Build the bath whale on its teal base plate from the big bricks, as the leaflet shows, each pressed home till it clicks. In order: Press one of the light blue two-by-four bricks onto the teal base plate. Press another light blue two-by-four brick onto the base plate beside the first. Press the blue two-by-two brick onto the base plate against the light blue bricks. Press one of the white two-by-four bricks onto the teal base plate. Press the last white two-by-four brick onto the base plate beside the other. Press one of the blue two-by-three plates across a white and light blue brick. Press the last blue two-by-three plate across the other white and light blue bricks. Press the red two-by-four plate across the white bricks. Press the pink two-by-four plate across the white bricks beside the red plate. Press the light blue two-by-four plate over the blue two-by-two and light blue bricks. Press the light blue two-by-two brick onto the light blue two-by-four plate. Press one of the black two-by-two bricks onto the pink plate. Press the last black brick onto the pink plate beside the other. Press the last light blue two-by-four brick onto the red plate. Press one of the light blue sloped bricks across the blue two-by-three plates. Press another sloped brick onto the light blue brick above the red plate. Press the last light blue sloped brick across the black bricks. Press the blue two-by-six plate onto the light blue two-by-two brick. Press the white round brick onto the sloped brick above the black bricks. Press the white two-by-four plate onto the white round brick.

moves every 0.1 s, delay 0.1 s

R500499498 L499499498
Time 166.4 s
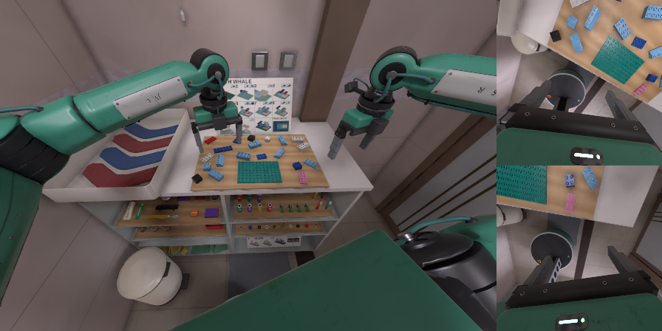C545 R573582340500600499592500539110e648530285 L479584349500600499593500537110e404546297

B501501504
B503504515
B505508530
B507512544
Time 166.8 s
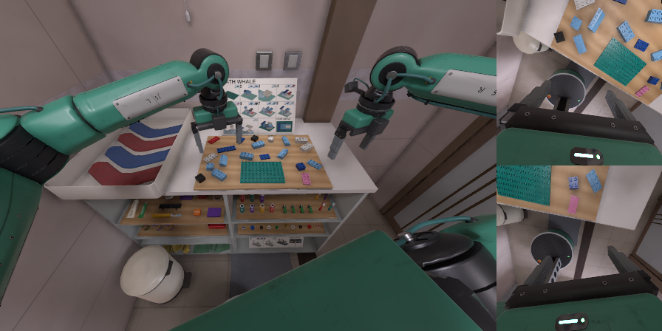C545 R573582340500600499592501539110e646530285 L479584349499600499593501537110e402546297

R496498499 B509515555
B510517563
B511518568
B511518570
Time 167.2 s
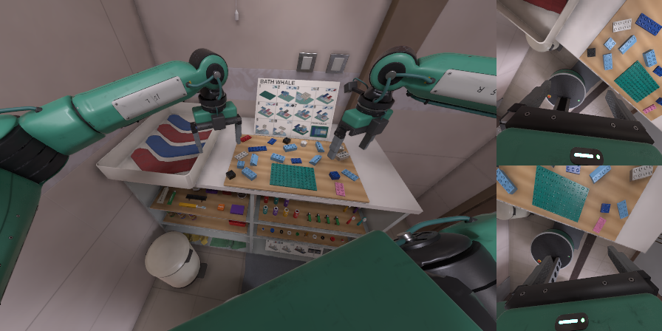C545 R573582340500600499592500539110e648530284 L479584349500600499593500537110e403546296

B511518568
B510517562
B509514554
B507511542
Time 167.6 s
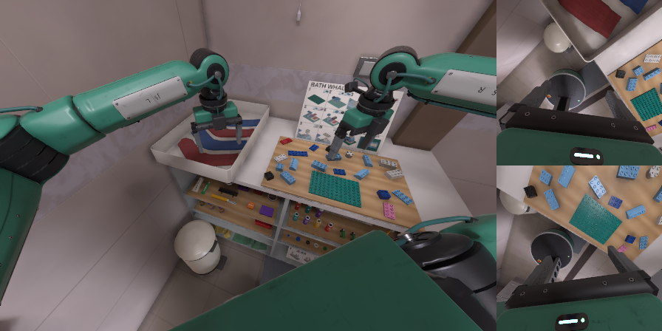C545 R574582340500600499592500539110e649530284 L479584349500600499593500537110e404546296

B505508530
B502504514
L501499499
hold
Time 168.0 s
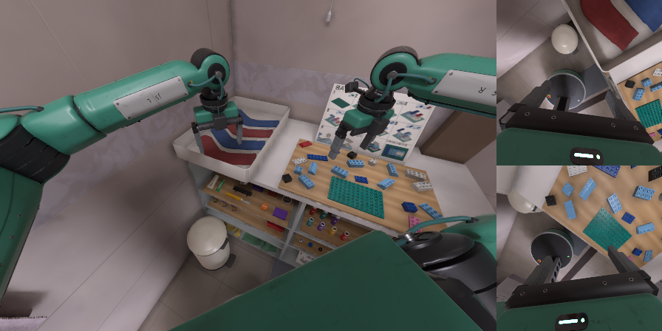C545 R574582340500600499592500539110e649530284 L480584349500600499593500537110e404546297

hold
hold
hold
hold
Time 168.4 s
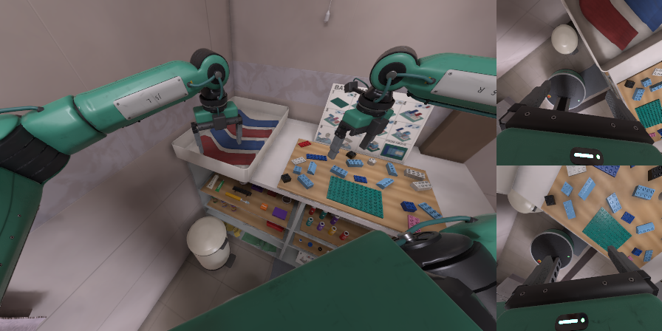C545 R573582340500600499592500539110e648530285 L479584349500600499593500537110e404546297

hold
hold
R501500500500502500500
R503501506500507501500
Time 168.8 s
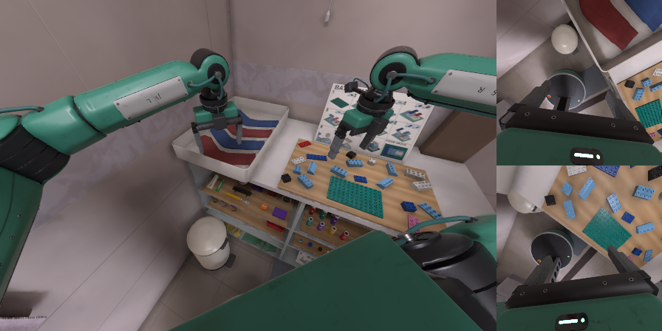C545 R574582340500600499593500537110e648530285 L479584349500600499593500537110e404546297

R508504516501515502500e501508504
R515508526501524503500e503516506
R523513535501533503500e503518507
R530519539500539503500e503522508
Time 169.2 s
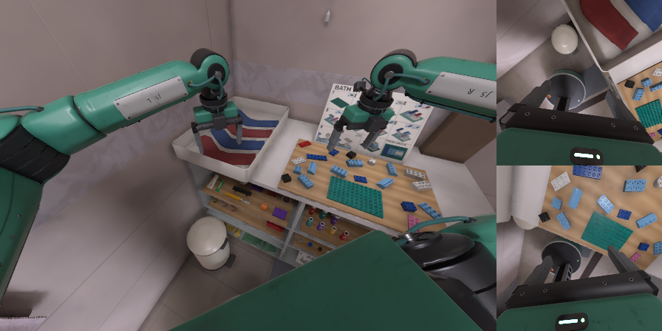C545 R580586352496600501600504503110e649536286 L479584349500600499593500537110e404546297

R536525541500544503500e503525508
R542530541499547502500e502526509
R546536538498548500500e501527510
R547540533498548499500e500530511
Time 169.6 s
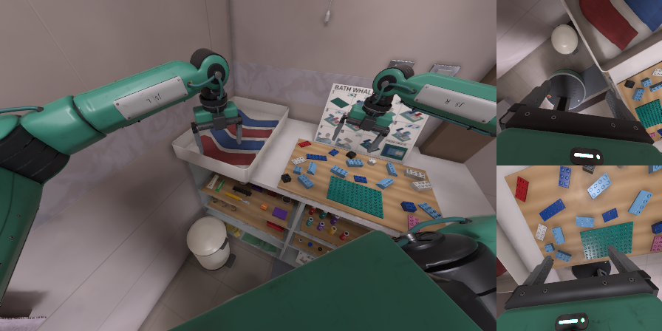C545 R597599370494600502578506438110e649546290 L479584349500600499593500537110e403546297

R544540526498544498500e499526510
R540537519498538497500e499525509
R533531512498531496500
R525523507499523497500
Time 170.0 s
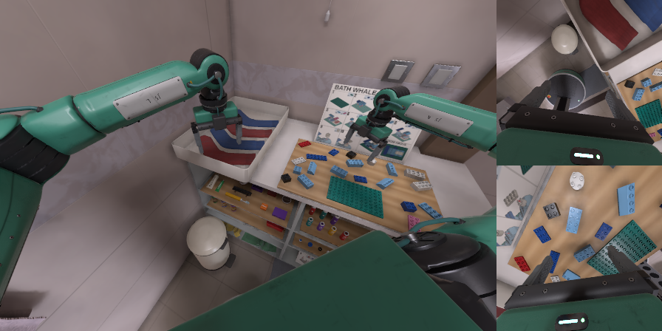C545 R614616380498600500531501405110e649556293 L479584349500600499593500537110e403546296

R515514502500513498500
R506504500
R501499499500501499500
hold
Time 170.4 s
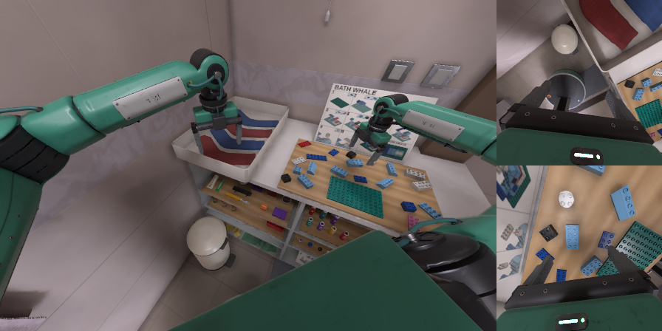C545 R619620382500600500519500402110e649557294 L479584349500600499593500537110e403546297

hold
hold
hold
R498498497
R498497496
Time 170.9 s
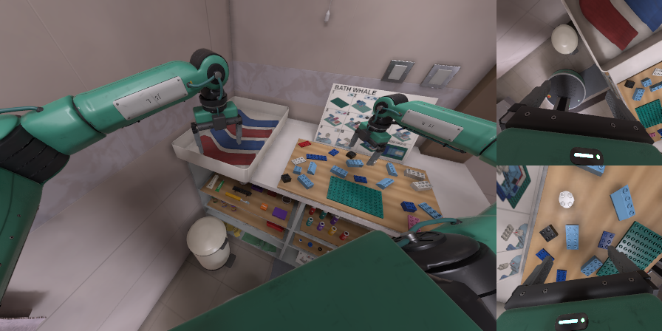C545 R618620381500600499519499402110e649557293 L479584349500600499593500537110e403546297

hold
hold
hold
R500504499501500500460
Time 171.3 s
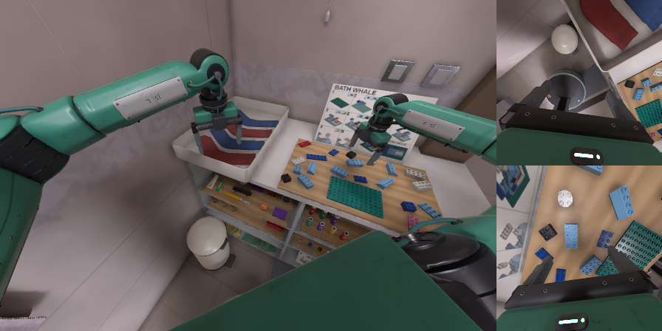C545 R618620381500600499519499402110e649556293 L479584349500600499593500537110e403546297

R500509500501501500460
R504512503500506500460
R509514507500510500500
R510514509500512500500
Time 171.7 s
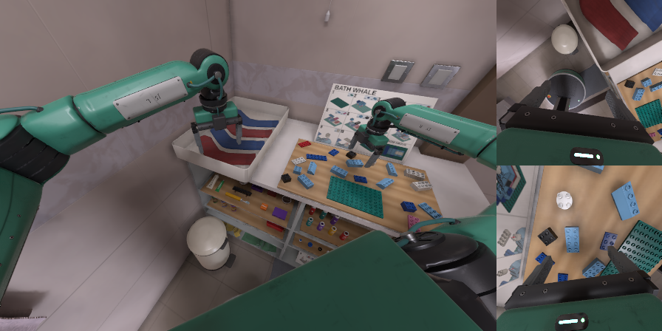C545 R620625383500600500511500401104e648560295 L479584349500600499593500537110e403546297

R509512508500512500460
R505508504500507500463
R502504500501502500500
hold
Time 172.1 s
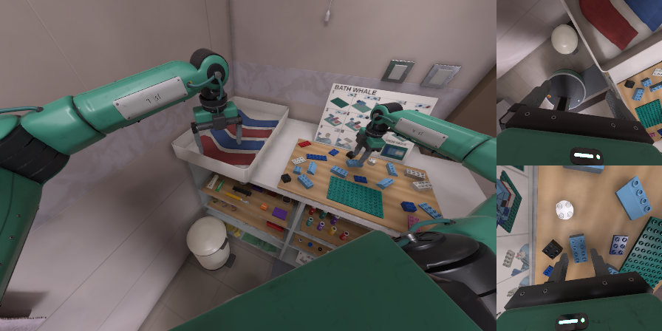C545 R623630386499600500499500400045e648565296 L479584349500600499593500537110e403546296

hold
hold
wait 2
R499506499
R498513499
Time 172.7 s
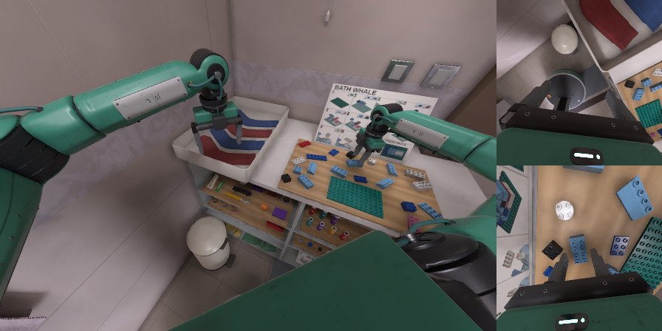C545 R623630386499600500500500400045e648565296 L479584349500600499593500537110e403546297

R499515499
R500512498
R500508498
hold
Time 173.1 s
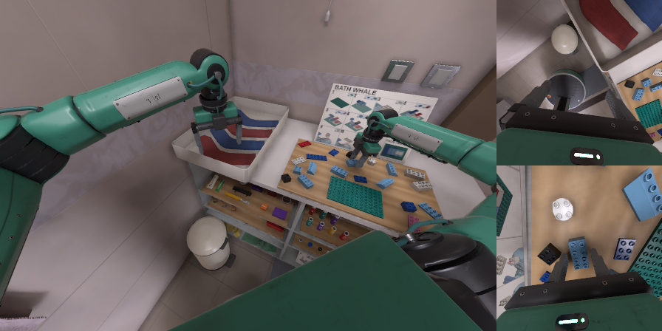C545 R622636386499600500500500400045e647567297 L479584349500600499593500537110e403546296

R499500499
R499499498500500500460
R500499498500500500460
R500498498500500499463
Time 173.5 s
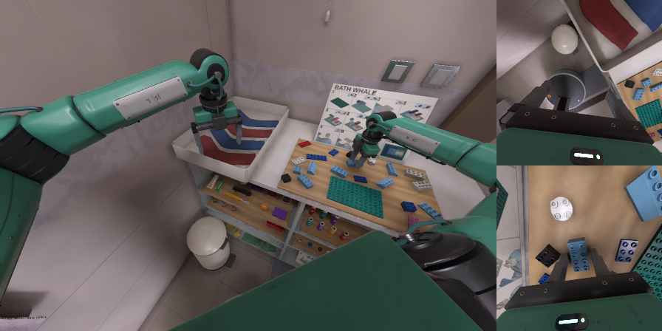C545 R622637386499600500500500400031e647567297 L479584349500600499593500537110e403546297

hold
R499497499500500500500
R500492499
R499486498
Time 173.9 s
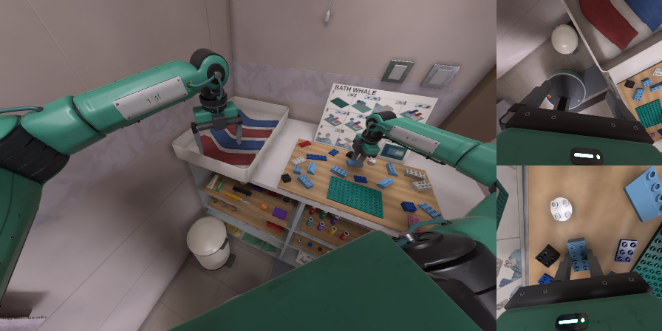C545 R622637386500600500500500400030e647567297 L479584349500600499593500537110e403546297

R496481493500503500500
R493479486500506500500
R487479475500509500500
R481481466500510500500
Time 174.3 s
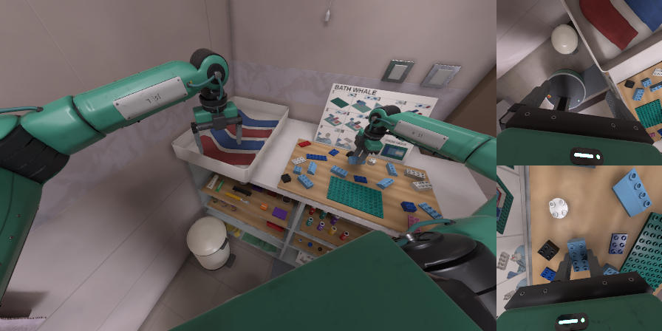C545 R620629382500600500493500400030e649556293 L479584349500600499593500537110e403546296

R478486461500510501500
R478491460500511501500
R478497460500511501500
R478502460500511500500e498475486
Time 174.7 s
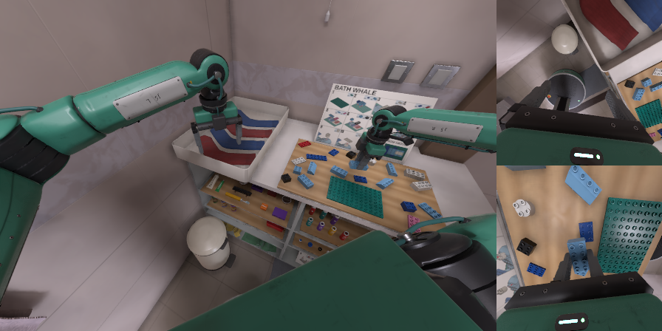C545 R612624366500600500477500403030e649535285 L479584349500600499593500537110e403546297

R480506462500510500500e499484488
R482508468500510501500e499489492
R487509477500509501500e498493498
R492510485500507500500
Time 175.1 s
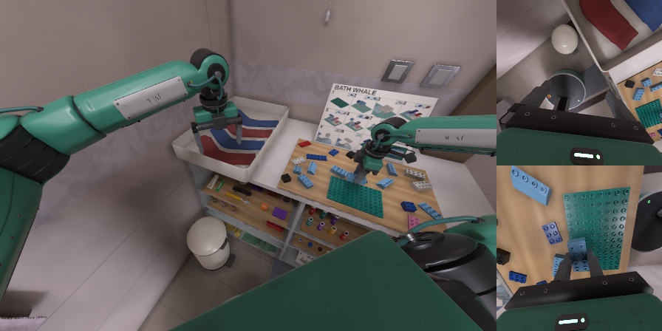C545 R604628351499600500462500408030e648528281 L479584349500600499593500537110e404546297

R496509493500504500500
R499507497
R500505498
R500503499
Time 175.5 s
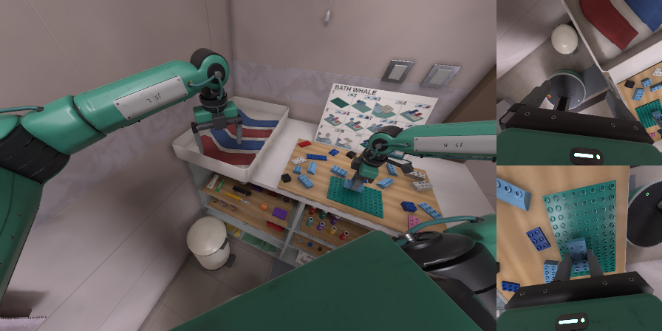C545 R602632348499600500457500410030e648528282 L479584349500600499593500537110e404546297

hold
hold
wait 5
R499502499
R499505498499500500500
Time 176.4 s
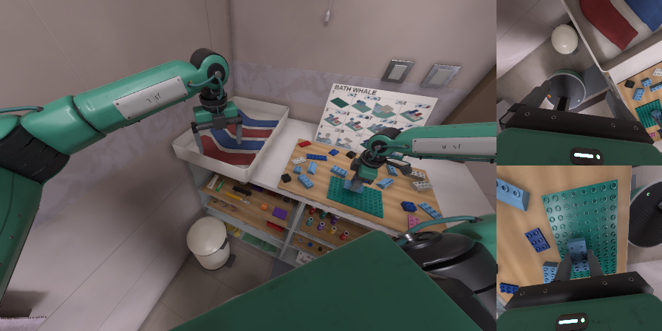C545 R603632348499600500457500410030e648529282 L479584349500600499593500537110e403546297

R499505498
R499504498
R499505498
R500508498
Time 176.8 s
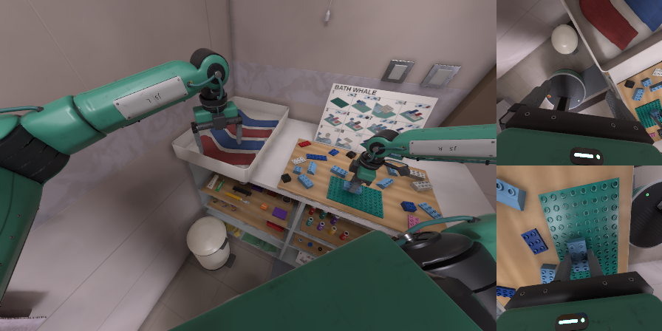C545 R602635348499600499457499410030e648530283 L479584349500600499593500537110e404546297

R500512498
R500516498
R500518498
hold
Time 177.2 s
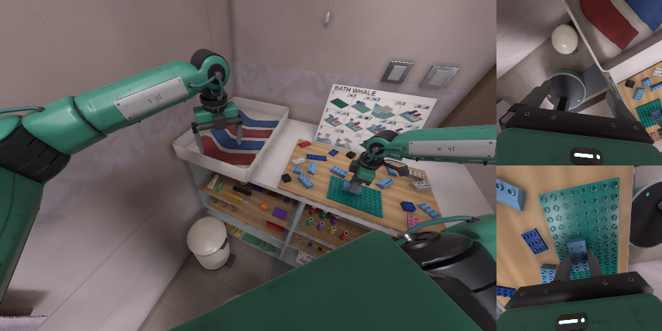C545 R603635349499600499457499410030e649532285 L480584350500600500593500537110e405547298

R500515498
R500513498
R500512498
hold
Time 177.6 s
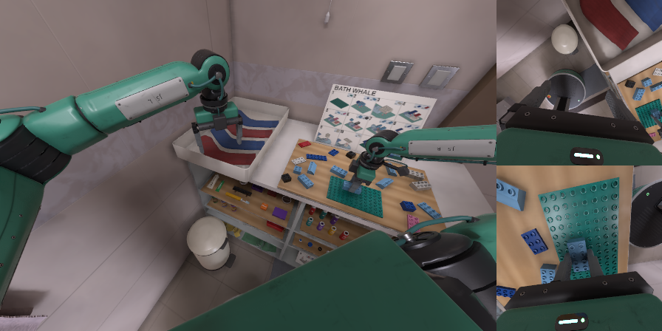C545 R603635349499600499457499410030e649531284 L479584350500600499593500537110e404547298

hold
R499505498
R499499498500500499500
R499497497
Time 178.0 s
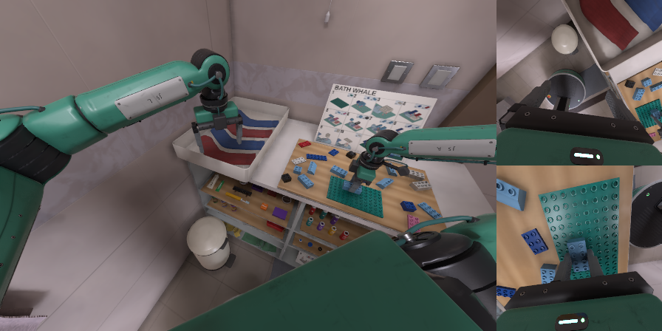C545 R603634348499600499457499410030e648530284 L479584350500600499593500537110e404546297

hold
R499499498
R499502499
R500505499
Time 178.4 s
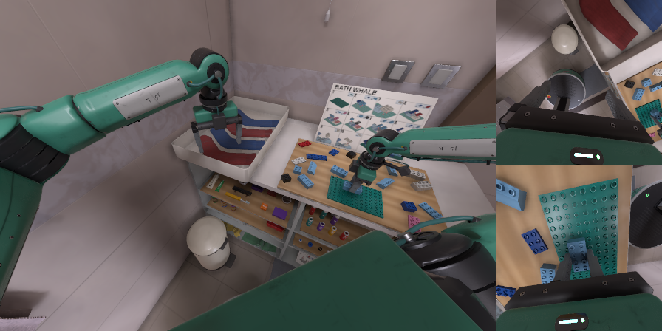C545 R602634348500600499457499410030e648530283 L479584349500600499593500537110e404546297

R500507499
R500511499
R500515499
R500515499
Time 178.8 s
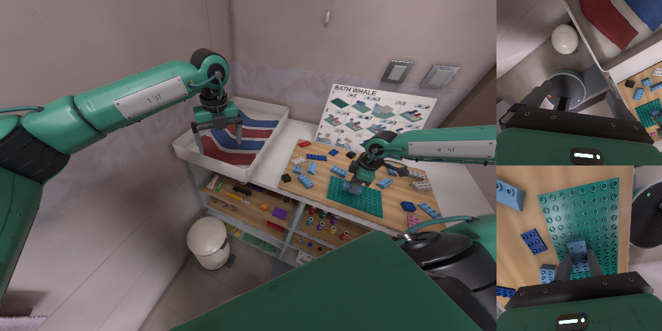C545 R603636349500600500457500410030e649531285 L479584349500600500593500537110e404546298

hold
R500511499
R500509498 L500500501
R500508498
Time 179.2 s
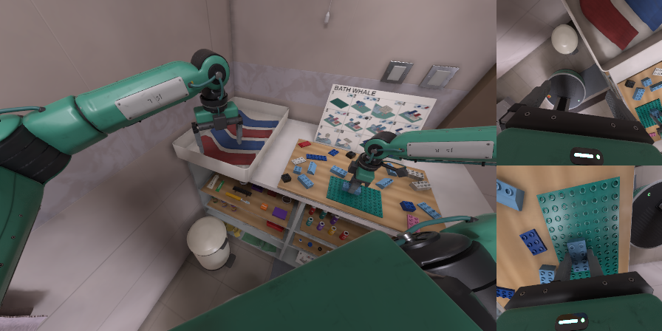C545 R603636349500600500457500410030e649531285 L479584350500600499593500537110e404547298

hold
hold
R500504499
R500501499500500500510
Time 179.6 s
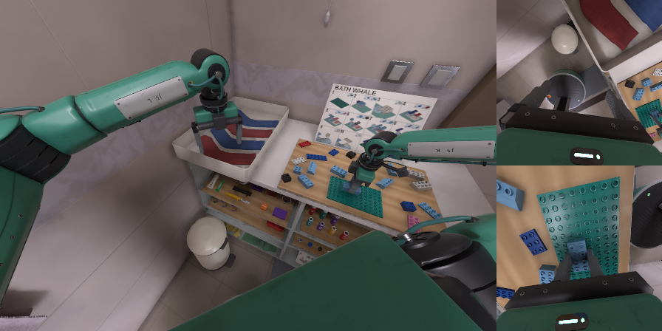C545 R602636348500600500457500410030e649531284 L479584350500600499593500537110e404546297

R500500499
hold
R499498498
R499495498
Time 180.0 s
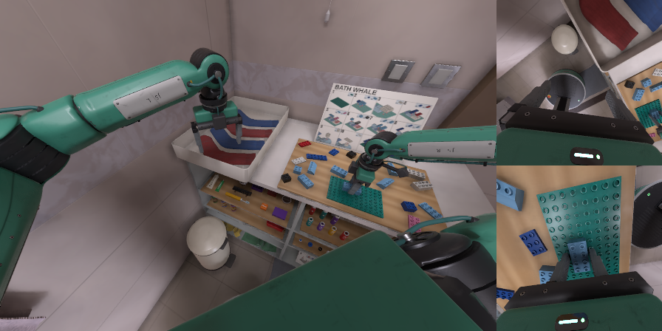C545 R602636348500600499457499410040e648531283 L479584349500600499593500537110e403546297

R499486498
R499477499500499500500
R499475500500495500500
R499479502500490500537
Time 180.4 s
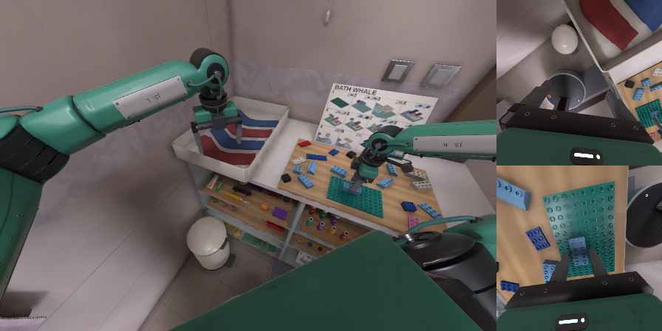C545 R602628348500600499460499408040e648527281 L479584349500600499593500537110e403546297

R499484507500486500500
R499489510500484500500
R498492512500482500500
R498495512500482500500
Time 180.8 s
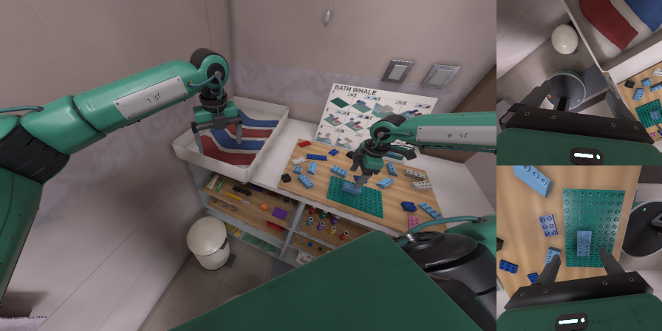C545 R602623352500600499483499401077e648529281 L479584349500600499593500537110e403546297

R498498511500483500500
R498499512500483500500
R499501512500482500500
R499502512500482500500
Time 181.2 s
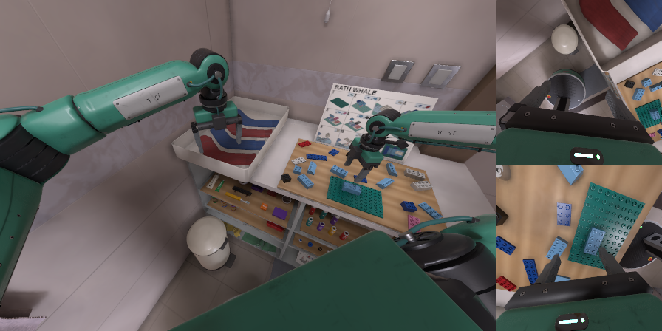C545 R601623358500600499511499401077e649535285 L479584349500600499593500537110e403546297

R498503512501483500500
R498504512501483500500
R498505511500482500500
R498505511500482500500
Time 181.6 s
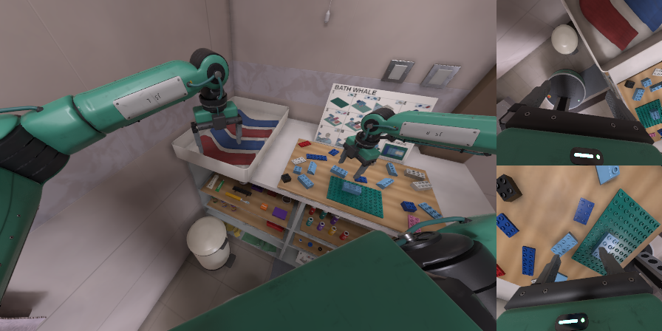C545 R600625364499600499537500407077e649544289 L479584349500600499593500537110e403546297

R499506512500483500500
R499506512500483500500
R498506511501482500500
R499506509501483500500
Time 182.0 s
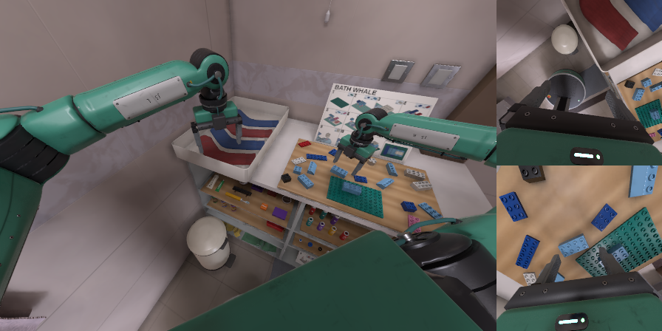C545 R600628370499600499561500421077e649554293 L479584349500600499593500537110e403546297

R499505505500485499500
R499505502500488499500
R499503501501494500500
R500501499501498500500
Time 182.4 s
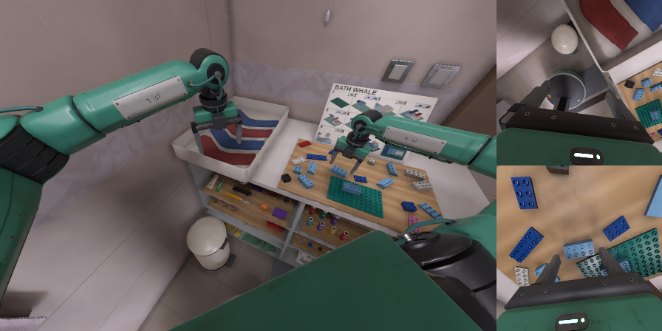C545 R599631372500600500574500433077e649559294 L479584349500600499593500537110e403546296

R500499498
R499499499500500500500
R499499499
hold
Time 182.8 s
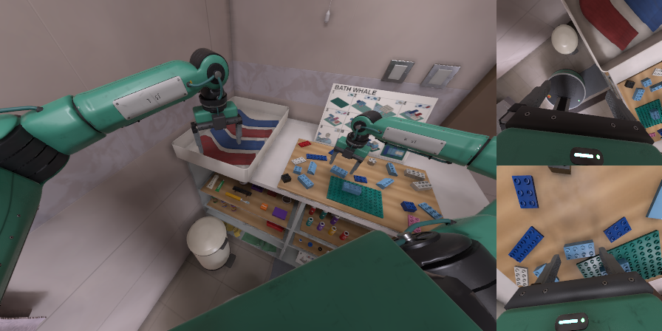C545 R599631372500600500574500433077e649560294 L479584349500600499593500537110e403546297

R500499498
R501504498
R501510499
R500512499
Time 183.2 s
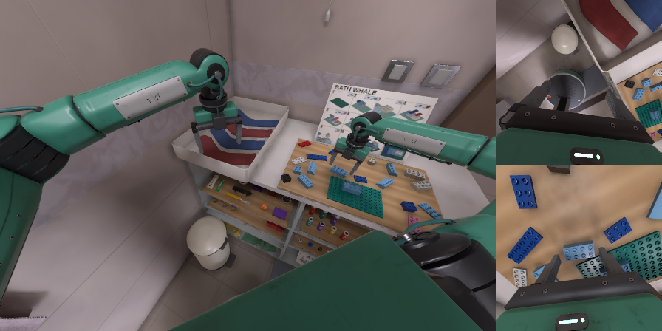C545 R600633372500600500574500433077e649560295 L479584349500600499593500537110e403546297

R500511498
R500506498
R499502499
R499500499500500500500
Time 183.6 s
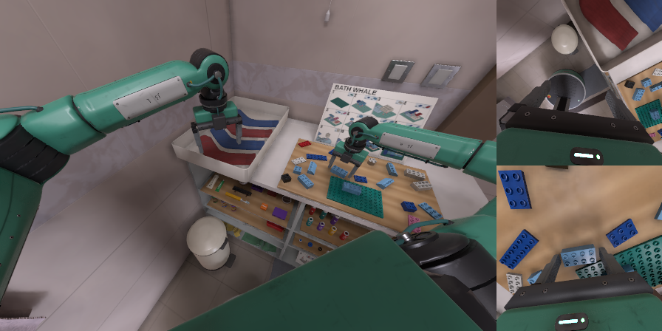C545 R600637372500600500574500433077e648562295 L479584349500600499593500537110e403546297

hold
hold
R500498499500500500460
R500498499500500500460
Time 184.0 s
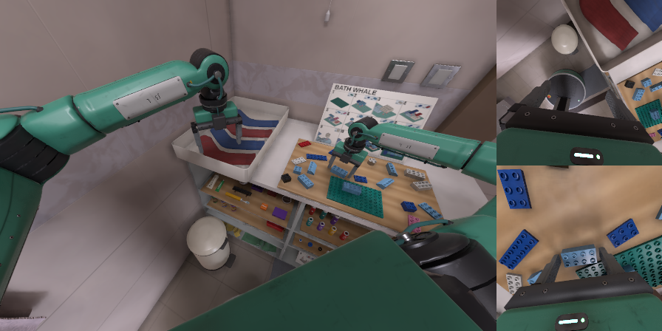C545 R600637372500600499574500433064e648562295 L479584349500600499593500537110e403546297

R500499498500500500460
R500499498500500500490
R500497498500500500490
R500490499500500500490
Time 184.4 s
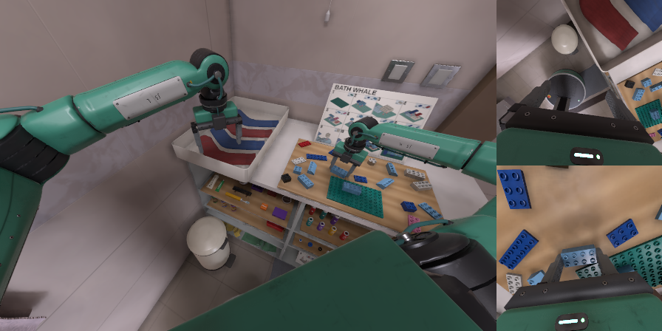C545 R600637372499600499574500433062e648562295 L479584349500600499593500537110e403546297

R499482498
R499477492501498500500
R498475485501495500500
R498476473500493500500
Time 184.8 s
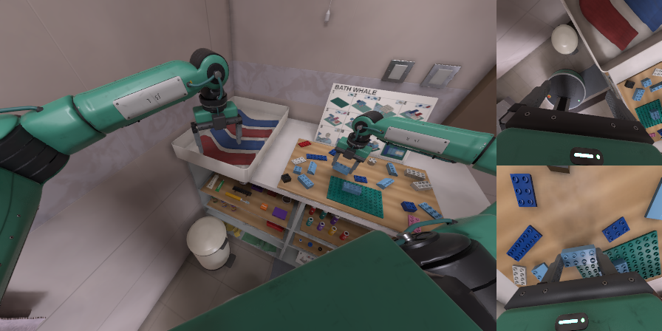C545 R600628369500600500577500436062e649553292 L479584349500600499593500537110e403546296

R497480462500492500500e500449480
R497487456500491500500
R497495455500491500500
R498502458499491500500
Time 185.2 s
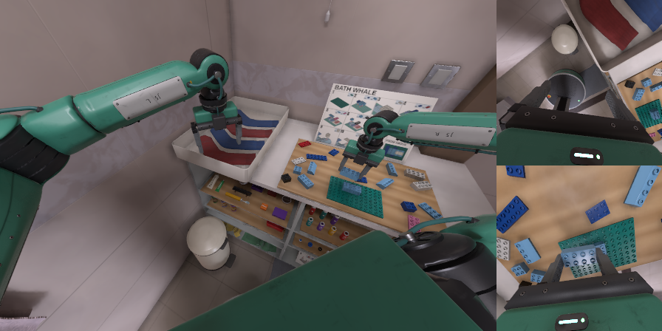C545 R599623352500600500584500446062e649530282 L479584349500600499593500537110e403546297

R499507463499491500500
R499511474500493500500
R499514484500494500500
R499515492
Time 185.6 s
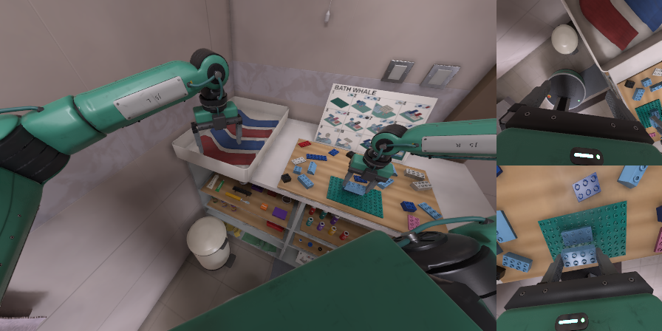C545 R599628340500600500590500456062e648524277 L479584349500600499593500537110e404546297

R499515497
R500511499
R500506499
hold
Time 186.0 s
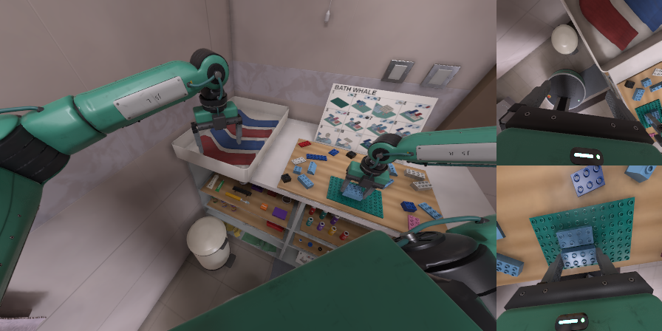C545 R599633339500600499590500457062e648526279 L479584349500600499593500537110e403546297

hold
hold
R500500501
R501502503
R501503502
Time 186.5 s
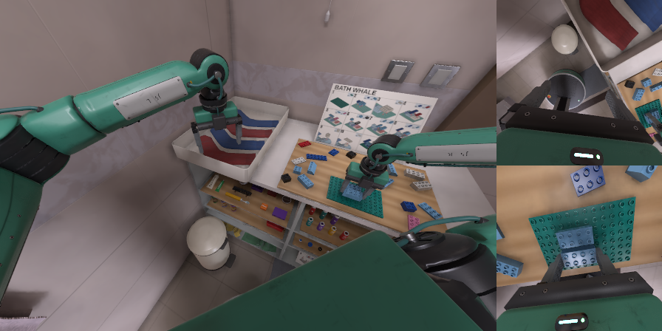C545 R599633340500600499590500457062e648527280 L479584349500600499593500537110e403546297

R500503500
R499505499
R499508499
R499511499
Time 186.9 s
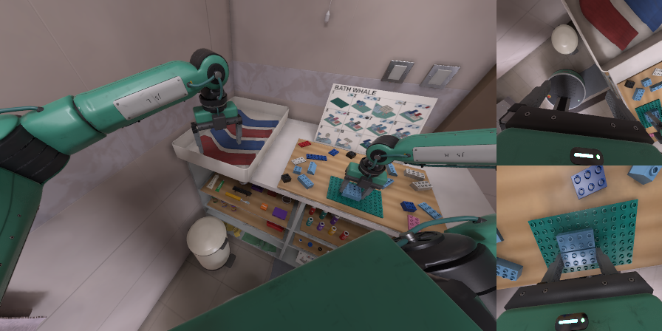C545 R599635341500600500590500457062e648528281 L479584349500600499593500537110e404546297

R499515499
R500513499
hold
R500507499
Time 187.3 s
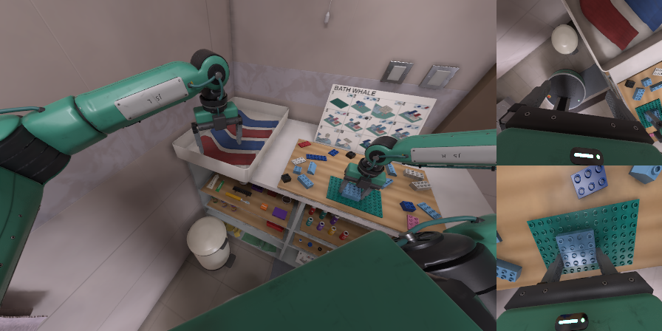C545 R599636342500600499590500457062e649529282 L479585350500600500593500537110e404547298

R499501499
R499500499
hold
hold
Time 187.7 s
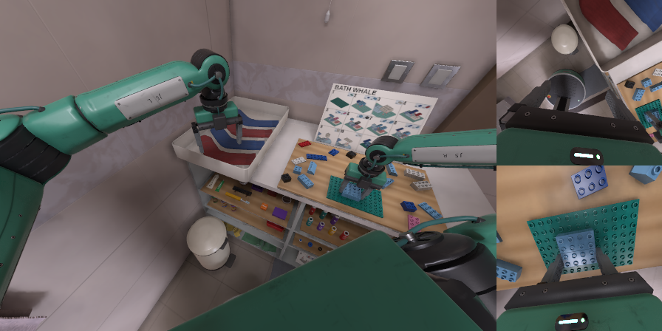C545 R599635341500600499590500457062e648528281 L479584349500600499593500537110e404546297

hold
R499500498500500500510
hold
R500497499
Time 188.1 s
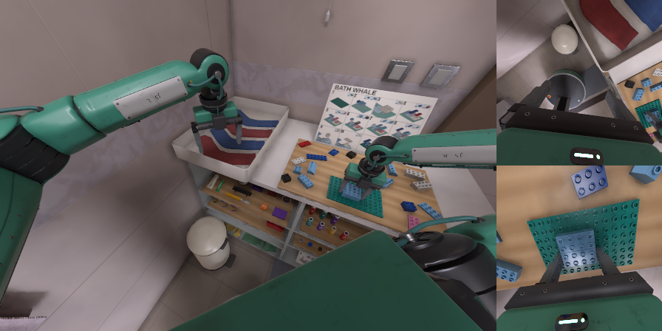C545 R599636341500600499590500457072e648529281 L479584349500600499593500537110e403546297

R500486499
R500475498
R502474497500505500500
R507478497500510500471
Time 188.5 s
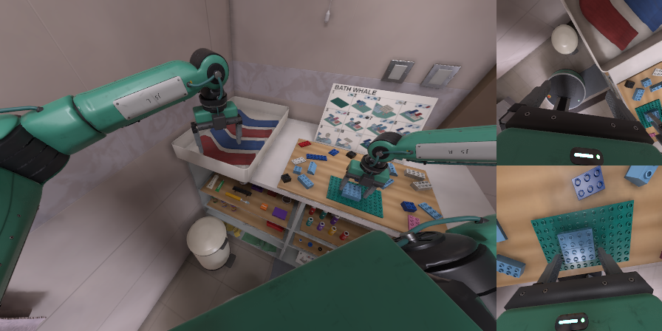C545 R599629340500600499590500456072e647524277 L479584349500600499593500537110e403546297

R515484495500514500500
R521489493501517500500
R525493492501518500500
R526495492500518500500
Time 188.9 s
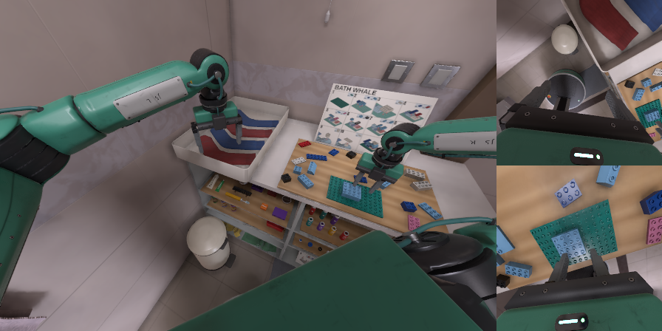C545 R607623339500600500577500437043e646516270 L479584349500600499593500537110e404546297

R526497492500518500500
R526499492500518500500
R525501492500518500500
R526502493500518499500
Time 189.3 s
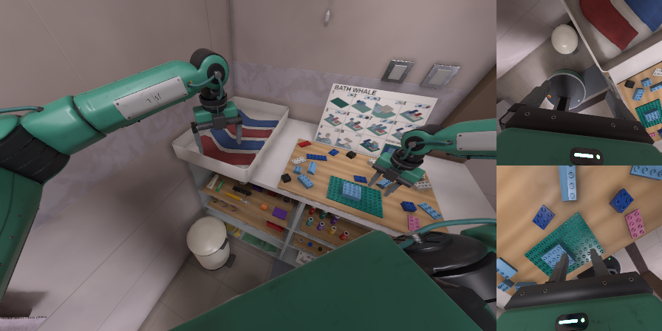C545 R618623336499600499557500418043e644511265 L479584349500600499593500537110e403546297

R526503492500517499500
R526504492500517500500
R525504492500518500500
R526505492500518499500
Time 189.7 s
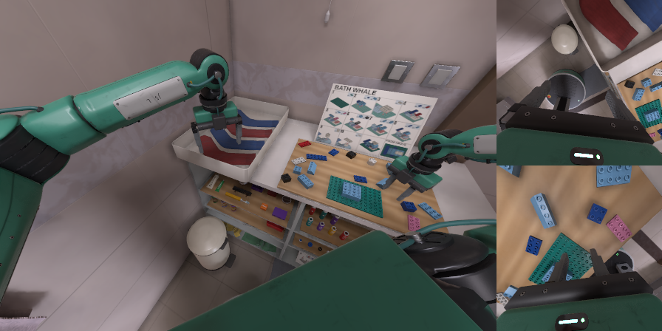C545 R630625333499600499532499405043e643510263 L479584349500600499593500537110e403546297

R526506491500518499500
R525506492501518500500
R523505493501518500500
R521505493500517500500
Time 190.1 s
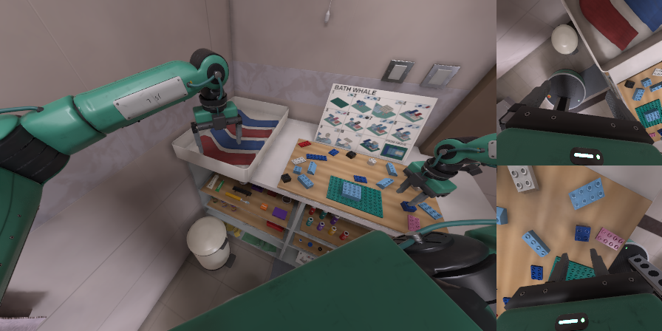C545 R641628330499600500505500400043e643509262 L479584349500600499593500537110e403546297

R514505495500515499500
R508505497500512499500
R503503498500506500500
R500501498500502500500
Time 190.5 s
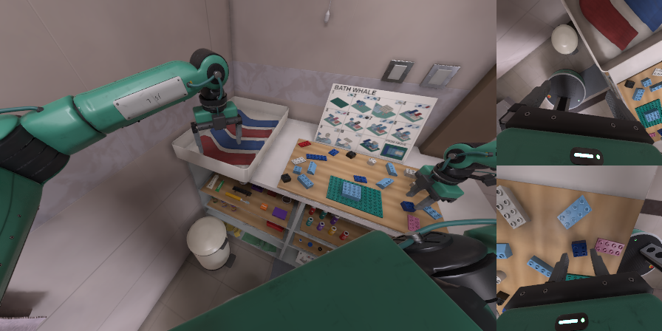C545 R647631329500600499484499401043e643510263 L479584349500600499593500537110e403546297

R499500499
hold
hold
hold
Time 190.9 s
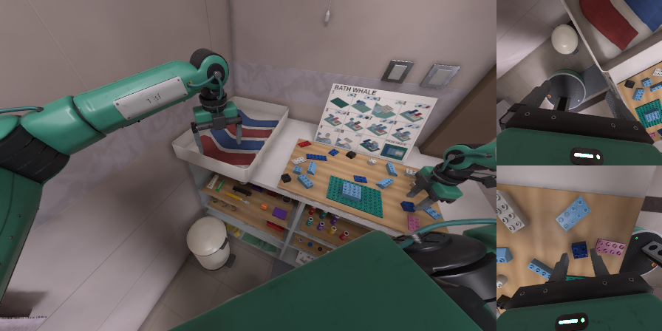C545 R647631329500600499483499401043e643510263 L479584349500600499593500537110e403546297

R499506498501500500500
R499512497
R500513497
R500511498
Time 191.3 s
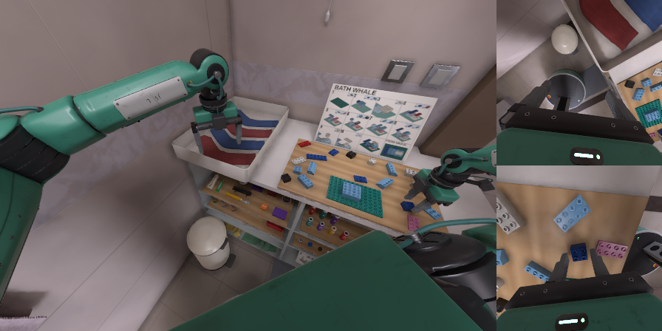C545 R647635329500600500483500401043e644511265 L479584349500600499593500537110e403546297

R499507499
R499503499
hold
hold
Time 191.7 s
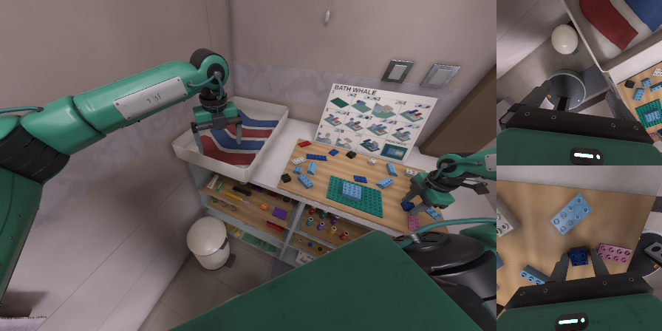C545 R647638329500600500483500401043e645513266 L479584349500600499593500537110e403546297

R500498499500500500460
R500498499500500500460
R500499499500500500469
hold
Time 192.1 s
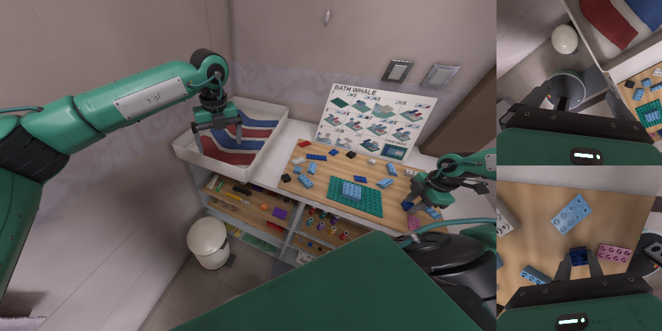C545 R647638329500600500483500401030e645513266 L479584349500600499593500537110e403546297

R499498499
R499495499
R498491499
R493487501501502500500
R485485504500503500500
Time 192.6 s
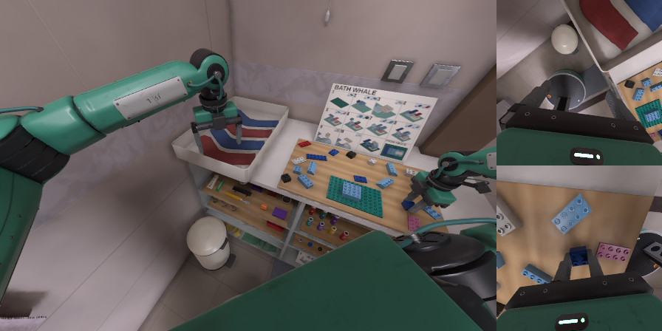C545 R646635329500600500483500401030e644511265 L479584349500600499593500537110e403546297

R471484509500504500500
R458484515500505501500
R451485517500506501500
R450485518500506500500
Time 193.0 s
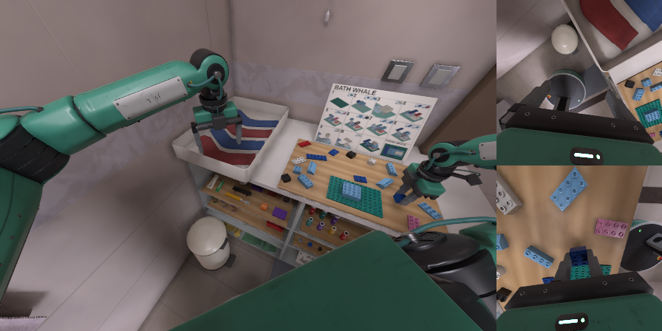C545 R632629334499600500476499403030e641507269 L479584349500600499593500537110e403546297

R450487518500506500500
R450489518500506501500
R450493518500506501500
R451497517500506501500
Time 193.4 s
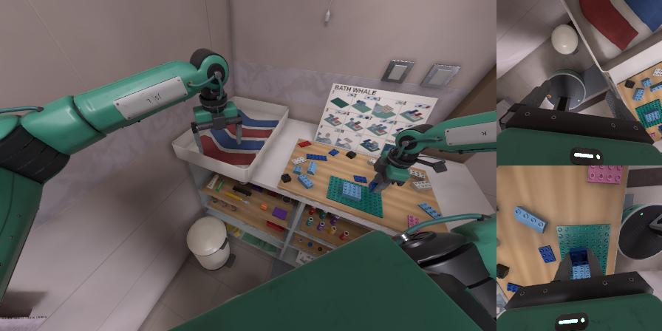C545 R611624342500600499467499406030e639508279 L479584349500600499593500537110e404546297

R454501516500506501500
R460504514501505500500
R472508509501504500500
R483512505500504501500
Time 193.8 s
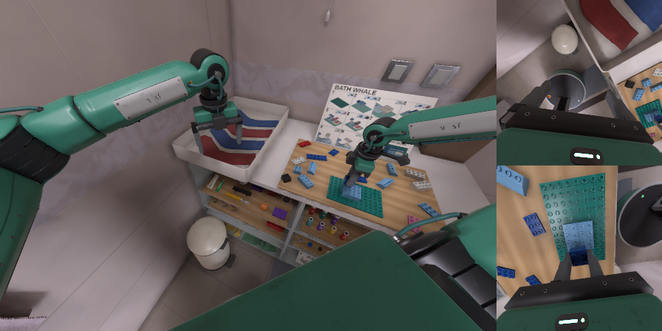C545 R592625349500600499460499409030e639515291 L479584349500600499593500537110e404546297

R493515501
R498516499
R499511499501500500500
R500505499
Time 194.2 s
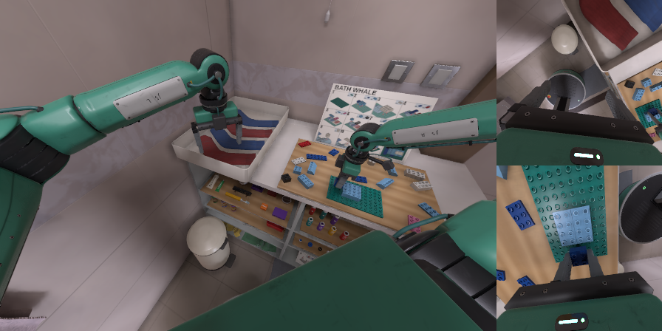C545 R589632350499600499457499410030e639521295 L479584349500600499593500537110e403546297

R500501498
hold
R500499499
hold
hold
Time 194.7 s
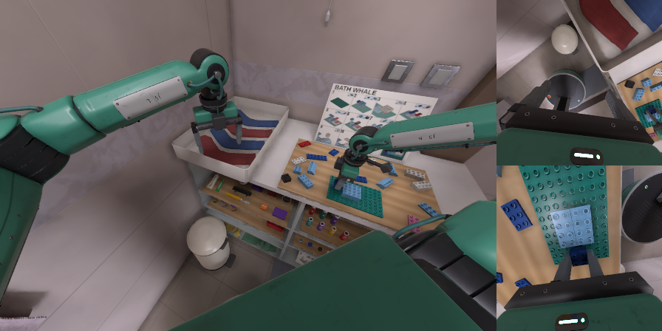C545 R589633350499600499457499410030e640522295 L479584349500600499593500537110e404546297

R501501498
R502503497
R502503497
R501502498
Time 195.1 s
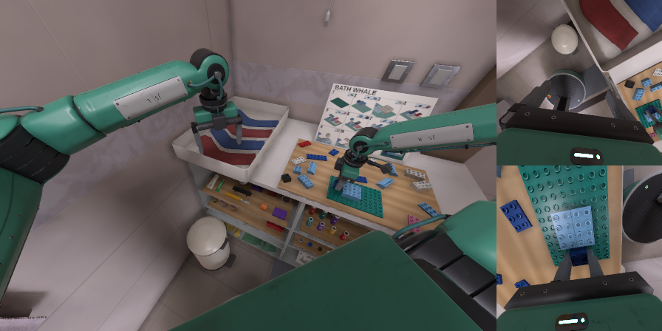C545 R590634349499600499457499410030e640522295 L479584349500600499593500537110e404546297

R500504498
R499507498
R500511498
R500515498
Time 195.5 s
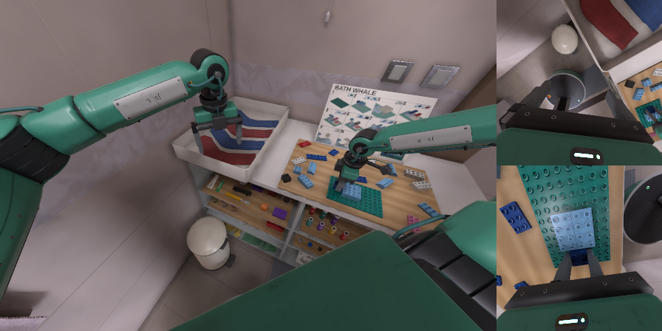C545 R590635350501600499457500410030e640523297 L479584349500600500593500537110e404546297

R500516498
hold
R500510498
R500504498
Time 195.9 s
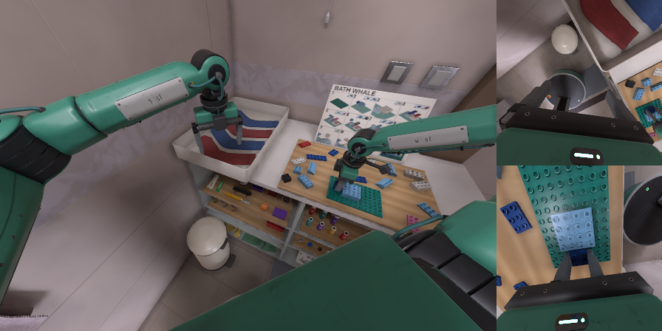C545 R591635351501600499457500410030e640523297 L479585350500600500593500537110e404547298

R500503498
hold
R499503498500500500500
hold
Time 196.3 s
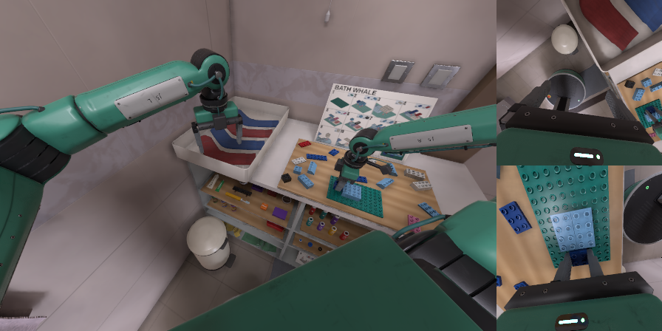C545 R590635350500600500457500410030e640522296 L479584349500600499593500537110e404546297

hold
R499505499
R500508499
R500515499
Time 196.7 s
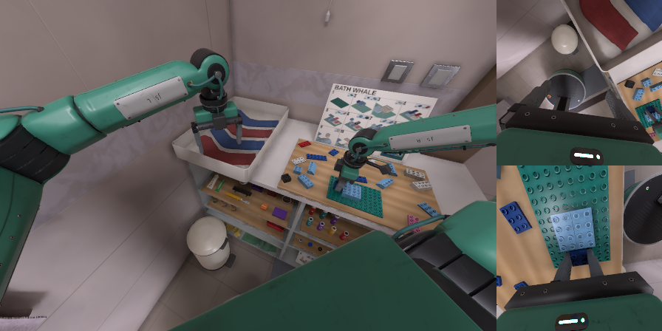C545 R590635350501600499457500410030e640523297 L479584349500600499593500537110e404546297

R500522499
R500524499
hold
R500520499
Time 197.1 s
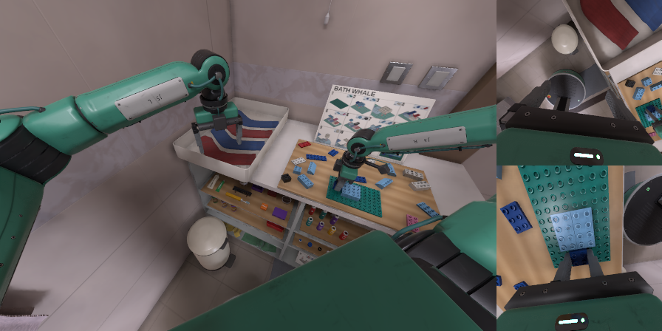C545 R591635352502600499457500410030e641525299 L479584350500600500593500537110e405547299

R500516498
hold
hold
R500515499
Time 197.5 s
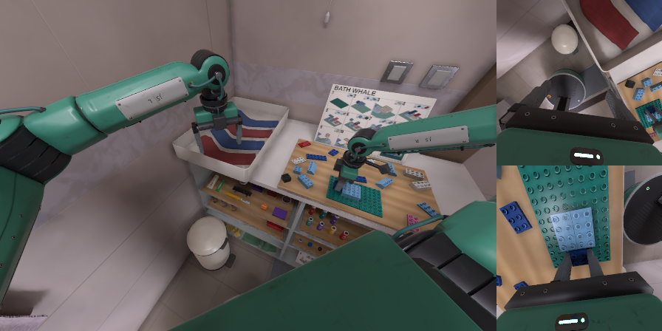C545 R591635351501600499457500410030e640524298 L479584350500600499593500537110e404547298

hold
R500514499
R499506499
R498498499
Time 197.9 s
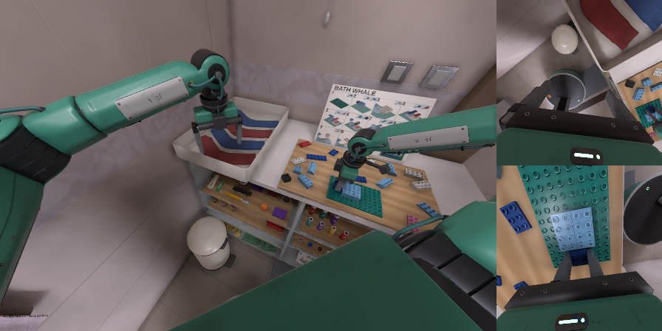C545 R591635351501600499457500410030e640523297 L479584350500600500593500537110e404547298

R498496499
R500496497
R500498496
R500501498
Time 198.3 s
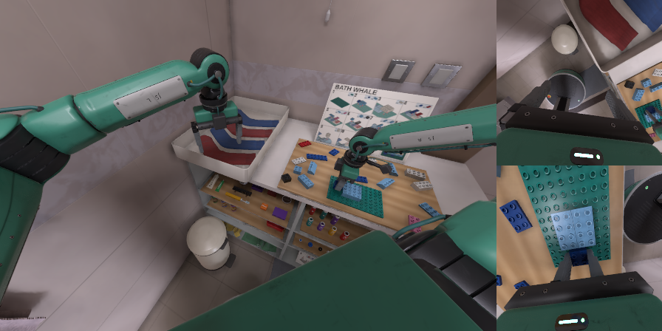C545 R590634349500600499457499410030e640522295 L479584349500600499593500537110e403546296

R500505499
R500509499
R500516499
R500524499
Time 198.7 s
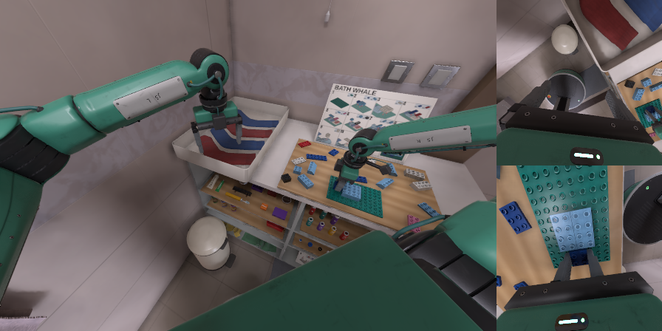C545 R590635350501600499457500410030e641524297 L479584349500600500593500537110e404546298

R500526499
hold
R501522499
R501502502500500500500
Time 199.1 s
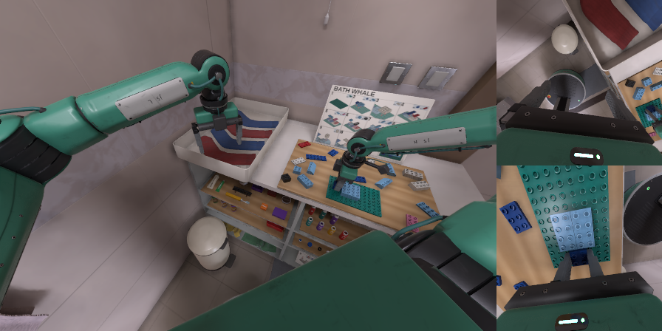C545 R591635352501600499457500410030e641525299 L479585350500600500593500537110e405547299

hold
hold
hold
hold
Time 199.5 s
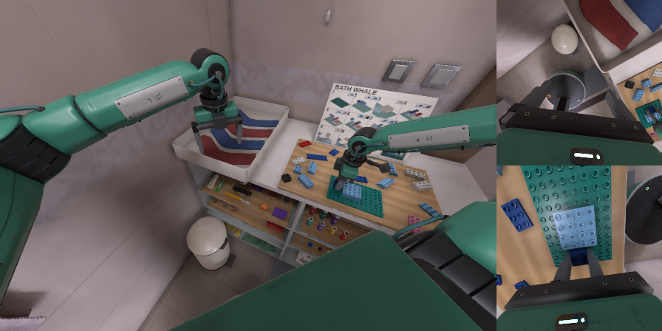C545 R590635351501600499457500410030e640524296 L479584349500600499593500537110e404546297

R500499498
R500497497
R500496496500500500500
R499496495500501501500
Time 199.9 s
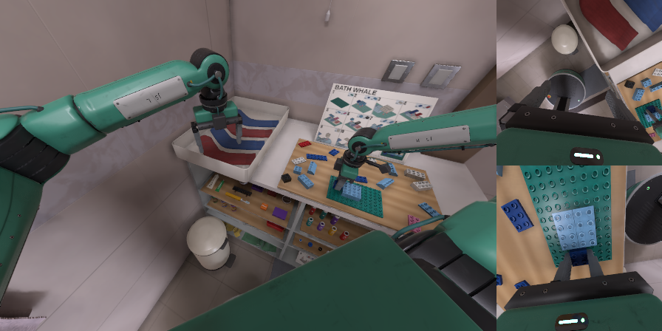C545 R590634350501600499457500410030e640523295 L479584349500600499593500537110e404546296

R498497496
hold
hold
hold
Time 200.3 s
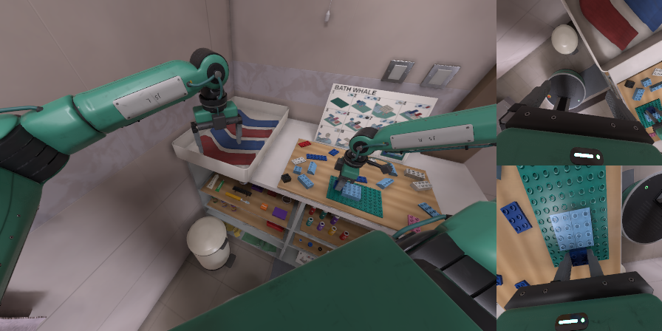C545 R590634349500600499456499410030e640522295 L479584349500600499593500537110e404546297

hold
R500499498
R500500498
R500500498
hold
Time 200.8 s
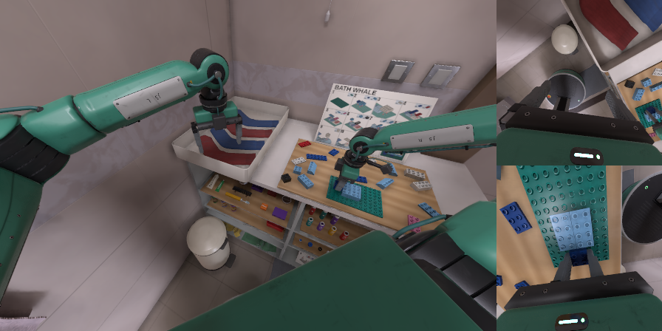C545 R590634349500600499456499410030e640523295 L479584349500600499593500537110e404546297

hold
R500499499
R501500499
R501501499
R500503499
R499505499
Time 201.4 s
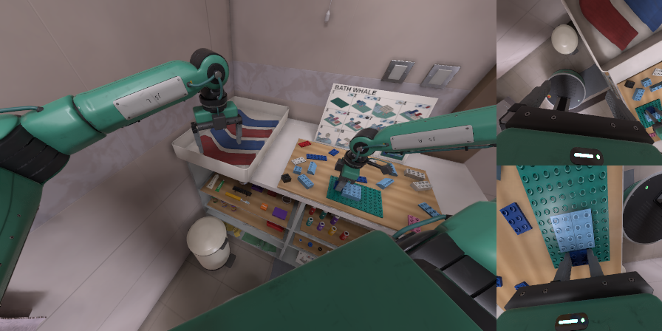C545 R590635349500600499456499410030e640523295 L479584349500600499593500537110e404546297

R500507498
R500511498
R500513498
R500513498
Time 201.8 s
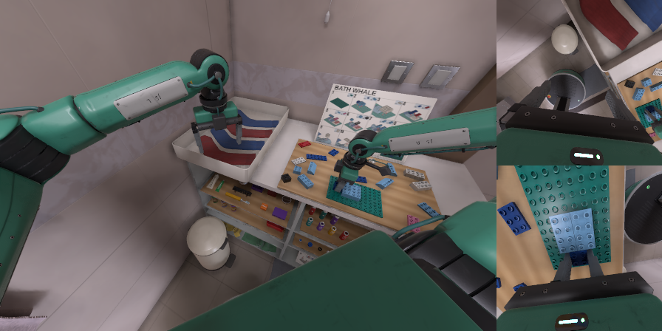C545 R591636350500600500457500410030e641525297 L479584349500600500593500537110e404546298

hold
R500507498
R500501498
R500500498
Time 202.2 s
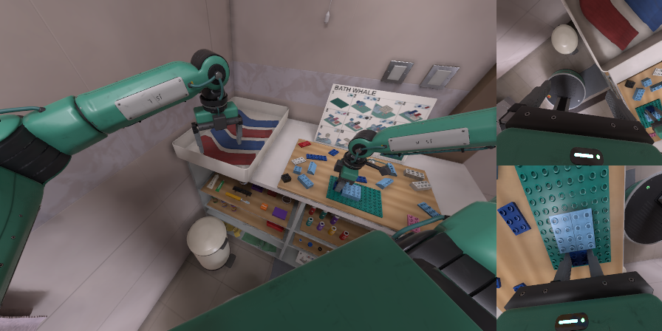C545 R590636350500600499456499410030e641524296 L479585350500600499593500537110e404546297

hold
hold
hold
R499500498500500500510
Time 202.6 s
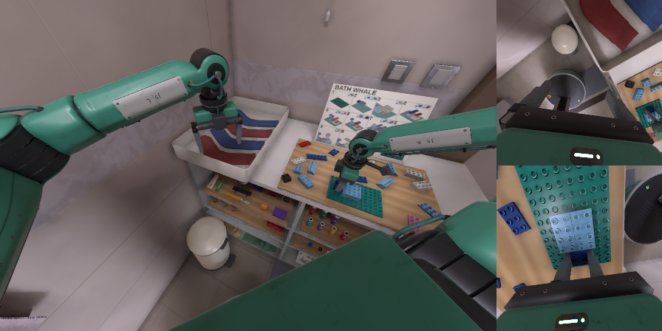C545 R590636349500600499456499410030e641524295 L479584349500600499593500537110e404546297

hold
hold
hold
R500496499
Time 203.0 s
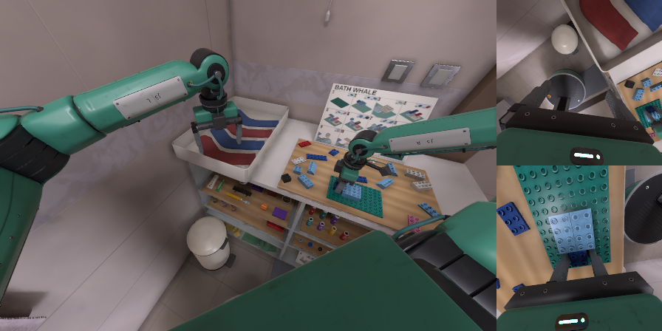C545 R590636349500600499456499410040e641524295 L479584349500600499593500537110e404546297

R500485499
R500474499
R505470500
R514471501500501500505e497481486
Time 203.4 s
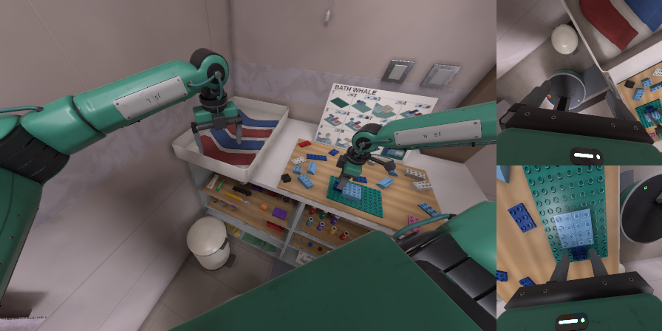C545 R591627350500600499456499410040e640518291 L479584349500600499593500537110e404546297

R528477504e499484484
R540484507e502491484
R547490509500501500500
R549493509
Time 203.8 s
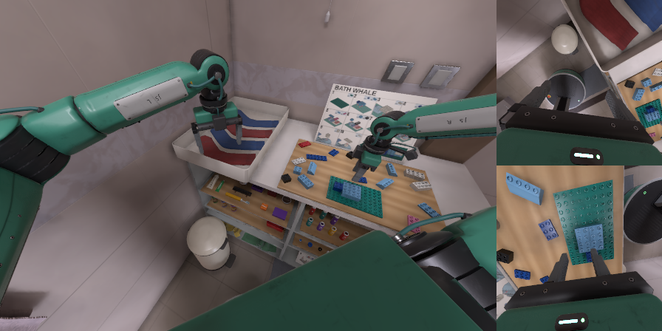C545 R607620353499600499455499411045e640513283 L479585349500600499593500537110e404546297

R549497508500501499500
R548500508
R548503508500501499500
R548504508
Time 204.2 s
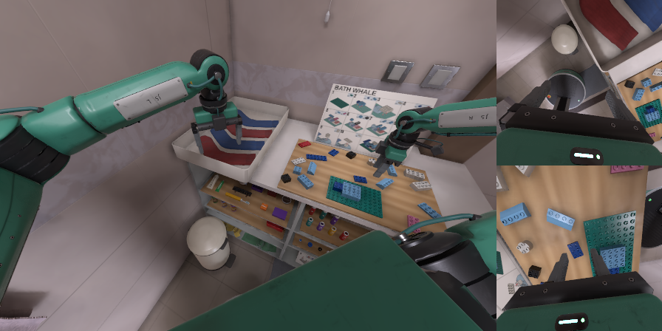C545 R629621358499600499454499411045e643516280 L479585349500600499593500537110e403546297

R548506508500501499500
R548506508
R548507508501501499500
R549508508501502499500
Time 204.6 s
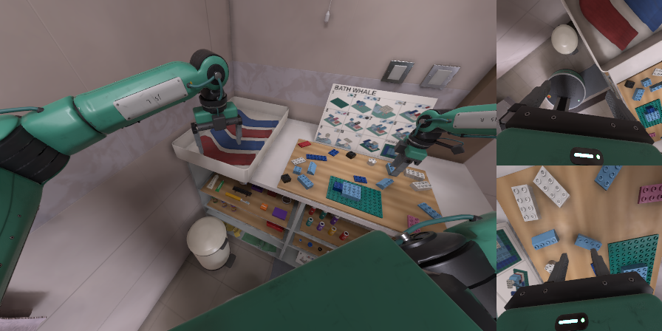C545 R650624363500600499453499412045e646523281 L479585349500600499593500537110e403546297

R548508508
R547508507500501500500
R543508506
R537507506500501499500
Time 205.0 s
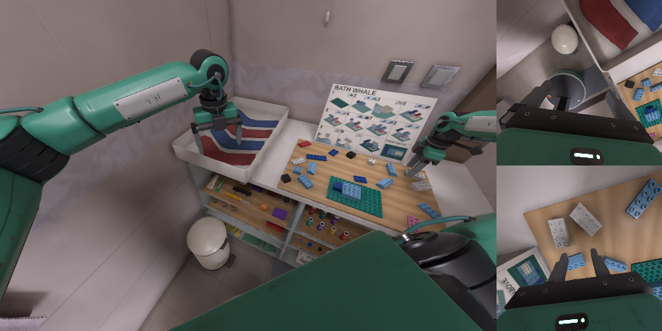C545 R671628367499600499451499413045e648534285 L479585349500600499593500537110e403546297

R527506504
R516506501500501499500
R507503500
R501501499
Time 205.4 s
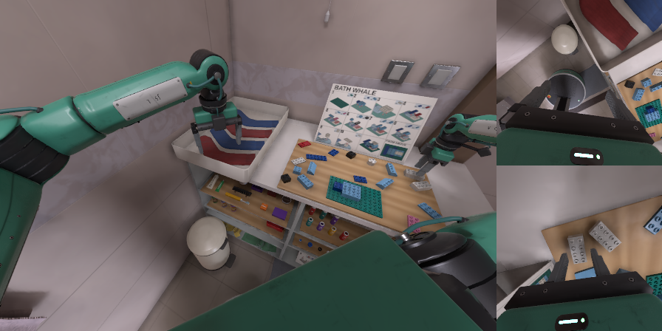C545 R679632369500600499450499413045e649540288 L479585349500600499593500537110e403546296

hold
hold
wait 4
R499498498
hold
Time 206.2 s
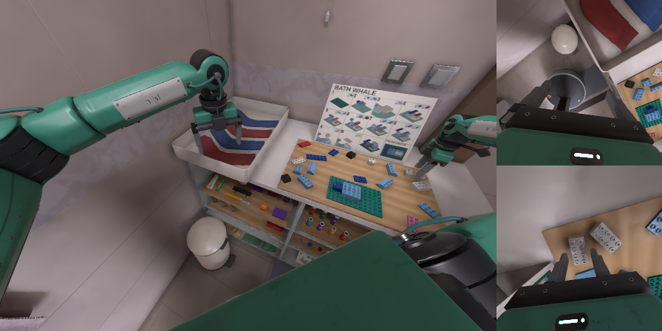C545 R679632369500600499450499413045e649540288 L479585349500600499593500537110e403546297

hold
R500505499501500500500
R500511500501500501500
R499512499
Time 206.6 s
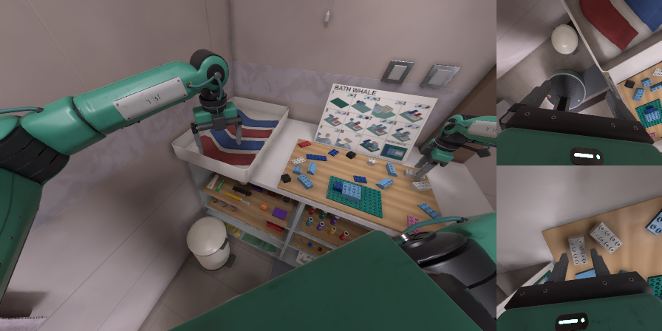C545 R680633369500600500450499413045e649542289 L479585349500600499593500537110e403547297

R499510499
R500506498
R500502498
hold
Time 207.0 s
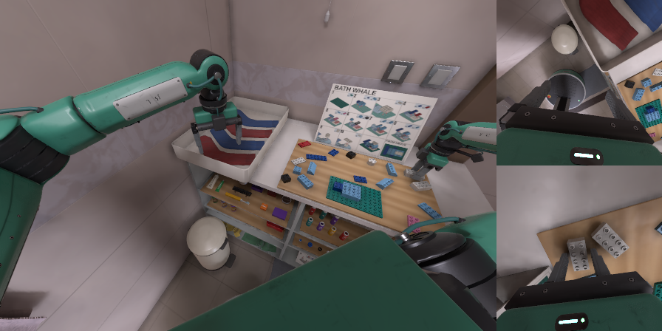C545 R679638369499600500450499413045e649544289 L479585349500600499593500537110e403546296

R499499499500500500460
R499498499500500500460
R499498498500500500469
hold
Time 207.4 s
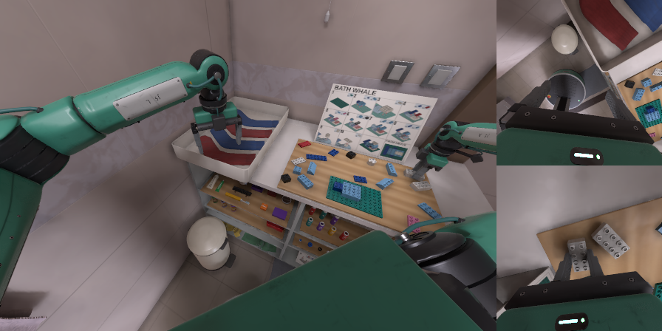C545 R679638369499600499450499413030e649544289 L479585349500600499593500537110e403546297

R500497498
R500489499
R498480498
R492474495
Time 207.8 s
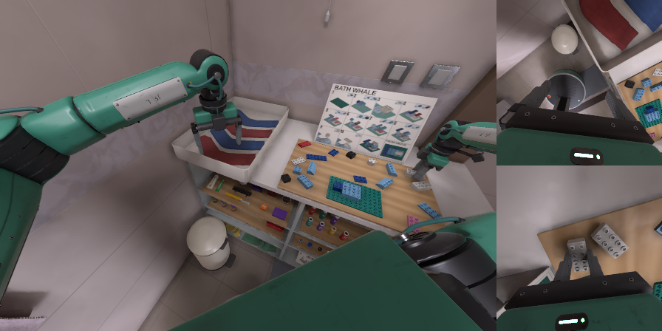C545 R679635369499600499450499413030e649541288 L479585349500600499593500537110e403546296

R484474491500499500500
R472477485
R460482479500499500500
R454488475500498500500
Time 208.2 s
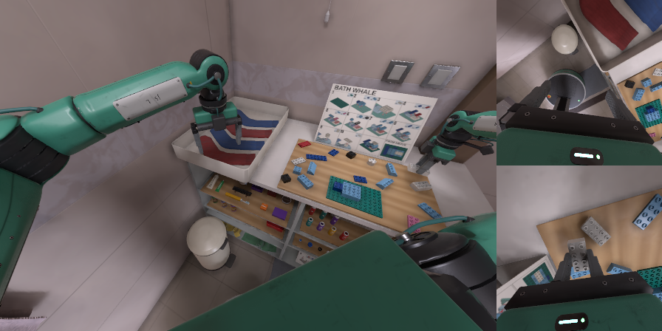C545 R670625364500600499451499413030e647527282 L479585349500600499593500537110e403547297

R451493474
R452498475500499501500
R453502475500499501500
R452505475500498500500
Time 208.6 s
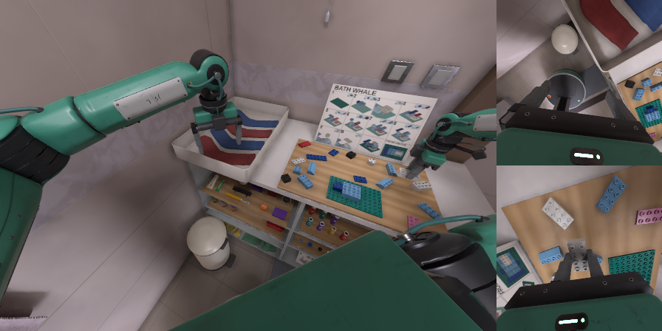C545 R650623353500600500453500412030e643514275 L479585349500600499593500537110e403547297

R451506474
R452507474499499501500
R453508475499498501500
R457509477
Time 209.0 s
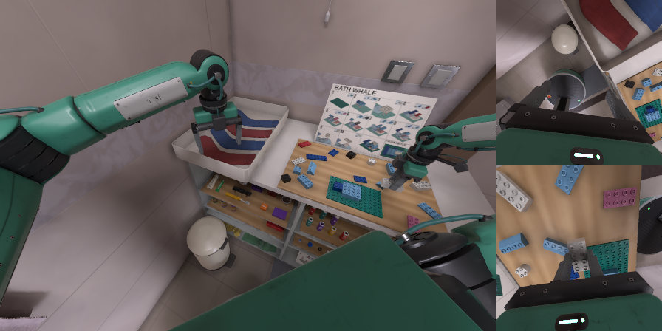C545 R629626342500600499454499411030e639506275 L479585349500600499593500537110e403547297

R462510479500499500500
R473509485
R483508490500499501500
R492507495
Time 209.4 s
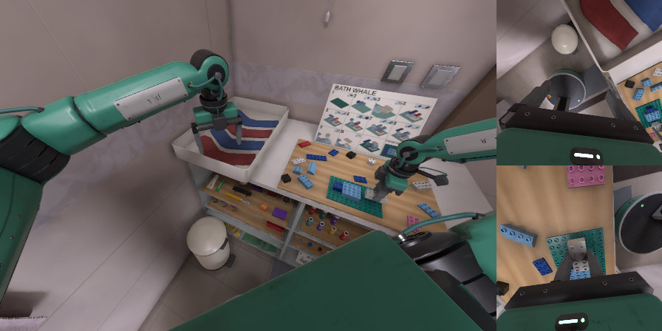C545 R615631334500600499456499410030e637505278 L479585349500600499593500537110e404546297

R498506497
R500504499
R500502499
hold
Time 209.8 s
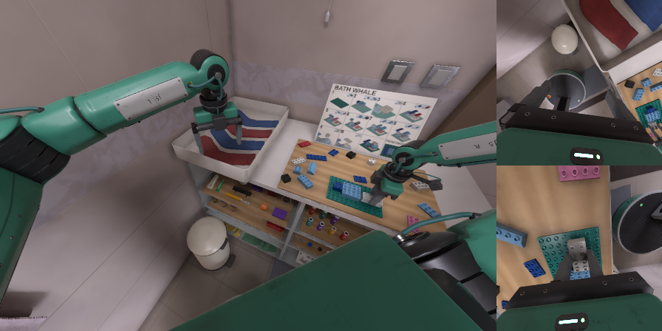C545 R614633333499600499456499410030e637506279 L479585349500600499593500537110e403546297

hold
hold
R498500500
R497502501
R498503500
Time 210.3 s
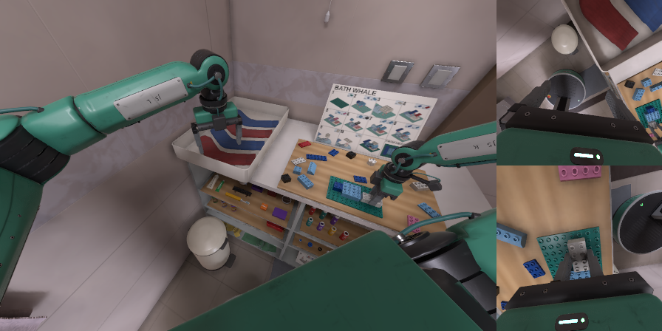C545 R613634333499600499456499410030e638507280 L479585349500600499593500537110e403547297

R499502499
R499504498
R499507498
R500511498
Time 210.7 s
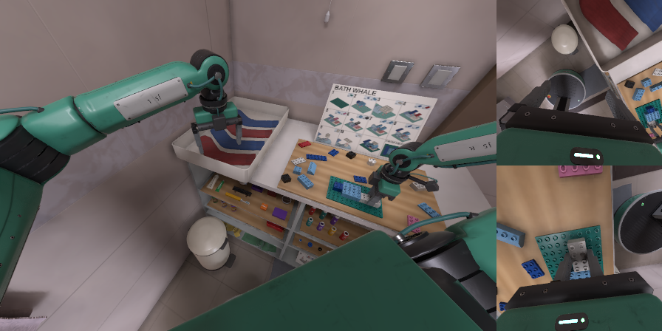C545 R613635334499600499456499410030e638507281 L479585349500600499593500537110e404547297

R500515498500500500500
R500514498 L501500500
hold
R500507498
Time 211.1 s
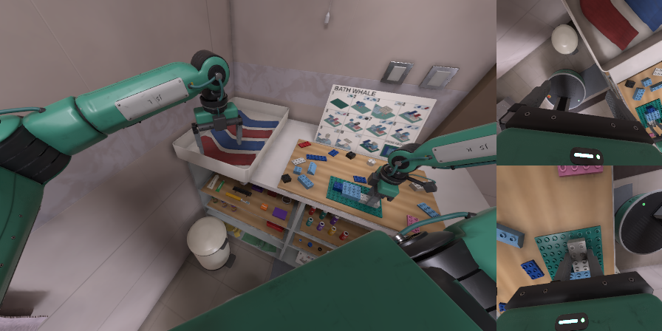C545 R614636335500600500456500410030e639508283 L480585350500600500593500537110e405547298

R500501498
R499500498
hold
R499500498
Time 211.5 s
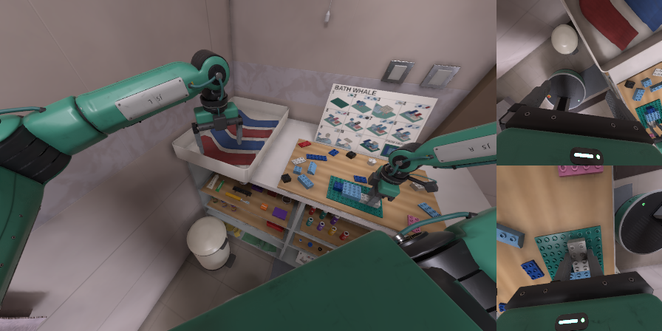C545 R613636334500600500456499410030e638507281 L479585349500600499593500537110e404546297

hold
R499500498500500500510
hold
hold
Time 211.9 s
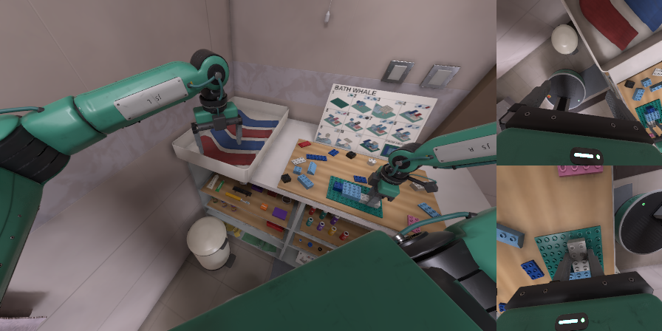C545 R613636333500600499456499410040e638507281 L479585349500600499593500537110e403546297

hold
R500496499
R500486499
R500476499500499500500
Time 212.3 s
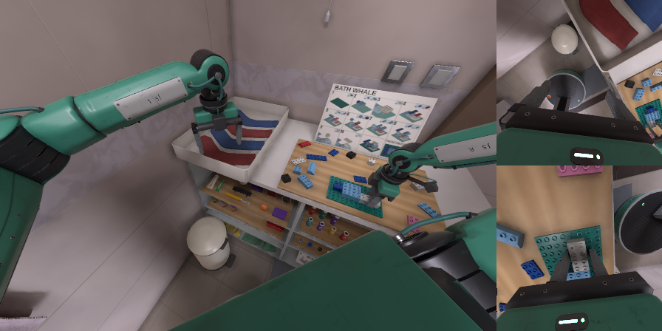C545 R613634333500600499456499410040e637506280 L479585349500600499593500537110e403546297

R505474500500497500500
R513478503500494500500
R526485507500492500500
R537491510500490500500
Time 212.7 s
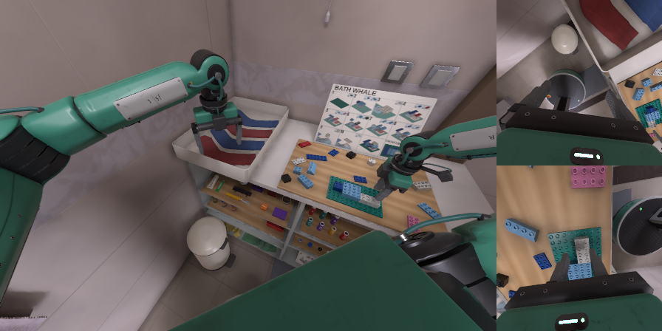C545 R620625336500600499464499407040e638503272 L479585349500600499593500537110e404547297

R543495512500490500500
R545497512500490500500
R544499512500490499500
R544501512500489499500
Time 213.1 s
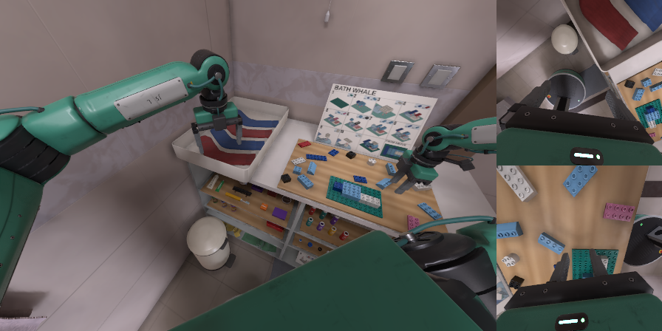C545 R639624342499600499479499402040e642510269 L479585349500600499593500537110e403547297

R545503512500489499500
R546505512501490500500
R545506512501490500500
R544506511500489499500
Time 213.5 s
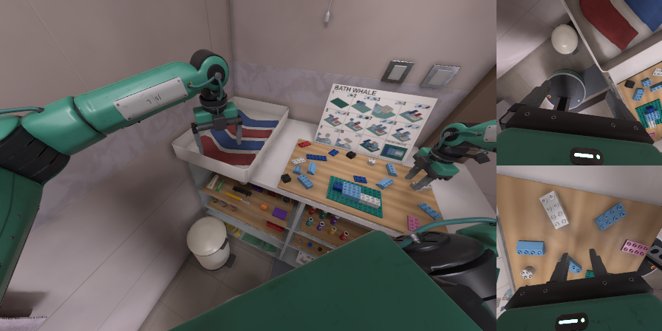C545 R659626348498600500495500400040e647520271 L479585349500600499593500537110e403547297

R540507510500489499500
R535507509500490499500
R525506506500492499500
R514506503501493499500
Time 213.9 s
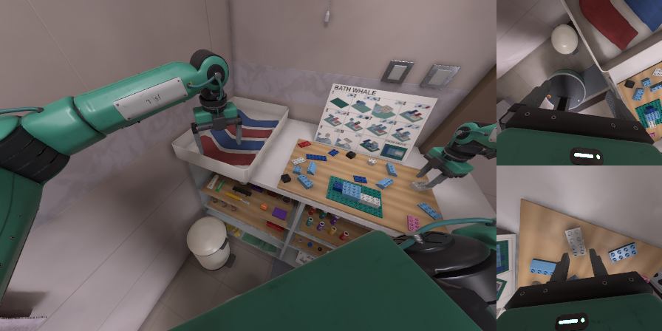C545 R674630353499600499510499401040e650529275 L479585349500600499593500537110e403547297

R506504500
R502501499
R499499499500500500500
hold
R499499499
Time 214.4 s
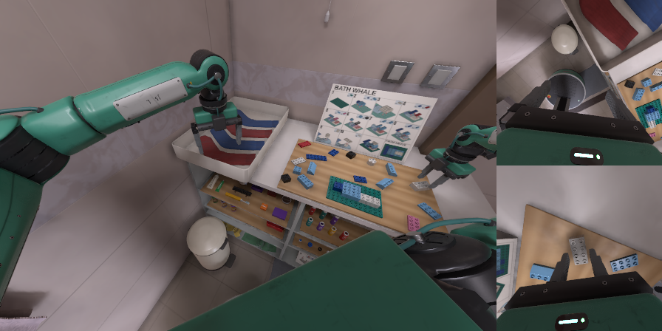C545 R676632354499600500514500401040e650531276 L479585349500600499593500537110e403547297

hold
hold
R499502498
R499505498
R499506499
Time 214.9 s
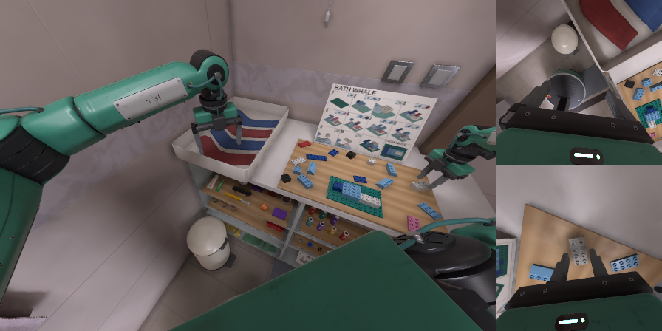C545 R676633353499600500514500401040e650531276 L479585349500600499593500537110e403547297

R500505499
hold
R500500498
hold
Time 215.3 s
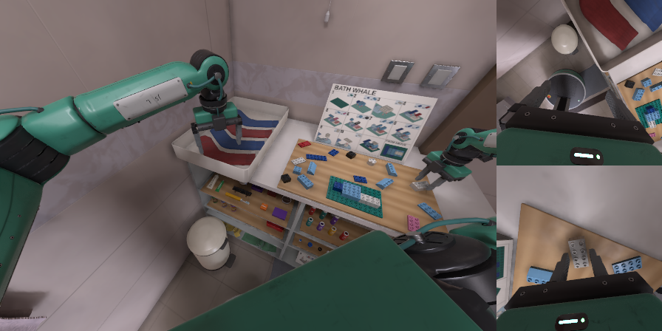C545 R676635353499600500514500401040e650532277 L479585349500600499593500537110e403547297

hold
R499498499500500500460
hold
hold
hold
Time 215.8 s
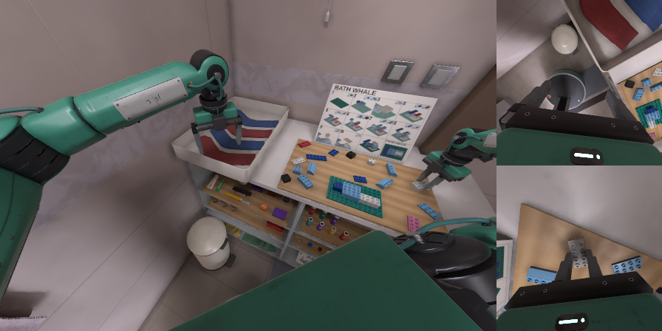C545 R676635353499600500514500401025e650532277 L479585349500600499593500537110e403547297

R500498499
R500493499
R498488499
R492484497500503500500
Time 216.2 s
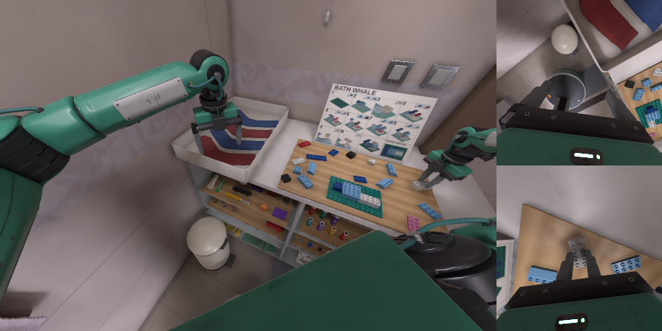C545 R676633353499600500514500401024e650531276 L479585349500600499593500537110e403547297

R484482496500507500500
R471481494500510500500
R458482491500511500500
R451485490500512500500
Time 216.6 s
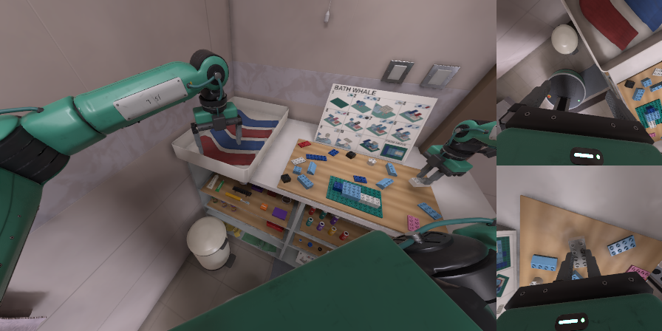C545 R664625351500600500500500400024e648522272 L479585349500600499593500537110e403547297

R450489489500512501500
R449494490500512501500
R449498490500512501500
R450501490500512500500
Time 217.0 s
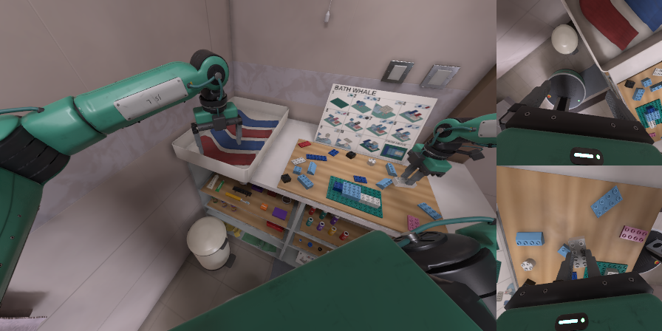C545 R642622346500600499481499402024e643512271 L479585349500600499593500537110e403547297

R451504490500512500500
R455506490500512501500
R460508491500512501500
R472509493500510500500
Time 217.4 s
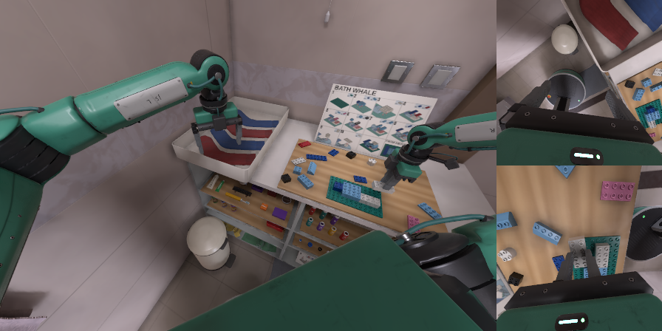C545 R622625342500600499464499407024e640508275 L479585349500600499593500537110e404547297

R483509496500508500500
R492509497500505501500
R497508498
R500505499
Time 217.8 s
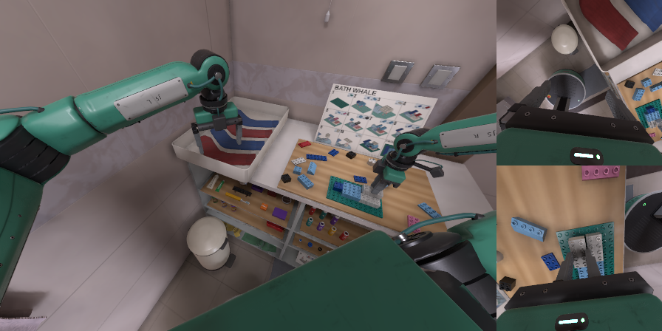C545 R618630341499600499456499410024e640509279 L479585349500600499593500537110e403546297

R500502499
hold
hold
hold
R498500498
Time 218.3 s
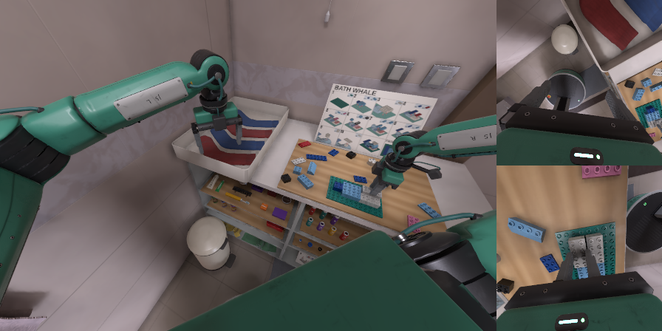C545 R618630341499600499456499410024e640509279 L479585349500600499593500537110e403547297

R496502497
R497503498
R499502499
R499501499501500500500
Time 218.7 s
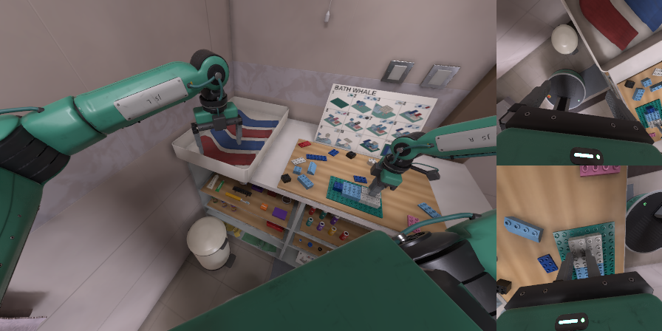C545 R617632341499600499457499410024e640510280 L479585349500600499593500537110e403547297

R499501498
hold
hold
R500499499500500500500
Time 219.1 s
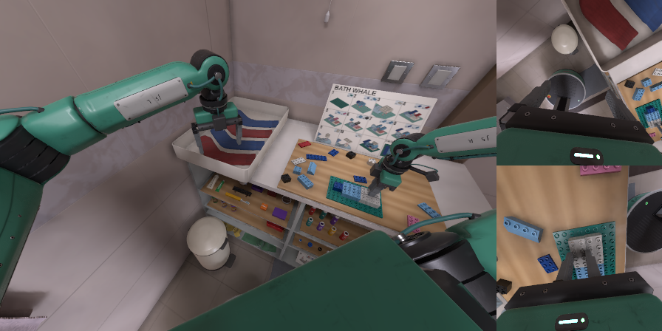C545 R617632341500600500456500410024e640510280 L479585349500600499593500537110e403547297

hold
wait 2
R499499499500500500510
R499499499500500500506
hold
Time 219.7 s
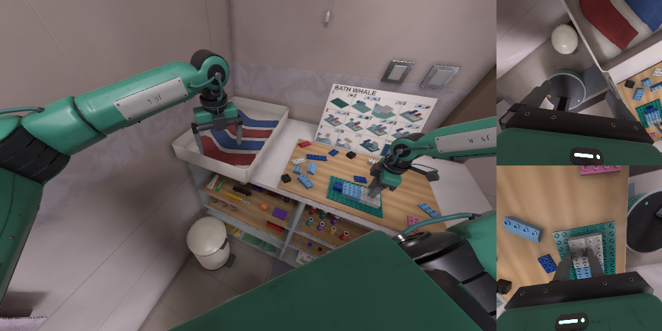C545 R617632341499600500456499410030e640510280 L479585349500600499593500537110e403547297

R500496498
R500492497
R500491497
R500493498500500500482
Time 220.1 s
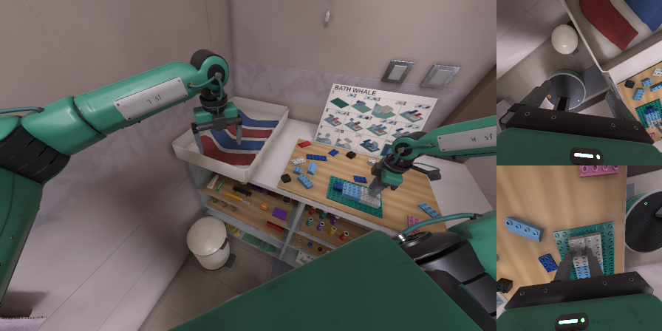C545 R617630340499600500456499410030e639508278 L479585349500600499593500537110e403546297

R499497499
R499500500
R500502499
R500502499
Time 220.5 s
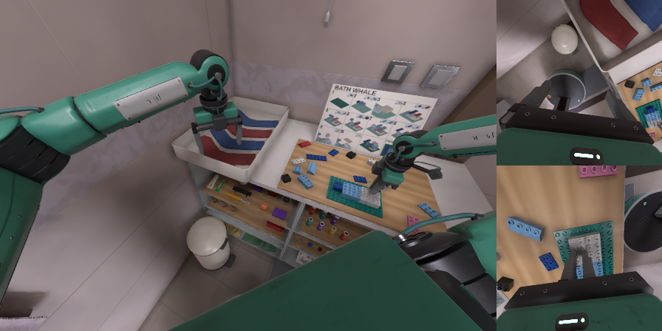C545 R617630341499600499456499410012e639509279 L479585349500600499593500537110e403547297

R499503499
R499504499
R500506498
R500507498
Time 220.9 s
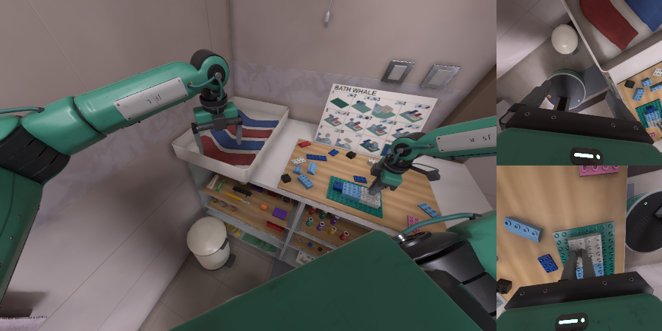C545 R617631341499600500456499410012e640510280 L479585349500600499593500537110e404547297

R500511498
R500514499
R500514499
R500513498
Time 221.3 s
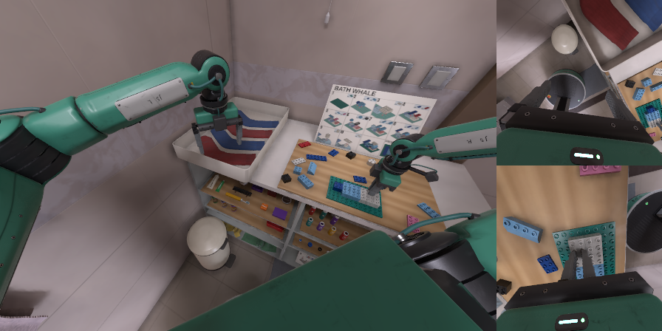C545 R617632342500600500456500410012e641511282 L480585350500600500593500537110e405547298

R500506498
R500498498
R500496498
hold
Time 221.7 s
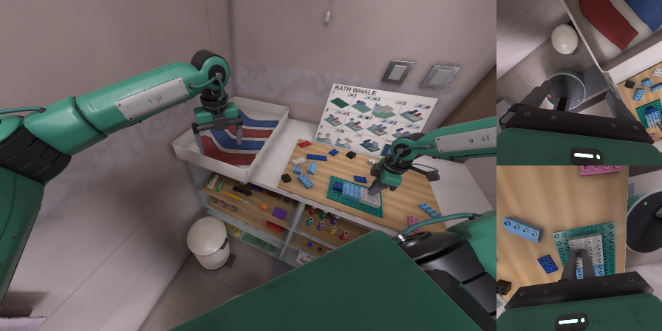C545 R617632340499600499456499410012e640510279 L479585349500600499593500537110e404546297

hold
R499497498
hold
hold
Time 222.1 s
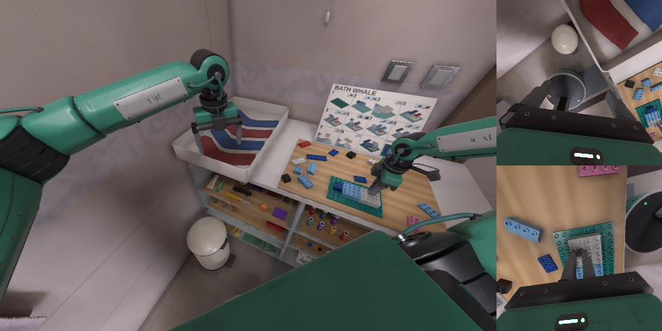C545 R617631340499600499456499410012e640509279 L479585349500600499593500537110e403546297

hold
R499499500
R499499500
hold
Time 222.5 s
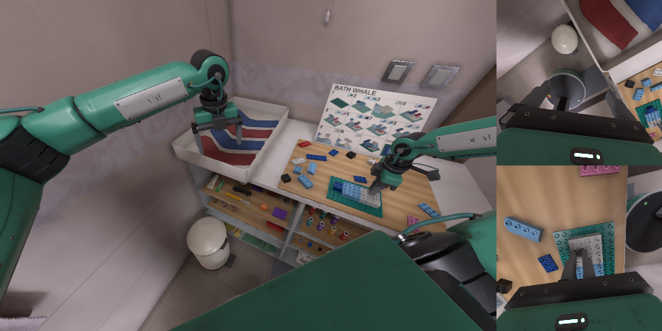C545 R617631341499600499456499410012e640510279 L479585349500600499593500537110e403546297

R500499499
hold
R500497499
R499492499
R499488502500499500500
R500487511500496500500
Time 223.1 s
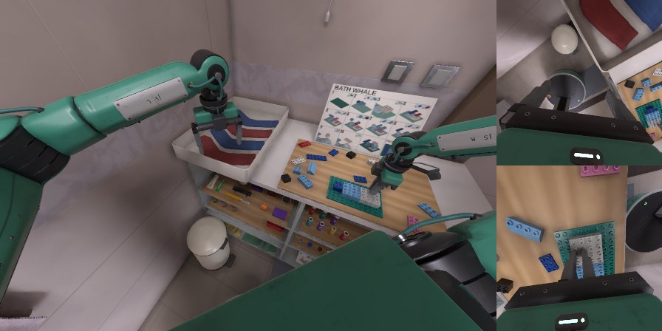C545 R617629341499600499457499410012e639509278 L479585349500600499593500537110e403546297

R501490520500494500527
R501495526500493500500
R501499528500494500500
R501499528500494500500
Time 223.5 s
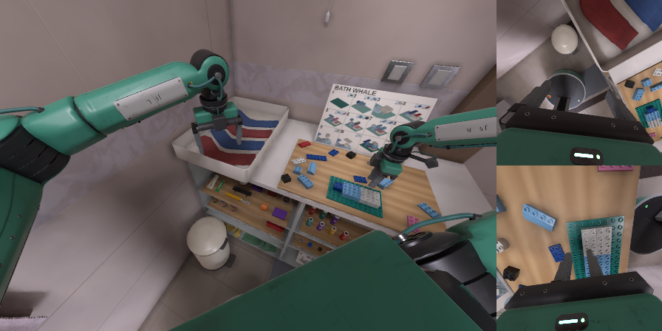C545 R617626351499600499465499406039e642515283 L479585349500600499593500537110e404547297

R501502526500494500500
R501511522500494499500
R501516516501494499500
R501512507
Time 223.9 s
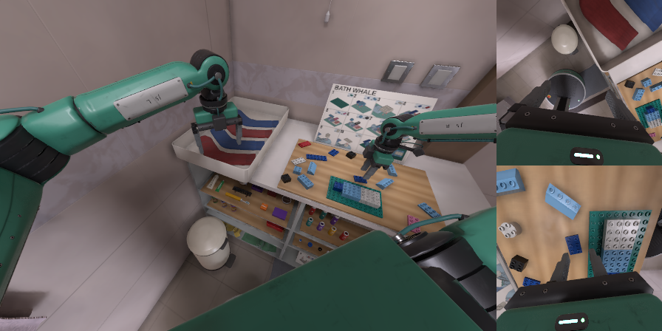C545 R618630362500600499474499404039e644525289 L479585349500600499593500537110e403546297

R500505500
R499501498
hold
hold
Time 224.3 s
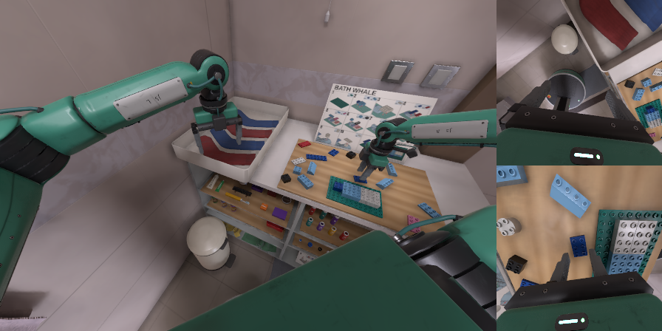C545 R618633363500600499475499403039e644527290 L479585349500600499593500537110e403546297

hold
R500503498
R500508498500500501500
R500509498
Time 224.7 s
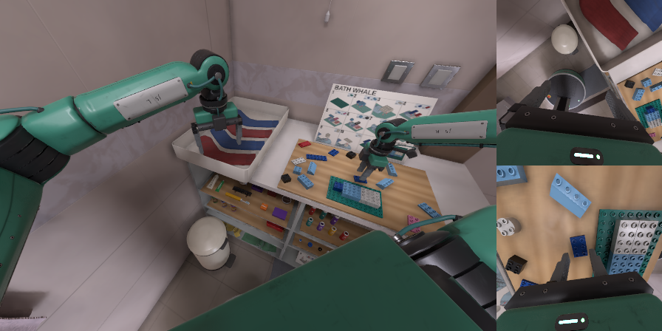C545 R618634363500600499475499403039e645528290 L479585349500600499593500537110e403546297

R500508498
R500505498
hold
R499499499
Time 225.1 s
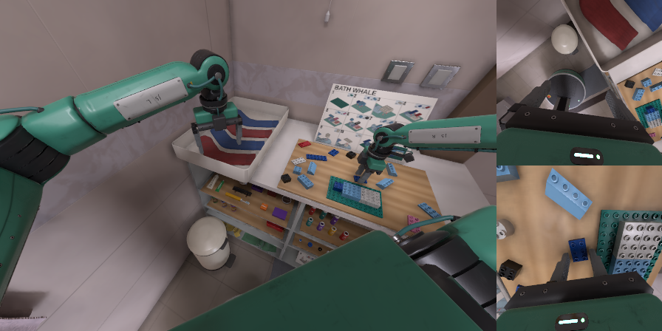C545 R618638363499600499475499403039e645530291 L479585349500600499593500537110e403546297

R499499499500500500461
hold
hold
hold
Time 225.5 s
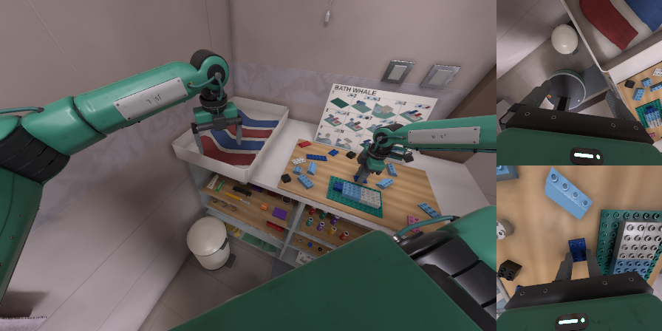C545 R618638363499600499475499403024e645530291 L479585349500600499593500537110e403546297

hold
R500495498
R499491498
R498488497500505499500
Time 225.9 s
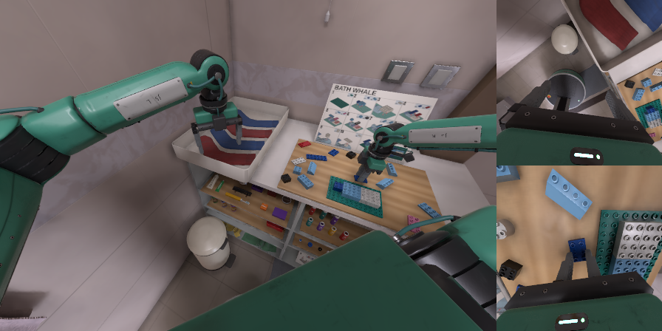C545 R618636363499600499475499403024e645529290 L479585349500600499593500537110e403546297

R497487496500511499500
R496485493500515500500
R495484491500517501500
R493484489500518500500
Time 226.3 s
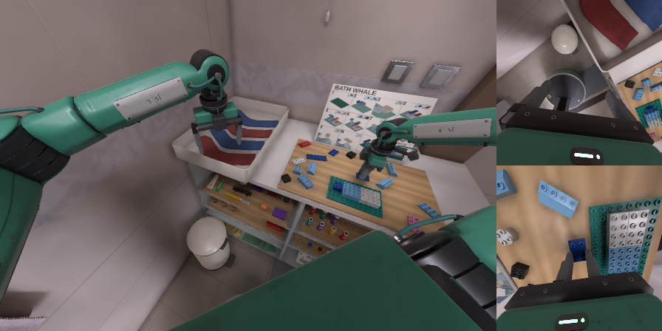C545 R617630361499600499455499410024e643523288 L479585349500600499593500537110e403546297

R493485489500519500500
R493486490500519500500
R493488490500518500500
R493490489500518500500e492484499
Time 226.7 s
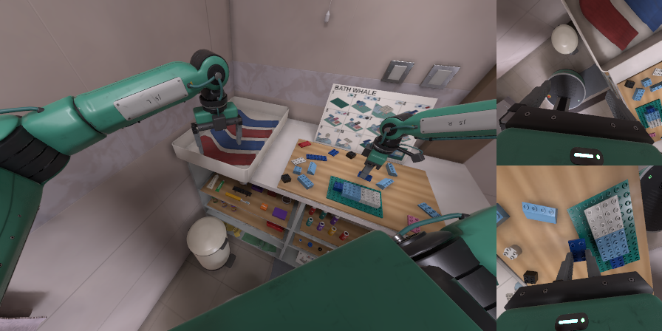C545 R614625357499600499432499427024e641515286 L479585349500600499593500537110e403546297

R493492489500518500500
R493495489500519500500
R493497489500518500500
R494497489500518500500
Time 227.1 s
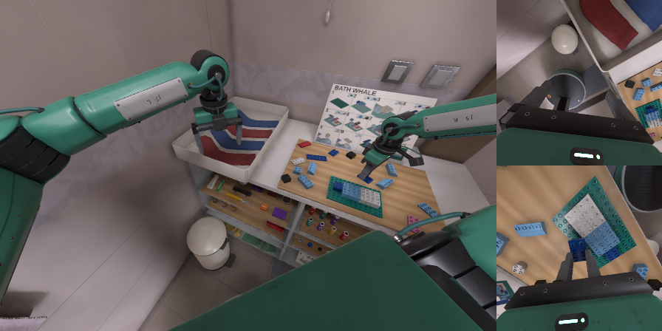C545 R611623352500600499414499449024e637508285 L479585349500600499593500537110e403547297

R494498489500518500500
R493499489500518500500
R493501489500518500500
R494501490501519500500
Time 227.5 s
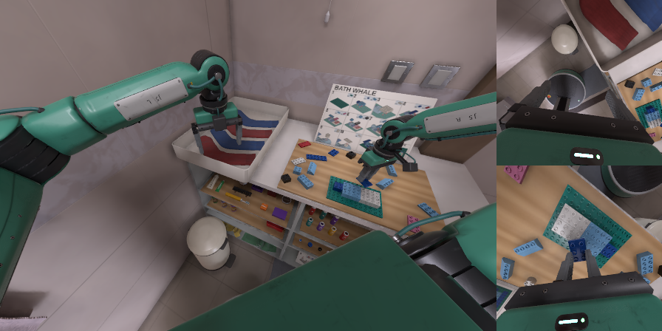C545 R609623348500600499403499476024e634504285 L479585349500600499593500537110e403547297

R493502489501519500500
R493502489500518500500
R493503489500518500500
R494503489500518500500
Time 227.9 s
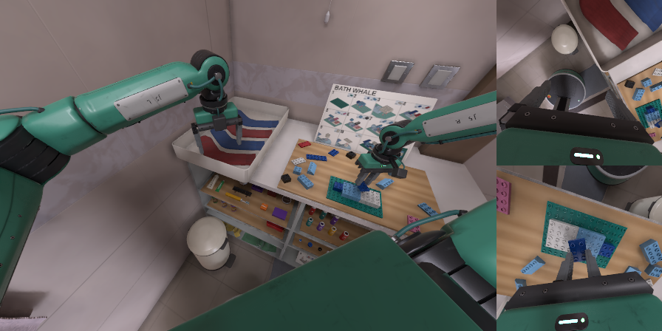C545 R606624344500600500400500504024e629499287 L479585349500600499593500537110e404547297

R493504489500518500500
R494504491500519500500
R494504492500518500500
R496504493500516500500
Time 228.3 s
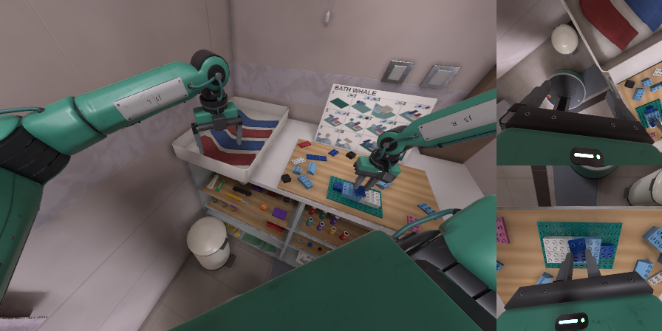C545 R603627340500600499405500532024e625496290 L479585349500600499593500537110e404547297

R498503495500513500500
R498503497500507500500
R499503498
hold
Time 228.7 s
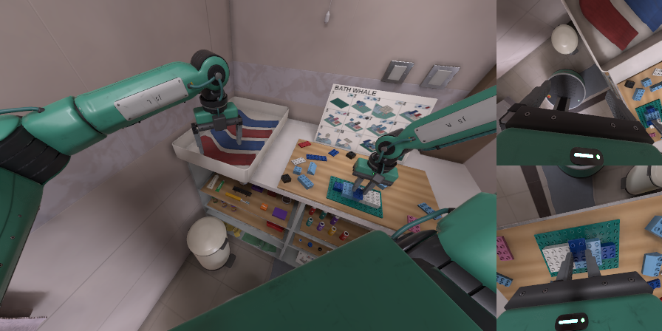C545 R603629339500600499410500544024e622495292 L479585349500600499593500537110e404547297

R500500499
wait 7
R499500498
R499502498501500500500
R499503498
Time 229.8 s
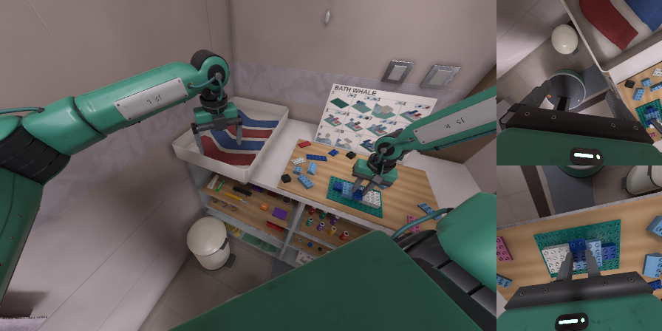C545 R603629339500600499410500544024e622495293 L479585349500600499593500537110e404547297

R499503498
R499505499
R500508499
R500512499
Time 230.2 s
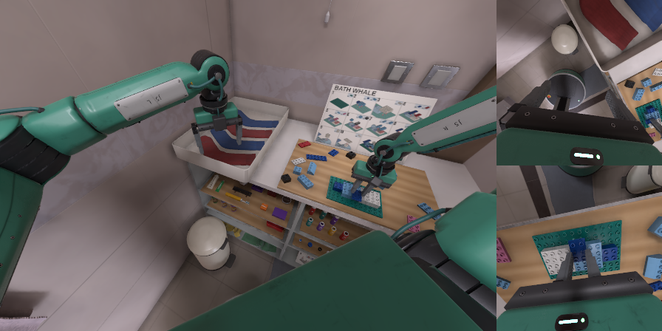C545 R603630339500600500410500544024e622496295 L479585349500600500593500537110e404547297

R500516499
R500517499
hold
R500511499
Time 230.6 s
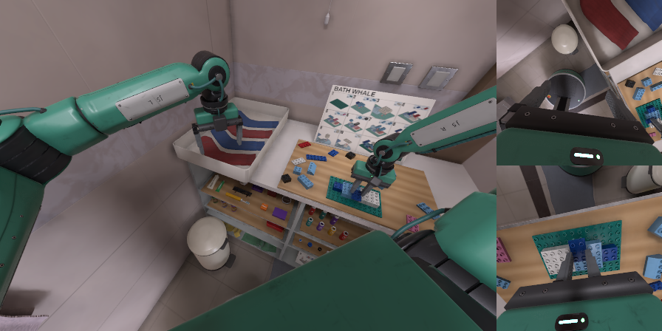C545 R603631340500600500410500543024e623497296 L480585350500600500593500537110e405547298

R500505499
R500504499
hold
hold
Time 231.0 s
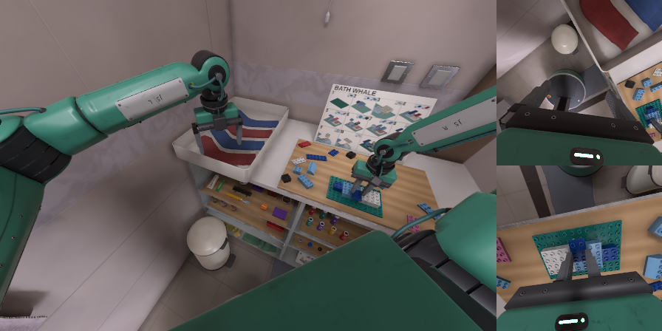C545 R603630339500600500410500544024e622496295 L479585350500600499593500537110e404547297

hold
R500500499
R500497499
hold
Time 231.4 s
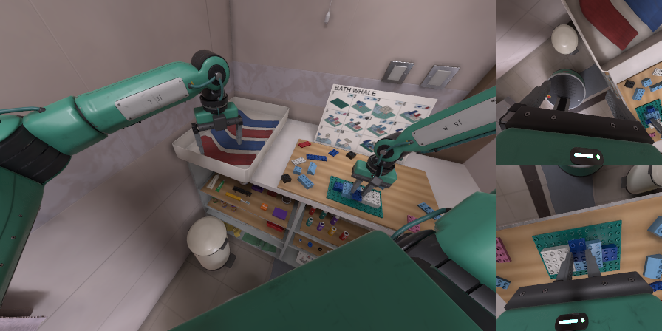C545 R603630339500600500410500544024e622496294 L479585349500600499593500537110e404547297

hold
R499499498
R500502499
R500505499
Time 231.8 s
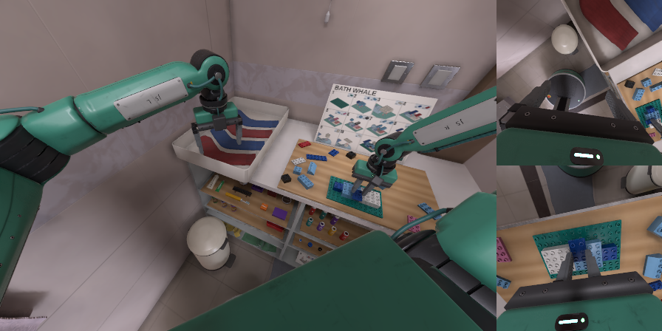C545 R603630339500600500410500544024e622496294 L479585349500600499593500537110e404546297

R499507499
R499511499
R500513499
R500513499
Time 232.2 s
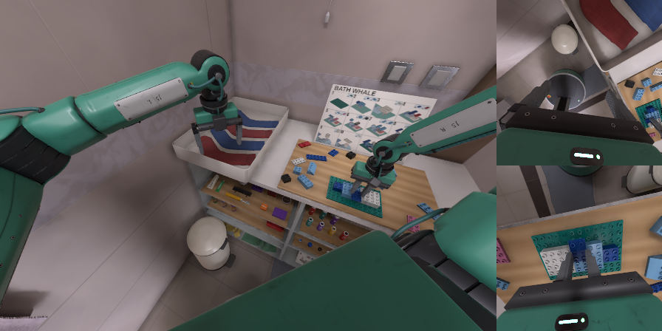C545 R603632339500600500410500544024e623497296 L479585349500600500593500537110e404547298

R500512499
R500507498
R500501498
R500500498
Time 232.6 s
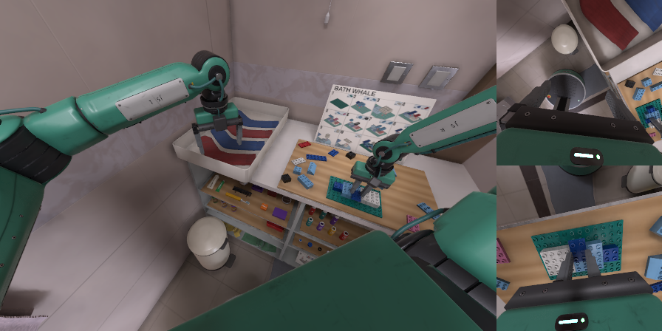C545 R603631339500600500410500544024e622496295 L479585350500600499593500537110e404547297

R499499498
hold
hold
hold
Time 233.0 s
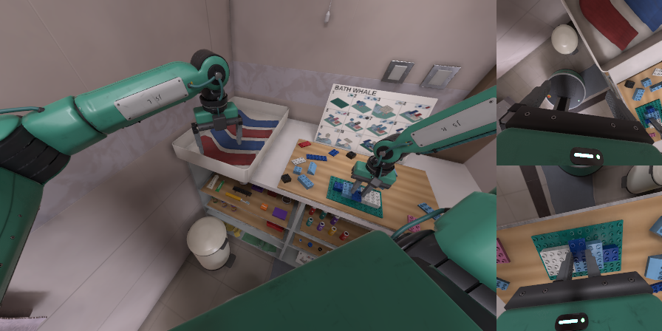C545 R603631338500600500410500544024e622496295 L479585349500600499593500537110e404546297

R499499499500500501510
R500499499500500501509
hold
R499499499500500500500
hold
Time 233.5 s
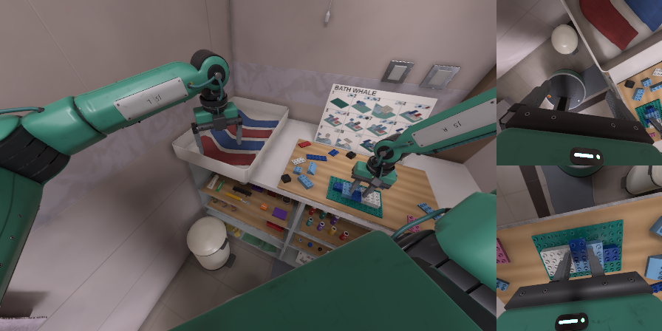C545 R603631339499600500410499544033e622496294 L479585349500600499593500537110e403547297

R499494499
R500488500
R500485504500502500500
R500485512500505500500
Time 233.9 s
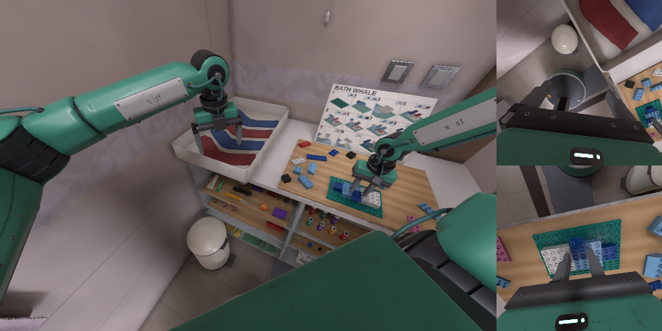C545 R603628339499600500410500544033e623495292 L479585349500600499593500537110e404547297

R500487527500507500500
R501491540500508500506
R502496545500508500500
R502498547500508500500
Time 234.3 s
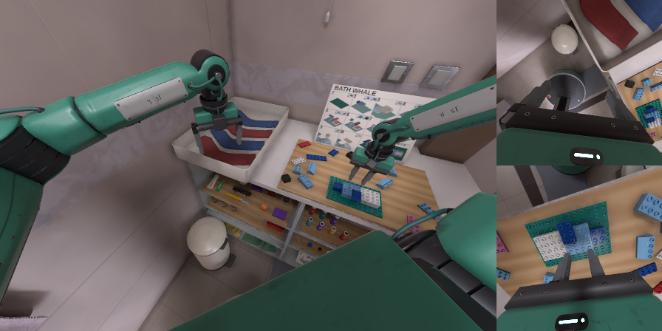C545 R603624353500600499415500553039e624499297 L479585349500600499593500537110e404547297

R501501546500507500500
R501503546501507500500
R502505547501508500500
R501507546501508500500
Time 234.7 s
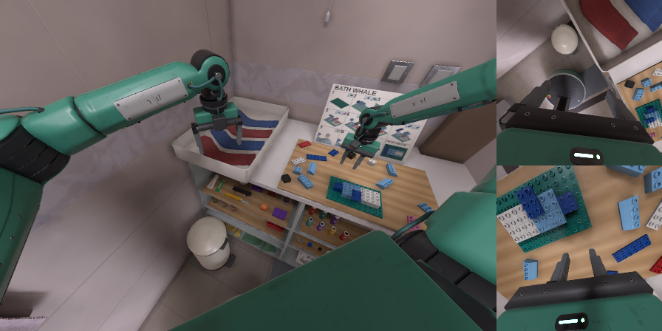C545 R604625374500600499422500563039e622509309 L479585349500600499593500537110e403547297

R501508547501508500500
R502508546501508500500
R501507542501508500500
R500507536501508500500
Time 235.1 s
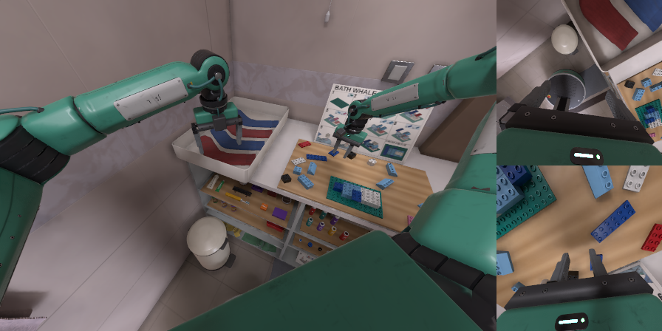C545 R605629395499600499431501572039e616519323 L479585349500600499593500537110e403546296

R500506525501506500500
R500505515501505500500
R500502506
R500500500
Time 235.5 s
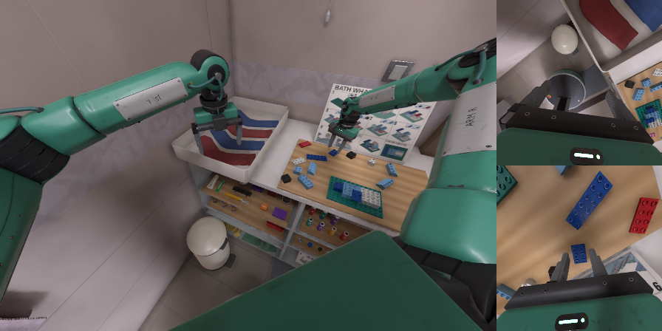C545 R605632406499600499438500578039e612525329 L479585349500600499593500537110e403546296

hold
R500499498
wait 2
R502499498
R503499497500501500500
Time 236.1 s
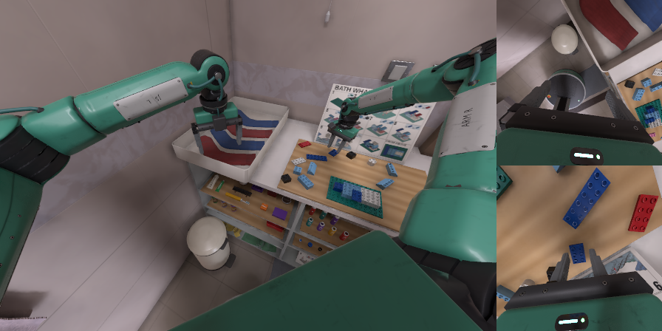C545 R605632406499600499438500578039e612525329 L479585349500600499593500537110e404546296

R502503497
R501508497
R500510498
R499508499
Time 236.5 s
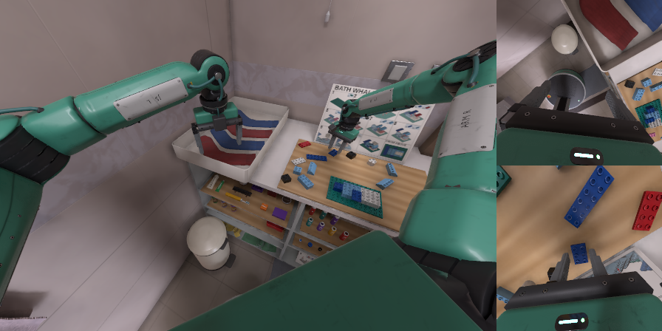C545 R607635405499600499438500579039e612527329 L479585349500600499593500537110e403546296

R499505499
hold
R499499499
R499499498500500500461
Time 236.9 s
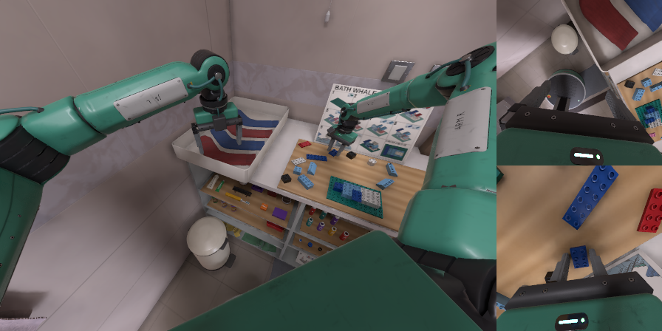C545 R606638405499600499438500579039e612528330 L479585349500600499593500537110e403546296

hold
R500498499
R500498499
hold
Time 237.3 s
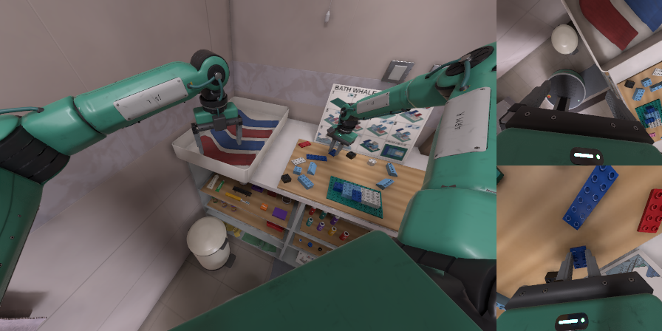C545 R606638405499600499438500579024e612528330 L479585349500600499593500537110e403546296

R499495498
R499492497
R500489492500497500500
R500487484500494500500
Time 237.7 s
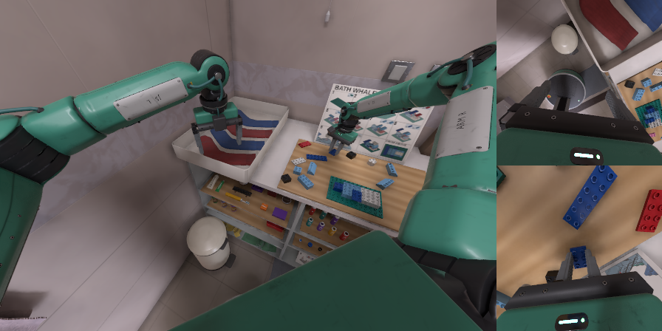C545 R606636405499600499438500578024e613526328 L479585349500600499593500537110e403546296

R500486470500493500500
R500485457500492499500
R499485451500491500500
R499485449500490500500
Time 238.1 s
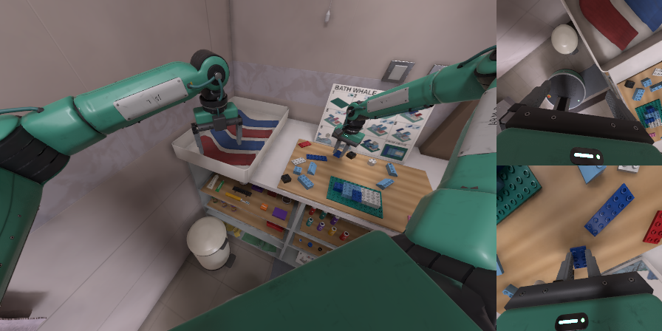C545 R607630390499600500429500571024e621516316 L479585349500600499593500537110e403546296

R500487449500490499500
R500488448499491499500e506476470
R500490448499491500500e503477472
R499493449499491500500e503480472
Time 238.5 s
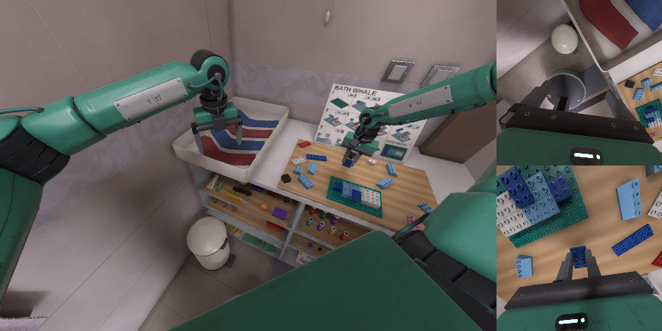C545 R606625368499600500420499560024e625504301 L479585349500600499593500537110e403546297

R499496453500491499500
R500500459500491499500
R500503471499492500500
R500506482499493500500
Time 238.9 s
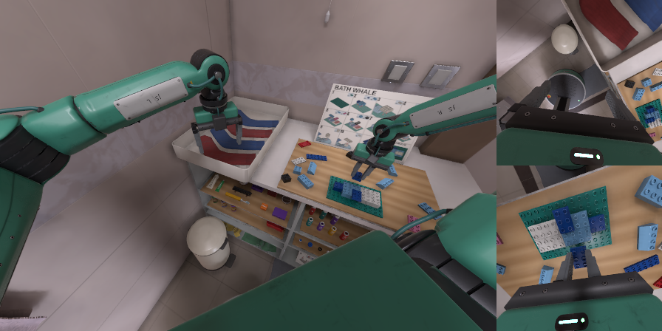C545 R606625350499600500412500548024e626498292 L479584349500600499593500537110e404546297

R500507491
R500506497
R499504498
R499502499
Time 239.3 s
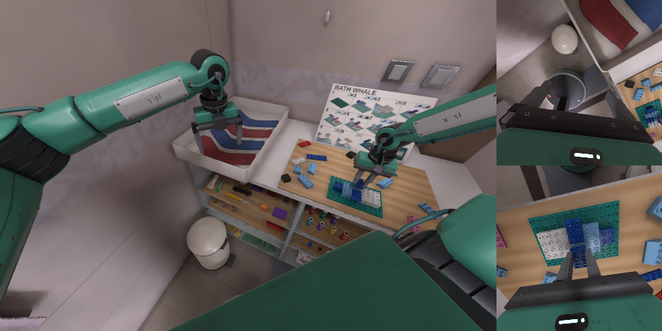C545 R607628347499600499410500544024e626499293 L479585349500600499593500537110e404546297

hold
R500499499
hold
hold
R499501497
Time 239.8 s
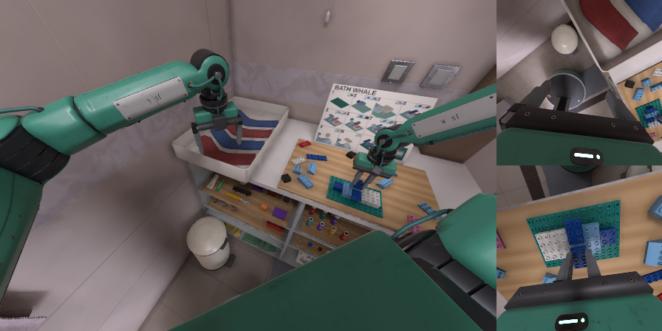C545 R607628347499600499410500544024e626499293 L479585349500600499593500537110e404546297

R499503495
R499503496
R499503498
R499505498
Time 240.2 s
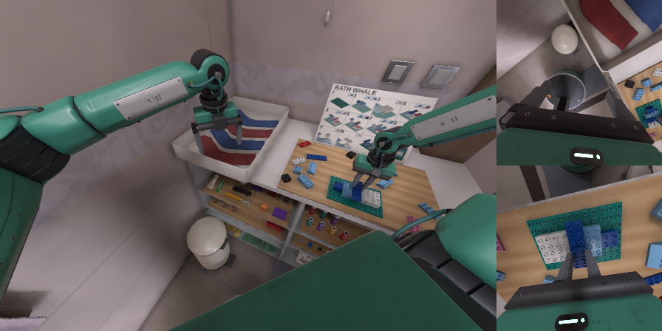C545 R606630346500600499410500544024e626500294 L479585349500600499593500537110e404546297

R499507498
R500510498
R500513498
R500513498
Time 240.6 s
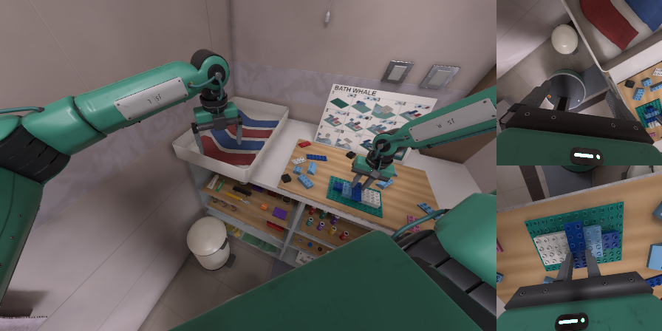C545 R607631347500600499410500544024e626501296 L479585349500600500593500537110e404547298

R500512498
R500506498
R500500498
R499499498
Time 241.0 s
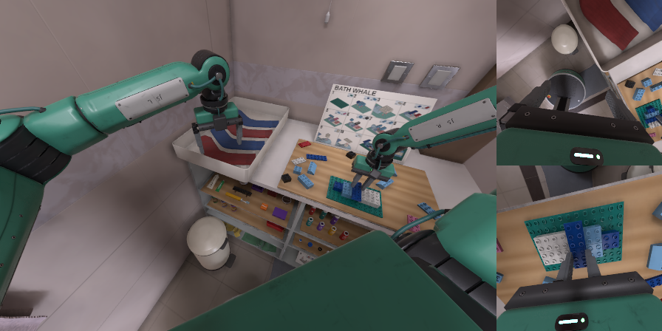C545 R607631346500600499410500544024e626500295 L479585349500600499593500537110e404547297

R499499498
hold
hold
hold
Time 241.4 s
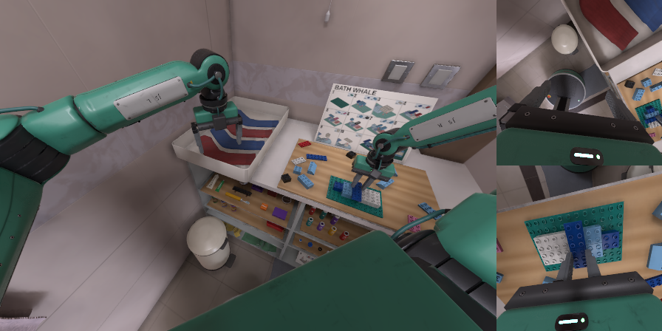C545 R606631346500600499410500544024e626500295 L479584349500600499593500537110e404546297

R500499499500500500510
R500499499500500500509
hold
hold
R499498498
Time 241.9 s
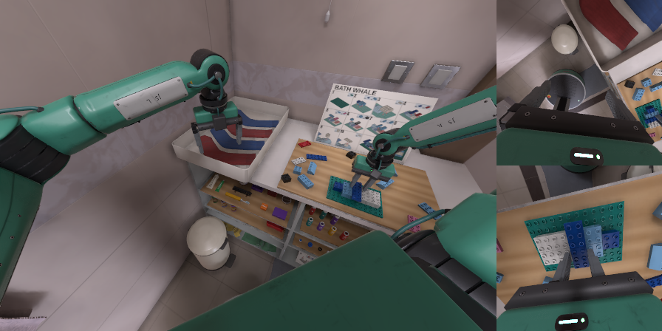C545 R606631346500600499410500544033e626500295 L479585349500600499593500537110e404546297

R499493498
R499487500
R497484505500496500500
R493484513500492500500
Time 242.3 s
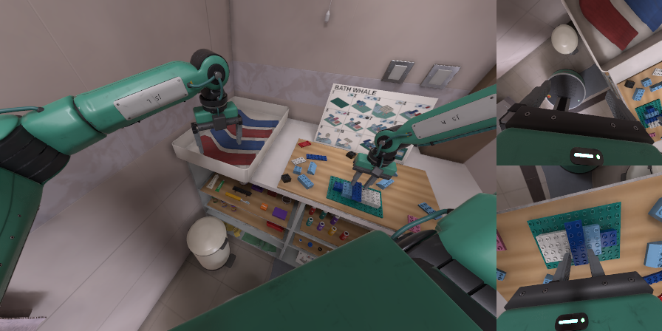C545 R606627347500600499409500542033e626499293 L479585349500600499593500537110e404546297

R488488527500489500500
R484491540500487500540
R481495545500487500540
R480498547501487500540
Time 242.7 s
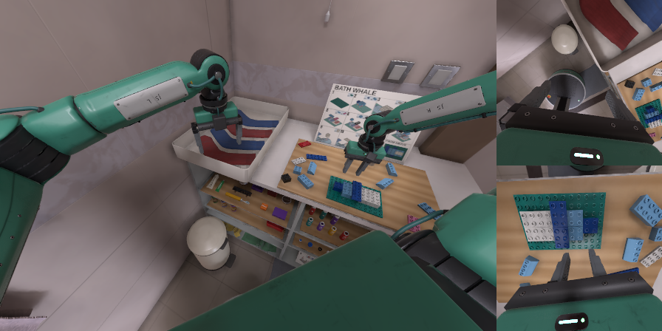C545 R599623363500600499403500524059e627505300 L479585349500600499593500537110e404546297

R479501547501486500500
R479502546500486501500
R479504547500486501500
R480506547501487500500
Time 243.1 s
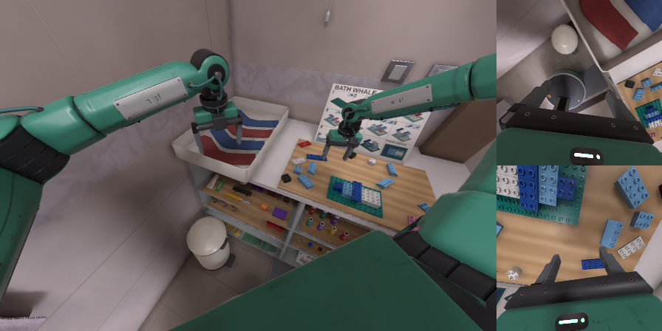C545 R590625384500600498400500503077e622516315 L479585349500600499593500537110e404546297

R479507547501486500500
R478507547501486501500
R479507546501486500500
R480507546501486500500
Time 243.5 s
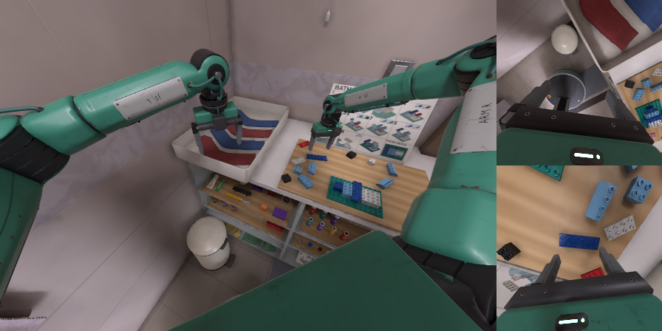C545 R582628405500600498402500482077e608524331 L479585349500600499593500537110e404546296

R481507542501486500500
R483507537501487500500
R487506526501488500500e471520520
R492504515501490500500e470506514
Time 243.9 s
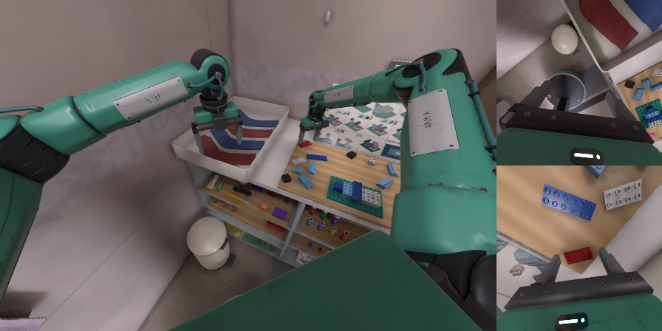C545 R575632421500600498407499463077e595534341 L479585349500600499593500537110e404546296

R496501506e476499509
R498499501e487501505
R500499499501500500500e495503503
hold
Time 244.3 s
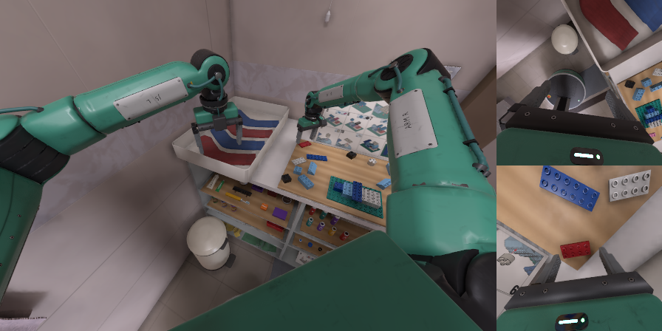C545 R574633424500600499409499459077e589533343 L479585349500600499593500537110e404546296

hold
hold
hold
R499502498e497509502 L499503498e502505501
R499507498e497514502 L499508498e502510501
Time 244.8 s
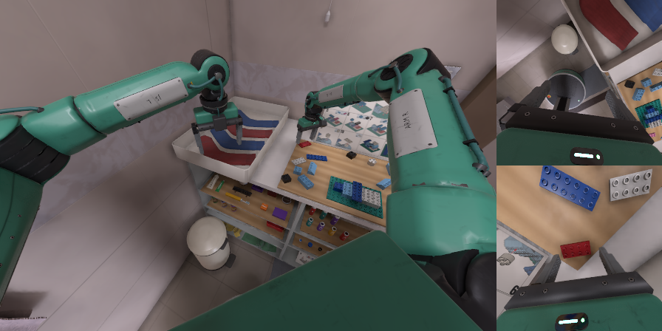C545 R574633424500600499409499459077e589533343 L479585349500600499593500537110e404547296

R500509499e498515502 L499509499e502512501
R500504499 L499504499
L500501498
hold
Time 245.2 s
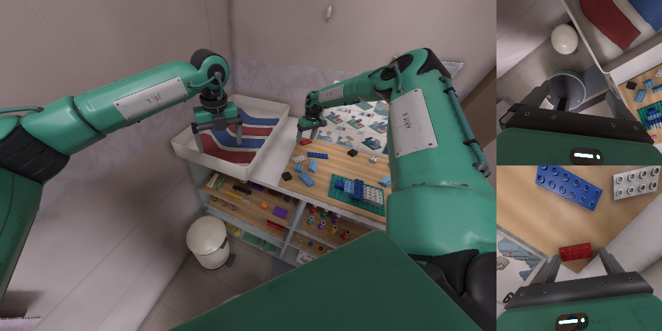C545 R574633423500600499409499459077e589533343 L479585349500600499593500537110e404546296

hold
hold
R503499499
R505499499
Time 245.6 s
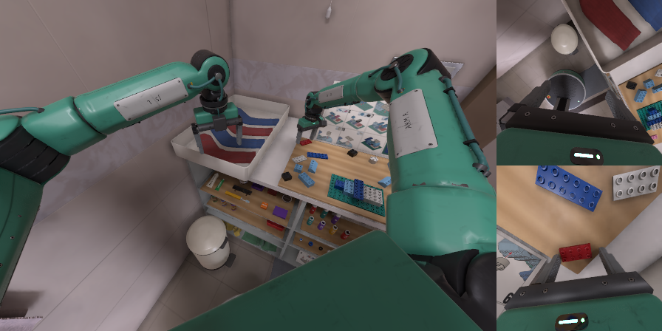C545 R574633423500600499409499459077e590533343 L479585349500600499593500537110e404547296

R504501499e495505503
R501503499e489503504
R499504498e485501505
R499503498e487501504
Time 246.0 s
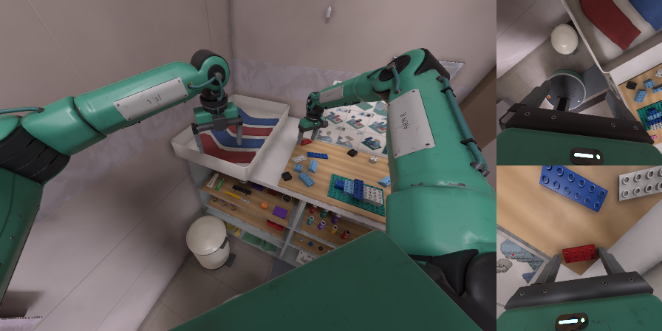C545 R576634424500600499409499459077e587532344 L479585349500600499593500537110e404546296

R499501499e491503503
R500500499e493504503
hold
hold
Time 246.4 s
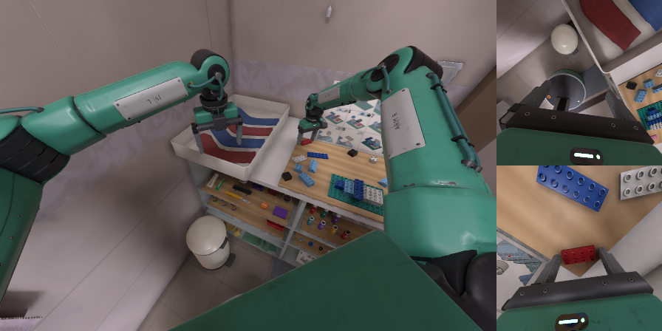C545 R576635424500600499409499459077e585532344 L479585349500600499593500537110e404546296

hold
R499498498501500500460
R499498498501500500460
R500498498500500500460
R500498499500500500490
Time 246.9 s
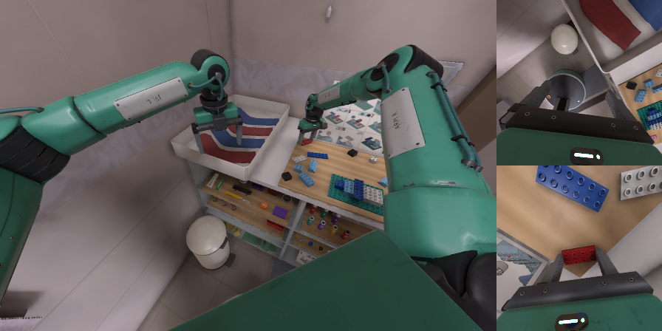C545 R576635424500600499409499459063e585532344 L479585349500600499593500537110e404546296

R500496499500500500490
R499492498500500500490
R501488495500499500500e508499497
R504485489500496500500e516495493
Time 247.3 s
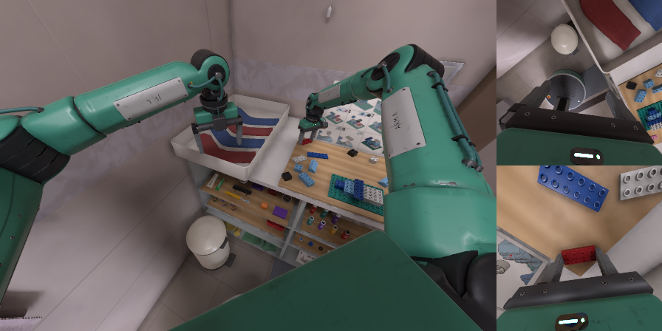C545 R576634423500600499409499459063e587530343 L479585349500600499593500537110e404546296

R511484478500493500500
R517483465500492500500
R521484455500491500500
R523485451500490500500
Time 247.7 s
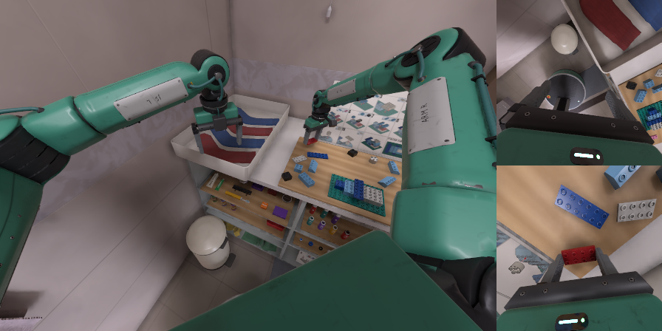C545 R581627412499600499414499449063e600519333 L479585349500600499593500537110e404546296

R523487451499490499500
R523489451499490499500
R523491450499491500500
R524492450499491500500
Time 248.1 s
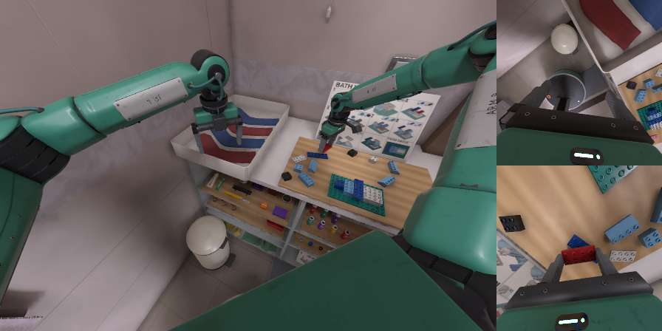C545 R591623391499600500422499437063e615510318 L479585349500600499593500537110e404547296

R524492450500490499500e525487463
R524493450500490499500e520486463
R524494450499491499500e518488464
R524496450499490499500e515488463
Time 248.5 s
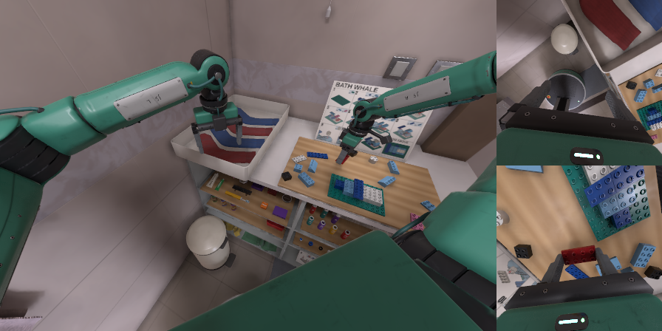C545 R602620370499600500433499426063e626504300 L479585349500600499593500537110e403547297

R525498450499490499500e511488465
R525499449499491499500e509488464
R523501452500491499500e507489467
R521504457500490499500e505492473
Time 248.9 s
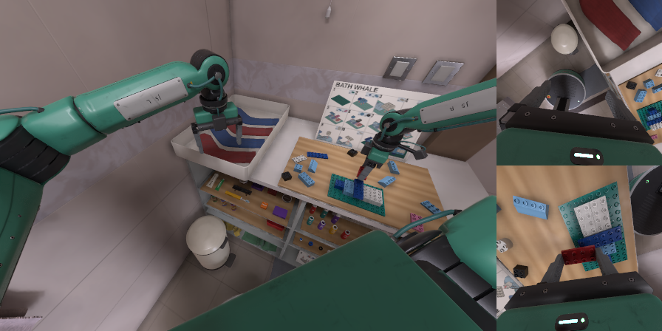C545 R612620349499600500444499417063e630498283 L479585349500600499593500537110e403547297

R517506466499491499500e504496482
R512508477499492500500e503501491
R506509487500495500500e503504499
R502509494
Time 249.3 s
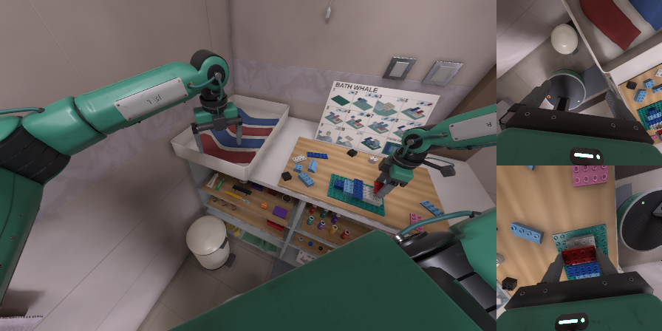C545 R618624336499600500456499410063e632497277 L479585349500600499593500537110e403547297

R500507498
R499504499
R499501499
hold
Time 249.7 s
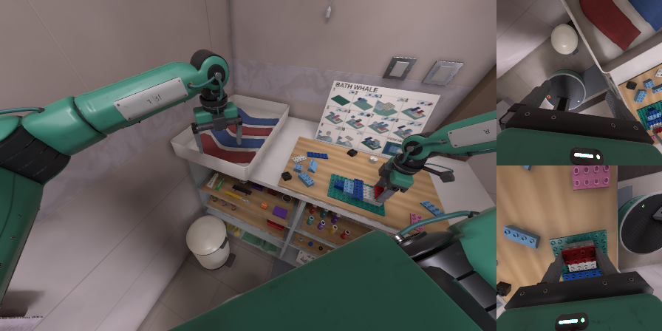C545 R618627335499600500456499410063e632499279 L479585349500600499593500537110e403547297

R500499499
hold
hold
R499501499
R499503499500499500500
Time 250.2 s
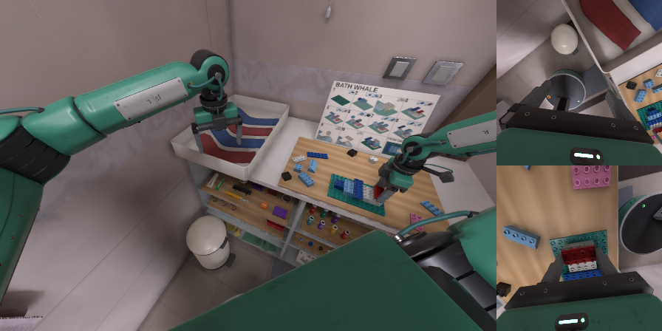C545 R619627336499600500456499410063e632499279 L479585349500600499593500537110e403547297

R499503499
R500503499
R500504498
R500508498
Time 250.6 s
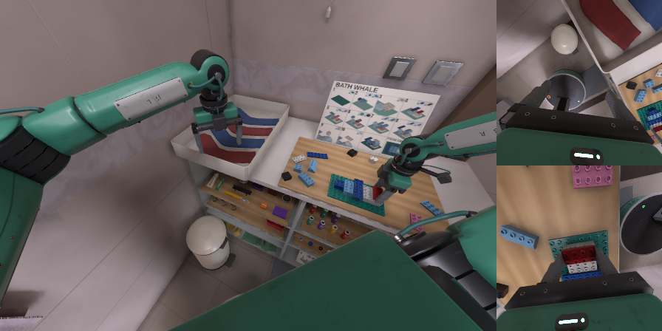C545 R619629336499600499457499410063e633500280 L479585349500600499593500537110e404547297

R500512498
R500516498
R500517498
hold
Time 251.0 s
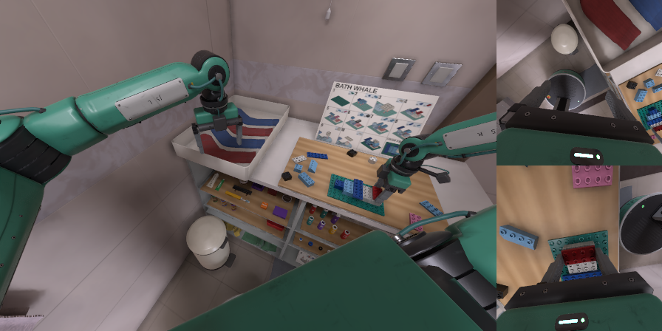C545 R619629337499600499457499410063e634501282 L480585350500600500593500537110e405547298

R500511498
R500505498
R500504498
hold
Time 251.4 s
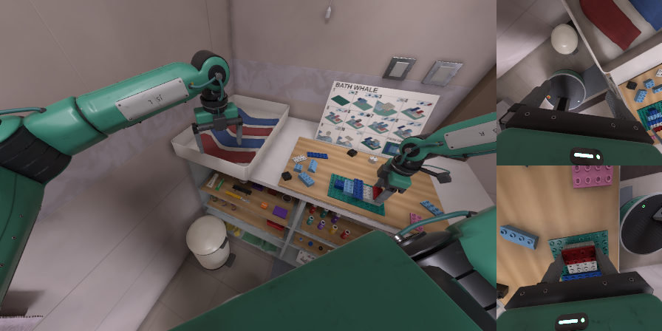C545 R619628336499600499457499410063e633500280 L479585349500600499593500537110e404547297

hold
hold
R499500498
R499497498
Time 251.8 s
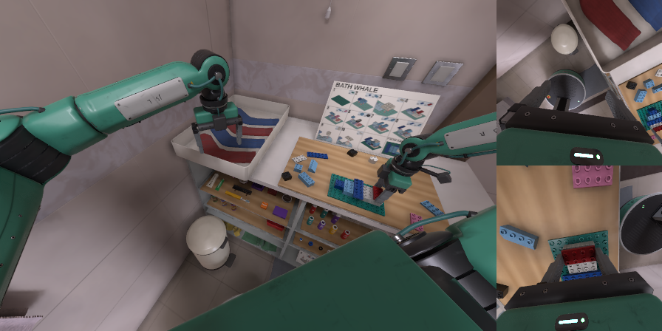C545 R619628336499600499457499410063e633500280 L479585349500600499593500537110e404547297

hold
hold
R499500498
R500502499
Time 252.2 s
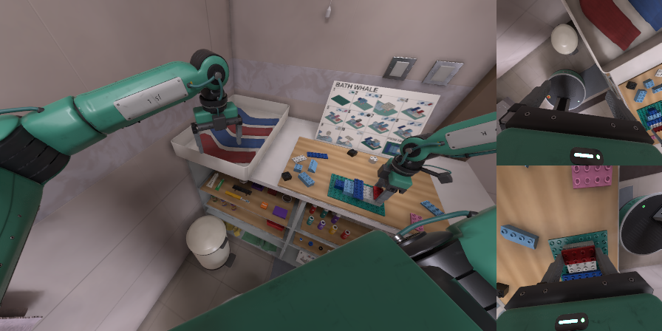C545 R618628335499600500457499410063e632499280 L479585349500600499593500537110e403547297

R500505499
R499507499
R499511499500500500500
R499515498
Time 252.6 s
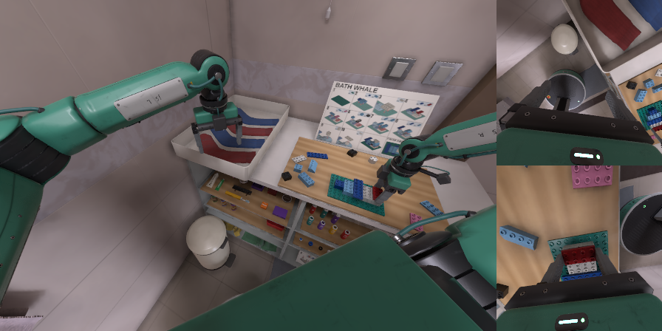C545 R619629336500600500457500410063e633500282 L479585349500600500593500537110e404547298

R500515498
hold
R500507498
R499501498
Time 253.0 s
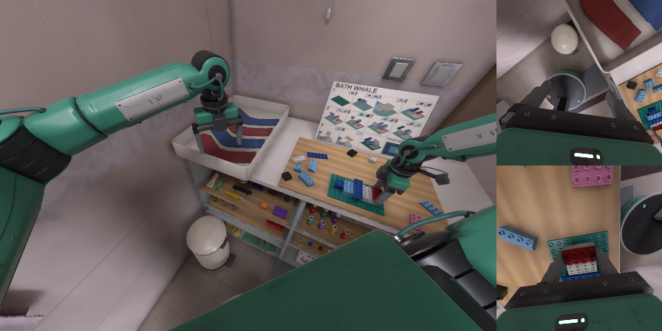C545 R619630336499600500457499410063e634501282 L480585350500600499593500537110e404547298

R499500498
hold
hold
hold
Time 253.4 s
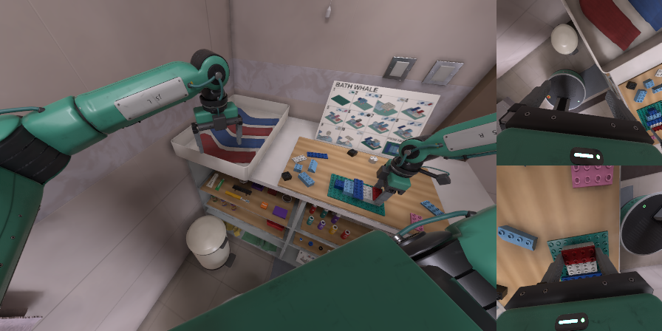C545 R618630335499600500457499410063e633500281 L479585349500600499593500537110e404547297

R499499499
hold
R500499499
hold
R500499498500500500510
R500499498500500500509
hold
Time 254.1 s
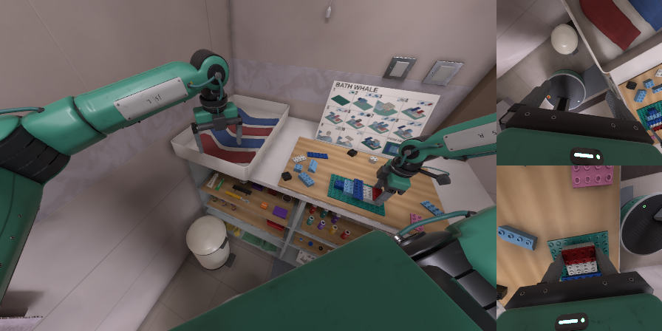C545 R618630335499600500457499410071e633500281 L479585349500600499593500537110e403547297

R499499499
R499498499
R499491499
R500483499
R503480495500501500500
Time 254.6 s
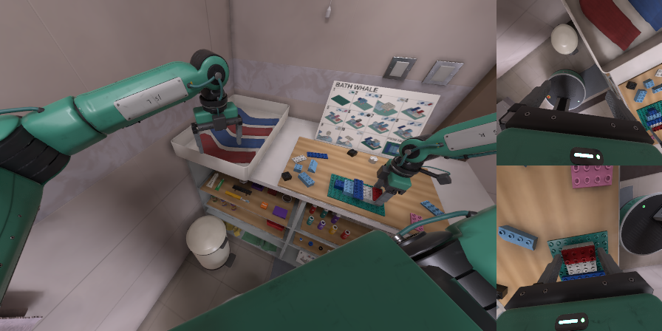C545 R618627335499600499457499410072e632498278 L479585349500600499593500537110e403547297

R508482490500502500500
R516488482500503500500
R525495473500503500506
R531501468500503500500
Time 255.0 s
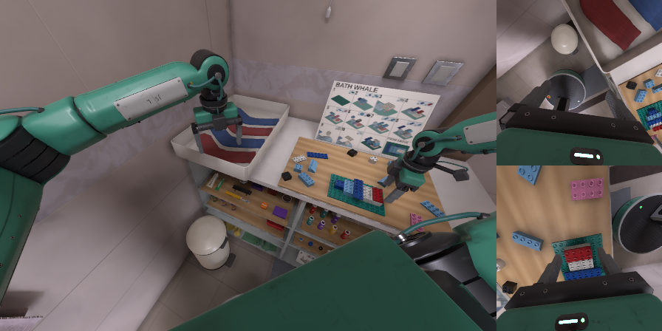C545 R624621330499600499454499411072e632495268 L479585349500600499593500537110e404547297

R532506467500503499500
R530510469500503499500
R527511472500503499500
R520511479
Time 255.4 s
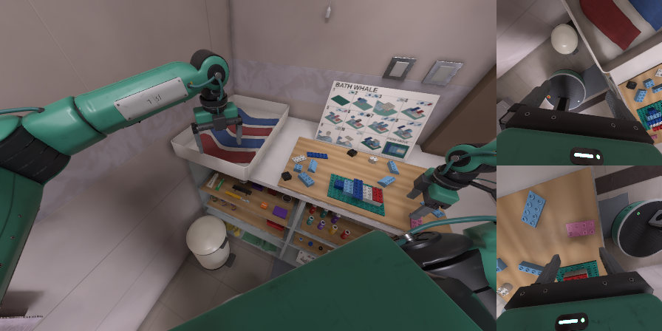C545 R637625317499600500450499413078e634496260 L479585349500600499593500537110e403547297

R512511487500502500500
R505508493
R501504497
hold
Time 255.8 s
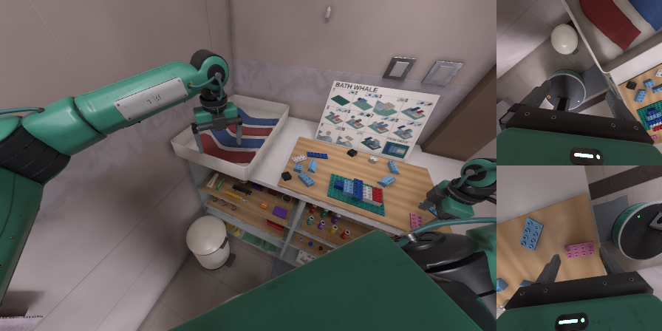C545 R642629312499600500448499415078e635497259 L479585349500600499593500537110e403547297

R499500499
hold
hold
R499505499
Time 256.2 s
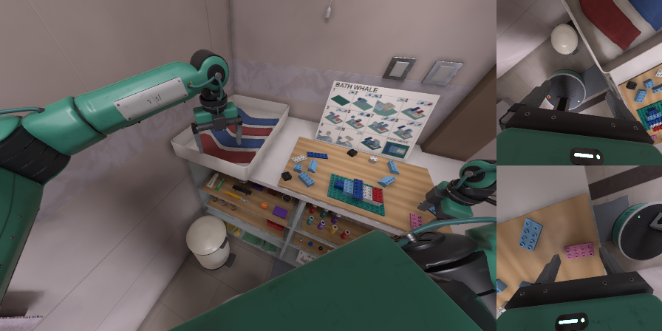C545 R642630312499600500448499415078e635497260 L479585349500600499593500537110e403547297

R498511499499501500500
R499513499
R499511499
R499506499
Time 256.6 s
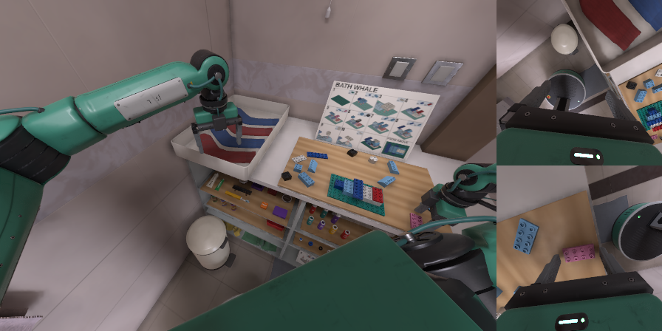C545 R642635312499600499447498415078e637500264 L479585349500600499593500537110e403547297

hold
R500500499
R500500499500500500460
R499499499500500500460
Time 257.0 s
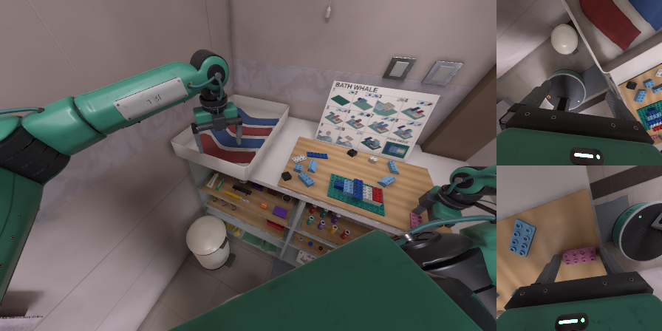C545 R642636312499600499447499415075e637501265 L479585349500600499593500537110e403547297

R499499499500500500460
R499499498500500500490
R500498498500500500490
R500493499501500500490
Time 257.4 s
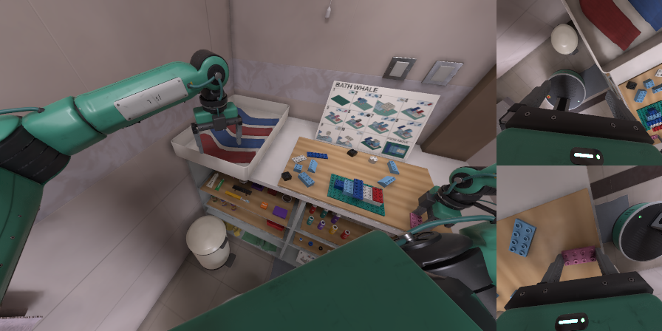C545 R642636312499600499447498415063e637501265 L479585349500600499593500537110e403547297

R499487500
R494482502500499500500
R489479507500498500500
R481479516500498500500
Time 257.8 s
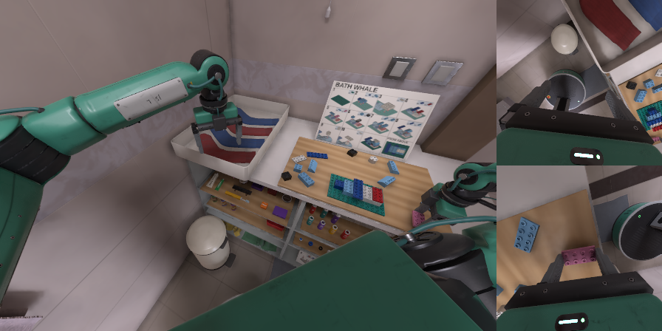C545 R640630314499600499448499415063e635497262 L479585349500600499593500537110e403547297

R473480523500498500500
R469482526500497500500
R468485527500497500500
R468490527501498501500
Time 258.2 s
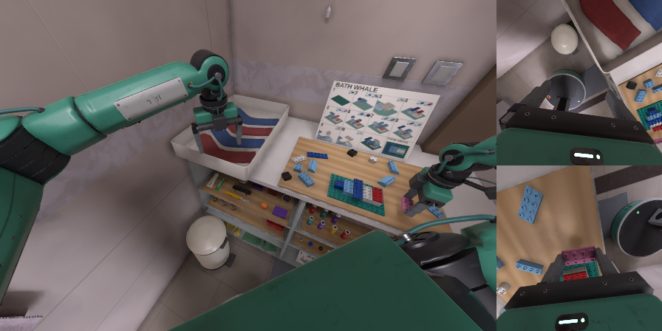C545 R629622324500600499451499413063e631494267 L479585349500600499593500537110e404547297

R468495527501498501500e496503525
R470500525501497500500e497505528
R474503521500497500500e500508526
R481506514500498501500
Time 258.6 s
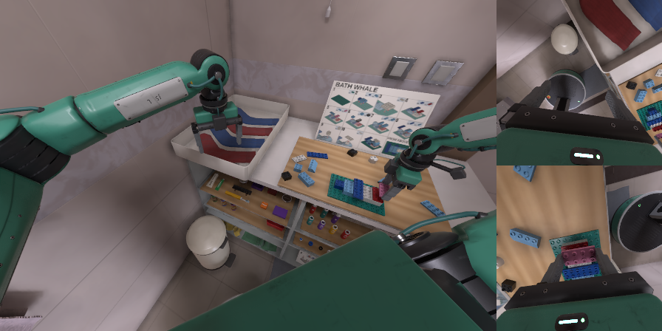C545 R615621335500600499455499411063e630495278 L479585349500600499593500537110e404546297

R489508508501498501500
R495507503
R499507500
R500505499
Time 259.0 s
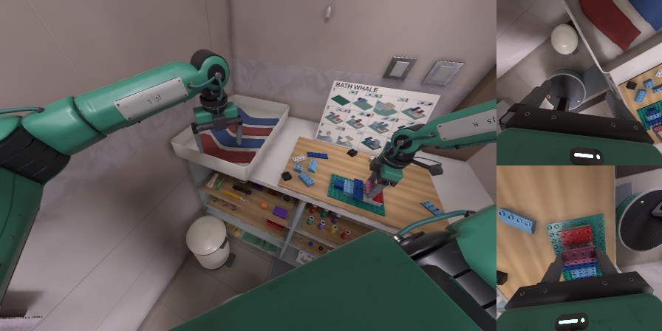C545 R611625339499600499457499410063e631498282 L479585349500600499593500537110e403547297

R500502499
R500500499
hold
hold
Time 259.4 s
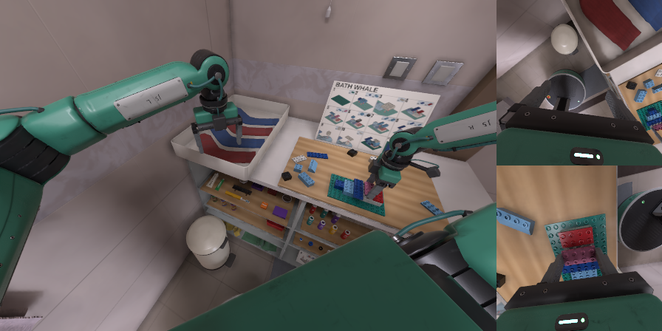C545 R611626339499600499457499410063e631499283 L479585349500600499593500537110e403547297

R499502498502500503500
R499504498503500506500
R500503498
R500501499501500501500
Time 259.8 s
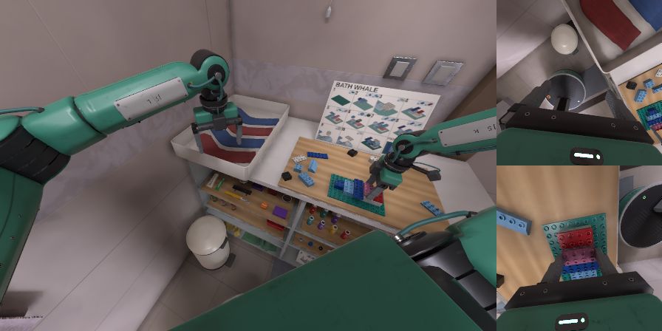C545 R611628339493600502457499410063e634501280 L479585349500600499593500537110e403547297

R500500499
R500499498499500499500
R500499498498500496500
R500500499498500494500
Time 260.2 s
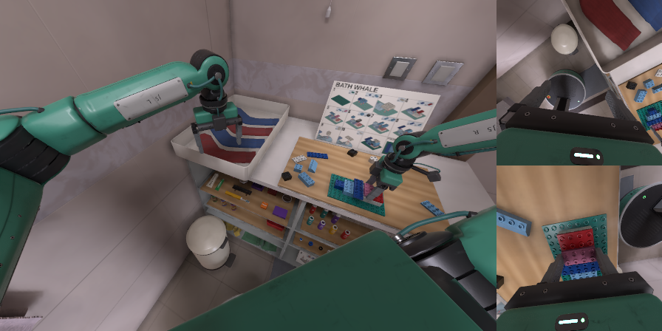C545 R612628339496600501457499410063e633501282 L479585349500600499593500537110e403547297

R499501499498500496500
R499502499
R500504499
R499507499
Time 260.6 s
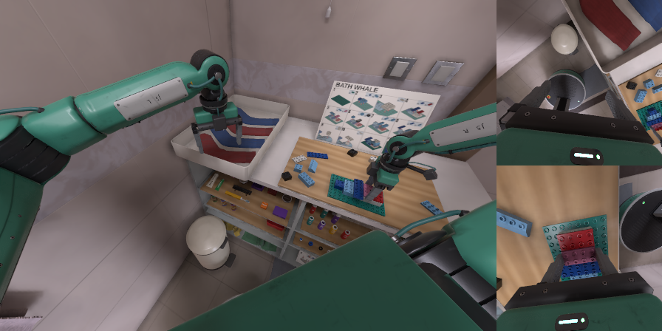C545 R612629339500600499457499410063e631500285 L479585349500600499593500537110e404547297

R499511499
R499514499
R500514499
R500512499
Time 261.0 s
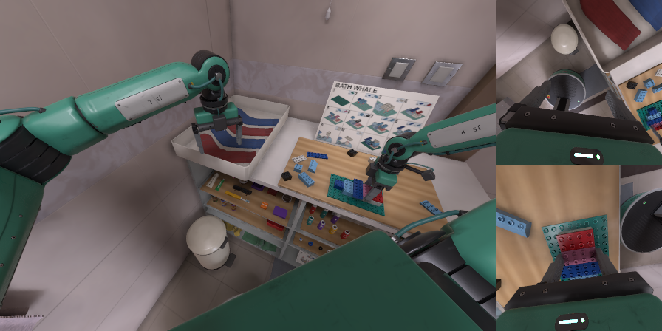C545 R612630340500600499457499410063e632502287 L480585350500600500593500537110e404547298

R500507499
R499501499
R499499499
hold
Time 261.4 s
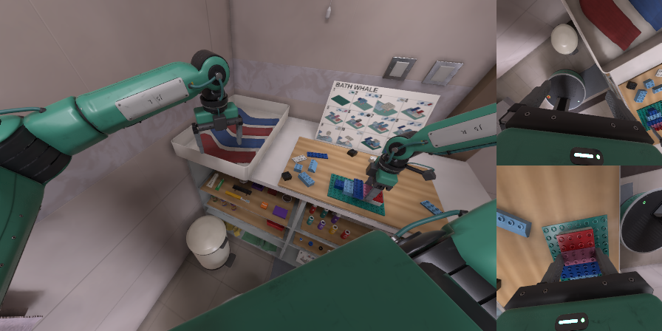C545 R612629339500600499457499410063e631501285 L479585349500600499593500537110e404547297

hold
R499499498
R499499498500500501510
R499499498500500501509
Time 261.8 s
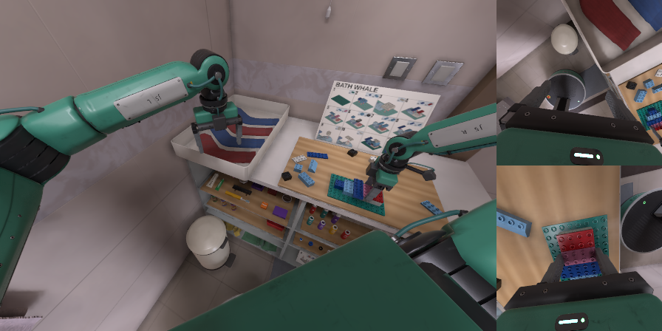C545 R611630339500600499457499410073e631501285 L479585349500600499593500537110e404547297

hold
hold
R500497499
R500489499
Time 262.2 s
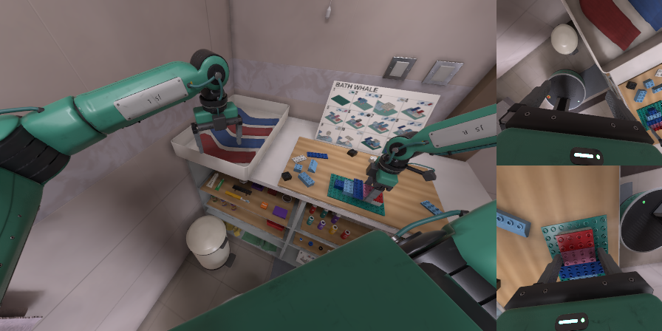C545 R611629339499600499457499410072e632501285 L479585349500600499593500537110e403547297

R500481498
R505480496500504499500
R513484495500509500500
R527489492500513500500
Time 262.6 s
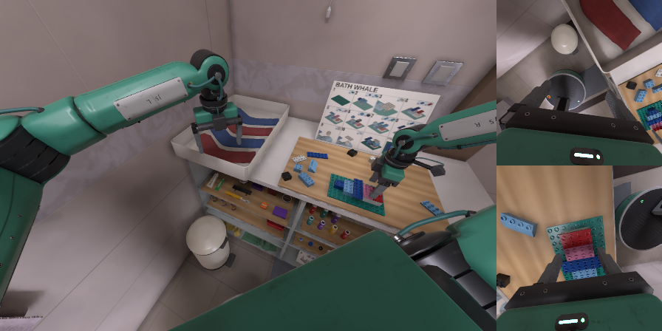C545 R614622338499600499451499413072e631497279 L479585349500600499593500537110e404547297

R538495489500515500468
R544499487500516500500
R545502487500516499500
R545504487500516499500e505504495
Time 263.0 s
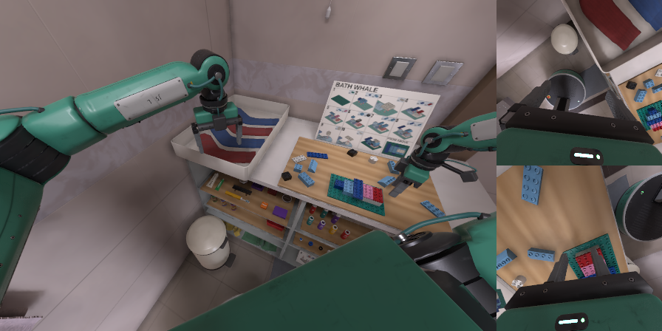C545 R633622333499600499431498427040e633497272 L479585349500600499593500537110e403547297

R545506487500516500500e506507496
R546507487500516500500e509510496
R545508487500516499500e510512497
R541508488500516499500
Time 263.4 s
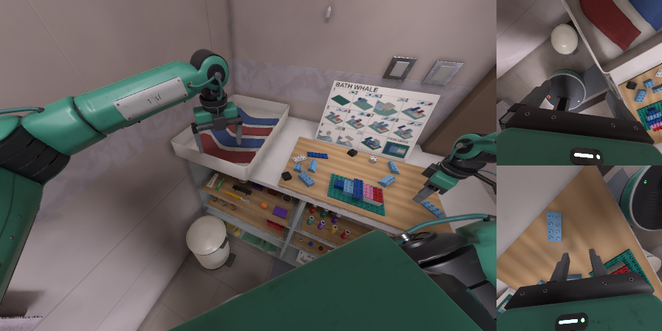C545 R653625329498600499415498447040e637501269 L479585349500600499593500537110e403547297

R535508489500516499500
R525507492500514499500
R514506495500511499500
R506503497
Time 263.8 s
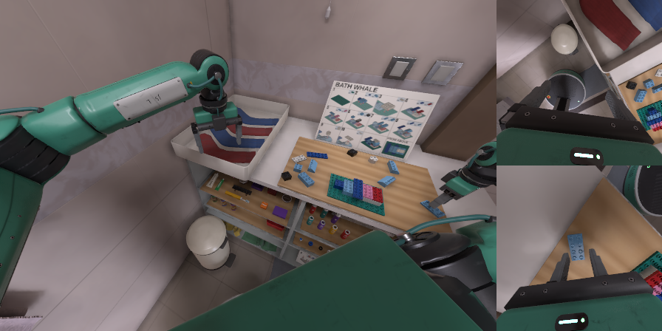C545 R665629326499600499406498466040e639504269 L479585349500600499593500537110e403547297

R502501498500502500500
R500500499
hold
hold
hold
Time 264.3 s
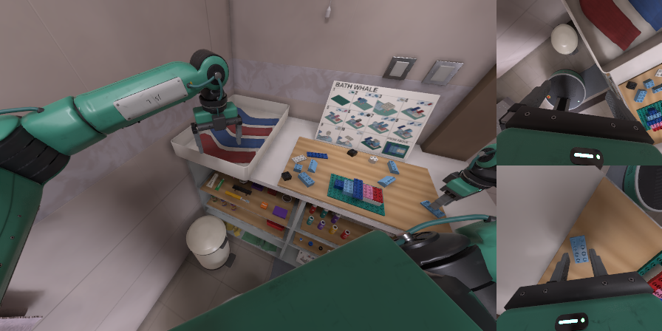C545 R665630326499600499405498468040e639505270 L479585349500600499593500537110e403547297

hold
R499503499
R498508499
R498509498501500500500
R499507498
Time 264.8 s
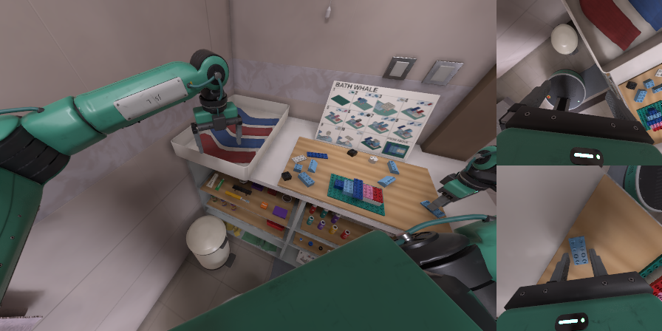C545 R665633326499600499405498468040e640506271 L479585349500600499593500537110e403547297

R500504499
R500502499
hold
hold
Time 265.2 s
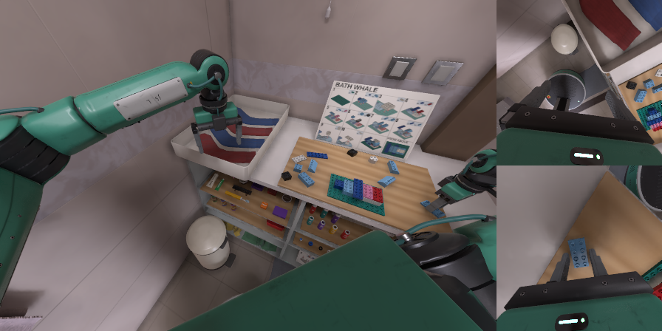C545 R665635326499600500405499468040e640507271 L479585349500600499593500537110e403547297

R499499498500500500461
hold
hold
hold
R500497499
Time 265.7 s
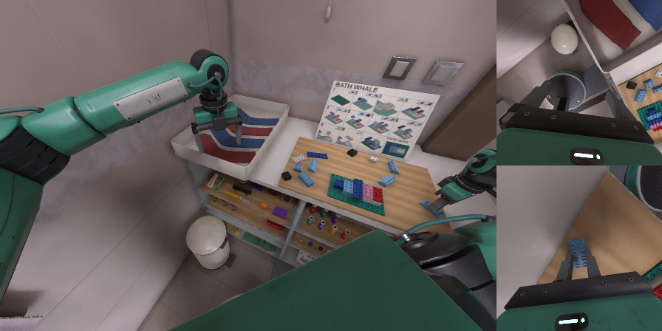C545 R665635326499600500405499468024e640507271 L479585349500600499593500537110e403547297

R500493499
R498488500500499499500
R492483501500496499500
R484480504500492500500
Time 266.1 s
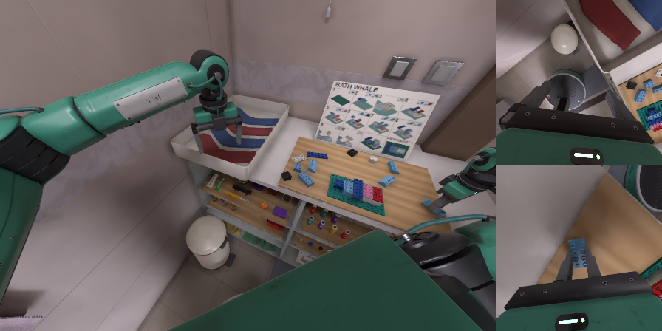C545 R664631326499600499406499466024e639504270 L479585349500600499593500537110e403547297

R469480509500489501500
R456480513500487500500
R450483515500486500500
R448486516500486501500
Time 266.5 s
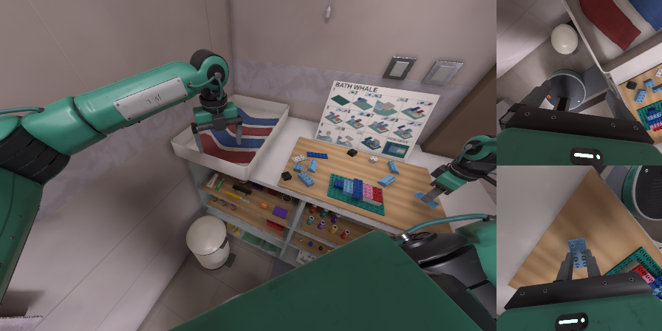C545 R649623330500600499413500450024e633497271 L479585349500600499593500537110e403547297

R448488516500486501500
R448490515500486501500
R448493515500486500500
R447496516501486500500
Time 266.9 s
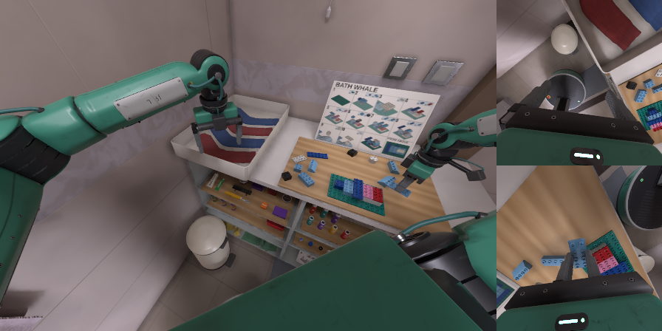C545 R627618337500600499426499433024e628494276 L479585349500600499593500537110e403547297

R447499516501486501500
R448501516500486501500e491503528
R452504515500486501500
R459506512500487501500
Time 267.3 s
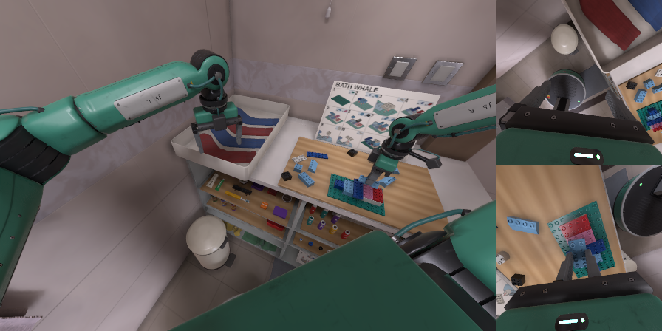C545 R604618345500600499443499418024e624494288 L479585349500600499593500537110e404546297

R471508508501489501500
R483509504501491500500
R492509501500494500500
R497508500
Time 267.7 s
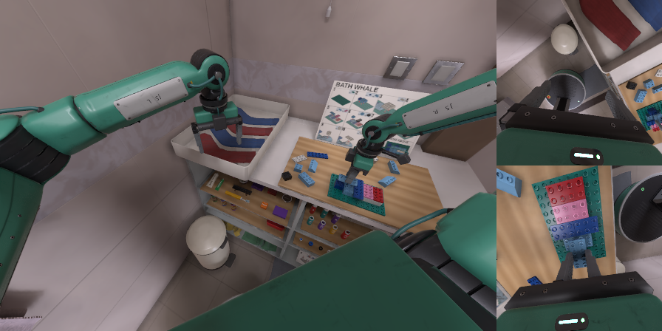C545 R593622348500600499456499410024e623497295 L479585349500600499593500537110e404546297

R499505499
R500502499
R500501499
hold
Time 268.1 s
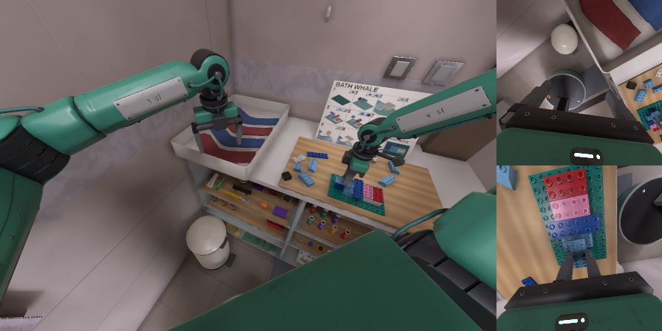C545 R593625348500600499457499410024e623498297 L479585349500600499593500537110e404546297

hold
hold
R502500497
R503503496
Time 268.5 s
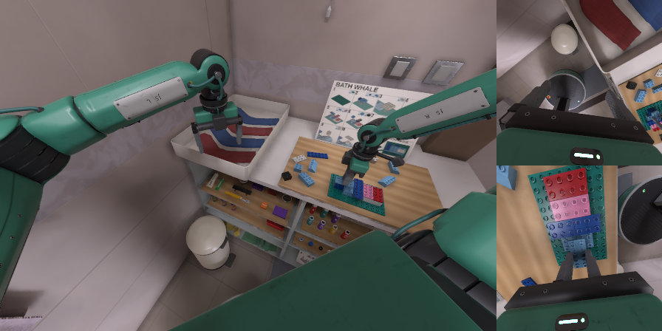C545 R593625348500600499457499410024e623498297 L479585349500600499593500537110e404546297

R502503497
R501503498
R500505499
R499507499
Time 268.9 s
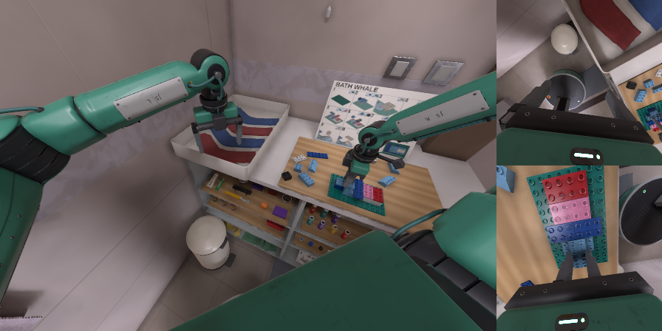C545 R594627348500600499457499410024e623499298 L479585349500600499593500537110e404546297

R499511499
R499515499
R500515499500500501500
R500512498
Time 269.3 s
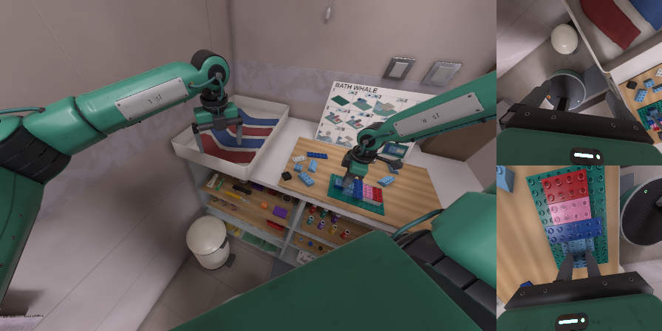C545 R594628349500600499457500410024e624500300 L480585350500600500593500537110e404547298

R500507498
R499501498
R499500499
hold
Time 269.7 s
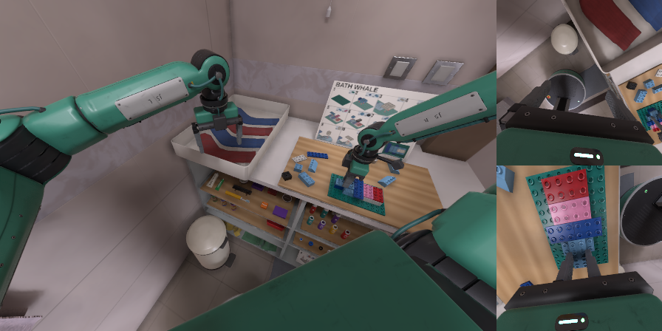C545 R594627348500600499457500410024e623499298 L479585349500600499593500537110e404546297

R499500498
hold
R499500498500500501510
R499500498500500501509
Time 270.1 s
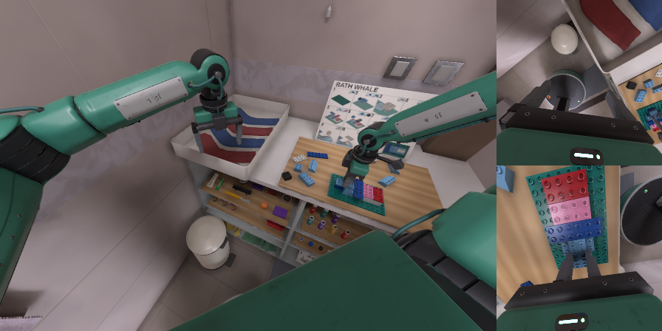C545 R594628347500600499457500410035e623499298 L479584349500600499593500537110e404546297

hold
hold
R500497499
R500492499
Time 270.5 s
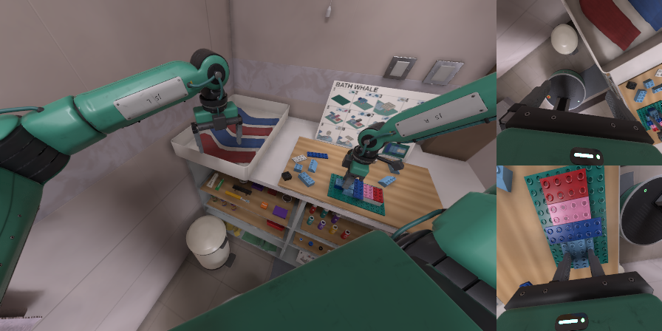C545 R594628347499600499457499410033e624499297 L479584349500600499593500537110e404546297

R498488499
R494485502
R487485507
R476488515500499500500e489499516
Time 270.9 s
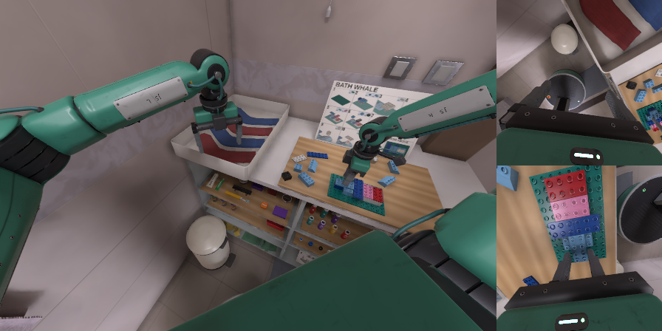C545 R591622349500600499457499410033e623497296 L479584349500600499593500537110e404546297

R465492522500499500512e483502527
R459497526e479505534
R458501526500499500500e478509536
R458504525e485518535
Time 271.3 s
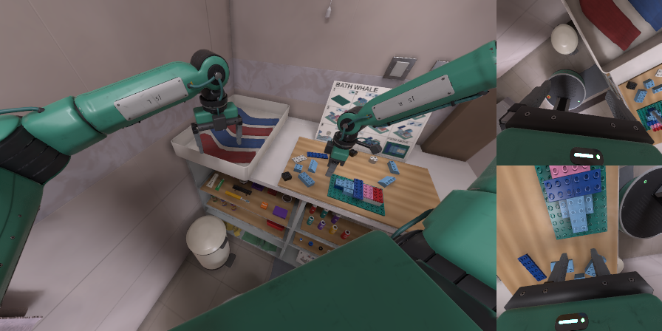C545 R575621360500600499458499409045e614499309 L479585349500600499593500537110e404547297

R459507525e485521534
R464508524e486522531
R468508520500499501500e485520528
R476508514e486515522
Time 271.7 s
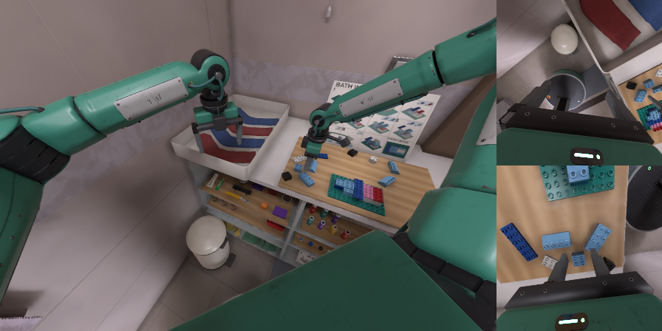C545 R559625371500600498459499409045e607507322 L479585349500600499593500537110e404546297

R485508508e493514515
R493505503e501513508
R498502500e505511504
Re504507502
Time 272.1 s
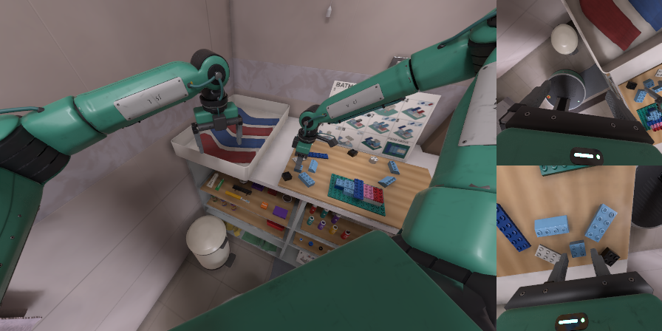C545 R555627373500600499459499409045e606512325 L479585349500600499593500537110e404546297

hold
hold
R501505499
R503511499501500500500
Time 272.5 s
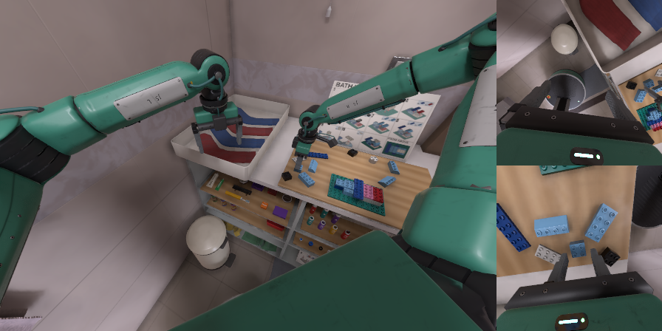C545 R555628373500600499459499409045e607513326 L479585349500600499593500537110e404546297

R503513499
R500510498
R499506498
R499502499
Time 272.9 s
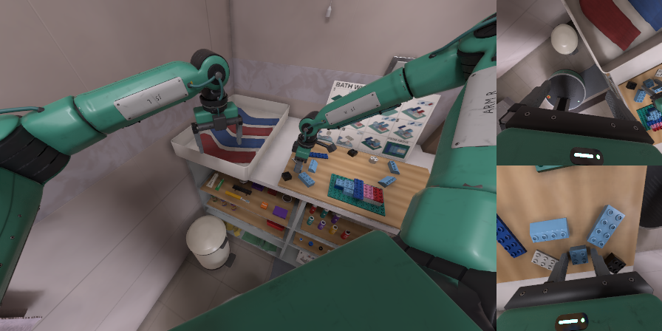C545 R556633373500600499459499409045e606514327 L479585349500600499593500537110e404546296

hold
hold
R500499498500500500460
R500499498500500500460
R499499499500500500460
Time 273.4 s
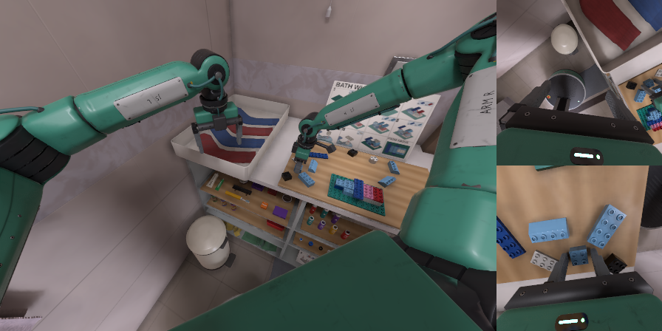C545 R556634373500600499459499409033e606515328 L479585349500600499593500537110e404546297

R499499499500500500490
R500497499500500500490
R500489499500500500490
R501480498
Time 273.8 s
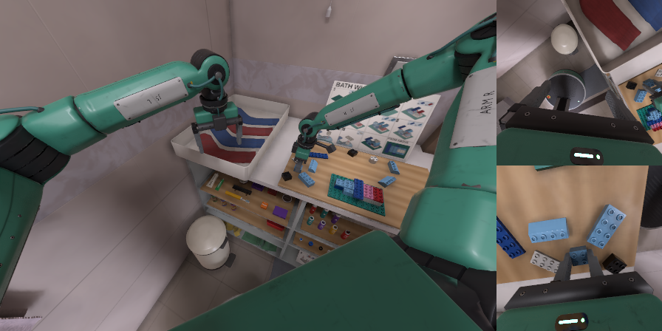C545 R556633373500600499459499409030e607514327 L479585349500600499593500537110e404546296

R505475495
R510474490500501499500
R521477483
R531483478500501500500
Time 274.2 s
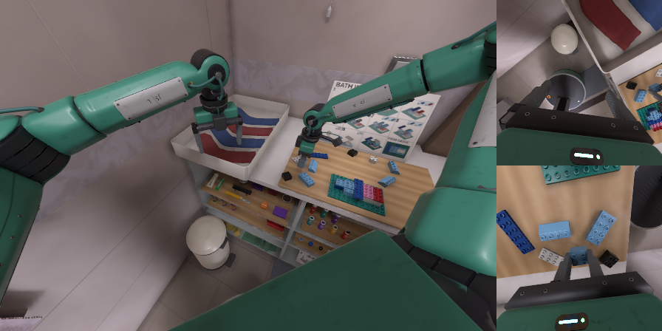C545 R559623371500600499459500409030e614510318 L479585349500600499593500537110e404546297

R535488475500501500500
R536492473
R537496472500501499500e526501467
R536499473e521499468
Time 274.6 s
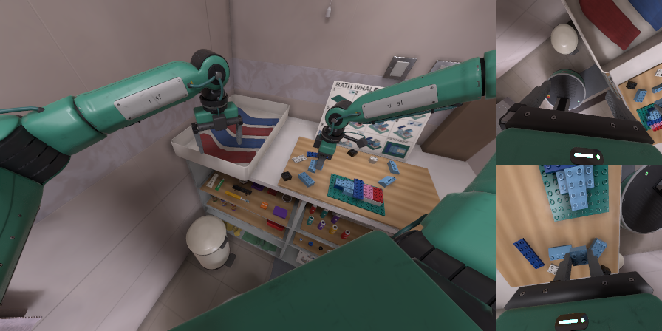C545 R574619360499600500458499409030e629510302 L479585349500600499593500537110e403547297

R533501475e516498472
R529503478499501499500e511497478
R522505484e506498487
R513506490
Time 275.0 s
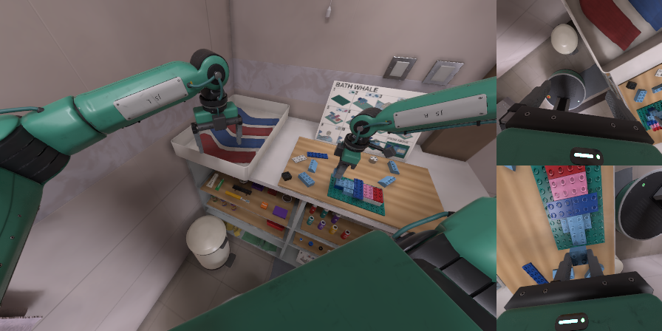C545 R588620351499600499457499410030e634509292 L479585349500600499593500537110e403547297

R505506495
R501505498
R500503499
R500501499
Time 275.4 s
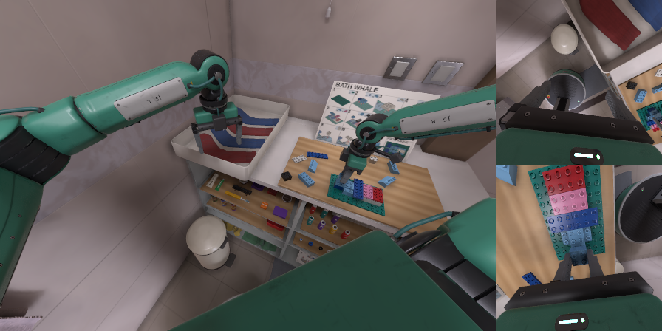C545 R590623349500600499457499410030e635510292 L479585349500600499593500537110e404547297

hold
hold
R499501499
R498504498500499500500
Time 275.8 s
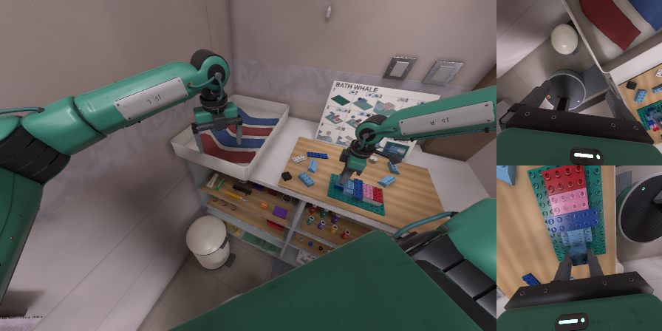C545 R590624349500600499457499410030e635510292 L479585349500600499593500537110e404547297

R499504498
R499503499
R500504499
R500507499
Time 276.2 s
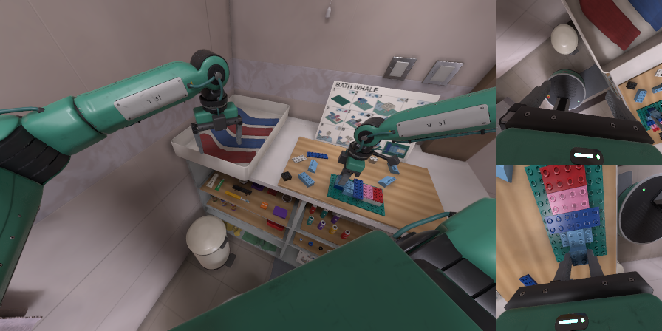C545 R590625349500600499457499410030e635511294 L479585349500600499593500537110e404547297

R500511499
R500513499
R500513499
hold
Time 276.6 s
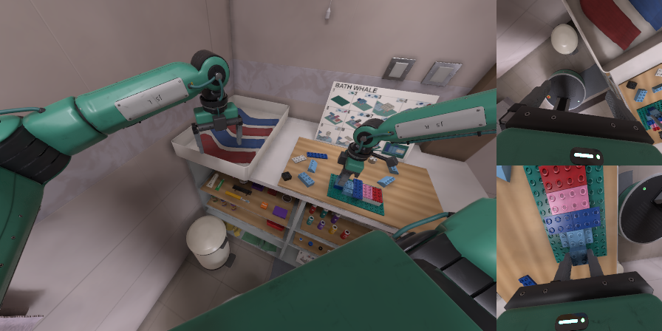C545 R590626351499600499457499410030e636513295 L479585350500600500593500537110e404547298

R500507498
R500501498
R500500498
hold
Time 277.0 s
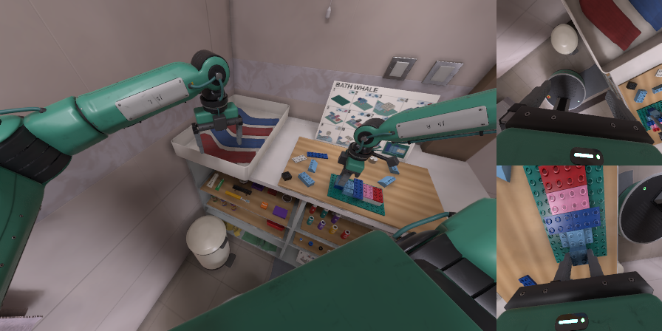C545 R590626349499600499457499410030e635512293 L479585349500600499593500537110e404547297

R499500498
hold
R499500498500500500510
hold
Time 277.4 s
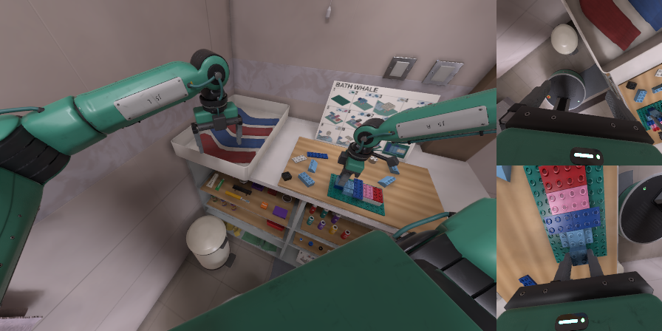C545 R590626349499600499457499410039e635512293 L479585349500600499593500537110e404547297

hold
hold
R500496499
R500486499
R499475499
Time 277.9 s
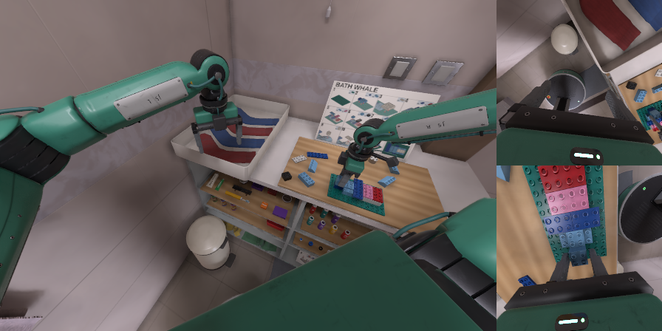C545 R590625349499600499457499410040e635511292 L479585349500600499593500537110e403547297

R494473499500495500500
R487478501500490500505
R475487505500487500500e495502513
R464494509500485500500e491506525
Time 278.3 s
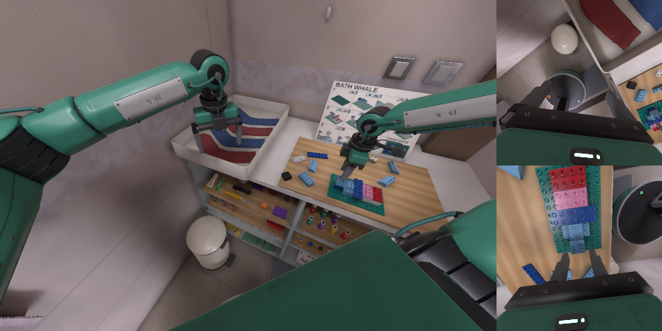C545 R586615350500600499467499406045e634508292 L479585349500600499593500537110e403547297

R459500510500483500500e488509532
R458504509500483500500e483507536
R457508509501483500500
R458511509501484501500
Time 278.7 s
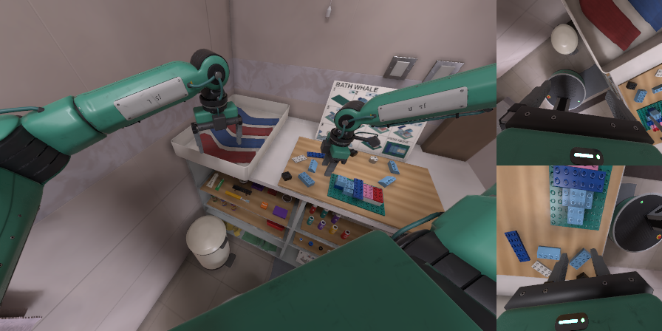C545 R569616354501600499491499400045e626510306 L479585349500600499593500537110e404546297

R457512510500484501500
R458513510500483501500
R461513508501483501500
R466512507501484501500
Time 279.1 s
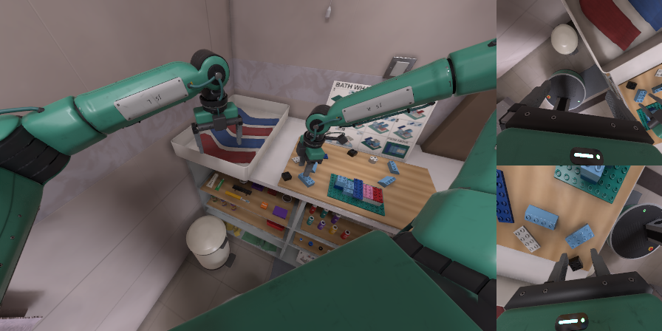C545 R551622359501600499517499401045e612511321 L479585349500600499593500537110e404546297

R476511505500486500500
R485509502500489500500
R493506501501494501500
R498503499
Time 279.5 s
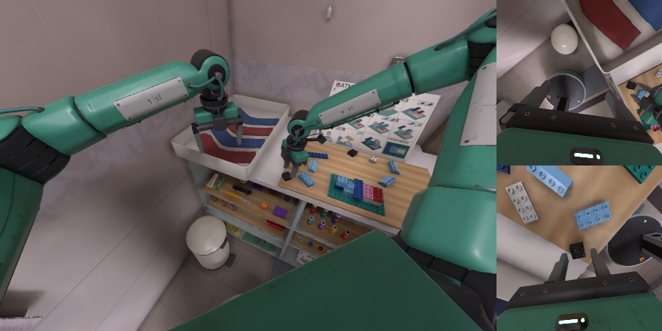C545 R542627361501600499535499406045e605513327 L480585349500600499593500537110e404546297

hold
R500499499500500500500
hold
hold
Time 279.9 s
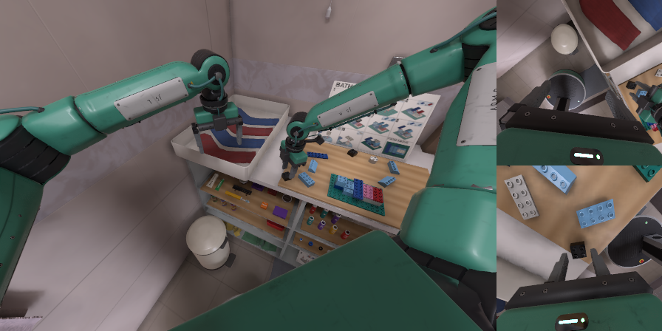C545 R542627361500600499536499407045e604513328 L479585349500600499593500537110e404546297

R500506499
R500512499
R499513499
R499510499
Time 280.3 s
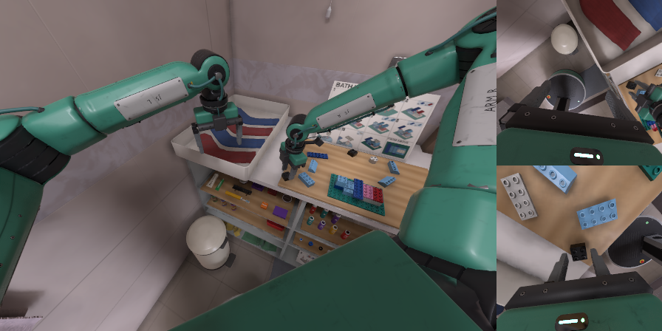C545 R542631361500600499536499407045e603515330 L479585349500600499593500537110e404546297

R500506498
R500502498
hold
hold
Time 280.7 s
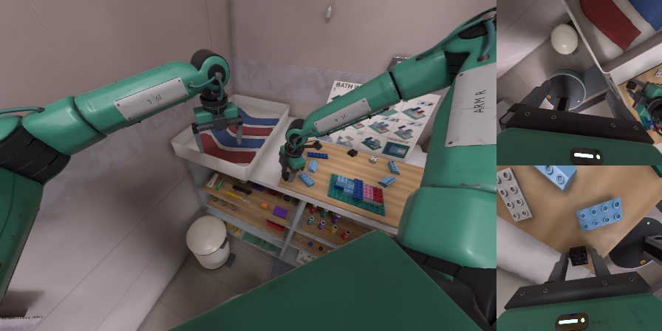C545 R542634361500600499536499407045e602516330 L479585349500600499593500537110e404546297

R500499499500500500460
R500499499500500500460
R499499499500500499469
hold
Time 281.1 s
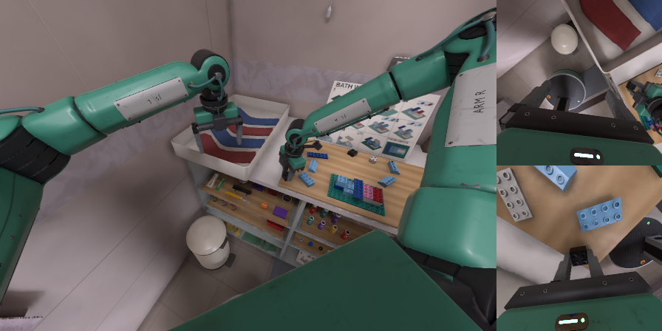C545 R542634361500600499536499407030e602516331 L479585349500600499593500537110e404546297

R500498499
R500491499
R501483498
R506478496501504501500
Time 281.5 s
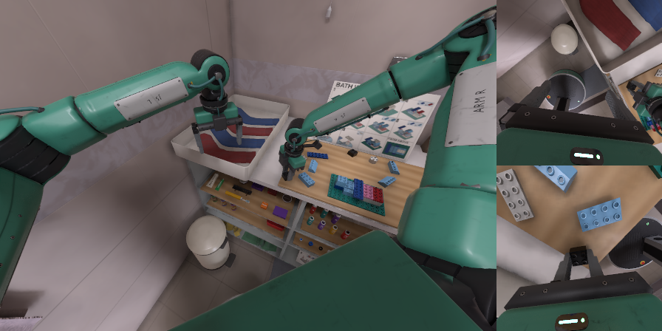C545 R542631361501600499536499407030e603514329 L479585349500600499593500537110e404546296

R515475494500508500500
R530475491500512500500
R544477487500514500500
R551480485500514500500
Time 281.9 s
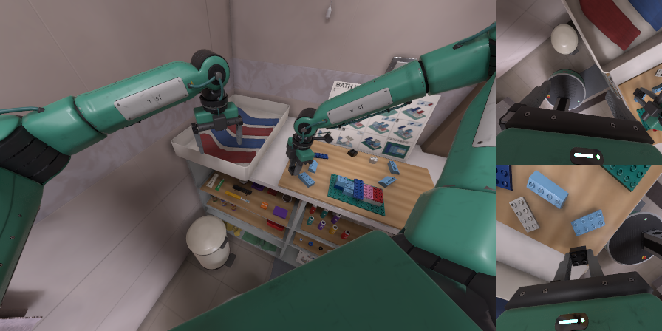C545 R552621359500600500523500403030e618512316 L480585349500600499593500537110e404546297

R552484484500514499500e540505458
R551487484500515498500e534504458
R551489485499515499500e528502458
R552492485499515499500e521496458
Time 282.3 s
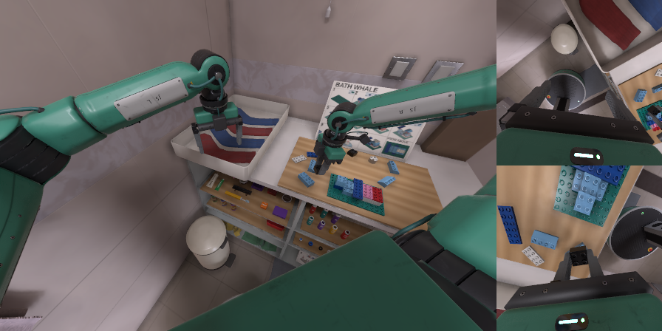C545 R573615353499600500501500400030e635514296 L479585349500600499593500537110e403547297

R552495484500514499500e510488462
R553498484500514499500e504484465
R552501484500515499500e501485471
R549505486500515499500
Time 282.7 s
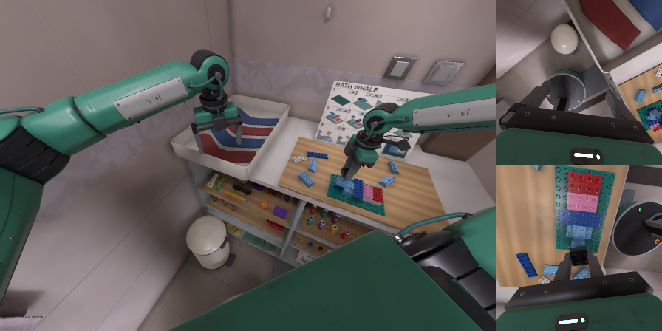C545 R596614347499600499479499402030e639508279 L479585349500600499593500537110e403546297

R543508488500514499500
R531511491500512499500
R518512494500510499500
R508512497
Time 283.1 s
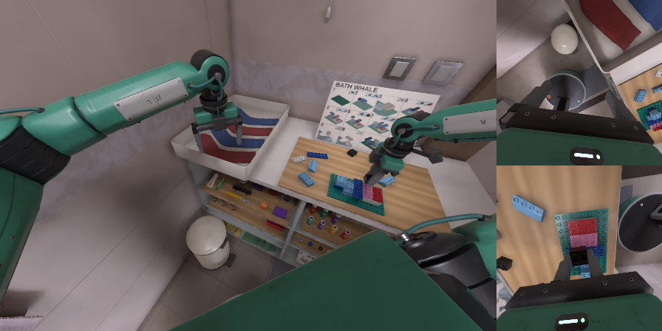C545 R612619343499600499460499408030e639506275 L479585349500600499593500537110e403547297

R502510498
R499507499
R499504499
hold
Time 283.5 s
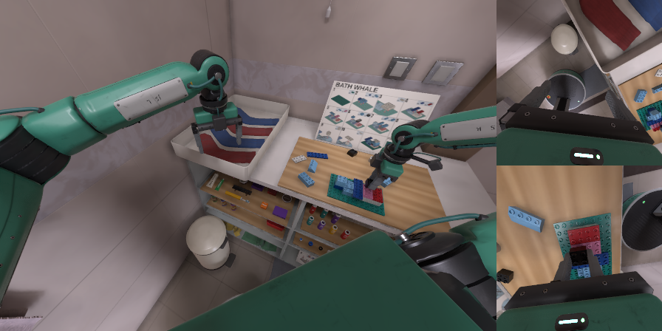C545 R613623343499600499457499410030e640508277 L479585349500600499593500537110e403547297

hold
hold
R499501499
R499503499
R499503499
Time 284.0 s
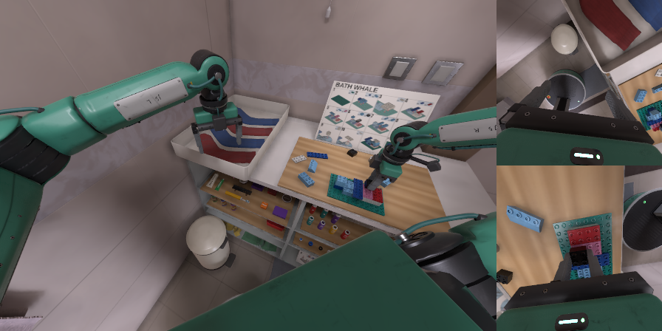C545 R613624343499600499458499409030e640509278 L479585349500600499593500537110e403547297

R500502499
R500504499
R500507499
R500512499
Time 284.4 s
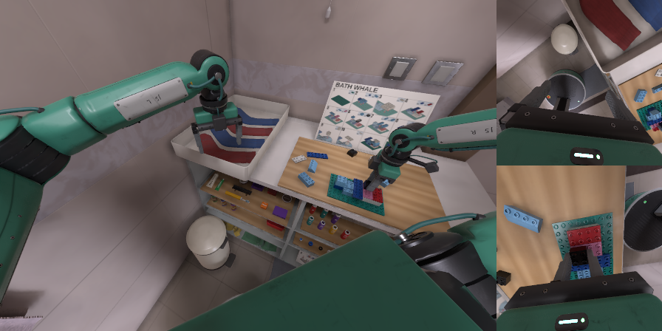C545 R613625343500600499458499409030e640509279 L479585349500600499593500537110e404547297

R500515499
R500517499
R500516499
R500510498
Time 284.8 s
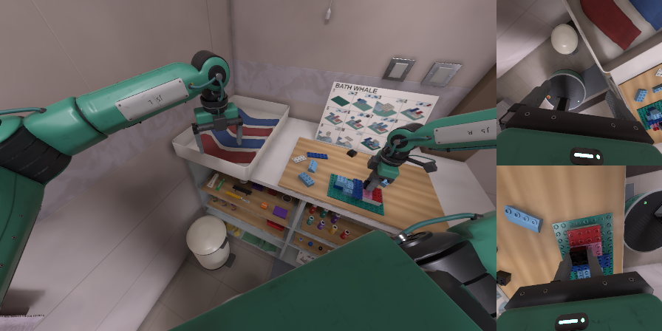C545 R614626344500600499457499410030e641510280 L480585350500600500593500537110e405547298

R500505498
R500503498
hold
hold
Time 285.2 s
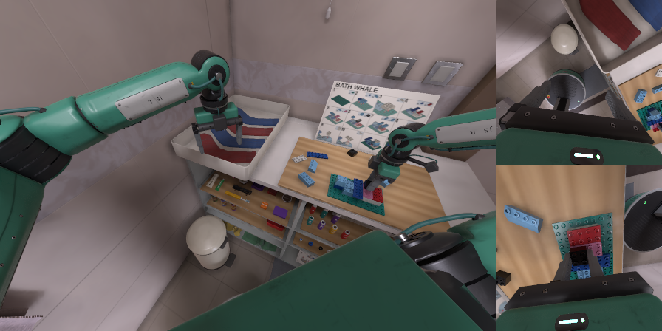C545 R613625343500600499457499409030e640509278 L479585349500600499593500537110e404547297

hold
R500500499
R500497499
hold
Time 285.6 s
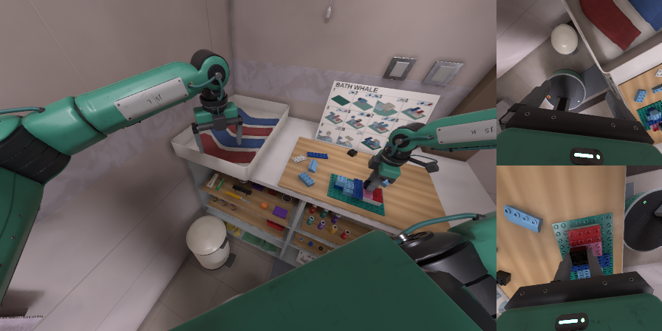C545 R613625343499600499458499409030e640509278 L479585349500600499593500537110e404547297

hold
R499499498
R499501498
R499505499
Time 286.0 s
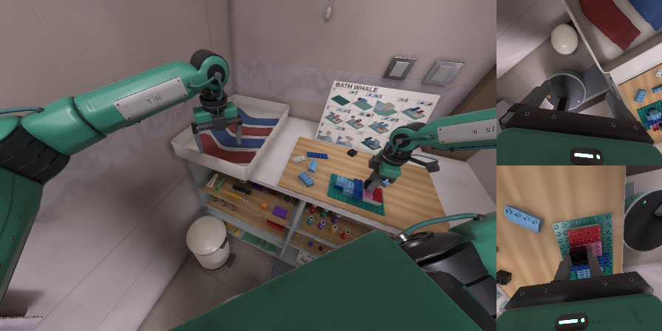C545 R613625343499600499458499409030e640509278 L479585349500600499593500537110e403547297

R500507499
R500510499
R500512499
R500513499
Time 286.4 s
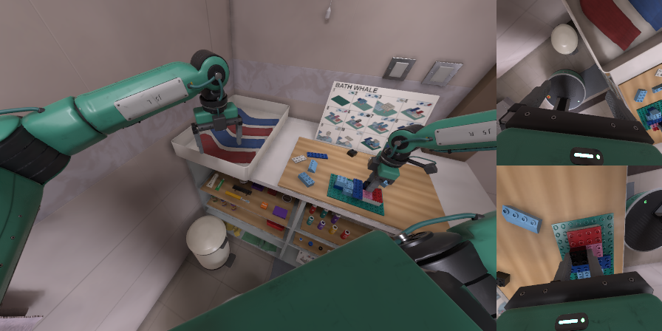C545 R613627344499600499458499409030e641510280 L479585349500600500593500537110e404547298

R500512499
R500506499
R500501499
R500499499
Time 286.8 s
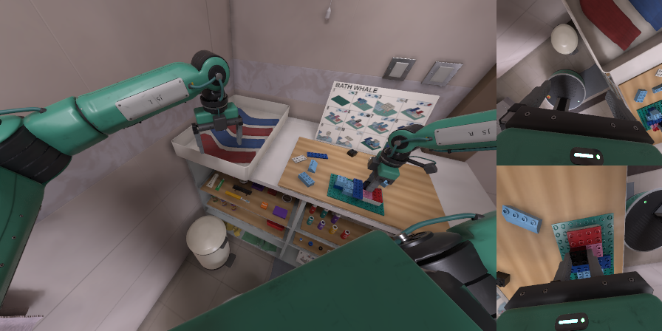C545 R613626343499600499458499409030e640510279 L479585349500600499593500537110e404547297

hold
R499499498
hold
hold
hold
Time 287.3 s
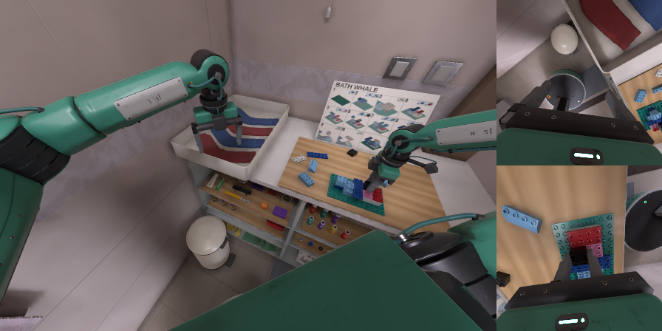C545 R613626343499600499458499409030e640509278 L479585349500600499593500537110e403547297

R499499499500500500510
hold
hold
hold
R500492499
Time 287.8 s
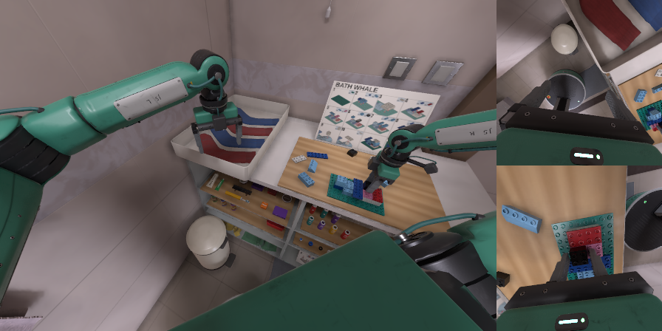C545 R613626343499600499457499409040e640509278 L479585349500600499593500537110e403547297

R500480499
R500474502500502500500
R501476507500505500500
R505484520500508500505
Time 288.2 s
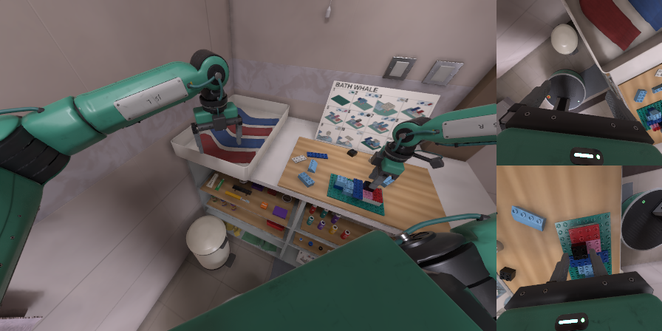C545 R613618344499600499455499410040e639506275 L479585349500600499593500537110e403547297

R508492535500511500500
R509499544500512500500e502520531
R510503547500512500500
R510505547500511500500
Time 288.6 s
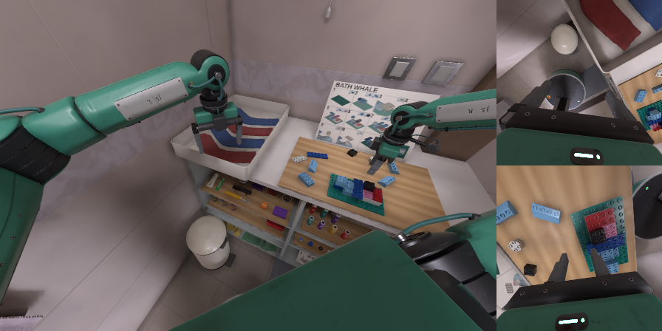C545 R617616361499600499441498419045e640514286 L479585349500600499593500537110e403547297

R510508547501511500500
R509510545501511500500
R509510540501510499500e498534531
R508509536501509499500
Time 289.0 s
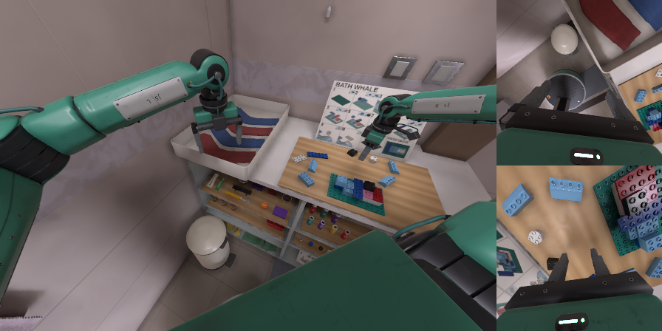C545 R621620381499600498429498430045e640528300 L479585349500600499593500537110e403546297

R508509535501510500500
R507510535501510500500
R504511528501509500500
R501510519501508500500
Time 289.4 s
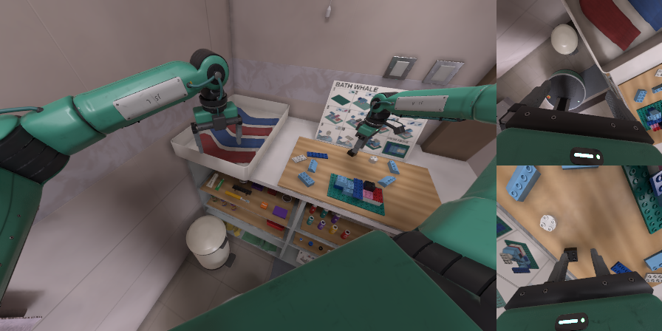C545 R624624397499600498419498442045e632533313 L479585349500600499593500537110e403546296

R500506509501505499500
R500502502501502499500
R500500499
hold
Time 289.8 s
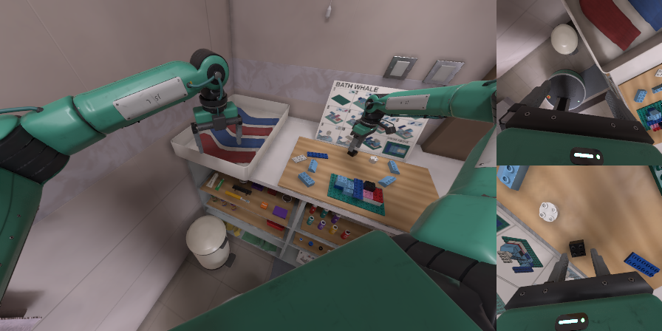C545 R625627401499600499415499447045e630533316 L479584349500600499593500537110e403546296

R499499498
hold
hold
R501503497
R503509496500501500500
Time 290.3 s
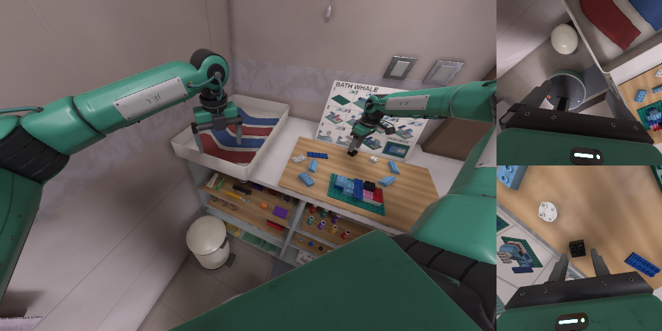C545 R625628401499600499415499447045e630534316 L479585349500600499593500537110e403546296

R502512497
R500510498
R500507498
R499502499
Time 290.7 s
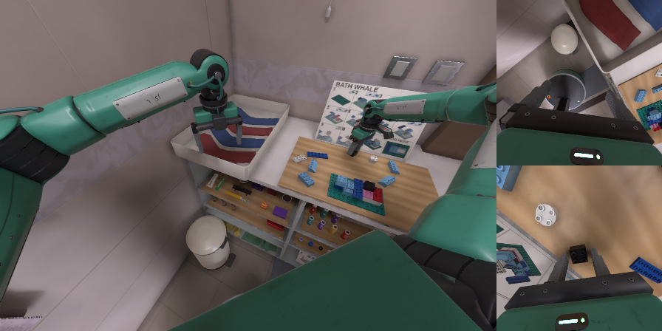C545 R626633400499600499415499448045e629535317 L479585349500600499593500537110e403546296

R499500498
hold
R500498498500500500460
R500498499500500500460
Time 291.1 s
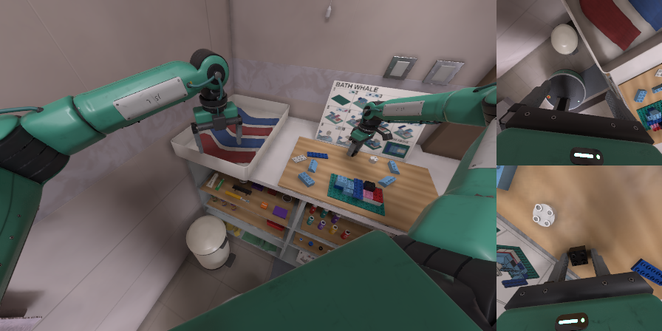C545 R626634400499600499415499448041e629536318 L479585349500600499593500537110e403546296

R499498499500500500490
R499498498500500500490
R500497498500500500490
R500494498
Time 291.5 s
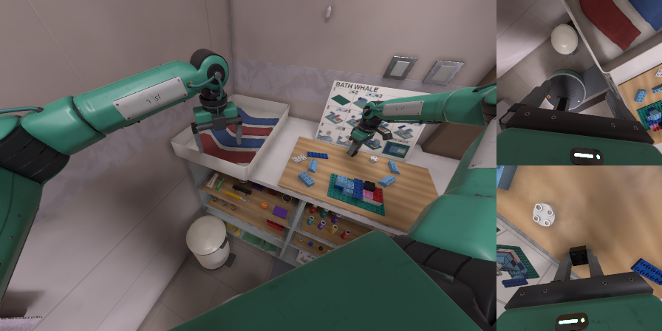C545 R626634400499600499415499448030e629536318 L479585349500600499593500537110e403546296

R499490496500501500500
R497486491500506500500
R496484483500511500500e511495485
R494484474500512500500e518498476
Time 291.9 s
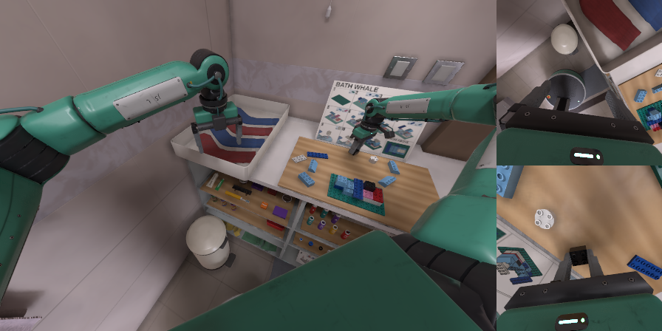C545 R625629397499600499410499456030e633534313 L479585349500600499593500537110e403546296

R493484467500513500500e521500470
R492485465500513500500e520502470
R491486466500512500500e515496473
R490486466499512499500e507485478
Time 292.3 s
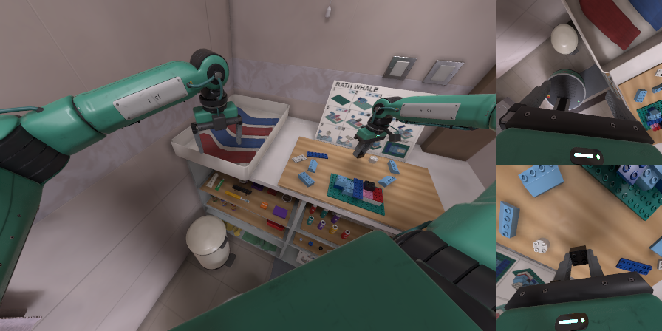C545 R621623383499600500404499473030e642533299 L479585349500600499593500537110e403546297

R489485462499514499500e501472478
R488484456499516500500e496462475
R488483452500517500500
R488485451500517500500
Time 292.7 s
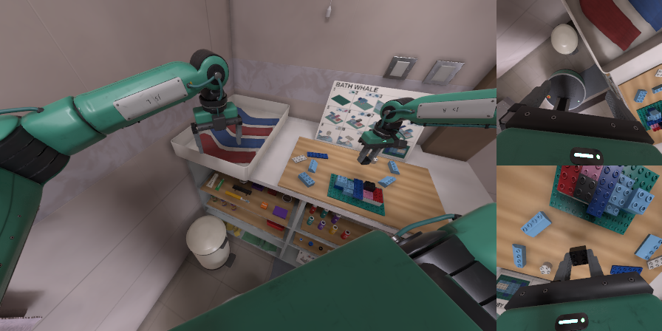C545 R617617365500600500400500497030e641516287 L479585349500600499593500537110e403547297

R488489451499517500500
R487493452499517500500
R487497455499518500500
R489501460500518500500
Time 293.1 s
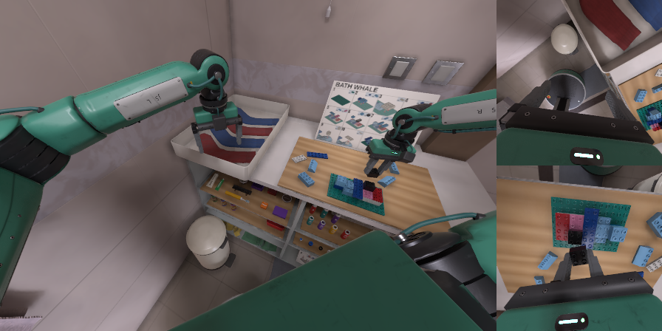C545 R612614345500600500403500524030e636501275 L479585349500600499593500537110e403547297

R492506468500516500500
R495511479500513500500
R497515489500508500500
R498517496500503500500
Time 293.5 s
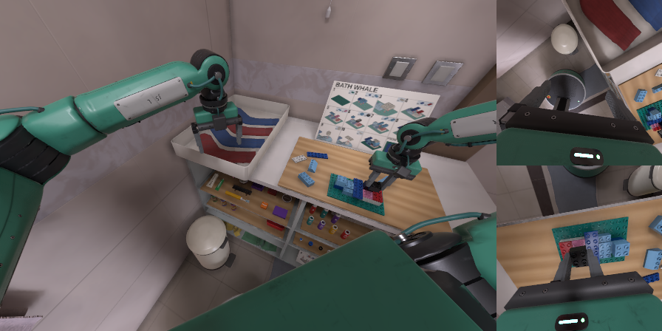C545 R609619335500600500409500543030e632497274 L479585349500600499593500537110e404547297

R499513499
R500507499500500500500
R500502498
hold
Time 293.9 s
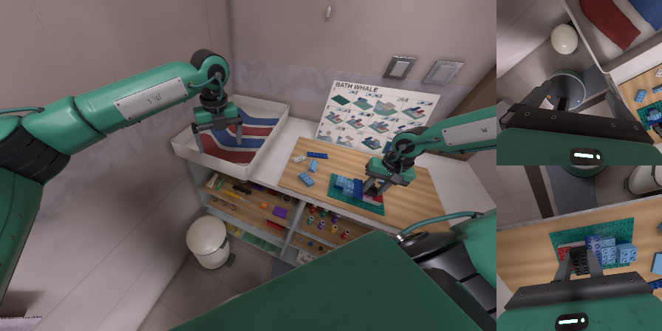C545 R609623335500600500410500543030e633499277 L479585349500600499593500537110e403547297

R499499499
hold
hold
R500499499
R500499499
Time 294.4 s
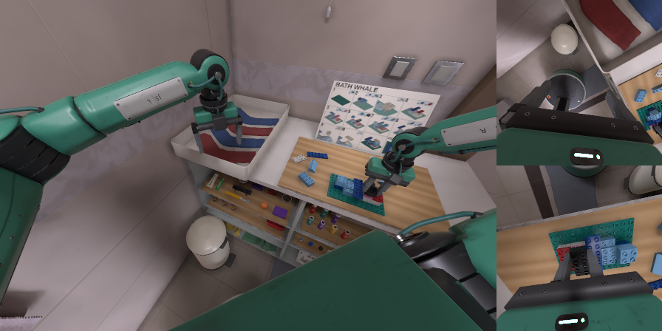C545 R609624335500600500410500543030e633499277 L479585349500600499593500537110e404547297

R501501501
R501502502
R500503501
R500503499
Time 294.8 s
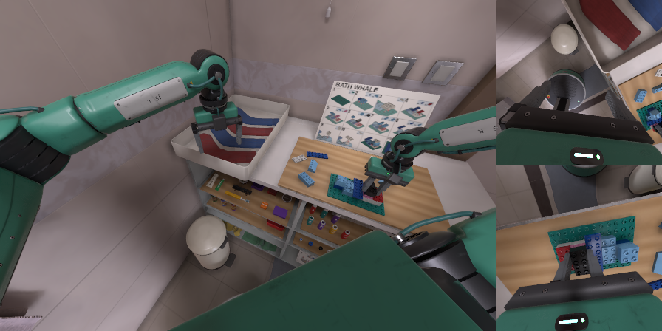C545 R609625336500600499410500543030e633500279 L479585349500600499593500537110e404547297

R500505499
R499507499
R499510499
R500512499
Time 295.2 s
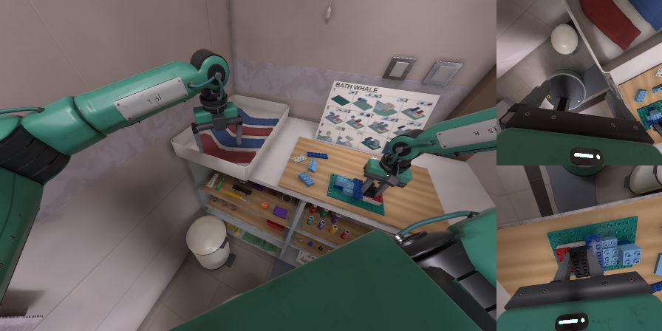C545 R610626336500600500410500543030e634501280 L479585349500600499593500537110e404547297

R500513499
R500511499
R500506499500500500500
R500500499
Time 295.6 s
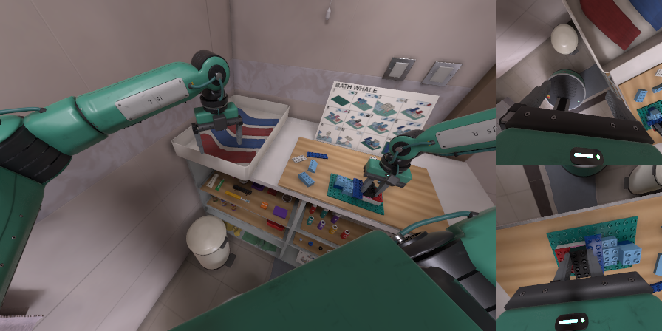C545 R610626336499600500410499543030e634501280 L479585350500600499593500537110e404547298

R500499499
hold
R499499498
hold
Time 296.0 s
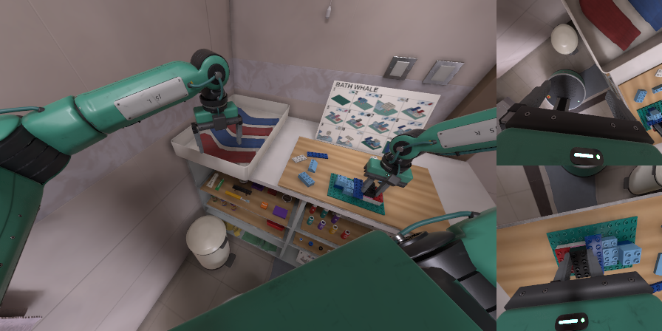C545 R610626336499600499410499543030e634501279 L479585349500600499593500537110e404546297

R499499498500500500510
hold
hold
hold
R500496499
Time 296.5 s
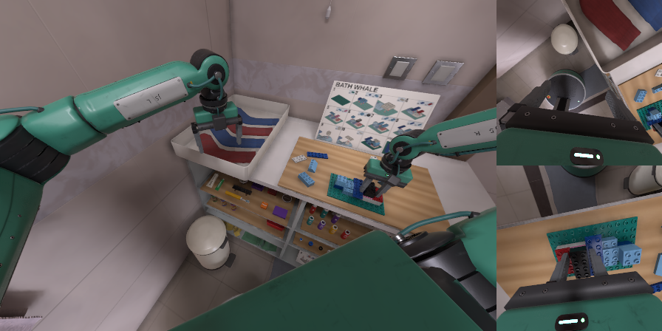C545 R609626336499600499410499543040e634501279 L479585349500600499593500537110e404546297

R500485499
R498475499500501500500
R492474501500504500500
R485479505500508500537
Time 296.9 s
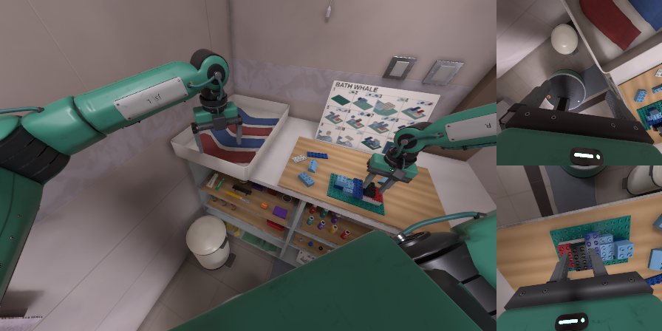C545 R608618336499600499411499545040e632497275 L479585349500600499593500537110e403547297

R474485511500511500500
R464491515500512500500
R459496517500513500500
R457500518500513500500e479495538
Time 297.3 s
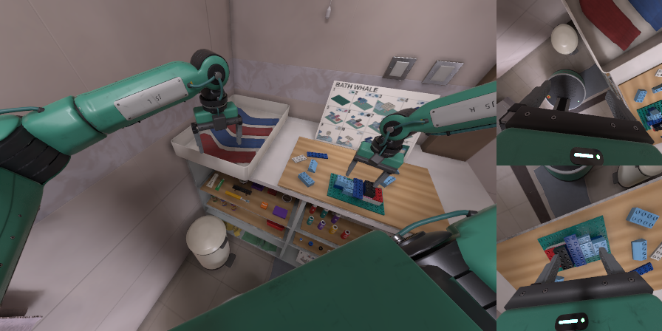C545 R594614342500600499421500561077e626494283 L479585349500600499593500537110e404547297

R457503518501513500500e479500540
R457507517501513501500e489511537
R457511517501513501500e486513540
R459514517500513501500e483515542
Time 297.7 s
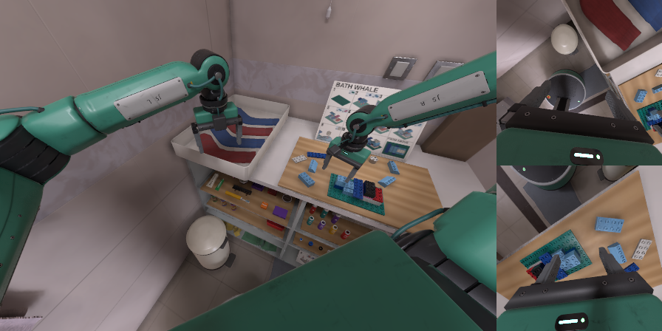C545 R576617350500600499434501575077e618496300 L479585349500600499593500537110e404546297

R461516517500513501500e482517540
R467517514501513500500e486519535
R477516509501511500500e492518526
R487513505501508501500e493513518
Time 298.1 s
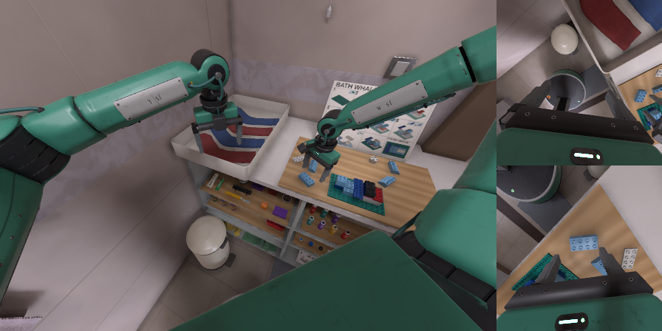C545 R562624356501600499450501586077e611502314 L479585349500600499593500537110e404546296

R494509501501504501500
R498504499
R500501499
R500500499500500500500
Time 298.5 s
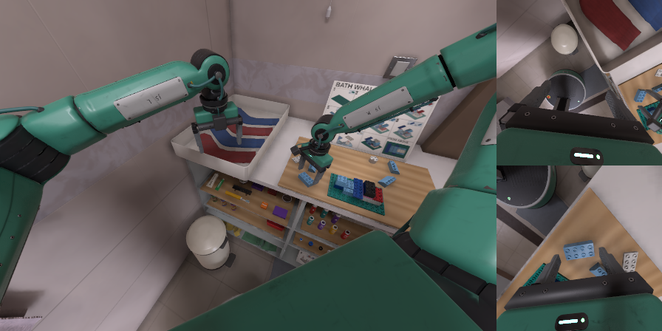C545 R561627357500600500453500588077e610504317 L479585349500600499593500537110e404546297

R500499499
hold
R500500499
R500506499
R500511499
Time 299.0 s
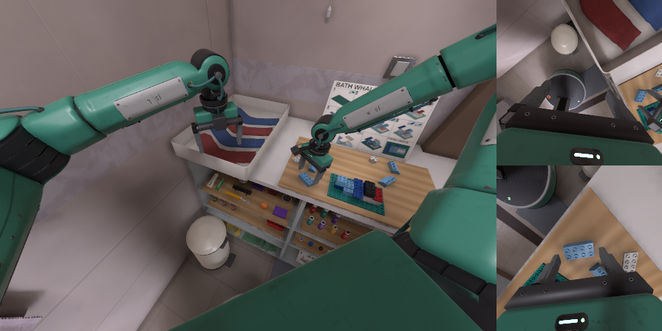C545 R561628357500600500453500588077e609505318 L479585349500600499593500537110e404546297

R499512499e498510510
R499509499e503512508
R500505498e506511504
R500502498e506510502
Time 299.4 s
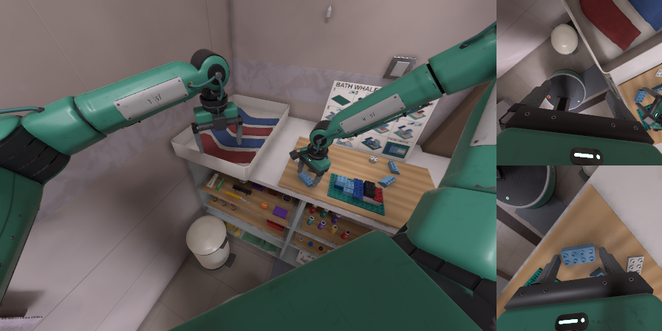C545 R561633357500600500453500588077e610509320 L479585349500600499593500537110e404547297

Re503507502
hold
hold
R500499499500500500460
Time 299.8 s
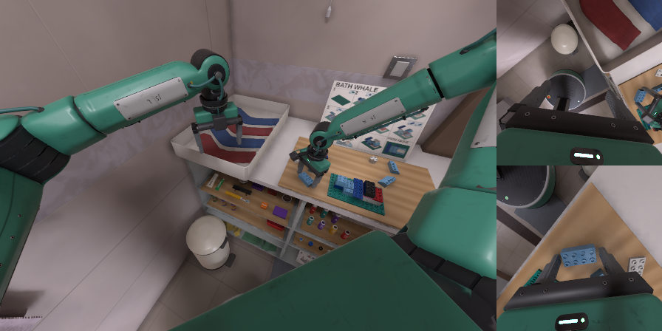C545 R561633357500600500453500588077e611510320 L479585349500600499593500537110e404546297

R500499499500500500460
R500499498500500500460
R500499498500500499490
R499496499500500499490
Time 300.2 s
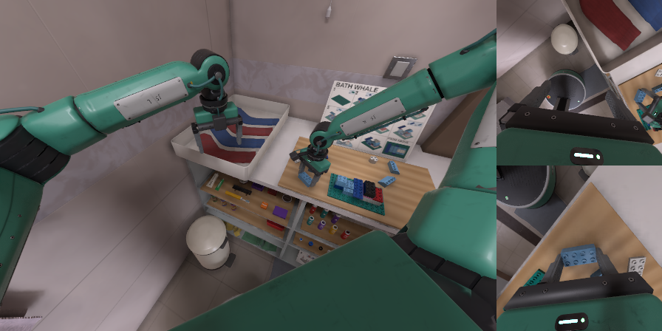C545 R561633357500600500453500588062e611509320 L479585349500600499593500537110e404546297

R499487499500500500490
R501476498500502500500
R508469495500506500500
R516467493500511500500
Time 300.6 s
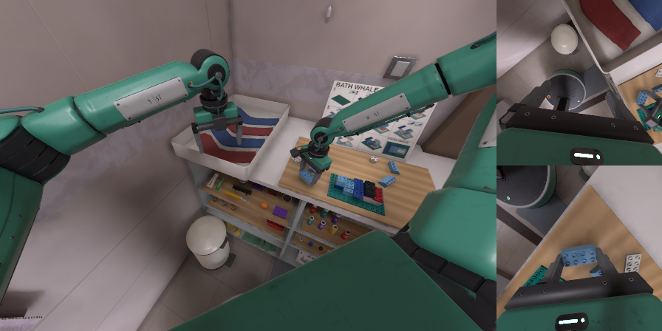C545 R561627357500600499455501589062e615506314 L479585349500600499593500537110e404546296

R530470488500516500500
R542475483500518500500
R548480480500519500500
R550484480500519499500
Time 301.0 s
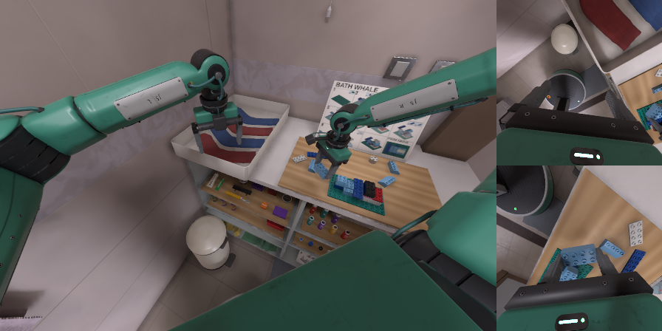C545 R576615352499600500478500598062e627501295 L479585349500600499593500537110e404546297

R550489480500519499500
R551494480499519499500
R552498480499520499500
R551502481500520499500
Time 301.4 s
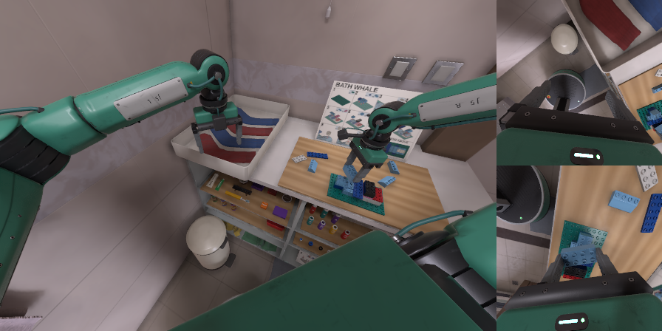C545 R598612344499600499507501600062e631497278 L479585349500600499593500537110e404547297

R547505482500519499500
R540508484500518499500
R528512489500516498500
R516515493500512499500
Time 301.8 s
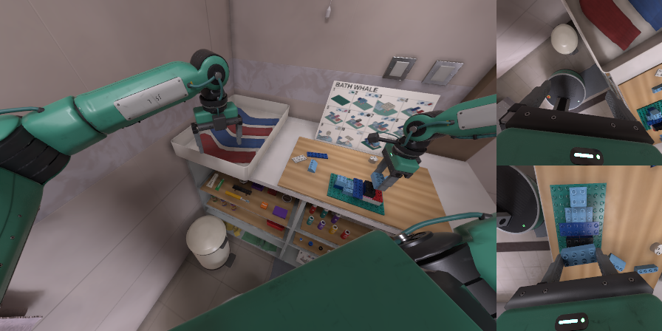C545 R616615337499600500535501594062e631495272 L479585349500600499593500537110e403547297

R507517496500507500500
R501517498500502500500
R500512499
R499505499
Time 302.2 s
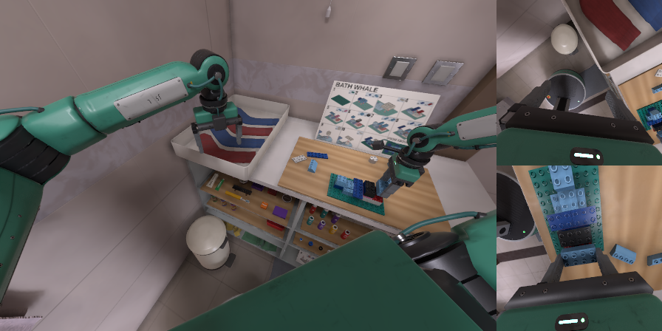C545 R619623336499600499543501590062e632497276 L479585349500600499593500537110e403547297

R499500499
hold
hold
R500500499
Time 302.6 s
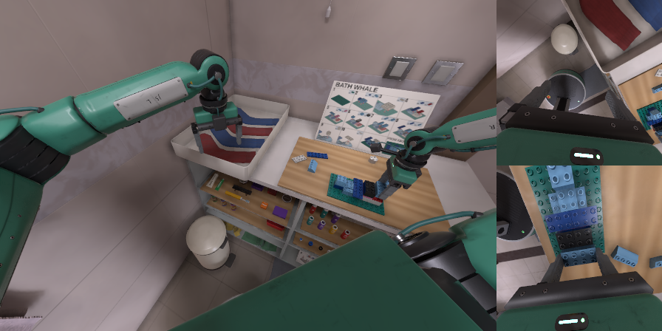C545 R619624336499600499543501590062e632498277 L479585349500600499593500537110e403547297

R499501498
R498502497
R498503498
R498503499
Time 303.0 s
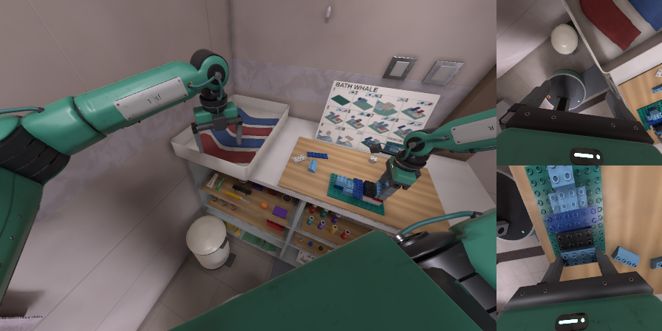C545 R619625336499600499543501590062e632498278 L479585349500600499593500537110e403547297

R499504499
R499507499
R499512499
R500515499499500500500
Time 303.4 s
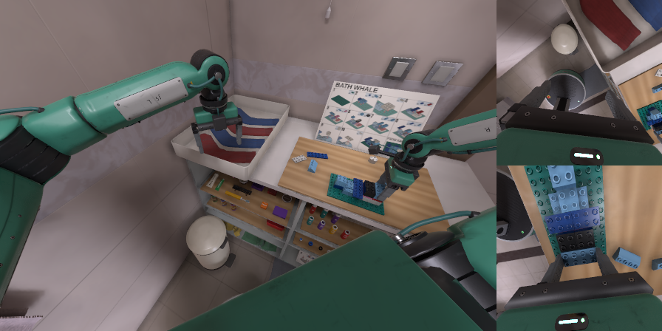C545 R619626337500600500543500590062e632499280 L479585349500600500593500537110e404547298

R500516499
R500513499
R500507499
R500502499
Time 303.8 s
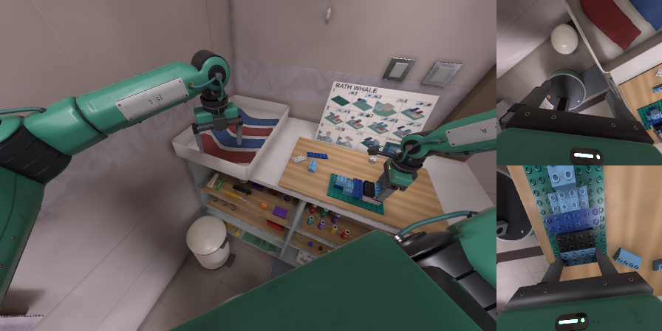C545 R619626337500600499543501590062e633499280 L480585350500600500593500537110e404547298

R500500499
hold
R499500498
hold
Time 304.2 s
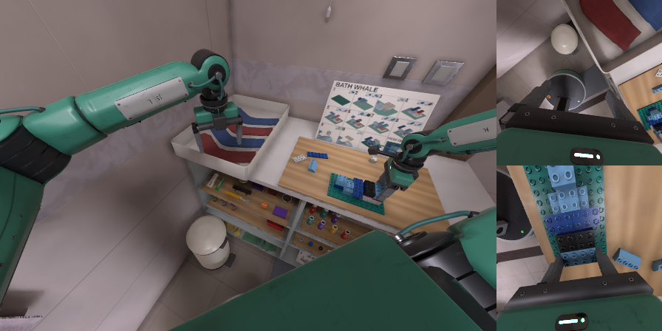C545 R619626336500600499543501591062e632498279 L479585349500600499593500537110e404546297

R499499499500500500500
hold
hold
R500499498
R500499499
R499499499
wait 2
R500499499500500500510
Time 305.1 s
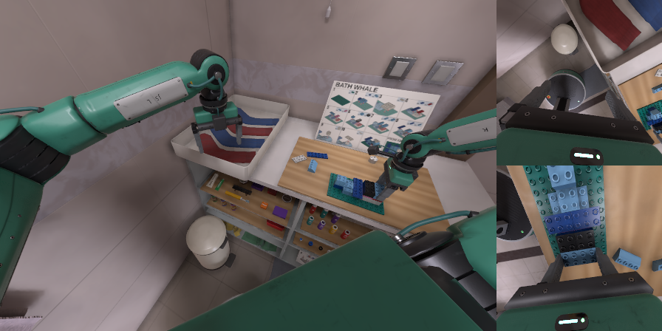C545 R618626336500600499543501590062e632498279 L479585349500600499593500537110e403547297

hold
hold
hold
hold
R499491498
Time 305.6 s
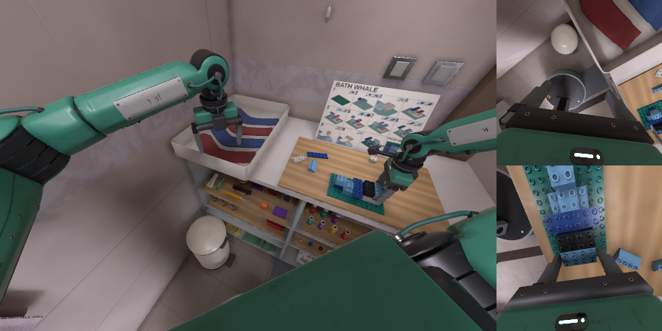C545 R619626336500600499543501591072e632498279 L479585349500600499593500537110e403547297

R499479497
R502475500
R507479505500499500505
R516486515500498500500
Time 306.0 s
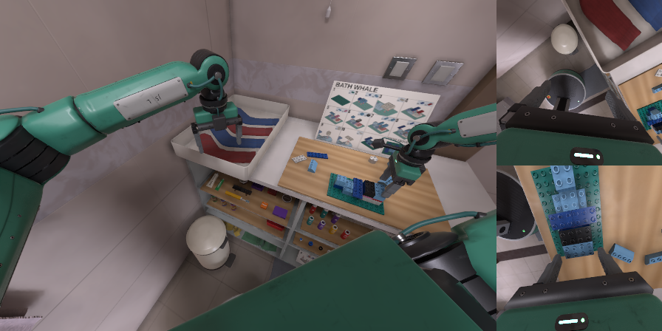C545 R620617338500600499542501591076e631495274 L479585349500600499593500537110e404547297

R527492525500498500500
R533498531500498500500
R535503532500497500500
R536506532500497500500
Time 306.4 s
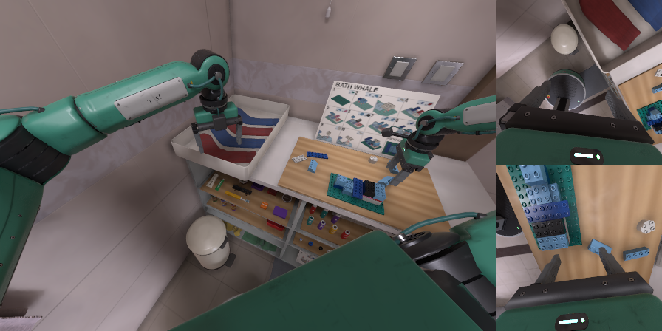C545 R634617351499600499538501592077e636504278 L479585349500600499593500537110e403547297

R535508532500498500500e516534519
R535510532501498499500e515537520
R535511533501498499500
R534512531501498499500
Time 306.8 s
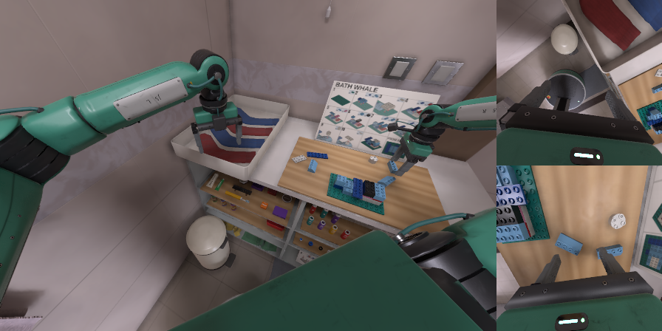C545 R649621366499600499535502594077e642519286 L479585349500600499593500537110e403547297

R530512528501497499500
R523511520
R515510512500499499500
R507506505
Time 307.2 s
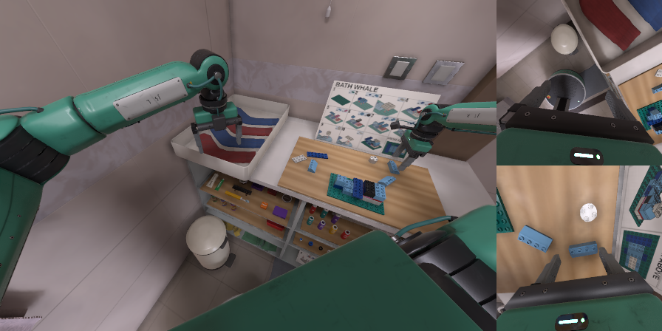C545 R659627376499600499532502595077e645533293 L479585349500600499593500537110e403547296

R503503501501499500500
R500500500501499500500
hold
R499499498
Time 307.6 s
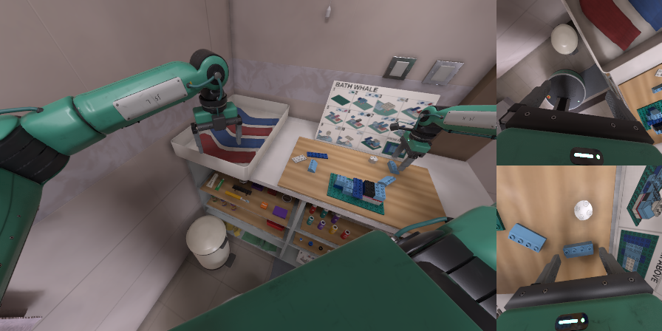C545 R660628377499600499531501595077e645535293 L479585349500600499593500537110e403547297

hold
hold
R499502498
R500509497
R500513497
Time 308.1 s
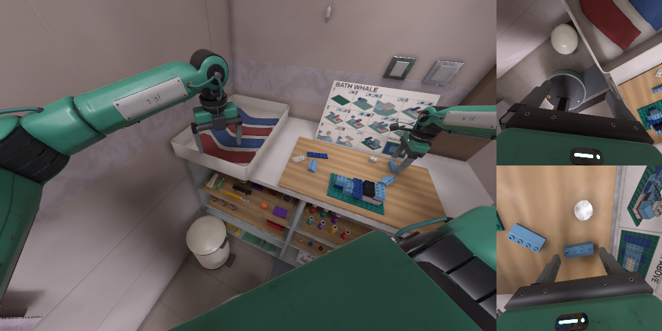C545 R660629377499600499531501595077e646536293 L479585349500600499593500537110e403547297

R500512498
R500508499
R499504498
hold
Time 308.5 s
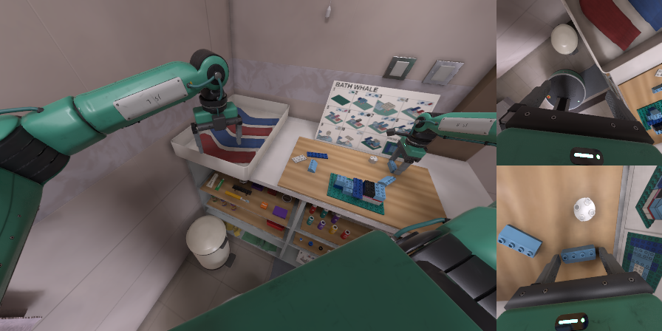C545 R660635377499600499531501595077e646538294 L479585349500600499593500537110e403547297

hold
R500498498500500500460
R500499498500499500460
R499499499500499500460
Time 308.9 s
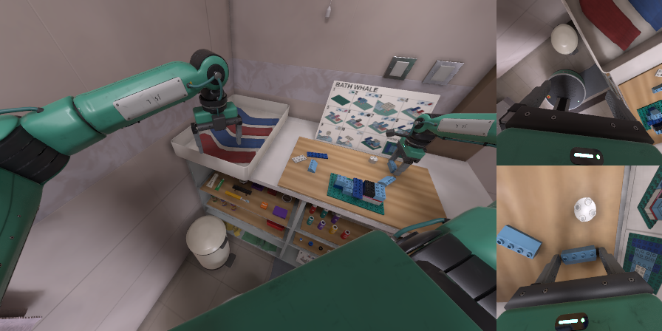C545 R661635377499600499531501595063e646539294 L479585349500600499593500537110e403547297

R499499499500500500490
R499499498501500500490
R499496498501500500490
R499493498
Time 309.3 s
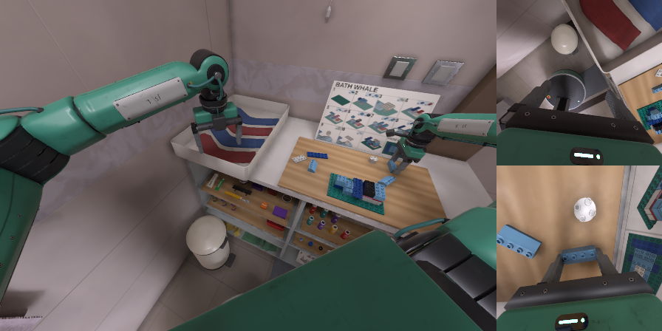C545 R660635377499600499531501595062e646538294 L479585349500600499593500537110e403547297

R499489498500497500500
R497486497500492500500
R493485495500487500500
R490484493500484500500
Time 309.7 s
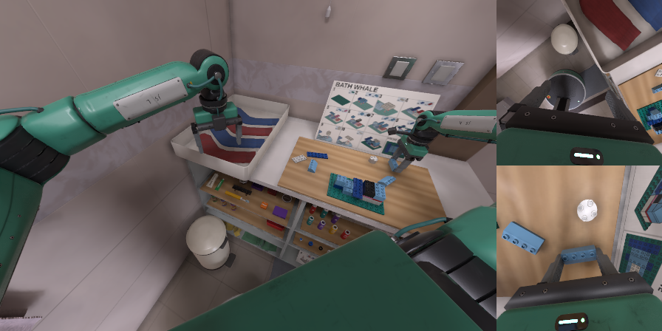C545 R660630376499600499523501597062e645534292 L479585349500600499593500537110e403547297

R488485491500482500500
R487485491500482500500
R486486492500482500500
R487488491500481500500
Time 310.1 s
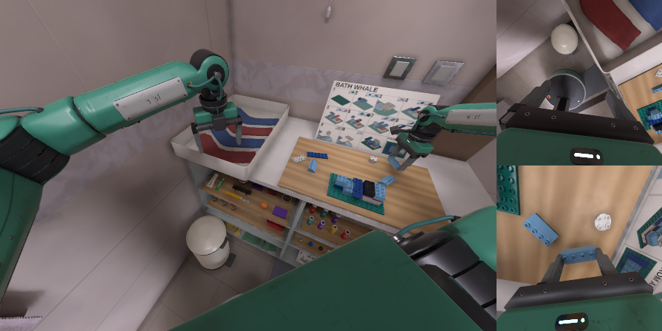C545 R655624373499600499496501600062e645528289 L479585349500600499593500537110e403547297

R487490491500482500500
R487491491500482500500
R487492492500482500500
R487493492500482500500
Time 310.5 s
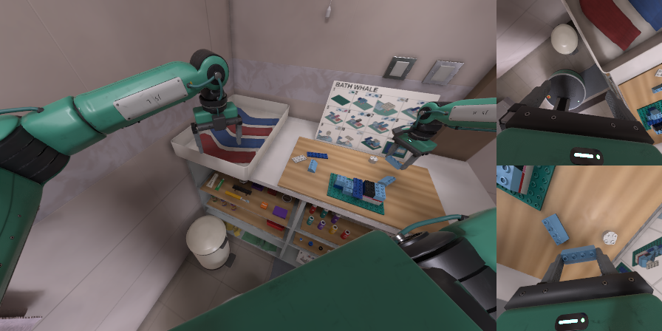C545 R649621370500600499467500595062e645523286 L479585349500600499593500537110e403547297

R486494491500482500500
R486494491500482501500
R487494492500482501500
R487495492500482500500
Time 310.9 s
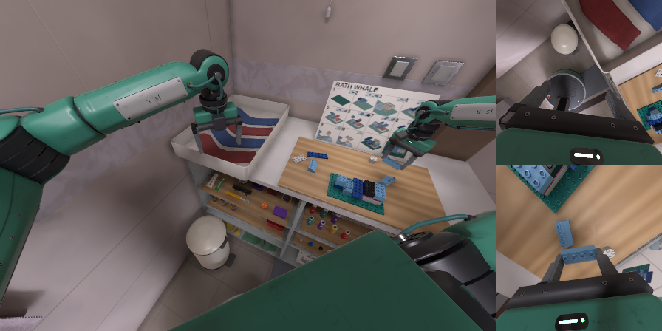C545 R643618367499600499443500582062e645521283 L479585349500600499593500537110e403547297

R487495491500482500500
R487495491500482500500
R487495492500482500500
R487496492500482500500
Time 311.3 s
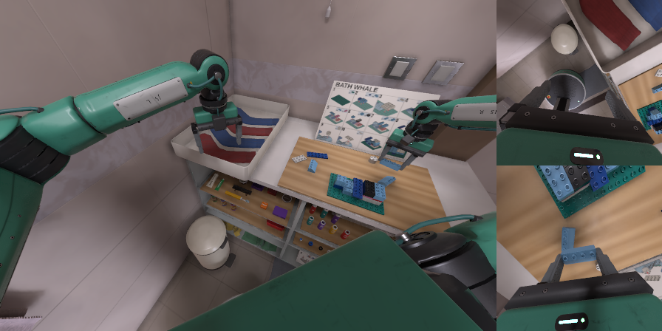C545 R638617363499600499422500563062e645519280 L479585349500600499593500537110e403547297

R487497491500481500500
R487496491500482500500
R487496492500482500500
R486496492500482500500
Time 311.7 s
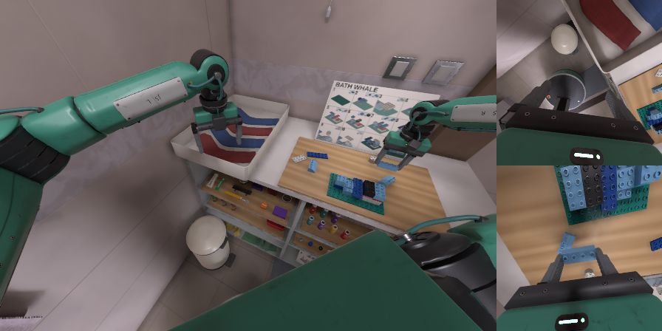C545 R632616360499600499408500538062e645518277 L479585349500600499593500537110e403547297

R487497491500482500500
R487497491500482500500
R487496491500482501500
R487496492500482501500
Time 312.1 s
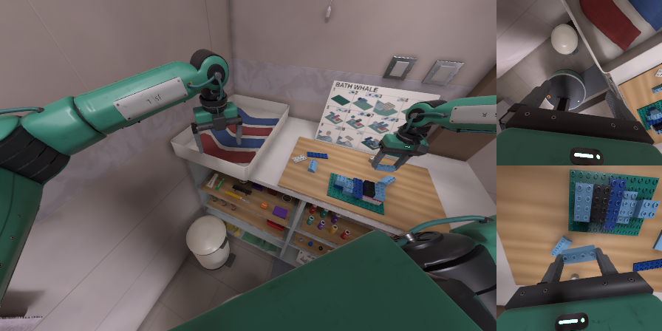C545 R627615357499600499401499511062e645517275 L479585349500600499593500537110e403547297

R487497492500482500500
R486497492501482500500
R486497491500482500500
R487498491500482500500
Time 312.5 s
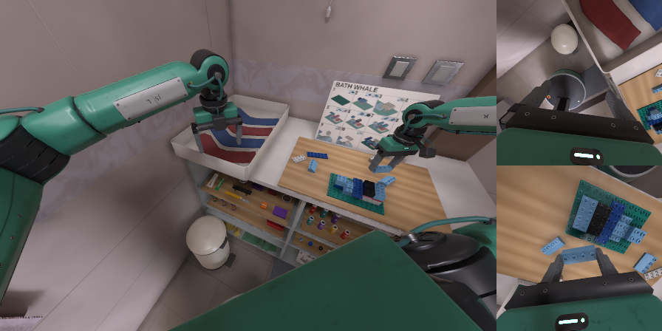C545 R621614353499600499401499483062e646517273 L479585349500600499593500537110e403547297

R487498492500482500500
R487498492500482500500
R487499491500482500500
R487499491500482500500
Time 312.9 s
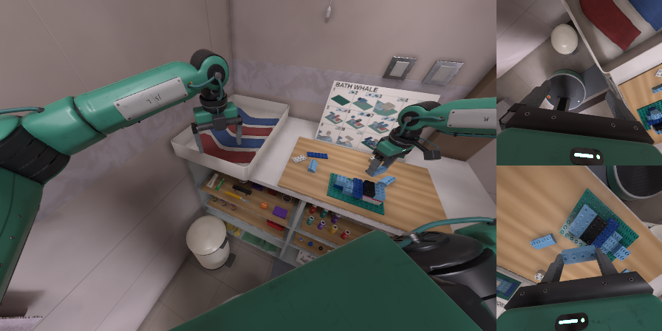C545 R616613350499600499410499456062e646517272 L479585349500600499593500537110e403547297

R487500492500482500500
R487501492500482500500
R487502492500482500500
R487503492500482501500
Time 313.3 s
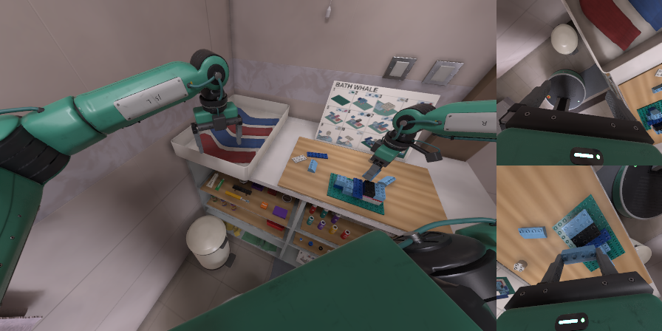C545 R610614347500600499426499433062e647518271 L479585349500600499593500537110e403547297

R487504492500482501500
R488506492500482500500
R491509494500483500500
R494511496500486500500
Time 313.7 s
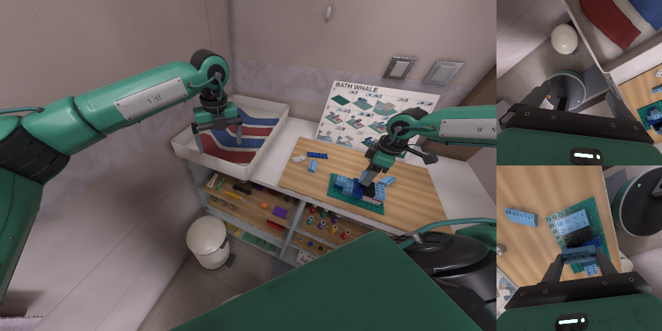C545 R605617344499600499448499415062e647521272 L479585349500600499593500537110e403547297

R497512497501491500500
R499512497
R500509498
R500506499500500499500
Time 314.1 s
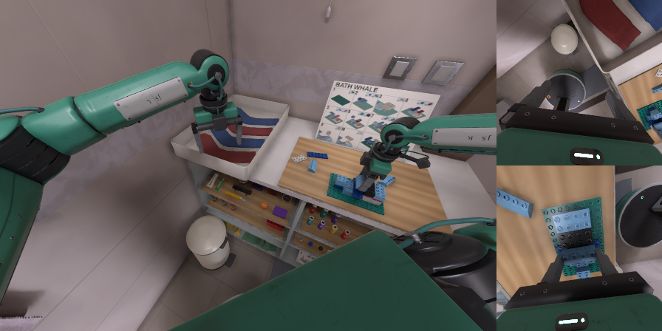C545 R604622343499600499457499410062e648523274 L479585349500600499593500537110e403547297

hold
R499500499500500500500
hold
hold
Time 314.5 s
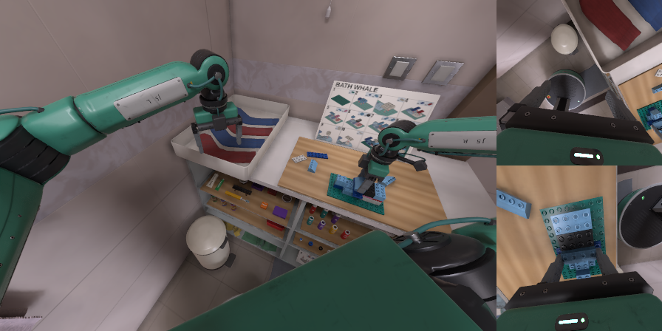C545 R604624343499600499457499410062e648523275 L479585349500600499593500537110e403547297

R500499499
R500501499
R500502499
R500502499
R500503499
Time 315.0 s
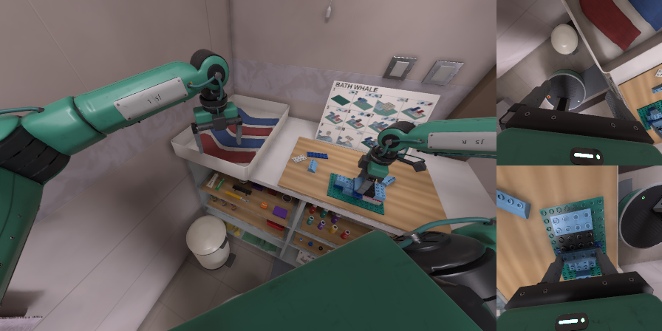C545 R604625343499600499457499410062e648524275 L479585349500600499593500537110e403547297

R500505499
R499507498
R499511498
R499514498
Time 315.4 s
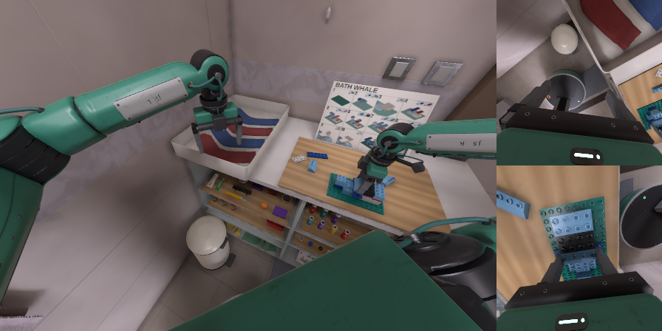C545 R604626344500600500458500409062e649524277 L479585349500600500593500537110e404547298

R499514498
R500512498
R500507498
R499501498
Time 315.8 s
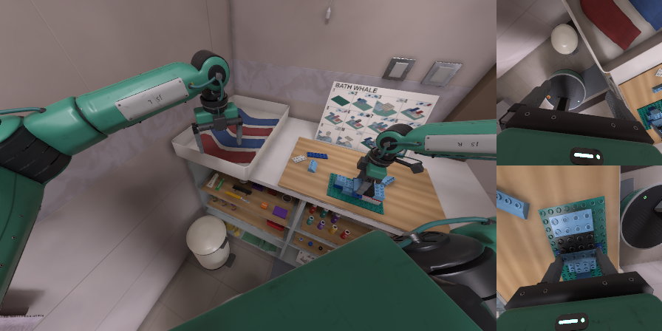C545 R605627344500600500457500410062e649525277 L479585350500600499593500537110e404547298

R499500498
hold
R499499498
hold
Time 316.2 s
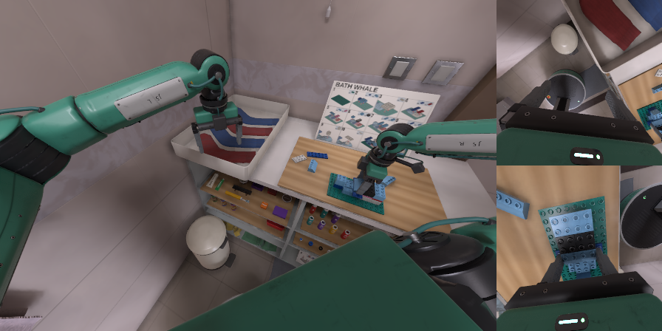C545 R604626344500600500457499410062e648524276 L479585349500600499593500537110e404547297

hold
R500499499500499500510
hold
hold
R499499498
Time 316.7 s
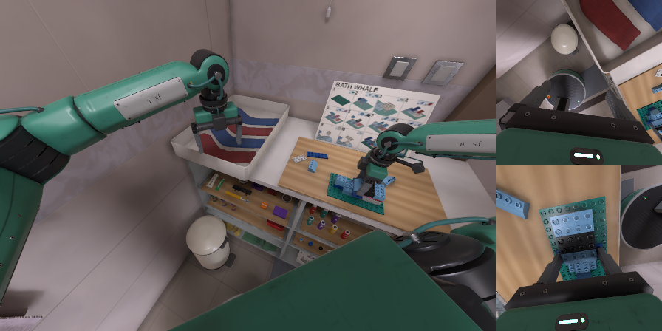C545 R604626344499600500458499409072e648524276 L479585349500600499593500537110e403547297

R499497498
R499486499e501500496
R499474500
R495470503
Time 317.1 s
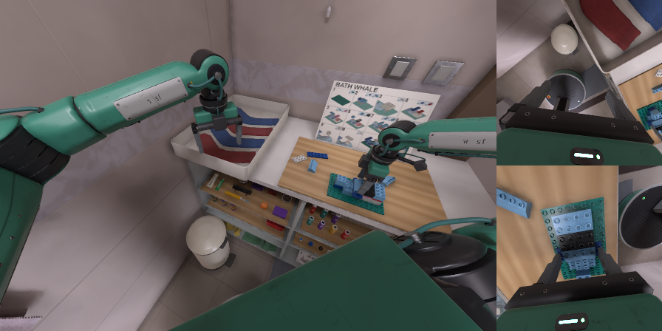C545 R604621344500600500458499409072e648523273 L479585349500600499593500537110e403547297

R489472509500501500505
R480481520
R472492529
R469502532
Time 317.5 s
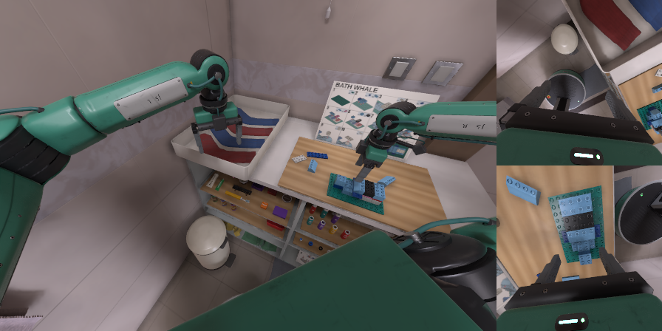C545 R596613352500600499458499409077e649530281 L479585349500600499593500537110e404547297

R469508531
R473510527500501500500
R478511522e489601532
R480511520500501500500e480584529
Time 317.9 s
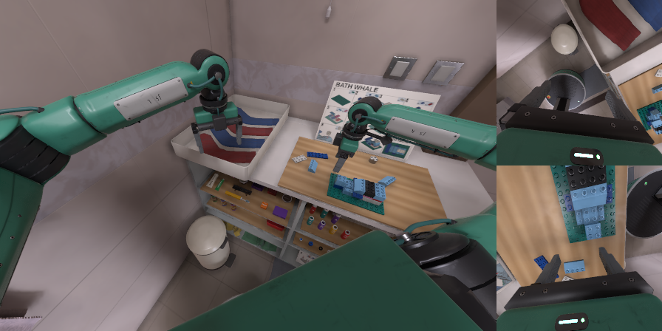C545 R584617365500600499457499410077e647566296 L479585349500600499593500537110e403546297

R477512522e474561530
R474515525e470548531
R477517521e474535525
R485516514
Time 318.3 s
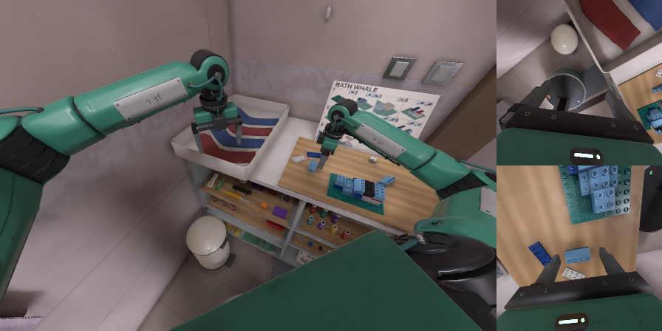C545 R574623375500600499457499410077e636588308 L479585349500600499593500537110e404546296

R493511506
R498506500
R500503499
hold
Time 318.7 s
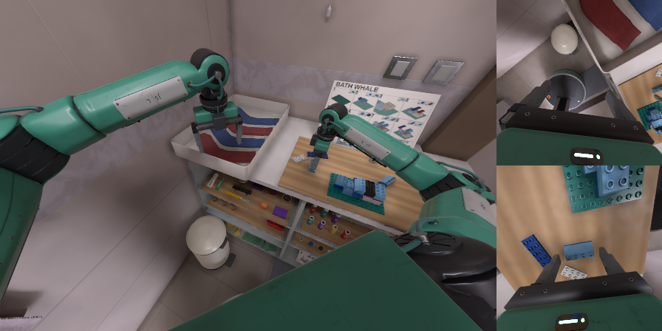C545 R572627377500600499457499410077e634590310 L479584349500600499593500537110e404546297

R499499499500501500500
hold
hold
R499503499
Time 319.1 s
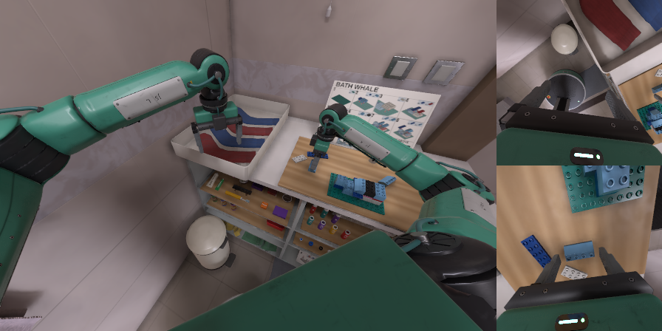C545 R572627377500600499456499410077e634591310 L479584349500600499593500537110e404546297

R497509500
R497512500
R498511499
R499508499
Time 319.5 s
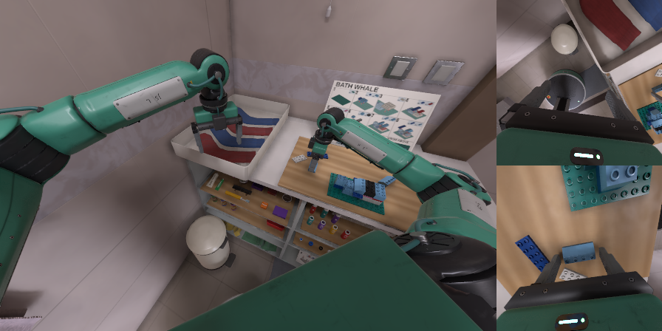C545 R571632378500600499456499410077e633592310 L479584349500600499593500537110e404546296

R500504499
hold
hold
R500499498501499500460
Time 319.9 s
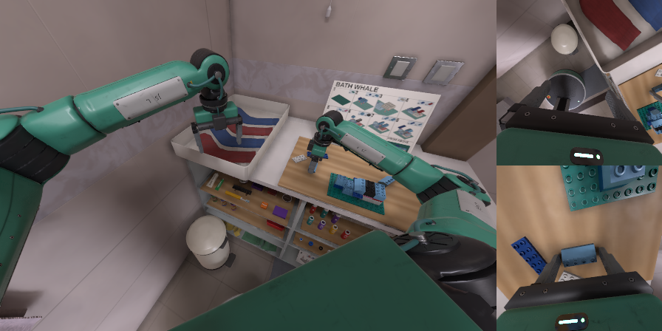C545 R571633378500600499456499410077e633593310 L479584349500600499593500537110e404546297

R500499498500499500460
R500498499500500500460
hold
hold
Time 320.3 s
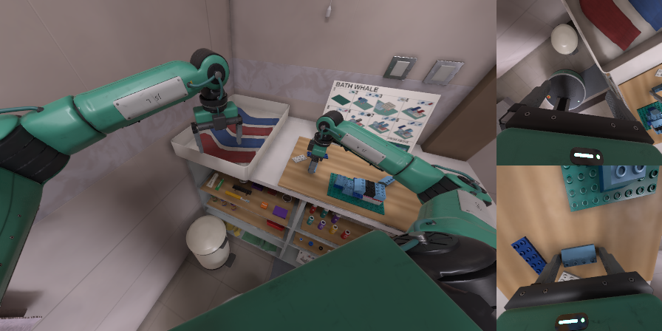C545 R571633378500600499457499410071e633592309 L479584349500600499593500537110e404546297

R499499499500500500460
R499499499500500500490
R499499498500500500490
R500496498500500500490
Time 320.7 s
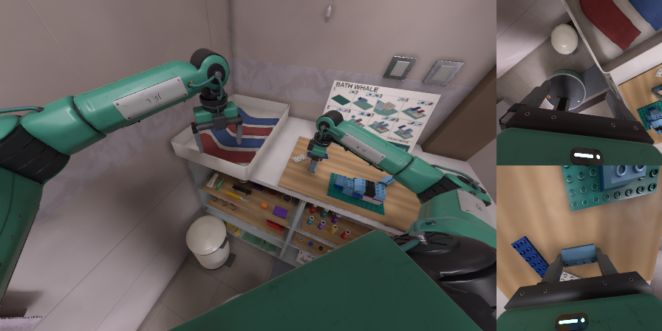C545 R571633378500600499457499410062e633593310 L479584349500600499593500537110e404546297

R500487499
R501478498
R505471493
R511468487e513475494
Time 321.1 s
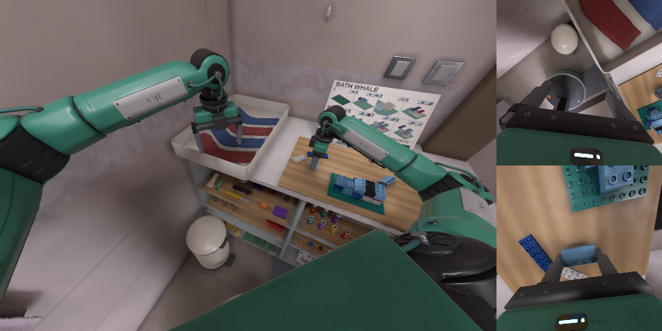C545 R572625377500600499457499410062e635589310 L479584349500600499593500537110e404546296

R523469477e526457480
R533472469e533440467
R535478466e532426459
R534482467500499500500e521417458
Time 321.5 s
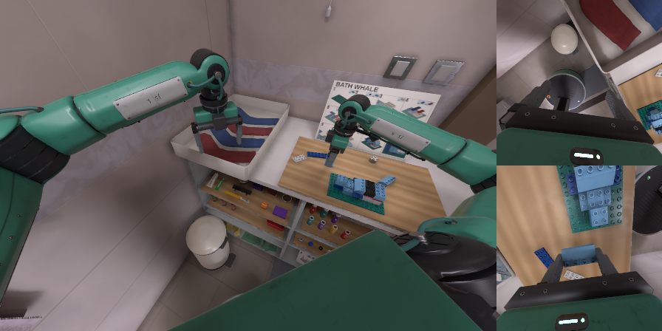C545 R585615365500600499457499410062e648563296 L479584349500600499593500537110e403546297

R536487466e511416455
R538494465e503428454
R539498465e498444456
R539502465e496458459
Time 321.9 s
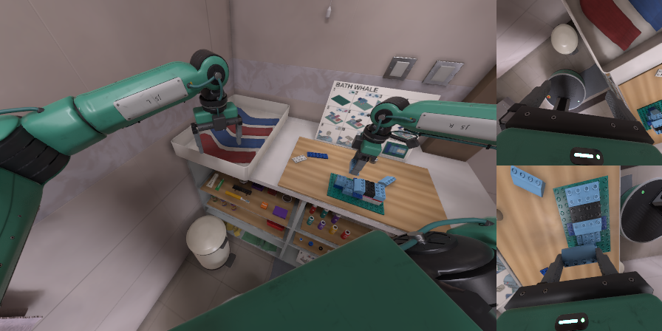C545 R602612351499600499457499410062e650530276 L479585349500600499593500537110e404547297

R537505466
R532507470
R522508478
R513508486
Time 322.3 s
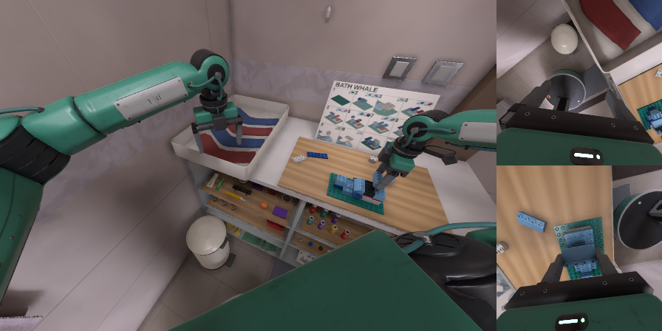C545 R616616339499600499457499410062e648519262 L479585349500600499593500537110e403547297

R506507494
R502506498
R500505499
R499502498501500500500
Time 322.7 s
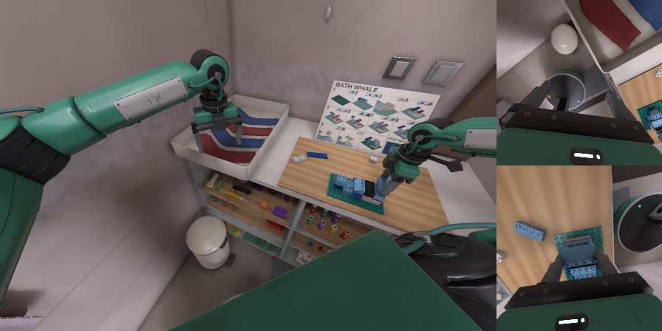C545 R618619337499600499457498410062e648519262 L479585349500600499593500537110e403547297

R499500498
hold
hold
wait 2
R500501499500499500500
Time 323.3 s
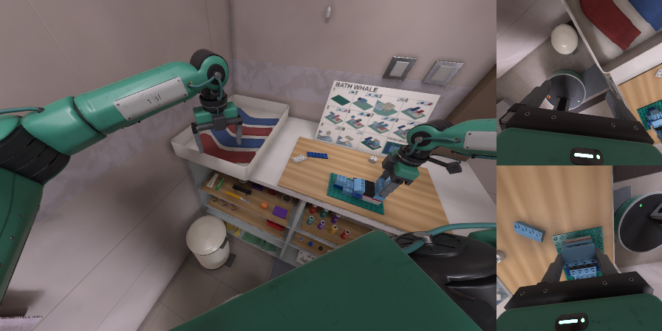C545 R618619337499600499457499410062e648519261 L479585349500600499593500537110e403547297

R500503499
R500503499
R500503499
R499504499
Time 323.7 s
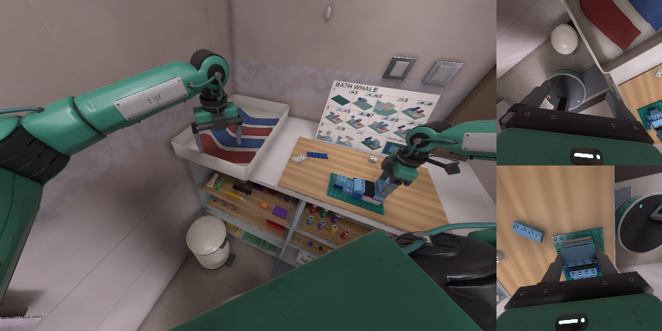C545 R618621337499600499458499409062e648519262 L479585349500600499593500537110e403547297

R499507499
R499511499
R500515499
R500515498
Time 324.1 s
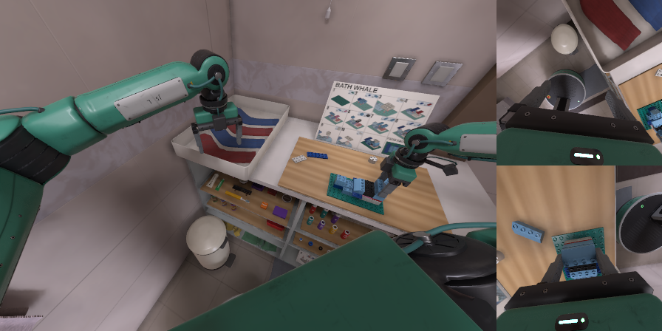C545 R618622338500600500458500409062e649520264 L479585349500600500593500537110e404547298

R500512498
R500506498
R500501498
R500499498
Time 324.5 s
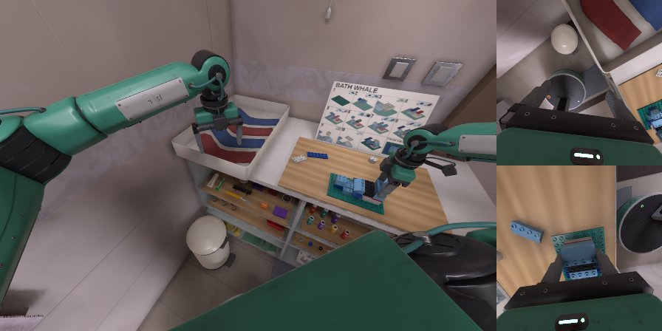C545 R618622338499600500458499409062e649520263 L479585350500600499593500537110e404547297

hold
hold
hold
R499499498500500500510
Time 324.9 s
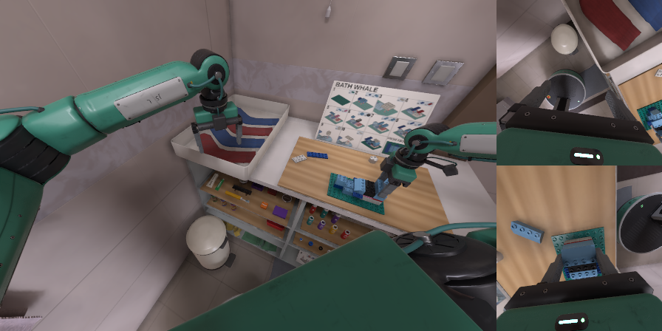C545 R618622337499600500458499409062e649519263 L479585349500600499593500537110e403546297

hold
hold
hold
R500497499
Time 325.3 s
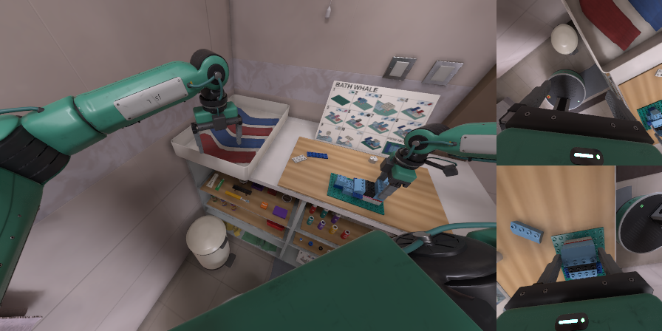C545 R618622337499600500458499409072e648519263 L479585349500600499593500537110e403547297

R500486499
R500473499
R502467501500504500500
R506469505500509500500
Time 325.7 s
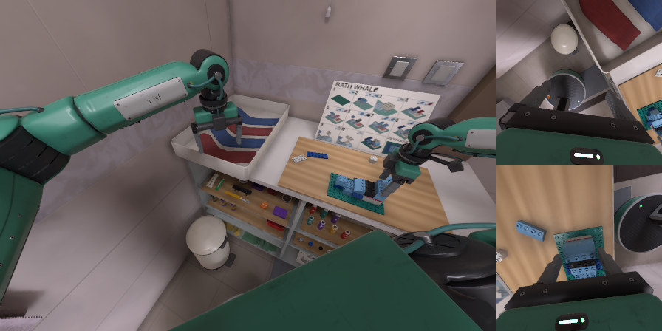C545 R618615337499600499457499410072e647516259 L479585349500600499593500537110e403547297

R514476511500512500500
R520486516500514500500
R524495518500515500500
R525503518500515500500
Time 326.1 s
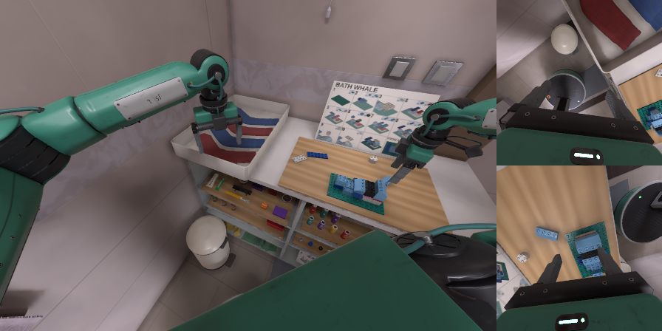C545 R625606344499600499440499420072e647516261 L479585349500600499593500537110e404547297

R525511518500514500500e505514517
R525518518500514500500e506518519
R524525516500515499500
R521531514501515499500
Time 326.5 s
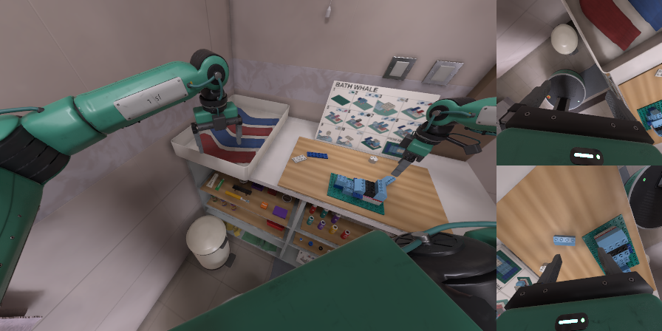C545 R636612352498600499424498435072e649522268 L479585349500600499593500537110e403547297

R514533510501513499500
R508529505500510500500
R503519501500505500500
R501509499
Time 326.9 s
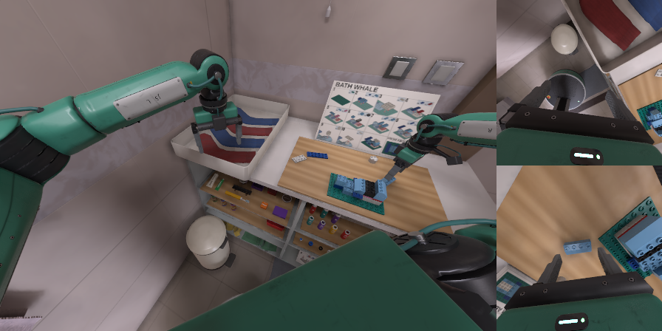C545 R642626356498600499414498450072e650528274 L479585349500600499593500537110e403547297

hold
R499499499
hold
hold
R499506499
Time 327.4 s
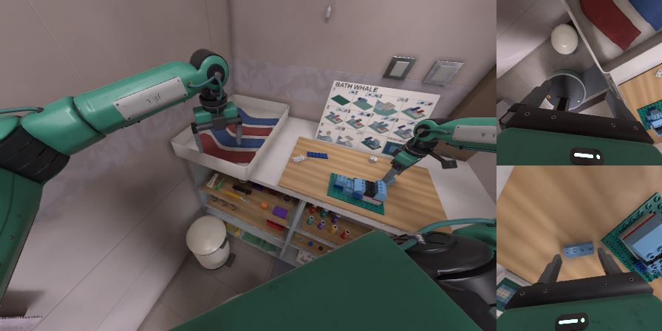C545 R642628357499600499414498450072e650529275 L479585349500600499593500537110e403547297

R499512499
R499513499
R500510499
R500506498
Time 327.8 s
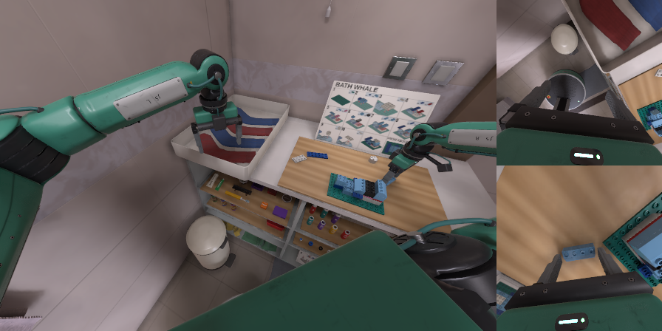C545 R641633357499600499414498450072e650531277 L479585349500600499593500537110e403547297

R499502498
R499500499
hold
hold
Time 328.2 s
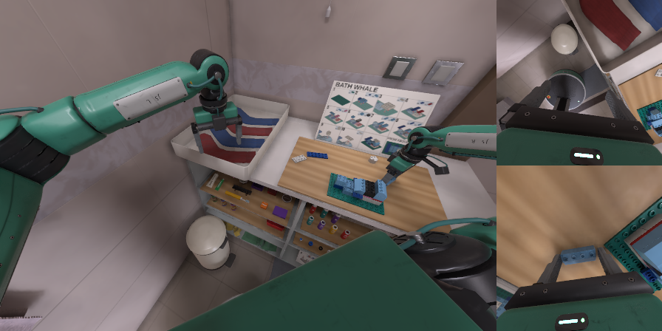C545 R641635357499600499414498450072e650531277 L479585349500600499593500537110e403547297

R500498499500500500460
R500498499500500500460
R499499499501500500460
R499499499501500500490
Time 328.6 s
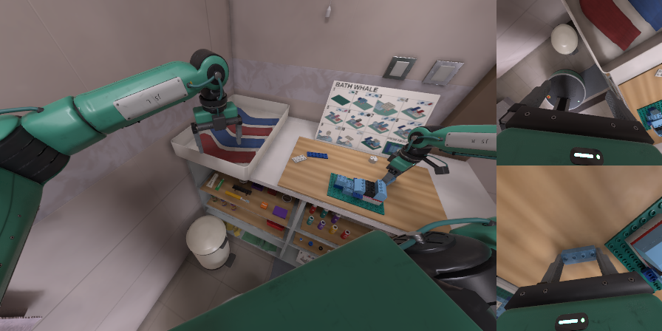C545 R642634357499600499414499450062e650531277 L479585349500600499593500537110e403547297

R499497498500500500490
R499486499500500500490
R498472499
R493460495500495500500
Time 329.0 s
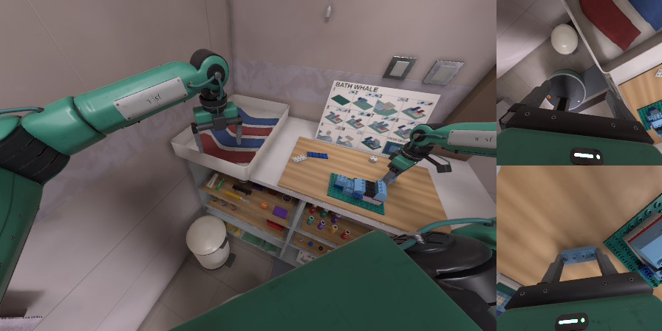C545 R641629357499600499414499450062e650529275 L479585349500600499593500537110e403547297

R486453492500489500500
R474456487500486500500e498485482
R464464482500483500500
R459477479500482500500
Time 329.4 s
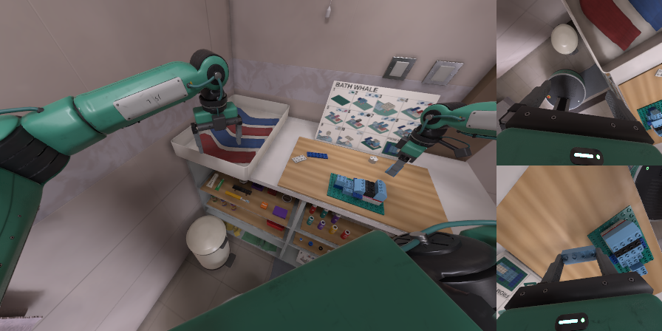C545 R631611352499600500426499433062e649521266 L479585349500600499593500537110e403547297

R457490477500482500500
R461501479500482500500
R466508482499482500500
R476512487499485501500
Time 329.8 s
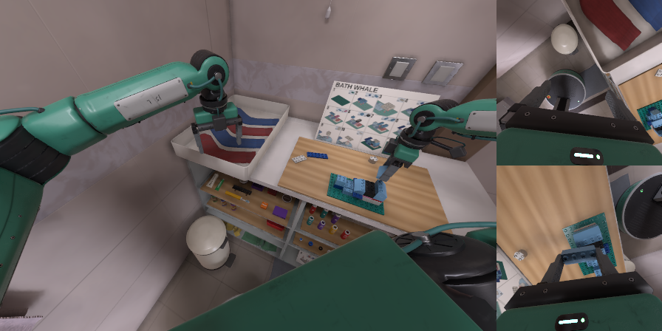C545 R615610343500600499447500415062e648518264 L479585349500600499593500537110e404547297

R486516492500488501500
R493517495500493500500
R498516497500498500500
R500511499
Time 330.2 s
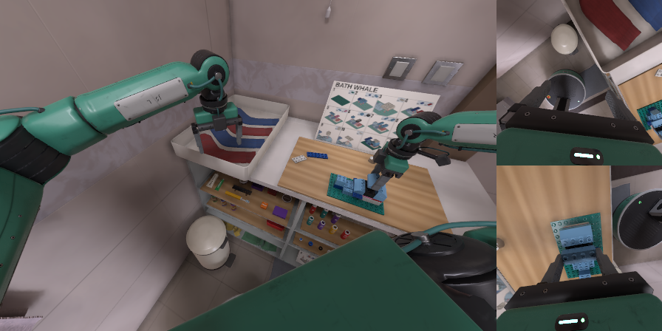C545 R611618340499600499458499409062e649521266 L479585349500600499593500537110e403547297

R500505499
R499501498
hold
hold
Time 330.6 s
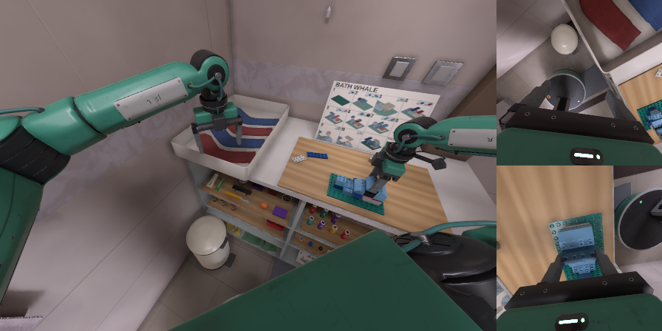C545 R611619340499600499457499410062e649521267 L479585349500600499593500537110e403547297

hold
R501501498
R502502498500499500500
R502502498
R500503498
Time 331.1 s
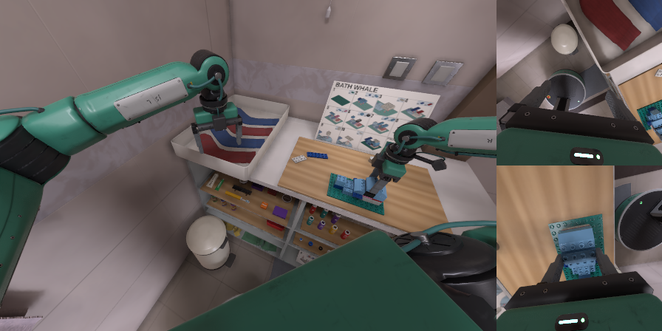C545 R611620340499600499458499409062e649521267 L479585349500600499593500537110e403547297

R500505498
R500507499
R500511499
R500515499
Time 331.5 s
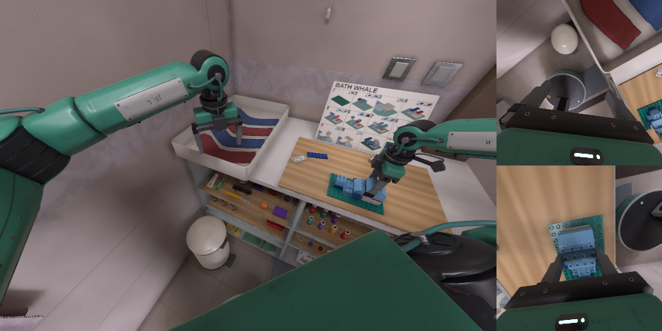C545 R612622341499600500458499409062e649522268 L479585349500600500593500537110e404547298

R500515499
hold
R500507499
R500501498
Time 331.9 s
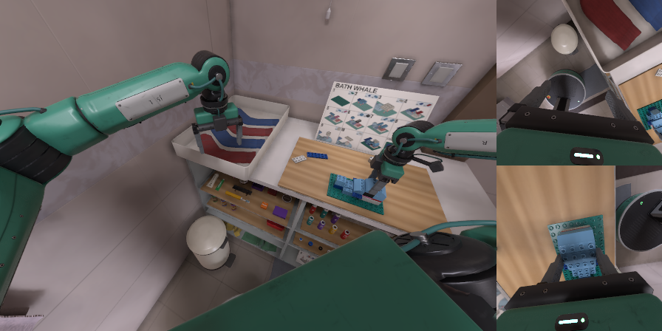C545 R612622341499600499458499409062e649522269 L479585350500600499593500537110e404547298

R500500498
hold
hold
hold
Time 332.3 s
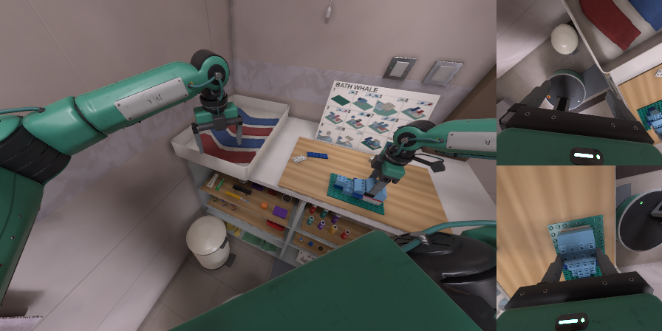C545 R612622340499600499458499409062e649521267 L479585349500600499593500537110e404547297

R499500499500500500510
hold
hold
hold
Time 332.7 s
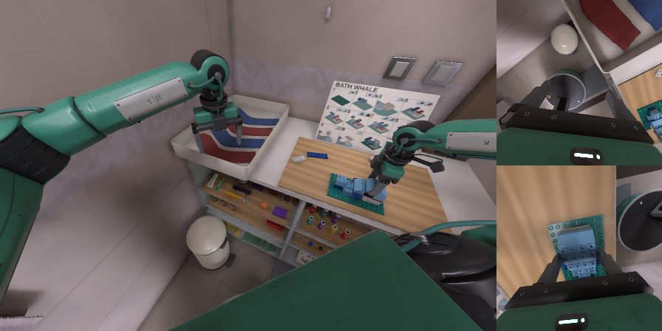C545 R611622340499600499458498409072e649522268 L479585349500600499593500537110e403547297

R500496498
R500485498
R498474500
R495469506501498500500
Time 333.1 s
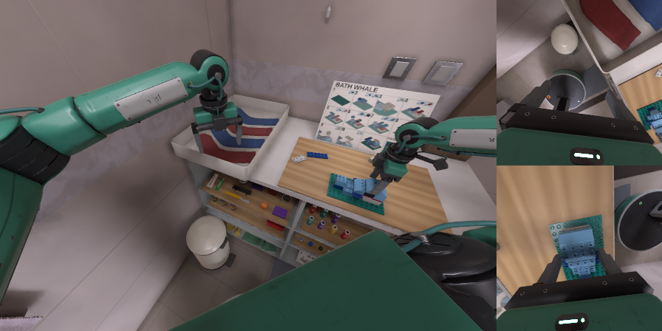C545 R611616340499600499458499409072e648520265 L479585349500600499593500537110e403547297

R492471513500497500473e502507505
R486482527500496500500e505522524
R480495540500495500500e506537542
R477505546500494500500e505551551
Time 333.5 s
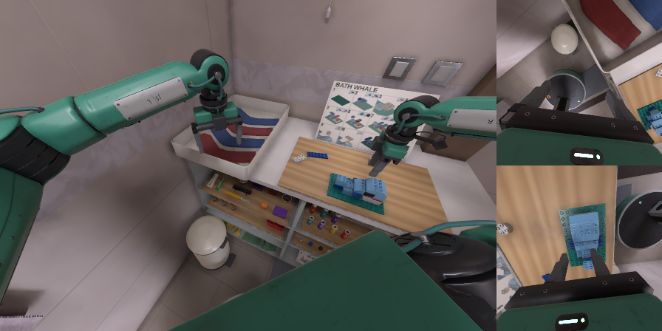C545 R606608352499600499464499407045e650527274 L479584349500600499593500537110e404547297

R475510548500494500500
R477510543500495500500
R480510538500496500500
R481510539501496500500e478587544
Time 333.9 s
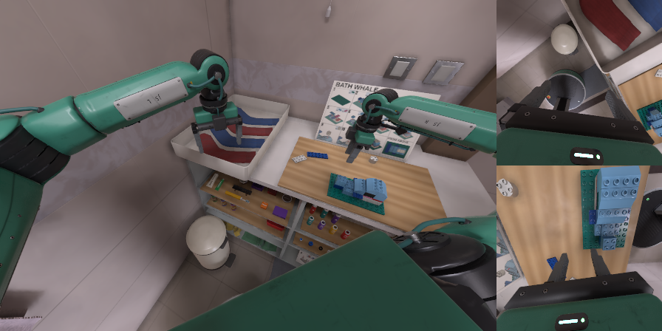C545 R596612372499600498472498404045e648560295 L479585349500600499593500537110e403546297

R478511544501495500500e466574548
R475514545501494499500
R476520541500494499500
R482524532501495499500
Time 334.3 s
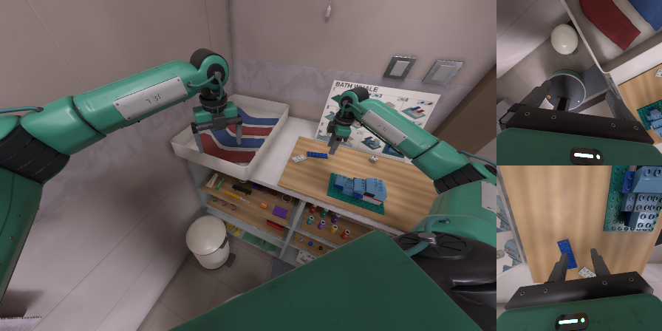C545 R586619391499600498479498402045e633585313 L479584349500600499593500537110e403546296

R489524521501495499500
R495519511
R498512503501499500500
R499506499
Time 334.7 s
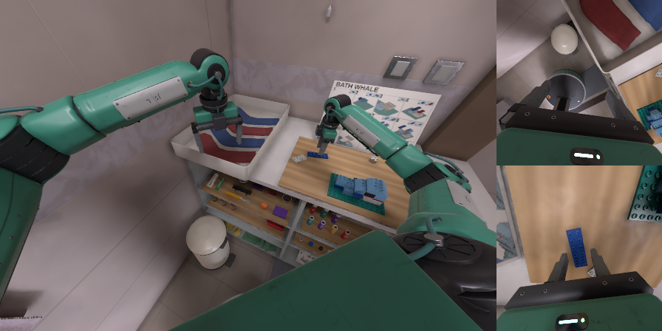C545 R582628397500600499484498401045e627590318 L479584349500600499593500537110e404546296

hold
hold
hold
R500505500
R500511501501499500500
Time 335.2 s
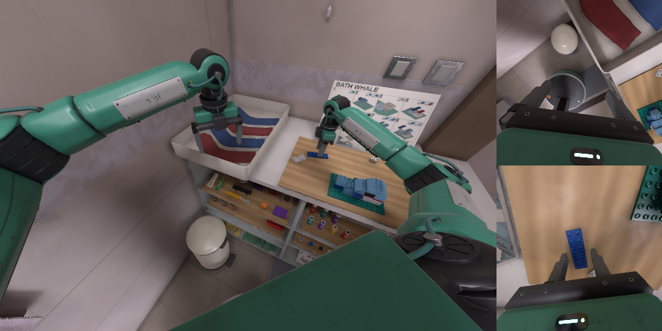C545 R582629397500600499484499401045e628591317 L479584349500600499593500537110e404546297

R499512500
R499510499
R499506499
R500502499
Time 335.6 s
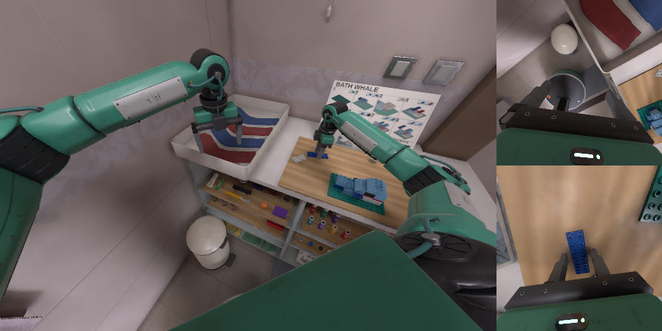C545 R582634398500600500485499401045e627592317 L479584349500600499593500537110e404546296

hold
hold
R499498498500500499460
R499498498500500499460
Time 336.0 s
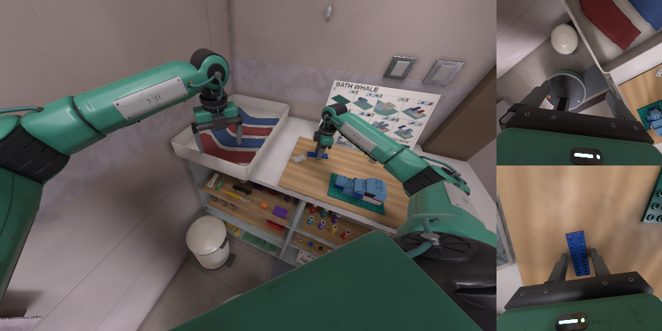C545 R582635398500600500485500401043e627592317 L479584349500600499593500537110e404546296

R499499499500500500468
R500499499
R500498499
R500495499
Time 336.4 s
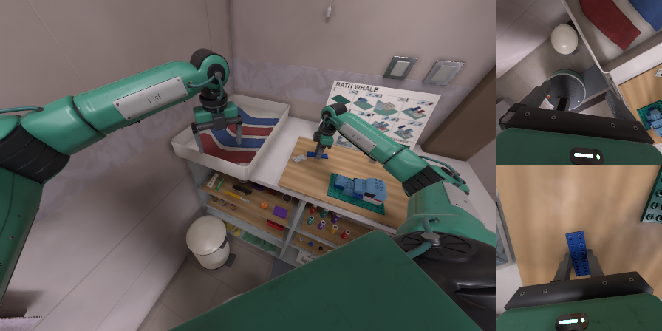C545 R582635398500600499485499401031e627592317 L479584349500600499593500537110e404546297

R499492498
R499489495500495500500
R500487491500490500500
R502486484500486500500
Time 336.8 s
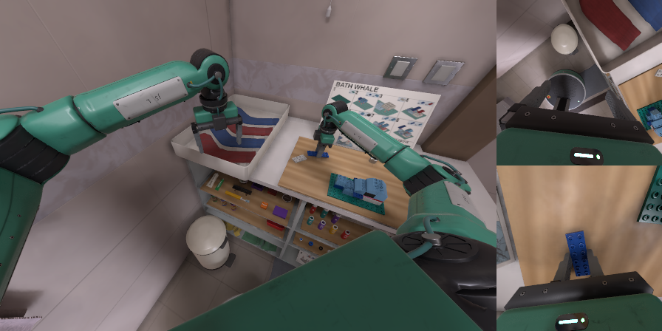C545 R582631397500600499490499401031e629590316 L479584349500600499593500537110e404546296

R503485477500483500500
R503484474500482500500
R503484474500482501500
R502484474500482501500
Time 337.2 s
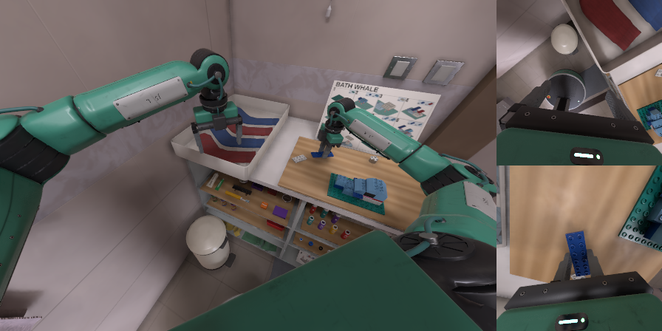C545 R584625387500600500516500401031e637583310 L479584349500600499593500537110e403546297

R502485473500482500500
R503486473500482500500
R504486473500483500500
R504487473499483500500
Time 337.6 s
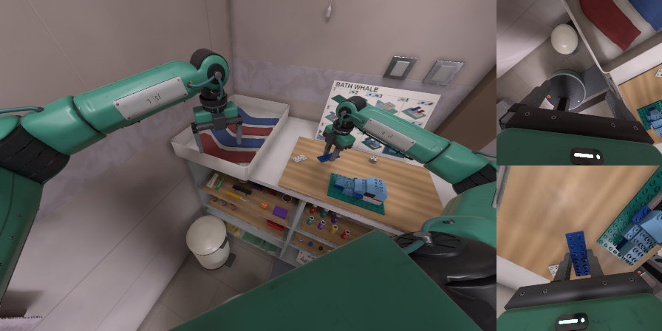C545 R586620376500600500542500409031e644572301 L479584349500600499593500537110e403546297

R502489474499482500500
R502491473500482500500
R503493473500483500500
R504496473500482500500
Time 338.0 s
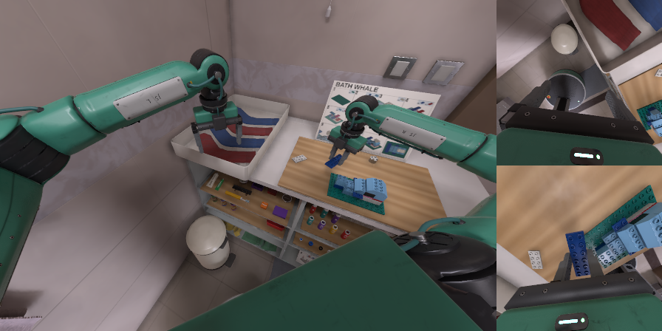C545 R587616364500600500565499424031e649557293 L479584349500600499593500537110e403546297

R504499474500482500500
R503501475500482500500
R502503479500483500500
R502504485500485500500
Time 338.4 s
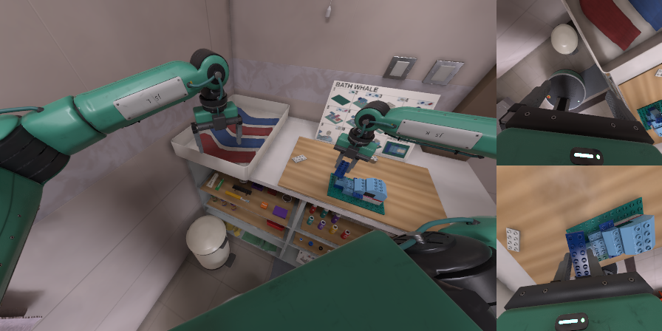C545 R589616354500600500584500445031e651543285 L479584349500600499593500537110e403546297

R501505491500488500500
R500505495500493500500
R500505498
R500503498
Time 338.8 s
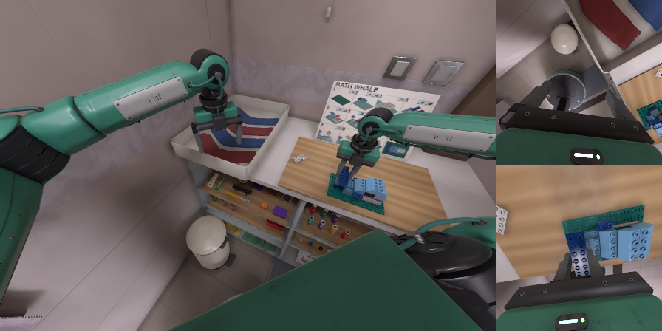C545 R590619350500600500591500458031e651541284 L479584349500600499593500537110e404546297

R500501498
hold
hold
R499501499
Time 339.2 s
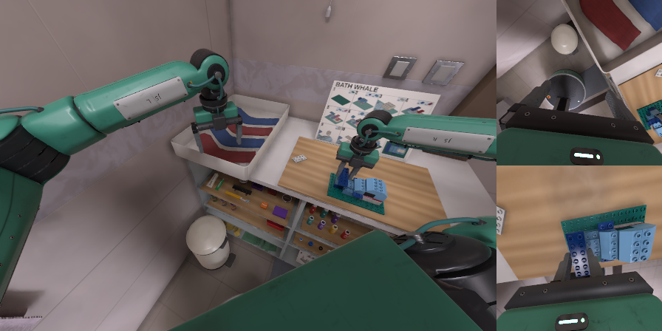C545 R590620350500600500591500458031e651540284 L479584349500600499593500537110e403546297

R500503500499500500500
R500504499
R499503499
R499505498
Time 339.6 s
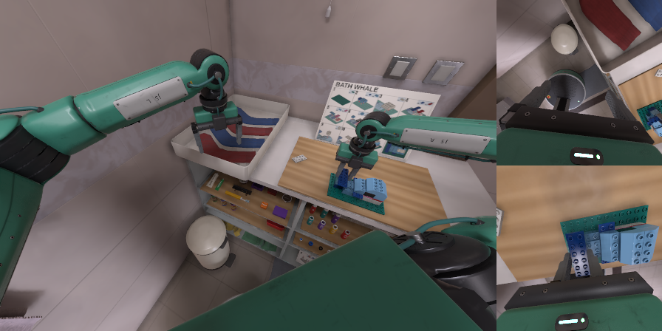C545 R590622351500600499591499458031e651542285 L479584349500600499593500537110e403546297

R499507498
R499511498
R500514498
R500513498
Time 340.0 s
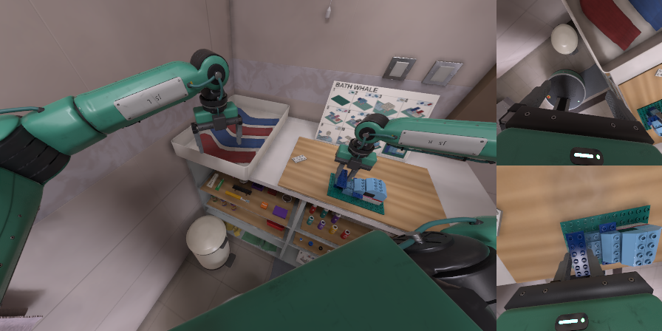C545 R590623351500600500591499458031e651542286 L479585349500600500593500537110e404547298

hold
R499507498
R499501498
R499500498
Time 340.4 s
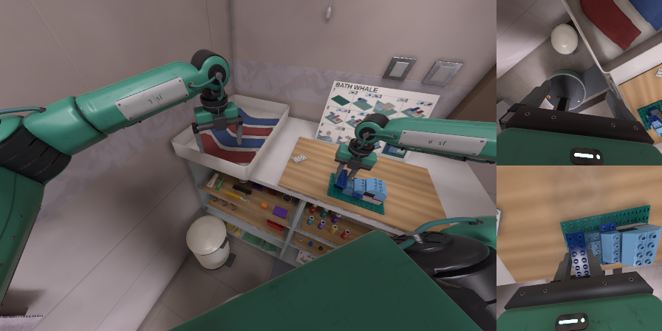C545 R590623351500600499591500458031e651542285 L479585349500600499593500537110e404547297

hold
R499500498500500500500
hold
R499500498500500500510
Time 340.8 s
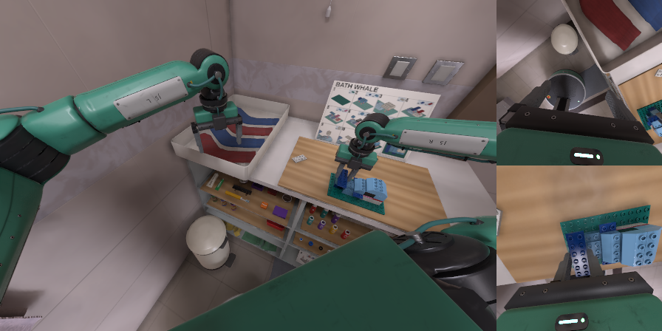C545 R590623351500600499591499458031e651542285 L479584349500600499593500537110e404546297

R499500498500500500509
hold
hold
R499497499
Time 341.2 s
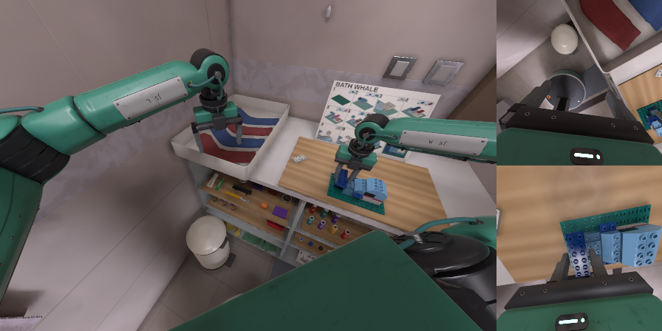C545 R590623350500600499591499458040e651542285 L479584349500600499593500537110e403546297

R499489499
R500481499
R505480502500502500500
R511483507500504500500
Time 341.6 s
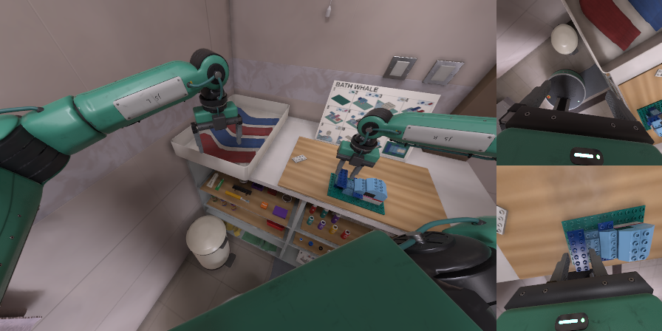C545 R590617351500600499590499457040e651540284 L479584349500600499593500537110e404546297

R522489515500505500500
R532494521500506500506
R537499524500507500500
R539502525501507500500
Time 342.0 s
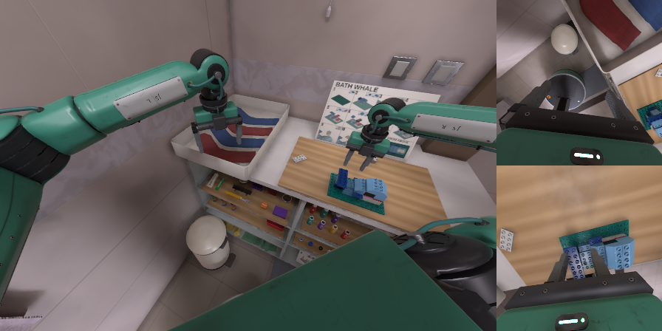C545 R603614360500600499586500449046e651539283 L479584349500600499593500537110e404546297

R538506524501507500500
R539508525500507499500
R539510525500507499500
R539511525501507500500
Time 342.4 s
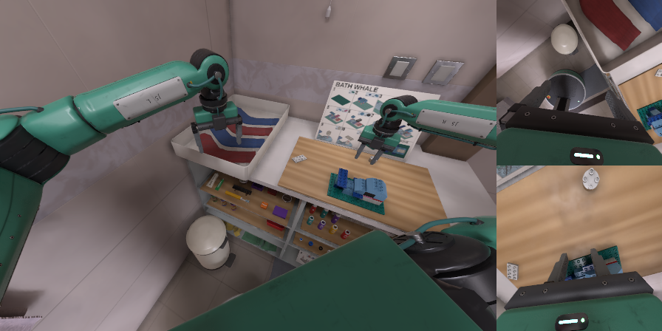C545 R620618372499600499580500440046e650544286 L479584349500600499593500537110e403546297

R539512524501507500500
R539512523500507499500
R536511522500507499500
R530511519500507499500
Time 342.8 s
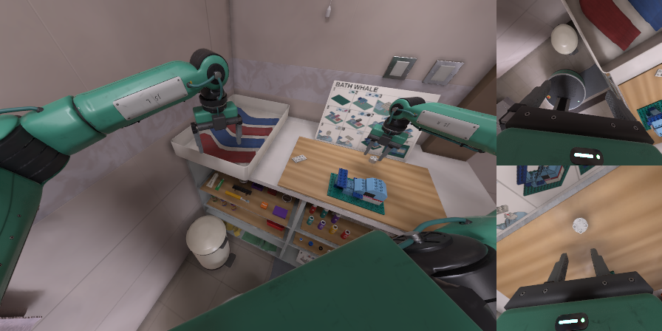C545 R637624384499600499573500432046e649555292 L479584349500600499593500537110e403546297

R521510513500506499500
R513507507501505499500
R506504502
R501501499
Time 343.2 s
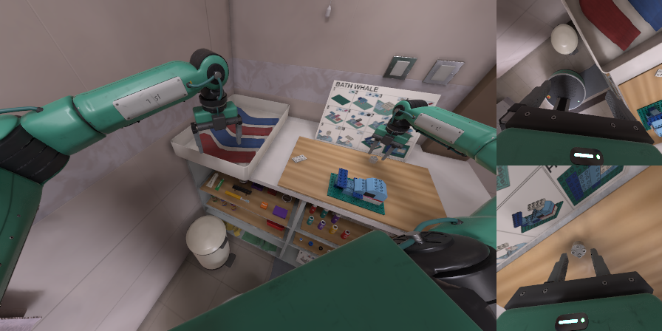C545 R644627388499600499568500427046e648562295 L479584349500600499593500537110e403546296

hold
R499499499500500500500
hold
hold
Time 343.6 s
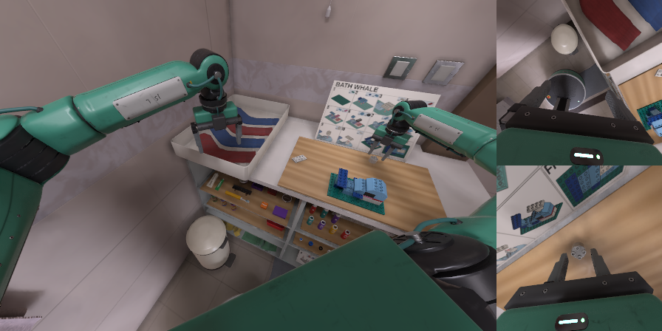C545 R644628389499600499568500427046e648563296 L479584349500600499593500537110e403546297

R499504499
R499510499
R499512499
R500510499
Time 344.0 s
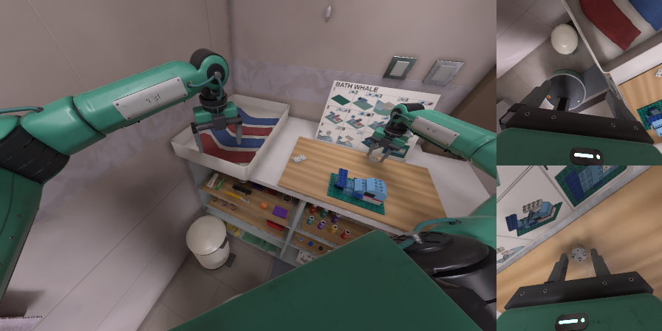C545 R643632389499600499568500427046e647564296 L479584349500600499593500537110e403546297

R500506498
R500502498
hold
hold
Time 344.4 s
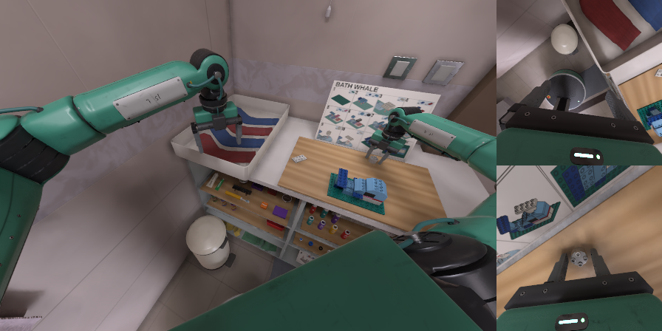C545 R644634389499600499568500427046e647565297 L479584349500600499593500537110e403546297

R499498498500500500460
R499498498500500500460
R500498498500500500467
hold
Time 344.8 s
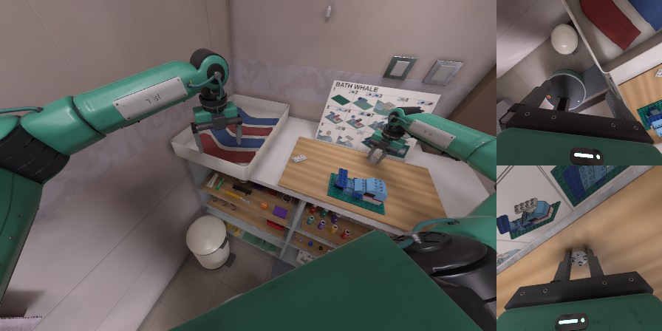C545 R644634389499600499568500427031e647565297 L479584349500600499593500537110e403546297

hold
R499493499
R498487498
R495482493501502500500
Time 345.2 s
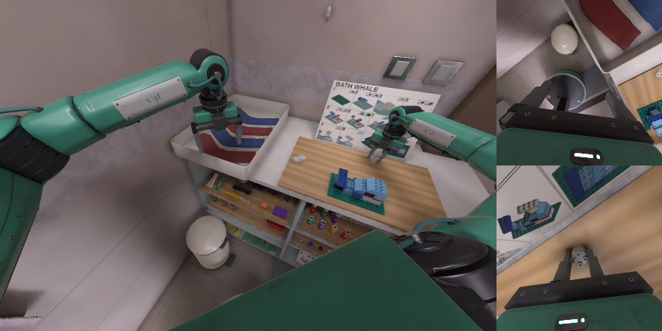C545 R643631389499600499568499427031e647564296 L479584349500600499593500537110e403546296

R492478486501505500500
R485475475500506500500
R478473465500507500500
R474473459500508500500
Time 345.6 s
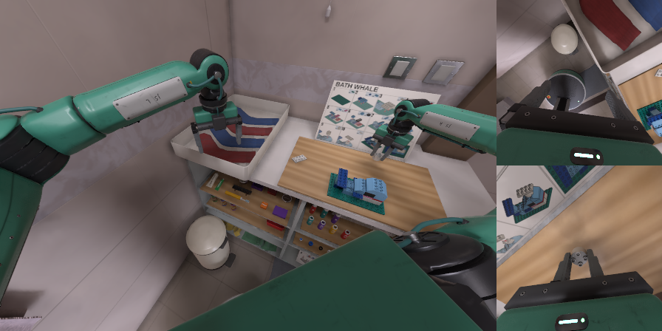C545 R638622379500600499561499421031e650546288 L479584349500600499593500537110e403546296

R473475456500508500500
R473477456500508501500
R474479456500508501500
R474483456500508501500
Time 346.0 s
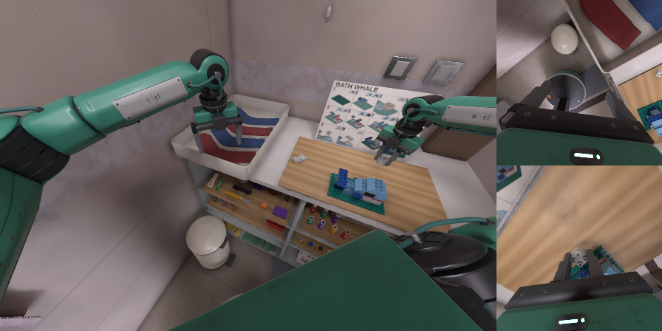C545 R627612360500600500551500414031e649525274 L479584349500600499593500537110e403546297

R474488458499508501500
R476494460499508500500
R479499465500508500500
R485503475500507501500
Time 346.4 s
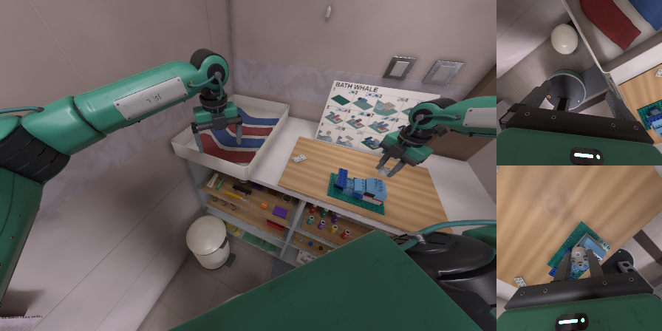C545 R617609342500600499539499408031e646514264 L479584349500600499593500537110e404546297

R491506485500505501500
R496507493500503500500
R499507497
R499505499
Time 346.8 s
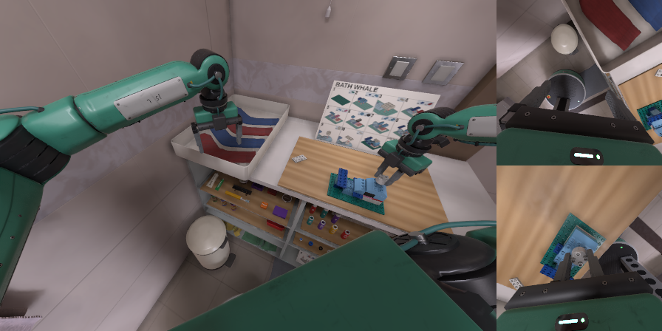C545 R615613339500600499534499406031e645513263 L479585349500600499593500537110e404546297

R499503499
hold
hold
hold
R500501499
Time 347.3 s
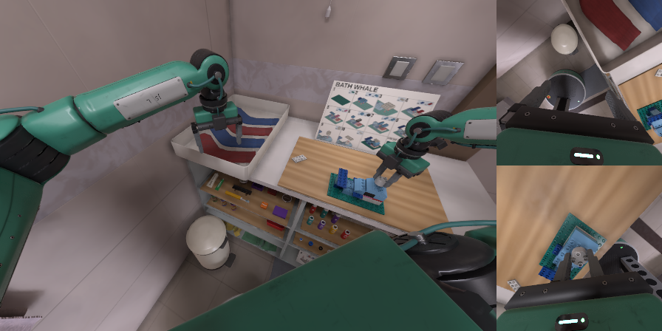C545 R615614339500600499534499406031e645513263 L479584349500600499593500537110e403546297

R501504498
R501504498
R500503498
R500504498
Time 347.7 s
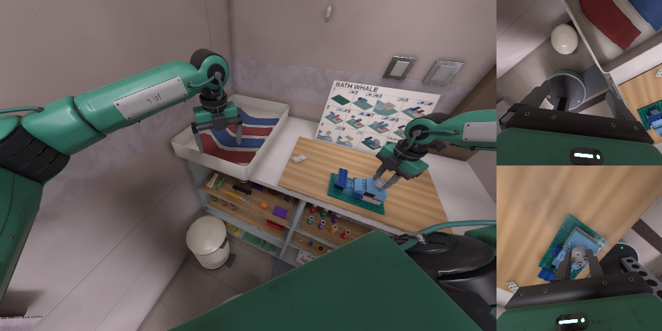C545 R615616339500600499534500406031e645514264 L479584349500600499593500537110e403546297

R499507498
R500511498
R500514498
R500514498
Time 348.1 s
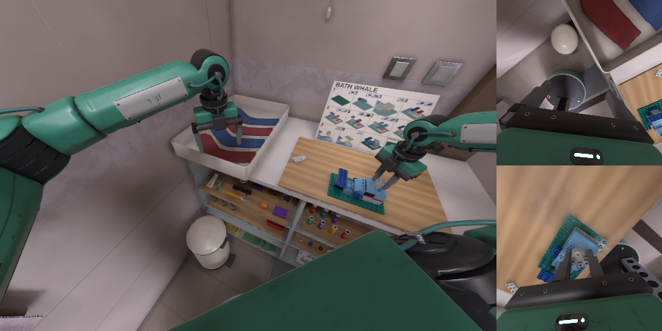C545 R616617339500600500534500406031e646514265 L479585349500600500593500537110e404547298

R500513498
R499507498
R499502498
R499500498
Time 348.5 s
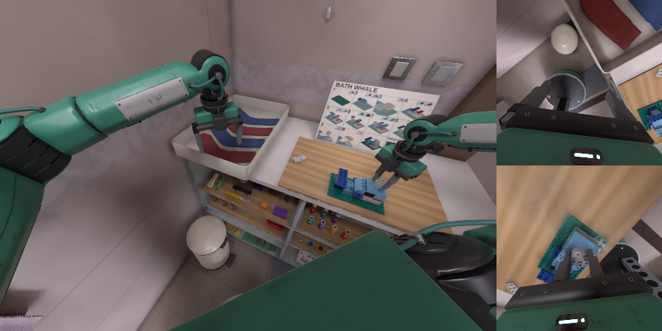C545 R615616339500600499534500406031e646514265 L479585349500600499593500537110e404547297

hold
hold
hold
R499500498500500500510
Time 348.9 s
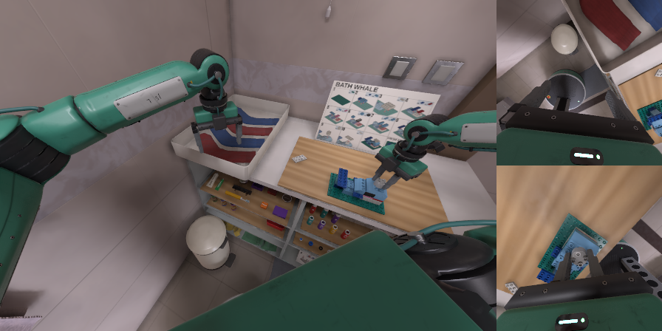C545 R615616339500600499534500406031e646514264 L479584349500600499593500537110e404546297

R499500498500500500509
hold
hold
R500497499
R500486499
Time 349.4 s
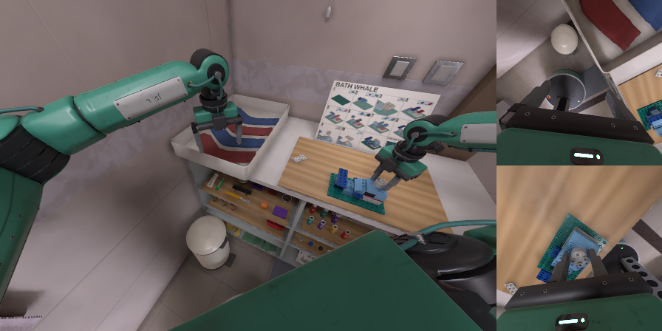C545 R615617338500600499534499406040e646514264 L479584349500600499593500537110e403546297

R498474500
R494470503
R489473508500499500506
R480481518
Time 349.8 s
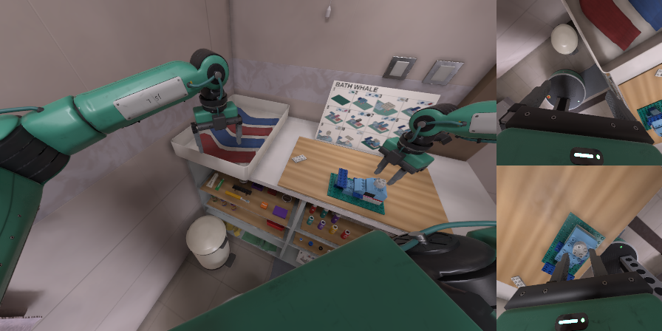C545 R613607340500600499535499406040e645512262 L479584349500600499593500537110e403546297

R471491527500499500500
R467499531500498501500e507529542
R466505531
R465509531500499500500
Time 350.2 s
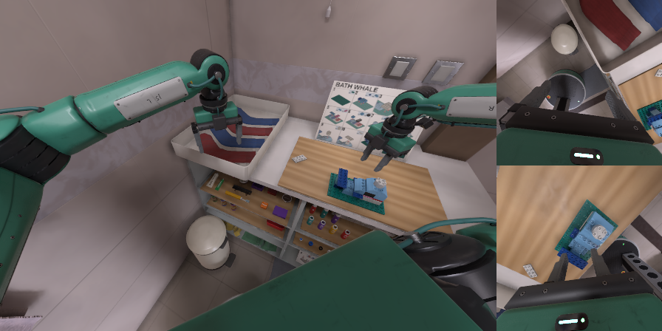C545 R601604352499600499537499407046e647523278 L479585349500600499593500537110e404547297

R466512529500498500500
R474511523
R483508515e498531523
R487505511e492503519
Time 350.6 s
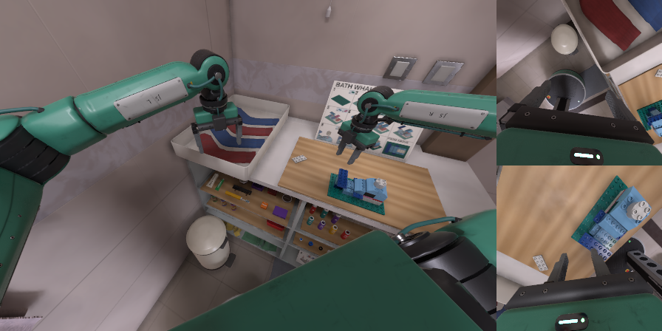C545 R588609363500600498539499408046e647541294 L479585349500600499593500537110e403547296

R486505510e486483520
R483506513501499500500e480469522
R477511520e467457532
R471515526501498500500e459463541
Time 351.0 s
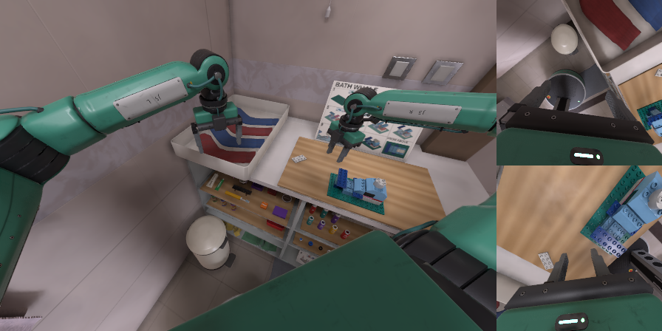C545 R582612370500600499539499408046e637529304 L479584349500600499593500537110e403546297

R467518530501498500500e457478544
R466519531501498500500e454486544
R467518529e455492540
R471517525501499501500e462501534
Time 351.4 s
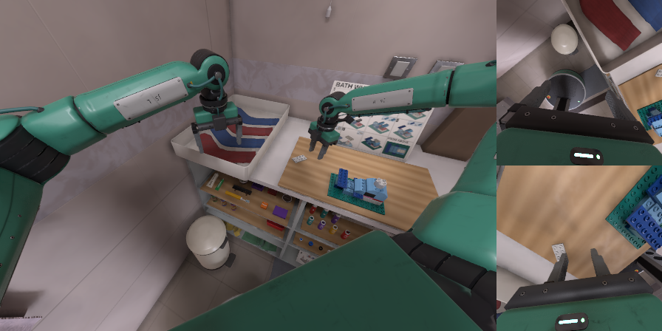C545 R568621383501600499541498409046e618521322 L479585349500600499593500537110e404546296

R479515518501498501500
R488512511
R494507505
R498503501
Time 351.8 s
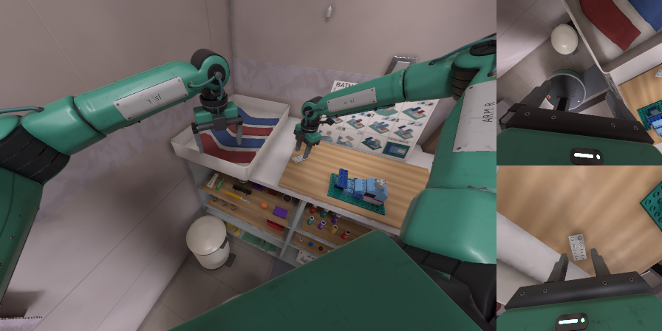C545 R560628390500600499543499410046e610523330 L479585349500600499593500537110e404546296

R500501499
hold
hold
R501505498
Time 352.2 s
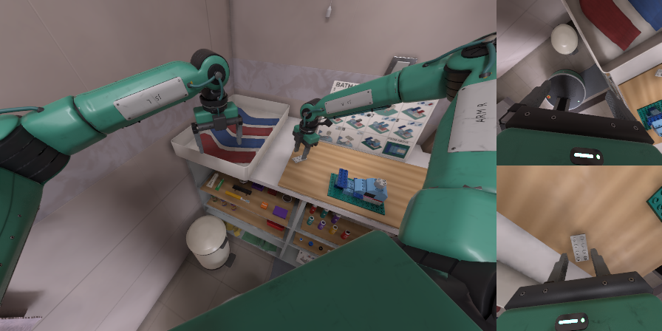C545 R560629391500600500543499410046e609523330 L479585349500600499593500537110e404546297

R503511497
R502512498500501500500
R501511498
R500507498
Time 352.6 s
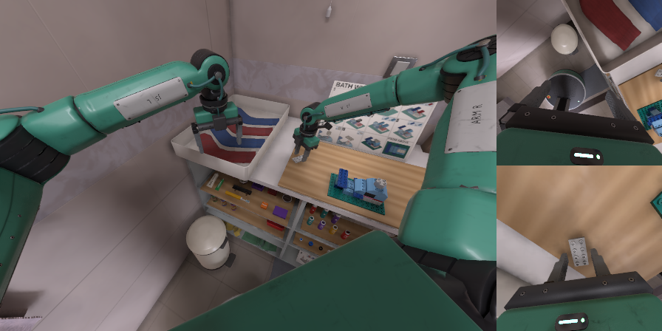C545 R561633390500600499542499409046e609526331 L479585349500600499593500537110e404546296

hold
R499499499
R499499499500500500460
R499499499500500500460
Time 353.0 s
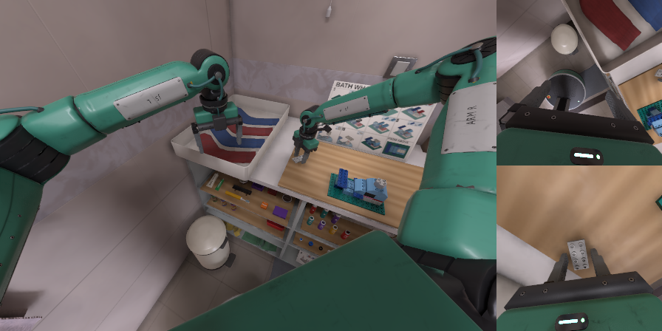C545 R561635390500600499542499409044e609526332 L479585349500600499593500537110e404546297

R500499499500500500467
hold
R500497498
R499487498
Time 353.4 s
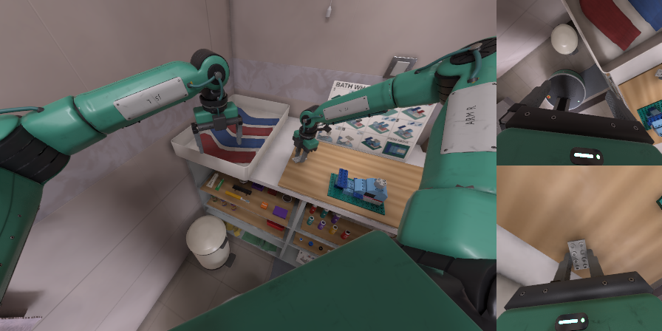C545 R561635390500600499542499409031e609526331 L479585349500600499593500537110e404546296

R500477498
R504469494500504500500
R511467487500509500500
R523470477500513500500
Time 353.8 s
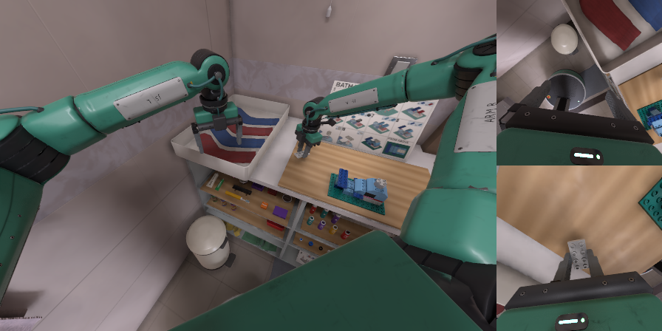C545 R563623388500600500536500407031e614521325 L479585349500600499593500537110e404546296

R532474468500515499500
R537480463500515499500
R539484462500515500500
R536487465499514500500e540520458
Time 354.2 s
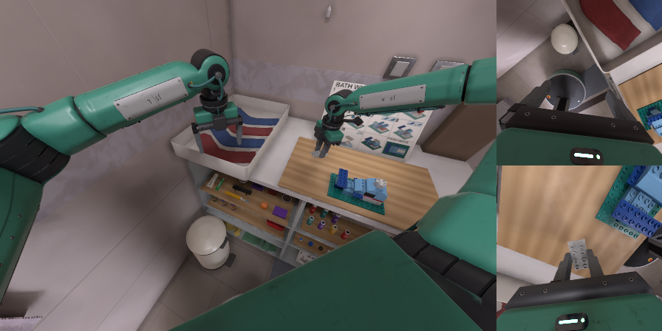C545 R578614373499600500514501401031e632521307 L479585349500600499593500537110e404546297

R531489468499513499500e526507464
R531490468499512499500e509479465
R535487464499514499500e502465460
R539485460499516499500e501466454
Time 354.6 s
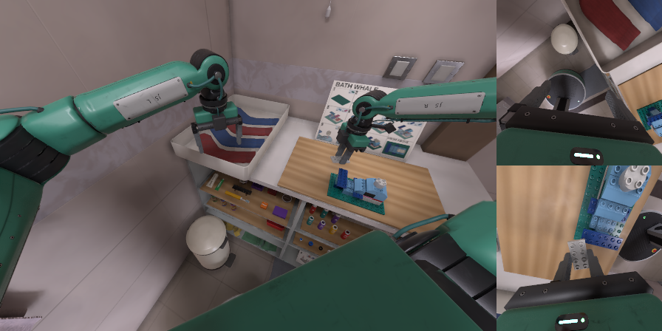C545 R593610359499600500494500400031e640516288 L479585349500600499593500537110e403546296

R541485459500516499500e502474451
R540489461500516499500e501480455
R536495465499515500500e497482464
R528501472499514500500e495486475
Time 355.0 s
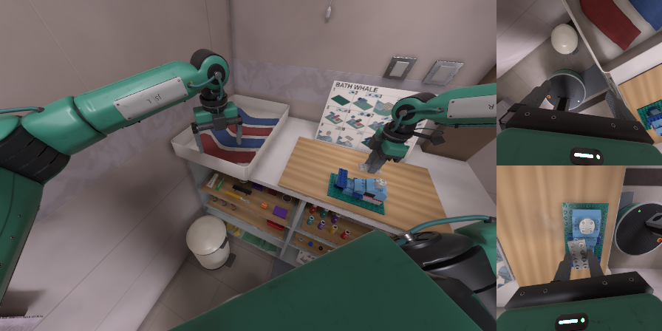C545 R609606344499600500470499404031e640505268 L479585349500600499593500537110e403547297

R518505482500512499500
R510506489500509499500
R504507495
R501507498500501500500
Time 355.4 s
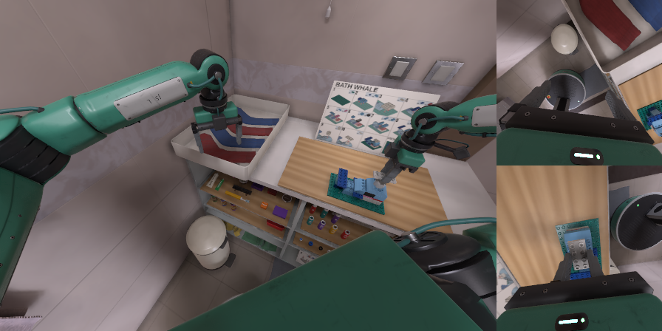C545 R615609339499600499458499409031e639503264 L479585349500600499593500537110e404547297

R500504499
R500501499
hold
R499499498
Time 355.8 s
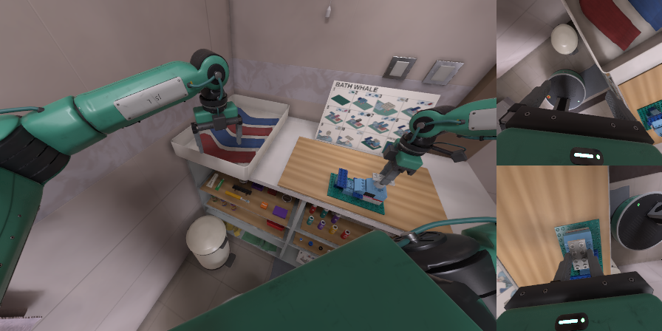C545 R615611339499600499458499409031e639503265 L479585349500600499593500537110e403546297

hold
hold
R500501499
R500502499
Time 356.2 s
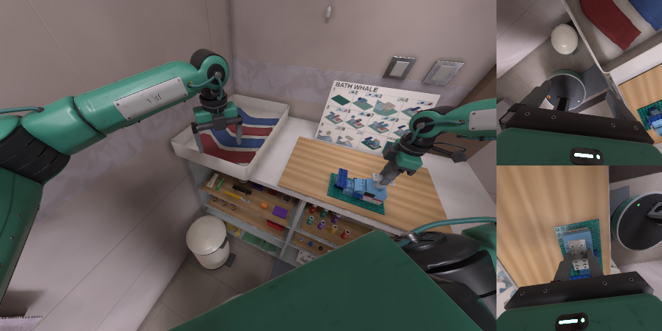C545 R615611339499600499458499409031e639503265 L479585349500600499593500537110e404546297

R500503498
R500503498
R499504498
R499507498
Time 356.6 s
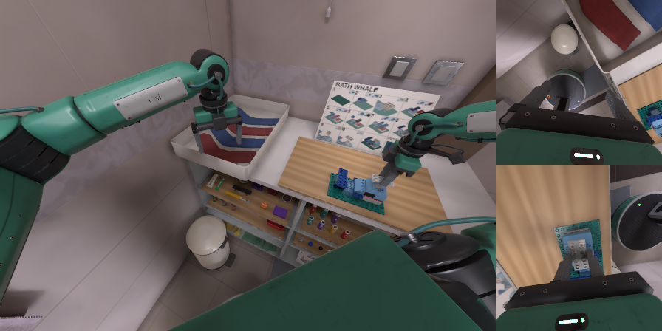C545 R615612339499600500458499409031e640504266 L479585349500600499593500537110e404547297

R500511498
R500513498
R500513498
hold
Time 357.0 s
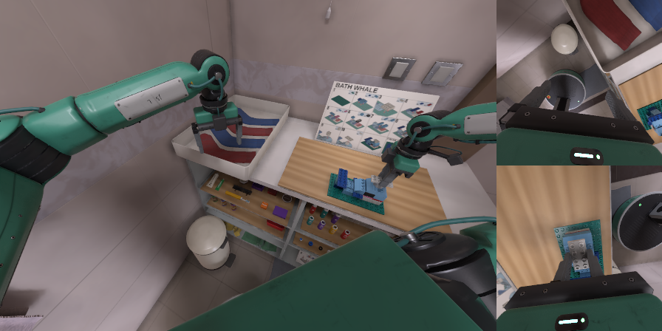C545 R616613339499600500458500409031e641505268 L480585350500600500593500537110e405547298

R499507498
R499501498
R499500498
hold
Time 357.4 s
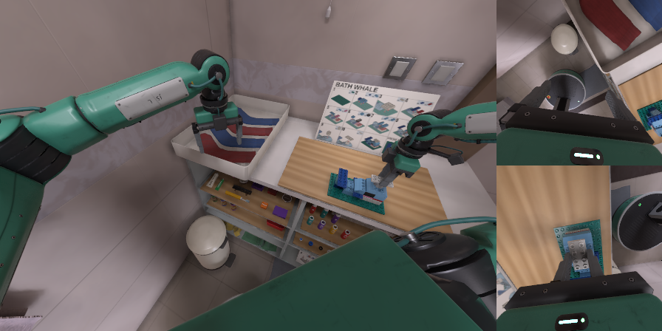C545 R615613338499600500458499409031e640504266 L479585349500600499593500537110e404546297

hold
hold
R499500498500500500510
R499500498500500500509
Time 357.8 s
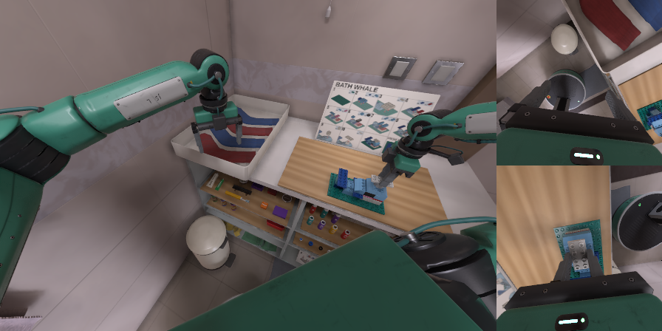C545 R615613338499600500458499409040e640504266 L479584349500600499593500537110e404546297

hold
hold
R499497499
R499489499
R500479499
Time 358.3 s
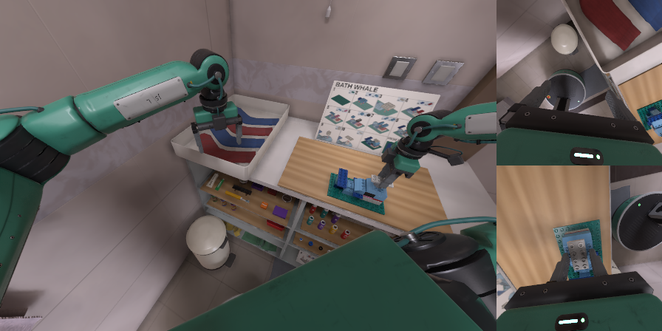C545 R615613338499600499458499409040e639504265 L479584349500600499593500537110e403546297

R503470500
R507466502
R515466505
R522468508
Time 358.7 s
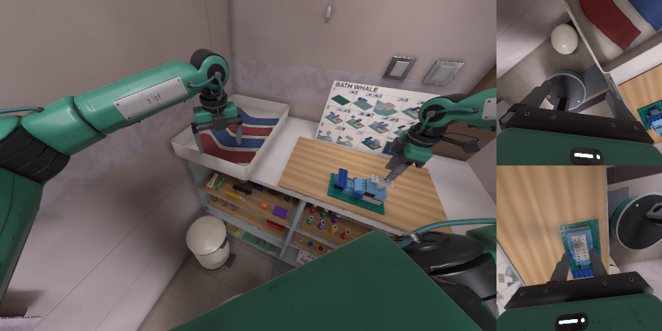C545 R618600340499600500458499409040e638501259 L479584349500600499593500537110e404546297

R527473510
R528480510
R523487508
R516493505
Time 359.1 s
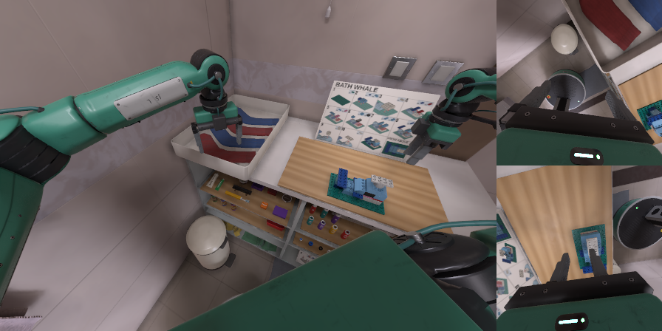C545 R629590345499600500458499409040e639502258 L479585349500600499593500537110e403546297

R508497501
hold
hold
R499499499
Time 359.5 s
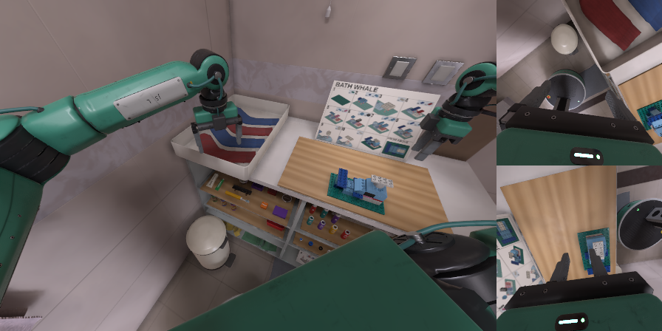C545 R632589346499600499458499409040e639502258 L479585349500600499593500537110e403547297

hold
hold
hold
hold
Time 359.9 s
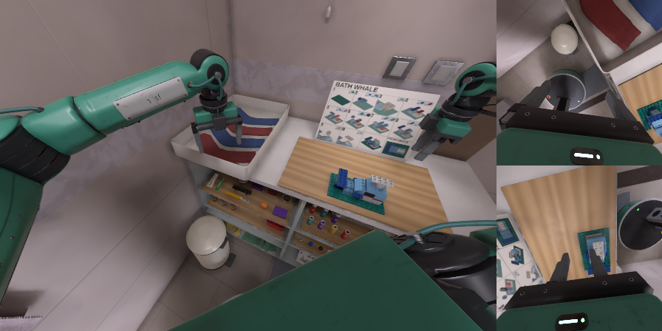C545 R632589346499600499458499409040e639502258 L479585349500600499593500537110e403547297

hold
hold
hold
hold
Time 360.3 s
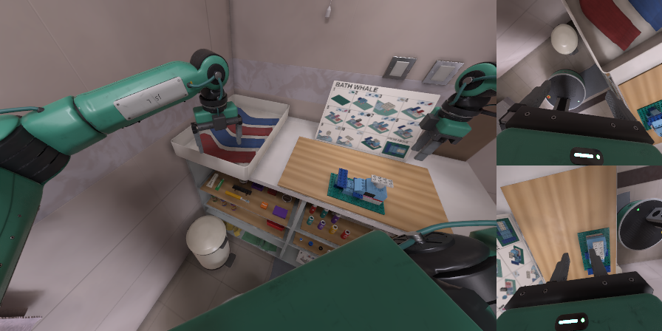C545 R632589346499600499458499409040e639502258 L479585349500600499593500537110e403547297

done
